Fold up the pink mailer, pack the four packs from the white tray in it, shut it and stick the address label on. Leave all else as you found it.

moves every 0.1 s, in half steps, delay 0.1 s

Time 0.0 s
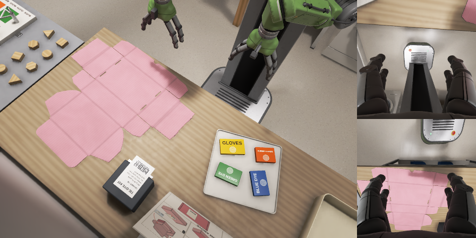C563 R494675428500600500583500445126t518426647i518574647m482574647r482426647e551638473 L575675396500600500417500555126t518574647i518426647m482426647r482574647e643637424

R502498501 L502500501
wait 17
R501500498 L501498496500494500500t500499500i500501500m500501500r500499500
R497502474498500499500t500506500i500494500m500494500r500506500 L496502465500462500500t500494500i500506500m500506500r500494500
R493506448499500498500t500512500i500489500m500489500r500511500 L489506432500426500500t500488500i500512500m500512500r500488500
R488508434499500498500t500511500i500489500m500489500r500511500e465496463 L483508416500408500500t500489500i500512500m500512500r500488500
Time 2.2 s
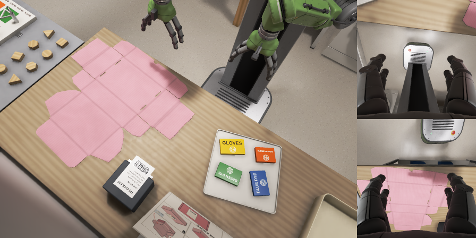C563 R494676426500600500583500445126t518427647i518572647m482572647r482428647e550639471 L575676393500600500411500545126t518572647i518428647m482428647r482572647e641637423

R486508433497500497500t500509499i500489499m500489499r500511499e467492463 L483508411500406500500t500491500i500511500m500511500r500489500e470510481
R488508434497500497500t500506500i500489500m500489500r500511500e467490463 L485508412498408499500t500494500i500511500m500511500r500489500e457502462
R490506436495500496500t500505500i500489500m500489500r500511500e468490461 L486506414498408499500t500495500i500511500m500511500r500489500e456500458
R490506436t500506500i500488500m500488500r500512500e470492460 L487506417498408501500t500495500i500511500m500511500r500489500e459496456
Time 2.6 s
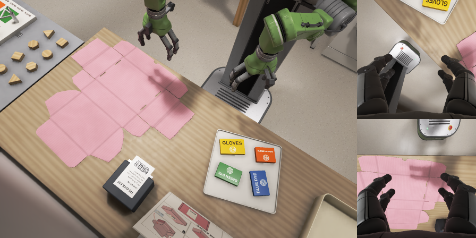C563 R491678411503600499583497445101t518441647i518557647m482557647r482443647e543637463 L571678374500600501402501478100t518559647i518443647m482443647r482557647e631639416

R490504436496500499500t500507500i500489498m500489498r500511498e483494478 L487504417498406501500t500493500i500511498m500511498r500489498e462492453
R490506435497500497500t500508500i500489494m500489494r500511494e489492482 L485506416500406500500t500492500i500511493m500511493r500489493e460498446
R488506434497500497500t500508500i500488487m500488487r500512487 L486508414502408501500t500491500i500512488m500512488r500488488
R486506433497500495500t500508498i500488486m500488486r500512486 L486508414504408501500t500491498i500512486m500512486r500488486
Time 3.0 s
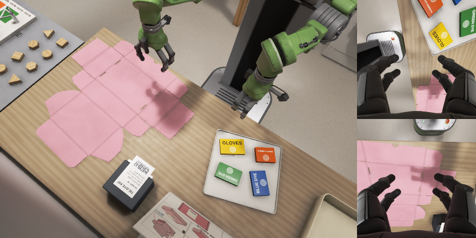C563 R489680396506600497583493445075t518450647i518541643m482541643r482459643e535634452 L567680354500600502446502416074t518550647i518459643m482459643r482541643e619638402

R488506434495500496500t500509494i500489490m500489490r500511490 L484506414506406502500t500491494i500511490m500511490r500489490
R490508436t500509491i500489495m500489495r500511495 L485506416508408502500t500491491i500511495m500511495r500489495
R490506436496500499500t500510488 L487506417507408504500t500491487
R490504436497502497500t500511489i500495499m500495499r500505499 L487506417505408504500t500489489
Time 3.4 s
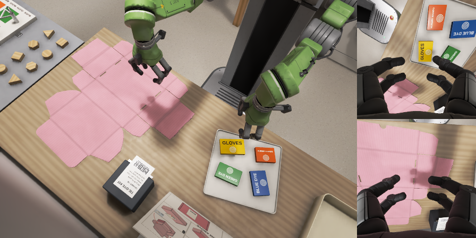C563 R486681383508600495583491445052t518461641i518528631m482528631r482472631e530633444 L564681337498600506504507400052t518539642i518472631m482472631r482528631e613639391

R492506437495502496500t500509493 L487506417506408502500t500491493r500497500
R490508436495500496500t500508497i500499500m500499500r500501500 L487506417508408502500t500492497
R490506443t500497502i500498499m500498499r500502499 L487506423507414504500t500503502i500503499m500503499r500497499
R494502465t500504498i500490497m500490497r500510497 L491504452503444503500t500496498i500510496m500510496r500491496
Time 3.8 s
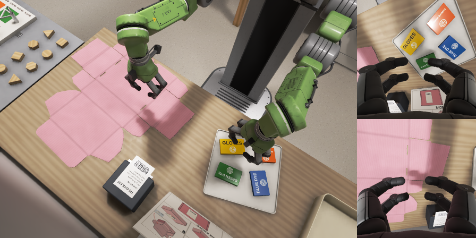C563 R483683367512599493582487445034t518474631i518524630m482524630r482476630e522629431 L560683316491599509573513432034t518526631i518476631m482476631r482523631e608637372

Rt500502499i500499500m500499500r500501500 Lt500499499i500501499m500501499r500499499
Rt500508496i500494498m500494498r500506498 Lt500492497i500505498m500505498r500495498
Rt500503501i500505502m500505502r500495502 Lt500497500i500495502m500495502r500505502
R501498502498500499500t500501501
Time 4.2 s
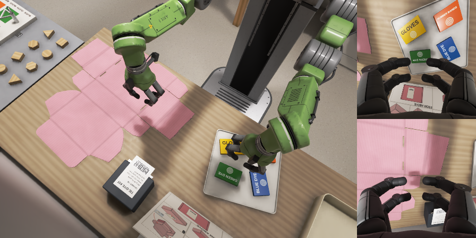C563 R483683364511599493582487445025t518477629i518518629m482518629r482482629e522629430 L560684312489599508583514445026t518523630i518481629m482481629r482518629e608637371

hold
B500497499
B500490498
B500479495
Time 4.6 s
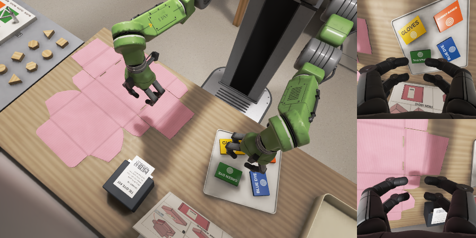C563 R482684364512599492582486445030t518477631i518523631m482523631r482477631e522629430 L559684312488599508582514445029t518523630i518477630m482477630r482523630e607637372

B500468493
B501458490
B501451488
B500445487
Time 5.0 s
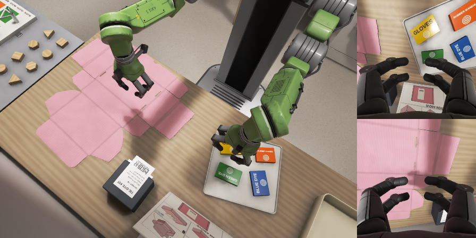C563 R467683375511599492581486443030t518477631i518523631m482523631r482477631e505629443 L543684322488599508581514443029t518523630i518477630m482477630r482523630e589637382

B500441487
B500440487
B500441486
B500444487
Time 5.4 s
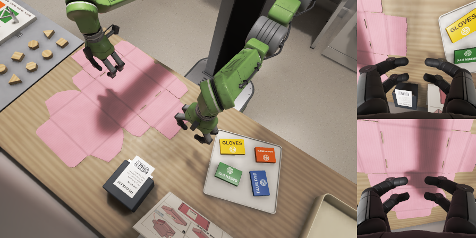C563 R445684392511599491579486440030t518477631i518523631m482523631r482477631e489629457 L519684337489599509579514440029t518523630i518477630m482477630r482523630e571637393

B500449488
B500456490
B501464491
B501474494
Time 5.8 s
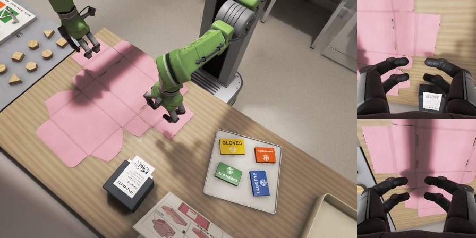C563 R424684412511599491577486437030t518477631i518523631m482523631r482477631e470629474 L495684353490599509577514437029t518523630i518477630m482477630r482523630e550637407

B500485496
B502495499
B510501500
B521503500
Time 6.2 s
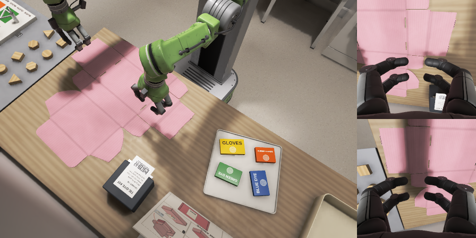C563 R417684418511599491576486436030t518477631i518523631m482523631r482477631e464629479 L487684359490599509576514436029t518523630i518477630m482477630r482523630e542637412

B529503500
B529502500
B521501500
B509500500
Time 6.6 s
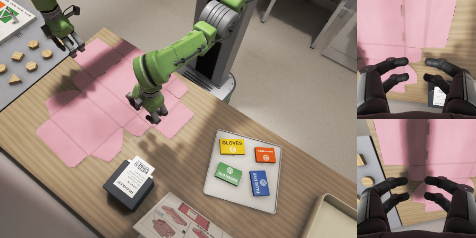C563 R410684406511599491576486436030t518477631i518523631m482523631r482477631e456628469 L481685347490599510576514436029t518523630i518477630m482477630r482523630e535637401

hold
hold
hold
hold
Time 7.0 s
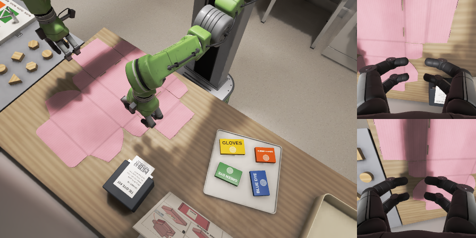C563 R411683408510599490576486437030t518477631i518523631m482523631r482477631e457629469 L481683349489599509576514436029t518523630i518477630m482477630r482523630e535637402

hold
hold
hold
hold
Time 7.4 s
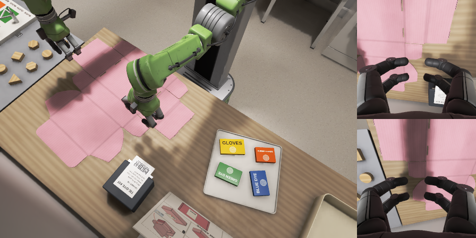C563 R409684406511599491576486436030t518477631i518523631m482523631r482477631e456629468 L480684347490599510576514436029t518523630i518477630m482477630r482523630e535637401

hold
hold
R500510500e495508494 L500510500e495506494
R499528498e495524494 L499528498e497524495
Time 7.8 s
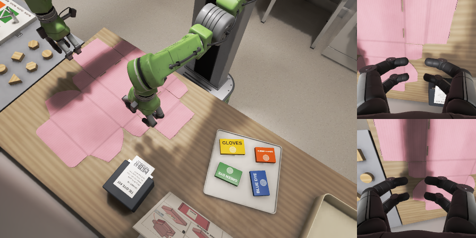C563 R410683407510599491576486437030t518477631i518523631m482523631r482477631e456629469 L481684348489599509576514436029t518523630i518477630m482477630r482523630e535638401

R500544500e497540497 L500544500e499540498
R502550501e499546498 L501550502e498546499
R503552503e499548498 L503552503e498548499
R503546503e499546498 L503546503e499546498
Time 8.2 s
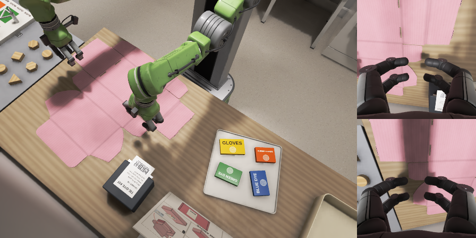C563 R410692406511599491576486437030t518477631i518523631m482523631r482477631e456636469 L481692347490599509576514436029t518523630i518477630m482477630r482523630e535645401

R503540503e497544497 L503540503e497542497
R501528502e497536497 L501530502e497536497
R501514502e497520497 Le497520495
hold
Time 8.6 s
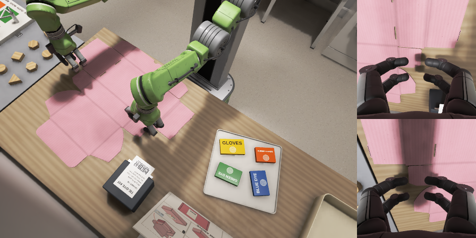C563 R410701407511599491576486436030t518477631i518523631m482523631r482477631e456646469 L481702348490599509576514436029t518523630i518477630m482477630r482523630e535654401

R501498502
hold
hold
R503536505500502500500 L499536502
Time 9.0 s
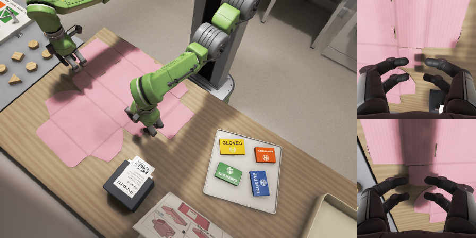C563 R410702407511599491576486436030t518477631i518523631m482523631r482477631e456647469 L481702348489599509576514436029t518523630i518477630m482477630r482523630e535655401

R502570509 L497570503500502500500
R502572509500502500500 L497572503
R501552504 L499552502
R503538503 L501538504
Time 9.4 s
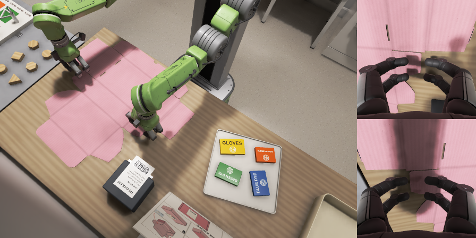C563 R410714408511599491575486435030t518477631i518523631m482523631r482477631e457653470 L480714348490599510575514436029t518523630i518477630m482477630r482523630e535659402

R503526503 L503526505
R504512501 L501514502
hold
L501504502t500501501
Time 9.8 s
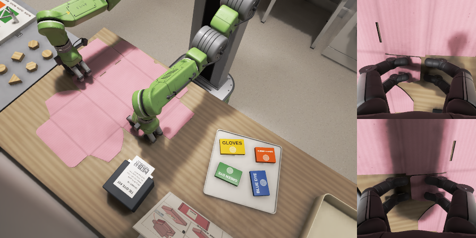C563 R410718408510599491575486435030t518477630i518523631m482523631r482477630e457654470 L480719348489599509575514436029t518522630i518477630m482477630r482522630e535660402

hold
hold
R507502498 L496502507t500501502r500501502
R510500495 L490500512
R510500495 L490500512t500501502r500501502
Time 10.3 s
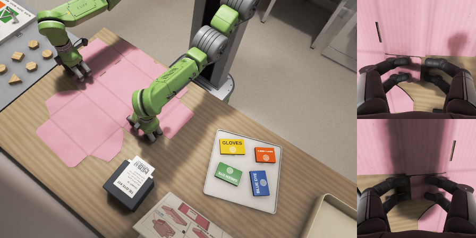C563 R410718408510599491575486435030t518477630i518523631m482523631r482477630e457654469 L480719348490599509575514436030t518523630i518477630m482477630r482523630e535660402

R509500498 L493500510r500501501
R506498500495500494500t500500501 L498500508505500506500
R504496501492500491500t500500501 L501498504508500509500
R503494503491500489500 L501496502509500511500r500499500
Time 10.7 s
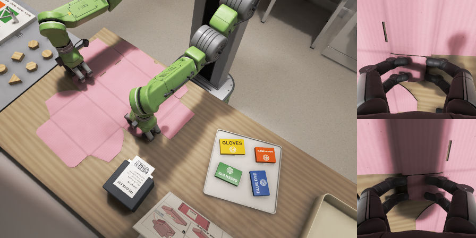C563 R411718406511599490575485436031t518476631i518523631m482523631r482476631e457654469 L478718349488599510575515436032t518525632i518477630m482477630r482525632e535660403

R501492502491500489500 L501492502509500511500t500498499
R501488502491500489500t500502500 L501488502509500511500r500498499
R502484501492500491500r500502500 L501484502509500511500t500497499
R504478501494500492500t500503499 L501478504508502509500t500497499
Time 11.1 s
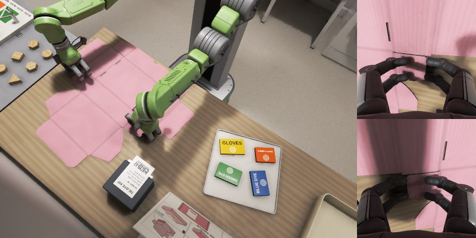C563 R411717407519597483573475437032t518475632i518523631m482523631r482476631e455654471 L478717350481597516574525437032t518525632i518477630m482477630r482524632e537660401

R506474500493500494500 L498474506507500506500r500498499
R509470497t500504498r500503499 L495470509t500496498
R512468493 L493466510501500502500r500497499
R515464490t500504498 L487464515
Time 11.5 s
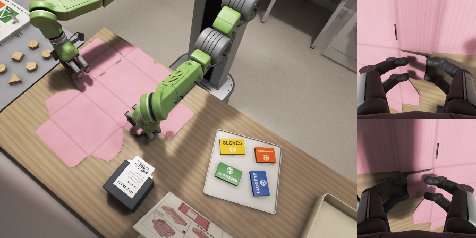C563 R412712406523595480572469438032t518475632i518523631m482523631r482476631e454653472 L477712350477595520572531438032t518525632i518477630m482477630r482524631e537659400

R521464485t500504498r500503499 L484466518t500496498
R524468482t500504498 L479470523
R527474479501500498500 L476474526
R535478475 L470478531t500498500
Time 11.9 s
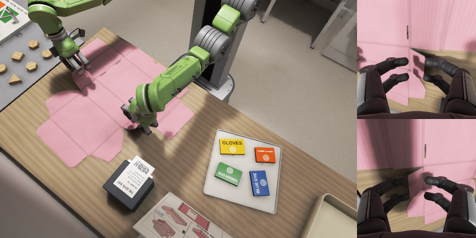C563 R415704403523595480572470438029t518478630i518523631m482523631r482478630e456651471 L474704353476595520572531438029t518522630i518477630m482477630r482522630e536657401

R538486470t500501500r500500501 L465486533r500500501
R546500464 L457500539t500500501
R549514460t500499502r500498503 L453514545t500502502
R549532460t500497503 L453532545r500503503
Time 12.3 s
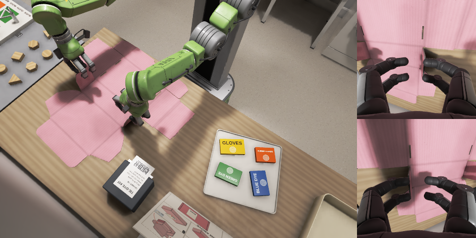C563 R423700397523595479572469438026t518481628i518523631m482523631r482481628e459650468 L467700359476595520572531438026t518519628i518477630m482477630r482520628e532656403

R544546465t500495504r500494505 L459548538501500498500t500506505r500506505
R534544470503500503500t500496502r500496501 L466544530497500497500t500504503r500504502
R526538483506500508500r500498500 L477538522493500494500t500503502r500501500
R516536494504500507500t500499500 L491536516
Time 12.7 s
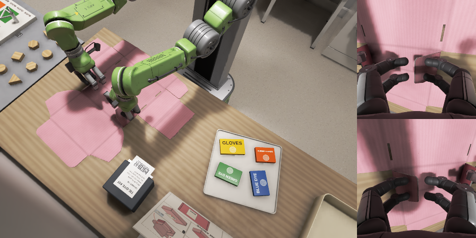C563 R431708389523596481572471437030t518478631i518523631m482523631r482477631e463652464 L458708366478596519573529438030t518523631i518477630m482477630r482523631e528658407

R506532502 L502532507
R499524504 L506524500t500501500
R497516503 L505516497
R497508503 L503508497498500499500
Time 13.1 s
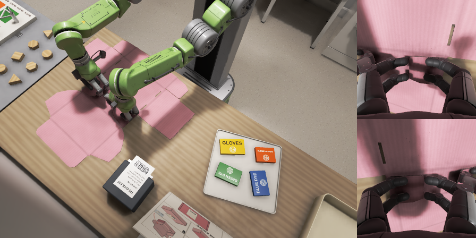C563 R433715388520597483573474437030t518477631i518523631m482523631r482477631e464654463 L457715368480596518573527437031t518524632i518477630m482477630r482523631e527659408

L502504501t500501500
hold
hold
R496456507495500494500 L507456496505500506500t500501501
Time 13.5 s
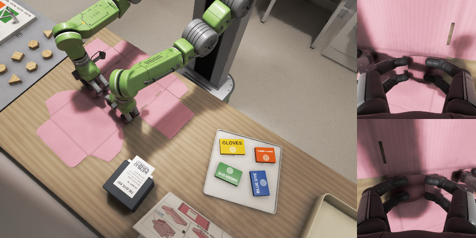C563 R432716389519597483573474437030t518477630i518523631m482523631r482477630e464654463 L457716368481597517573526437030t518523630i518477630m482477630r482523630e527659408

R491412516492500491500 L517414492508500509500
R488396534e490470520 L535396494e506490487
R492410556 L558410501t500499500
R495432580505500504500r500501500 L581432508497500495500
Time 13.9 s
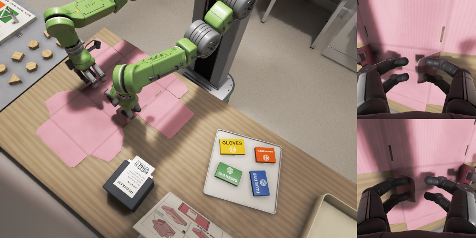C563 R430702392523595480572470438030t518477631i518523631m482523631r482476631e463652466 L460702366477595520572530438031t518524631i518477630m482477630r482523631e530658407

R500458598510500509500 L598458515493500489500
R511484603510500509500 L601484526493502489500
R524506603508500507500 L599506538495502490500
R532520603508498507500 L598520548495500490500
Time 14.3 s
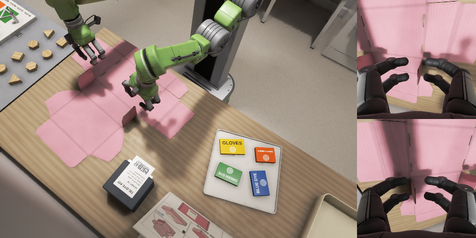C563 R430693411518597483573476436031t518477631i518523631m482523631r482477631e468652478 L479693369481597515573524437030t518523631i518477630m482477630r482523631e540661412

R536524605508498507500 L597524552496500493500
R536526603507500506500 L595526551496500493500
R537530599507500504500 L593532551496500493500
R538544589507500504500e560516566 L583546550496502493500
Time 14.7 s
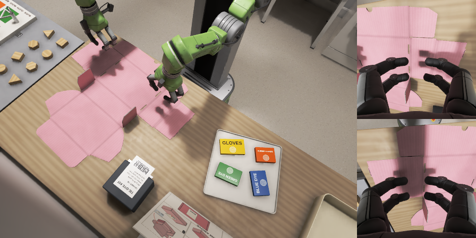C563 R438698435512599488575483436031t518477631i518523631m482523631r482477631e484659498 L502698380486598511575517436030t518523631i518477630m482477630r482523631e558666431

R536560575 L571560548
R528570552 L547570537499500496500
R519570527 L522572523
R512560510 L507560512
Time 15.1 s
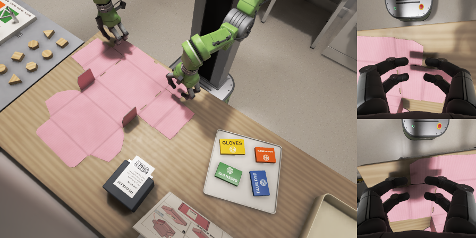C563 R444709449510599490575486435031t518477631i518523631m482523631r482477631e492663507 L515710389489599509575514435030t518523631i518477630m482477630r482523631e566674440

R504540501 L503540505
R502520501 L501518502
L501504502
hold
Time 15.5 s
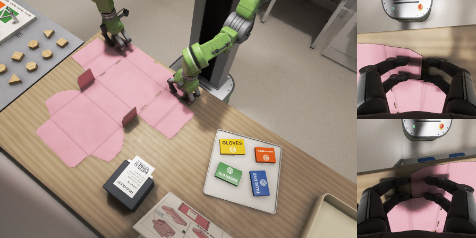C563 R446718450511599491575486435030t518477630i518523631m482523631r482478630e494667509 L516718390490599509575514435029t518522630i518477630m482477630r482522630e568678442

Rr500499501
hold
R509502498r500498501 L496502507r500501501
R516500496 L493500510t500501501
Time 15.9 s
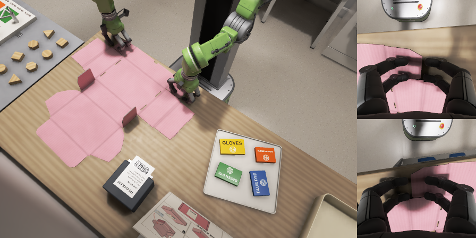C563 R446718450510599491575486435030t518477630i518523631m482523631r482478630e494667509 L515719390490599509575513435029t518523630i518477630m482477630r482523630e568678442

R516500496 L493500510
R511500497 L495500509503500503500r500501501
R504496499494500492500t500500501 L498498506508500509500
R504494501486500483500 L499494502514500517500
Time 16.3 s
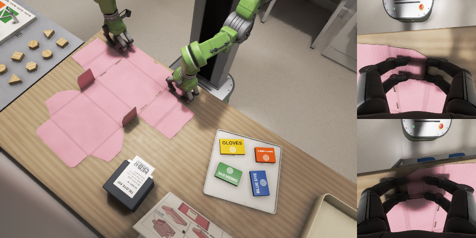C563 R448718449512599489575484436032t518476631i518523631m482523631r482476631e494667509 L514718391488599511575516436031t518524631i518477630m482477630r482524631e568679442

R501492502483500480500 L501492502517500520500
R501490502483500480500t500502500r500501500 L501490502517500520500r500499500
R502486501484502483500 L502486501515500519500t500498500
R502482501486502483500t500503499r500502499 L501482502516500517500t500497499r500498499
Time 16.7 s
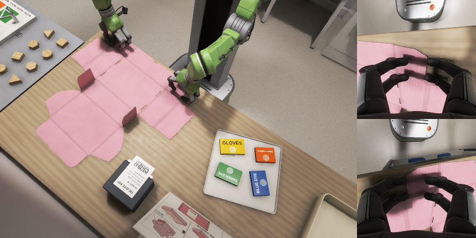C563 R448716449524595479572468438033t518475632i518523631m482523631r482475631e493667509 L514716391476595521572532438032t518525632i518477630m482477630r482525631e568679441

R502478501488500486500t500504499 L501478504512500514500r500497499
R504474499489500488500t500505498r500503499 L498474506509500511500t500496498
R507470496r500503499 L494470507506500508500t500496498
R512468493t500505498 L491468510t500495498r500497499
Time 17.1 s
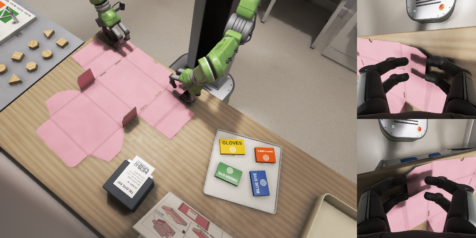C563 R448711448532590471568457441032t518475631i518523631m482523631r482477631e492666508 L513711392467590528568544441032t518525631i518477630m482477630r482524631e568677439

R518464489t500505498r500502499 L487466515r500497499
R521464485 L482464518
R524468482 L479468523r500498500
R527474479 L476472526t500497500
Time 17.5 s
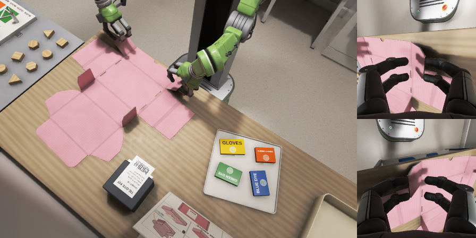C563 R451704446532590471568457441029t518479630i518523631m482523631r482478630e492664508 L511704394467590528568544441029t518522630i518477630m482477630r482522630e568675439

R533478474499500498500r500499501 L471478529t500498501
R538484470t500500501 L465484533t500500501r500501501
R544496463r500497502 L457498539t500501502r500502502e495496509
R550512459t500498502r500496503 L453512545t500503503r500503503
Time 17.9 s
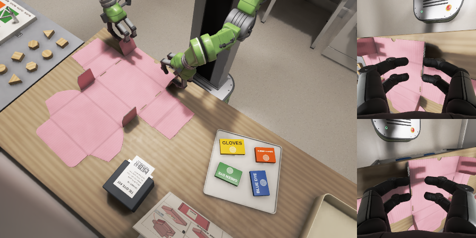C563 R458700440532590471568457441026t518481628i518523631m482523631r482480628e492663508 L504700400467590528568544441025t518519628i518477630m482477630r482519628e567673439

R547528460t500496503e505534497 L454528543502500501500t500505504r500505504e500510508
R542536463t500495503 L458534536t500505503
R533534472t500497502r500499500 L467534528
R526536483r500501500 L479536523t500502501r500501500
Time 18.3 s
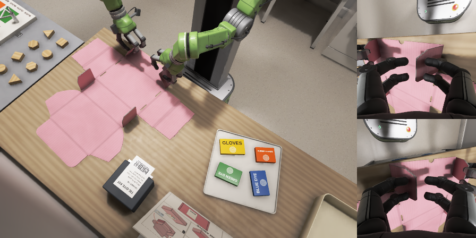C563 R468707431533590472568456441030t518477631i518523631m482523631r482476631e494670507 L494707408467590529568544441030t518523632i518477630m482477630r482523631e566675442

R515536492r500501499 L492536514
R504534499 L501534504t500501500
R499526504 L502526499
R496518505 L503518497
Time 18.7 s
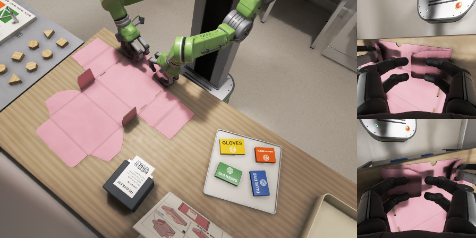C563 R469713430533590471568456441030t518477631i518523631m482523631r482477630e494672508 L493713410467590529568544441030t518524631i518477630m482477630r482523631e567677443

Rt500499500
R499506504 L504506499
hold
R499504502t500496501
R499496502500500500500 L502498501500500500500
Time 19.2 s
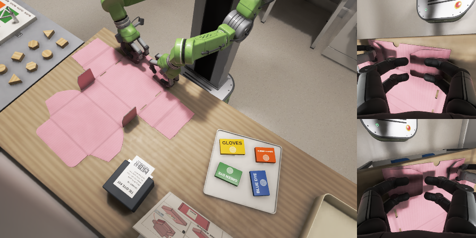C563 R469714431533590471568456441028t518479630i518523631m482523631r482477630e494673508 L493714410467590529568544441028t518521630i518477630m482477630r482523631e567678443

R496462505505500506500t500495502 L506462495495500494500t500504501e492500491
R489422509509498511500 L511422491490502491500
R482406518512498514500 L519404485487502488500t500500499
R476410524514500517500t500501500 L529410481486500483500
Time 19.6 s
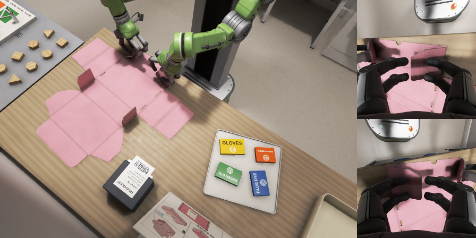C563 R467707432529592475570462439033t518475632i518523631m482523631r482477630e494669507 L494707408471592525570539440032t518525631i518477630m482477630r482523631e565676442

R473434527512500514500t500502499 L532434478488500484500
R476458524511500512500 L527458479491500489500t500499500
R485480514 L517480486493500494500
L506494495497500497500
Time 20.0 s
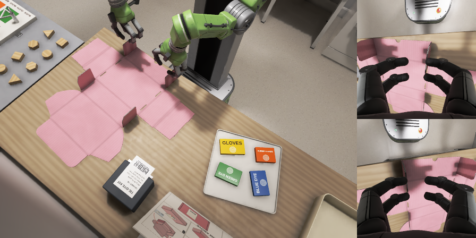C563 R462693437519597483573474436031t518476631i518523631m482523631r482477630e492660505 L500693404480597517573526437031t518524630i518477630m482477630r482523631e564664440

Rt500501500
hold
hold
R514502502494472519500t500503500i500497500m500497500r500502501e500498500 L512506508479498506500t500497500i500503500m500503500r500497499e534514533
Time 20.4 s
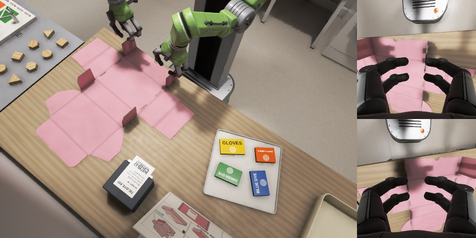C563 R461692437519597484573475436030t518477631i518523631m482523631r482477630e492658505 L501692403482597516573524436030t518523630i518477630m482477630r482523631e564663441

R525504501488444534500t500502499i500497499m500497499r500503499 L521512513456494514500t500498499i500503499m500503499
R532504503485430544500t500505497i500491496m500491496r500509496 L528516517444492521500t500494498i500509497m500509497r500490496
R534504504484424547500t500501499i500498499m500498499r500502499 L530518517439492522500t500500499i500502500m500502500r500498500
R535508502483420549500t500504499i500493498m500493498r500506498 L521528506444492519500t500496499i500506498m500506498r500494498
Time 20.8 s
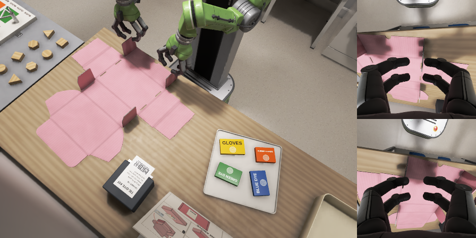C563 R464693437504598481593490466024t518480630i518520630m482520630r482481629e497661511 L504695404473596490574514434024t518520630i518481630m482481630r482520630e576671451

R534510500484420547500t500499501i500503502m500503502r500497502 L505540491456494516500t500501502i500497502m500497502r500503502
R532510499484420547500t500499501r500497502 L492544483472498510500
R529508500484420547500 L488538484e521502506
R529508502484422547500t500499501 L488528486
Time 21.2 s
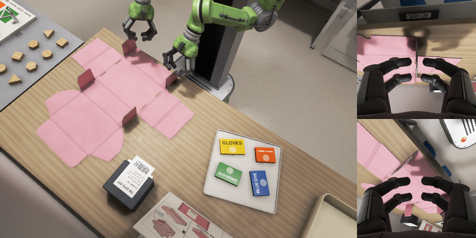C563 R472695437483591463591529531022t518481630i518519630m482519630r482481630e502666531 L506703402464583459575500434022t518519631i518481630m482481630r482519630e594677459

R529508502481420549500 L491522489
R522506502485440535500 L495514494
R510502501493474517500 L499506498499500502500
hold
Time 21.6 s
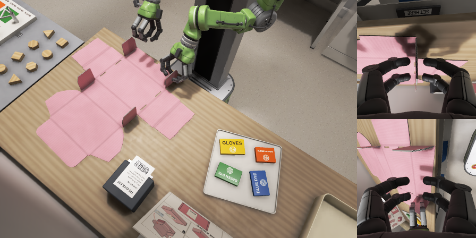C563 R477696437480582446556555562024t518480631i518520630m482520630r482480630e503666543 L504707400464583458575500434023t518520631i518480631m482480631r482519631e593677459

hold
hold
hold
Lt500495500i500503500m500503500r500497500
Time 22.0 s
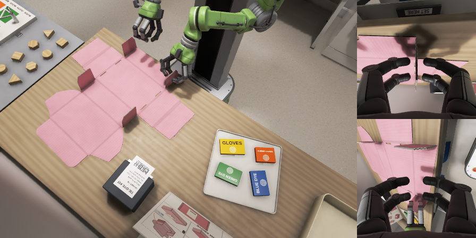C563 R477696436480581445554557562024t518480631i518520630m482520630r482480630e503666544 L504708400463583458575501434023t518520631i518480631m482480631r482519631e593678459

Lt500494500i500505500m500505500r500495500
Lt500494500i500505500m500505500
Lt500496500i500505500m500505500r500495500
Li500505500m500505500r500495500
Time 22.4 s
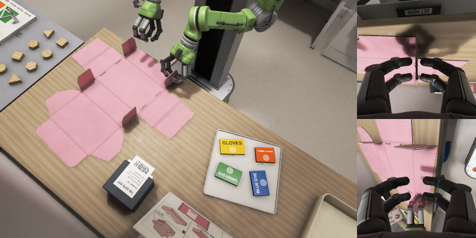C563 R477696437480581445554556562024t518480631i518520630m482520630r482480630e503666544 L504707400463583458575501434013t518514631i518485631m482485631r482515631e593678459

Lt500497500i500505500m500505500r500495500
Lt500497500i500505500m500505500r500495500
Lt500496500i500505500m500505500r500495500
Lt500496500i500505500m500505500r500495500
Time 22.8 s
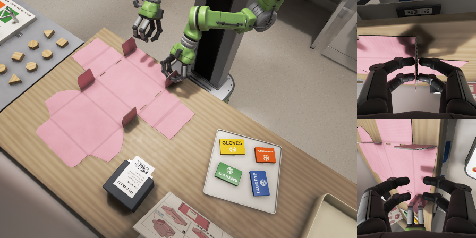C563 R477696437480581445554556562024t518480631i518520630m482520630r482480630e503666544 L504707400463583458575501434004t518510631i518490631m482490631r482510631e593678459

Lt500496500i500501500m500505500r500499500
L500500500501500498500t500500499i500501499m500501499r500499499
L499498498506500493500t500495496i500510494m500509494r500490494
L495496494512500489500t500490492i500518488m500516488r500482488
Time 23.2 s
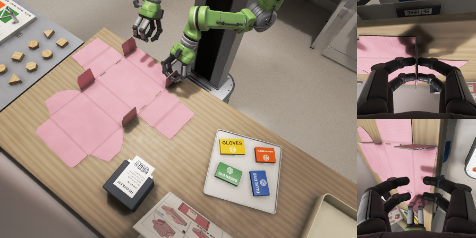C563 R477696437480581445554556562024t518480631i518520630m482520630r482480630e503666544 L504707400464584459575500434001t518508631i518491631m482493631r482509631e593678459

L491494489518500482500t500486490i500522484m500521484r500478484
L489494488523500480500t500487490i500520485
L488492486528500477500r500479485
L488492486528498475500
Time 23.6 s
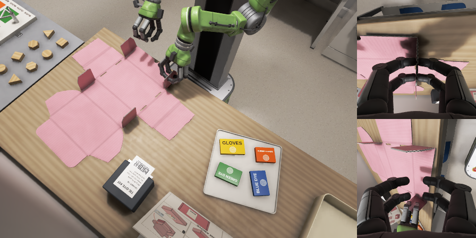C563 R477696437480581445554557562024t518480631i518520630m482520630r482480630e503666544 L502706398477594474575500434000t518507630i518493630m482493630r482508630e577676451

L488494486528498475500m500521485
L488496484530500476500
L486498483531500474500
R499506496 L486498483529500473500
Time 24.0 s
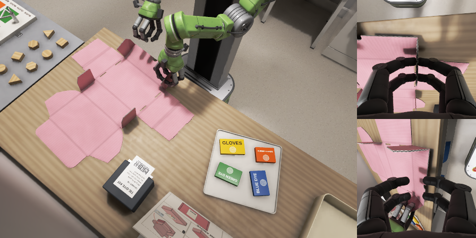C563 R477696437480581445554557562024t518480631i518520630m482520630r482480630e503666544 L500705395492599491575500434000t519507630i518493631m482493630r482508630e566671444

R492534477e499530477 L488500486528500475500e441436451
R485558460e497550460 L489502488525500478500e450436456
R485558458e497542460 L492504491520498483500e462450466
R489546467 L497504495514498488500e474470476
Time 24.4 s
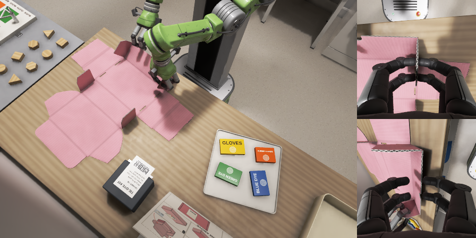C563 R475704431480581445554556562024t518480631i518520630m482520630r482480630e503672539 L497705393509599510575500434000t519507630i518493631m482493630r482508630e553659433

R494532477
R496522486
R500510494
hold
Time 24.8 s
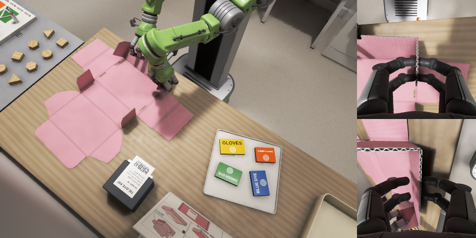C563 R473711426480581445554556562024t518480631i518520630m482520630r482480630e502675535 L497705392512598514576500435000t519507630i518493631m482493630r482508630e550655430

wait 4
R501498502 Li500521483m500520486r500479486
hold
R502498501
hold
hold
Rt500504500i500497500m500497500r500503500
Rt500506500i500495500m500495500r500505500
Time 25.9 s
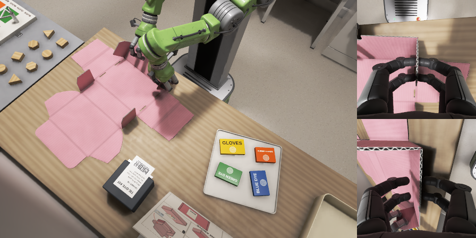C563 R473711426480581445554556562024t518480631i518520630m482520630r482480630e502675534 L497705392512598514576500435000t519507630i518493631m482493630r482508630e550655430

hold
Rt500504500i500495500m500495500r500505500
Ri500495500m500495500r500505500
Rt500502500i500495500m500495500r500505500
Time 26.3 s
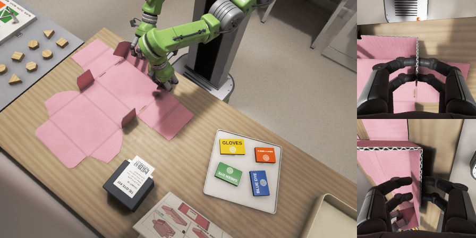C563 R473711426480581445554556562014t518486631i518515630m482515630r482485630e502675534 L497705392512598514576500435000t519507630i518493631m482493630r482508630e550655430

Rt500503500i500495500m500495500r500505500
Rt500504500i500495500m500495500r500505500
Rt500504500i500495500m500500501r500505500
Rt500504500i500495500m500501500r500505500
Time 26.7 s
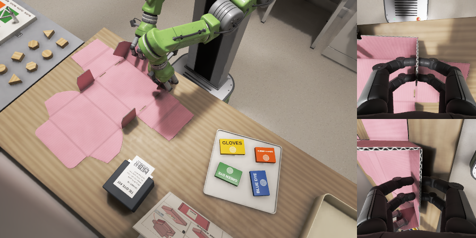C563 R473711426480581445554556562004t518489631i518509630m482510631r482491631e502675534 L497705392512598514576500435000t519507630i518493631m482493630r482508630e550655430

Rt500500499i500499499m500498499r500501499
Rt500505496i500491494m500488493r500508494
Rt500510492i500483487m500481487r500516488
Rt500513490i500479484m500478484r500521484
Ri500480485m500479485
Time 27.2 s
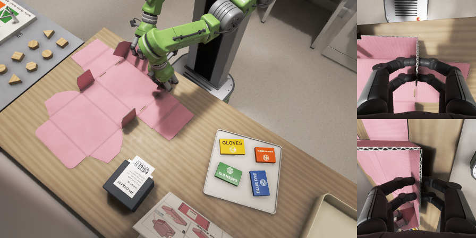C563 R473711426480581445554557562000t518491630i518507630m482509630r482493630e502675534 L497705392512598514576500435000t519507630i518493631m482493630r482508630e550655430

Rr500520485
Ri500481486m500480486 Lt500491493i500516488m500515491r500485491
Lt500497498i500505497m500505498r500495498
Re501502498 L502502501t500501500i500499500m500499500r500500501e500492500
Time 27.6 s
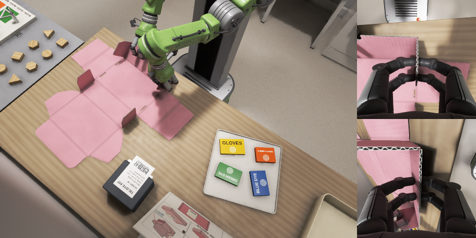C563 R473711426479580444554557562000t518492630i518507630m482508630r482493630e502675535 L497705392512598514576500435000t519507630i518493630m482493630r482508630e549655430

Lt500502500r500501500
Lt500502500i500498500m500498500r500502500
Lt500502500i500498500m500498500r500503500
Lt500506500i500493500m500493500r500507500
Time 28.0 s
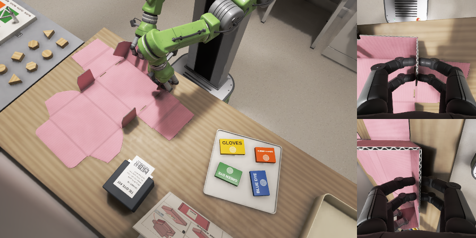C563 R473711426479580444554557562000t518492630i518507630m482508630r482493630e502676535 L497705392512598515576500435002t519510630i518491631m482491630r482509630e549654430

Lt500511500i500487500m500488500r500512500
Lt500512501i500487500m500487500r500512500
hold
hold
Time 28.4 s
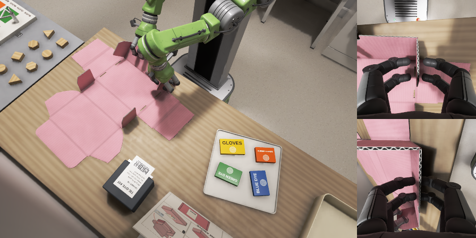C563 R473711426479580444554557562000t518492630i518507630m482508630r482493630e502676535 L497705392513598514576500435028t519522631i518478631m482479630r482521630e550654430

Lt500501500
Lt500500499
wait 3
R501500502503500497500
R498498499508500494500 L501498502
R495494494514500488500 L504488501498500506500
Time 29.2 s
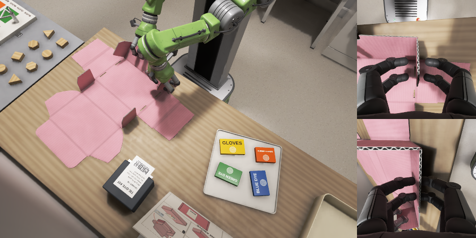C563 R473711426480581444554557562000t518492630i518507630m482508630r482493630e502676534 L497705392513598514576500435030t519523630i518477631m482477630r482523630e549654430

R492490491523500480500 L512448493490498526500
R489488486531500474500 L527416479486498546500
R487486481536500469500t500512492 L550430450500498550500
R483486478539500466500 L569466422518498543500
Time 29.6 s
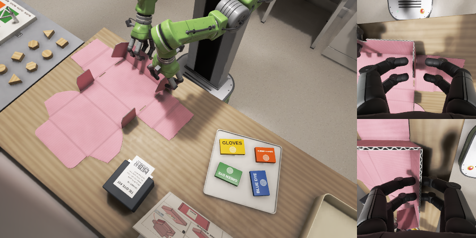C563 R472709425490590457560540570000t518492629i518507630m482508630r482493630e501675521 L499695390494599509576510435030t519523630i518477631m482477630r482523630e557656434

R482488476539500466500 L578494406530500538500
R482488478536502469500 L577512404536502534500
R486472483528502477500e472476446 L572534411535502531500e517476415
R492460491519500485500 L563552429531502530500
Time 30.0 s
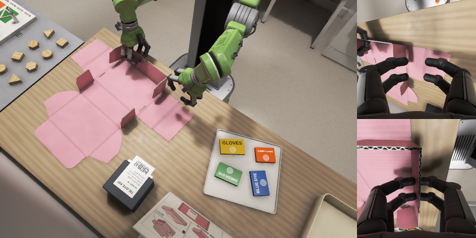C563 R469707421513598482565505576000t518492630i518507630m482508630r482493630e491669499 L514692372465590528568544441030t519523630i518477631m482477630r482523630e563655424

R499472498 L544572459520500523500
R501486502 L521582485509500511500
R501482504497500503500 L506568500503500503500
R499470504492500506500 L501544504
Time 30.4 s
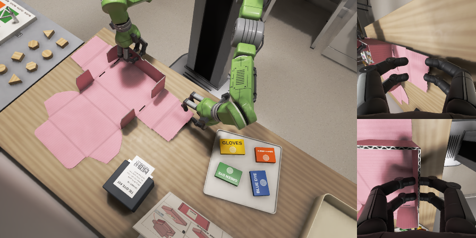C563 R468701419519598490565495575000t518492630i518507630m482507629r482493630e488664492 L523708362451576543557565450030t519523630i518477631m482477630r482523630e567658411

R499466502 L499520504
R501472502 L499506504
Re501476502
R499496502t500511492i500480485m500481487r500521484
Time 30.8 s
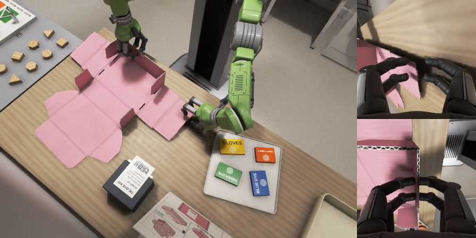C563 R468695419516598486566500575000t518492630i518507629m482507629r482493630e488663493 L523712362451576543558565450030t519523630i518477631m482477630r482523630e567659411

hold
hold
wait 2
L501496502
hold
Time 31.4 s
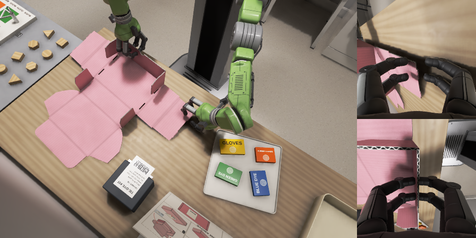C563 R468695419516598486566500575000t518492630i518507629m482507629r482493630e488661493 L523712362452576543558565450030t519523630i518477631m482477630r482523630e567659411

R499500504
L499498504
hold
hold
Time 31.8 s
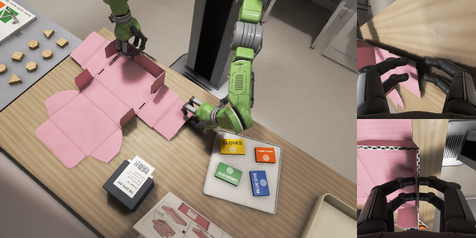C563 R467695420516598486566500575000t518492630i518507629m482507629r482493630e488661493 L523712362452576543558565450030t519523630i518477631m482477630r482523630e567659411

L491498510
L477498522
L468500530
L466498531
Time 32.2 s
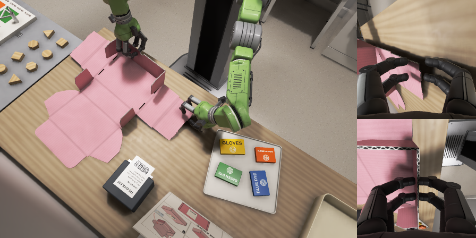C563 R467695420516598486566500576000t518492630i518507629m482507629r482493630e488661493 L520712365452576543558564450030t519523630i518477631m482477630r482524631e566661414

R501512502502500499500 L473496527
R501530502506500495500 L485492516r500499500
R501544502506500493500 L491482510498500499500
R500548500508500494500m500482488 L491466510
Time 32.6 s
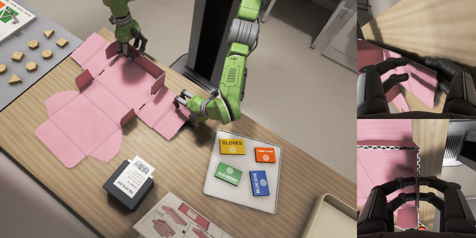C563 R468699420518598489565497576000t518492630i518507630m482507629r482493630e488663493 L515711369452577542558564450030t519523630i518477631m482477630r482524631e565662417

R500542500508500494500 L485448514497500497500
R501532502506500495500 L477434522497500497500
R501520504503500497500 L466430531497500497500
L459432538497500497500r500498499
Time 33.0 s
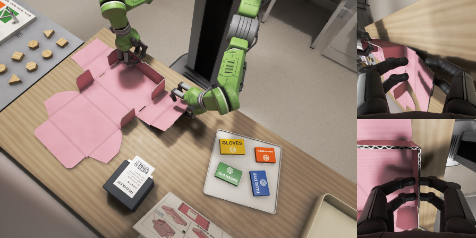C563 R468706419521597492565492575000t518492630i518507630m482508629r482493630e487665491 L512701372453578541559562449031t519523631i518477631m482477630r482524631e564660420

L452442542497500497500
L446450547499500498500
L443460550499500496500
L441470551499500498500
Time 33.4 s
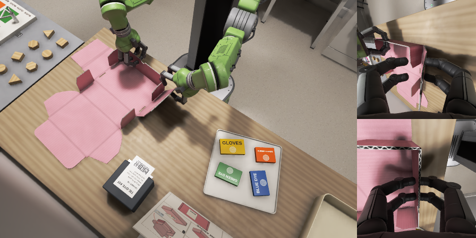C563 R468707419521597492565492575000t518492630i518507629m482508630r482493630e487665491 L502689380455581538561559447031t519523631i518477631m482477630r482523631e562657424

L445482544498502499500
L450492533t500499500r500501500
L457498527501500498500
L462502528499500498500
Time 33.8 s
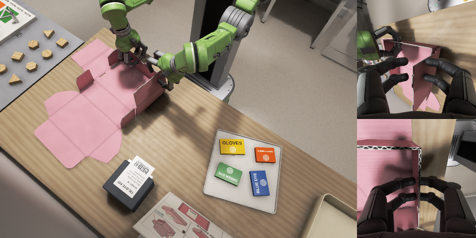C563 R468707419521597492565492575000t518492630i518507629m482508630r482493630e487665491 L489685390457582537562557446031t519523631i518477631m482477630r482523630e557659426

L466510531495500496500
L465518533493500494500
L468526530492498491500
L474530524491498489500t500498500
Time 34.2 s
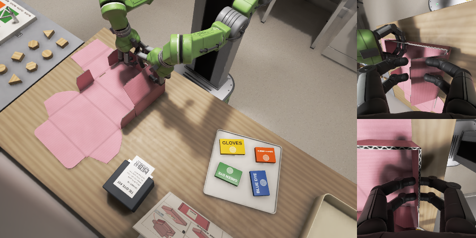C563 R468707420521597492565492575000t518492630i518507629m482508630r482493630e487665491 L483687395460585535564553444031t519524631i518477631m482477630r482523630e555661428

L483494514487496496500
L490430505481490507500r500499500
L495400503475496513500
L499406504473512513500
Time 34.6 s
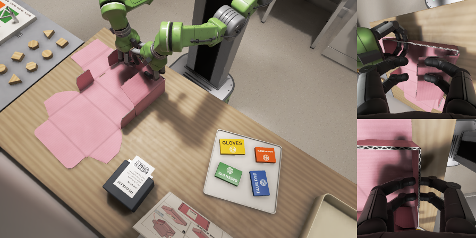C563 R468707419521597492565492575000t518492629i518507629m482508630r482493630e487665491 L479684398461589525567546442029t519522630i518477631m482477630r482523630e554661430

L502446507472540508500t500501500
L508494509474566503500
L511526512475582499500
L512532514475586499500
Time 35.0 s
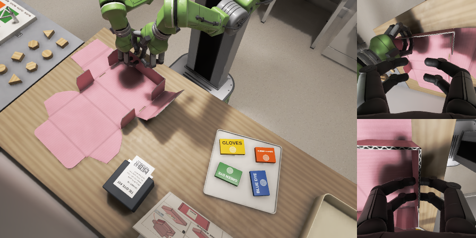C563 R468707420521597492565492575000t518492630i518507629m482508630r482493630e487665491 L479672399460590518545536419030t519522630i518477631m482477630r482523630e554655431

L514532515475588499500e495484503
Re498502499 L514532515473586498500e493492504
L512532514473586498500
L512532514473586498500e497492510
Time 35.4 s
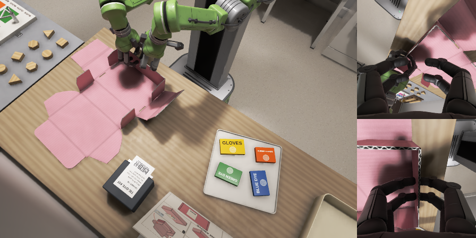C563 R468707419521597492565492575000t518492630i518507629m482508630r482493630e487665491 L482679401474594522486519403030t519523630i518477631m482477630r482523630e553652432

Rt500510494r500521484 L508550517478574498500e498514512
Re501496502 L500578521486552498500e504538516
L497570516492528500500e507532512
L498532508
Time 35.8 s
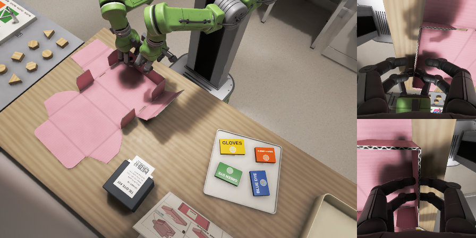C563 R468707420521597492565492575000t518492630i518507629m482508630r482493630e487665491 L484692405487598518438506422030t519523630i518477631m482477630r482523630e553654435

hold
hold
L496530507500500500500t500497500i500503500m500503500r500497500
L492558512t500495500i500505500m500505500r500495500
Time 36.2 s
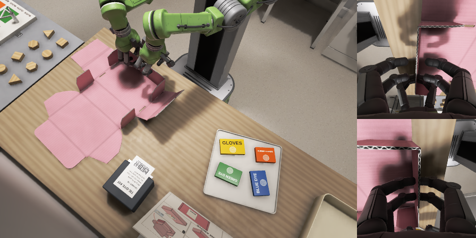C563 R468707420521597492565492575000t518492630i518507629m482508630r482493630e487665491 L484696406487598517435504424030t519523630i518477631m482477630r482523630e554656436

L493554510i500505500
L496534507t500497500i500505500m500505500r500495500
L499516504t500498500i500505500m500505500r500495500
Lt500498500i500505500
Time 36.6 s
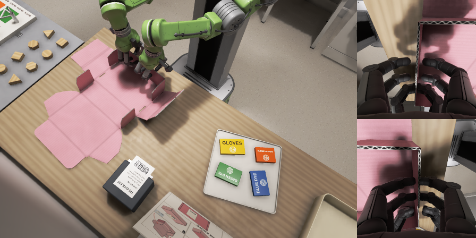C563 R468707420521597492565492575000t518492630i518507629m482508630r482493630e487665491 L483706407487598517435505424020t519518630i518482631m482481630r482518630e554662437

Lt500497500i500505500m500505500r500495500
Lt500497500i500505500m500505500r500495500
Lt500496500i500505500
Lt500496500i500505500m500505500r500495500
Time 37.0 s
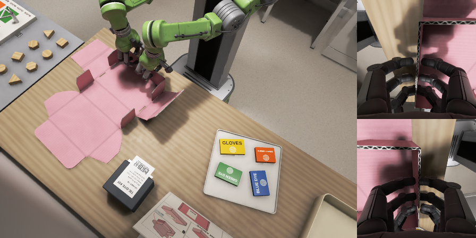C563 R468707420521597492565492575000t518492630i518507629m482508630r482493630e487665491 L483707407487598517435504424010t519514631i518488631m482488630r482511630e554662437

Lt500496500i500505500m500505500r500498500
Lt500496500i500505500r500501500
Rt500508495i500484489m500486492r500517488 Lt500501500i500504500m500505500r500501500
Rt500503499i500494497m500495498r500506497 L499502502t500498498i500504497m500504498r500494497
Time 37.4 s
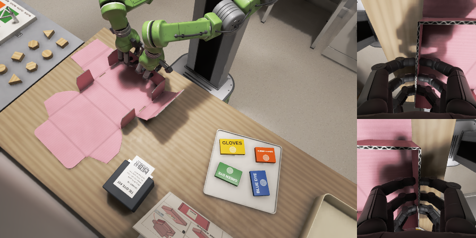C563 R468707420521597492565492575000t518492630i518507629m482508630r482493630e487665491 L482707407487598517435504424002t519511631i518493631m482492630r482510631e554662437

R501504504t500499500i500500501m500500501r500500501 L499504502502500499500t500492494i500511492m500511492r500486492
R501502504t500499500i500501500m500501500r500499500 Lt500486490i500517486m500517486r500479486
R499502502t500498500i500502500m500501500r500498500 Li500518486m500519486r500479486
R499500502500500500500t500497500m500502500r500497500
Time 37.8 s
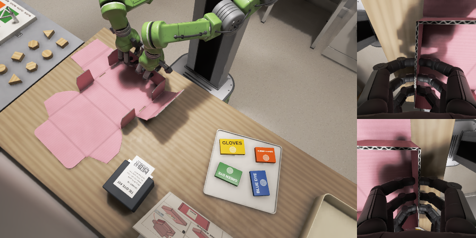C563 R468707420522597493565491575001t518491630i518508630m482509630r482492630e487665491 L482707407487598518435505425000t519510629i518495629m482494629r482509630e554662437

R499488504t500494501i500507500m500506500r500493500 Lt500488492
R489446507498502501500t500489500i500512500m500512500r500489500
R477408514493512502500t500489501i500513500m500512500r500488500
R464420523488540497500t500492501e497472524
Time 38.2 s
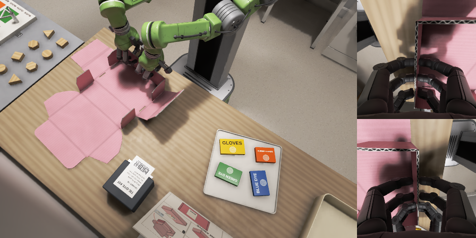C563 R466700421521597491567493574018t518482630i518516630m482517630r482484630e487660492 L482707407487598518434505425000t519509629i518495629m482494629r482509630e554662437

R455454531486570490500r500495501e503504538 L502498501
R450478533486586485500t500499500 L502490501
R447488536489588482500 L504482499
R432496546503584470500 L519482485
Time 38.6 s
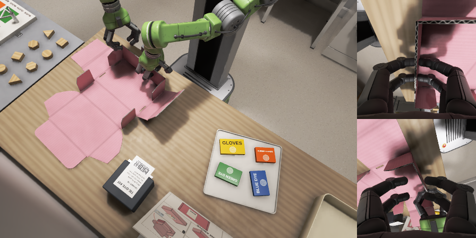C563 R457690426519595473591493540030t518477631i518523630m482523630r482477631e487663499 L482706407487598518435505425000t519509629i518495629m482494629r482509630e554662437

R412504557513576456500 L533488472
R400508564518572447500 L525494478
R396512567521568444500
R403524565518562445500
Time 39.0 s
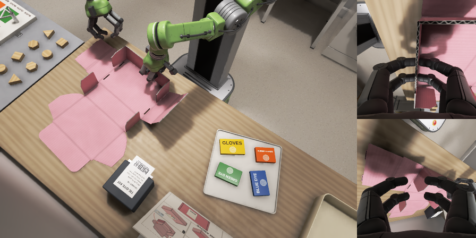C563 R440691437528590466592464482030t518477631i518523630m482523630r482477631e480663500 L487704403487598518434505425000t519509629i518495629m482494630r482509630e556660436

R415542560513552450500e427468505
R446570542505530464500e446504507 L501496502495500503500e498492499
R475588522497510482500e476514503 L504492501492500506500e512504510
R496578507495502494500 L506478502494500505500e508500507
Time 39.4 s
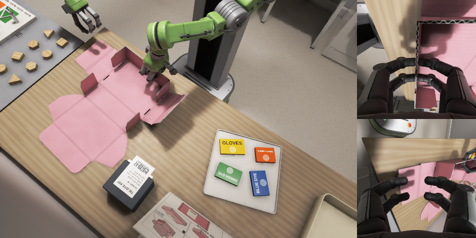C563 R422699449547579460560438449030t518477631i518523630m482523630r482477631e465657500 L487703403487598516434504425000t519509629i518495630m482494629r482509630e556660437

R502548499 L504462499
R505526497 L502460501
L502466501
L502480501
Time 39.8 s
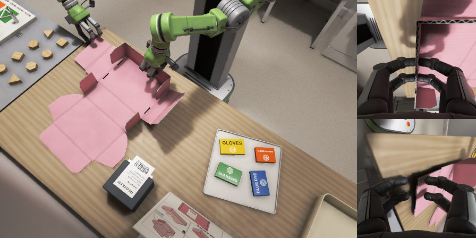C563 R422712450549576458557435450030t518477631i518523630m482523630r482477631e464660501 L487697403484598514434500425000t519509629i518495630m482494629r482509630e557658437

Ri500500501
hold
hold
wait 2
R504498499 L504500499
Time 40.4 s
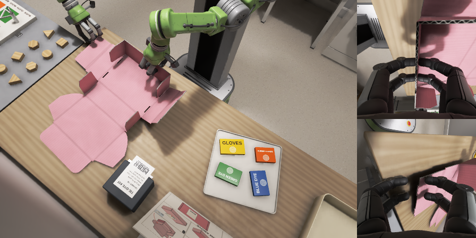C563 R422712449549577458558436450030t518477631i518523631m482523630r482477631e464660501 L487695403485598514434500425000t519509629i518495630m482494630r482509630e557657437

hold
hold
hold
R518498489
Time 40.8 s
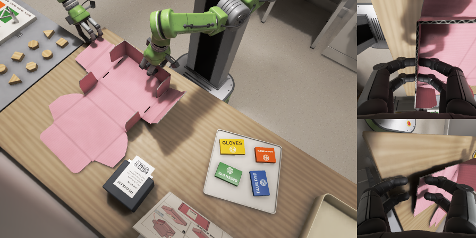C563 R422712449549577458558436450030t518477631i518523631m482523630r482477631e464661501 L487695403485598514434500425000t519509629i518495630m482494630r482509630e557657437

R532498476
R538498470
R536498471 L502502501t500489493i500518487m500519485r500479485
R525496480 L502518501503498497500
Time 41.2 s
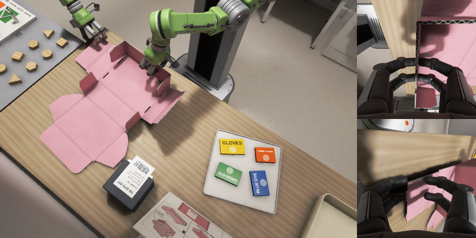C563 R428711444549577458558436450030t518477631i518523631m482523630r482476631e468662500 L487695403485598514434500425000t519509629i518495630m482494630r482509630e557657437

R515490490 L502536501506498495500
R508474494499500502500 L502548501508500494500
R511458491501500502500 L502548501508500494500
R522442483503500503500 L502536501506500495500
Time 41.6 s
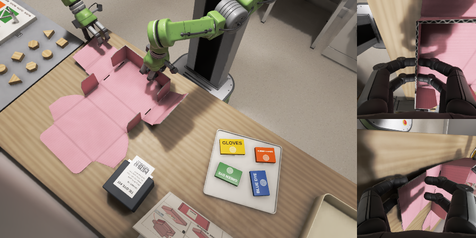C563 R431708442548577458558436450030t518477631i518523631m482523630r482476631e470663500 L487703403488598518435506425000t519509630i518495630m482494630r482509630e556659436

R532432478503500503500r500501499 L504526501503500497500
R540432470503500503500r500502499 L504514501
R544434463503500503500t500501499 L504506501502498499500
R550444457503498503500
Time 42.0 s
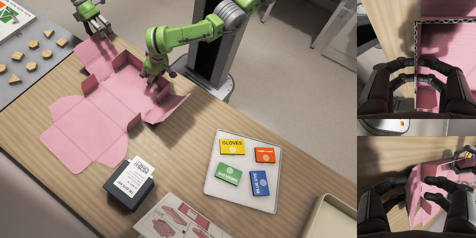C563 R437694436546580460560439448031t518476631i518523631m482523630r482477631e474659499 L487707403489598519435508425000t519509630i518495630m482494629r482509630e555661435

R556454452501498502500
R560466451501500502500 L504504501501500498500
R559476451503500503500
R549486454
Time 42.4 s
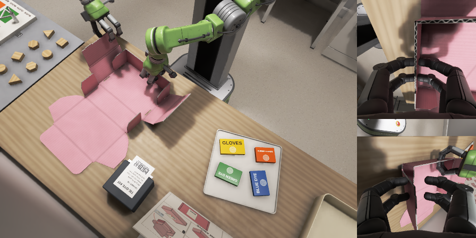C563 R450685425543582463562443446030t518477630i518523631m482523630r482478630e478659496 L487707403490598519435508425000t519509630i518495630m482494629r482509630e555661435

R537494459r500499500
R534500464500500500500
R534504469501500502500
R536512471504500507500
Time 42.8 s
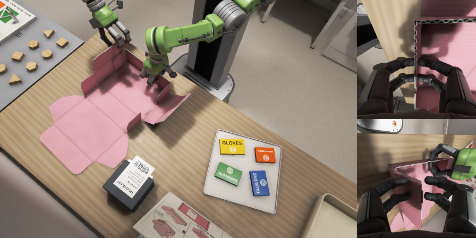C563 R457685417543583464563444446030t518477630i518523631m482523630r482477630e479660493 L487707403490598519435508425000t519509630i518495630m482494629r482509630e555661435

R536522471506500508500
R530528476507500511500r500501500
R522522482507502512500
R514474488498506514500
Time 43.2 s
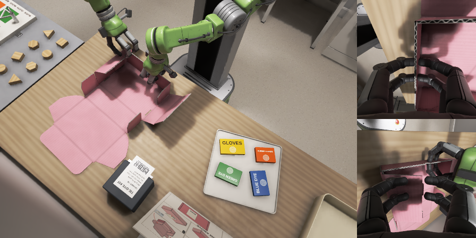C563 R463690411536588468567452443030t518477630i518523631m482523630r482477630e482663490 L487707403490598519435508425000t519509630i518495630m482494629r482509630e555661435

R505420491489510517500
R490400491487512521500
R475414486491512522500
R446464478502506521500t500500501
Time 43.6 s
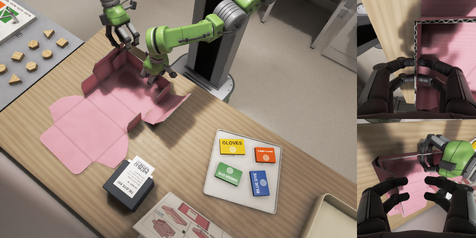C563 R461673409519589460569458440030t518477630i518523631m482523630r482477630e483658489 L487707403490598519435508425000t519509630i518495630m482494629r482509630e555661435

R419514472515502521500
R405542470519500520500
R405548468521498521500
R412552467523498519500
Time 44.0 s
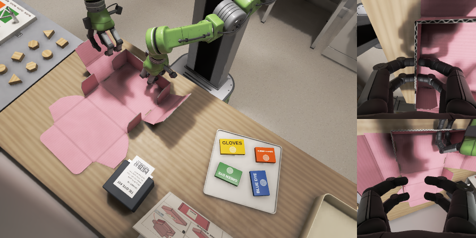C563 R444678403508595469573474437030t518477631i518523631m482523630r482477630e478654481 L487707403490598519435508425000t519509630i518495630m482494629r482509630e555661435

R420558461529498515500
R433570453535498508500
R448572449536498505500
R472548469524498503500
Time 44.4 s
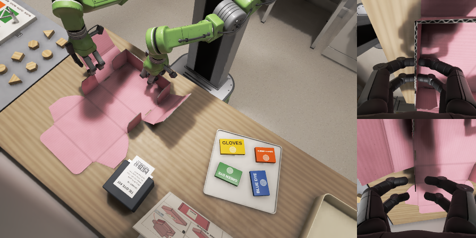C563 R428691395501600493575495435030t518477631i518523631m482523630r482477630e468647466 L487707403490598519435508425000t519509630i518495630m482494629r482509630e555661435

hold
R501502502
hold
hold
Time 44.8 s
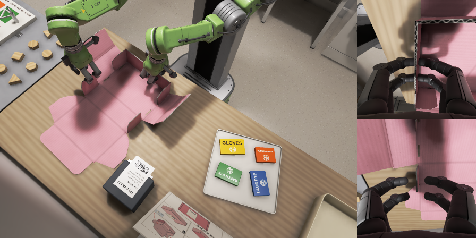C563 R425695392500600500576500435030t518477631i518523631m482523630r482477630e465643458 L487707403490598519435508425000t519509630i518495630m482494629r482509630e555661436

hold
hold
hold
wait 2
R502526499t500501499i500499499m500499500r500501500 L503506503502498499500
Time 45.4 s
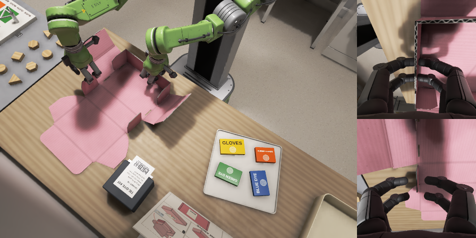C563 R425696392500600500576500435030t518477631i518523631m482523630r482477630e465643458 L487707403490598520435508425000t519509630i518495630m482494629r482509630e555661435

R503550497t500504498i500494497m500495498r500505498
R503550497t500502500i500497500m500498500r500502500
R503532497t500502499i500496499m500496499r500504499
R502516499t500505498i500492497m500492497r500508497
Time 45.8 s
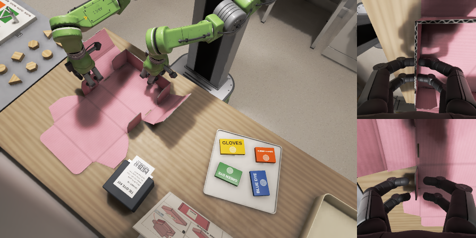C563 R426703392500600500576500435024t518480630i518519629m482520629r482480629e465647458 L487707403490597520435508424000t519509630i518495630m482494629r482509630e555661435

Rt500499500i500499500m500499500r500501500
Rt500499502i500503502m500502502r500498502
Rt500498502
Ri500503501
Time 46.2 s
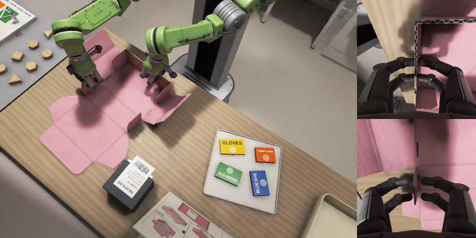C563 R426706391500600500576500435021t518480630i518517629m482517629r482483629e465648458 L487707403490597520435508424000t519509630i518495630m482494629r482509630e555661435

Rm500501500
R501498502
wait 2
R499498502
hold
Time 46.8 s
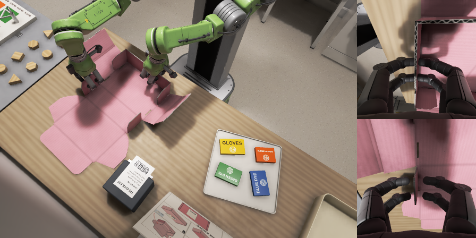C563 R426706391500600500576500435024t518480631i518520630m482520631r482481631e465648458 L487707403490597520435508424000t519509630i518495630m482494629r482509630e555661435

hold
R502498501t500505500i500495500m500495500r500505500
hold
Rt500505500m500495500r500505500
Rt500503500i500495500m500495500r500505500
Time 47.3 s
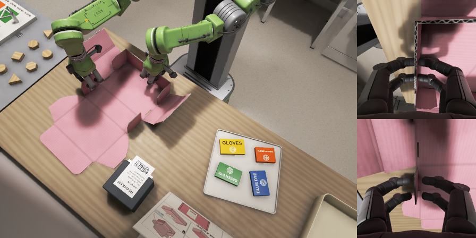C563 R426705391500600500576500435017t518484631i518517630m482517631r482483631e465648458 L487707403490597520435508424000t519509630i518495630m482494629r482509630e555661435

Rt500503500i500495500m500495500r500505500
Rt500503500i500495500m500495500r500505500
Rt500503500i500495500m500495500r500505500
Rt500504500i500495500m500495500r500505500
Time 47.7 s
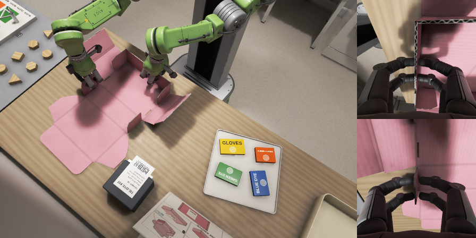C563 R426705391500600500576500435008t518488631i518511630m482511631r482489631e465648458 L487707403490597520435508424000t519509630i518495630m482494629r482509630e555661435

Rt500504500i500495500m500495500r500506500
Rt500504500i500495500m500499500r500501500
R503498503498498501500t500500499i500499500r500502499
R505498506491498508500t500504496i500491494m500491494r500510493
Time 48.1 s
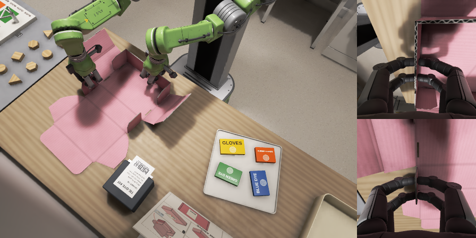C563 R426705391500600500576500435000t518492631i518508632m482508631r482492632e466648458 L487707403490597520435508424000t519509630i518495630m482494629r482509630e555661435

R509498511485500514500t500510492i500484488m500483488r500518487
R512494514478500517500t500514490i500479483m500479484r500523482
R514492517475500520500t500512491i500479485
R513492519474500524500t500512492
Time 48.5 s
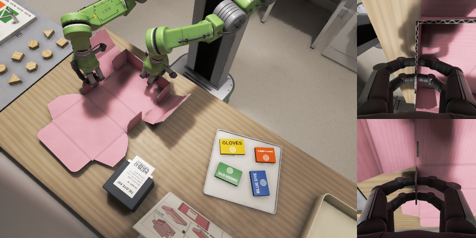C563 R427705393491599489576500435000t518493629i518507630m482507630r482492631e471656465 L487707403490597520435509425000t519509630i518495630m482494629r482509630e555661435

R515494519472500525500r500522483
R515498519472498525500
R516498517472498523500
R514500517475500522500
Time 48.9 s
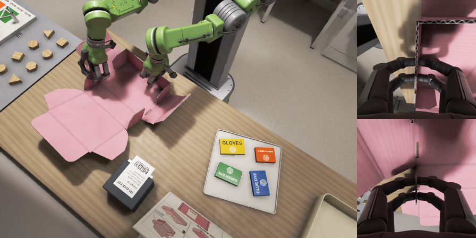C563 R430703396473591468576500435000t518493629i518507630m482507630r482492631e482670483 L487707403490597520435508425000t519509630i518495630m482494629r482508630e555661435

R511500512480500517500
R508500509488498513500
R505500506493498508500
R501502502
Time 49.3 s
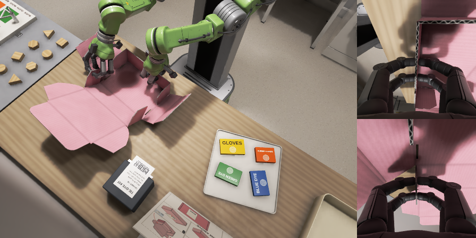C563 R431703398464583458576500435000t518493629i518507630m482507630r482492631e487674490 L487707403490597520435508425000t519509630i518495630m482494629r482508630e555661435

hold
hold
hold
Rt500481511i500510504r500523482
Rt500479510i500510505
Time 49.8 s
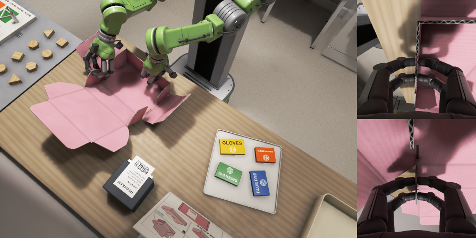C563 R431703398463583457576500435000t518493629i518507630m482507630r482492631e487674491 L487707403490597520435509425000t519509630i518495630m482494629r482508630e555661435

Rt500477511 Lt500489494i500518488m500520484r500479484
Rt500482504i500512504
Rt500494502i500509504
Rt500501500
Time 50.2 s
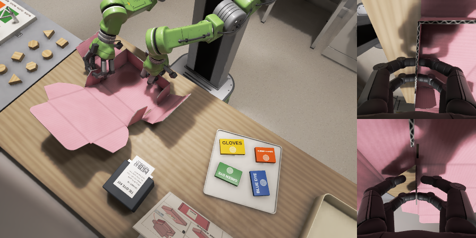C563 R431703398463582457576500435032t518469641i518517635m482507630r482492631e487674491 L487707403490597520435509425000t519509630i518495630m482494629r482508630e555661435

Ri500503503
Rt500504499i500503503
hold
hold
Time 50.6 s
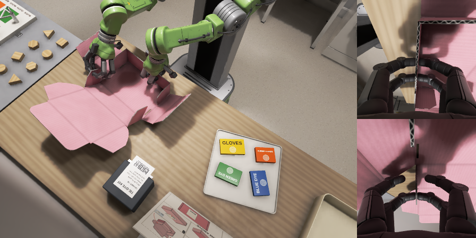C563 R431703398463582457576500435039t518471640i518525640m482507630r482492631e487674491 L487707403490597520435509425000t519509630i518495630m482494629r482508630e555661435

R508500509506500495500
R514500515511500491500
R521498521517498484500
R524500526523498480500
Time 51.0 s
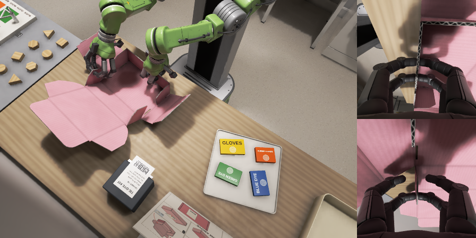C563 R433703401468587463576500435039t518471640i518526640m482507631r482493631e486672489 L487707403490597520435509425000t519509630i518495630m482493629r482508630e555660435

R527504529525500478500
R527508529528500477500
R527512527528498477500
R526516526528498477500
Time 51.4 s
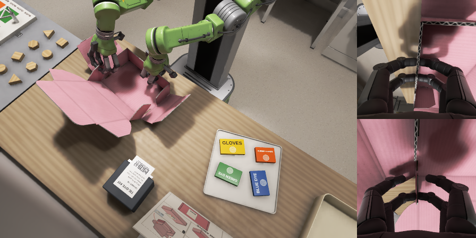C563 R437703406480595477576500435039t518471640i518526640m482508631r482493630e484668485 L487707403490597520435509425000t519509630i518495630m482493629r482508630e555660435

R526520524528498477500
R524524524525498478500
R519526520520498483500 L499506498
R516526517517500486500 L497506495
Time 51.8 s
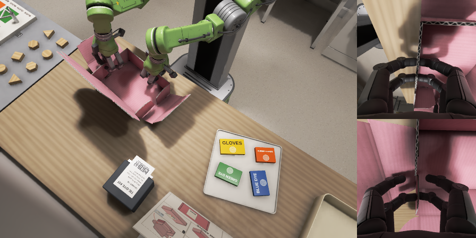C563 R442705411495600494576500435039t518471640i518526640m482509631r482494627e480663481 L487707403490597520435509425000t519509630i518495630m482493629r482508630e554660435

R513526512513498491500t500501499i500501501 L493506494
R508520507508498494500 L493508494
hold
hold
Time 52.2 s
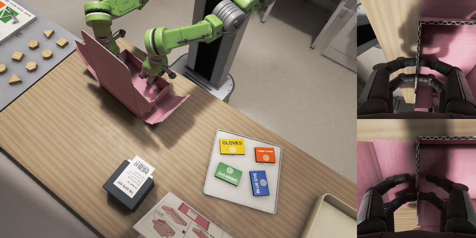C563 R444708413499600499576500435039t518472639i518527641m482509632r482494627e480662480 L487707402490597520435509425000t519509630i518494630m482493629r482508630e554660434

R502496499 L503506503
R501488496 L507506506
R502488499
hold
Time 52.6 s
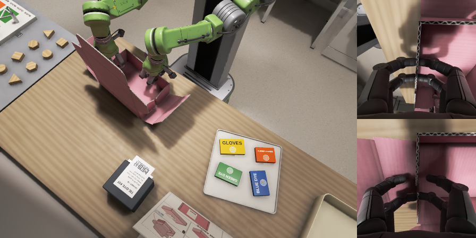C563 R443707412499600499576500435039t518472639i518527641m482509632r482494628e479661479 L487707402490597520435509425000t519509630i518494630m482493629r482508630e554660435

hold
hold
Rt500497500i500494502
Rt500515498
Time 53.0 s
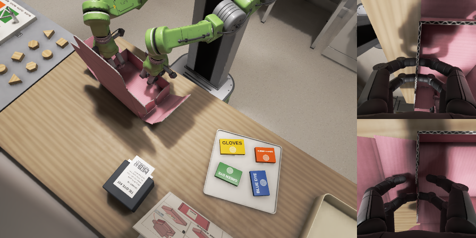C563 R443706413500600499576500435039t518472639i518527641m482509632r482494628e479661479 L487707403490598520435509425000t519509630i518495630m482493629r482508630e554661435

Rt500515500i500490499
Rt500519496i500489497
Rt500518494i500488496
Rt500518493i500490497
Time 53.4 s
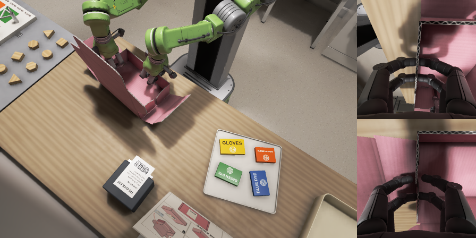C563 R443706413500600499576500435006t518492636i518514640m482509632r482494628e479661479 L487707403490598520435509425000t519509630i518495630m482493629r482508630e554660435

Rt500516494i500491498
Rt500517491i500491498
Rt500517489i500489497
hold
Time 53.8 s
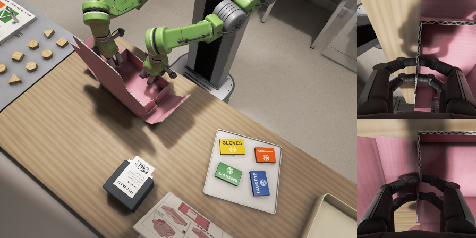C563 R443706413500600499576500435000t518502635i518516642m482509632r482494628e479661479 L487707403490598520435509425000t519509630i518495630m482493629r482508630e554660435

hold
Rt501516488
Rt501517488 Lt500495497i500510495m500511493r500489493
Ri500485495 Lt500499500i500501500m500501500r500499500
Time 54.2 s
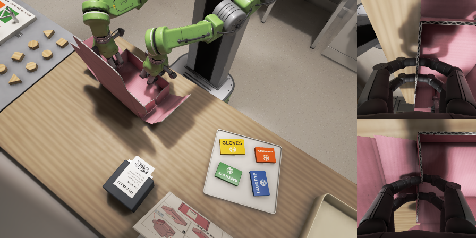C563 R443706413500600499576500435000t519505635i518518642m482509632r482494628e479661479 L487707403490598520435509425000t519509630i518495630m482493629r482508630e554660435

Rt500515488i500483494 L503504503t500501500i500499500m500499500r500501500
Ri500482494 L503502503500498500500t500502500i500498500m500498500r500502500
Ri500481494 Lt500503500i500498500m500498500r500503500
L501498502t500503500i500497500m500498500r500503500
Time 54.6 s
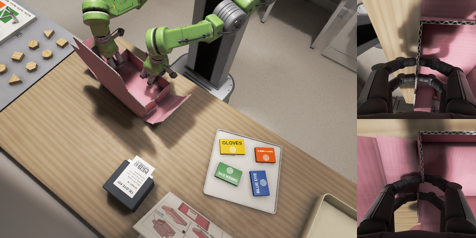C563 R443706413500600499576499435000t519506635i518519643m482509632r482495628e479661479 L487707403490597520435509424002t519511630i518493630m482491630r482509630e555661435

L506470495499498502500t500508500i500489500m500490500r500508500
L513424485497498503500t500512502i500485501m500487501r500512501
L530402469500480508500t500509502m500488501
L552408451505452512500t500505501
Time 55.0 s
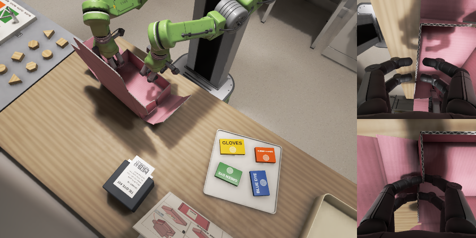C563 R443706413500600499576499435000t519506635i518519643m482509632r482495628e479661479 L489697401487597518437506422023t519521631i518482630m482482630r482518630e555658435

L569426437510428515500
L574438432513416519500t500500499
L572452426521414515500
L568468418529416507500
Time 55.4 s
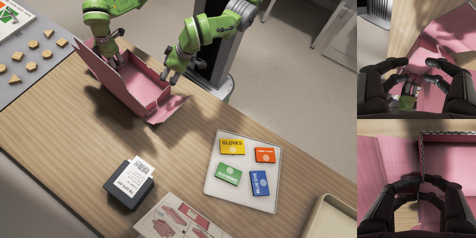C563 R444706413500600499576499435000t519506635i518519643m482509632r482495628e479661479 L502682387466593514484509402030t519523631i518477631m482477631r482523631e563656435

L562490406538422497500
L552516395550430488500
L548534389559434484500
L547542391559438484500
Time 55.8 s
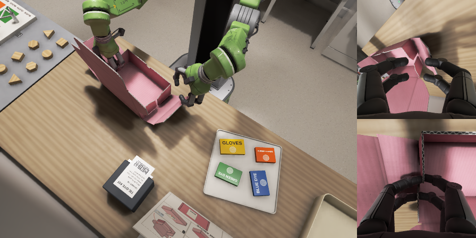C563 R444706413500600499576499435000t519506635i518519643m482509632r482495628e479661479 L516683363460588526544543421030t519523631i518477631m482477631r482523631e563651417

L540560416547450489500e503478407
L524590455526472495500
L499606496511488499500
L472602525502496501500
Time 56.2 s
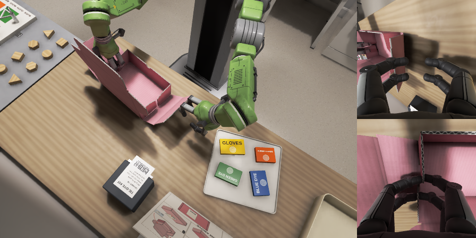C563 R444706412500600499576500435000t519506635i518519643m482509632r482495628e480661479 L521697351457582538563557447030t519523631i518477631m482477631r482523631e564649404

L455570539498500501500
L450526541
L448488541498500501500
L446466547
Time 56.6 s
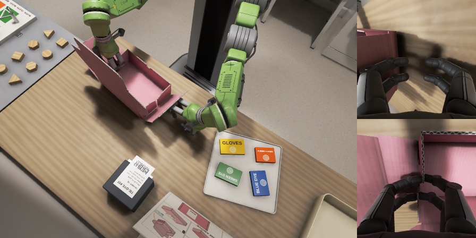C563 R444706412500600499576499435000t519506635i518519643m482509632r482495628e480661479 L512708358457582537563557447030t519523631i518477631m482477631r482523631e562661408

L443462552
L440468553
L441478551500500500500
L444486548499500498500i500499500
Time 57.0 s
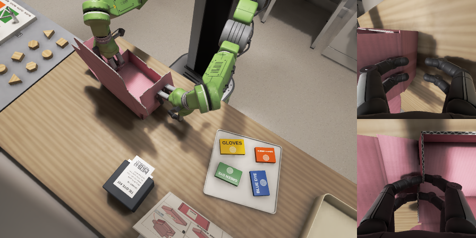C563 R444706412500600499576499435000t519506635i518519643m482509632r482495628e479661479 L499702369456582537563557447029t519523631i518478631m482477631r482523631e559662415

L454492541497500497500
L468494530497500497500
L479502523491500487500i500495502
L485512516479500473500i500494503m500497502
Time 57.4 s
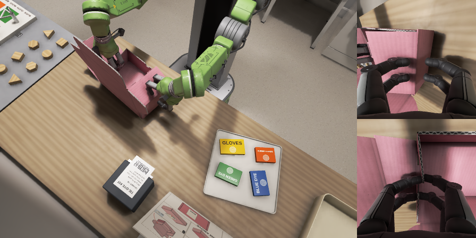C563 R443706413500600499576500435000t519506635i518519643m482509632r482495629e479661479 L491699375459584534565554446026t519523631i518481628m482480628r482523631e556664418

Re501502498 L488518513472500467500i500493504m500495503e479484523
L492520512469500464500i500492506m500494505
L498526508471500464500i500492506m500493506
L501532502473500465500i500493506m500493506
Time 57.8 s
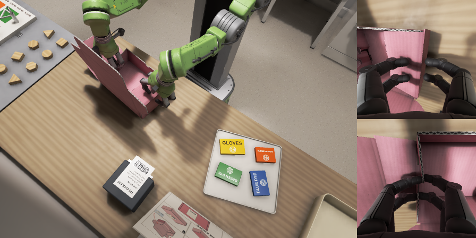C563 R443706413500600499576499435000t519506635i518519643m482509632r482495629e479661479 L489702377483598514574522437031t519523631i518476631m482478629r482523631e550660424

L507534498478500470500
L512532493482500478500i500502499m500497503
L512528493489500486500i500504497m500500501
L508522494496500493500m500502500
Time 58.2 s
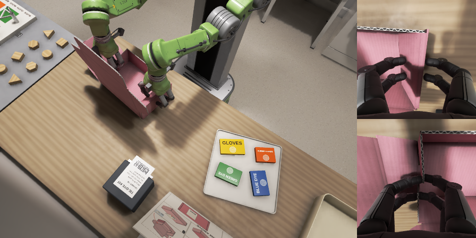C563 R443706413501600500576499435000t519506635i518519643m482509632r482495629e479661479 L491708376499600501576502436033t519523631i518474632m482472633r482523631e548661426

L505514497i500504498m500504499
Lm500504498
L502504501i500503499m500504498
L502502501i500503500m500504498
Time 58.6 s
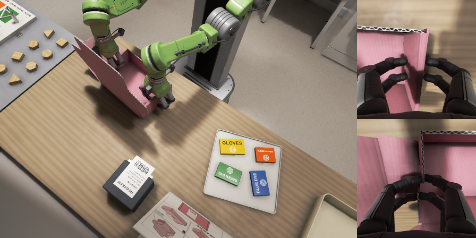C563 R444706413501600500576499436000t519507635i518519643m482509632r482495629e479661479 L491710376500600501576500436031t519523631i518476630m482474632r482523631e548661426

Lm500504498
hold
hold
hold
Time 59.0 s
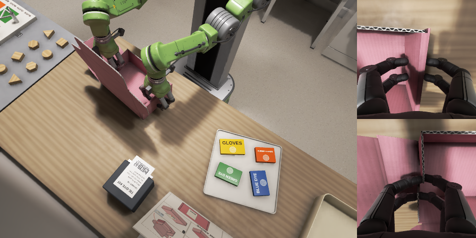C563 R444706413501600500576499436000t519507635i518519643m482509632r482495629e479661479 L491710376500600501576500435029t519523631i518478630m482476631r482523631e548662426

Lt500496500i500500501m500501499r500495500
hold
Lt500496500m500501500r500495500
Lt500497500m500501500r500495500
Lt500497500r500495500
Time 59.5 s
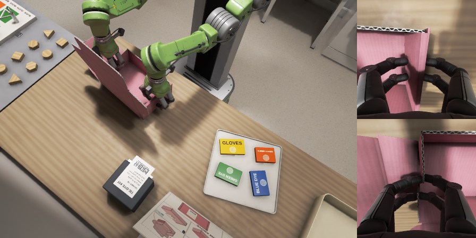C563 R444706413501600500576499436000t519507635i518519643m482509632r482495629e479661479 L491710376500600501576500435026t519519631i518477631m482476631r482518631e548662426

Lr500495500
Lt500497500r500499500
Lt500502499i500502499r500499499
Lt500497497i500511495m500510496r500491495
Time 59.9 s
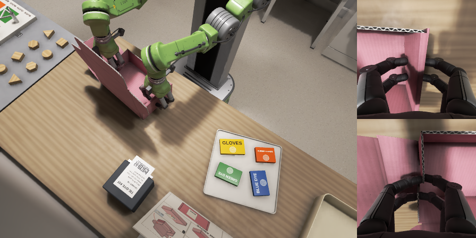C563 R444706413501600500576499436000t519507635i518519643m482509632r482495629e479661479 L491710376500600500576500436023t519516631i518477631m482476631r482515631e548662426

Lt500491494i500519490m500519491r500483489
Lt500487492i500523487m500523487r500478485
Lt500490494i500516491m500516491r500480487
Lt500494497i500512494m500512494r500483491
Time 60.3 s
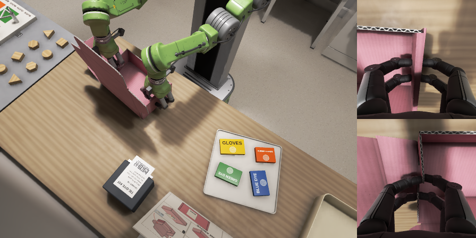C563 R443706413501600500576499435000t519507635i518520643m482509632r482495629e479661479 L492711375500600500577500436009t519511627i518487627m482486627r482510627e548662426

L499496502
L500496500r500483490
L502498501i500512493m500512493
Lm500512492
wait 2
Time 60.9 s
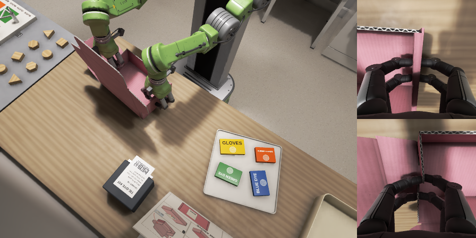C563 R443706413501600500576499435000t519507635i518520643m482509632r482495629e479661479 L492711375500600501576500436008t519510627i518487628m482486628r482509628e548662426

hold
hold
L499496502
hold
hold
hold
Lr500483489
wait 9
Lt500497498i500506497m500507496r500491495
Lt500499500i500501500m500501500r500499500
Lt500501500i500499500m500499500r500501500
Lt500502500i500498500m500498500r500502500
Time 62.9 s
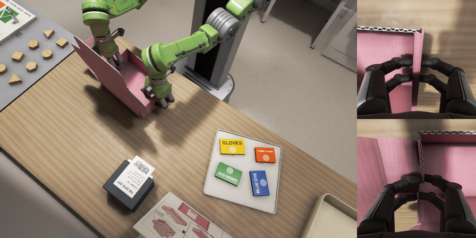C563 R443706413501600500576499435000t519507635i518520643m482509632r482495629e479661479 L492710375500600501576500436008t519511628i518487628m482485628r482509629e548662426

Lt500502499i500498499m500498499r500502499
Lt500502499i500498499m500498499r500502499
Lt500509502i500492500m500493500r500510500
Lt500511503i500491501m500491501r500512501
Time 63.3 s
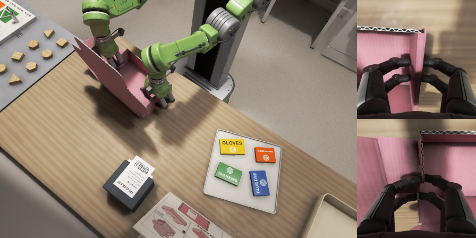C563 R443706413501600500576499435000t519507635i518519643m482509632r482495629e479661479 L492710375500600501576500435016t519514628i518483628m482482629r482513629e548662426

Lt499508502i500491502m500491502r500509501
L502500501t499503501i500496502m500493502r500504501
L502498501t500499500
L502494501t500499500i500501501m500500501r500500501
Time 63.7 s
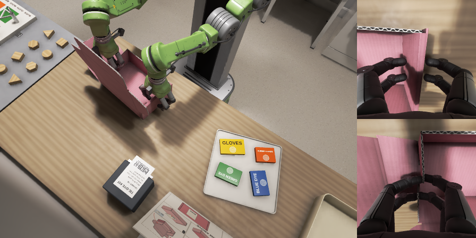C563 R443706413500600499576499435000t519507635i518519643m482509632r482495629e479661479 L492710375500600500576500435035t518524630i518473630m482472630r482523630e548662426

L502494501m500504500
L502496501i500502500m500506500
Li500503500m500506500
Lm500506499
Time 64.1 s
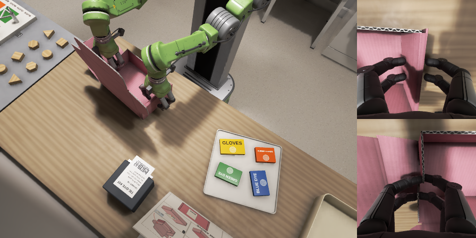C563 R444706413500600499576499436000t519507635i518519643m482509632r482495629e479661479 L492709375500600500576500435034t518523630i518473631m482472631r482523631e548661426

Lm500506499
Lm500506498
Li500502499
Lm500505498
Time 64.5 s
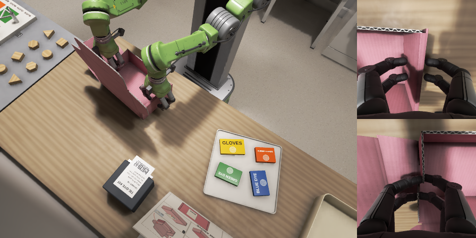C563 R444706413500600499577499436000t519507635i518519643m482509632r482495629e479661479 L492709375500600500576500435032t518523630i518475631m482476631r482523631e548661426

Lm500505498
Li500501500
hold
Lm500504498
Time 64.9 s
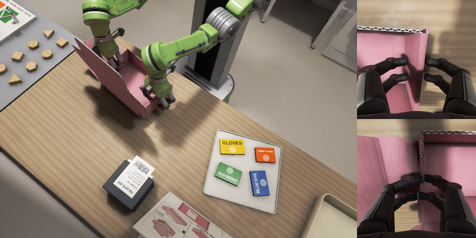C563 R444706413500600499577499436000t519507635i518519643m482509632r482495629e479661479 L492709375500600500576500435030t518523630i518477630m482477631r482523631e548661426

hold
R501502502505500497500
R501502502511500493500
R501500502514502489500
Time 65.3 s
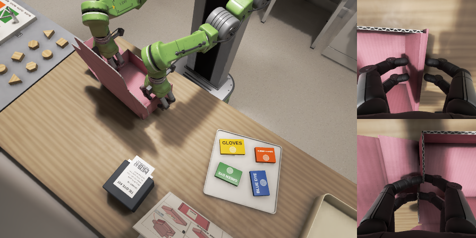C563 R444706413502600502577499436000t519506635i518520643m482509632r482495629e479660478 L492709375500600500576500435030t518523630i518477630m482478630r482523631e548661426

R501500502516502488500
hold
R501500502505500497500 Lm500502499
hold
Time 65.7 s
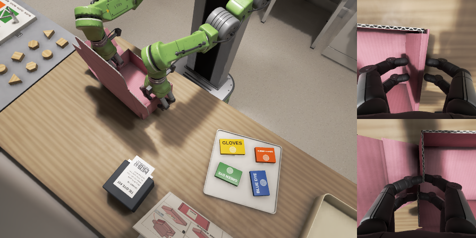C563 R444706413509599509576499436000t519507635i518520643m482509632r482495629e476656474 L492709375500600500576500435030t518523630i518477630m482478630r482523631e548661426

hold
L503480503489504509500
L507464504478506518500m500501500
R501502502 L507468504472504525500
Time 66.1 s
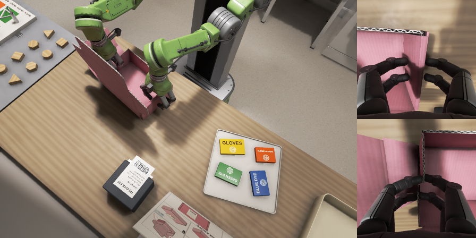C563 R444706413509599509577499436000t519507635i518520643m482509632r482495629e476655474 L492707375495600495575500434030t518523630i518477630m482478630r482523631e549662427

L504482501469502526500m500500501
L502490501469500526500m500498501
L499492502467500526500
L499494504465502525500
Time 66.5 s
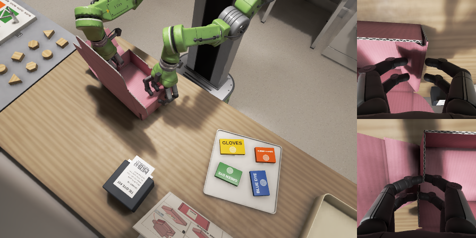C563 R444706413509599509576499436000t519507635i518520643m482509632r482495629e476656474 L492702375476593473574500433031t518523630i518476631m482478631r482523631e560669438

L501494504465502525500
L501494504463502525500i500502500
L501494502464502523500
L501496504464502523500
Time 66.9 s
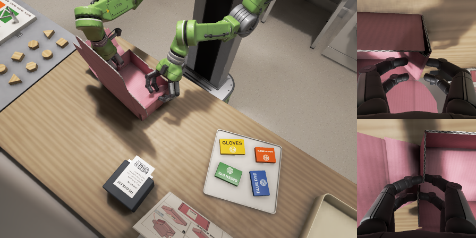C563 R444706413509599509576499436000t519507635i518520643m482509632r482495629e476655474 L491700375460578451574496433030t518523630i518477631m482477631r482523631e573675449

L499496504465502521500
L499498504477502514500
hold
L500502500
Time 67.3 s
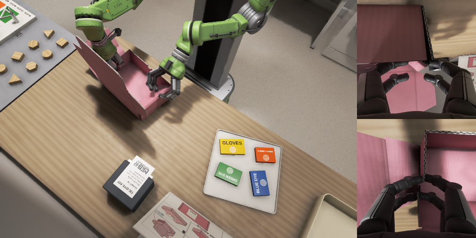C563 R444706413509599509576499435000t519507635i518520643m482509632r482495629e476655474 L491699375451562438574492433030t518523631i518477631m482477631r482523631e583678456

hold
hold
hold
Lt500497500m500503500r500497500
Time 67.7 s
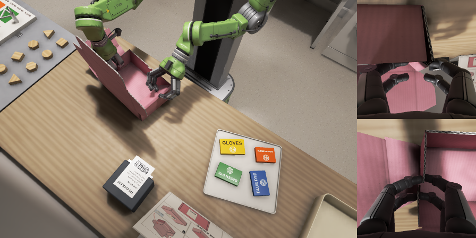C563 R444706413509599509576499435000t519507635i518520643m482509632r482495629e476655474 L491699375451562438574492433030t518523631i518478630m482477631r482523631e584678456

Lt500495500m500505500r500495500
Lt500501500r500495500
Lt500501500m500505500r500495500
Lm500505500r500495500
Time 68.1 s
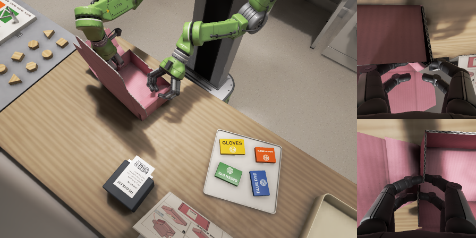C563 R444706413509599509576499435000t519507635i518520643m482509632r482495629e476655474 L491699375451562438574492433029t518522631i518477631m482482631r482519631e584678456

Lm500505500r500495500
Lm500505500r500495500
Lm500505500r500495500
Lm500505500r500495500
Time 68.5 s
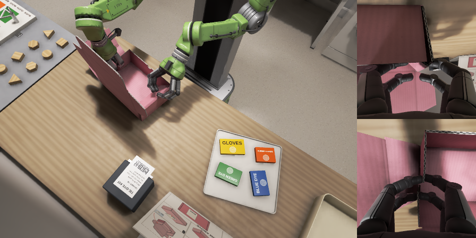C563 R444706413509599509576499435000t519507635i518520643m482509632r482495629e476655474 L491699375451562438574492433029t518523631i518478630m482487631r482513631e584678456

Lm500505500r500495500
Lm500505500r500495500
Lm500505500r500495500
Lt500495499i500504499m500503498r500497498
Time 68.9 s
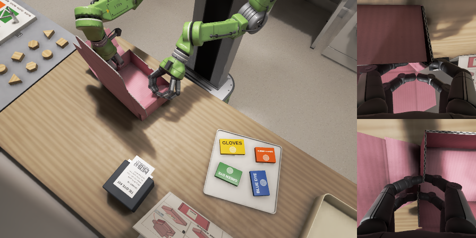C563 R444706413509599509576499435000t519507635i518520643m482509632r482495629e476655474 L491699375451562438574492433029t518523631i518478630m482493631r482508631e584678456

Lt500491497i500510496m500508494r500492494
L500500500498500499500t500491496i500511495m500508493r500491493
L499500502492506491500t500491496i500511495m500510494r500490494
L501500502486512485500t500493498i500508497
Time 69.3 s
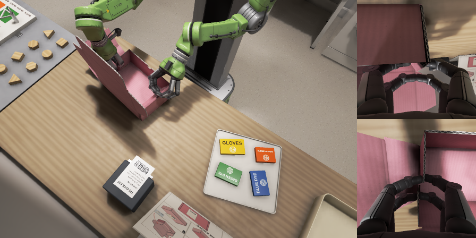C563 R444706413509599509576499435000t519507635i518520643m482509632r482495629e476655474 L491699375451561438573490433018t518517629i518483628m482494629r482506629e584678456

L501500502489508488500i500507498m500510495r500490495
Lt500495499m500511495r500489495
L499498502498500499500t500495499i500507498
Lt500495498i500508498m500512494r500488494
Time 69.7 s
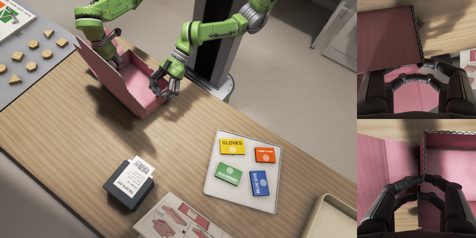C563 R444706413509599509576499435000t519507635i518520643m482509632r482495629e476655474 L491699375452561436569481430012t518514629i518485628m482495630r482506630e584678456

Lt500494498i500508497
Lm500513493r500487493
Li500507497
Lt500493497i500509496m500515491r500485491
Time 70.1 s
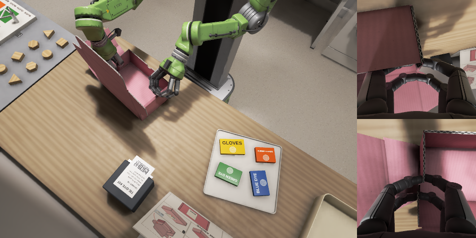C563 R444706413509599509576499435000t519507635i518520643m482509632r482495629e476655474 L491699375452560436569481430009t518512629i518487629m482495631r482506631e584678456

Lt500492496i500511494m500517489r500482489
Lt500491495i500512493m500519487r500481487
Lt500490494i500513492m500521485r500479485
Lt500489493i500515490m500523482r500477482
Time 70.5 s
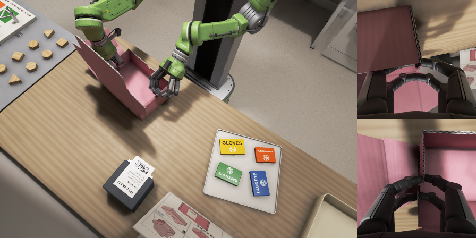C563 R444706413509599509576499435000t519507635i518520643m482509632r482495629e476655474 L491699375452560436569481430006t518511629i518489629m482495631r482506632e584678456

Lt500488493i500516490m500524482r500476482
Lt500487492i500517489m500524482r500475482
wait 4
L498506501493504494500t500488493i500516490m500523483r500477483
L495514503490508491500t500490494i500514492m500522485r500479485
L495520503492506491500t500491495i500513493m500520487r500480487
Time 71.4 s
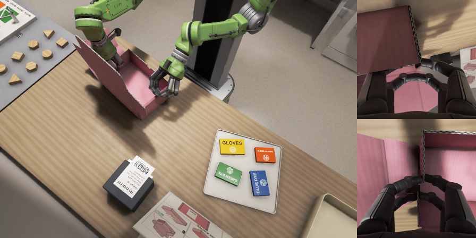C563 R444706413509599509576499435000t519507635i518520643m482509632r482495629e476655474 L491699375452560435567478430006t518511629i518489629m482495631r482505632e584678456

L496528499i500511494m500519488r500481488
L497534497t500491495i500510495m500518488r500482488
L497536497t500491496m500518489
L499534498m500517489r500483489
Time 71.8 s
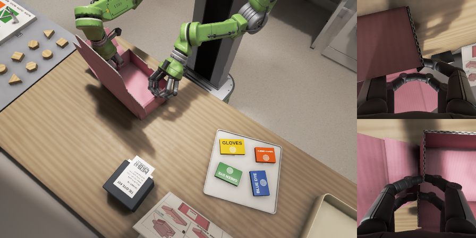C563 R444706413509599509576499435000t519507635i518520643m482509632r482495629e476655473 L490701374453560435566475429007t518513629i518490627m482495632r482505632e583678455

L500528500i500508497
L504518501t500491496
L505508504
L505506504r500484489
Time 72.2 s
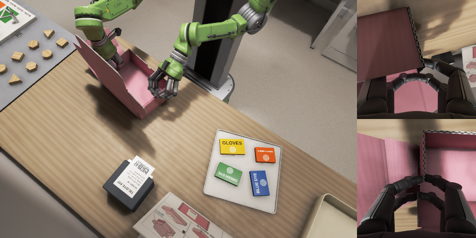C563 R444706413509599509576499435000t519507635i518520643m482509632r482495629e476655473 L490701375453560436566475429007t518512630i518490627m482495632r482505632e583678455

Lm500516490
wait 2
Lt500496498i500504498m500509495r500491495
Lt500501500i500501500m500501500r500499500
Li500499500m500499500r500501500
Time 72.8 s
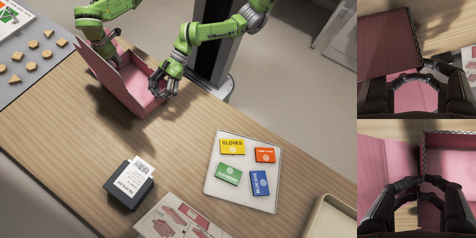C563 R444706413509599509576499435000t519507635i518520643m482509632r482495629e476655473 L490701375453560435566475429007t518512630i518489628m482495632r482505632e584678456

Lt500502500i500498500m500499499
L503506503t500502500i500497500m500499499r500502499
Lt500503500i500497500m500498499r500502499
L503506503t500508500i500490501m500489499r500511499
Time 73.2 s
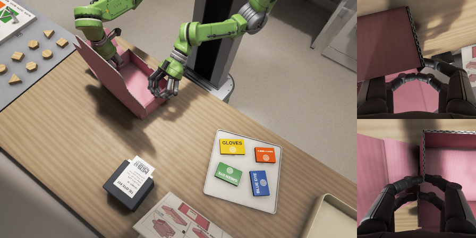C563 R444706413509599509576499435000t519507635i518520643m482509632r482495629e476655473 L490701375453560435566475429013t518515630i518487628m482493632r482508632e584678456

Lt500512501i500484502m500484499r500516499
Lt500508500i500483502
Lt500502500i500486501r500508499
Lt500498500i500490501
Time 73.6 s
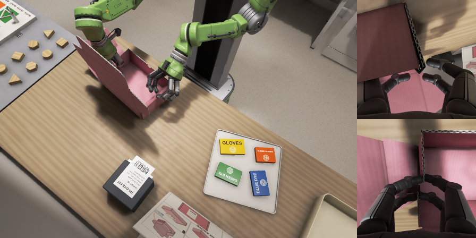C563 R444706413509599509576499436000t519507635i518520643m482509632r482495629e476655473 L491701375453560435565475429038t518526630i518472630m482478631r482522631e584678456

hold
Li500498501
Li500501500
L503500503507496504500i500503500
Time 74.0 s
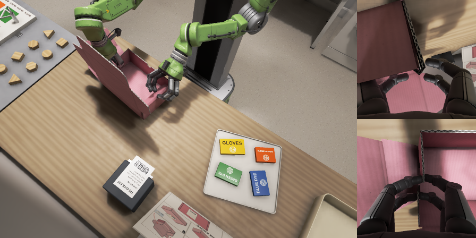C563 R444706413509599509577499436000t519507635i518520643m482509632r482495629e476655473 L491701375453560435565475429042t518523631i518465631m482477631r482523631e584678456

L506494502520488510500i500504500m500501500
L505492497531484507500i500505500
L503496497538488492500i500506500
L501502496541492483500i500506500
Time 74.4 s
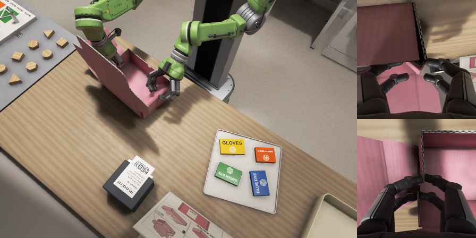C563 R444706413509599509577499436000t519507635i518520643m482509632r482495629e476655473 L492701375457572445572491432039t518523631i518469631m482477631r482523631e578677453

L499504498542494479500i500505499
L501504498540496477500i500504499
L501506498539498474500i500504499
L501508498538498472500
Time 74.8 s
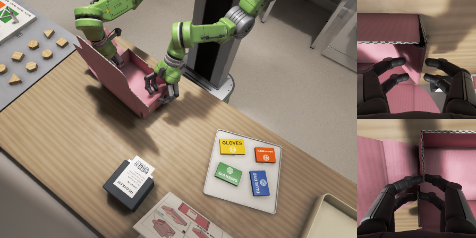C563 R444706413509599509577499436000t519507635i518520643m482509632r482495629e476655474 L492702375470589465574498433035t518523631i518472631m482477631r482523631e568674444

L500508500538498470500
L501510502537498467500
L501510502537500467500
L501508502528500475500
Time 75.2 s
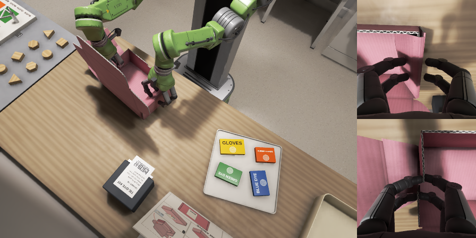C563 R444706413509599509577499436000t519507635i518520643m482509632r482495629e476655474 L492704375492599491574500433034t518523631i518474631m482477631r482523631e554666432

hold
L501502502503500497500
Li500502500
Lm500500499
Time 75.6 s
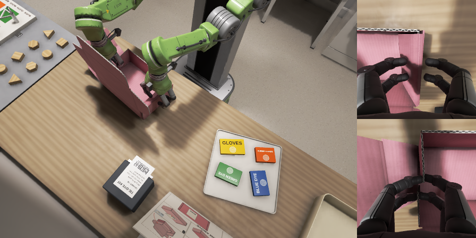C563 R444706413509599509577499436000t519507635i518520643m482509632r482495629e476655474 L492705375500600500574500433032t518523631i518475630m482477631r482523631e548660426

hold
L502512501
L502528501
L502538501m500501500
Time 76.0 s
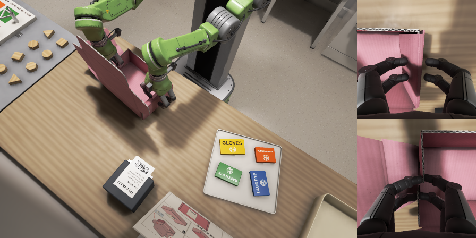C563 R444706413509599509577499436000t519507635i518520643m482509632r482495629e476655474 L492707375500600500574500433031t518523631i518476630m482476630r482523631e548661426

L502538501
L502528501m500501501
Li500501501
hold
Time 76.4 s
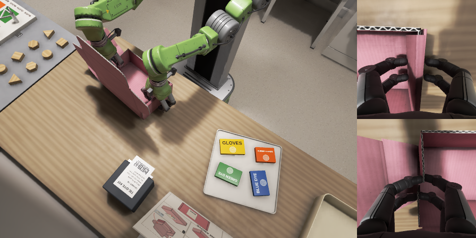C563 R444706413509599509577499436000t519507635i518520643m482509632r482495629e476655474 L492714375500600500574500433031t518523631i518476630m482477630r482523631e549664426

hold
Lt500497500r500497500
Lt500495500r500495500
Lr500495500
Lt500497500r500495500
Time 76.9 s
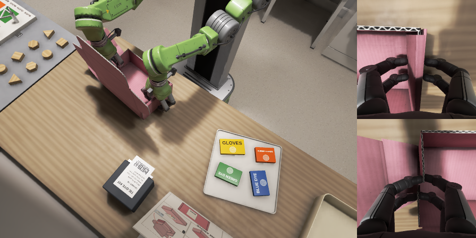C563 R444706413509599509577499436000t519507635i518520643m482509632r482495629e476655474 L492714375500600500574500433026t518519631i518477631m482477631r482519631e549664426

Lt500498500r500495500
Lt500498500r500495500
Lt500498500r500495500
Lt500497500r500495500
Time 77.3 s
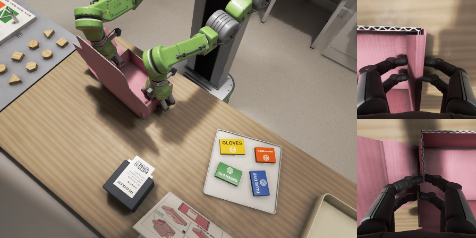C563 R444706413509599509577499436000t519507635i518520643m482509632r482495629e476655474 L492714375500600500574500433024t518517631i518477631m482477631r482515631e549664426

Lr500495500
Lt500497500r500500499
L499500502
Lt500498500e501490502
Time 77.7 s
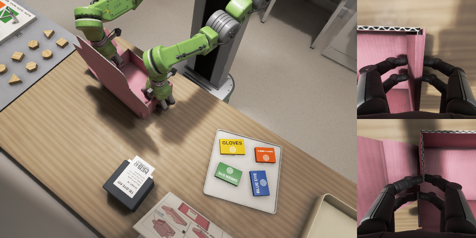C563 R444706413509599509577499436000t519507635i518520643m482509632r482495629e476655474 L493714375500600500574500433021t518514631i518477631m482477631r482512631e549664426

Lt500498500
Lt500502499i500502499m500501499r500499500
Lt500497497i500510496m500510496r500491496
Lt500491493i500518490m500518491r500483490
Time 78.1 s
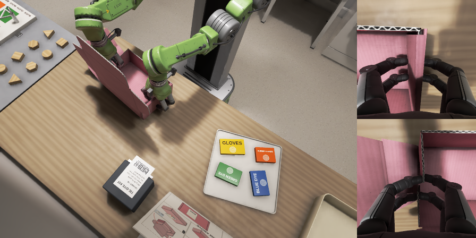C563 R444706413509599509577499436000t519507635i518520643m482509632r482495629e476655474 L492714375500600500574500433021t518514631i518477631m482477631r482513630e549664427

Lt500487492i500522487m500522488r500479486
Li500516491m500515491r500483488
L499498502t500491496i500514494m500514494r500482489
L502498501
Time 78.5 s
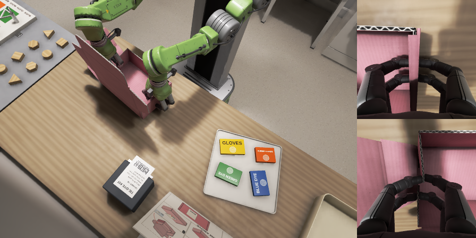C563 R444706413509599509576499435000t519507635i518520643m482509632r482495629e476655474 L493714375500600500575500433005t518508627i518487627m482487627r482508628e549664427

L502498501i500514493m500514493
Lt501492494r500482487
Lm500515491
hold
hold
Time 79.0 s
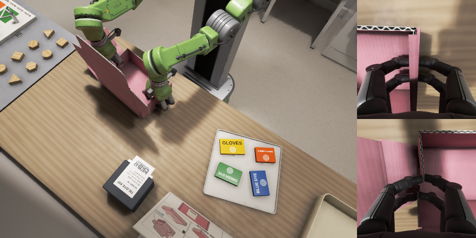C563 R444706413509599509576499435000t519507635i518520643m482509632r482495629e476655474 L493714375500600500574500433005t519507628i518487628m482487628r482507629e549664427

L499502502
L501504502
L501506502
hold
L501508502
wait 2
Lt500496498i500508497m500508497r500490494
Lt500500501i500501500m500501500r500499500
Lt500501500i500499500m500499500r500501500
Lt500502500i500498500m500498500r500502500
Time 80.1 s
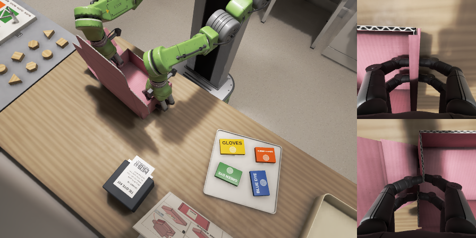C563 R444706413509599509576499435000t519507635i518520643m482509632r482495629e476655474 L493714375500600500574500433006t519508628i518486628m482486628r482508629e549664426

Lt500503500i500498500m500498500r500502500
Lt500503500i500497500m500497500r500503500
L502500501t500511502i500490502m500490502r500513501
Lt500511502i500487502m500487502r500516501
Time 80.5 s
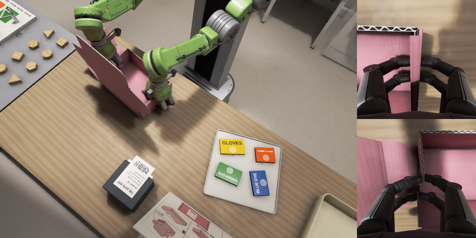C563 R444706413509599509576499435000t519507635i518520643m482509632r482495629e476655474 L493715375500600500574500433016t519513628i518482628m482482628r482513629e549664427

Lt499509502i500487502m500487502r500511501
Li500490502m500490502r500504501
hold
Lt500501500
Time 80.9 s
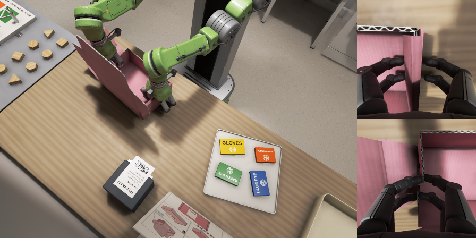C563 R444706413509599509576499435000t519507635i518520643m482509632r482495629e476655474 L493715375500600500574500433037t518522630i518469631m482469631r482523630e549664427

L502494501i500500501m500500501
L499482502i500502500m500502500
L499474502i500503500m500503500
L502470501i500504499m500505499
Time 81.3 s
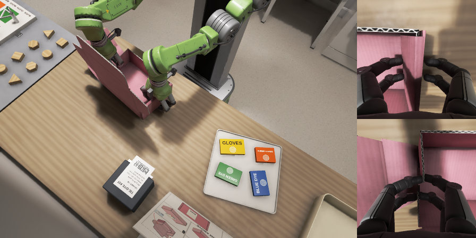C563 R444706413509599509576499435000t519507635i518520643m482509632r482495629e476655474 L492712375500600500574500433039t518523630i518468631m482468632r482523631e549663426

L502476501i500505499m500505499
Lm500505499
Li500504499m500505499
Li500503500
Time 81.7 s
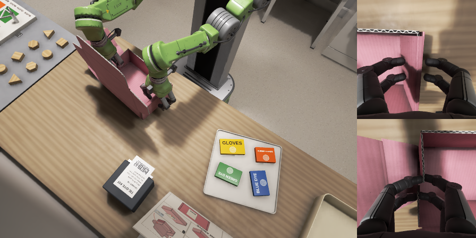C563 R444706413509599509576499435000t519507635i518520643m482509632r482495629e476655474 L493709375500600500574500433035t518523630i518472631m482471631r482523631e548662426

Lm500504499
Li500502500
hold
Lm500503499
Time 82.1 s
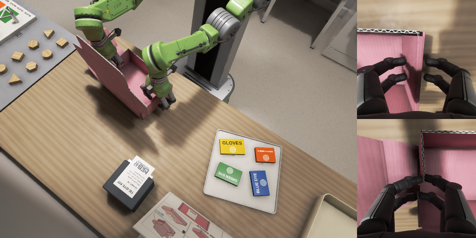C563 R444706413509599509576499435000t519507635i518520643m482509632r482495629e476655474 L493709375500600500574500433033t518523630i518473631m482473631r482523631e548662426

L502504501503500505500
L502512501509500511500
L501518502514500517500m500502499
L501520502516500517500
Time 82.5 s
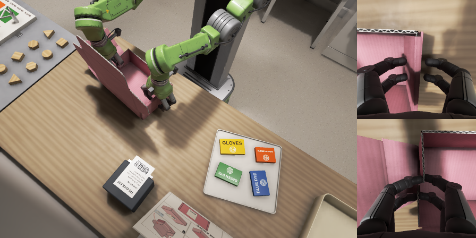C563 R444706413509599509576499435000t519507635i518520643m482509632r482495629e476655474 L492711375493600506574509433033t518523630i518474631m482475630r482523631e550664425

L502516501512500514500i500499500m500501500
Lm500499500
hold
L499500502i500501500m500499501
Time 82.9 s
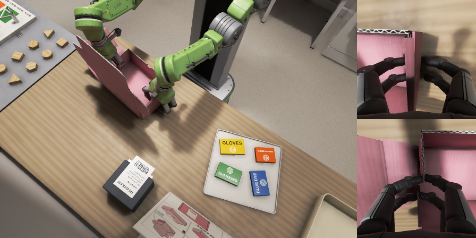C563 R444706413509599509576499435000t519507635i518520643m482509632r482495629e476655474 L492714376487598512573518434033t518523630i518474631m482475630r482523631e551665425

Li500502500
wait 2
Lt500496500i500500499r500495500
Li500500499
Li500500499r500495500
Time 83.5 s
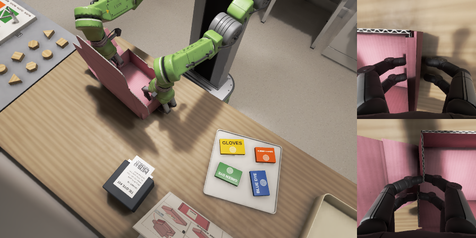C563 R444706413509599509576499435000t519507635i518520643m482509632r482495629e476655474 L492714376487598511573517434032t518522630i518474631m482474631r482522631e551665425

Lt500498500i500500501r500495500
Lr500495500
Lr500495500
Lt500498500r500495500
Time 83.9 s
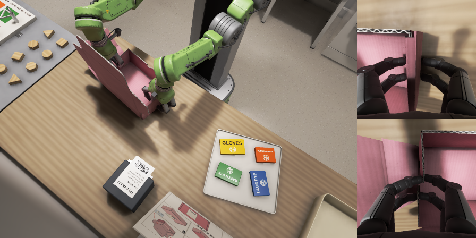C563 R444706413509599509576499435000t519507635i518520643m482509632r482495629e476655474 L492714376487598511573517434029t518518630i518473631m482474631r482515631e551665425

Li500500499r500495500
Lt500498500r500500499
Lt500498500r500501499
hold
Lt500498500
hold
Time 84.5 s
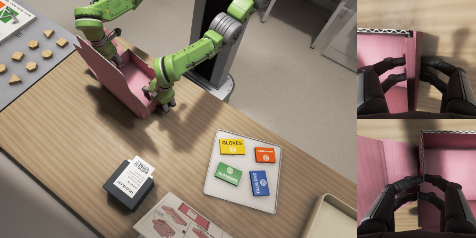C563 R444706413509599509576499435000t519507635i518520643m482509632r482495629e476655474 L492714376487598511573517434026t518515630i518473630m482474631r482514630e551665425

Lt500498500
hold
Lt500503500
Lt500498498i500509497m500509497r500492496
Lt500492494i500517492m500518492r500484490
Lt500488492i500522489m500523488r500479486
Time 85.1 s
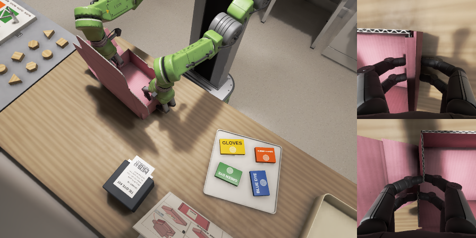C563 R444706413509599509576499435000t519507635i518520643m482509632r482495629e476655474 L492714376487598511573517434021t518514629i518477629m482477630r482513630e551665425

Lt500491494i500516492m500517491r500482488
Lt500492497i500512495m500513494r500483491
L499496502
Lr500483490
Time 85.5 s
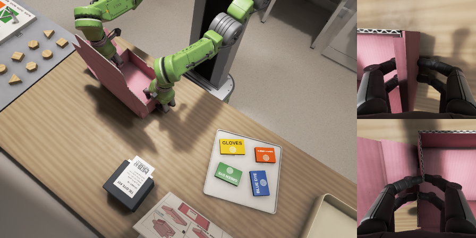C563 R444706413509599509576499435000t519507635i518520643m482509632r482495629e476655474 L492714375487599511573517434006t518508627i518486626m482486627r482508627e551665425

Li500513493
Lt500493495m500514492r500483488
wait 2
L499498504493500494500
L499500504486500483500
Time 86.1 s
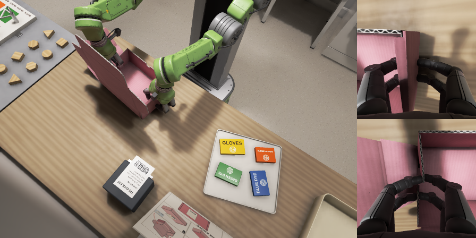C563 R444706413509599509576499435000t519507635i518520643m482509632r482495629e476655474 L492714375488599511574516434006t518507627i518486627m482485627r482507628e551665425

L499500504482500478500
L497500503480500477500
L498502501479500479500
L499502502481502480500i500511495m500512494r500482487
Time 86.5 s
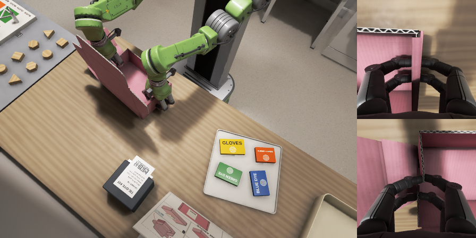C563 R444706413509599509576499435000t519507635i518520643m482509632r482495629e476655474 L493714375506600495574492434005t518508628i518487625m482486626r482508629e548664427

L499502502483500480500
L499504502484500483500
L499504502489500488500
Lt500491493i500510497m500511496
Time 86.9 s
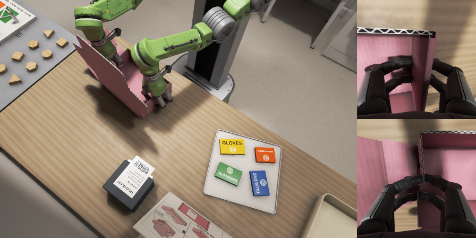C563 R444706413509599509576499435000t519507635i518520643m482509632r482495629e476655474 L493714375516597485572478435006t518509628i518487625m482487626r482508629e545663429

hold
hold
L502508501499500498500i500509497r500481485
L502510501497500495500
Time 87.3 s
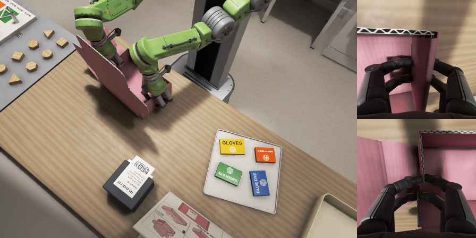C563 R444706413509599509576499435000t519507635i518520643m482509632r482495629e476655474 L493714375517597484572476435006t518509628i518487625m482487626r482508629e545663429

L502514501495500494500
L502516501495500494500i500509498m500510497
L502518501497500495500
L502518501498500493500t500491494i500510497m500511496r500482488
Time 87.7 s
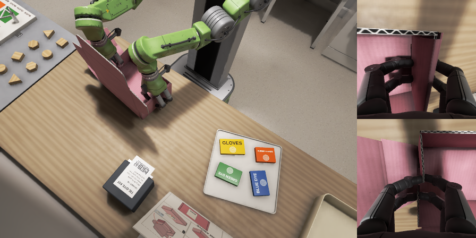C563 R444706413509599509576499435000t519507635i518520643m482509632r482495629e476655473 L493715375519596481572473436006t518509628i518487624m482487625r482508629e544663429

L502518501
hold
L502518501
hold
Lt500493496i500507499m500508498r500486491
L502514501502500499500t500498499i500503500m500503500r500494498
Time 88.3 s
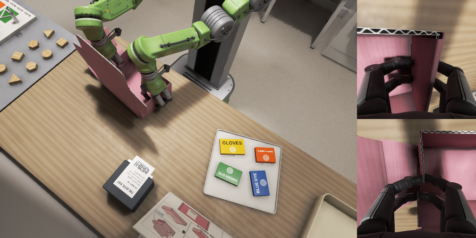C563 R444706413509599509576499435000t519507635i518520643m482509632r482495629e476655473 L493715375520596480571472436006t518509628i518487623m482487624r482509629e544663429

L502508501t500501500i500500501m500500501r500499500
L502506501504500501500t500501500i500499500m500499500r500501500
L502504501t500502500i500498500m500498500r500501500
L501500502503500503500t500502500i500497500m500497500r500502500
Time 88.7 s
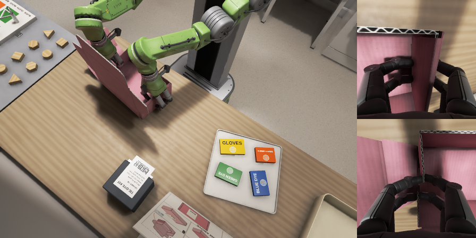C563 R444706413509599509576499435000t519507635i518520643m482509632r482495629e476655473 L493715375519597483572474435008t518511628i518487624m482487625r482510629e544663429

L501496502503500503500t500503500i500497500m500496500r500502499
L502496501503500503500i500497500r500502499
L502496501503500503500i500498500m500498500
L502496501503500505500
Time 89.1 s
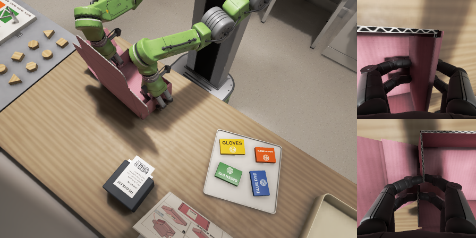C563 R444706413509599509576499435000t519507635i518520643m482509632r482495629e476655474 L493715375517597485572477435015t518514628i518483624m482482625r482513629e544663429

Lm500501500
Lr500499500
Li500501500
Lm500502500
hold
Li500501500
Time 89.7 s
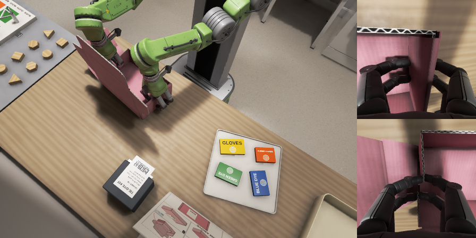C563 R444706413509599509576499435000t519507635i518520643m482509632r482495629e476655474 L493715375516598486573479434016t518514628i518482624m482482625r482513629e545663429

Lm500502499
L502500501
L502502501r500499500
Lm500502499
Li500501500
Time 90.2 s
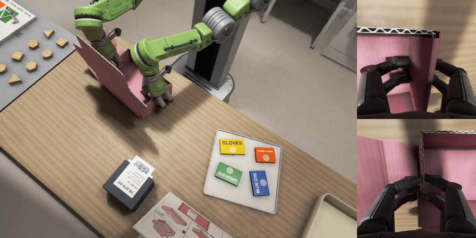C563 R444706413509599509576499435000t519507635i518520643m482509632r482495629e476655474 L493715375516598486573479434016t518514628i518483624m482483625r482513629e545664429

Li500502500
Li500503500
L501498502502500509500
Re499502498 L501496502503500524500i500503499e532510512
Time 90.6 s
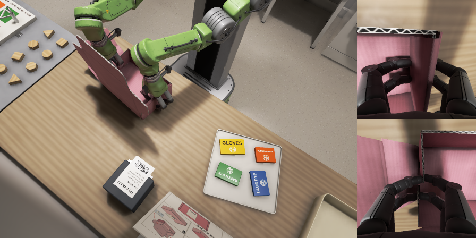C563 R444706413509599509576499435000t519507635i518520643m482509632r482495629e476655474 L493715375513598486573481434014t518514628i518484625m482484624r482513629e546664429

L504494501504498537500
L502494501503498540500m500501500r500499500
L502494501503500540500i500503499m500502500
L502494501503500538500i500503499
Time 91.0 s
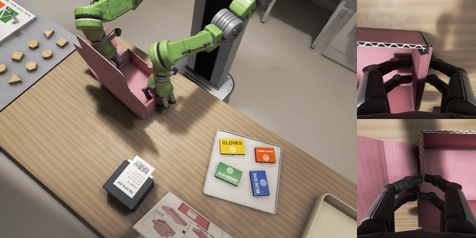C563 R444706413509599509576499435000t519507635i518520643m482509632r482495629e476656474 L492714375489599488576500435013t518514628i518485624m482484624r482513630e554668432

L501496502503500538500m500502500
L499496502503500538500
L500494500503500532500i500501498m500502499r500500499
Lm500503499
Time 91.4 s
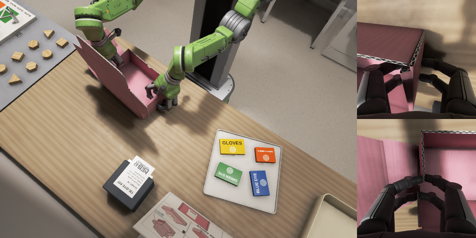C563 R444706413509599509576499435000t519507635i518520643m482509632r482495629e476656474 L491713375463592491573523435013t518515628i518487624m482485625r482513630e563673437

hold
Lt500498499m500503498
Lm500503498
Lt500500502i500493508m500495505r500497502
hold
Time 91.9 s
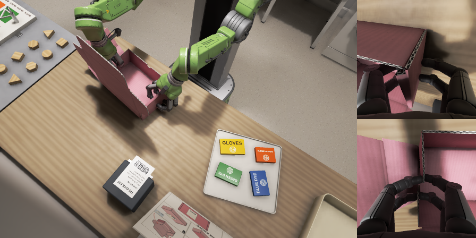C563 R444706413509599509576499435000t519507635i518520643m482509632r482495629e476656473 L491713375459591491572526435013t518516628i518487623m482485625r482513629e565674438

L501500502r500501501
Lt500495498i500506499m500507498r500493496
Lt500489494i500516492m500517492r500485490
Lt500486491i500521487m500522487r500480486
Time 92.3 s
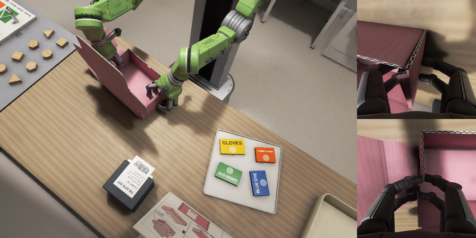C563 R444706413509599509576499435000t519507635i518520643m482509632r482495629e476656473 L491713375459591491572526435015t518514630i518483630m482482629r482511630e565674438

Lt500489493i500515490m500516490r500483488
Lt500490494i500512493m500516491r500484489
Lr500484490
hold
Li500512492
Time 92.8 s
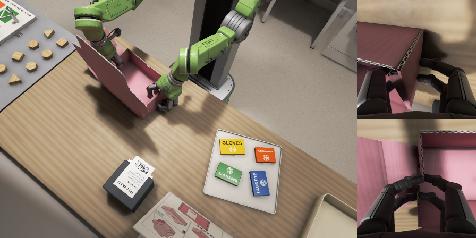C563 R444706413509599509576499435000t519507635i518520643m482509632r482495629e476656473 L492713375460591491572525435007t518511628i518489627m482486628r482509628e565674439

Rt500482509i500507500m500508502r500490506
Rt500485507i500509501m500511505
Rt500488504i500512502
Rt500489501i500507503m500512505r500489505
Rt500490500i500500501m500505503r500488504 Li500513492m500514492r500484489
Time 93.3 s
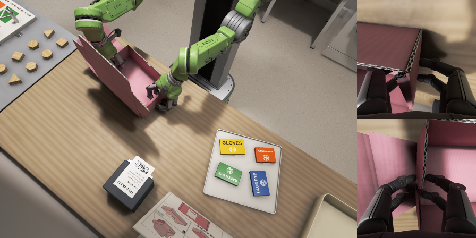C563 R444706413509599510576500435020t519493641i518529645m482519636r482487634e476656473 L491713375460591491572525435006t518510628i518489627m482487628r482509629e565674439

Rt500493500i500496500m500503503r500488504
Rt500496502m500501503r500489504
Rt500495505i500497500m500501503r500493503
Rm500502502r500499502
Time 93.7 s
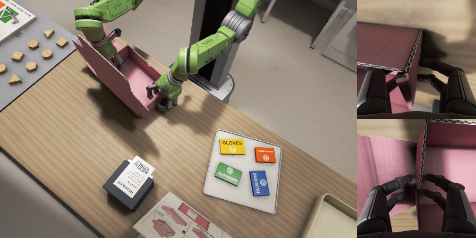C563 R444706413509599510576500435027t519484642i518527645m482523640r482474639e476656473 L491713375460591491572525435006t518511628i518489627m482487628r482509629e565674439

Rm500502502r500505502
Rr500506502
Rr500506502
Rt500498500r500500502
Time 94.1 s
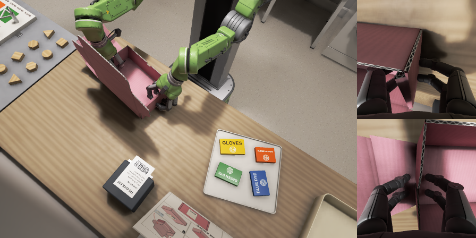C563 R444706413509599510576500435029t519480646i518525645m482526642r482477642e476656473 L491713375460591491572525435006t518511628i518489627m482487628r482509629e565674439

R501496502t500481494i500513493m500510493r500487493
R501494502t500485489i500507485m500504488r500492488
R502472499498500499500t500492485i500504486m500501489r500495489
R508432494496500499500t500503489i500495491m500495494r500504494
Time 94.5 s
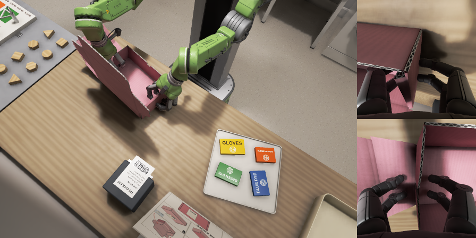C563 R444704413509599510576499435048t519467636i518531633m482529632r482471632e476654473 L491713375460591491572525435006t518510628i518489627m482487628r482509629e565674439

R523418478489502495500t499505494i500492497m500494498r500506498
R545436453476504491500t500504499i500495500m500495500e506484493
R559458436470506489500t500505500i500496500r500503500e509510492 Le499502498
R565470428470506487500t500496503m500498499r500502499
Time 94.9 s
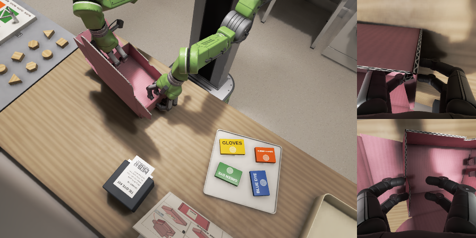C563 R451691405514599497575488435037t519472631i518525631m482524631r482476631e476650473 L491713375459591491572526435005t518510628i518489626m482488628r482509629e565674439

R568482424474504488500t500499501i500492496m500492496r500508496 Li500513492m500512494r500483488
R567500422483502493500t500506498i500484493m500485493r500516493
R567512422491502495500t500511494m500486494 Li500513491
R568514420t500504499i500505503m500506503r500494503 Lm500513493
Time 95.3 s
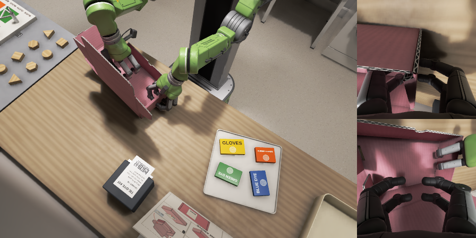C563 R465689388520597483572474435023t519475631i518514626m482514626r482486626e479655467 L491713375459591491572526435005t518510628i518489627m482488628r482509629e565674439

R565518423497500497500 Lt501492495
R561524428
R545530449496500499500
R521532477i500502501m500502501r500498501
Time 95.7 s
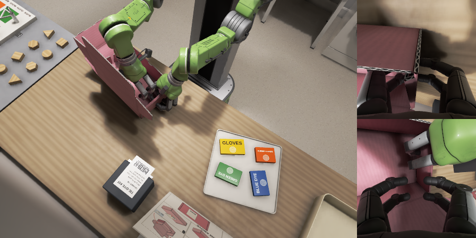C563 R479693372522596482571472436029t519477631i518521630m482522630r482478630e483654456 L491713375459591491572526435006t519510628i518489627m482488628r482509629e565674439

R505528497
hold
hold
hold
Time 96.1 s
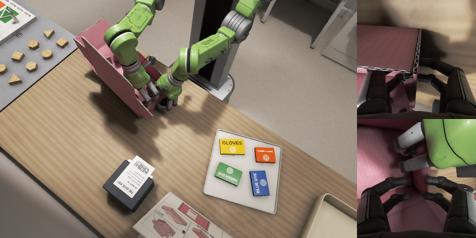C563 R480698370522596481571471436030t519477631i518523631m482523631r482477631e484655455 L491713375459591491572526435006t519510628i518489627m482488628r482509629e565674439

R499500502
R499500502498500499500 L499498502497500497500
R499500502495500494500 L499498502490500491500
R499500502492500491500 L499498502488500486500m500512494
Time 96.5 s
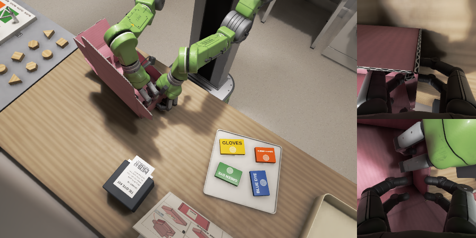C563 R480698370523595479571469436030t519477631i518523631m482523631r482477631e484656456 L491713375462592488573521434006t519510628i518489627m482488628r482509629e564674439

R499500502492500491500 L499498504486500485500
R499502502492500491500 L499500502486500485500
R502502501492500491500 L501500502486500483500
R501502502493500494500 L501498502489500486500
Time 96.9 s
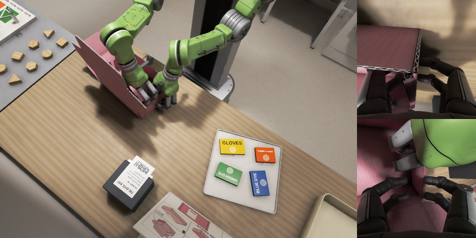C563 R480699369528592474569462438030t519477631i518523631m482523631r482477631e483658458 L492713375472594479574507433006t519510628i518489627m482488628r482509629e564674439

Lm500512495
R499498502 Lt499492494i500514490m500511495
hold
L501500502500500500500
R501502502
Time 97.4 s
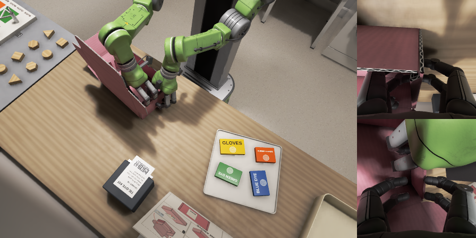C563 R480699369530591472568459439030t519477631i518523631m482523631r482477631e482659459 L492713375476594476574502433005t518510628i518489626m482488628r482509629e563673440

R499508502 Lr500483487
R499514502
R499514502
R501516504 L499498502
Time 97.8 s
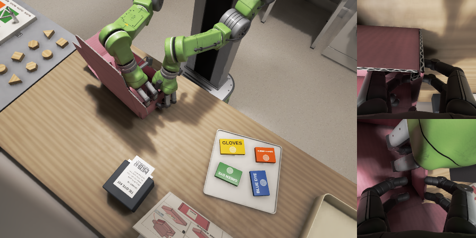C563 R480700369530591472568459439030t519477631i518522630m482523631r482477631e482660459 L492713375476594476574502433005t518510628i518489626m482488627r482509629e563673440

R501522504i500501501
R501526504
R499530504
R499530504i500501503m500498501
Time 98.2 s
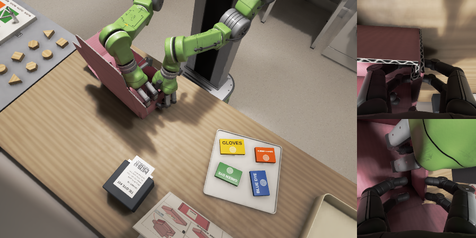C563 R480701369531591471568458440031t519477631i518523628m482525629r482477631e482660459 L492713375476594476574502433005t518510628i518489626m482488628r482509629e563673440

Ri500501505m500497502 Lm500511496
R501528504
Ri500501506m500496503
Rm500495502
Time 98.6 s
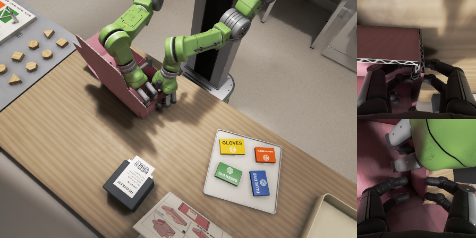C563 R480701369531590471568457440031t519477631i518523628m482525629r482477631e482660459 L492713375476594476574502433005t518510628i518489627m482488628r482509629e563673439

Ri500501506m500495502 Lt500496497i500508495m500506498r500490494
R501530504i500501506m500495502 Lt500499500i500501500m500501500r500499500
Ri500502507 Lt500501500i500499500m500499500r500501500
Rm500494502 Lt500502500i500498500m500498500r500502500
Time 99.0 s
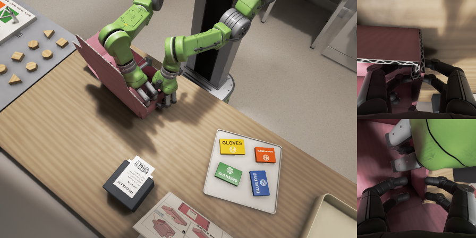C563 R480701369531590470568457441030t519477631i518522629m482525630r482477631e482660459 L492713375476594476574502433006t518511629i518489627m482488628r482510630e563673439

Lt500502499i500498499m500498499r500502499
Lt500502499i500497499m500497499r500502499
Ri500503506 Lt500502499i500498500m500498500
Rm500493500 Li500500501m500500501r500501500
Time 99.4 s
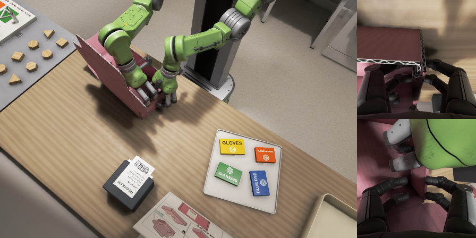C563 R480701369531590470568457441030t519477631i518522630m482525631r482477631e482660459 L492713375476594476574502433012t518513629i518486626m482485628r482512629e563673439

Ri500504506 Lt500501500i500502500r500501500
Lt500502501i500500502m500500501r500503501
Lt500502502i500498503m500499502r500504501
Ri500505506 Lm500498502
Rm500492499 Li500498502
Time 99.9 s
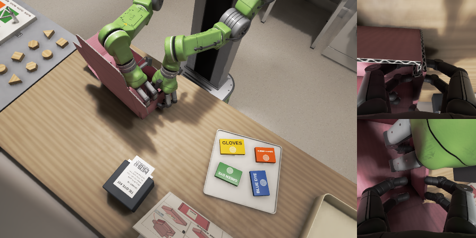C563 R480701369531590470568457441030t519477631i518522630m482525631r482477631e482660459 L492713375476594476574502433016t518516630i518485630m482484630r482516630e563673439

Lt501501501
hold
Ri500506506 L497504495
Rm500491498 Li500499500
hold
Ri500507506
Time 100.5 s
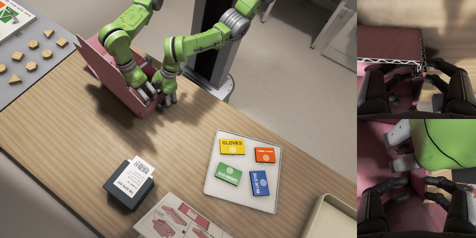C563 R480701369531590470568457441030t519477631i518522630m482525631r482477631e482660459 L492713375476594476574502433018t519517631i518484630m482484631r482517630e562673439

hold
hold
R501534502m500490498
R501538502i500508507
R501540504m500490497
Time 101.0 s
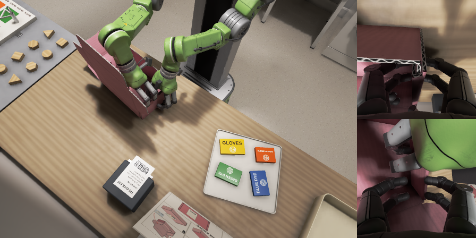C563 R480701369531590470568457441030t519477631i518522630m482524631r482477631e482660459 L492713375476594476574502433018t519517631i518483630m482484631r482517630e562673439

R501542504
Ri500509507
hold
Ri500509508m500489498
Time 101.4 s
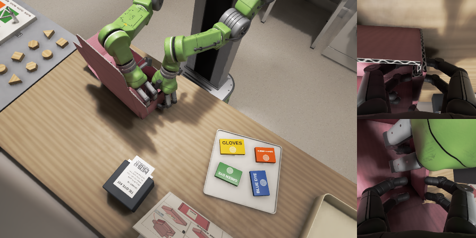C563 R480701369532590470568456441030t519477631i518523629m482525630r482477631e482660459 L492713375476594476574502433018t519517631i518483630m482484631r482517630e562673439

Ri500509508
Rm500488498
R501532502i500510509
R501524502
R503516503m500487497
R503508503
R503504503i500511507
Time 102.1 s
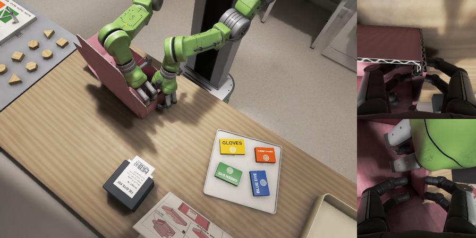C563 R480700369531590471568457440030t519477631i518522631m482523631r482477631e482660459 L491713375476594476574502433018t519517631i518483630m482484631r482517630e562673439

R504496501i500506504m500502501
R503492503i500501501m500508502
R503490503i500500499m500509502
R503492503i500498498m500506501 Lt499499499
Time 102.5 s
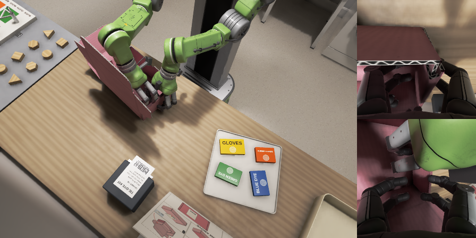C563 R480700369531591472568459439038t519477631i518530637m482517629r482477631e482660459 L492714374476594476574502433019t519518631i518483630m482484631r482518630e562673439

Ri500495496
Ri500494495
Ri500495496
Lt501500500
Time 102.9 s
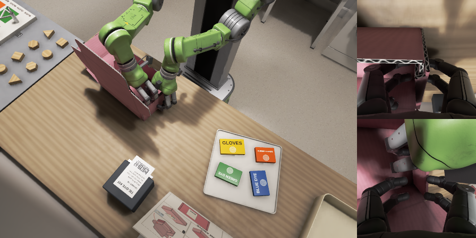C563 R480699369530591472568459439034t519477631i518526633m482522630r482477631e482659459 L491713374476594476574502433018t518517630i518483630m482484631r482517630e562673439

hold
hold
R499500504
hold
hold
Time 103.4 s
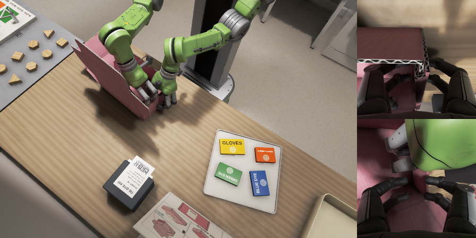C563 R480699369530591472568459439031t519477631i518524631m482522630r482477631e482660459 L491713374476594476574502433018t519517630i518483630m482484631r482517630e562673439

hold
R481478530507500506500
R459458561512500514500
R445462580514500517500
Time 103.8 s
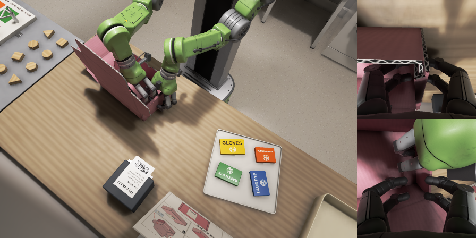C563 R477696373527593475569463438031t519477631i518524631m482522630r482477631e482659460 L491714374476594476574502433018t519517630i518483630m482484631r482517630e562673439

R439476586514500515500
R434484589516500515500
R434488589516500515500
R436498587516500515500
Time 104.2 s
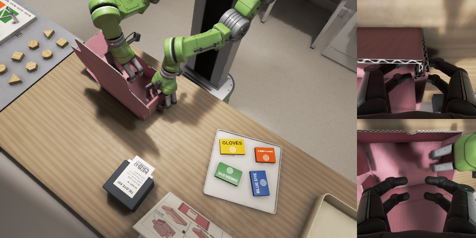C563 R462691394515598486573479434031t519477631i518524631m482522630r482477631e480657470 L491714374476594476574502433018t519517630i518483630m482484631r482517630e562673439

R437508586518500518500
R445518573518500518500
R455524560514500515500
R468522543511500512500e505484525 Le498502499
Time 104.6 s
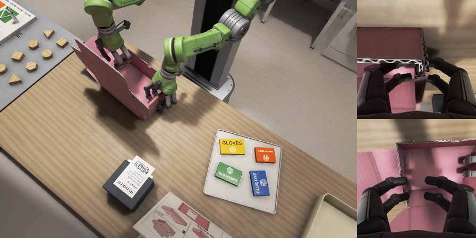C563 R450694410504600496574495433031t519477631i518524631m482522630r482477631e480657477 L491713374476594476574502433018t519517630i518483630m482484631r482517630e562673439

R479516529508500509500
R491508516
hold
hold
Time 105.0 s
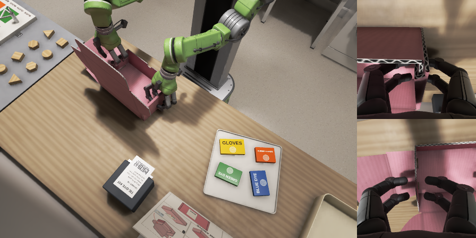C563 R447696414500600500574500433031t519477631i518524631m482522630r482477631e481655480 L491714374476594476574502433018t519517630i518483630m482484631r482517630e562674439

hold
hold
hold
R502498501
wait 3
R499524498500498500500
R496548493500496500500
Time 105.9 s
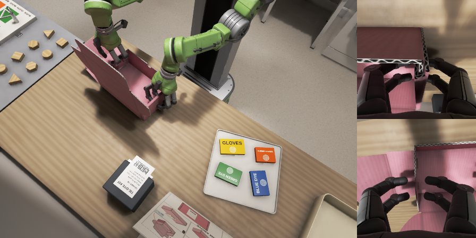C563 R447697413500600500574500433031t519477631i518524631m482522630r482477631e481656479 L491714374476594476574502433018t519517630i518483630m482484631r482517630e562674439

R495548490500494500500
R496534493
R499516498
R501504502
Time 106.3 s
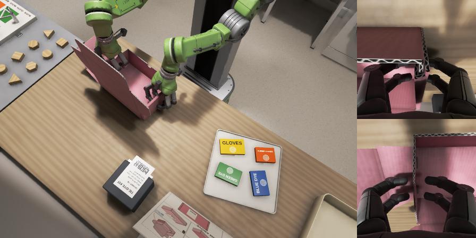C563 R446706411500600500576500435031t519477631i518524631m482522630r482477631e480659478 L491714374476594476574502433018t519517630i518483630m482484631r482517630e562674439

hold
hold
Rt500502500i500497500m500497500r500503500
Rt500505500i500495500m500495500r500505500
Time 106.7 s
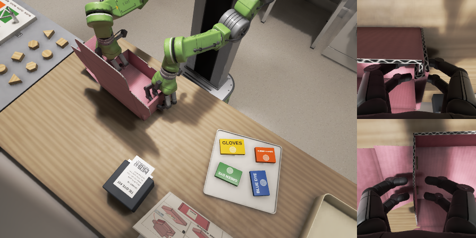C563 R446706411500600500576500435031t519477631i518524631m482522630r482477631e480660479 L491714374476594476574502433018t519517630i518483630m482484631r482517630e562674439

Ri500495500r500505500
Rt500504500i500495500m500495500r500505500
Rt500503500i500495500m500495500r500505500
Ri500495500m500495500r500505500
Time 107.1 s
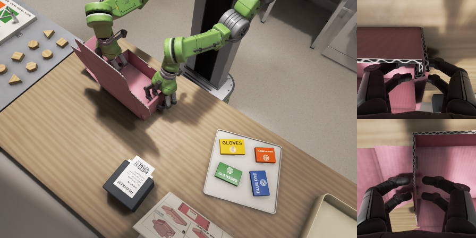C563 R446706411500600500576500435020t519482631i518518631m482517630r482483631e480660479 L491714374476594476574502433018t519517630i518483630m482484631r482517630e562674439

Rt500503500i500495500m500495500r500505500
Rt500504500i500495500m500495500r500505500
Rt500504500i500495500m500495500r500505500
Rt500504500i500495500m500495500r500505500
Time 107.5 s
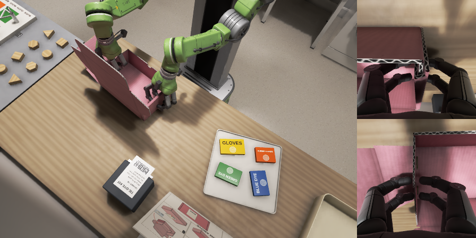C563 R446706411500600500576500435011t519486631i518512631m482511630r482488631e480660479 L491714374476594476574502433018t519517630i518483630m482484631r482517630e562674439

Rt500504500i500495500m500495500r500505500
Rt500504500i500495500m500495500r500505500
Rt500505500i500495500m500501500r500500499
Rt500500499i500499499m500499499r500502499
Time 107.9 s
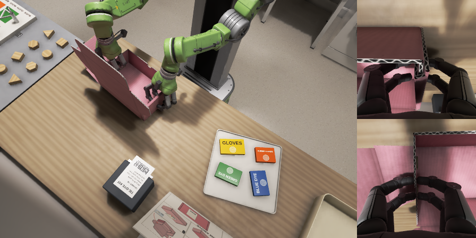C563 R446706411500600500576500435001t519490631i518507631m482508631r482492632e480660479 L491714374476594476574502433018t519517630i518483630m482484631r482517630e562674439

Rt500502498i500496497m500495497r500506497
Rt500504497i500493495m500491495r500509495
Rt500506496i500491494m500489494r500511494
Rr500510494
Ri500492495
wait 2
R502504501
R502508501
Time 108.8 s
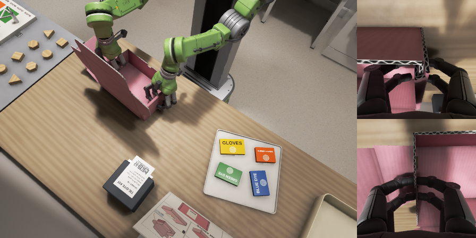C563 R446706411500600500576500435000t519491630i518506630m482507630r482493631e480660479 L491714374476594476574502433018t519517630i518483630m482484631r482517630e562674439

R501512502
R499516502
R499520502
R499524504
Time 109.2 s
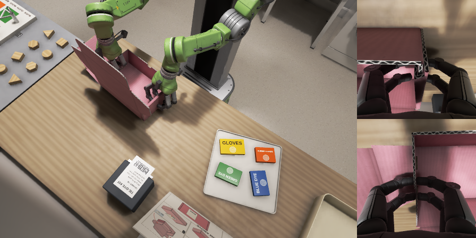C563 R446707411500600499576500435000t519491629i518505629m482507630r482492630e480660479 L492713375476594476574502433018t519517630i518483630m482484631r482517630e562674439

hold
hold
hold
R501520504t500503499i500493497m500492497r500509496
R501522504i500495498m500493497r500507497
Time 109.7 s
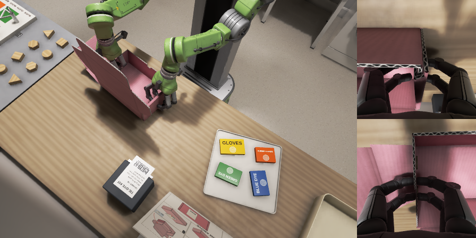C563 R446708411500600499576500435000t519491629i518506629m482507630r482492630e480661479 L492713375476594476574502433018t519517630i518483630m482484631r482517630e562674439

R501526504t500502500i500496499m500494498r500507498
R501526504m500495498r500506498
R501522502i500497499
R501518502t500501500m500496499r500505498
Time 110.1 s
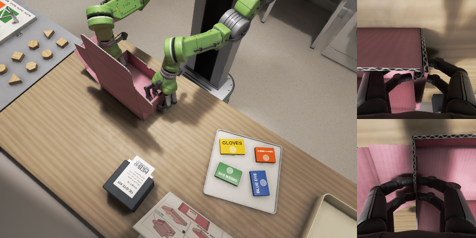C563 R446710411500600499576500435000t519491629i518506629m482507630r482492630e480661479 L492714374476594476574502433018t519517630i518483630m482484631r482517630e562674439

hold
Ri500497500r500505499
Ri500498500m500496499r500504499
hold
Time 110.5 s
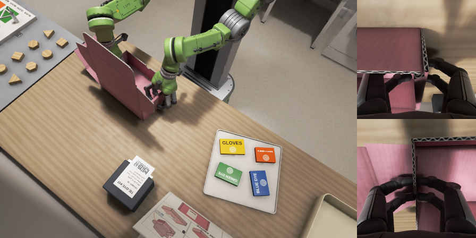C563 R446711411500600499576500435000t519491629i518506629m482507630r482492630e480662479 L492713374476594476574502433018t519517630i518483630m482484631r482517630e562674439

R501510504 Lt500503500i500497500m500496500r500503500
R501508504 Lt500506500i500494500m500493500r500506500
R501504504 L502496501502500499500m500494500
L503478497516498488500
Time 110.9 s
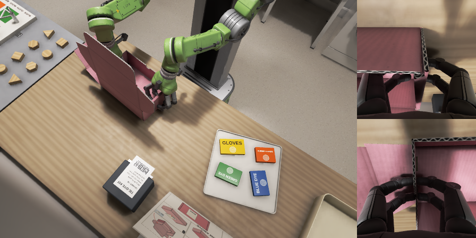C563 R446711411500600499576500435000t519491629i518506629m482507630r482492630e480662479 L491714374476594476574502433023t519520630i518481630m482481631r482519630e562674439

L506456493532498478500
L505438491539498474500
L501430496538498478500i500501500
L485430510529498492500
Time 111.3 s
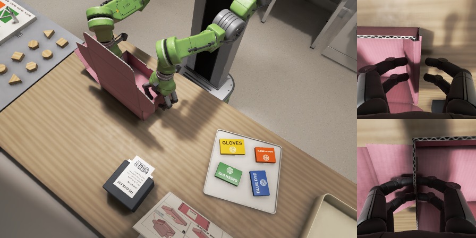C563 R446710411500600500576500435000t519490629i518506629m482507630r482492630e480662479 L493706374488599494575505434031t519523630i518476631m482477631r482523630e553665429

L470438522519500506500
L470474522510500509500
L481510515505500506500
L489524507t499499500
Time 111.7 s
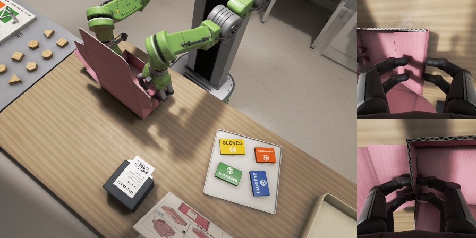C563 R446710411500600500576500435000t519490629i518506629m482507630r482492630e480662479 L488695377489599509576514436031t519524631i518477631m482477631r482523630e547657423

L494522505t499498500
L499520504t499497500r500498500
L499518504t500497500
L499522504t500497501
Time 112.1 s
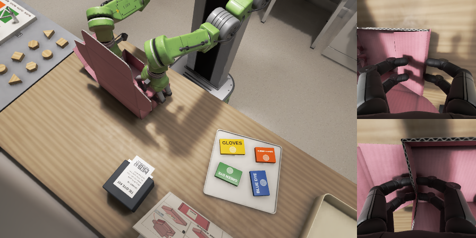C563 R446710411500600500576500435000t519490629i518506630m482507630r482491631e480662479 L487699378488599510575515436031t518524630i518477631m482477631r482523630e547659423

L499526504t500499500i500503499m500503499r500498500
L498526506t500498501i500506498m500506498r500496500
Lt500498501i500507497m500508497r500495500
Lt500498502r500496501
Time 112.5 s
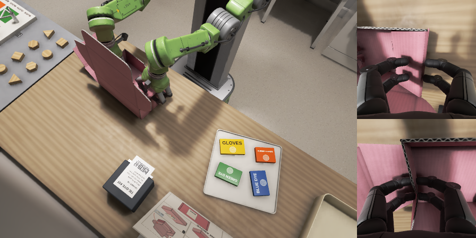C563 R446710411500600500576500435000t519490629i518506630m482507631r482491631e480662479 L487700377488599509576515436026t518522627i518479630m482479630r482521627e547660423

Lt500499503i500502499m500502499r500498502
Lt500501504i500499501m500498501r500500503
Lt500502504i500497502m500496502r500502504
R496504507 Lt500503504i500496502m500496502
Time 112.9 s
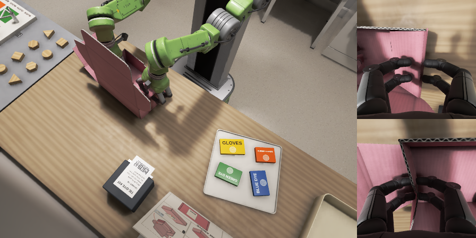C563 R446710411500600500576500435000t519490630i518506630m482507631r482491631e480662479 L487700377488599509576515436021t518520626i518483628m482483628r482519626e547660423

R491504510 Lm500497501r500503504
R488504513500502500500
R488502513 L498518506i500498500m500498500
L501512502505502504500
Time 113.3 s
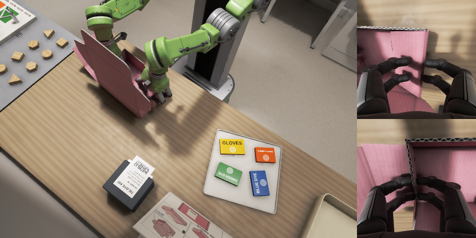C563 R445710413500600500576500435000t519490629i518506630m482507631r482492631e480662480 L487700377488599509576515436025t518521626i518480630m482480630r482520626e547660423

L505508497507504506500t500503504
L507514498507502506500r500503504
L509526498i500500501
L509536498494500492500
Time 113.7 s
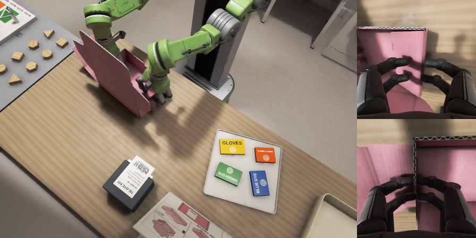C563 R443710414500600499576500435000t519490629i518506630m482507630r482492630e480662480 L487700377485598513574519436025t518520627i518479630m482479630r482519627e548660422

L508546500484502483500
R499504502 L508552500477500485500
L511558499475500494500
L511562499477500508500
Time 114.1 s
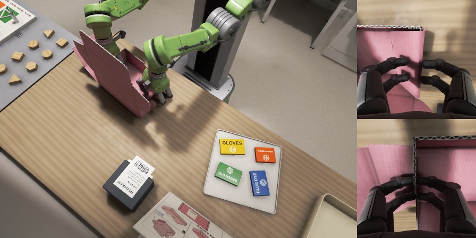C563 R444710414500600499576500435000t519490629i518506630m482507631r482492631e480662480 L488702376492600501575506434022t518516621i518478631m482479630r482515622e547661425

L508566500478500517500
L508572502480498517500m500500501
L509574505483498516500
R497504495 L497504495502500499500
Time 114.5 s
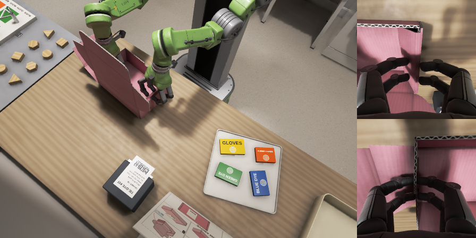C563 R444710414500600499576500435000t519490629i518506630m482507631r482492631e480662480 L488703374483597481575501434019t518513613i518478631m482479630r482512620e554669432

hold
Lt500499502i500503499m500502499r500499500
Lr500498500
hold
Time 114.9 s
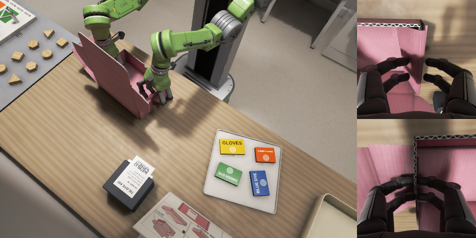C563 R443710413500600500576500435000t519490629i518506630m482507630r482492630e480662480 L487704374484597483575501434029t518523630i518478631m482479631r482522630e553669432

Lt500501501i500498500m500497501r500502501
Lm500497501
Lt500502500r500502500
hold
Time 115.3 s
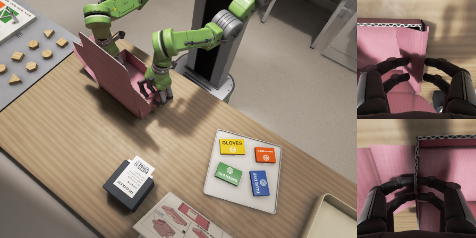C563 R443710413500600500576500435000t519490629i518506630m482507630r482492630e480662480 L488704374483597483575501434029t518522631i518477631m482478631r482522631e553669432

Li500499500
Rt500501500i500498499m500497499r500503499 Lt500495500m500504500r500496500
Rt500501500i500499500m500499500r500501500 Lt500496499i500504498m500504498r500496498
Rt500499500i500501500m500501500r500499500 Lt500496499i500507498m500506498r500495498
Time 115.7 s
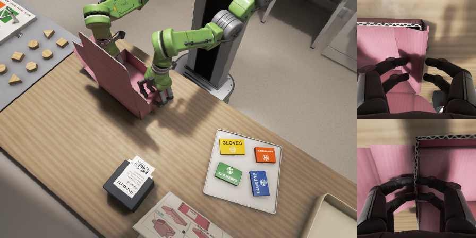C563 R443710413500600500576500435000t519490629i518506630m482507630r482492630e480662480 L488704374483597483575501434031t518522631i518476631m482478631r482522630e553669432

Rt500498500i500502500m500502500r500498500 Lt500498499m500504498r500496498
Rt500497500i500502500m500502500r500498500 Lt500498499
Rt500497500i500503500m500503500r500497500 Lt500498499i500505498m500502499r500497499
Rt500493500i500509500m500508500r500492500 Lt500497499i500506498m500503499r500496499
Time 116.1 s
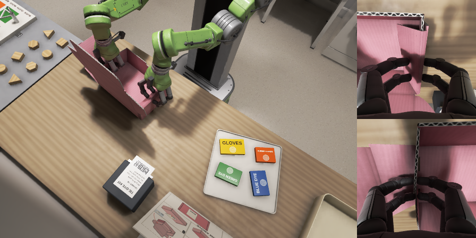C563 R443711413500600500576500435004t519488630i518508630m482509631r482490631e480662480 L488704374483597483575501434023t518518630i518480630m482483629r482518629e553669432

Ri500509501m500508500r500492500 Lt500496499i500507498m500504499r500495498
Rt500496501 Lt500496499i500507498m500505499r500494498
Lt500495498i500508497m500505498r500493497
Ri500502500 Lt500495498i500509496m500505498r500493497
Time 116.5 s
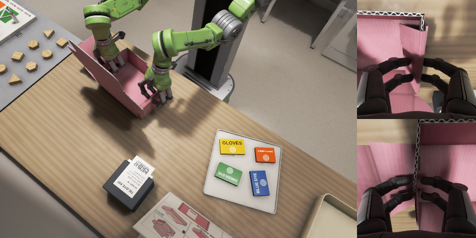C563 R443711413500600500576500435019t519482630i518516631m482517631r482483631e480662480 L488704374483597483575501434018t518516629i518482629m482487628r482516629e554669432

Rm500501500 Lt500497499i500506498m500503499r500495499
Lt500499500i500504499m500501500r500498500
Li500502500m500499501r500499500
Lt500500501i500501500m500498501r500501500
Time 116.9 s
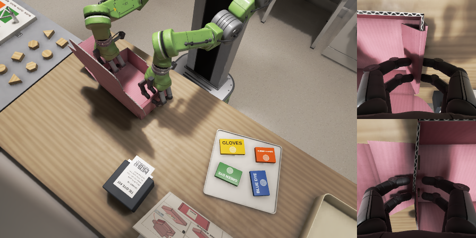C563 R443711413500600500576500435020t519482631i518518631m482518631r482482631e480662480 L488704374483597483575501434017t518516630i518483629m482487628r482515629e554669432

hold
Li500501500m500497501
Lt500500499i500500501
R502498501 L501504502498500501500m500498501r500501500
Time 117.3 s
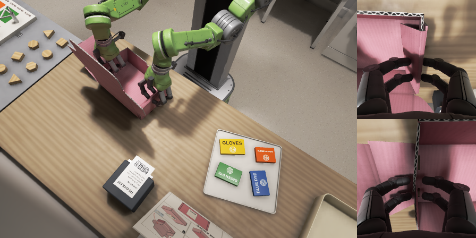C563 R443711413500600500576500435020t519482631i518518631m482518631r482482631e480662480 L488704374483597483575501434018t518516631i518482630m482485629r482517630e553669432

L503514503497500503500t500501500i500499501
R502496501 L505522506496500505500m500499501
L507528506494500505500r500500501
L507530504494500505500
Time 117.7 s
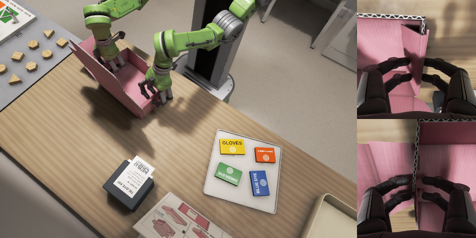C563 R443710413500600500576500435020t519482631i518518631m482518631r482482631e480662480 L488706374481596481575502434023t518518630i518479631m482483630r482518630e556671434

L507532504494500505500t500499500i500503499
L505528504i500504499m500501500r500499500
L505520504498500501500t500498499i500506498m500503499r500497499
Lt500496499i500508498m500505498r500496498
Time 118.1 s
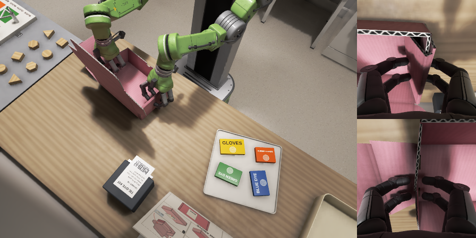C563 R443710413500600500576500435020t519482631i518518631m482518631r482482631e480662480 L488710375478595478575502434025t518518631i518478631m482481631r482518631e558673436

Lt500495498i500509497m500507497r500494497
Lt500495498i500510497m500508497r500493497
Lt500495498
Rt500504500i500496500m500496500r500504500 Li500510497m500508497
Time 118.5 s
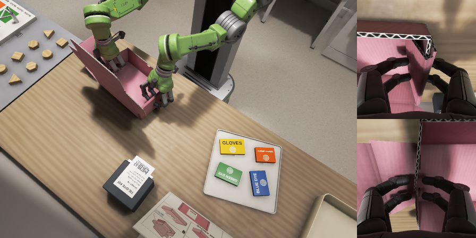C563 R443710413500600500576500435020t519482631i518518631m482518631r482482631e480662480 L488711375478595477575502434023t518518630i518479630m482482630r482517630e559674437

Rt500505500i500495500m500495500r500505500
Rt500505500i500495500m500495500r500505500 Lm500507497
Rt500504500i500495500m500495500r500505500
Rt500503500i500495500m500495500r500505500 Li500509497r500495498
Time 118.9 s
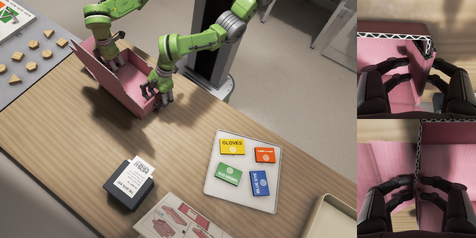C563 R443710413500600500576500435012t519486631i518514631m482514631r482486631e480662480 L488711375478595477575502434023t518517630i518479630m482482630r482517630e559674437

Rt500503500i500495500m500495500r500505500 Lt500496499m500506498
Rt500503500i500495500m500495500r500505500
Rt500504500i500495500m500495500r500505500
Rt500504500i500496500m500499500r500501500
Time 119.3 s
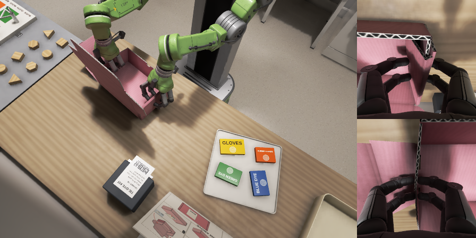C563 R443710413500600500576500435002t519490631i518508631m482508631r482492631e480662480 L488711375478595477575502434023t518517630i518479630m482482630r482517630e559674437

Rt500500499i500498498m500497498r500503498 Lr500496499
Rt500500498i500497497m500496497r500504497
hold
hold
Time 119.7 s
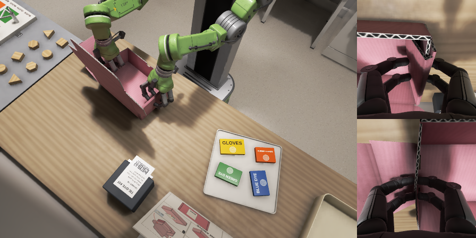C563 R443710413500600500576500435000t519490630i518507630m482508631r482492631e480662480 L488711375478595477575502434023t518517630i518479630m482482630r482517630e559674437

R502506501i500498499m500497498
R502514501
R502518501
R502522501 Lt500497499i500508497m500505498
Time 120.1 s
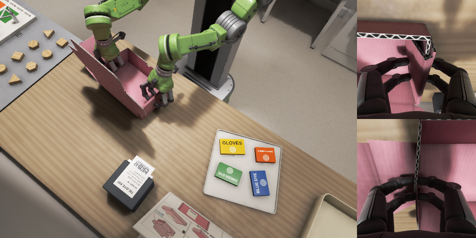C563 R443711413500600499576500435000t519491629i518506630m482508630r482493630e480662480 L489711375478595477575502434023t518517630i518479630m482482630r482517630e559674437

R502524501
R501522502
R501522502
R501520502
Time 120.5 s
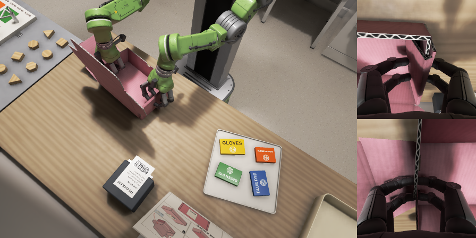C563 R443715413500600499576500435000t519491629i518506630m482508629r482493629e480664480 L489711375478595477575502434023t518517630i518479630m482482630r482517630e559674437

R501514502
hold
hold
hold
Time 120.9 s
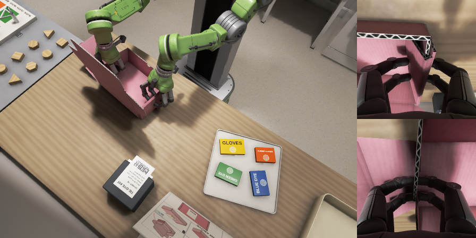C563 R443715413499600499576500435000t519491629i518506630m482508629r482493629e480664480 L489711375478595477575502434023t518517630i518479630m482482630r482517630e559674437

L504506501
L504504501
R503510503
L504504501
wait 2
Rt500503499i500495497m500494498r500505498
Rt500506497i500490494m500489495r500510495 Lr500497499
R501514502t500508496i500487493m500486493r500513494
R501518502
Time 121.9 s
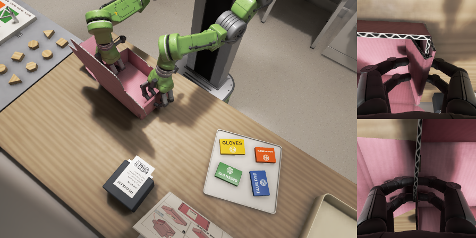C563 R443715413500600499576500435000t519491629i518506629m482508629r482493629e480664480 L489711375478595477575502434023t518517630i518479630m482482631r482517630e559674437

R501522504
R501526504i500487492m500486492r500514492 L502504501
R501528504t500508496
hold
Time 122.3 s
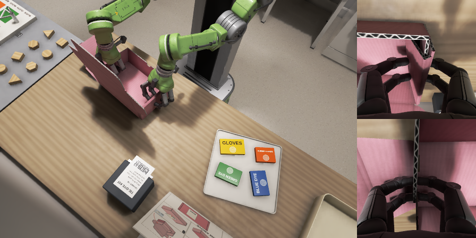C563 R444716413499600498576499435000t519491629i518506629m482508629r482493629e480664480 L489711375478595477575502434023t518517630i518478631m482482631r482517630e559674437

hold
L500502500t500498500i500506498m500503499r500498500
L499502502t500499500i500502500m500501500r500499500
L497502503t500501500i500499500m500499500r500501500
Li500499500
L494502505t500502500i500498500m500497500r500502500
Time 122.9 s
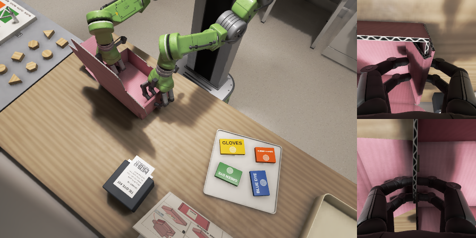C563 R444717413499600499576500435000t519491629i518506629m482508629r482493629e480665480 L489711375478595477575502434024t518518630i518478631m482482631r482518631e559674437

L492500506t500503500i500497500m500497500r500503500
L494500507t500506500i500494500m500493500r500507500
L494500507t500509501i500491500m500492500r500509500
Lt500509501i500492499r500509499
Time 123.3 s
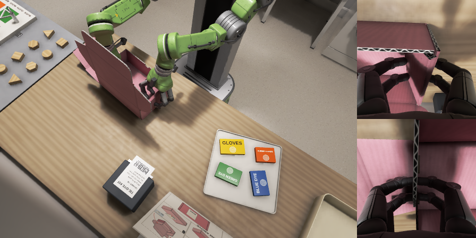C563 R444718413499600499576500435000t519491629i518506629m482508629r482493629e480665480 L488711376478595477575502434035t518524630i518473631m482477631r482524631e558674437

L497502503t500507501i500494499r500507500
Lt500501499r500502500
Lt500498499r500499500
Lt500497499r500497500
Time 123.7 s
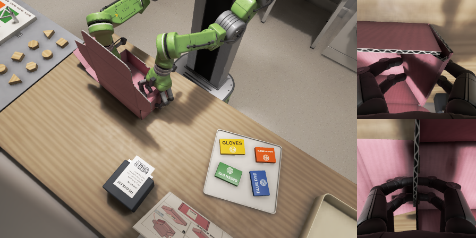C563 R444718413500600499576500435000t519491629i518506629m482508629r482493629e480665480 L487711377478595477575502434049t518531631i518466630m482472631r482531630e558674437

Lt500498500i500501500
Li500503500
Lt500499500i500504500m500503499
L499498502t500497499i500508499m500506498r500495499
L501498504t500495498i500510497m500509496r500492497
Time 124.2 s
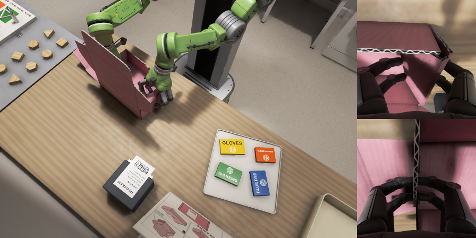C563 R444718413500600499576500435000t519491629i518506629m482508629r482493629e480665480 L487711376478595477575502434046t518528631i518467630m482472631r482529630e558674437

Li500508498m500507497
Lt500496499i500504499m500504499r500495498
Ri500488493 Lt500498500i500500501m500500501r500498500
Lt500499501i500498502m500498502r500499501
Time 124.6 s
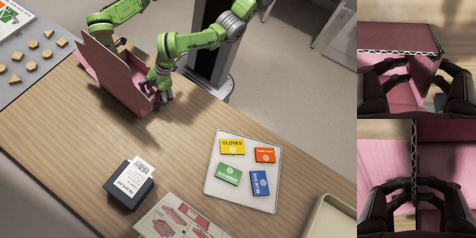C563 R444718413500600499576500435000t519491629i518506629m482508629r482493629e480665480 L487711377478595477575502434034t518525629i518475629m482480627r482524629e559674437

Lt500496499i500503500m500503500r500494499
L499500502498500501500t500491496i500512495m500511495r500486494
L500500500t500486493i500520490m500518490r500479489
L502502501t500489495m500515492r500482491
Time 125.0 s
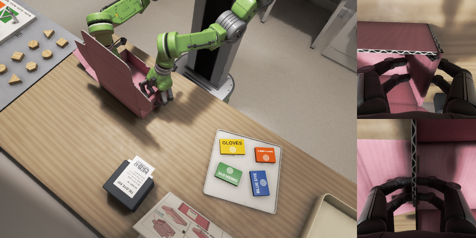C563 R443718413499600499576500435000t519492629i518506629m482508629r482493629e480665480 L488711376478595477575501434024t518520628i518480627m482484627r482520628e559674437

L500502500499500502500t500489497i500513495m500513495r500483493
L499502502t500491500i500508500m500509499r500486496
L500500500t500492499m500510498r500486495
L500500500t500492497i500508497m500510496r500486493
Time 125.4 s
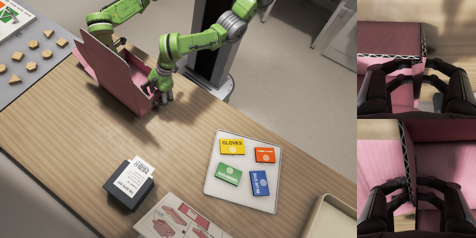C563 R443718413499600499576500434000t519491629i518506629m482508629r482493629e480665480 L488711376477594476575502434006t518513627i518491623m482491625r482513627e560674438

L501502498i500509494m500511493r500486491
L502502499m500511493
L503502497i500510493
L506504495
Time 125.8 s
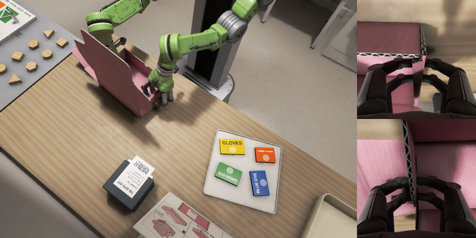C563 R443718413499600499576500434000t519491629i518506629m482508629r482493629e480665480 L489712376477594476575502434006t518512628i518491625m482491627r482512629e560674438

Li500510492
L505504497m500511494
L505506497i500511492r500487492
L507506496t500494497
Li500511491
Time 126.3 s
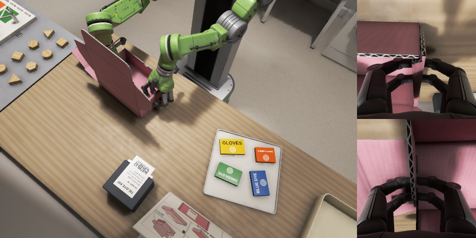C563 R443718413499600499576500434000t519492629i518506629m482508629r482493629e480665480 L489712375477594476575502434006t518512628i518490624m482491627r482512628e560675438

L505506497i500512491
hold
Li500512490
hold
Lt500497499i500509492m500507497r500491495
Ri500488494m500485491r500514491 Lt500499501i500507494m500505499r500494497
Lt500501501i500505496m500503500r500496498
L505508497t500502502i500503498m500501501r500498500
L504508499501500498500i500502499r500499500
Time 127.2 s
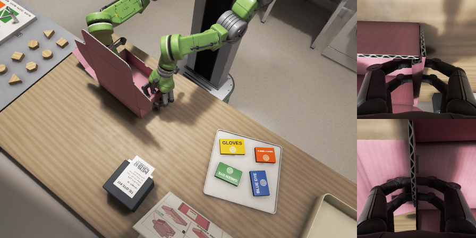C563 R443718413500600499576500434000t519492629i518506629m482508629r482493629e480665480 L489712375477594476575502434007t518512628i518490624m482490627r482512628e560675438

L504508499499500498500i500501500m500500501
L504510499497500495500t500499498i500497504m500502499r500498498
L504510499m500501499
L502508499499500498500t500494498i500503502m500507498r500494498
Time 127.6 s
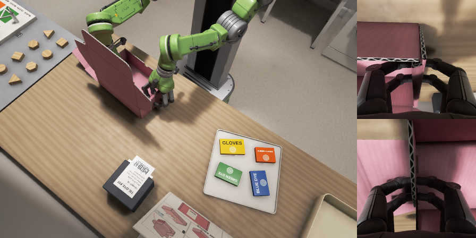C563 R443718413500600499576500434000t519492629i518506629m482508629r482493629e480665480 L489713375479594475575500434009t518513629i518489624m482489628r482512628e560675438

L502506499497500497500t500495499
L502506501m500507499r500495500
L502506501499500498500r500495499
Lt500498499
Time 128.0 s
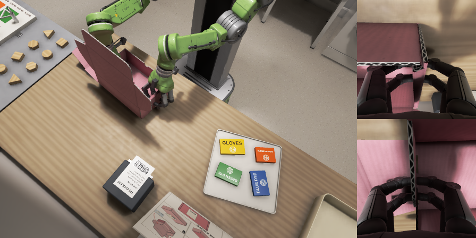C563 R443718413500600499576500434000t519492629i518506629m482508629r482493629e480665480 L490713375480594473575497434006t518510628i518489628m482489628r482511628e560675438

hold
hold
L502504499502500501500t500499500i500501500m500503499r500497499
L502502499504500501500t500499500i500501500m500501500r500499500
L502498501505500504500t500501500i500499500m500499500r500501500
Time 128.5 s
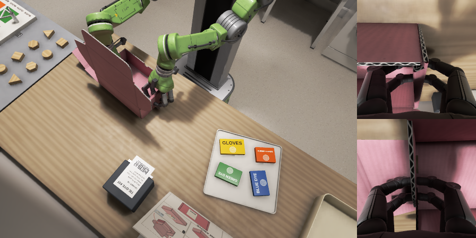C563 R443718413500600499576500434000t519492629i518506629m482508629r482493629e480665480 L490713375480594473575497434006t518510629i518488628m482489628r482511628e560675438

L502496501t500502500i500499500m500499500r500502500
R503508505 L500494500
L500492500
R503506505 Li500500499r500499500
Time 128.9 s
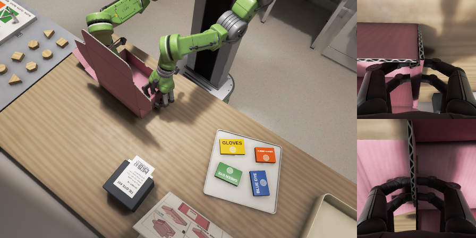C563 R443718413500600499576500434000t519492629i518506629m482508629r482493629e480665480 L490712375479594475575499434009t518512629i518487629m482487629r482512628e560675438

Lr500499500
R503506503 Lm500501499
Li500501499
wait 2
R503504505 Lm500502499
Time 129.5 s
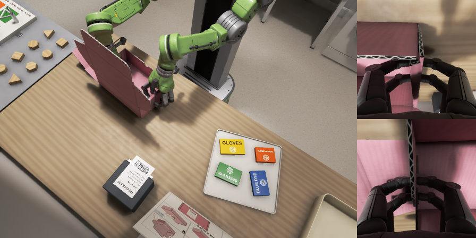C563 R443718413500600499576500434000t519492629i518506629m482508629r482493629e480665480 L490712375479594475575499434010t518512629i518486628m482487629r482512628e560674438

R503502505
hold
hold
R501504502 L502500501i500502499
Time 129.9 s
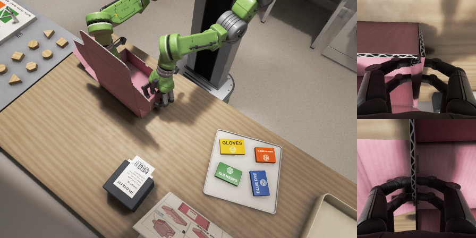C563 R443717413500600499576500434000t519492629i518506629m482508629r482493629e480665480 L490712375479594475575499434010t518512629i518486628m482487629r482512628e560674438

L502502501
L502504501
L502504501m500502498
Lm500502498
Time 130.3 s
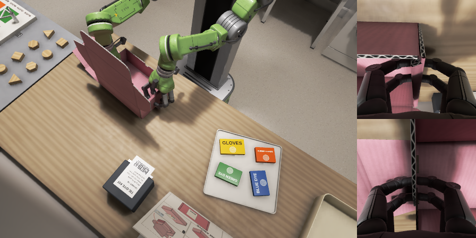C563 R443717413500600499576500434000t519492629i518506629m482508629r482493629e480665480 L490712375479594475575499434010t518512629i518487628m482487628r482512628e560675438

hold
Lm500502499
hold
Lt500499502i500497503m500497503r500500503
L502502501t500496502i500496503r500498503
Lm500497503r500497502
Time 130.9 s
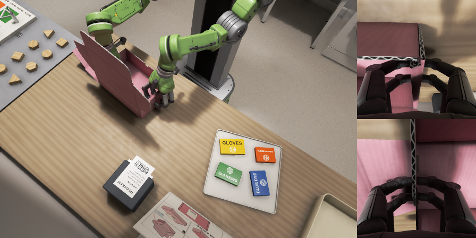C563 R443717413500600499576500434000t519492629i518506629m482508629r482493629e480665480 L490713375479594475575499434009t518512629i518487628m482488628r482512629e560675438

L500504500t500496500r500495500
L499504502t500501500r500498500
L499504502t500499499i500503499m500504498r500498498
L499506502t500497498i500507498m500507497r500495497
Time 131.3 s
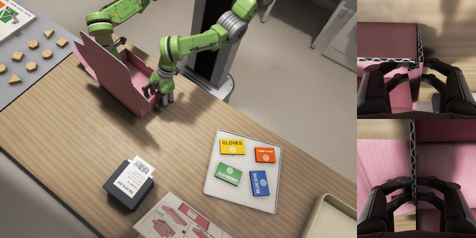C563 R443717413500600499576500434000t519492629i518506629m482508629r482493629e480665480 L490713374479594475575499434010t518509631i518483630m482484631r482509631e560675438

L499506502t500496497i500508497m500508496r500494496
Li500505498
Lm500505498
Lt500497499r500495498
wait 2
L501504502502500499500t500495497i500507496m500508496r500491496
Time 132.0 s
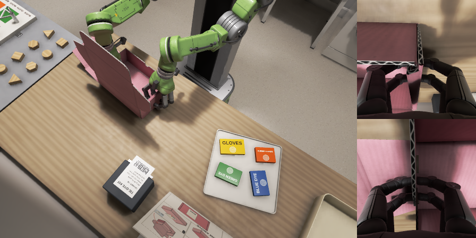C563 R443717413500600499576500434000t519492629i518506629m482508629r482493629e480665480 L490714374478594475575500434005t518508629i518487629m482488629r482509629e560675438

L501506502505500497500t500494497i500508496m500510495r500490495
L501508502506500495500
L503512505506500493500
L503514505508500494500
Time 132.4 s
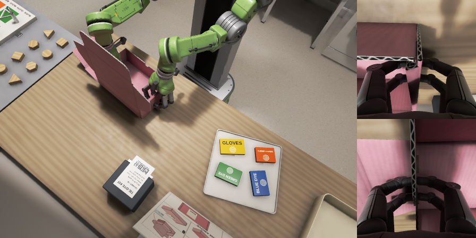C563 R443717413500600499576500434000t519492629i518506629m482508629r482493629e480665480 L490714374480595477575500434005t518508629i518487629m482487629r482508629e559674437

L505516506509500492500i500509495
L505518506509500492500
L505520506509500492500
L505520506508500494500
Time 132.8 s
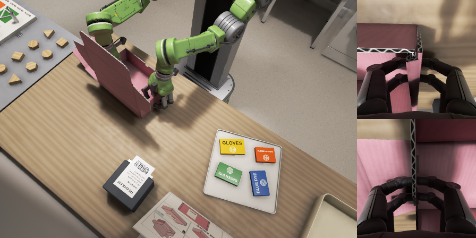C563 R443717413500600499576500434000t519492629i518506629m482508629r482493629e480665480 L490714374484597481575500434005t518508629i518487629m482487628r482509628e557673435

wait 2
Lt500495497i500508496m500509497r500492498
Lt500496498i500506497m500507498r500494499
Lt500497499i500504498m500505500r500495500
Lt500498499i500503498m500504500r500496500
Lm500503500r500497500
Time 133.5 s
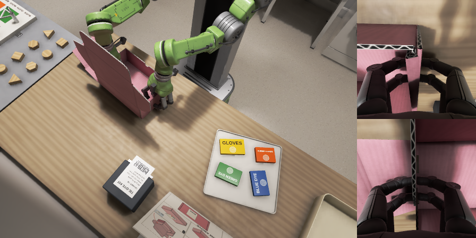C563 R443717413500600499576500435000t519492629i518506629m482508629r482493629e480665480 L490715375485597483575500434005t518508629i518487629m482488628r482509629e556673434

Lt500499500i500502499
Lr500498500
Li500502500m500502500
hold
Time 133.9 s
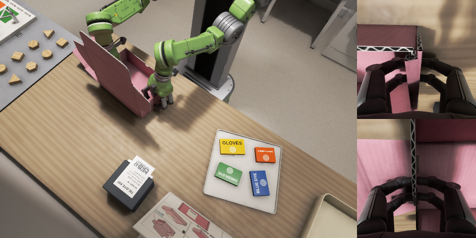C563 R443717413500600499576500434000t519492629i518506629m482508629r482493629e480665480 L490715375485598484575500434006t518508629i518487628m482487628r482509629e556673434

L505512506
Lt500499500i500501500r500499500
Lt500499500m500501500
Lt500501500i500499500m500499500r500501500
Lr500501500
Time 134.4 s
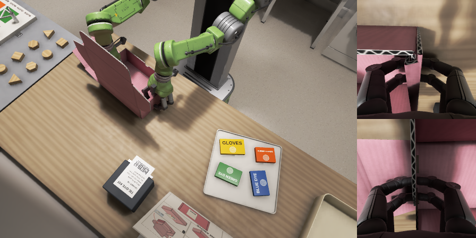C563 R443717413500600499576500434000t519492629i518506629m482508629r482493629e480665480 L490716375485598484575500434007t518509629i518486628m482487629r482509630e556673434

Lt500502500i500498500m500498500r500502500
Lt500503500i500497500m500498500r500503500
Lt500508500i500493500m500494500r500508500
Lt500508501i500491502m500492501r500508501
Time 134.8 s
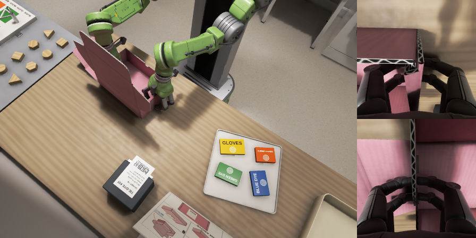C563 R443717413500600499576500434000t519492629i518506629m482508629r482493629e480665480 L491717375486598484575500434012t518512629i518484628m482484629r482512630e556673434

Lt500507501i500491502m500491502r500507501
Li500493502m500493502
Li500495501m500495501
Li500497501m500500501
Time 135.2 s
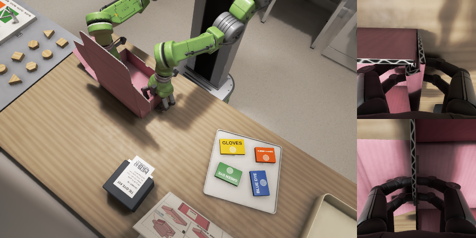C563 R443717413500600499576500434000t519492629i518506629m482508629r482493629e480665480 L491717375486598484575500434030t518520630i518474630m482475631r482519630e556673434

Li500499501m500502500
Li500501501m500503500
Li500503500m500503499
L500498500i500505499m500503499
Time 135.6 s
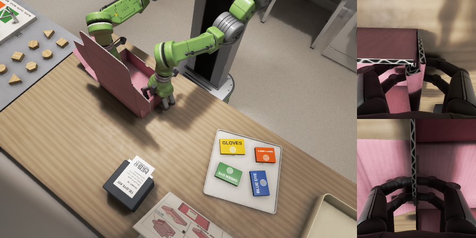C563 R443717413500600499576500434000t519492629i518506629m482508629r482493629e480665480 L491717375486598484575500434031t518520630i518473631m482475631r482519630e556673434

R501504502499500502500 L500492500495500503500m500503499
L499484498491500508500
R501504502497500503500 L498480499488500511500i500503499m500503499
R501502502495500503500 L498480499486500511500i500503500m500502500
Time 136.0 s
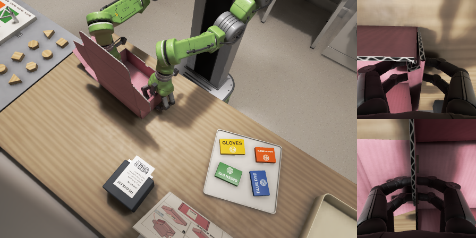C563 R443717413499600499575500434000t519492629i518506629m482508629r482493629e480665481 L490715375482596480575500434028t518520630i518476631m482477630r482519630e558674435

L500488500492500506500m500500501
L500494500497500503500m500499500
Rt500507496i500488492r500515490 Li500503499m500499500
Lm500501500
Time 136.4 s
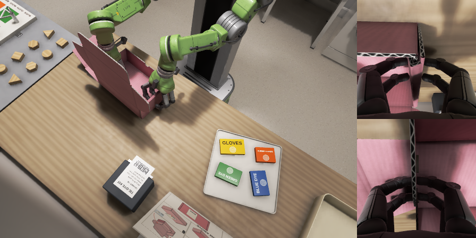C563 R443717413498600497575499434000t519492629i518506630m482507629r482493629e481666482 L490712374478594475575500434027t518520630i518477631m482478631r482519630e560675438

Lt500498500i500502499m500503500r500497500
Lt500496500i500501499m500505500r500495500
Lm500505500
Lt500497500m500499500r500495500
Lt500498500m500499500r500495500
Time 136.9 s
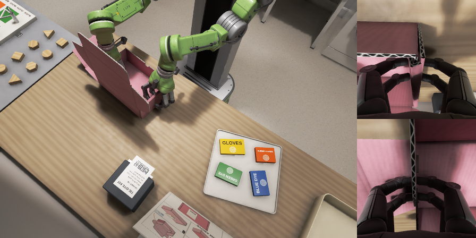C563 R443717413498600497575500434000t519492629i518506629m482508629r482493629e481666482 L490712374478594475575500434023t518516630i518478630m482481631r482515630e560675438

Lt500498500r500495500
Lt500498500r500495500
Lt500497500r500495500
Lr500500499
Lt500497500r500501499
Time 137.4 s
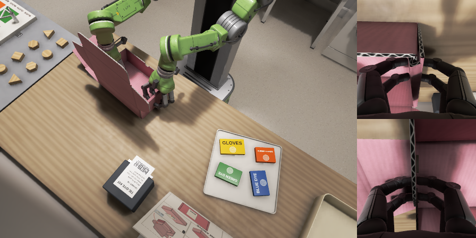C563 R443717413498600497575500434000t519492629i518506629m482508629r482493629e481666482 L490712374478594475575500434020t518513630i518477630m482479631r482510631e560675438

hold
Lt500498500
Lt500498500
Lt500502500m500501499
Lt500500499i500504499m500505498r500496499
Lt500498498i500507498m500508497r500493497
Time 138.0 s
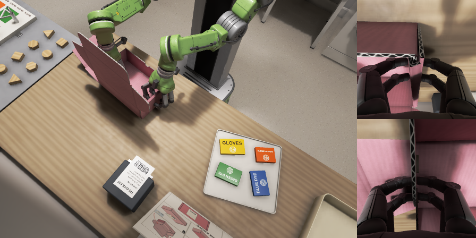C563 R443717413498600497575500434000t519492629i518506629m482508629r482493629e481666482 L490712374478594475575500434018t518511631i518477630m482480631r482511630e560675438

Lt500497497i500508497r500493496
Lt500497498m500507497
Lr500494498
Li500501500
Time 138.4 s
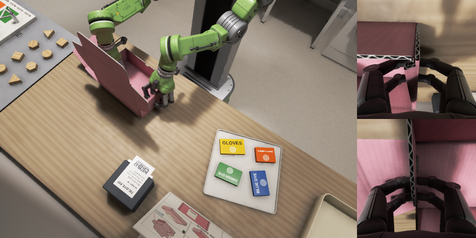C563 R443717413498600497575500434000t519492629i518506629m482507629r482493629e481666482 L490713374478594475575500434009t518509628i518484628m482485629r482508628e560675438

Lt500499500i500501500m500502499
L499500502r500496498
hold
L499500504
L499502504m500503499
hold
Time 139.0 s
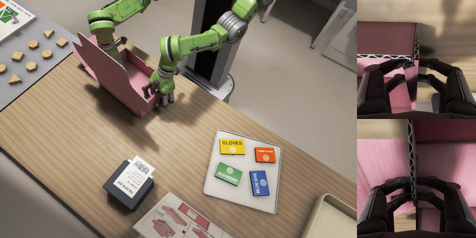C563 R443717413498600497575500434000t519492629i518506629m482507629r482493629e481666482 L490713374478594475575500434008t518508628i518485628m482486629r482507629e560675438

L499502502i500501499
hold
L499502502
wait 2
Lm500501499r500498499
Li500500501m500501500r500499500
Lt500501500i500499500m500499500r500501500
Lt500502500i500498500m500498500r500502500
Lt500503500i500497500m500497500r500502500
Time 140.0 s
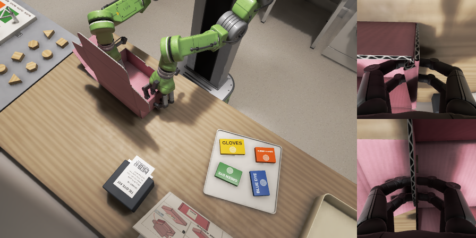C563 R443717413498600497575500434000t519492629i518506629m482508629r482493629e481666482 L490713374478594475575500434008t518508628i518485628m482485629r482508629e560675438

Rt500506497 Lt500503500i500497500m500497500r500503500
Lt500511501i500490501m500490501r500513501
Lt500511502i500488502m500489501r500516501
Lt500509502i500487502m500492501r500511501
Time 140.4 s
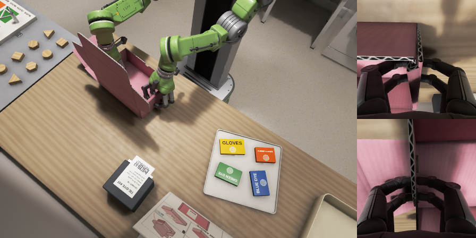C563 R443717413498600497575500434000t519492629i518506629m482508629r482493629e481666482 L490713375478594475575500434018t518513629i518480628m482481629r482513629e560675438

Li500491502m500498501r500504501
Li500494501m500503500
Lt500501500i500500501
L501484502494500505500i500505500m500504500
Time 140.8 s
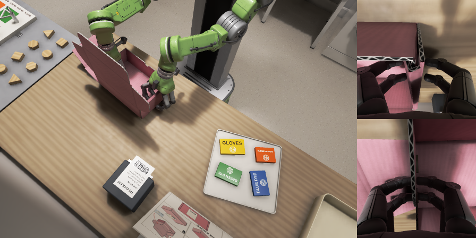C563 R443717413498600497575500434000t519492630i518506629m482508629r482493629e481666482 L490713374478594475575500434040t518523631i518466631m482474631r482523630e560675438

L501454502483500514500i500508500
L501442502473500519500i500508500m500503500
R501506502502500501500 L501456504467500519500i500507500
R501506502502500499500 L501474504465500521500i500506499
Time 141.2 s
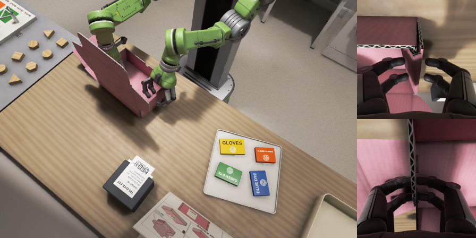C563 R443717413498600497575500434000t519492630i518506629m482508629r482493629e481666482 L490706374471589465575499434035t518523631i518472631m482477631r482523630e565676442

R501506502503500497500 L501482504464502523500i500505499
L501484502464502523500i500504499m500499500
L501484502465502521500i500504499
L501488502472502517500
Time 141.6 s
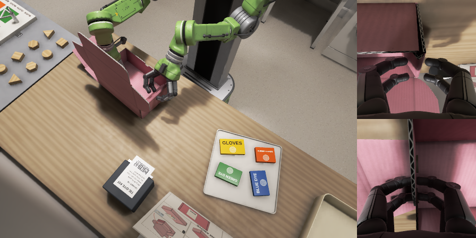C563 R443717413499600498575500434000t519491630i518506629m482508629r482493629e480665481 L489701375458572445575494434031t518523631i518476631m482478631r482523630e576679451

hold
L500500500
Li500502499
hold
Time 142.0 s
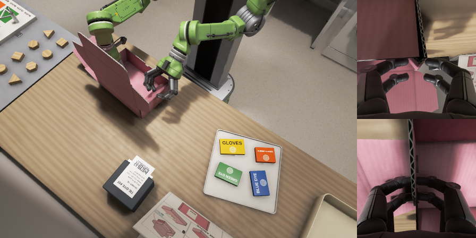C563 R443717413499600498575500434000t519491630i518506629m482508629r482493629e480665481 L489699375452561437575491435030t518523631i518478630m482477631r482523630e582680454

Lt500495500i500501500m500505500r500495500
Li500500501
Lm500505500r500495500
Lt500497500m500505500r500495500
Lm500505500r500495500
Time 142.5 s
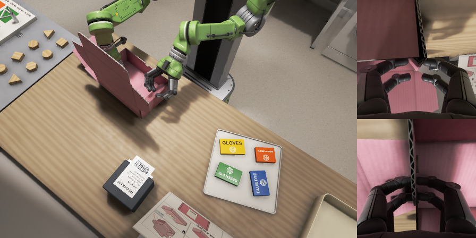C563 R443717413499600498575500434000t519491630i518506629m482508629r482493629e480665481 L489699375452561437575491435025t518518631i518477631m482481631r482518630e582680454

Lt500498500m500505500r500495500
Lt500497500m500505500r500495500
Lt500497500m500505500r500495500
Lt500497500m500505500r500495500
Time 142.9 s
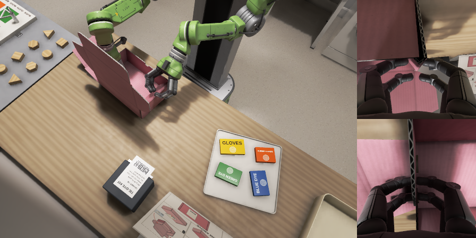C563 R443717413499600498575500434000t519491630i518506629m482508629r482493629e480665481 L489699375452561437575491435022t518515631i518477631m482487631r482513631e582680454

Lt500497500m500505500r500495500
Lt500502500m500505500r500495500
Lm500505500r500495500
Lt500496497i500509496m500507495r500493496
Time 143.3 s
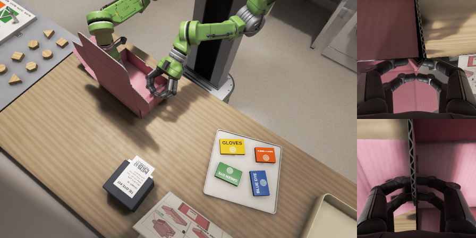C563 R443717413499600498575500434000t519491630i518506629m482508629r482493629e480665481 L489699375452561437575491435022t518515631i518477631m482493631r482507631e582680454

Lt500489493i500518491m500514489r500486489
Lt500485491i500524486m500519484r500481484
Lt500489494i500516492m500516488r500484488
L499498502497502497500t500494499i500506499m500514492r500487492
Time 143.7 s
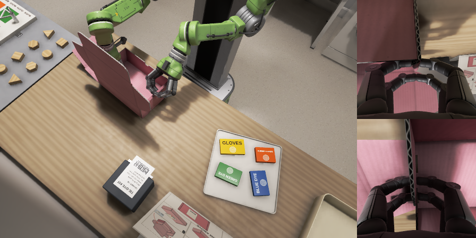C563 R443717413499600498575500434000t519491630i518506629m482508629r482493629e480665481 L489699374452561437575491435006t518509627i518487626m482494630r482506630e582680454

L499500504492506491500i500506499r500486492
L499502504489510488500t500495498m500513492r500487492
L499504504489510488500t500494496i500507497m500514491r500486491
L499504502492506491500t500492495i500509495m500516489r500484489
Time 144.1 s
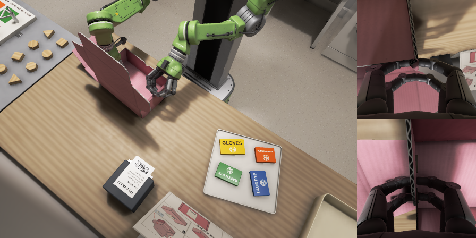C563 R443717413499600498575500434000t519491630i518506629m482508629r482493629e480665481 L489699375453560436571483432006t518508629i518486628m482494630r482506630e582680454

Lt500491494i500512494m500518488r500482488
Lt500490492i500514492m500520485r500480485
Lt500489492i500515492
Lt500487492i500517491m500522484r500478484
L499506502497502497500t500489493i500515492m500520486r500480486
L499510502492506493500i500514494m500519488r500481488
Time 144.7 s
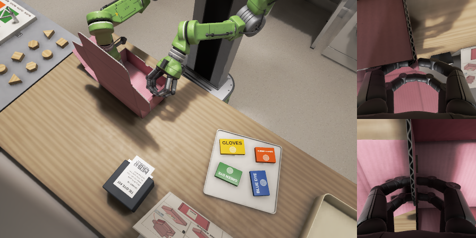C563 R443717413499600498575500434000t519491630i518506629m482508629r482493629e480665481 L489699375453560435569480431006t519508629i518486628m482495630r482505630e582680454

L498514501492506491500t500490494i500513494m500518488r500482489
L498520501493504494500i500512495r500483489
L496526499497504495500t500491494m500517488
L497530497i500511495m500517489r500484489
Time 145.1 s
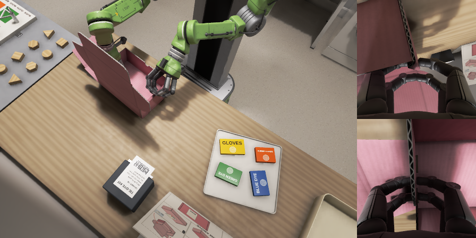C563 R443717413499600498575500434000t519491630i518506629m482508629r482493629e480665481 L489700375453558433566473430007t519509629i518486628m482495630r482505630e582680454

L497528495
L497528497i500511496
R501506502 L499528498t500491495i500512494r500484490
L499528496
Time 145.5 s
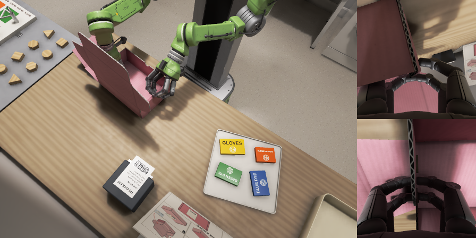C563 R443717413499600498575500434000t519491630i518506629m482508629r482493629e480665481 L488701375453558434565472430007t519509629i518486628m482495630r482505630e582680454

hold
hold
hold
hold
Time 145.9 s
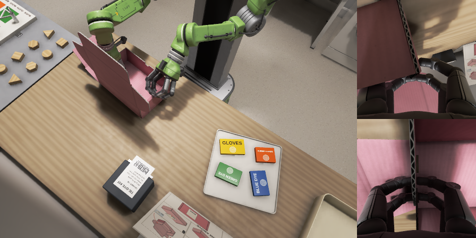C563 R443717413499600498575500434000t519491630i518506629m482508629r482493629e480665481 L488701375453558433565472429007t519509629i518486628m482495630r482505630e582680454

R502508501502500499500 L499528496
R502510501
R500512500502500499500 L499530496
hold
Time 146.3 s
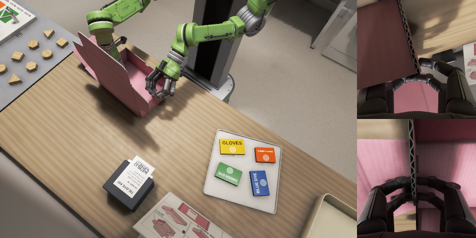C563 R443717413499600499575500434000t519491630i518506629m482508629r482493629e480665480 L488701375453558433565472430007t519510629i518486628m482495630r482505630e582680454

hold
R500512500502500499500 L499530496
hold
hold
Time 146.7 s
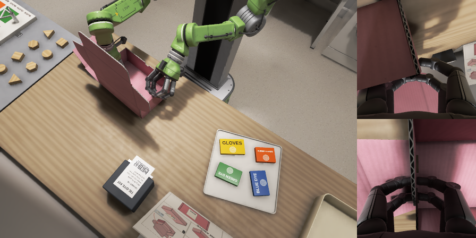C563 R443717413499600499575500434000t519491630i518506629m482508629r482493629e480665480 L488701375453558433565472430007t519510629i518486628m482495630r482505630e582681454

hold
hold
hold
Lt500497500i500504500m500510495r500491496
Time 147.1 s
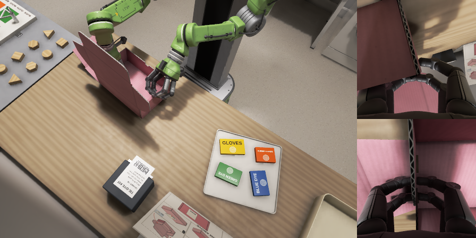C563 R443717413499600499575500434000t519491630i518506629m482508629r482493629e480665480 L488702375453558433565472429007t519510629i518486628m482495630r482505630e582681454

Lt501515508i500494501m500501500r500499500
Lt500507508i500497503
Lt499496505i500504501
Lt499496505i500504502
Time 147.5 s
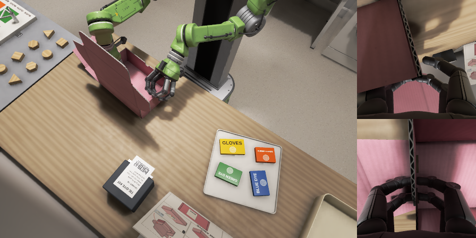C563 R443717413499600499575500434000t519491630i518506629m482508629r482493629e480665480 L488702374453557433565472430019t519518636i518483630m482493631r482506628e582681454

Lt500495503
Lt500500503i500504501r500499501
Li500504501
Li500504501
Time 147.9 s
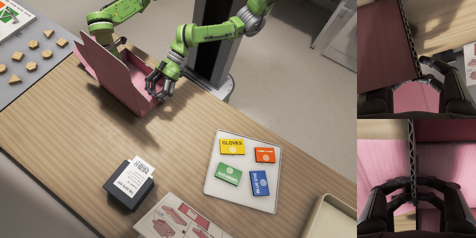C563 R443717413499600499575500434000t519491630i518506629m482508629r482493629e480665480 L487702374453557433565472430008t519512640i518488632m482493631r482507627e582681454

Li500504501r500498502
Lt501498498i500504501
Li500504501
hold
L504516499
R500508500 L506506502
L508496502504498499500
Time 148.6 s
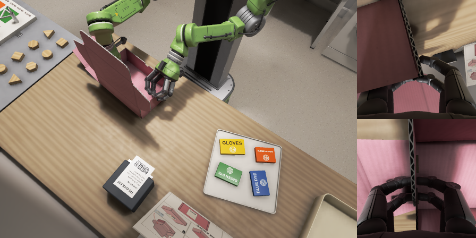C563 R443717413499600499575500434000t519491630i518506629m482508629r482493629e480665480 L488702375453558434565472429007t520512639i518489635m482494631r482507628e582681454

R500506500 L507488504504498501500i500497503
L506486502503498503500
L504488501503498503500i500497503
L502492501501498502500i500497502
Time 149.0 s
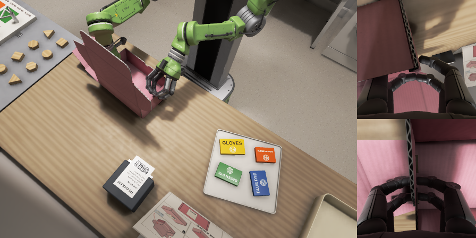C563 R443717413499600499575500434000t519491630i518506629m482508629r482493629e480665480 L489700375453560435567475430010t520511639i518485638m482493632r482506630e582680454

Li500497503
L499500502
Li500499501
Lt499495493i500512490m500501499r500499501
Ri501488494 Lt499501492i500507490m500496499r500505501
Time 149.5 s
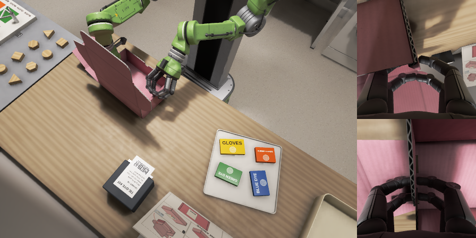C563 R443717413499600499575500434000t519491630i518506629m482508629r482493629e480665480 L489700375453559435567476430012t520511638i518482641m482493632r482506630e582680454

Lt499507490i500499491m500490499r500510501
Lt499515492i500490493m500485499r500515500
Lt500515497i500488495m500487500r500513500
Lt500507501i500492499
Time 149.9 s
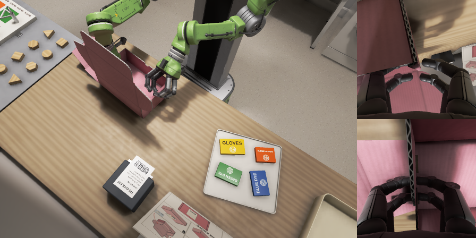C563 R443717413499600499575500434000t519491630i518505630m482508629r482493629e480665480 L489700375453559435567476430022t518520627i518482630m482483631r482517631e582680454

Lt500501503i500497501
Li500500502
L500498500502498499500
L502486501518490495500t500499501
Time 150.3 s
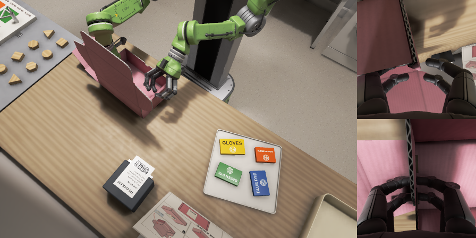C563 R443717413499600499575500434000t519491630i518505630m482508629r482493629e480665480 L489700375454560435567476430031t518524630i518476630m482477631r482523631e582680454

L502474501536484492500
L502476501546486487500
L500482500549490483500
L500486500549492481500
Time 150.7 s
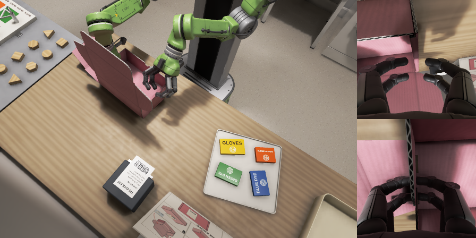C563 R443717413499600499575500434000t519491630i518505630m482508629r482493629e480665480 L489696375466581452573490432031t518523631i518477631m482477631r482523631e569677446

L500488500548494479500
L498488501548496479500
L492488506549496481500
L481490515549500483500
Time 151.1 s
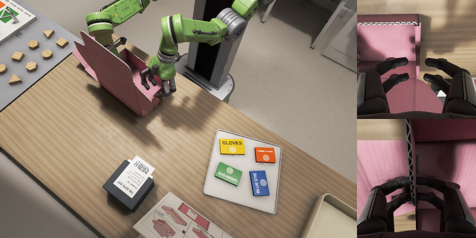C563 R443717413499600499575500434000t519491630i518505630m482508629r482493629e480665480 L489694376478595478574502433031t518523631i518477631m482477631r482523631e557670436

L470494522548502485500
L475508520536502490500e463456462
L486524512521502494500
L496530507
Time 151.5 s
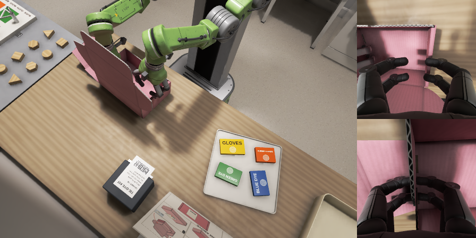C563 R443717413500600499575500434000t519491630i518505630m482508629r482493629e480665480 L484695380488599508575514435031t518523631i518477631m482477631r482523631e547659425

L501528504502500501500
L501522502
L501524502
L501530502
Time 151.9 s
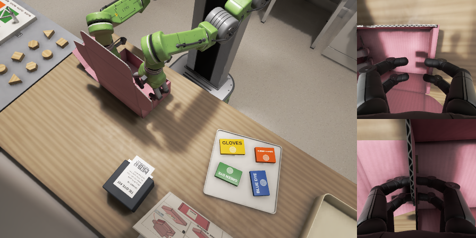C563 R443717413499600499576500434000t519491630i518505630m482508629r482493629e480664480 L484698380488599509575515435029t518521628i518477631m482477631r482521629e546660424

Rt499507496i501489492m501485491r501515490 L499534502t500502503r500502502
R501506502 L499532504t500503504r500503503
Lt500504506r500504504
L501530504t500505507r500505505
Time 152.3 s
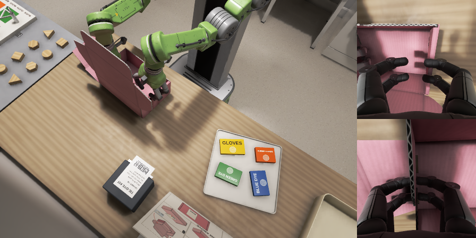C563 R444717413499600499575500434000t518491630i518505630m482508629r482493629e480664480 L484699380488599508575514435028t518521626i518477631m482477631r482520628e546660424

Lr500506505
Lt500506508r500506506
Lr500507506
Lt500507508
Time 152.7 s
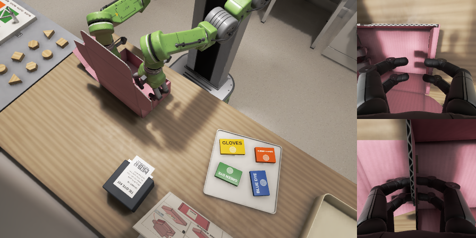C563 R444717413499600499575500434000t518491630i518505630m482508629r482493629e480664480 L484699380489599507575513435029t518521628i518477631m482477631r482521629e546660424

Lr500507505
Rt500505497i500491494m500489493r500511493 Lt500507508r500507505
Rt500502499i500497498m500496498r500504498 Lr500508505
Rt500499500i500501500m500501500r500499500 Lt500507508
Rt500498500 Lt500508508r500508504
Rt500498500i500502500m500502500r500498500
Rt500497500i500502500m500502500r500497500
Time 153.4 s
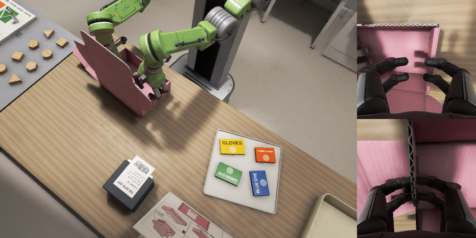C563 R444717413499600499575500434001t518490630i518507630m482509630r482492629e480664480 L484699381489599507575513435030t518522630i518477631m482477631r482522631e545660424

Rt500494500i500508500m500506500r500493500 Lr500508503
Rt500487500i500514500m500512500r500485501
Rt501484501i500514500m500512501r500482501 Lt500508508
Rt500485502i500509501r500484501 Lr500509503
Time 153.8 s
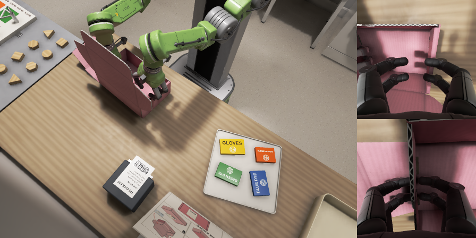C563 R444718414499600500575500434014t518484630i518513630m482514630r482486629e480664480 L484699381489599508575513435030t518522630i518477631m482477631r482522631e545660424

Rt501489503r500495501 Lt500509508
Rt500488504i500499500m500499500r500502500
Rt500501501i500489495m500489495r500514495
Rt500511498i500481490m500481490r500521490
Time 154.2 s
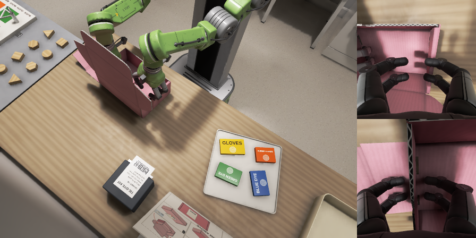C563 R444718414499600500575500434037t518469632i518522631m482522630r482474630e480664480 L484698381489599508575513435030t519522631i518477631m482477631r482523631e545660424

Rt500517494i500481489m500480489r500522489 Lt500509507
Rt500516492i500488494m500488494r500514494 Lr500508502
Rt500499501i500517508m500517508r500486508
Ri500520510m500520509r500482509
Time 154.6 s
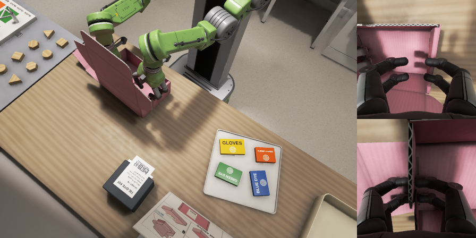C563 R444718414500600500575500434002t518485626i518503621m482508624r482491624e480664480 L484698381489599508575513435030t519523630i518477631m482477631r482523631e545660424

Rt500492504i500519508m500521508r500480508
Rt500495502m500507502r500493502
Rt500498501i500503501m500499500r500497501 Lr500506502
Rm500496499
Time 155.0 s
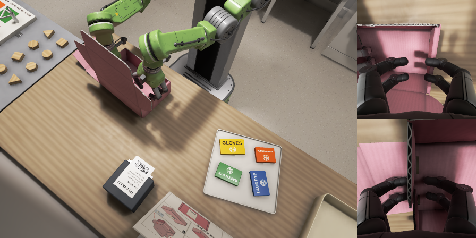C563 R444718414499600500575500434031t518476631i518523630m482527632r482475631e480664480 L484698381489599508575513435031t519523630i518477631m482477631r482524631e545660424

R499502498t500501500r500499500
R499500498r500501500 L504540501t500506504i500501499m500501499r500503501
R499494498 L504544501t500500501i500504498m500504498r500497499
R499482496 L504544501t500498500i500507497m500507497r500494498
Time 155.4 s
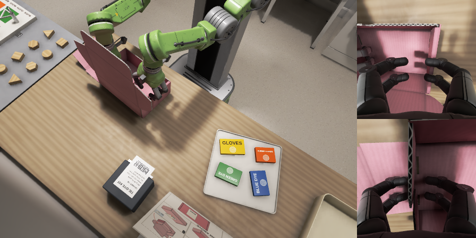C563 R444717414500600500575500434031t518477631i518523631m482523631r482476631e480664480 L484699381490599507575513435030t519522629i518477630m482478630r482523629e545660424

R499464496 Lt500498501i500507498r500494499
R497428497 L501534504i500504499
R496396501499500498500r500501500 L500526506i500500501m500500501r500499503
R488382511486500492500 L498518508t500502505i500497501m500497501r500501503
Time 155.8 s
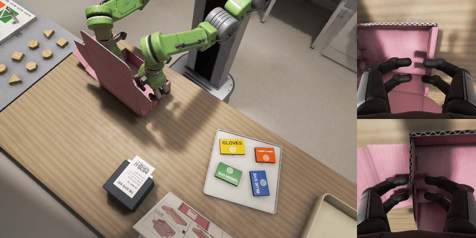C563 R444708413499600499575500434031t518477631i518523631m482523631r482476631e480661480 L485700380489599507575513435019t519518624i518484628m482484628r482518626e545660424

R480386525472502483500 L498512508t500503505r500502503
R462402549456504474500 L500508508i500497501m500497501r500503503
R446426569448504466500 L500508506i500497501m500497501
R428470581463498464500 Lt500502503
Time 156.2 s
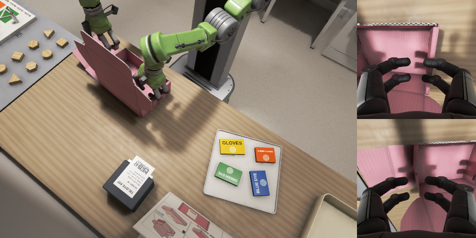C563 R438683420513596474572473436031t518477631i518523631m482523631r482477631e476656490 L484699380489599509575514435024t519520628i518481629m482481629r482519628e546660424

R415512583483494468500 Lr500502502
R407534581495492469500 Lt500502502
R415534575500492473500 Li500499501m500499501
R448520547501494484500 Lr500502501
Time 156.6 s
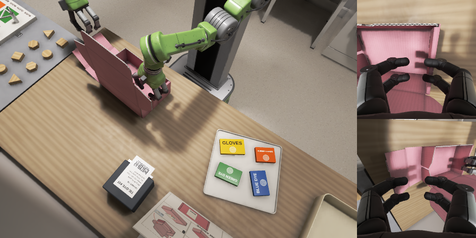C563 R423684435534586463565450443031t518477631i518523631m482523631r482477631e466652494 L484699380488599509574515435026t519521628i518479630m482479630r482520629e546660424

R484508518
hold
hold
hold
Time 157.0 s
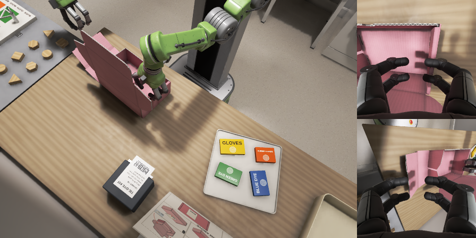C563 R416686441541583464563445445031t518477631i518523631m482523631r482477631e460648495 L484699381488599509574515435028t519522628i518478631m482478631r482521629e546660424

hold
R501502498
R501502496
hold
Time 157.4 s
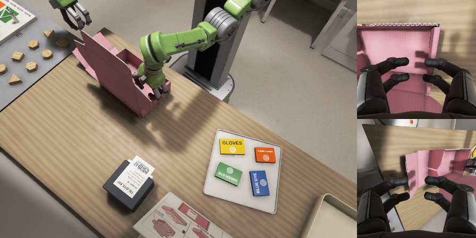C563 R416687441541584464563445445031t518477631i518523631m482523631r482477631e460648495 L484699381488599509574515435027t519521628i518478631m482478631r482521629e546660424

hold
hold
R507544504497500495500 L505512504
R515586506494498492500 L507514504502498501500
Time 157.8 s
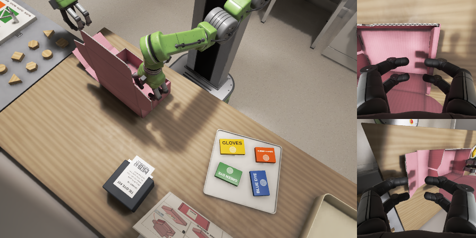C563 R417690441542583464563444445031t518477631i518523631m482523631r482477631e460651495 L484699381488599509574515435027t518521628i518478631m482478631r482521629e546660424

R530594490492498491500e519560508
R543574473493500494500
R545548469
R537522473498500499500
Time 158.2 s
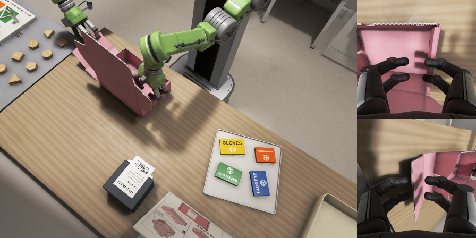C563 R423706438547579461560439448031t518477631i518523631m482523631r482477631e463660496 L484699380489599509575514435027t518521628i518478631m482478631r482520629e546660424

R527486479496500499500
R522454482 L505514506
R525438480
R535438475502500501500
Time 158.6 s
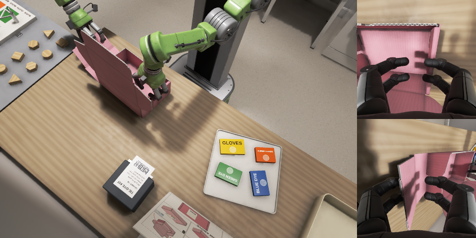C563 R429701433547578459560438449031t518477631i518523631m482523631r482477631e466662495 L484699380489599509575514435027t518521628i518478631m482478631r482520629e546660424

R544440465503500503500
R550444459503500503500
R555454454
R559464451503500503500
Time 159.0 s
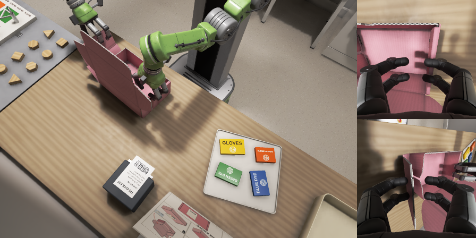C563 R440688424545580461561440448031t518477631i518523631m482523631r482477631e471659493 L484699380489599509575514435027t518521628i518478631m482478631r482520629e546660424

R561474449
R550480459501500502500
R502470499501500502500
R450458543
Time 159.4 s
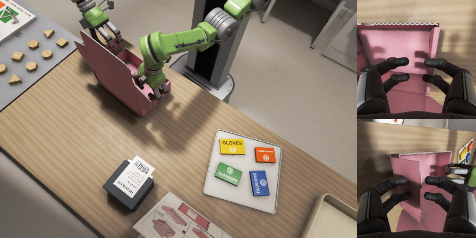C563 R449683416543582463562443447031t518477631i518523631m482523631r482477631e474660490 L484699380489599509575514435027t518521628i518478631m482478631r482520629e546660424

R422464566502500501500
R412480572
R409498569503500503500
R410516565
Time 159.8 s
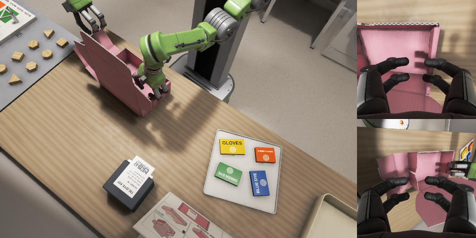C563 R431677430543583463563444446031t518477631i518523631m482523631r482477631e468649492 L484699381489599509575514435027t518521628i518478631m482478631r482520629e546660424

R425550555
R444574542500500500500
R470554522498500499500
R491520508
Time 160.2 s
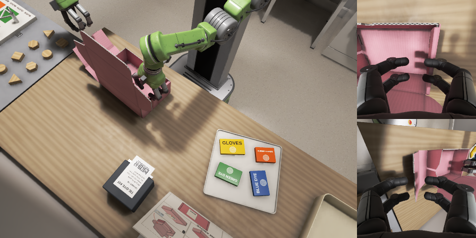C563 R417688440543583464563444446031t518477631i518523631m482523631r482477631e460648495 L484699381489599509575514435027t518521628i518478631m482478631r482520629e546660424

hold
hold
hold
hold
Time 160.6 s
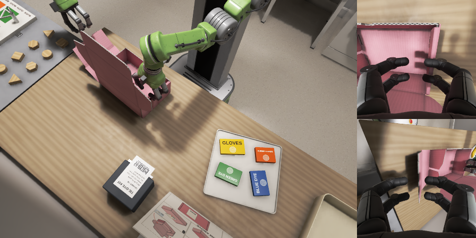C563 R416689441542583463563444446031t518477631i518523631m482523631r482477631e459649495 L484699381489599509575514435027t518521628i518478631m482478631r482520629e546660424

hold
R502498501
hold
R502498501
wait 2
R499522525
R498548548499500498500e506514521 L507512506
R502568542e509526519
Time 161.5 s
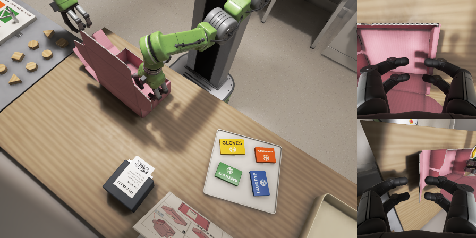C563 R416692444543583463563444446031t518477631i518523631m482523631r482477631e460651497 L484699381489599509575514435027t518521628i518478631m482478631r482520629e546660424

R508576523 L505512504
R515580505
R520568487
R533538466
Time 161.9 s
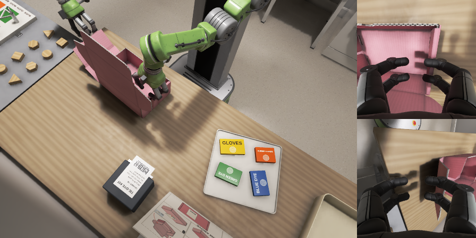C563 R417707448544582463562442447031t518477631i518523631m482523631r482477631e462657499 L484699381489599509575514435027t518521628i518478631m482478631r482521629e546661424

R541504447
R541484439
R542476437
R542468435
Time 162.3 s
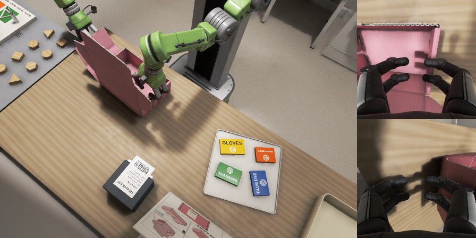C563 R426710437543582463562443446031t518477631i518523631m482523631r482477631e467662495 L484699381489599509575514435027t518521628i518478631m482478631r482520629e546661424

R544460436
R551464440
R558474444
R559484451500500500500
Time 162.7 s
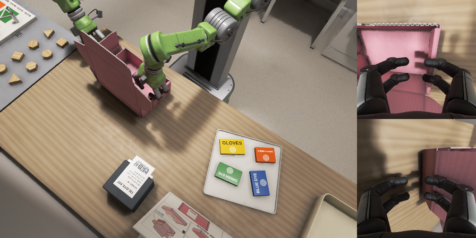C563 R434703425543582463562443446030t518477631i518523631m482523631r482477631e469662492 L484699381489599509575514435027t518521628i518478631m482478631r482520629e546661424

R552490457501500502500
R541492468503500505500
R530496476506500508500
R522504483516500517500m500503501e517488486 Le504510501
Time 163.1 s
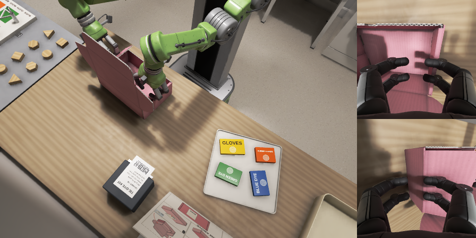C563 R444700416541584464564445446028t518477631i518520629m482521630r482477631e474663490 L484699381489599509575514435028t518522629i518478631m482478631r482522630e546661424

R516514488527500529500i500505503
R513520491531500534500i500507504m500506504
R510524495533500537500m500508505 L503512503
R507530498531500534500i500509506m500509506
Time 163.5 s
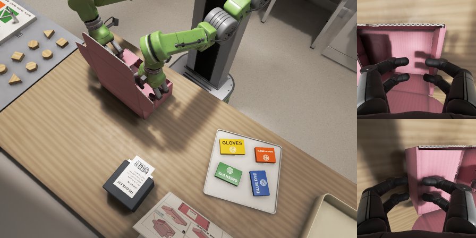C563 R446701414525594477571466439025t518477631i518518627m482519627r482477631e477660486 L484699381489599509575514435029t518523629i518478631m482478631r482522630e546661424

R499532504526500533500i500506504
R493534510511500533500
R490532512496502534500i500500502m500500501
R493530510485502531500i500498501m500498500
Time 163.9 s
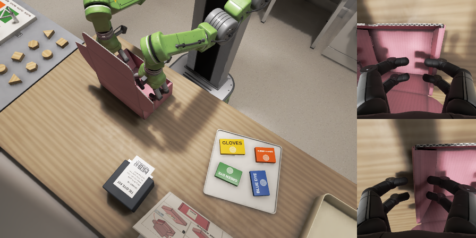C563 R446706414502600493576494435036t518477631i518529632m482528633r482477631e482660484 L484699380489599509575514436027t518521628i518478631m482478631r482521629e546661424

R494524507480500525500i500496500m500497500
R496516505485500514500i500495499m500496499
Ri500493499m500496499
Ri500492498m500495498
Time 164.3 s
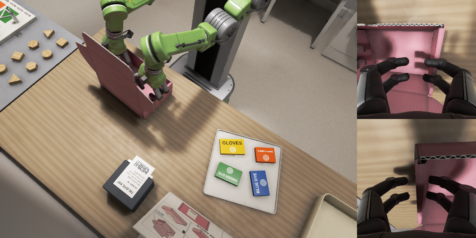C563 R446710414485597481576499435037t518477631i518529633m482527633r482477631e488667493 L484699381489599509575514435027t518521628i518478631m482478631r482521629e546661424

Ri500491498
Rt500501500i500496498m500497498r500503499
R492508506498500506500t500503500i500497499m500498499r500506500
R491510508493500508500i500498499
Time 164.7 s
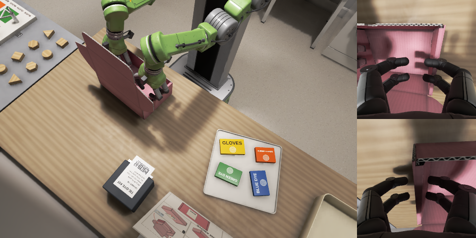C563 R446710414484597481576499435035t518477631i518528632m482526631r482478631e488668493 L484699381489599509575514435027t518521628i518478631m482478631r482521629e546661424

R493510508491500510500t500503500i500499499m500499499r500505500
R493512508493500508500t500502500r500505500
R494514507t500502500i500499500r500505500
R494514507t500502500i500499500m500499500r500505500
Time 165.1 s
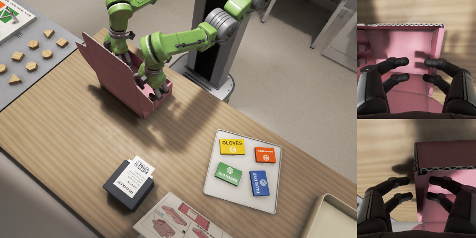C563 R445711414479595475576499435034t518481631i518531630m482528631r482485631e490670497 L484699381489599509575514435027t518521628i518478631m482478631r482521629e546661424

Ri500499500m500499500r500505500
R494510507t500502500i500499500m500499500r500505500
R494510507i500499500m500499500r500505500
R494510507i500499500m500499500r500505500
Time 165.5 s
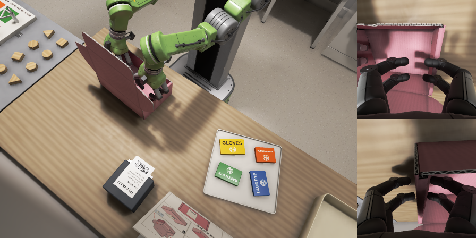C563 R445712414479594475576499435034t518483631i518532630m482529631r482490631e490670498 L484699381489599509575514435027t518521628i518478631m482478631r482521629e546661424

Rt500501500i500499500m500499500r500505500
Rt500501500m500499500
Rt500502499m500499500r500501499
R496508505m500499500r500500499
Rt500502500m500499500
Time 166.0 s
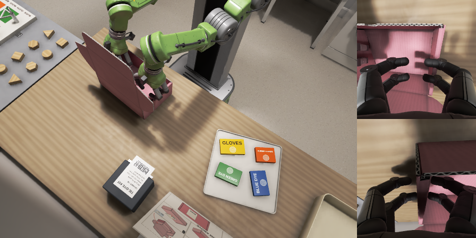C563 R445712414479594475576499435033t518485631i518534630m482530630r482495631e491670498 L484699381489599509575514435027t518521628i518478631m482478631r482521629e546661424

Rm500499500
hold
Rt500501500m500499500
Rt500501500m500499500
Rt500501500m500499500
Rt500501500m500500501
Rm500500501
hold
Rt500496500i500497500m500499500r500501500
Rt500499499i500493499m500495498r500504498
Rt500502497i500488497m500490496r500508495
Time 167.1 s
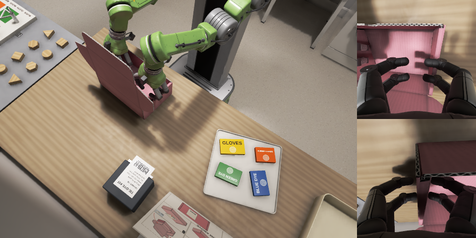C563 R445712414479594475576499435032t518486631i518534630m482531631r482494630e491670498 L484699381489599509575514435027t518521628i518478631m482478631r482521629e546661424

Rt500506496i500484496m500486495r500512493
Ri500485496r500511493
hold
hold
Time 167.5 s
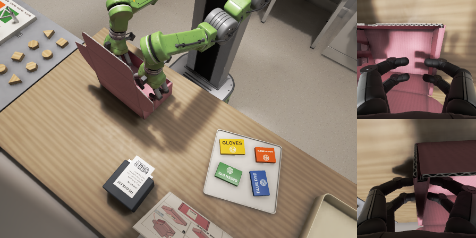C563 R445712414479595475575499434025t518490627i518531630m482528630r482495630e491670498 L484699381489599509575514436027t518521628i518478631m482478631r482521629e546661424

hold
hold
hold
hold
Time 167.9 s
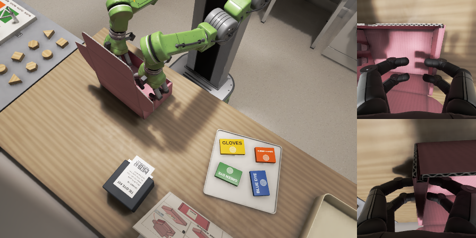C563 R445712414479594475575499434023t518491626i518530630m482527630r482495630e491670498 L484699381489599509575514435027t518521628i518478631m482478631r482521629e546661424

hold
hold
hold
hold
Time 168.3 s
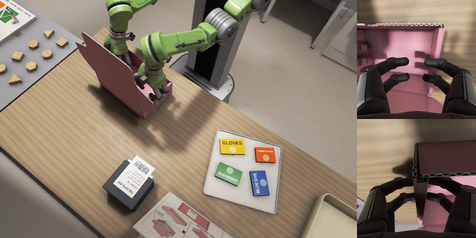C563 R445712414479594475575499434022t518491626i518529630m482527630r482495630e491670498 L484699381489599509575514435027t518521628i518478631m482478631r482521629e546661424

hold
hold
hold
hold
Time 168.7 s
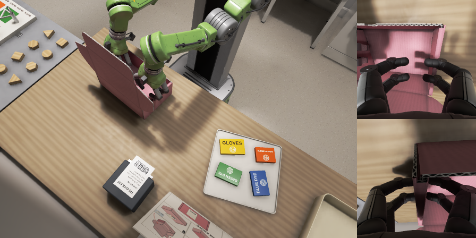C563 R445712414479594475575499434022t518491626i518529630m482527630r482495630e491670498 L484699381489599509575514435027t518521628i518478631m482478631r482521629e546661424

hold
hold
hold
hold
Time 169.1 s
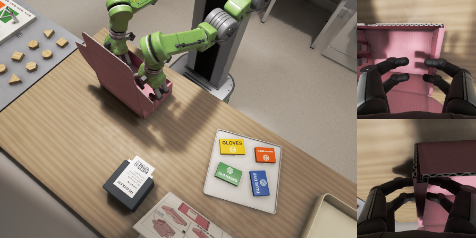C563 R445712414479594475575499434022t518491626i518529630m482526630r482495630e491670498 L484699381489599509575514435027t518521628i518478631m482478631r482521629e546661424

hold
hold
hold
R496500505t500501500i500487495m500488495r500514491
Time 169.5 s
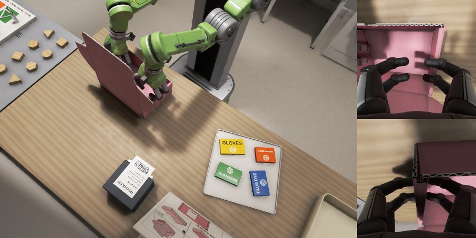C563 R445712414479594475575499434021t518491626i518528630m482526630r482495630e491670498 L484699381489599509575514435027t518521628i518478631m482478631r482521629e546661424

R496496505t500505497i500480491m500481491r500519486
R497494503t500506497i500480491r500520485
Rm500482491
Rt500502499i500488494
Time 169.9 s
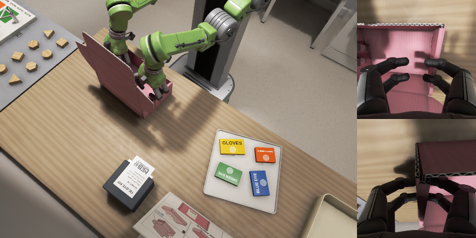C563 R445712415479595475575500434010t518495625i518521627m482521628r482497629e490670498 L484699381489599509575514436028t518522628i518478631m482478631r482521629e546661424

R501498502m500488494
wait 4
R500500500
hold
hold
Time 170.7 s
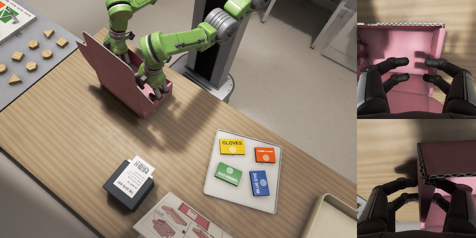C563 R445712415479595476575500434006t518497624i518518626m482519627r482498628e490670498 L484699381489599509575514436028t519522629i518478631m482478631r482521630e546661424

R502500501i500493497m500491496r500513491
R502502499i500497499m500497499r500505497
R505504497t500499500i500501500m500501500r500499500
R507504496t500498500
R507502496500498500500t500498500i500502500m500502500r500499500
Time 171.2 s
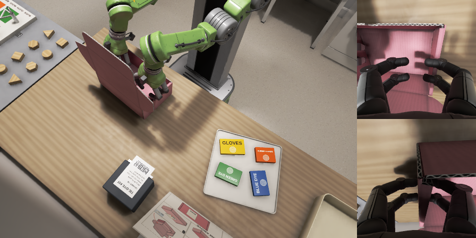C563 R445712415478595475575500434008t518495624i518519627m482520628r482496629e491670498 L484699381489599509575514435028t519522629i518478631m482478631r482521630e546661424

R506502495t500498500i500503500m500503500r500499499
R505502497t500492501i500506501m500506501r500494500
R505502497t500484505i500509502m500508501r500483500
R505500497t500483506i500507503m500506502r500479501
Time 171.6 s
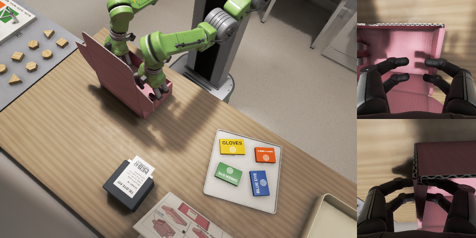C563 R445713414479594475576500435018t518489625i518523627m482524628r482491629e491670497 L484699381489599509575514435028t518522629i518478631m482478631r482521630e546661424

Rt500491504i500503503m500503502r500484501
Ri500499502m500499502r500495501
Ri500497501m500497501r500501501
Ri500496500m500496500
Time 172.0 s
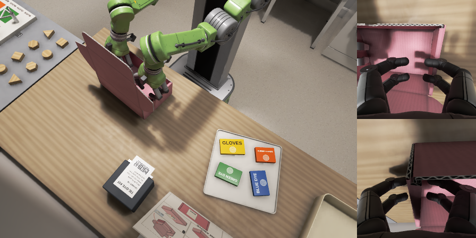C563 R446713414479595475576500435034t518477630i518527630m482527631r482475630e491670497 L484699381489599509575514435027t518521629i518478631m482478631r482521629e546661424

Ri500496500m500496500
R500492500502500499500r500501500
R500452500512500489500
R503412497519500479500
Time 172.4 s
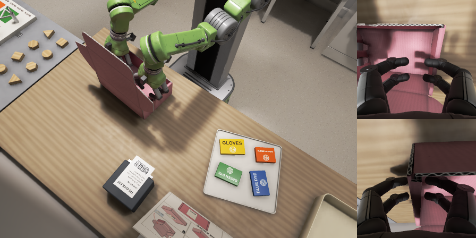C563 R446711414480595477576500435030t518477630i518523630m482523630r482477631e490670497 L484699381489599509575514435027t518521629i518478631m482478631r482521629e546661424

R515406484520498466500
R526428474517498457500
R524470474509498463500
R518508480502498478500
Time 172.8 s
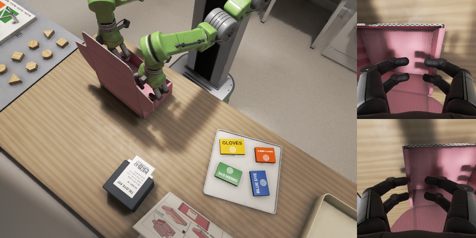C563 R450695410505599489575489435030t518477630i518523630m482523630r482477631e482657483 L484699381489599509575514435027t519521628i518478631m482478631r482521629e546661424

R511528491501498490500
R505526497
R500522500
R501528502
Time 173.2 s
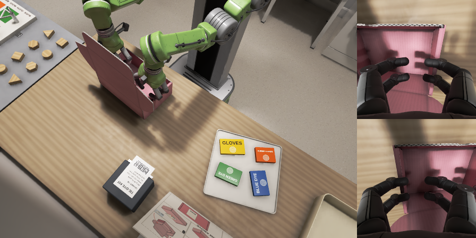C563 R452698408511599490575485436029t518479629i518523630m482523630r482478629e480657480 L484699381489599509575514435027t518521629i518478631m482478631r482521630e546661424

R501532502t500498503r500498502
R502536501t500497504r500497503e502510507 Le505510504
R502538501t500496505r500496504
R502542501t500495506r500496505
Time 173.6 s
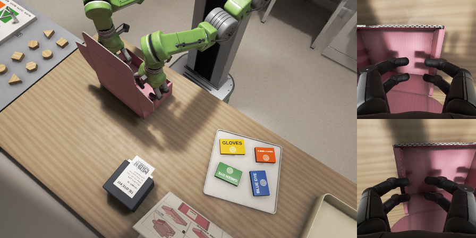C563 R452699408510599490575486436027t518480627i518523630m482523630r482480628e480657480 L485699381489599509575514435027t518521629i518478631m482478631r482522630e546661424

Rt500494507r500495505
Rt500493508r500494506
hold
Rt500492509r500493507
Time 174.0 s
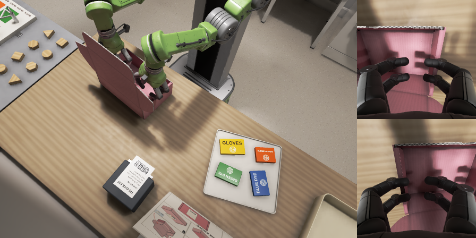C563 R452699408509599490575487435028t518480627i518523630m482523630r482479628e480657480 L485699381489599509575514435027t518521629i518478631m482478631r482522630e546661424

Rt500492509r500493507
Rt500491509r500493507
R501540502t500491509r500492507 L498510499
R501524502t500490509 L498502499
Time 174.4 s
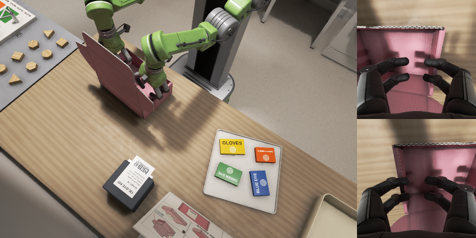C563 R452699408508599490575487435028t518479629i518523630m482523631r482479630e480657479 L485699381488599509575515435027t518521629i518478631m482478631r482522630e546661424

R501500502t500490509r500492506 L501490498
R501472504 L503462497
R494444513494500498500 L514434494497500503500t500501501i500499500m500499500r500501501
R478420552481504513500t500502497r500503497 L559420484481496513500
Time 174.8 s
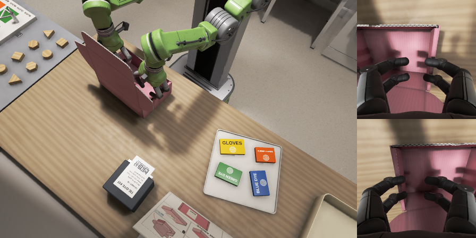C563 R452695408511599491575486436037t518470638i518523630m482523631r482472636e480655479 L485694380488599510575515436028t518522630i518478631m482478631r482522630e546659424

R463416589469506526500t500507494r500505495 L600418473468494524500
R476442574477504522500t500507494r500505496 L582444483473496519500
R490476533t500504496r500503498 L535478494
hold
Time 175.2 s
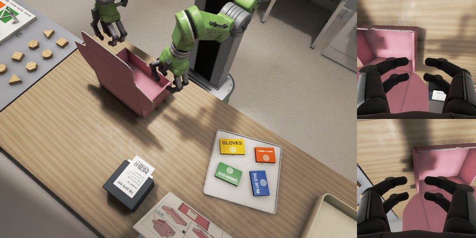C563 R447680422497597475575486436031t518476632i518523630m482523631r482476631e485656493 L500680376475596492575514435030t519523631i518477631m482477631r482523631e557659430

hold
R497504495500500500500
R503498503
L506496508
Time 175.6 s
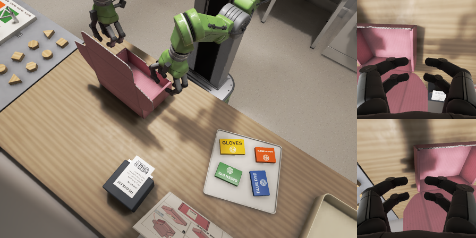C563 R445681420497597475575486436030t518477631i518523630m482523631r482477631e485656493 L499681374476597493575514435030t519523631i518477631m482477631r482523631e557659430

L506498508
L503500503
hold
hold
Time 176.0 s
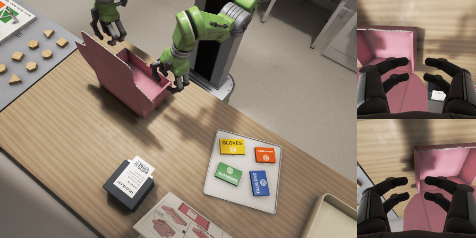C563 R446681421497597475575486436030t518477631i518523630m482523631r482477631e485656494 L500680376476597493575514435030t519523631i518477631m482477631r482523631e558659430

hold
R501496502 L503494503
R501484502e501486498 L503482503e500486500
R501470502e501472498 L501472502e498472499
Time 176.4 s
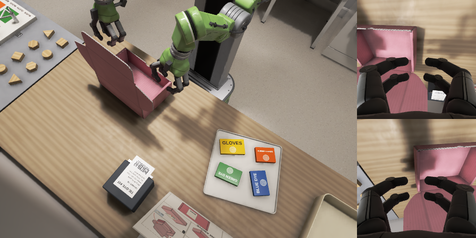C563 R445680421497597475575486436030t518477631i518523630m482523631r482477631e485655493 L500679375476597493575514435030t519523631i518477631m482477631r482523631e558658430

R502466501e500466500 L499468502e498468499
R502478501e500476500 L499476502e498476499
hold
R501498502
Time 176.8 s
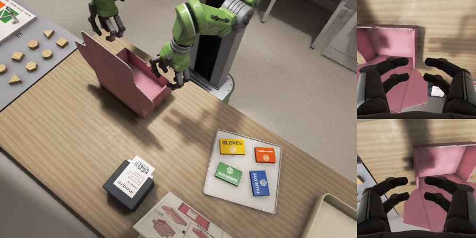C563 R446675421497597475575486436030t518477631i518523630m482523631r482477631e485649493 L499674375476597493575514435030t519523631i518477631m482477631r482523631e557653430

hold
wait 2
Lt500501501i500499501m500499501r500501501
Lt500509509i500490509m500490509r500510509
Lt500524515i500472516m500472516r500527516
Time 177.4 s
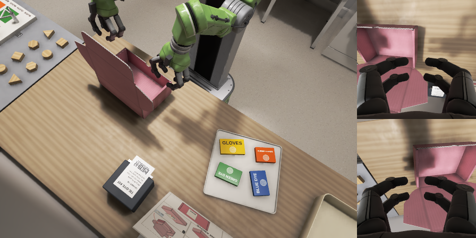C563 R446675421497597475575486436030t518477631i518523630m482523631r482477631e485649494 L499674375476597493575514435035t519525633i518475633m482475633r482525633e557653430

Lt500541515i500458515m500458515r500542515
Lt500540507i500463508m500463508r500536508
Lr500522501
Lt500512498i500488498m500488498r500512498
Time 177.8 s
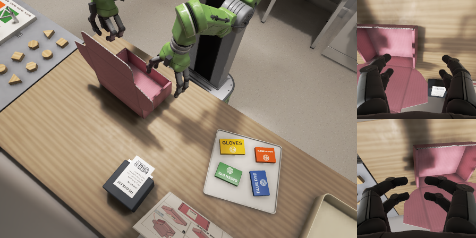C563 R446675421497597475575486436030t518477631i518523630m482523631r482477631e485649494 L499674375476597493575514435118t519567648i518434648m482434648r482566648e557653430

Lt500504499
hold
Rt500499501i500501501m500501501r500499500
Rt500491508i500510509m500510509r500491508
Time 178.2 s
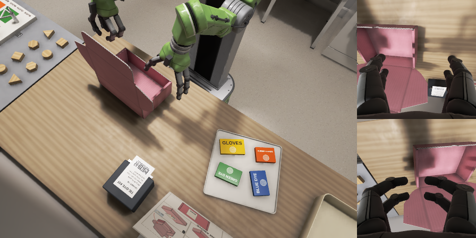C563 R446675421497597475575486436031t518477631i518523631m482523631r482477631e485649494 L499674375476597493575514435126t519574647i518426647m482426647r482574647e557653430

Rt500474516i500527516m500527516r500473516
Rt500463515i500541515m500542515r500458515
Rt500464508i500536508m500537508r500463508
Rm500522501
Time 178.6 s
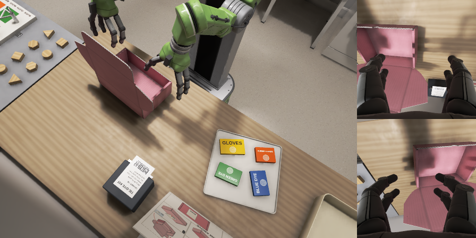C563 R446675421497597475575486436094t518446647i518556648m482556648r482444648e485649494 L499674375476597493575514435126t519574647i518426646m482426646r482574647e557653430

Rt500485499i500512499m500512499r500488499
Rm500506499r500494499
Rt500496499i500504499
R513502506501500502500t500508500i500495500m500495500r500504500 L501502517499498498500t500495500i500505500m500505500r500496500
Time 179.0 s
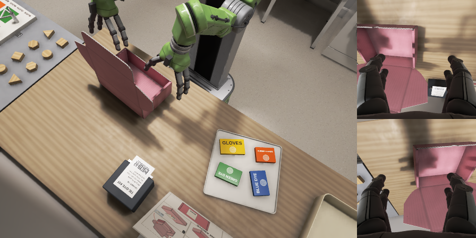C563 R446675421497597475575486436126t518426647i518573647m482574647r482426647e485649494 L499674375476597493575514435126t519574647i518426646m482426646r482574647e557653430

R540508518506500508500t500513500i500489500m500489500r500510500e507504506 L497508558494498492500t500490500i500510500m500510500r500490500e517496541
R564512530511498514500t500512500i500489500m500489500r500511500e516512511 L493514592491498489500t500488500i500512500m500512500r500489500e530494561
R575512537512498516500t500508499i500490499m500490499r500510499 L493516607489498486500t500490500i500511500m500511500r500489500
R564512531509498513500t500505499i500490499m500490499r500510499 L494514590491498489500t500493500i500511500m500511500r500489500
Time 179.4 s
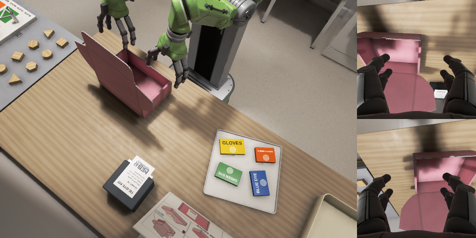C563 R455677425490598481576495436107t518439647i518562647m482563647r482437647e489652497 L498677388482598487577506436110t519563647i518437647m482437647r482563647e561652438

R533508516t500504499i500489499m500490499r500510499 L496508547495498494500t500495500i500512500m500511500r500489500
Rt500505500i500488500m500489500r500512500e505478510 L498504512t500495500i500512500m500511500r500489500
Rt500506500i500487500m500488500r500512500 Lt500494500i500512500m500511500r500489500
Rt500508500i500494500m500489500r500511500e501480504 Lt500493500i500510500m500511500r500489500
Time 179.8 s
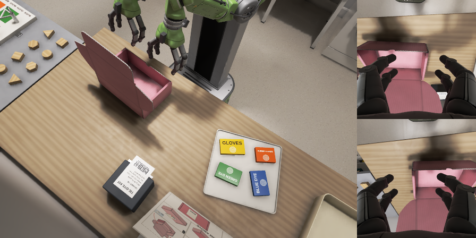C563 R461678428486598483577500436088t518445646i518549646m482550647r482449646e494653502 L498678397486598484577500437089t519556647i518451647m482450647r482550647e564653443

Rt500508500i500495500m500495500r500505500 Lt500492500i500505500m500505500r500496500
Rt500508500i500497500m500496500r500504500 Lt500491500i500503500m500504500r500496500
R505496506t500501500i500498500 Lt500491500
Rt500505500i500486499m500485499r500515499 Lt500498500i500510499m500510499r500491499
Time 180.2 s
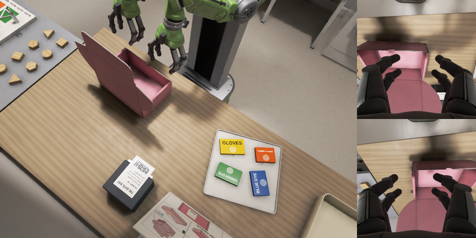C563 R461678428487598484577500436072t518455646i518543646m482542647r482457646e493653502 L498678397486598484577501437072t519546647i518458647m482458647r482543647e564653443

Rt500501500i500499500m500499500r500501500 Lt500502500i500501500m500501500r500499500
Rt500502500i500498500m500499500r500501500 Lt500498500
Rt500502500i500505500m500506500r500494500 Lr500503500
Ri500503500m500504500
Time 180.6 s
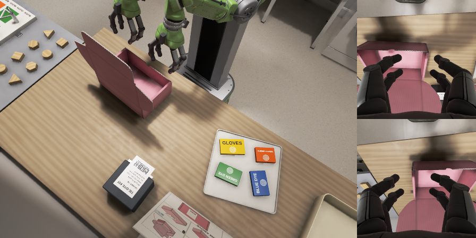C563 R461678428487598484577500436066t518457646i518538646m482538646r482462646e494653502 L498678397486598484577501437067t519543647i518460647m482460647r482541647e564653443

Rt500502500 B500503500
B499509501
B498516501
B497524502
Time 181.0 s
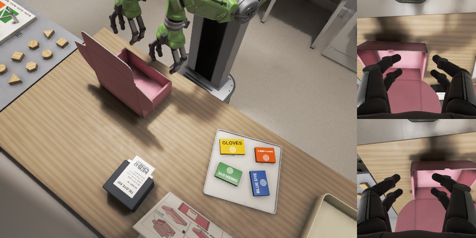C563 R462678427487598483577499436066t518459646i518540646m482541646r482459646e495653501 L499678396487598484577500437066t519541647i518459647m482459647r482541647e565653442

B496531503
B495538503
B494543503
B494549504
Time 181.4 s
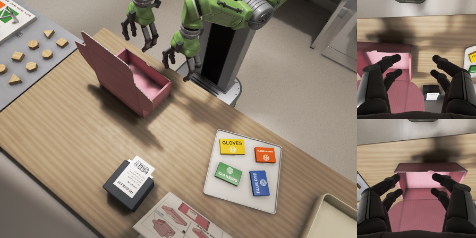C563 R475678418487598483577500437066t518459646i518540646m482541646r482459646e506653494 L513678388487598484578501437066t519541647i518459647m482459647r482541647e577653436

B493554505
B492558505
B492560505
B492563505
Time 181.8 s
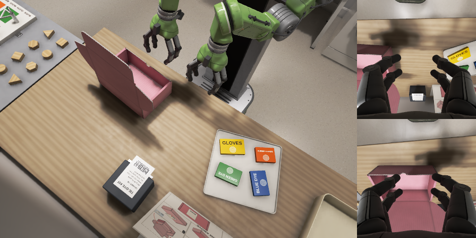C563 R497678405487598483578500438066t518459646i518541646m482541646r482459646e525653481 L534678375487598484579501438066t519541647i518459647m482459647r482541647e597653424

B492566505
B491567505
B491567505
B491565505
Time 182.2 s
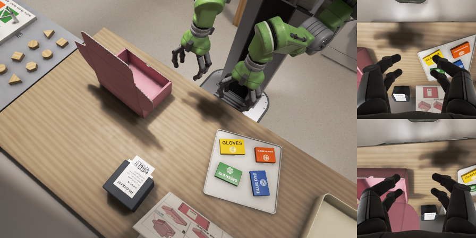C563 R522678389487598483579500439066t518459646i518541646m482541646r482459646e549653466 L561678359487598484580501440066t519541647i518459647m482459647r482541647e622653409

B492564505
B492561505
B492559505
B493555505
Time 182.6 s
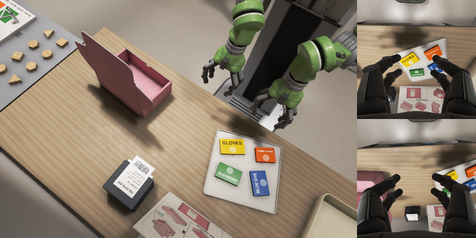C563 R550678372488598483580500440066t518459646i518541646m482541646r482459646e579653447 L589678343487598484581501441066t519541647i518459647m482459647r482541647e652653393

B494550504
R499500504500500500500 B494544504
B495538503
B496532503
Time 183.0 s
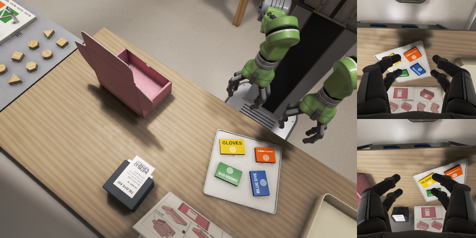C563 R569678361487598483581500441066t518459646i518541646m482541646r482459646e596653437 L608678333487598484581501442066t519541647i518459647m482459647r482541647e670653383

B497525502
B498518501
B499510501
B501504500
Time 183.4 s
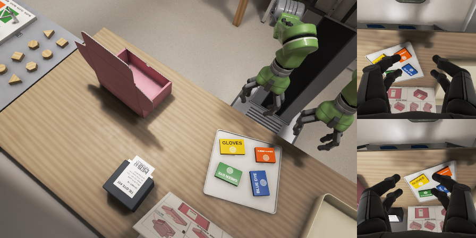C563 R576678357488598483581500442066t518459646i518541646m482541646r482459646e603653433 L615678329487598483582501442066t519541647i518459647m482459647r482541647e677653380

B508500500
B517500500
B520500500
B512500500
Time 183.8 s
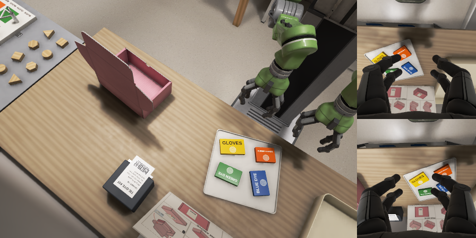C563 R574678354488598482581500442066t518459646i518541646m482541646r482459646e601653430 L613678326487598483582501442066t519541647i518459647m482459647r482541647e676653376

hold
hold
hold
hold
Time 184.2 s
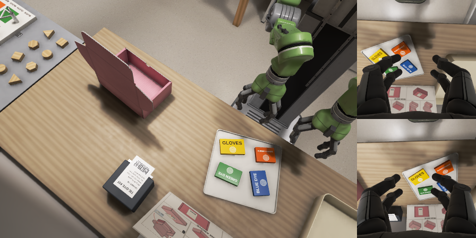C563 R572678351488598483581500442066t518459646i518541646m482541646r482459646e600653428 L611678323487598483582501442066t519541647i518459647m482459647r482541647e674653374

hold
hold
L497502495
hold
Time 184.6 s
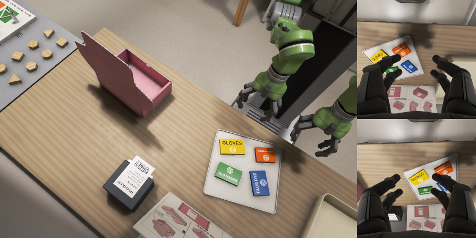C563 R572678351488598483581500442066t518459646i518541646m482541646r482459646e600653428 L611678323488598483582501442066t519541647i518459647m482459647r482541647e674653374

hold
R497512495494500505500 L495512496494500505500
R488528484489500507500 L487528488489500507500
R486530483489500507500 L486530485489502507500
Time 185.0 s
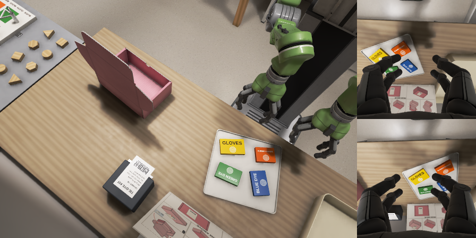C563 R571681350485597479581500442066t518459646i518541646m482541646r482459646e600656428 L610681322485597480582501442066t519541647i518459647m482459647r482541647e674657374

R489522488492500506500 L489522488493502504500
R495510494 L495510494495500503500
R500502500498500501500
hold
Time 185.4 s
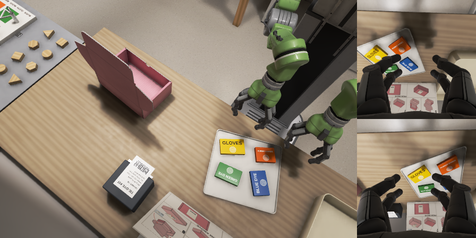C563 R569684348483596476581500442066t518459646i518541646m482541646r482459646e600659428 L608684320483596476581500442066t519541647i518459647m482459647r482541647e675660374

hold
hold
hold
R500500500 L500500500
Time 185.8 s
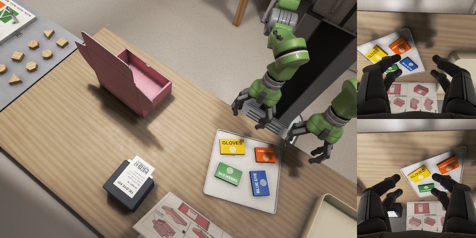C563 R569684348483595476581500442066t518459646i518541646m482541646r482459646e600659429 L608684320483596476581500442066t519541647i518459647m482459647r482541647e675660375

R498500501 L500500500
R499500502
hold
hold
hold
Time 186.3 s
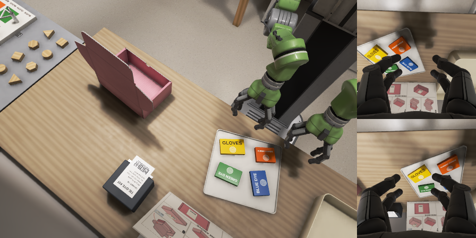C563 R569684348483595476581500442066t518459646i518541646m482541646r482459646e600660428 L608684320483596476581500442066t519541647i518459647m482459647r482541647e674660374

R473498521 L473516479509480497500t500498500i500503500m500503500r500497500
R444496542 L446532457518460495500t500494499i500508499m500508499r500492499
R431496548 L432538446521452494500t500498500i500502500m500502500r500498500
R431496548 L432538448521452494500i500499500m500499500
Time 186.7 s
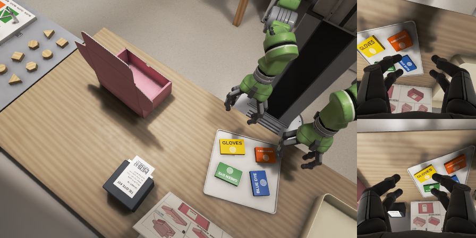C563 R561684353483595475581500442066t518459646i518541646m482541646r482459646e600660430 L601689314489598482591502458058t519537647i518464646m482464646r482537646e667659369

R433496549 L434536449520452496500t500502500
R440494547 L438538450520452496500
R464496531 L447542455516458496500
L458544465513466498500
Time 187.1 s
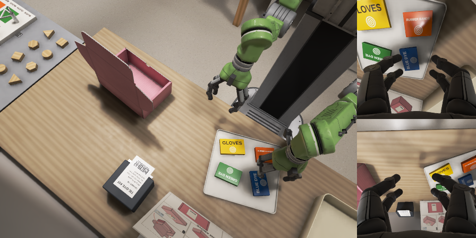C563 R548683363483595475581499442066t518459646i518541646m482541646r482459646e599659433 L587698303499600495600501492062t519539647i518461647m482461647r482539647e649655354

L477540481506480500500
R504498501 L493532494
L501520502
L503506503499500502500
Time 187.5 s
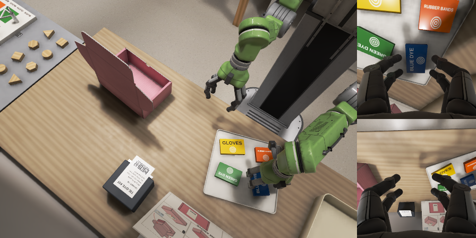C563 R547683363483595476581500442066t518459646i518541646m482541646r482459646e599659433 L583706300501600500600499505062t519539647i518461647m482461647r482539647e642653348

hold
hold
hold
hold
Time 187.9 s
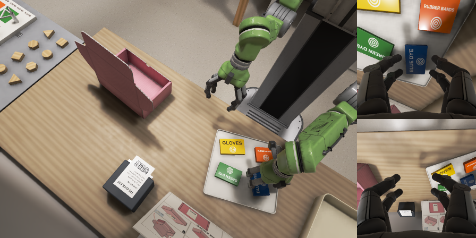C563 R547683363483595476581500442066t518459646i518541646m482541646r482459646e599659433 L583706300500600500600500505062t519539647i518461647m482461647r482539647e642654348

hold
R504496501
hold
hold
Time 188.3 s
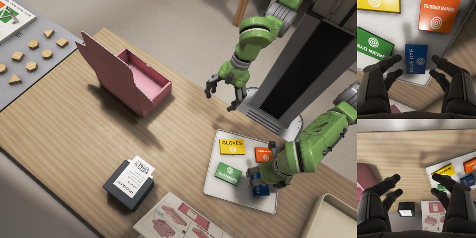C563 R547683363483595476581500442066t518459646i518541646m482541646r482459646e599659433 L583706300500600500600500505062t519539647i518461647m482461647r482539647e642654348

hold
L500516500
L500534500500502500500
L500536500
L502526501
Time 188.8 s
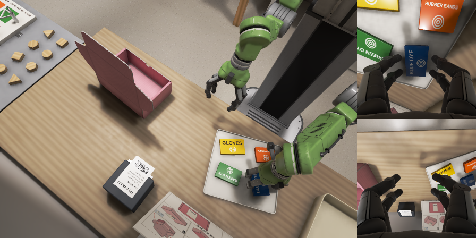C563 R547683363483595476581500442066t518459646i518541646m482541646r482459646e599659433 L582711300500600500600500504062t519539647i518461647m482461647r482539647e642655348

L502512501
hold
hold
hold
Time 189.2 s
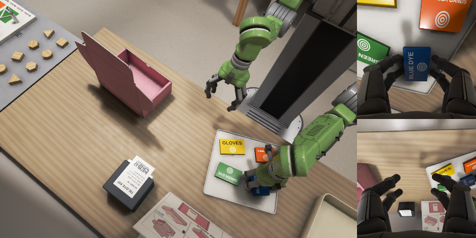C563 R547683363483595476581500442066t518459646i518541646m482541646r482459646e599659433 L582714299500600500600500504062t519539647i518461647m482461647r482539647e642656348

hold
Rt500502500i500497500m500497500r500503500 Lt500494500i500506500m500506500r500494500
Rt500506500i500492500m500492500r500509500 Lt500489500i500511500m500511500r500489500
Rt500502500i500498500m500498500r500502500 Lt500492500i500508500m500508500r500492500
Ri500501500r500499500 Lt500497499i500506499m500505499r500495499
Lt500494498i500511498m500510498r500490498
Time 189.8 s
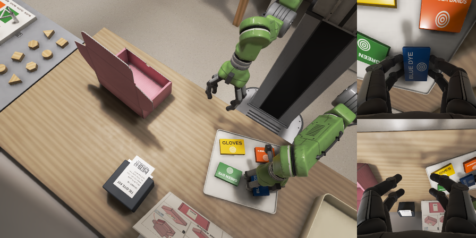C563 R547683363483595476581500442058t518462647i518536646m482537646r482464646e599659433 L582714299500600500600500504052t519533647i518465647m482466647r482534647e642656348

L502500501t500492498i500514497m500514497r500487497
R504506480504482501500 L502486501
R510516447510450503500 L502460501
R513522420513428504500 L503450509500516500500
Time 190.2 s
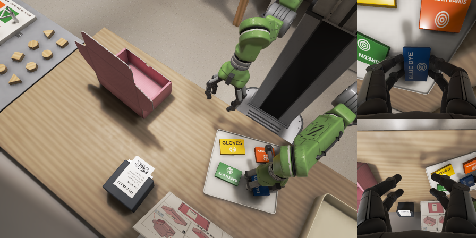C563 R548684360485596476587502450062t518461646i518539646m482538646r482461646e597658429 L582712299500600500600500504050t519533646i518467646m482467646r482533647e642655348

R514524410513420504500 L510464524500544500500m500512497
R514524410513418504500 L514480536500566500500
R516524413513420504500 L517492542500574500500
R517524413513420504500 L517496542500576500500
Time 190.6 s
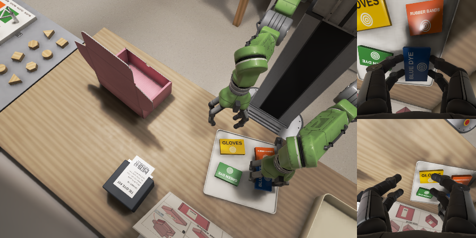C563 R550689344494598481600506499062t518461646i518539646m482538646r482461646e591655418 L584705304500600499597500476050t519533646i518467646m482467646r482533647e644655351

R518524411513418504500 L517500542501576498500
R517524409513418506500 L515500540501576498500
R514524410511418505500 L515500540501574498500
R516526413512420503500e488480448 L515500542502576501500e522494525
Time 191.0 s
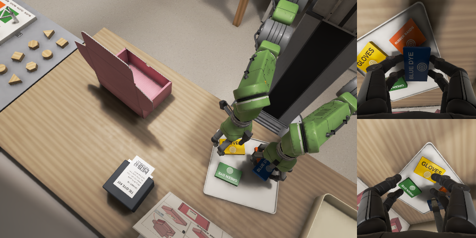C563 R554696322500600492578505563062t518461646i518539646m482538646r482461646e584645394 L587705313500600499564500423050t519533646i518467646m482467646r482533647e650657358

R516530419512426503500 L517500542502576501500
R512536439510444503500 L517502541500574500500
R507538469503472503500 L514510538500568500500
R504532495 L510520530501550498500
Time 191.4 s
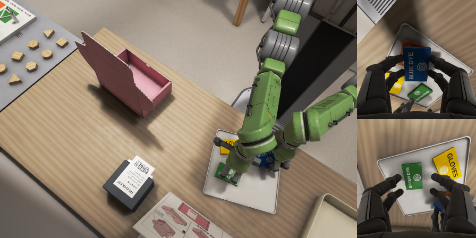C563 R556703308501600501541499591062t518461646i518539646m482538646r482461646e582640380 L590706322499600500514500401050t519533646i518467646m482467646r482533647e656656364

R501514502 L504526516501524498500
L500522506
R499498502498500499500 L499510502
L502502501
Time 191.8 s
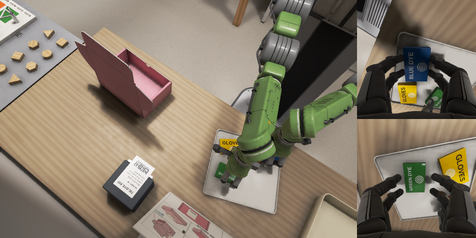C563 R556706308500600500540500591062t518461646i518539646m482538646r482461646e582641380 L591710325500600500497500400050t519533646i518467646m482467646r482533646e656658364

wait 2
Lt500496499i500506499m500506499r500493499
Lt500499500i500501500m500501500r500500501
Lt500501500i500499500m500499500r500501500
Lt500502500i500499500m500499500r500502500
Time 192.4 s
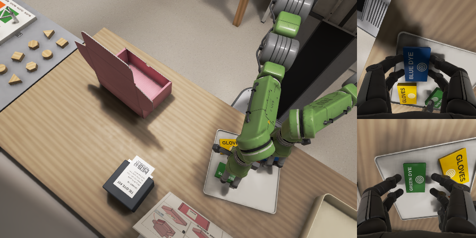C563 R556706307500600500540500592062t518461646i518539646m482538646r482461646e582641380 L591710325500600500497500400053t519534646i518465646m482466646r482535647e657658364

Lt500502500i500498500m500498500r500502500
Lt500503500i500497500m500498500r500503500
Lt500505500i500495500m500495500r500505500
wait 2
Lm500498500
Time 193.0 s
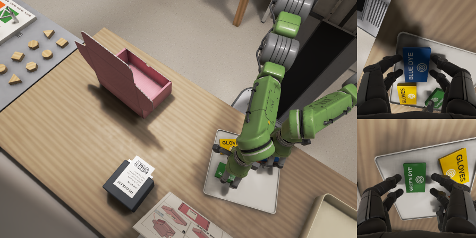C563 R556706307500600500540500592062t518461646i518539646m482538646r482461646e582641380 L591711325500600500497500400063t519540646i518461646m482461646r482539647e657658364

R500508500e497482495 L500504500i500499500e499502498
R499526498 L499512496e497504497
R499534498 L500514494e499502496
R499534502 L501512496
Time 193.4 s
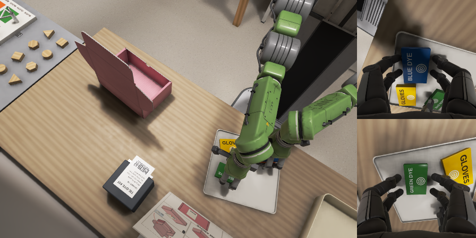C563 R556711307500600500540500592062t518461646i518539646m482538646r482461646e582641379 L591713324500600500497500400064t519540646i518460646m482460646r482540647e656658364

R499518502 L502506501
R501508502
hold
L502500501
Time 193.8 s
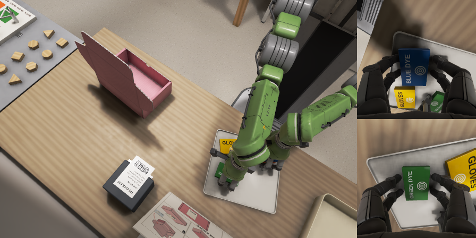C563 R556714307500600500540500592062t518461646i518539646m482538646r482461646e582641379 L591714324500600500497500400064t519540646i518460646m482460646r482540647e657659364

Rm500501500
Rt500506500i500495500m500495500r500505500 Lt500494500i500506500m500506500r500495500
Rt500511500i500489500m500489500r500511500 Lt500489500i500511500m500511500r500489500
Rt500502500i500496500m500496500r500504500 Lt500497500i500505500m500505500r500495500
Rt500505499i500490499m500490499r500509499 Lt500494499i500510498m500510498r500488498
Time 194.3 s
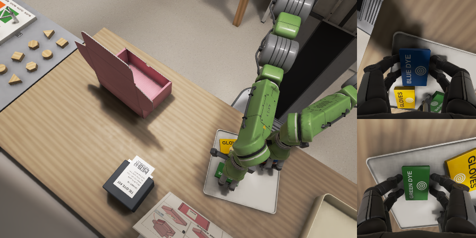C563 R556714307501600500540500592054t518466647i518536646m482535646r482465646e582641379 L591714323500600500497500400055t519535647i518464647m482464646r482538647e657659364

Rt500508498i500485497m500486497r500513497 Lt500491498i500514497m500513497r500486497
Li500513498m500512498r500487498
R499484502i500487498 L499484502
R501456502500502500500 L499460502i500511498
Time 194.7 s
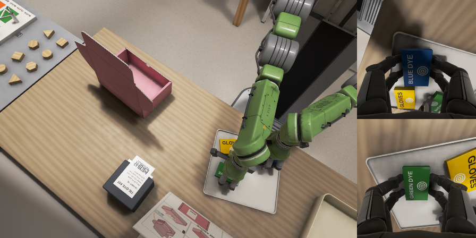C563 R556714307501600500540500591050t518467646i518533646m482533646r482467646e582641379 L591714323500600500497500400050t519533646i518467646m482468646r482534646e657659364

R502446509500520500500t500508498 L504434501499500502500
R505462518500550500500 L511414499498500501500
R508482528500574500500 L534416491495502503500
R508492529500580500500 L564436481493504504500
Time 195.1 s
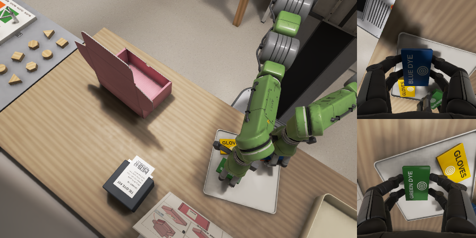C563 R556706308501600500556500583050t518467646i518533646m482533646r482467646e582641381 L592701323499600499497499400050t519533646i518467646m482467646r482533646e657654364

R508498528500580500500 L585456473489504507500
R507500527500582500500 L593462469487504509500
R507500527502582501500 L595464468486504506500
R507500527500582500500e506514521 L595464468486504506500
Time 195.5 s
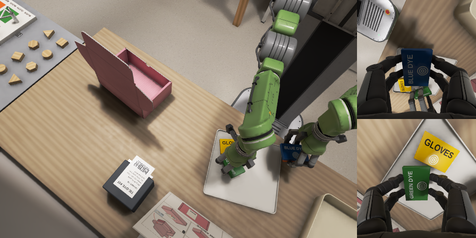C563 R557705314500600499593500536050t518467646i518533646m482533646r482467646e584647387 L608690318493599492495492400050t519533646i518467646m482467646r482533646e669653369

R506500529500582500500 L595464468486504506500
R508500529501582498500 L595464470488504507500
R506498529501582498500 L573472478490504505500
R506500529500582500500 L536486490
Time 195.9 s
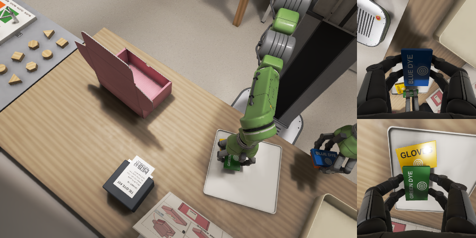C563 R559705320500600499597500476050t518467646i518533646m482533646r482467646e586650392 L627682310487598483492482402050t519533646i518467646m482467646r482533646e680652376

R507500527500582500500
R507500527502580501500 L500500500499500498500
R507500527500580500500
R506500529500582500500
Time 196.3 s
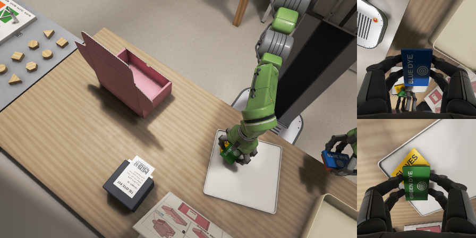C563 R560705326499600500566500425050t518467646i518533646m482533646r482467646e587655397 L632681309485597481492479402050t519533646i518467646m482467646r482533646e681652378

R506502529501582498500
R507508527501578498500
R504516520500558500500
R503528511502528501500
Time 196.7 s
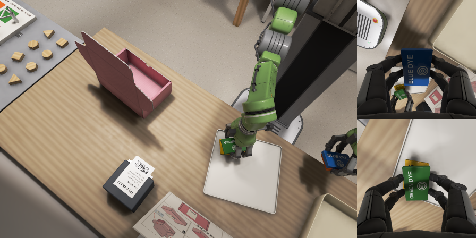C563 R561706331500600500512500401050t518467646i518533646m482533646r482467646e589659402 L632681309486597481492479403050t519533646i518467646m482467646r482533646e681652378

R501526504
R502512501500500500500
hold
R501498502
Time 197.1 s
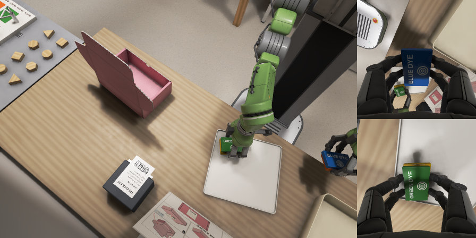C563 R562711332500600501499501400050t518467646i518533646m482533646r482467646e589662403 L632681308486597481492479403050t519533646i518467646m482467646r482533646e681652378

hold
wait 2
R499498502
hold
hold
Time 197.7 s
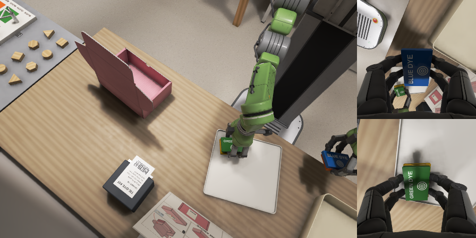C563 R562711332500600500500500400050t518467646i518533646m482533646r482467646e589662403 L632681309486597481492479403050t519533646i518467646m482467646r482533646e681652378

hold
Rt500504499i500494499m500494499r500506499
Rt500499500i500499500m500499500r500501500
Ri500501500m500501500r500499500
Rt500499500i500502500m500502500r500499500
Rt500498500i500502500m500502500r500498500
Rt500497500i500503500m500503500r500497500
Rt500494500i500506500m500506500r500494500
Rm500506500
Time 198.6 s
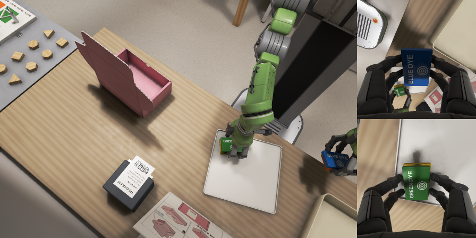C563 R562711332500600500500500400056t518464646i518536646m482536646r482464646e589662403 L632681309486597481492479403050t519533646i518467646m482467646r482533646e681652378

Rt500496500
hold
R500504500
R501512498
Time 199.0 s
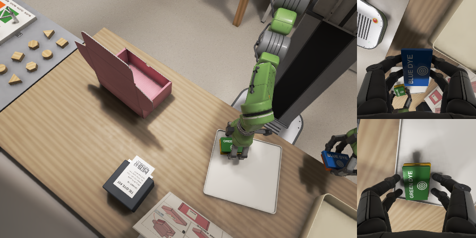C563 R562711332500600500500500400067t518459646i518541646m482541646r482459646e589662403 L632681309486597481492479403050t519533646i518467646m482467646r482533646e681652378

R501514498
R501512498
R500506500
R499502502
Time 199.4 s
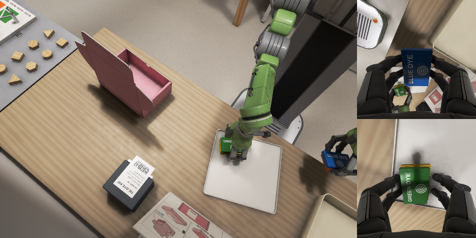C563 R562714332500600500500500400067t518459646i518541646m482541646r482459646e589662403 L632681309486597481492479403050t519533646i518467646m482467646r482533646e681652378

hold
hold
Rt500503500i500497500m500497500r500503500
Rt500509500i500491500m500492500r500509500
Rt500502500i500497500m500498500r500502500
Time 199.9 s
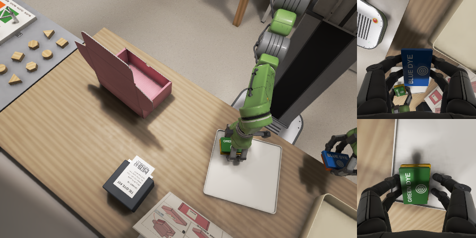C563 R561714332500600500500500400065t518460646i518541646m482540646r482460646e589662403 L632681309486597481492479403050t519533646i518467646m482467646r482533646e681652378

Rt500505500i500491500m500492500r500508500
Rt500508499i500487498m500487498r500512498
Rt500510499i500485498m500485498r500515498
R501496502 L496498507500502500500
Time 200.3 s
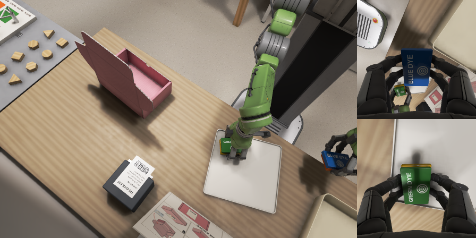C563 R561714332500600500500500400054t518466646i518535646m482535646r482465646e589662403 L632681309486597481492479403050t519533646i518467646m482467646r482533646e681652378

R501474502 L467492526497518497500
R501446502 L438486546494536492500
R501420502500494500500 L426484559494544492500
R503412505499486502500e497480491 L423484561494546492500e480496490
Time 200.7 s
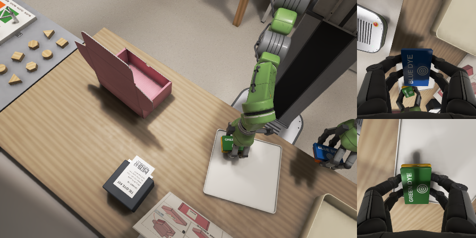C563 R562706332499600500500500400053t518466646i518535646m482534646r482466646e589661403 L623679315486597480474477406050t519533646i518467646m482467646r482533646e680651378

R508434509501468504500 L422484560494546492500
R511464512503450505500 L427484555494542492500e469498486
R512478516504442507500 L456490535497526497500
R514482517504440507500 L486496512
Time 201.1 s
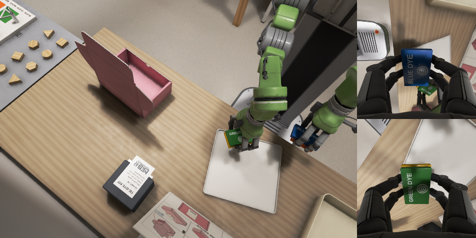C563 R563694334495600500533501406053t518466646i518535646m482534646r482466646e591656403 L607676327486597480444476421050t519533646i518467646m482467646r482533646e674650375

R516482517504440507500
R514482517502440507500
R514482517502440507500 L502498501500500500500
R514482517504440507500
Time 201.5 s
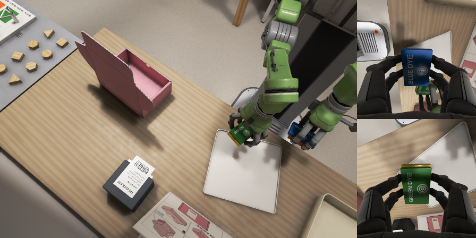C563 R566690337490600498571506429053t518466646i518535646m482534646r482466646e594654408 L607676327486597481444476421050t519533646i518467646m482467646r482533646e674650375

R512482516504442507500
R512482516502442507500
R514482517502440507500
R514482517502440509500
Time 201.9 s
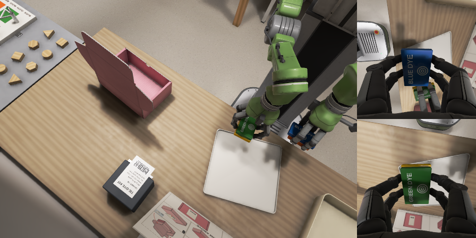C563 R568687340486599495592511461053t518466646i518535646m482534646r482466646e596652412 L607676327486597481444476421050t519533646i518467646m482467646r482533646e674650375

R514482517502442507500
R514482517504440507500
R512482516504440507500
R512482516502442507500
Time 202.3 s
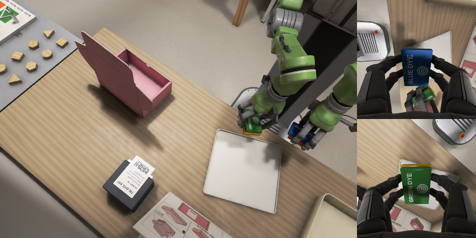C563 R571683343484598491598517505053t518466646i518535646m482534646r482466646e598650418 L607676327486597481444476421050t519533646i518467646m482467646r482533646e674650375

R514482517502442507500
R512482516502440507500
R512482516502440507500e506502523
R511482518502442509500e504508520
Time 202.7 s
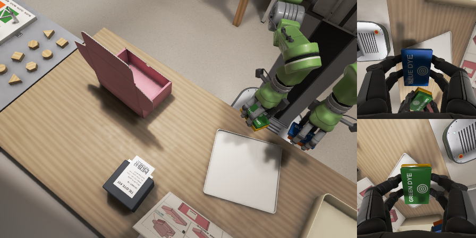C563 R574679347484597484582522552053t518466646i518535646m482534646r482466646e600649425 L607676327486597481444476421050t519533646i518467646m482467646r482533646e674650375

R511484518504442507500e505506518
R512484516502444507500e502502515
R507488511501466504500e501502511
R503494505501488502500e499500502
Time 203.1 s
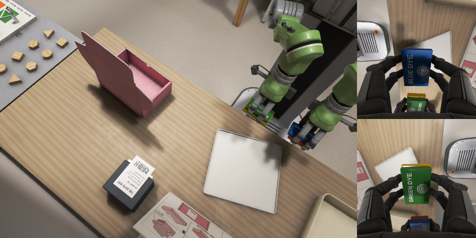C563 R576676350486597480557524578053t518466646i518535646m482534646r482466646e601650429 L607676327486597481444476421050t519533646i518467646m482467646r482533646e674651375

R502498501
hold
hold
hold
hold
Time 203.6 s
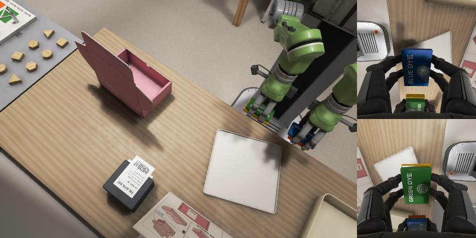C563 R576676349486597480556524579053t518466646i518535646m482534646r482466646e601650429 L607676327486597481444476421050t519533646i518467646m482467646r482533646e674651375

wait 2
B500498500
B500493499
B500486499
R498500506 B499478498
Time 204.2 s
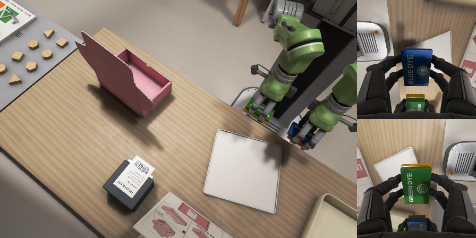C563 R575676350486597481557524579053t518466646i518535646m482534646r482466646e598650430 L606676328485597481444476421050t519533646i518467646m482467646r482533646e672651377

B499471497
B499464496
B498457496
B498451496
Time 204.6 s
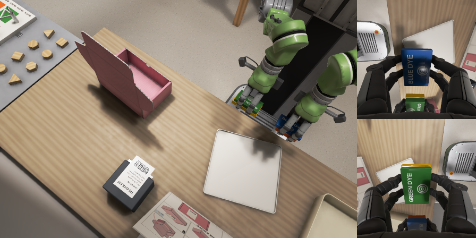C563 R563676360486597481557524578053t518466646i518535646m482534646r482466646e587650440 L594676337485597481443476422050t519533646i518467646m482467646r482533646e659651386

B498447496
B498443495
B497440494
B498437494
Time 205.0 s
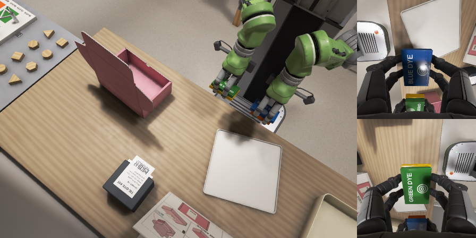C563 R547676373485597481558524578053t518466646i518535646m482534646r482466646e573650452 L577676350485597481442476422050t519533646i518467646m482467646r482533646e645651397

B498435494
B497434494
B497433494
B497434494
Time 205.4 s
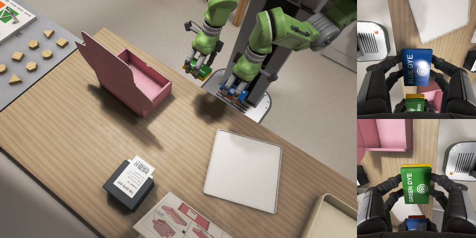C563 R524676392485597481560524577053t518466646i518535646m482534646r482466646e551650470 L553676369485597481440476423050t519533646i518467646m482467646r482533646e623651414

B498436494
B498439494
B498442495
B498447496
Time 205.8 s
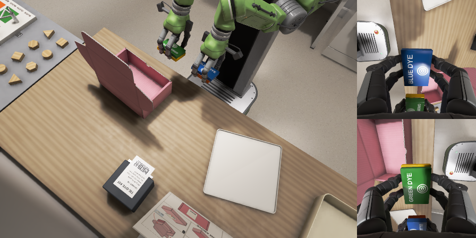C563 R501676412485597481561524575053t518466646i518535646m482534646r482466646e530650489 L530676388485597481439476424050t519533646i518467646m482467646r482533646e600651432

R504498499500500500500 B498452496
B498457496
B499463496
B499470497
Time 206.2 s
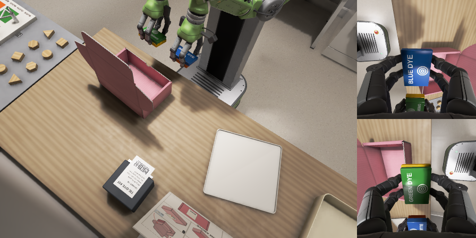C563 R482676429485597481562524575053t518466646i518535646m482534646r482466646e512650507 L511676404485597482438476425050t519533646i518467646m482467646r482533646e581651448

B499478498
B499485499
B500492499
hold
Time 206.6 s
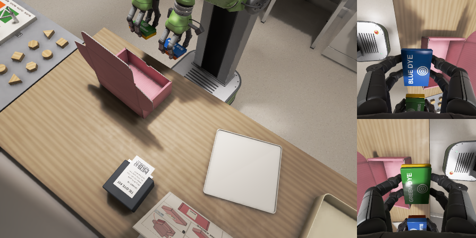C563 R476676435485597481563524574053t518466646i518535646m482534646r482466646e507650511 L505676410485597482438476426050t519533646i518467646m482467646r482533646e576651452

hold
hold
R501498502
hold
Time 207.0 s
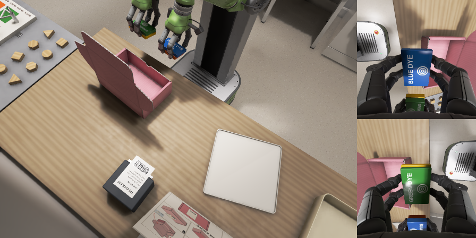C563 R476676435485597482563524574053t518466646i518535646m482534646r482466646e506650512 L505676410484597482438476426050t519533646i518467646m482467646r482533646e575651453

hold
hold
hold
hold
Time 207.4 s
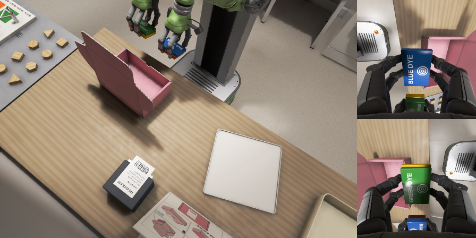C563 R475676435485597481563524574053t518466646i518535646m482534646r482466646e506650512 L504676410484597482438476426050t519533646i518467646m482467646r482533646e575651453

hold
Re500498500 Le495510496
hold
R488508476503500497500e500498500 L480506484503500497500e465508479
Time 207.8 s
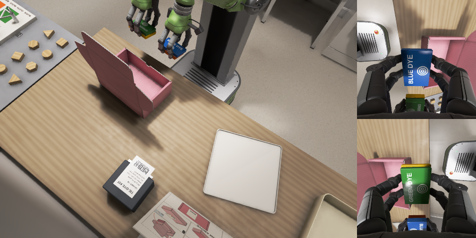C563 R476676435485597481563524574053t518466646i518535646m482534646r482466646e506650512 L504676410484597482438476426050t519533646i518467646m482467646r482533646e575652452

R468518440509500492500e470488424 L450518456509500490500e468502482
R454526415516500488500e477494439 L430526435514500489500e411484442
R452526409514500488500e452480390 L425530430516500488500e441492459
R452528409516500488500 L427528430514500488500
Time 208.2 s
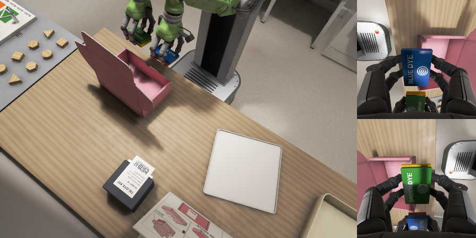C563 R470680425489599487563517575053t518466646i518535646m482534646r482466646e501647500 L496680403489599487436484425050t519533646i518467646m482467646r482533646e563650445

R455526412514500489500 L430526435514500488500
R463538428509500490500 L439536446511500493500
R470558445506500493500 L455560462507500496500
R483578468503500497500 L475580478505500497500
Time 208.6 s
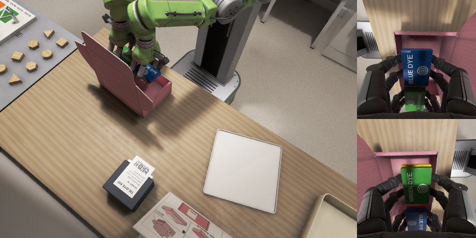C563 R460687407498600499564502576053t518466646i518535646m482534646r482466646e491642477 L481687389499600498435498424050t519533646i518467646m482467646r482533646e545644431

R495590488 L492592491
R502586499 L502586501
R503568503 L503566503
R501550502 L501548504
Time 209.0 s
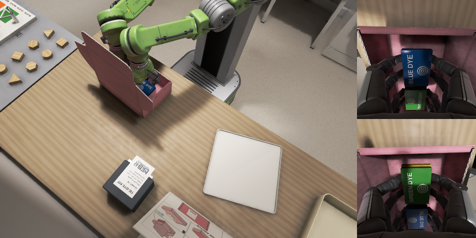C563 R458707402500600501564499576053t518466646i518535646m482534646r482466646e489649473 L477707386501600501435501424050t519533646i518467646m482467646r482533646e541651429

R501536502 L501536502
R501520502 L502522501
R501508502
L501498502
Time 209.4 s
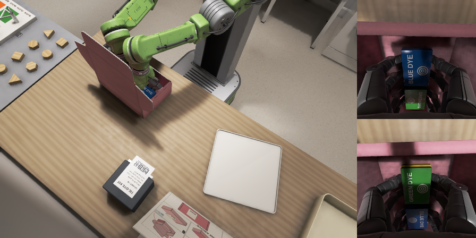C563 R458714402500600500564500576053t518466646i518535646m482534646r482466646e489652473 L477714386500600501435501424050t519533646i518467646m482467646r482533646e542653429

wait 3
Rt500505499i500492499m500492499r500509499 Lt500494499i500508499m500507499r500493499
Rt500501500i500498500m500498500r500502500 Lt500499500i500502500m500502500r500498500
Rt500499500i500501500m500501500r500499500 Lt500501500i500499500m500499500r500501500
Rt500498500i500501500m500501500r500499500 Lt500502500i500499500m500499500r500501500
Rt500498500i500502500m500502500r500498500 Lt500502500i500498500m500498500r500502500
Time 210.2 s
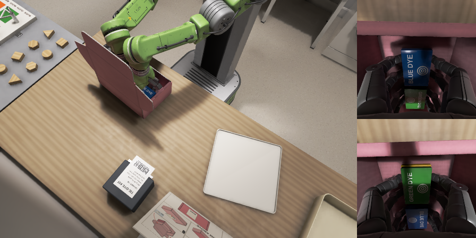C563 R458714402500600500564500576057t518464647i518537647m482536647r482464647e489652473 L477714386500600500435500424054t519535646i518465647m482465646r482535647e542653429

Rt500498500i500502500m500502500r500498500 Lt500502500i500498500m500498500r500502500
Rt500496500i500505500m500505500r500495500 Lt500505500i500494500m500494500r500506500
Rt500496500i500504500
Lr500504500
Lt500502500
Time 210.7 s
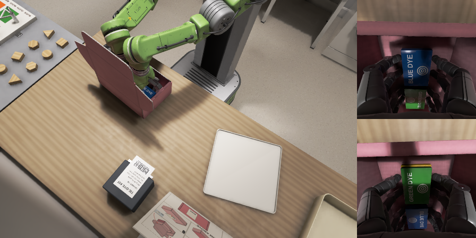C563 R458714402500600500564500576065t518460647i518540647m482540647r482460647e489652473 L477714386500600500435500424063t519540646i518460647m482461646r482540647e542653429

hold
Re499496498 Lm500499500e498512499
hold
hold
hold
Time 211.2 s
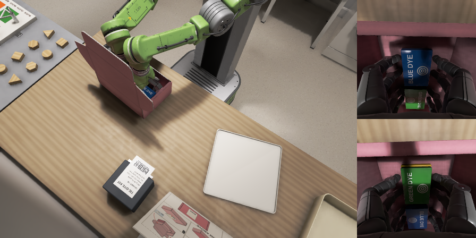C563 R458714402500600500564500576066t518459647i518541647m482541647r482459647e489651473 L477714386500600500435500424066t519541646i518460647m482459646r482541647e542655429

R502492501 L501494502
R502484501 L501484502
R501468502 L502468501
R501454502 L502454501
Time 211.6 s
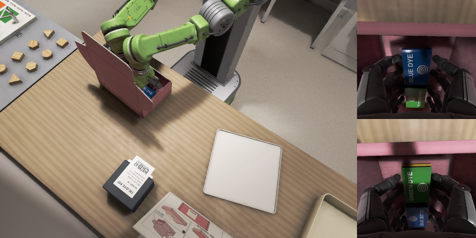C563 R458713402500600500564500576066t518459647i518541647m482541647r482459647e489651473 L477713386500600500435500424066t519541646i518460647m482459646r482541647e542654429

R501462502 L501462502
hold
hold
R500500500
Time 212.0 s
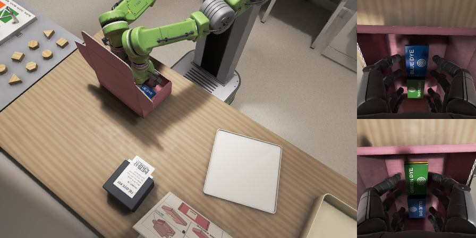C563 R458706402500600500564500576066t518459647i518541647m482541647r482459647e489649473 L477706386500600500435500424066t519541646i518460647m482459646r482541647e541652429

R500496500t500502500i500498500m500498500r500502500 L502496501t500498500i500502500m500502500r500498500
R502464509497500503500t500507500i500493500m500493500r500507500 L510464503497500503500t500493500i500507500m500507500r500493500
R501424517494500507500t500512500i500488500m500488500r500512500 L516426503492500506500t500488500i500512500m500512500r500488500
R499402523492500506500t500512500i500488500m500488500r500512500 L522402502491500508500t500488500i500512500m500512500r500488500
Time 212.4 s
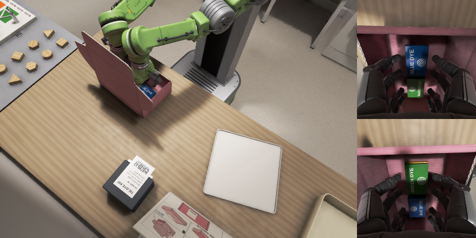C563 R458703403499600499565501576062t518461647i518539647m482539647r482461647e489648474 L478703386499600500435499424062t519539646i518461647m482461646r482539647e542652429

R494400525492500506500t500511500i500488500m500488500r500512500 L527400502492500506500t500488500i500512500m500512500r500488500
R481408530491500508500t500505499i500493499m500493499r500507499 L533408487490500505500t500495499i500507499m500507499r500493499
R465416533491500508500t500501500i500499500m500499500r500501500 L540416472490500505500t500499500i500501500m500501500r500499500
R453422538491500508500t500501500i500499500m500499500r500501500 L545420461491500508500t500499500i500501500m500501500r500499500
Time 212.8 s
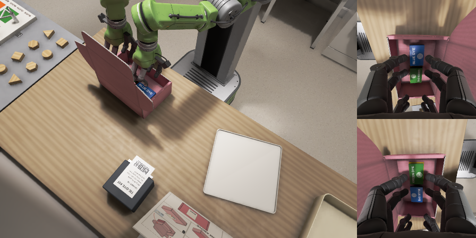C563 R455681409493599491564511576034t518475646i518525646m482525646r482475646e490642481 L484681384493599491436489424033t519525646i518475646m482475646r482525646e548645431

R448424541491500508500t500510497i500486496m500486496r500514496 L549424456491500508500t500490497i500514496m500513496r500486496
R446426540491500508500t500501500i500499500m500499500r500501500 L550426452492500506500t500499500i500501500m500501500r500499500
R444426535494500507500t500503499i500496499m500496499r500504499 L546426451492500506500t500498500i500504499m500504499r500495499
R442438506502500501500t500496502i500505502m500505502r500495502 L517438444501500498500t500504502i500495502m500496502r500505502
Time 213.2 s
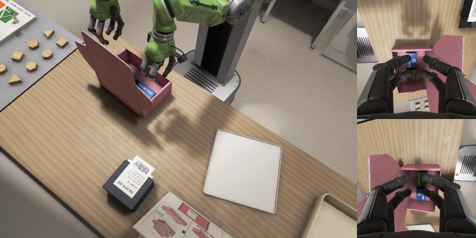C563 R445667416488598485563519575022t518481645i518518645m482518645r482482645e488638485 L493667375487598486436481425021t519519645i518482645m482481644r482518645e552641429

R441452468511500491500 L478454435509500490500
R442472441519500487500m500502501 L452472431517500484500
R449490433519500485500 L443490439520498483500
R461502440517500486500 L447502453517500486500
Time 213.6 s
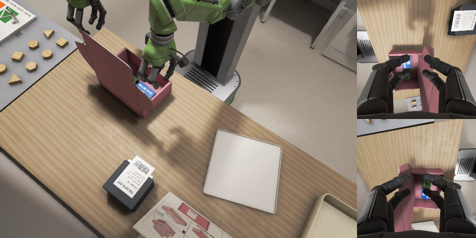C563 R433656411493599492564511576030t518477647i518523646m482523646r482477646e477623475 L491656362493599492436489424029t519523647i518478646m482478646r482522647e545626417

R481524465511500493500 L468524476509500492500m500499500
R497544489503500497500 L489544495503500497500
R506550502 L501548504
R503540503 L503540505
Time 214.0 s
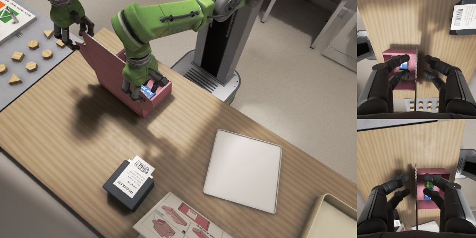C563 R427662402501600501564498577030t518477647i518523647m482523646r482477646e470617464 L483662355501600501435502424030t519523647i518478647m482477646r482523647e535619408

R502524501 L501524502
hold
hold
hold
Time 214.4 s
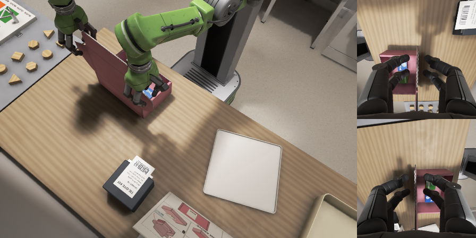C563 R427667402501600501564499577030t518477647i518523647m482523646r482477646e470621464 L483667355501600501435501424030t519523647i518478647m482477646r482523647e536624408

hold
Le503478503
R503498505 L505496506
R503496505e497502497 Le501484502
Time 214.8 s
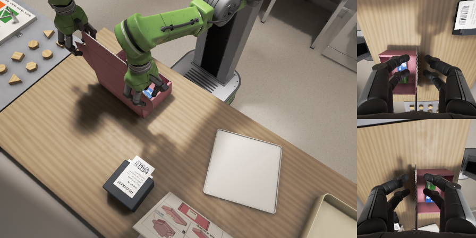C563 R427667402501600500564499577030t518477647i518523647m482523646r482477646e470621464 L483667355501600501435501424030t519523647i518478647m482477646r482523647e536623408

hold
L503498503
hold
hold
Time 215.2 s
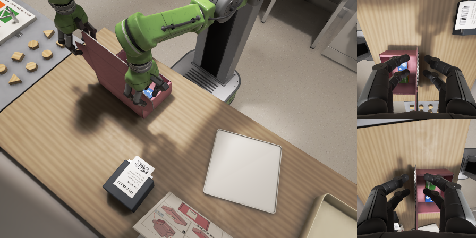C563 R427667403501600500564499577030t518477647i518523647m482523646r482477646e470622465 L483667356501600501435501424030t519523647i518478647m482477646r482523647e536621409

Rt500505500i500495500m500495500r500505500 Lt500495500i500505500m500504500r500495500
hold
Rt500506500i500495500 Lt500495500i500505500m500504500r500495500
Rt500505500i500495500m500495500r500505500 Lt500495500i500505500m500504500r500495500
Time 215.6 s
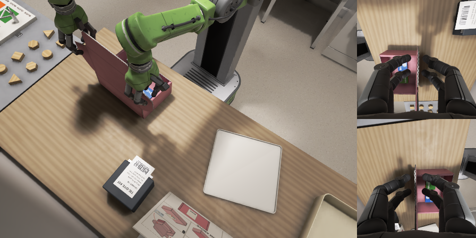C563 R427667403501600500564499577022t518481647i518519647m482519646r482481646e470622465 L483667356501600501435501424022t519519647i518481647m482480646r482519647e536621409

Rt500505500i500495500m500495500r500505500 Lt500495500i500505500m500504500r500495500
Rt500505500i500495500r500505500 Lt500495500i500505500m500504500r500495500
Rt500505500i500495500m500495500r500505500 Lt500495500i500505500m500504500r500495500
Rt500505500i500495500m500495500r500505500 Lt500495500i500505500m500504500r500495500
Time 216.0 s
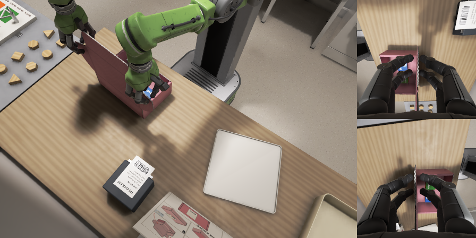C563 R427667403501600500564499577011t518487647i518514647m482514646r482486647e470622465 L483667356501600501435501424011t519513647i518487647m482484646r482514647e536621409

Rt500505500i500495500m500495500r500505500 Lt500495500i500505500m500504500r500495500
Rt500505500i500495500m500495500r500505500 Lt500495500i500505500m500504500r500495500
Rt500505500i500495500m500495500r500505500 Lt500495500i500505500m500504500r500495500
Rt500501500i500499500m500495500r500505500 Lt500500499i500501500m500505500r500495500
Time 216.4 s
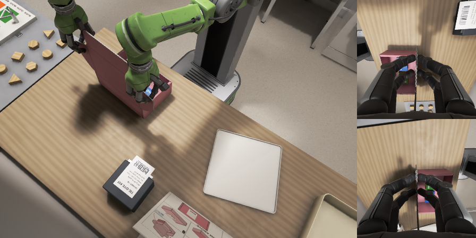C563 R427667402501600500564499577001t518492647i518509647m482509647r482491647e470622465 L483667356501600501435501424001t519508647i518491647m482489646r482509647e536621409

Rt500508496i500488494m500488495r500511495 Lm500505500r500499499
Rt500517490i500475485m500476486r500523486 Lt500501499m500505500r500500499
Rt500525484i500466476m500466476r500533477 Lt500495498i500508496m500505497r500492496
Rt500523485i500467478m500468477r500531478 Lt500485493i500521489m500517490r500478489
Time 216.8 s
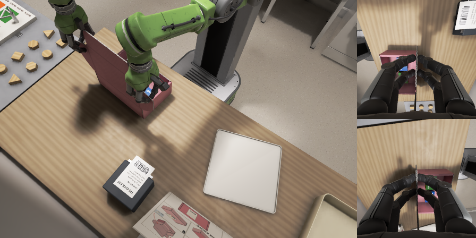C563 R427667403501600500564499577000t518494646i518507646m482507646r482494646e470622465 L483667356501600501435501424001t519509646i518492647m482493647r482509647e536621409

Rt500523486m500468478r500531479 Lt500477488i500531481m500528482r500466480
Lt500476486i500534477m500532479r500464476
R503498503500506500500t500522487r500530480 L503498505500494500500i500534478r500465477
R507498506499516502500 L507498506498484501500t500478487r500466478
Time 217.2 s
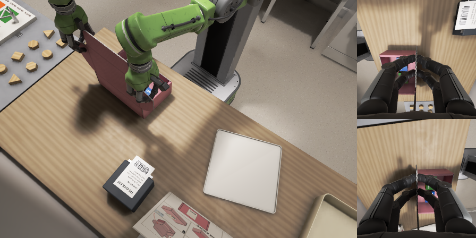C563 R427667403501600501566499575000t518495646i518507646m482507646r482494646e470622465 L483667356501600501437501423000t519506646i518493646m482493646r482505646e536621409

R510498509499530502500 L510498509498470501500
R514498510500544500500 L511498514499456502500
R517498511498556499500 L509498519499444502500
R521498515498564501500 L510498524499436502500
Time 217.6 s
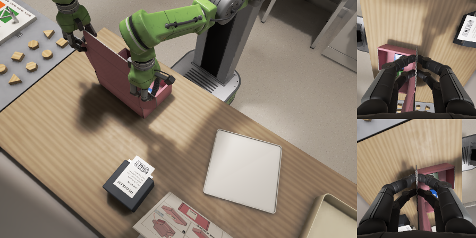C563 R429667404500600500582500557000t518495646i518507646m482507646r482494646e471624466 L485667357499600500458499409000t519506646i518493646m482493646r482505646e538624410

R525500514498568501500e513524512 L508500528499432504500
R526498512496570501500e517514513 L506500529499430504500
R526500510496570501500e517510513 L504500528499430504500
R527498506496568501500e518510510 L502498528499432504500
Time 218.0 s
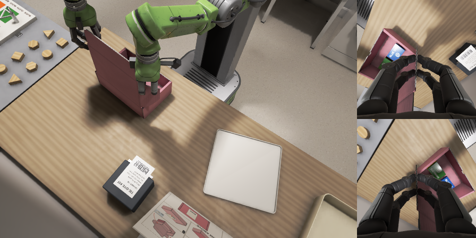C563 R433667406498600497599502510000t519495646i518507646m482507646r482494646e475629469 L486667362498600498507498400000t519506646i518493646m482493646r482505646e540630414

R526500504496566501500 L499500525499432504500
R525500499494566500500e515512506 L495500524498434506500
R523502499494564500500 L495500524500436506500
R521500498494560498500 L496502522500440506500
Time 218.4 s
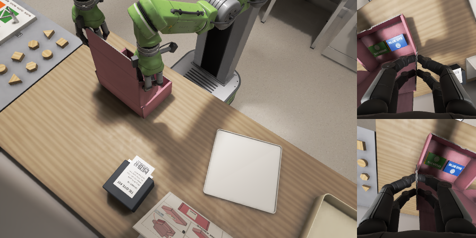C563 R438668406496600495592502462000t519495646i518507646m482507646r482494646e479632471 L485668367496600494554497416000t519506646i518493646m482493646r482505646e541636417

R519500499492552500500 L494500519500448508500
R516502501491542502500e514516508 L497502518498458508500
R519506508488530505500 L504506520493472510500
R522512517481514513500 L515512525483486516500
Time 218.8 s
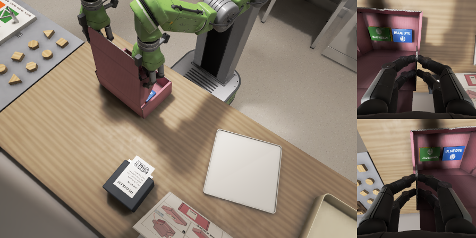C563 R442668406493599491573499432000t519495646i518507646m482507646r482494646e481636473 L484668370493599491580500440000t519506646i518493646m482493646r482505646e541641420

R525520528475504520500 L522520530477496520500
R526524533472500523500 L526524531472500523500
R526526531472498523500 L526526531470502522500
R525530528472500525500 L525530528470502522500
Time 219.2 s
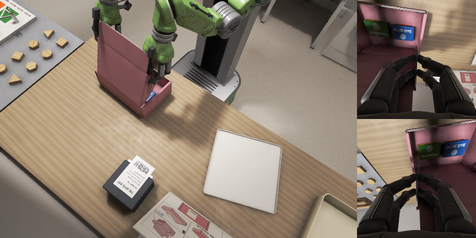C563 R446672411478594474571497430000t518495646i518507646m482507646r482494646e490650484 L488672376478594473582503443000t519506646i518493646m482493646r482505646e549658429

R523532528472500525500 L522532525472500523500
R522534525472500523500 L520534525472500525500
R518536522472500523500 L520536523472500525500
R517538522472500525500 L518538522472500523500
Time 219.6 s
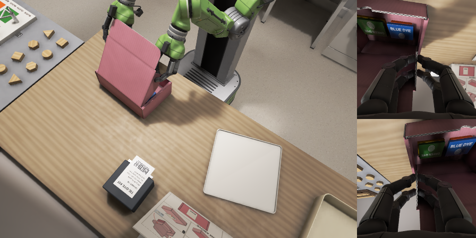C563 R451678416462581455572495430000t518495646i518507646m482507646r482494646e500666501 L493678381462581455581505442000t519506646i518493646m482493646r482505646e563674442

R517538520472500525500 L515538519470500522500
R514538517472500523500 L514538517472500523500t500477486i500533479m500531480
R512536514475500522500 L512536514475500522500
R509534511477500520500 L509534511475500520500
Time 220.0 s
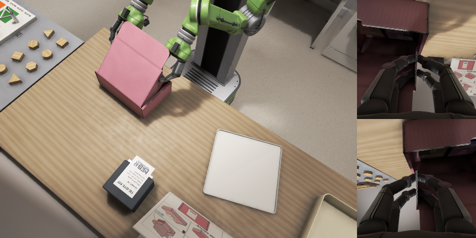C563 R453686419450563440573493432000t518495646i518507646m482507646r482494646e509675521 L496686384450563440580507441000t518506646i518493646m482493646r482505646e583681456

R508528509481500515500 L508528509480500517500
R507518506489500509500i500468480 L504518507488502511500
R503510503494500505500 L503508505494502505500
hold
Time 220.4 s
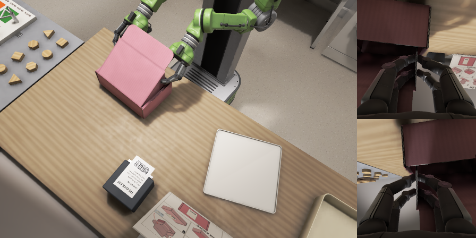C563 R455690421444551434573492432000t518495646i518507646m482506646r482494646e513677533 L497690386444550434579508439000t518506646i518493646m482493646r482505646e595681464

L500500500
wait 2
Rt500513494i500481491m500481490r500518491 Lt500487493i500520490m500519490r500480489
R501498502t500501499i500498499m500498499r500502499 L501498502t500499499i500502499m500502499r500498499
Rt500499500i500501500m500501500r500499500 L501496502t500501500i500499500m500499500r500501500
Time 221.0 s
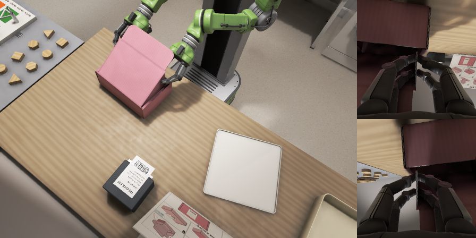C563 R455690421444550434573492432000t518494646i518507646m482507646r482493646e513677533 L497690386444550434579508439000t518507646i518493646m482492646r482506647e596681464

R501496502t500499500i500501500m500501500r500499500 L501496502t500501500i500498500m500499500r500501500
R503496503t500499500i500502500m500501500r500499500 L503496505t500501500i500498500m500499500r500501500
R507494506t500499499i500502499m500502499r500498499 L506494508t500501499i500498499m500498499r500502499
R520482523t500492499i500508500m500508499r500492499 L518482522t500508500i500492500m500492500r500510499
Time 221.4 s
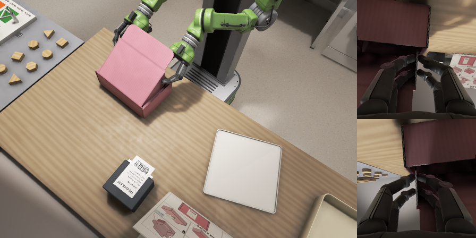C563 R455690421444550434573492432003t518490647i518509646m482509646r482491646e513677534 L497690386444550434579507439004t518510646i518491646m482490646r482509647e596681464

R535466537501498502500t500485499i500514500m500513500r500484499 L534468533499502496500t500510499i500492500r500511499
R541454531517486511500t500481499i500515501m500515501r500484501 L548464508500516479500t500510500r500508500
R543450517533474522500t500487500r500489501 L554468472499532460500t500504500i500496500
R544446507544466528500t500496501 L555470450499544448500t500499500
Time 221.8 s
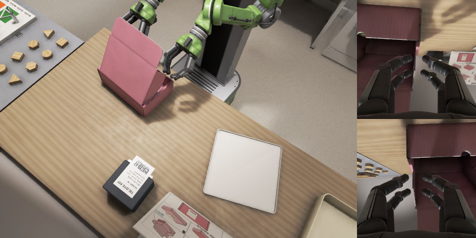C563 R462682427446553435578502437033t518474646i518522646m482522646r482477646e514675539 L505684389445556438574499433021t518520646i518483646m482483646r482518646e599680466

R545444503550462529500t500502501 L554470445501550442500t500497500
R546436493550458534500 L544474450501556446500
R544428478547456537500 L517484465505566456500
R542420463542454540500 L494494479510574465500
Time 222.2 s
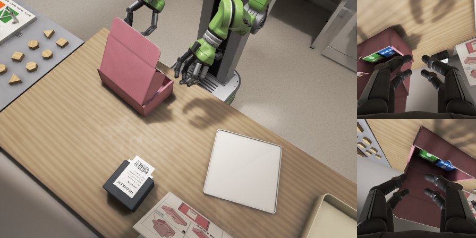C563 R473668426450563441586543474036t518474647i518526647m482525647r482474646e510669528 L515679378450578463531476408020t518518646i518482646m482482646r482518646e580678451

R541418454539452543500 L481500486513578470500
R538418449537452544500 L476504491512578472500
R536420448536454542500 L473504492512578474500
R533426445534456541500 L472508496513574477500
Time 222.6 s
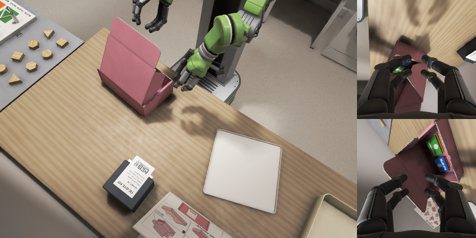C563 R481651415451565442569570518036t518474647i518526647m482526647r482474646e510660510 L510680376457590499471485405020t518518646i518482646m482482646r482518646e569667432

R530442434528458540500 L470520502513568479500
R524462432521466533500 L473532507509554484500
R517480444513476525500 L483538509505530491500
R509490463506486514500 L491534510
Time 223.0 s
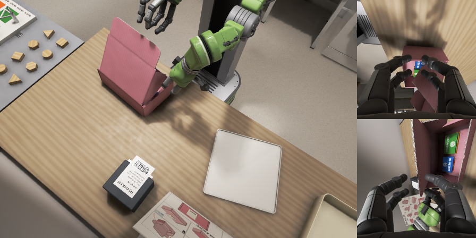C563 R486642402449563441545577544036t518474647i518526647m482526647r482474646e512653499 L505685377471594519438497422020t518518646i518482646m482482646r482518646e563657425

R505496485500494506500
L500502506
R501500504
hold
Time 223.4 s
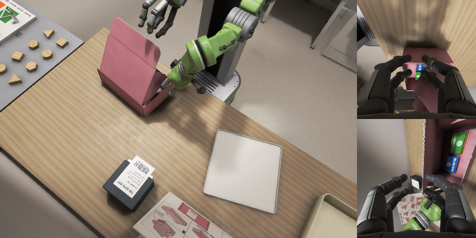C563 R487641399449562440540579547036t518474647i518526647m482526647r482474646e512652495 L504688378472594520437497423020t518518646i518482646m482482646r482518646e562658425

hold
hold
R498500499 L498500499
R498502499 L496500499
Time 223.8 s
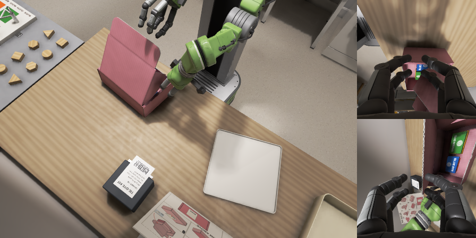C563 R486642398449562440540579547036t518474647i518526647m482526647r482474646e512652495 L504689378472594520437497423020t518518646i518482646m482482646r482518646e562659425

Le506472508
Le507472511
R499498504 Le507474511
Le507474511
hold
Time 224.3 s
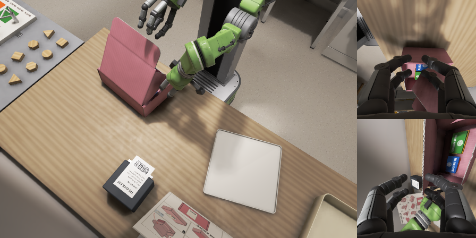C563 R486642398449561440540579547036t518474647i518526647m482526647r482474646e512652495 L504689377472594520437497423020t518518646i518482646m482482646r482518646e562659424

hold
R496522499499500502500t500505500i500495500m500495500r500505500 L501514511
R492544493497502503500 L501528519500502500500e508514517
R488548490494502505500t500506500i500495500m500495500 L497530518e509512517
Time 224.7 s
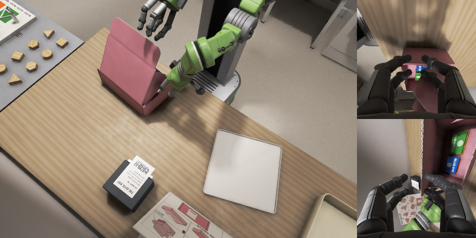C563 R485647397448561440539580546029t518477647i518523647m482523647r482477646e512655497 L504692379472594520436497423020t518518646i518482646m482482646r482518646e563660426

R489538488493500504500t500505500i500495500m500495500r500505500e498516506 L495524511e503512509
R492522493492500506500t500505500i500495500m500495500r500505500e498518514 L496518507e499506502
R498508499491500508500t500505500i500495500m500495500 L497512503
R501502502491500508500t500505500i500495500m500495500r500505500 L499510504
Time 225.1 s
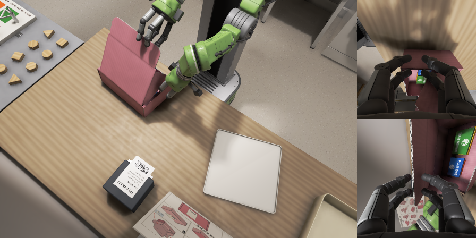C563 R483652395446556437536583542019t518483647i518518647m482518647r482482646e511658499 L503696381472594520436497423020t518518646i518482646m482482646r482518646e563662427

R501500504489500507500t500505500i500495500m500495500r500505500 L501512504
R503502505489500509500t500505500i500495500m500495500 L501512502
R505506506489500509500t500503500i500495500m500495500r500505500 L499514502m500498502
R504508507486498511500t500500499i500495500m500495500r500505500
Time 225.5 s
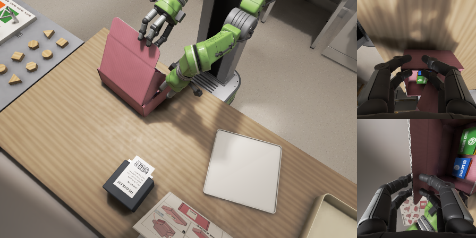C563 R484653396442546433530589535008t518488647i518512647m482512647r482487647e512662504 L503696381471594520436497423020t518518646i518482646m482483645r482518646e563662427

R506510508483500514500i500495500m500495500r500505500 L501514502m500497503
R509514513480500519500t500499500i500495500m500495500r500500499
R512518516477500520500t500501500i500499499m500498499r500503499 Lr500499501
R512522516472500523500t500511495i500487493m500487493r500516492
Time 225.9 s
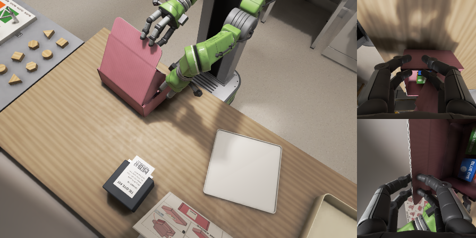C563 R485654398438531428520595524006t518486647i518508647m482508647r482487647e511666510 L503696381471593520436497423020t518518646i518482646m482483645r482518646e563662427

R510522515472500525500t500521490i500476486m500476486r500530485 Lm500496504
R511526514475500522500t500526486i500468479m500468479r500536477
R509528513475500520500t500523488i500468479m500468479r500534479 Lm500495504
R507532511480500517500m500467478
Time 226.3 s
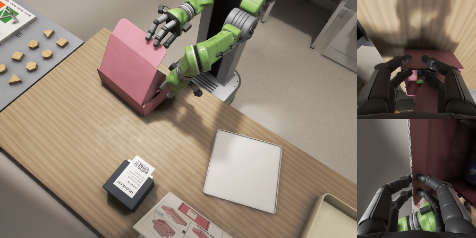C563 R488659401435508424505600506000t518491645i518507646m482507646r482492646e510672520 L503696381471593520436497423020t518518646i518482646m482484646r482518647e563662427

R506536508483500514500t500520489i500468479
R501542502486500512500 Lm500493504
R499546498488500511500
R494546492491500508500i500470480m500470479 Lm500491503
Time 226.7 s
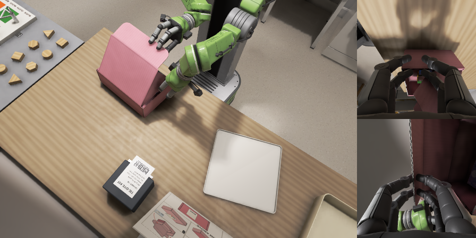C563 R490666403435492424495600494000t518492645i518505645m482505645r482492645e509675523 L503696381471594520436496423020t518518646i518482646m482486646r482518647e563662427

R489546488494500507500 Lm500489503
R484542483494500505500r500530482 Lr500499499
R483540480497500503500 Lm500488503
R483532480t500517491i500469479m500468479r500528484 Lm500488504
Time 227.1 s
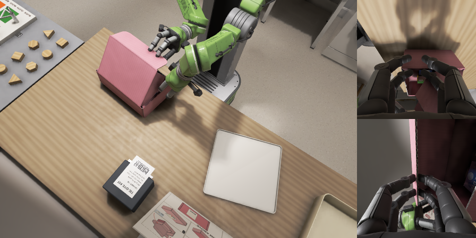C563 R488674401436484425490599488000t518494644i518506646m482506646r482494644e509678523 L503696381471594520436496423020t518518646i518482646m482485646r482518647e563662427

R483526480i500468477m500467477 Lm500487504r500499500
R488520486 Lm500486504
hold
Rt500514492i500467477 Lm500485504
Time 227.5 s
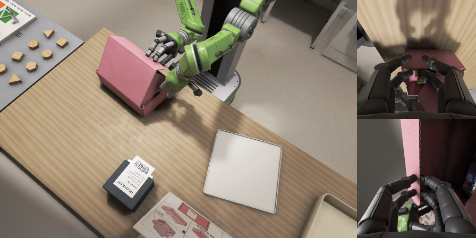C563 R486677399437482425489598486000t518495643i518507647m482508647r482493644e510679520 L503696381471594520436496423020t518518646i518482646m482485645r482518646e563662427

Lm500484505
Rt500511495i500474484m500473484r500522490
R495506494t500504498i500490495m500490495r500508497 Lm500483505
R497502497t500499500i500501500m500501500r500500501 Lm500482505
R508494509511502493500t500499500r500499500
R519482520517502486500t500498500i500501499m500501499r500498500 Lm500481505
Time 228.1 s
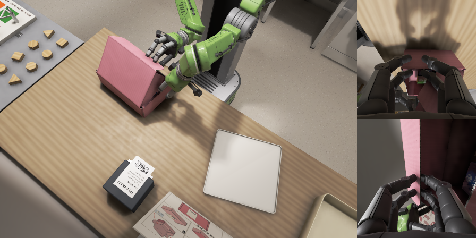C563 R486677399437483424489599487000t518494643i518509647m482509648r482493644e510679520 L502696381471594520436496423020t518518646i518482646m482485645r482517646e563662427

R524462530523504480500t500498500i500502499m500502499r500497500 Lr500501500
R526442533533504472500t500494501i500507500m500507500r500493501
R524426532542502464500t500484502i500514500m500514500r500485502 Lm500482505
R520416523548500458500t500480502i500518500m500518500r500481502
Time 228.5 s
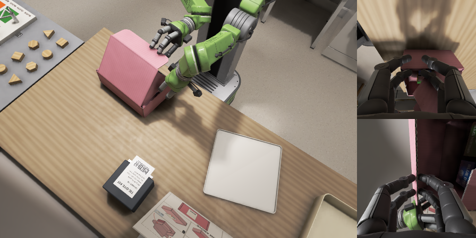C563 R491668405435510425506600507009t518489644i518513647m482513647r482488645e508673524 L502696380471594520436497423020t518518646i518482646m482483646r482517646e563662427

R502408499550500457500t500480502i500518500m500518500r500481502 Lm500481505
R485408475553498455500t500489501r500488501 Lm500481505
R472426462553498455500 Lm500481506
R467450457550498457500 Lm500480506
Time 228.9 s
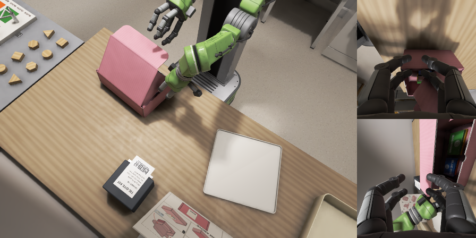C563 R490651404446555437536583542049t518467647i518532647m482532647r482469647e513658501 L502696380471594520436497423020t518518646i518482646m482483646r482518646e563662427

R463476456547500460500
R461494457542500463500
R465508464536500469500
R471518471529500473500
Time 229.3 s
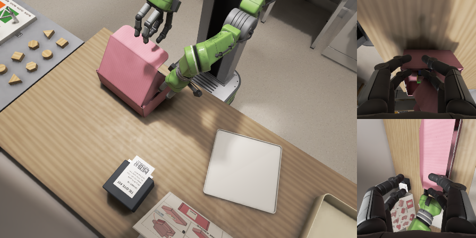C563 R484648396464583458554555563050t518467647i518533647m482533647r482468647e508642483 L502696380471593520436497423020t518518646i518482646m482482647r482518646e563662427

R481518480520500483500
R487512488511500491500
hold
R498502501
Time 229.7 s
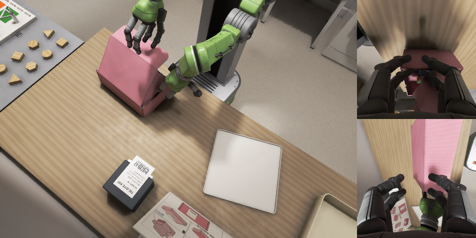C563 R479651391477593473561536571050t518467647i518533647m482533647r482467647e503633473 L502696380471593520436497423020t518518646i518482646m482482647r482518646e563662427

hold
hold
R513538520500498500500 Lm500480505
R523570536500496500500
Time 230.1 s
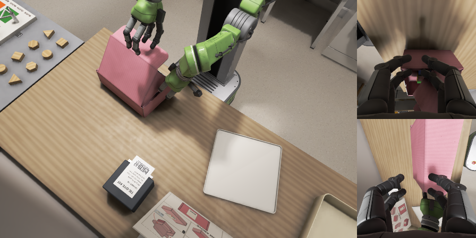C563 R480652391476593473561536571050t518467647i518533647m482533647r482467647e503636474 L502696380471593520436497423020t518518646i518482646m482482647r482518646e563662427

R518564530
R508540515
R503532505
R500530500
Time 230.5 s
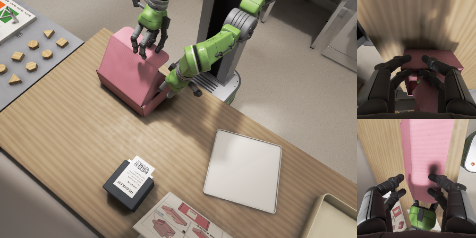C563 R483664396477593472560536572050t518467647i518533647m482533647r482467647e505644480 L503696380471593520436497423020t518518646i518482646m482482647r482518646e563662427

R497530497 Lm500480504
R495528494
R493528494
R492528491m500499499 L503516505
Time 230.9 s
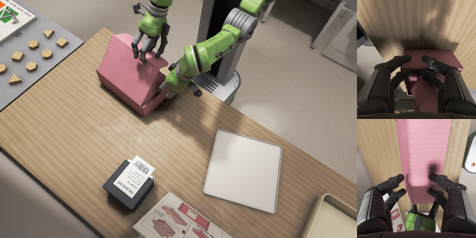C563 R483670395477593473560535572051t518467647i518534647m482534647r482467647e505647480 L502696380471593520436497423020t518518646i518482646m482481647r482518646e563662427

R489524488
R489524488498500501500i500499499
R495528496493500504500
R503534505489500509500i500498500m500498500
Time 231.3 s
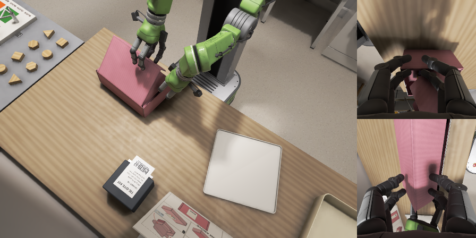C563 R481674394477593473560536572052t518467647i518534647m482534646r482467647e504649480 L502696380471593520436497423020t518518646i518482646m482481647r482518646e563662427

R505534510489500509500i500498500e511530541 Lm500482504
R505532510491500508500e510524536
R504530507491500508500m500498501
R504532507492500506500i500498501
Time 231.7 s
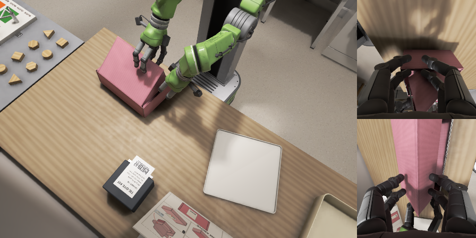C563 R482680395472590467558543569051t518467647i518534646m482534646r482467647e506654486 L502696380471593520436497423020t518518646i518482646m482481647r482518646e563662427

R504528507492500506500 Lm500482504
R504528507494500507500
R503526505 Lm500483504
R501524502i500498500
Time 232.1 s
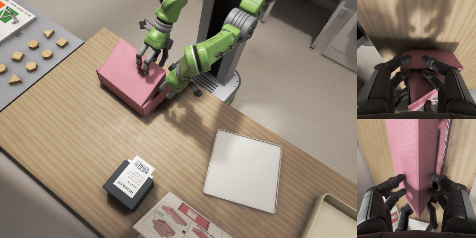C563 R483686397469587463556549567051t518467647i518533647m482533647r482467647e507659492 L502696380471593520436497423020t518518646i518482646m482481647r482518646e563662427

R499516502
Rm500498500
Ri500497500 Lm500484504
hold
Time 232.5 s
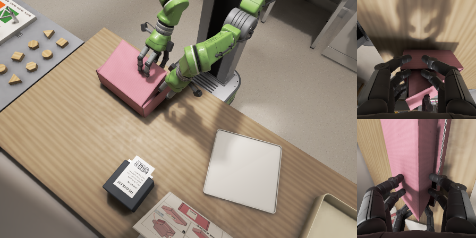C563 R484689397468587462555550567051t518467647i518534647m482534647r482467647e508661493 L502696380471593520436497423020t518518646i518482646m482481647r482518646e563662427

R498504501t500498500i500499500m500499500r500498500
R502506507509500492500 L498514506499498498500
R507508511517500484500m500500499 L496510507
R507510511525500480500i500499499 L496506507m500485504
R506514508530500478500m500499500 L498502508498500499500m500486504
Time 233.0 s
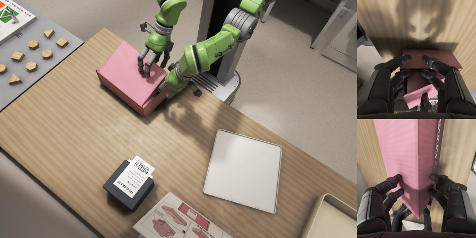C563 R485690398474591469559540570056t519463647i518535647m482534647r482463647e507659491 L502696380471594520437497422020t518518646i518482646m482479647r482518646e563662427

R504514507530500476500t500503500i500496499m500496500r500504499 L503492505m500488503
R502514507528500475500t500506499i500491499m500491499r500510499 L508478502
R501512504525500478500t500507499i500492499r500510499 L512456495m500495501
R501510504520500483500t500504499i500497499m500497499r500509499 L515440490m500509497
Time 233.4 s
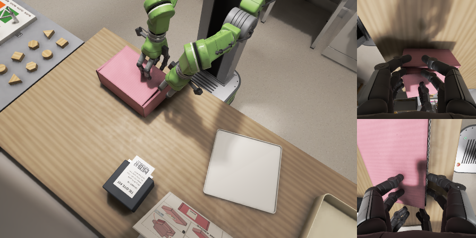C563 R486694400491599489563514576045t519467646i518528646m482529646r482465646e504652482 L503693380471594519437497423020t518518646i518482646m482468650r482518646e563661427

R501508502516500488500t500496501i500508501m500508501r500498501e491490483 L518442489m500513496e501454490
R499510502511500491500t500495501 L515452492m500512497
R499508502508500494500m500507501r500494501 L507472496
R499508502 L504492501
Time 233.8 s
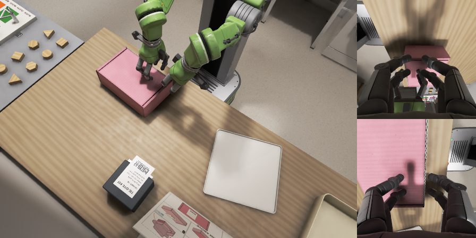C563 R487695400500600499564501577052t519466647i518533646m482533647r482468646e501649475 L506682378471594519437496423020t518518646i518482646m482480647r482518646e563652425

R499506502500500500500r500494501 L499498502
R499504502
R499496502
R498484501r500493501
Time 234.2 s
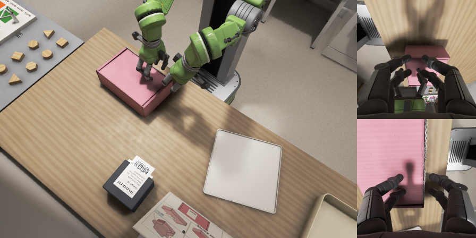C563 R487695400500600500564500577054t519465647i518535647m482535647r482467646e501648475 L506681378471594519437496423020t518518646i518482646m482482647r482518646e563651425

R499464502494500505500
R498448506486500511500r500501500 L501498502
R481442523480500517500r500503500
R465444540477500520500
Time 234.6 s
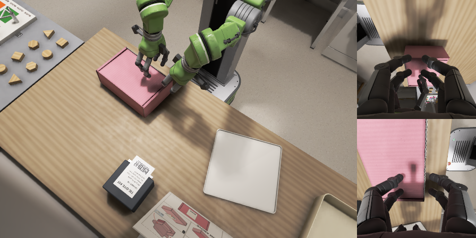C563 R486688401495600493564508577054t519465647i518535647m482535647r482462647e501647477 L506681377471594519437497423020t518518646i518482646m482482647r482518646e563651425

R472464531483500514500
Rr500502500
hold
R498502499
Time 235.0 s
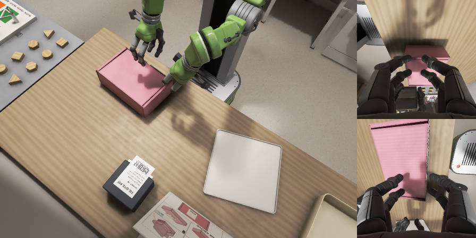C563 R481681405487598484563521575054t519465647i518535647m482535647r482465647e502649485 L506681378471594519437496423020t518518646i518482646m482482647r482518646e563651425

hold
hold
R503498505 L502496507
R503498505
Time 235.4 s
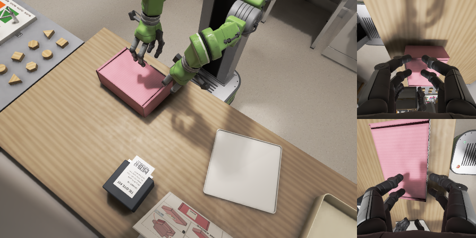C563 R481681405487598484563520575054t519465647i518535647m482535647r482465647e502649485 L506681377471594519437497423020t518518646i518482646m482482647r482518646e563651425

hold
Re501494504
hold
hold
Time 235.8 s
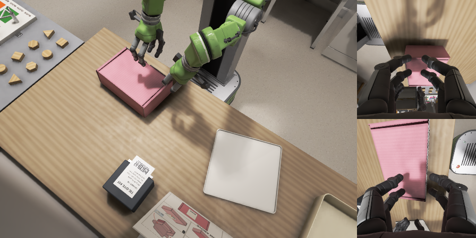C563 R481681405487598484563520575054t519465647i518535647m482535647r482465647e503649485 L506681378471594519437497423020t518518646i518482646m482482647r482518646e564651425

R452498507502500499500t500506500i500494500m500494500r500506499 L467480505474496503500t500502500i500498500m500498499r500502500e493510523
R403500511506500493500t500511500i500489500m500489500r500512499e480492490 L431462507448492507500m500498499e484524541
R381500513509500492500t500512500i500488500m500488500r500513500e447470476 L412452507438490511500m500498500e488516528
R381500513509500492500t500512500i500488500m500488500r500512500 L415456504438490513500
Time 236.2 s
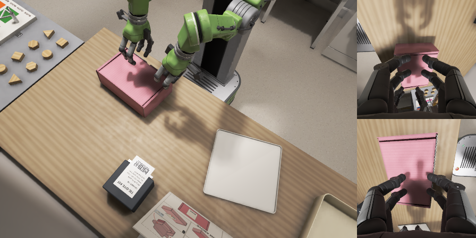C563 R468682406490599487563516576040t519473647i518528647m482528647r482472646e498648484 L497676377468595495440476424023t518519646i518480646m482481646r482519646e562654430

R384500511508500494500t500504499i500494499m500494499r500505499 L434466489437488517500
R386504510508502494500t500512496i500483494m500483494r500516494 L461482470438486519500
R389500509508502494500t500502500i500497500m500497500r500502500 L494498444443484525500
R397500509508500494500t500507498i500491497m500491497r500509497 L523514421446484528500
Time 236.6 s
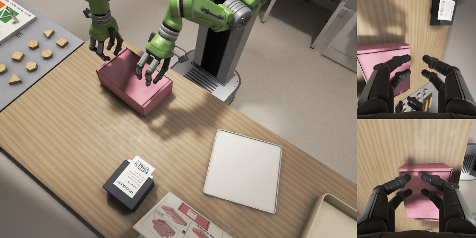C563 R443683409496600494564507576014t519484645i518514644m482514644r482486644e485640478 L484670372460578452452438438024t518520646i518480646m482480647r482520646e561661439

R435498508505500497500t500497502i500505503m500505503r500495503 L548528404447482530500
R478498504 L558534396447480532500
L565536394449480533500
L563536400453482532500
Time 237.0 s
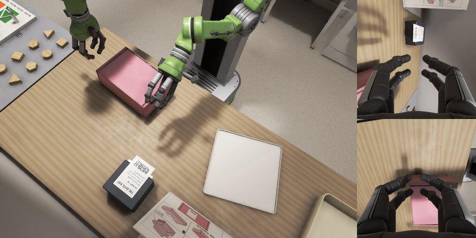C563 R431683410498600497565503576018t519483646i518517646m482517646r482483646e476635474 L494675347455539420479408466024t518520646i518480646m482480647r482520646e575675448

L542524437469488520500
L517512478
hold
hold
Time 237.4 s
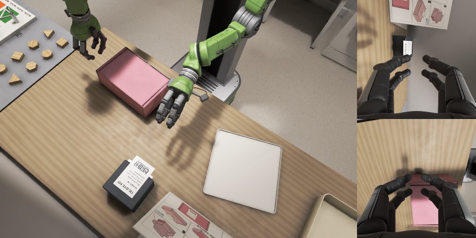C563 R431683410498600497565503576019t519483646i518518647m482517647r482482647e476635474 L499678339456524414489403478024t518520646i518480646m482480647r482520646e578677449

hold
hold
R502498501 L504500499
R502500499
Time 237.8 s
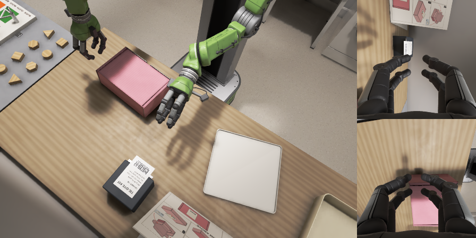C563 R431682410498600497565503576019t519483646i518518647m482517647r482482647e476635474 L500678339456524413489403478024t518520646i518480646m482480647r482520646e578677449

L502500499
hold
hold
R501498502
L497514491t500503500i500497500m500497500r500503500
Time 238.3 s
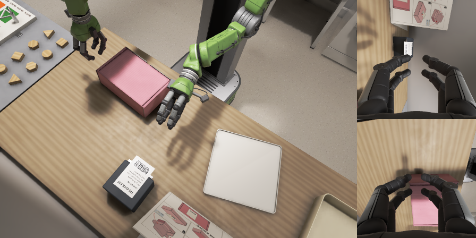C563 R431683409498600497565503576019t519483646i518518647m482517647r482482647e476635473 L500678338456524413489403478024t518520646i518480646m482480647r482520646e578677449

L488544471
L482566455
L479570450500498500500m500499500
L477560449
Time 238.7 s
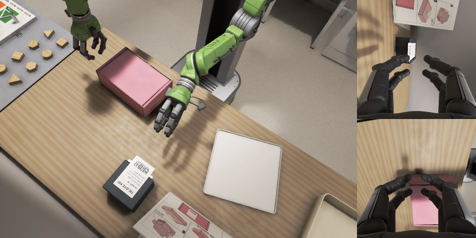C563 R431683409498600497565504576019t519483646i518518647m482517647r482482647e476635473 L497687332456524413489403478029t518523646i518477646m482477647r482522646e575678445

L474546453
L477530460
L479516471
L489506482
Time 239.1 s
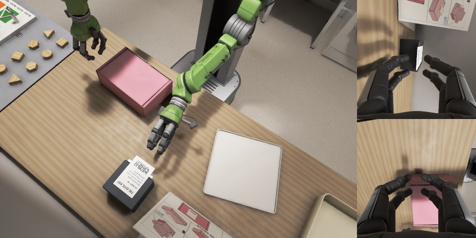C563 R431683409498600497565503576019t519483646i518518647m482517647r482482647e476635473 L492697322457524413489403479030t518523646i518477646m482477647r482523646e568676436

L496500493
hold
hold
hold
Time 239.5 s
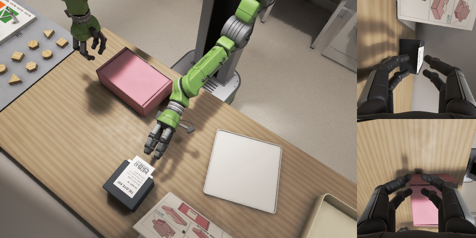C563 R431683409498600497565503576019t519483646i518518647m482517647r482482647e476635473 L490698319457524413489403478030t518523646i518477646m482477647r482523646e566675434

hold
L499498502
L499496502
L499496502
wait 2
L484502483t500498500i500502500m500503500r500498500
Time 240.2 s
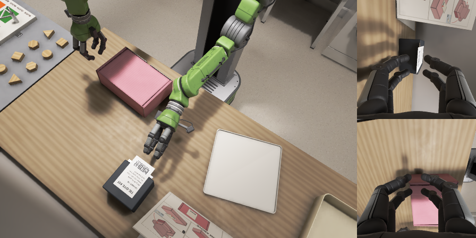C563 R431683409498600497565503576019t519483646i518518647m482517647r482482647e476635473 L490698319457524413489403478030t518523646i518477646m482477647r482523646e565675434

L467506463t500496500i500504500m500505500r500496500
L470504462i500504500m500505500r500496500
L480504475t500496500i500504500m500505500r500496500
L491500487t500496500i500504500m500505500r500496500
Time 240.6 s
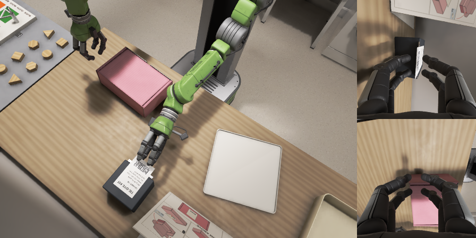C563 R431683409498600497565503576019t519483646i518518647m482517647r482482647e476635473 L484699313457524413489403478023t518519646i518480646m482481647r482519646e560672427

L497498497t500496500i500504500m500505500r500496500
Lt500496500i500504500m500505500r500496500
L501498502t500496500i500504500m500505500r500496500
Lt500496500i500504500m500505500r500496500
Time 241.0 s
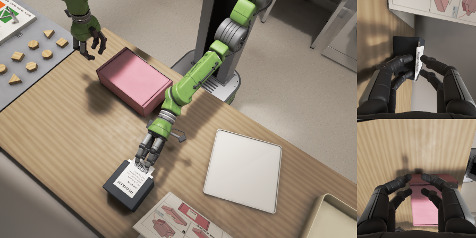C563 R431683409498600497565504576019t519483646i518518647m482517647r482482647e476635473 L483699311457524413489403478012t518514646i518485646m482488647r482514646e558671425

Lt500496500i500504500m500505500r500495500
Lt500496500i500505500m500505500r500495500
Lt500496501i500505500m500505500r500495500
Lt500496501i500505500m500504500r500495500
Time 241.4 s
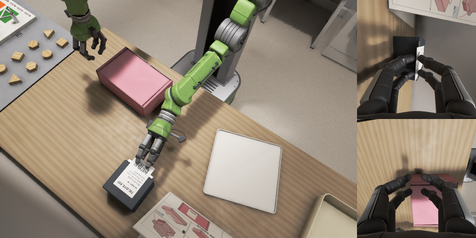C563 R431683409498600497565503576019t519483646i518518647m482517647r482482647e476635473 L483700311457524413489403478004t518509646i518490646m482492647r482510647e558671425

L503492503t500496500i500505500r500495500
L505476506t500496498i500505498m500507497r500494497
L509456511t500487493i500518490m500521488r500481490
L527438537t500480487i500529481m500533478r500471481
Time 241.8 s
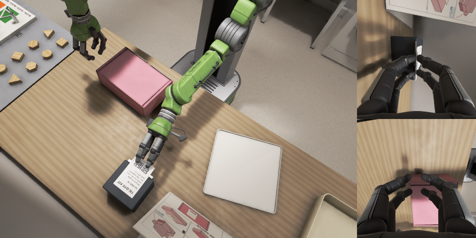C563 R431683409498600497565503576019t519483646i518518647m482517647r482482647e476635473 L483696312457524413489403478000t518506647i518493647m482494647r482507647e559671426

L542428563t500477486i500531479m500535476r500468479
L546430583t500479487m500533477
L537436594500500500500
L512454606503502497500
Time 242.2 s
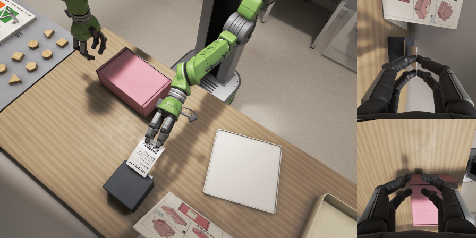C563 R432683409498600497565503576019t519483646i518518647m482517647r482482647e476635473 L492683326457525413489403478000t518505645i518494645m482496646r482506646e567674437

L486468611506502495500
L466480613506504495500
L456486614506504495500
L454490613507504496500
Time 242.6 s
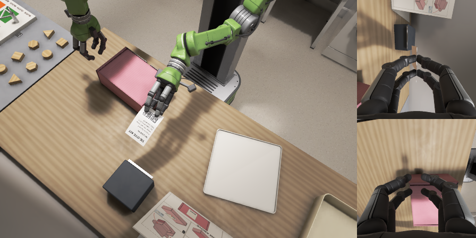C563 R431683409498600497565503576019t519483646i518518647m482517647r482482647e476635473 L487676352456530416485405474000t518505645i518494645m482496646r482506646e575676450

Re499498498 L451490615508504494500e495504515
L452490613508504494500
L452488613508504494500
L452490613508504494500
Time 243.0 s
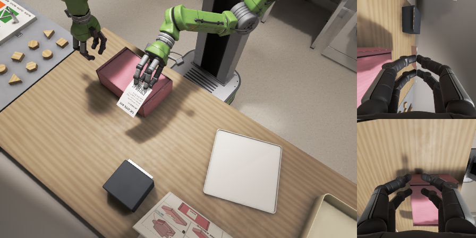C563 R431683409498600497565503576019t519483646i518518647m482517647r482482647e476635473 L477675377455537419480407469000t518505645i518494645m482496646r482506646e574676453

L452490613508504494500
L457498608508504494500
L465508596511504493500
L480522561511502491500
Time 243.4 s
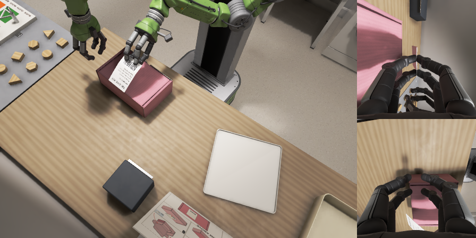C563 R431683409498600497565503576019t519483646i518518647m482517647r482482647e476635473 L469674397455543422475410465000t518505645i518494645m482496646r482506646e569675455

L494528527511502493500
L502520509
L503508503502500499500
hold
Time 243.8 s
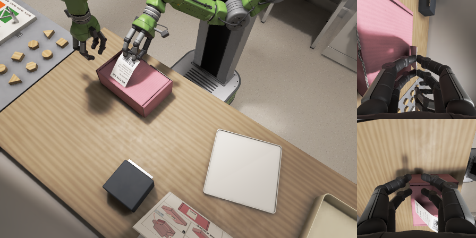C563 R431683409498600497565503576019t519483646i518518647m482517647r482482647e476635473 L467679403456549425471413460000t518505645i518494645m482496646r482506646e567674456

L502498501
L502500501
L505514504
L508528507
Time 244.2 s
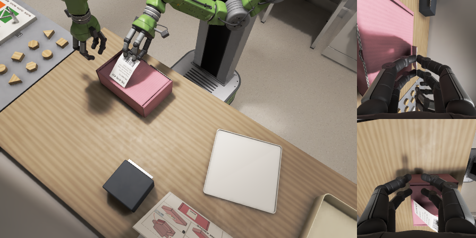C563 R431683409498600497565503576019t519483646i518518647m482517647r482482647e476635473 L467680403456550425471413460000t518505645i518495645m482496646r482506646e567674456

L511532512
L511528514
L508518509
Re500484500 Le502500501
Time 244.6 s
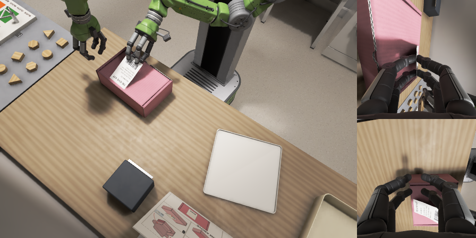C563 R431683409498600497565503576019t519483646i518518647m482517647r482482647e476635473 L469687405456550425471413460000t518505645i518494645m482496646r482506646e571676457

R504498499
R527500479e508486488 L505506506
R558506453e522492475 L511516512
R577506437 L511516512
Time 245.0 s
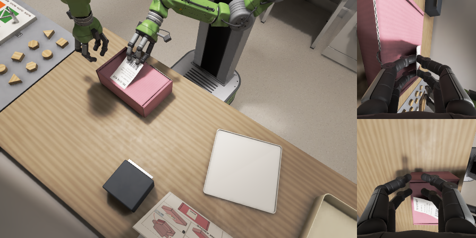C563 R435683406498600497565503576019t519483646i518518647m482517647r482482647e477633473 L470688406456550425471413460000t518505645i518494645m482496646r482506646e571675457

R580506434 L508514507
R579512438
R574522447
R555536468 L501500502
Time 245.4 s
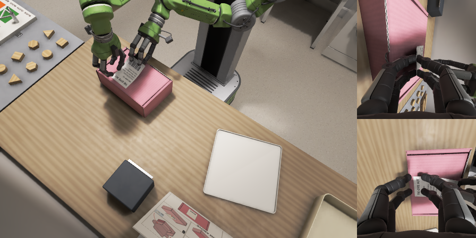C563 R452686392498600498565503576019t519483646i518518647m482517647r482482647e483632465 L471690407456550425471413460000t518505645i518495645m482496646r482506646e573676457

R533544495e515522498
R516544509e509514511 Le500500500
R507532511e505506510
R504518507e503500505 Le498500499
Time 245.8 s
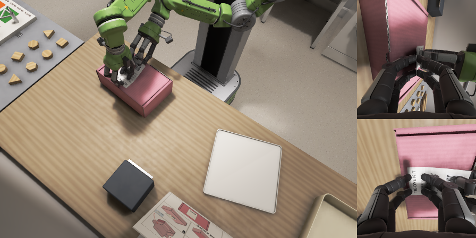C563 R458695390498600498565503576019t519483646i518517646m482517647r482482647e487635464 L471691407456550425471413460000t518505645i518495645m482495646r482506646e574676457

R503512505m500501500
Ri500502501
Lt500480488m500534476
Rt500499500 Lt500483490i500526484m500530481r500473483
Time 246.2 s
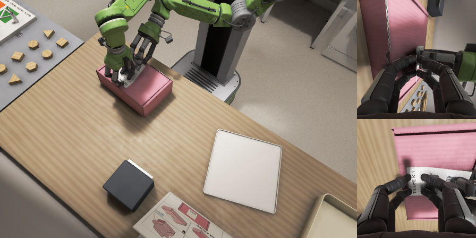C563 R458695390497600497565504576019t519482646i518517646m482517646r482482646e487635464 L471691407456550425471413460000t518505645i518495645m482496646r482506646e573676457

Rm500502501 Lt500492496i500512494m500513493r500488494
Ri500503502 Lt500501500i500499500m500499500r500500501
Lr500501500
Rm500503501 Lt500501500i500499500m500499500r500502500
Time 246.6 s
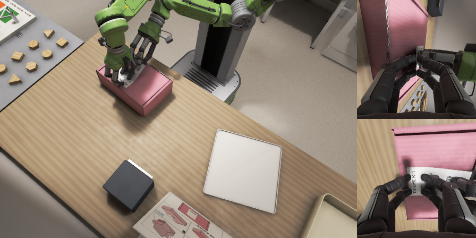C563 R458695390497600497565504576019t519482646i518517646m482517646r482482646e487635464 L471690407456550425471413460000t518506646i518493646m482494647r482507646e573676457

Lt500502499i500499499m500499499r500502499
Ri500504502 Lt500504500i500496500m500496500r500505500
Lt500509500i500491500m500490499r500507500
Lt500507501i500492501m500489500r500507501
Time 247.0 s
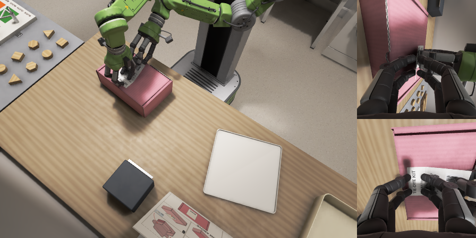C563 R458695390498600497565504576020t519482646i518517646m482517646r482482646e487635464 L471690407456550425471413460003t518510646i518491645m482491646r482510646e573676457

Rm500504501 Li500495501m500490500
Ri500504502
Rm500504502 Lm500497499e500508500
Ri500505502
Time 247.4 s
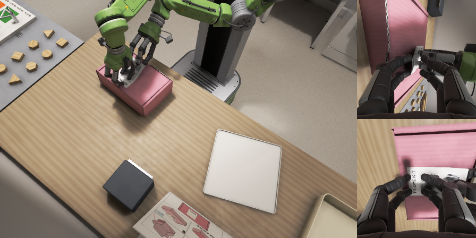C563 R458695390498600497565504576020t519482646i518517646m482518646r482482646e487635464 L471690407456550425471413460016t518516646i518484646m482480647r482515647e573676457

Lm500500499
hold
Rr500499501 Lm500501500
Ri500505503 L503498503m500502500
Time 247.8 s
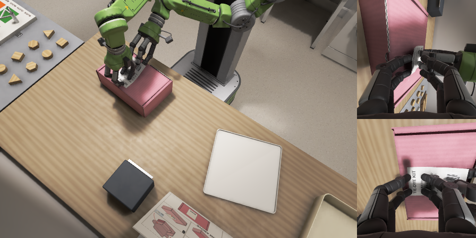C563 R458695390498600497565504576020t519482646i518517646m482518646r482482646e487635464 L471690407456550425471413460016t518516646i518484646m482481646r482515647e573677457

R500500500m500504502 L500500500
Lm500502500
R501502502i500505502 L500498500m500502500
Ri500504501m500500499r500500499 Lm500502501
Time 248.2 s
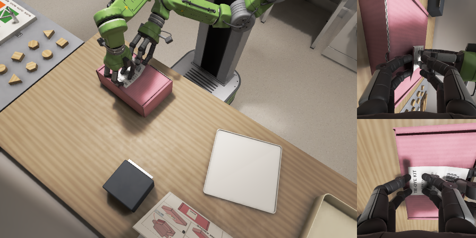C563 R458694390498600497565504576022t519482646i518519648m482520648r482482647e487635464 L471691407456550425471413460016t518516646i518484646m482483646r482515647e573677457

hold
Ri500504500m500499499
Lm500501500
Rm500498499 L504500501500508500500
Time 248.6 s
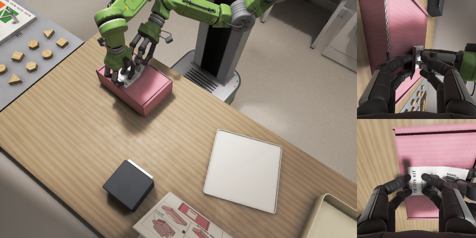C563 R458695390498600497565504576021t519482646i518518647m482520647r482482646e487635464 L471690407456550425471413460016t518516646i518484646m482484647r482515647e573677457

Ri500504501m500498500 L507500498500518500500
L509498498500524500500
Ri500503501 L510496503500528500500
R501500502 L509496505499528502500
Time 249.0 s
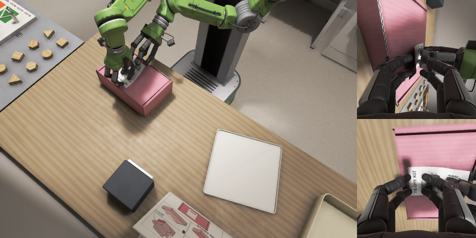C563 R458695390498600497565504576022t519482646i518520647m482518647r482482646e487635464 L472690407447550432465414464016t518516646i518484646m482485647r482515647e578677457

L510496507499526502500
Ri500499500 L508496507500518500500
Ri500498500 L505496506
Ri500497500 Lm500500499
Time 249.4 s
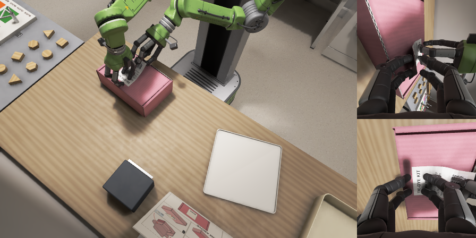C563 R458694390498600498565503576025t519482646i518522647m482518647r482482646e487635464 L473690408437550441460413469016t518516646i518484646m482484647r482515647e586678458

Ri500496500
hold
Ri500496499 Lm500499500
Rm500499500
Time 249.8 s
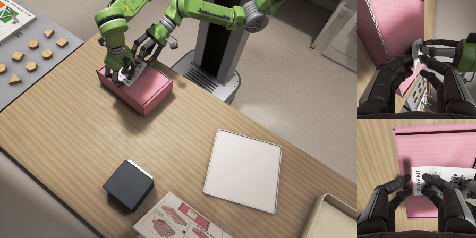C563 R458694390498600497565503576023t519482646i518520647m482518647r482482646e487635464 L473690408436550441460413469016t518516646i518484646m482485646r482515647e586677458

R499494502i500497499
R499484502501500498500t500507498i500489496m500489496r500510497
R503478505t500515494i500478490m500478490r500522491
R506480508t500523489i500469483m500468482r500532483
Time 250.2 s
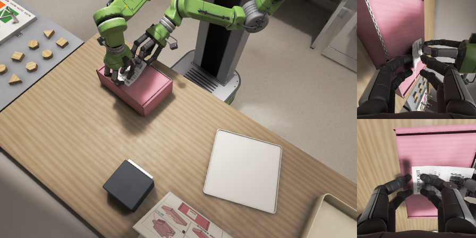C563 R458692390499600498565502576005t519488644i518509643m482508643r482490644e487634464 L473690408437550441460413469016t518516646i518484646m482484646r482515647e586677458

R509492511t500497502i500505503m500504503r500496503
R507506511i500511506m500510505r500492504
R504518507i500512506m500510505r500491504
R501520502
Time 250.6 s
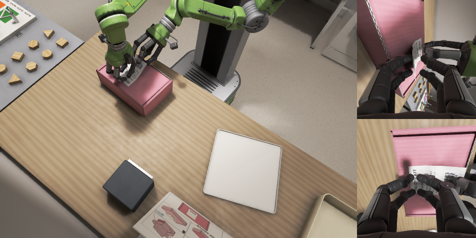C563 R460693392499600498565503576010t519486646i518512646m482512646r482487646e488635466 L473690408436550441460413469016t518516646i518484646m482484646r482515647e586677458

R500516500i500502501m500502501r500498501
hold
R501502502
hold
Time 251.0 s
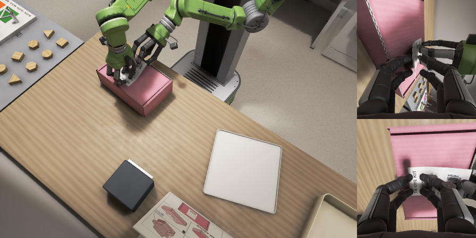C563 R460695392499600498565502576013t519485646i518514647m482514647r482485647e488636465 L473690408437550441460413469016t518516646i518484646m482484646r482515647e586677458

hold
L501498502
Ri500501500 L503498503
Rm500501500 L505498506
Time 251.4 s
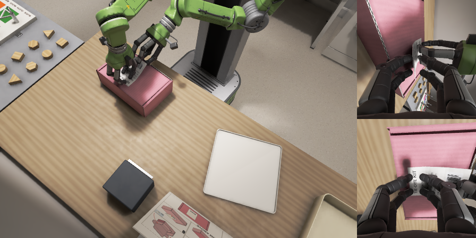C563 R460695392499600498565503576013t519485646i518514647m482514647r482485647e488636465 L473690408437550441460413469016t518516646i518484646m482484646r482515647e586677458

hold
hold
L501500502
hold
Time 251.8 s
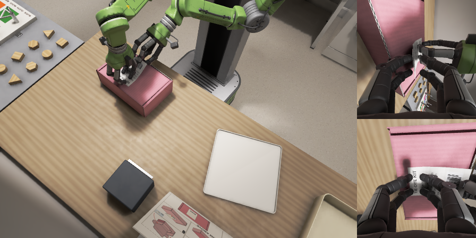C563 R460695392499600498565503576013t519485646i518514646m482514647r482485646e488636465 L473690408437550441460413469016t518516646i518484646m482484646r482515647e587677458

hold
L503498503
L505498506
L504500507
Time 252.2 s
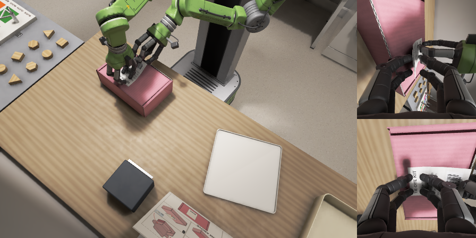C563 R459695392499600498565503576013t519485646i518515646m482514647r482485646e488636465 L474690409437550441460413469016t518516646i518484646m482484646r482515647e587677458

Ri500500501 L504500507
L506500508
L506498508
Rr500501500 L505498506
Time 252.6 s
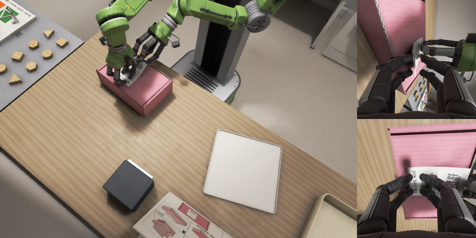C563 R460695392499600498565503576013t519485646i518514647m482515647r482485647e488636465 L475690410436550441460413469016t518516646i518484646m482484646r482515647e588677458

hold
hold
Ri500501500
hold
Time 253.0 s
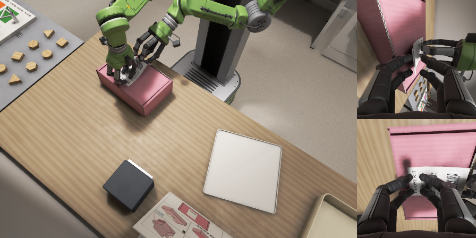C563 R460695392499600498565502576013t519485646i518514647m482515647r482486647e488636465 L475689411436550441460413469016t518516646i518484646m482484646r482515647e589677458

Rr500499500
Ri500502501 L503500503
Rm500499500 L507498506
L509496511498502499500
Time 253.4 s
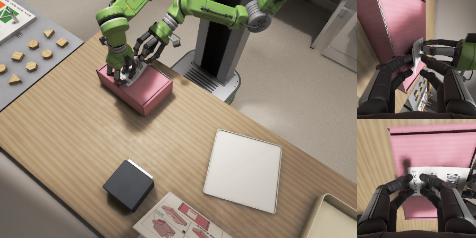C563 R460695392499600498565503576013t519485646i518514646m482515647r482486646e488636465 L476690411437550441460413469016t518516646i518484646m482484646r482515647e590677458

L509496513500504500500
L511496514500506500500
L514496515500508500500
L512496514
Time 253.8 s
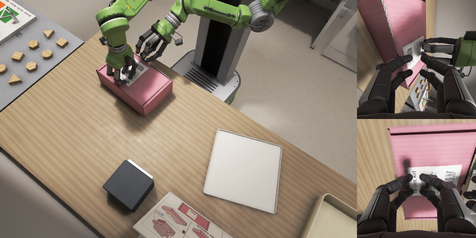C563 R460695392499600498565502576013t519485646i518514646m482514647r482486646e488636465 L478689413435550443459413471016t518516646i518484646m482484646r482515647e592677458

hold
L501498502499502502500
hold
L499500502500500500500
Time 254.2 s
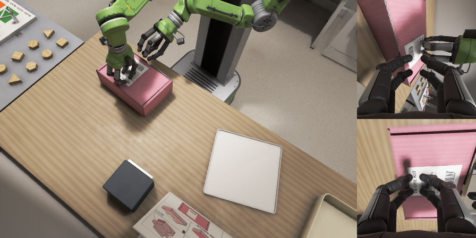C563 R460695392499600498565502576013t519485646i518514646m482514646r482486646e488636465 L479688414433549445459413472016t518516646i518484646m482484646r482515647e595677459

R501498502t500497500i500506501m500504500r500496500 L523492492501500498500t500506500i500494500m500494500r500506500
R501490502i500507501 L564476475502498494500t500512500i500489500m500488500r500512500
R506480508i500507500 L594466459504496495500t500516500i500484500m500484500r500517500
R514472517500500500500i500502500 L599462448504492495500t500517500i500482500m500482500r500518500
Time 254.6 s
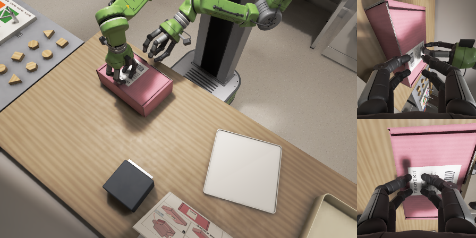C563 R460694392499600498565502576020t519483646i518519647m482517646r482483646e488635465 L487686411435552445457415471031t518524646i518477647m482477646r482522647e599676460

R523478528i500499499 L593462440502486494500i500487500
R530490538i500498500 L588462436501484496500m500493500
R528504538i500498500 L586464434501482496500
R521516529 L586462434502482494500
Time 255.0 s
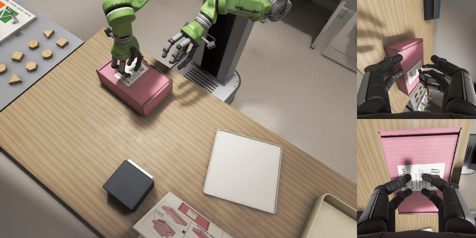C563 R465690398499600498565503576021t519482646i518519647m482518647r482482646e491636471 L507678397441555441458417465059t518538646i518463647m482463646r482537647e607672468

R514520517 L568470447501486496500
R506520508 L533486474501492498500
R501516502
L500500500
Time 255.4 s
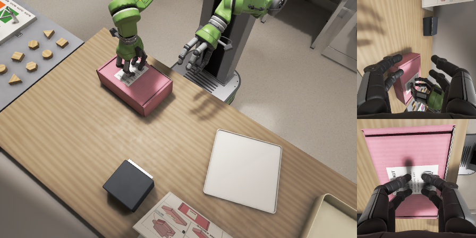C563 R467695401499600498565502576020t519482646i518518647m482518647r482482646e493640475 L519673388447557437459418461060t518538646i518462647m482463646r482538647e604670474

R501494502
R501486502
R505480506
R509478513
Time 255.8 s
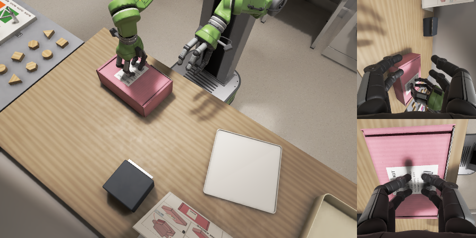C563 R467693401499600498565502576020t519482646i518518647m482518647r482482646e493640475 L518673388448557437459418460060t518538646i518462647m482463646r482538647e604670474

R513488519
R515504519 L501498502
R512516516
R506520508
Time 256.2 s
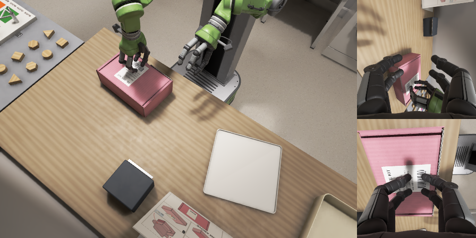C563 R470693404499600498565502576020t519482646i518518647m482518647r482482646e495640478 L519673388448557437459418461060t518538646i518462647m482463646r482538647e604670474

R501514502
hold
R501492502
R501478502
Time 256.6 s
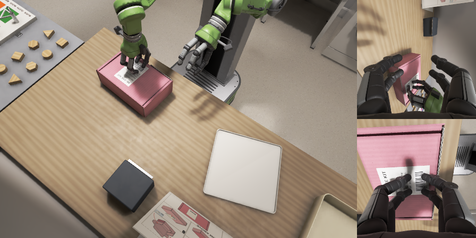C563 R470695405499600498565502576020t519482646i518518647m482518647r482482646e495642479 L519673388448557437459418460060t518538646i518462647m482463646r482538647e604670474

R501474502
hold
hold
hold
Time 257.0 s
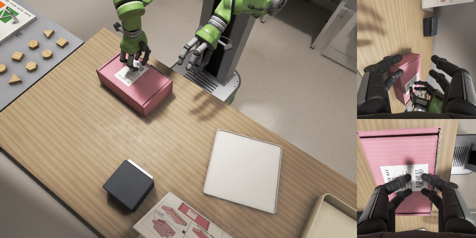C563 R471691405499600498565502576020t519482646i518518647m482518647r482482646e495640478 L519673388448557437459418461060t518538646i518462647m482463646r482538647e604670474

hold
hold
hold
R499498504
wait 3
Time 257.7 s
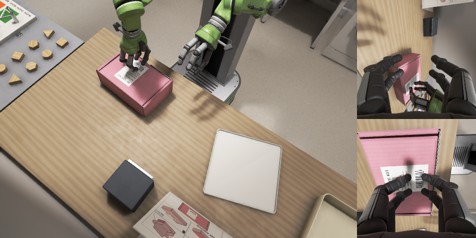C563 R470691405499600498565502576020t519482646i518518647m482518647r482482646e495640478 L519673388448557437459418460060t518538646i518462647m482463646r482538647e604670474

R489458509t500494500i500506500m500506500r500494500
R473420519t500488500i500511500m500511500r500489500
R447422536t500484500i500516500m500516500r500484500e481450515 Le500502500
R425446555t500485500i500515500m500516500r500485500e473470521
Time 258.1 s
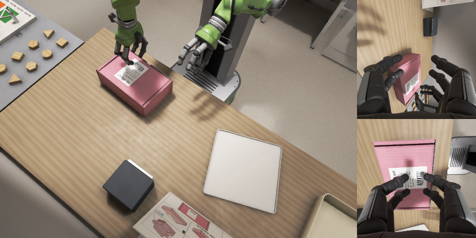C563 R464679409499600498565503576040t519471646i518527647m482527647r482473647e493633480 L519673388448557437459418460060t518538646i518462647m482463646r482538647e604670474

R415460562m500511500e468490522
R411464561e467494519
R411464561e462488516
R419466555e465486513
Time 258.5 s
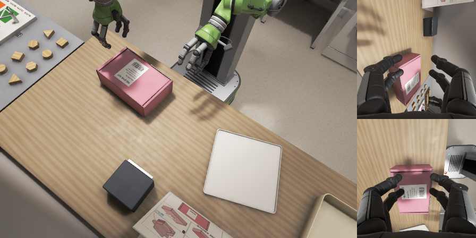C563 R445671422499600498565502576059t519462646i518537647m482538647r482463646e486631485 L518673388448557437459418461060t518538646i518462647m482463646r482538647e604671474

R452478536r500499500
R485492514
R501498502
hold
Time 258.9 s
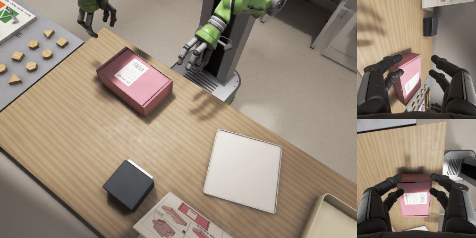C563 R439669426499600498565502576059t519462646i518537647m482538647r482462646e483630486 L518673388448557437459418461060t518538646i518462647m482463646r482538647e604671474

hold
hold
R520510475t500505500i500494500m500494500r500505500
R539522447t500511500i500489500m500489500r500511500
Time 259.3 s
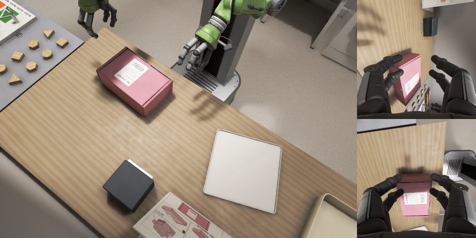C563 R439669426499600498565502576059t519462646i518537647m482538647r482462646e483630486 L519673388448557437459418461060t518538646i518462647m482463646r482538647e604671474

R547528435t500512500i500488500m500488500r500512500
R549526435500500500500t500512500i500487500m500488500r500512500
R549526435t500505500i500498499m500496500r500505500
R546528437500500500500t500507498i500489497m500489497r500510497
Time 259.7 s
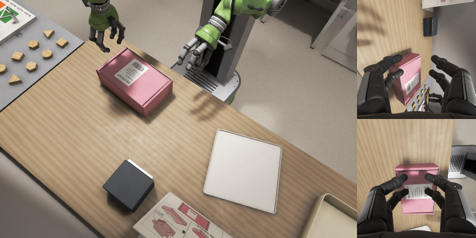C563 R449675411499600499565501576032t519476646i518524647m482525647r482475647e485633478 L519673388448557437459418460060t518538646i518462647m482463646r482538647e604671474

R543534440t500502500i500497500m500498500r500502500
R541540446t500503500i500496500m500496500r500504500
R533550458t500506499i500492498m500491498r500509498
R524554469t500501501i500499501m500499501r500500501
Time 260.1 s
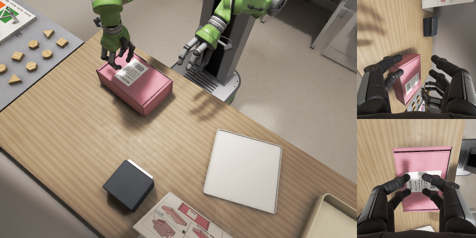C563 R458683399499600500565501576024t519480646i518519646m482520646r482480646e487636469 L519673388448557437459418460060t518538646i518462647m482463646r482538647e604671474

R514548481t500504499i500494499m500494499r500505499
R507534490t500498501i500504502m500504502r500497502
R505526497
R502522501i500504501
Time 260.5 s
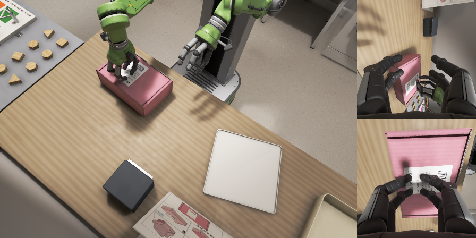C563 R461693394499600499565501576020t519482646i518517647m482517647r482482646e489641466 L519673388448557437459418460060t518538646i518462647m482463646r482538647e604671474

R501520502
R499514502
hold
R501514502r500498500
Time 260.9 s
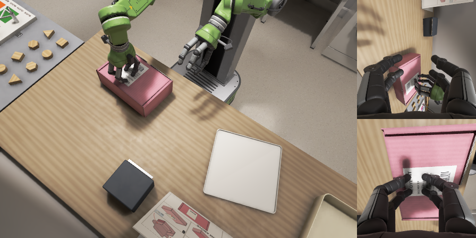C563 R461695394499600498565502576022t519481646i518519647m482519647r482482646e488642466 L519673389448557437459418461060t518538646i518462647m482463646r482538647e604670474

hold
hold
R501504504r500498501
R503496505
R509486513
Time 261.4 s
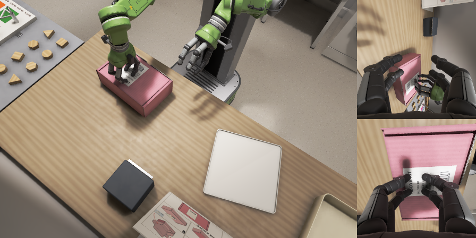C563 R461695394499600499565502576022t519481646i518519647m482519647r482481646e489642466 L519673388448557437459418460060t518538646i518462647m482463646r482538647e604671474

R517478522
R522484530
R526496533r500501500
R521510527
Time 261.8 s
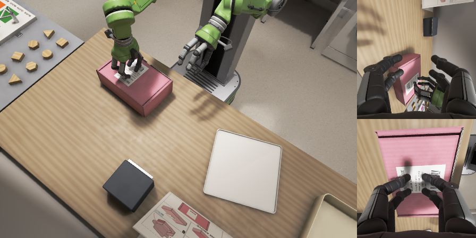C563 R465692398499600499565502576023t519481646i518519647m482519647r482480647e491643470 L519673388448557437459418460060t518538646i518462647m482463646r482538647e604671474

R513518519
R507520511
R503518505
R501512502
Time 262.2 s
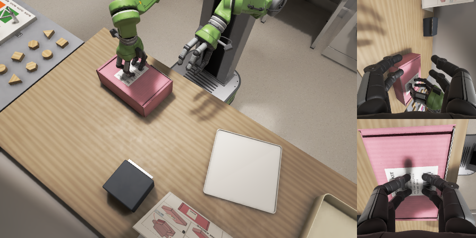C563 R467695401499600498565502576023t519481646i518519647m482519647r482481647e493647474 L519673388448557437459418460060t518538646i518462647m482463646r482538647e604671474

R501510504m500499500
R501502502
R501494504
R505486510
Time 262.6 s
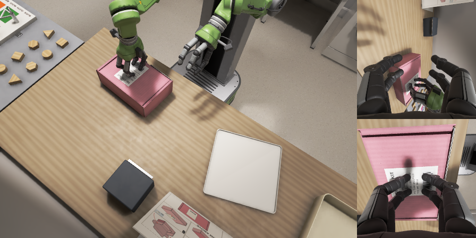C563 R467695402499600499565502576022t519481646i518519647m482519647r482481647e493647474 L519673388448557437459418460060t518538646i518462647m482463646r482538647e604671474

R512482516
R517494520
R515510519
R509518511
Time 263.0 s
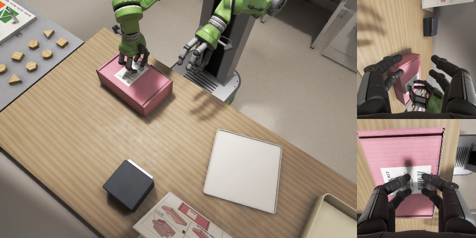C563 R470694405499600499565502576022t519481646i518519647m482519647r482481647e494647476 L519673388448557437459418461060t518538646i518462647m482463646r482538647e604671474

R501518502
hold
hold
R501510504
Rr500498500
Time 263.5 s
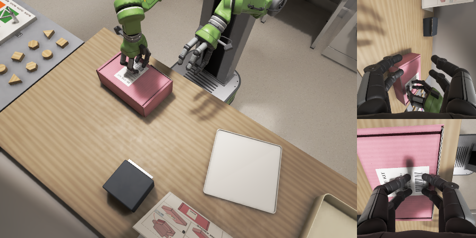C563 R470695405499600498565502576022t519481646i518519647m482519647r482482646e495648477 L519673388448557437459418461060t518538646i518462647m482463646r482538647e604671474

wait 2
R499498502r500498501
R499482502m500501500
R499454502r500499501
R501436502r500501500
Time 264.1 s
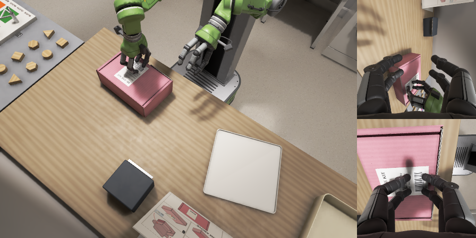C563 R470694405499600499565501576023t519481646i518519647m482519647r482480647e495648477 L519673388448557437459418460060t518538646i518462647m482463646r482538647e604671474

R501454504
hold
hold
R500500500
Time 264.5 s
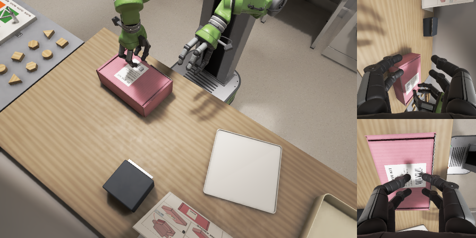C563 R470685405499600499565502576023t519481646i518519647m482520647r482480647e494643477 L519673388448557437459418461060t518538646i518462647m482463646r482538647e604671474

hold
hold
R473468519t500494500i500506500m500505500r500495500
R444440535t500489500i500511500m500511500r500489500
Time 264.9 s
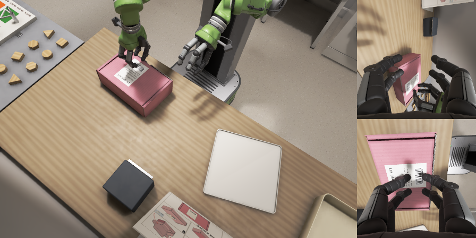C563 R470685406499600499564501576023t519481646i518519647m482520647r482481647e494642477 L519673388448557437459418460060t518538646i518462647m482463646r482538647e604671474

R426440545t500484500i500516500m500516500r500484500
R420454551t500486500i500514500m500515500r500485500
R415464554
R413470553
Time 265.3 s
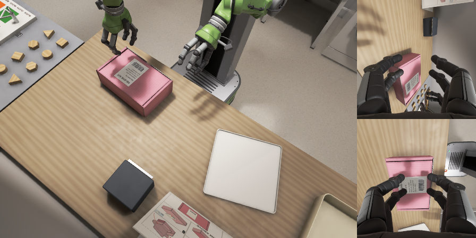C563 R456674414499600499565502576052t519466647i518533647m482533647r482467647e489636480 L519673388448557437459418461060t518538646i518462647m482463646r482538647e604671474

R414474551
R421476549i500501500
R451484531
R483494514
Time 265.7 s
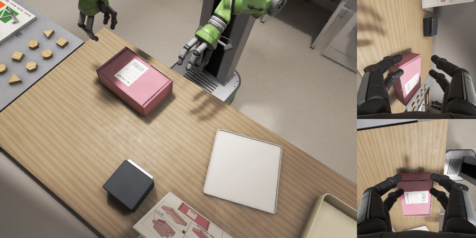C563 R438669425500600499565501576060t519462647i518537647m482538647r482462647e482630484 L518673388448557437459418461060t518538646i518462647m482463646r482538647e604671474

R501498502
hold
hold
hold
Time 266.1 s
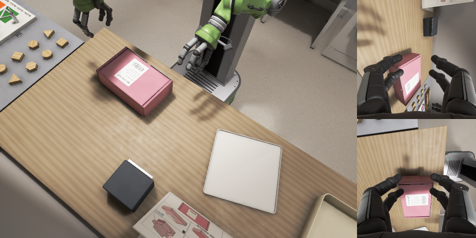C563 R435668426499600499565501576060t519462647i518537647m482538647r482462647e481630485 L519673388448557437459418460060t518538646i518462647m482463646r482538647e604671474

hold
R500498500
hold
hold
hold
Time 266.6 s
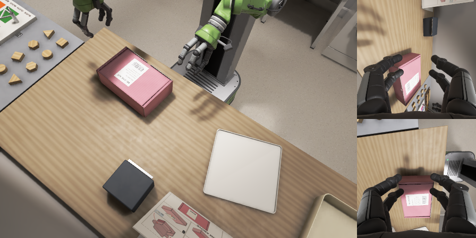C563 R435668426499600499565501576060t519462647i518537647m482538647r482462647e481630484 L518673388448557437459418461060t518538646i518462647m482463646r482538647e604671474

hold
hold
hold
hold
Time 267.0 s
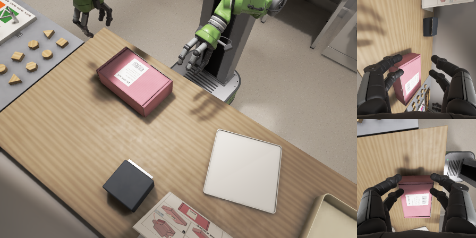C563 R435668426499600499565501576060t519462647i518537647m482538647r482462647e481630484 L519673388448557437459418461060t518538646i518462647m482463646r482538647e604671474

hold
hold
hold
hold
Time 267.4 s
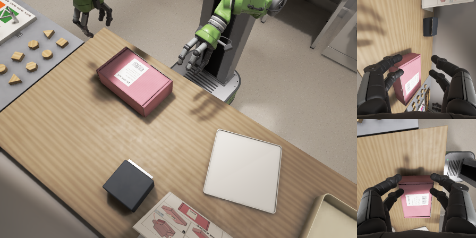C563 R435668426499600499565501576060t519462647i518537647m482538647r482462647e481630484 L519673388448557437459418461060t518538646i518462647m482463646r482538647e604671474

done
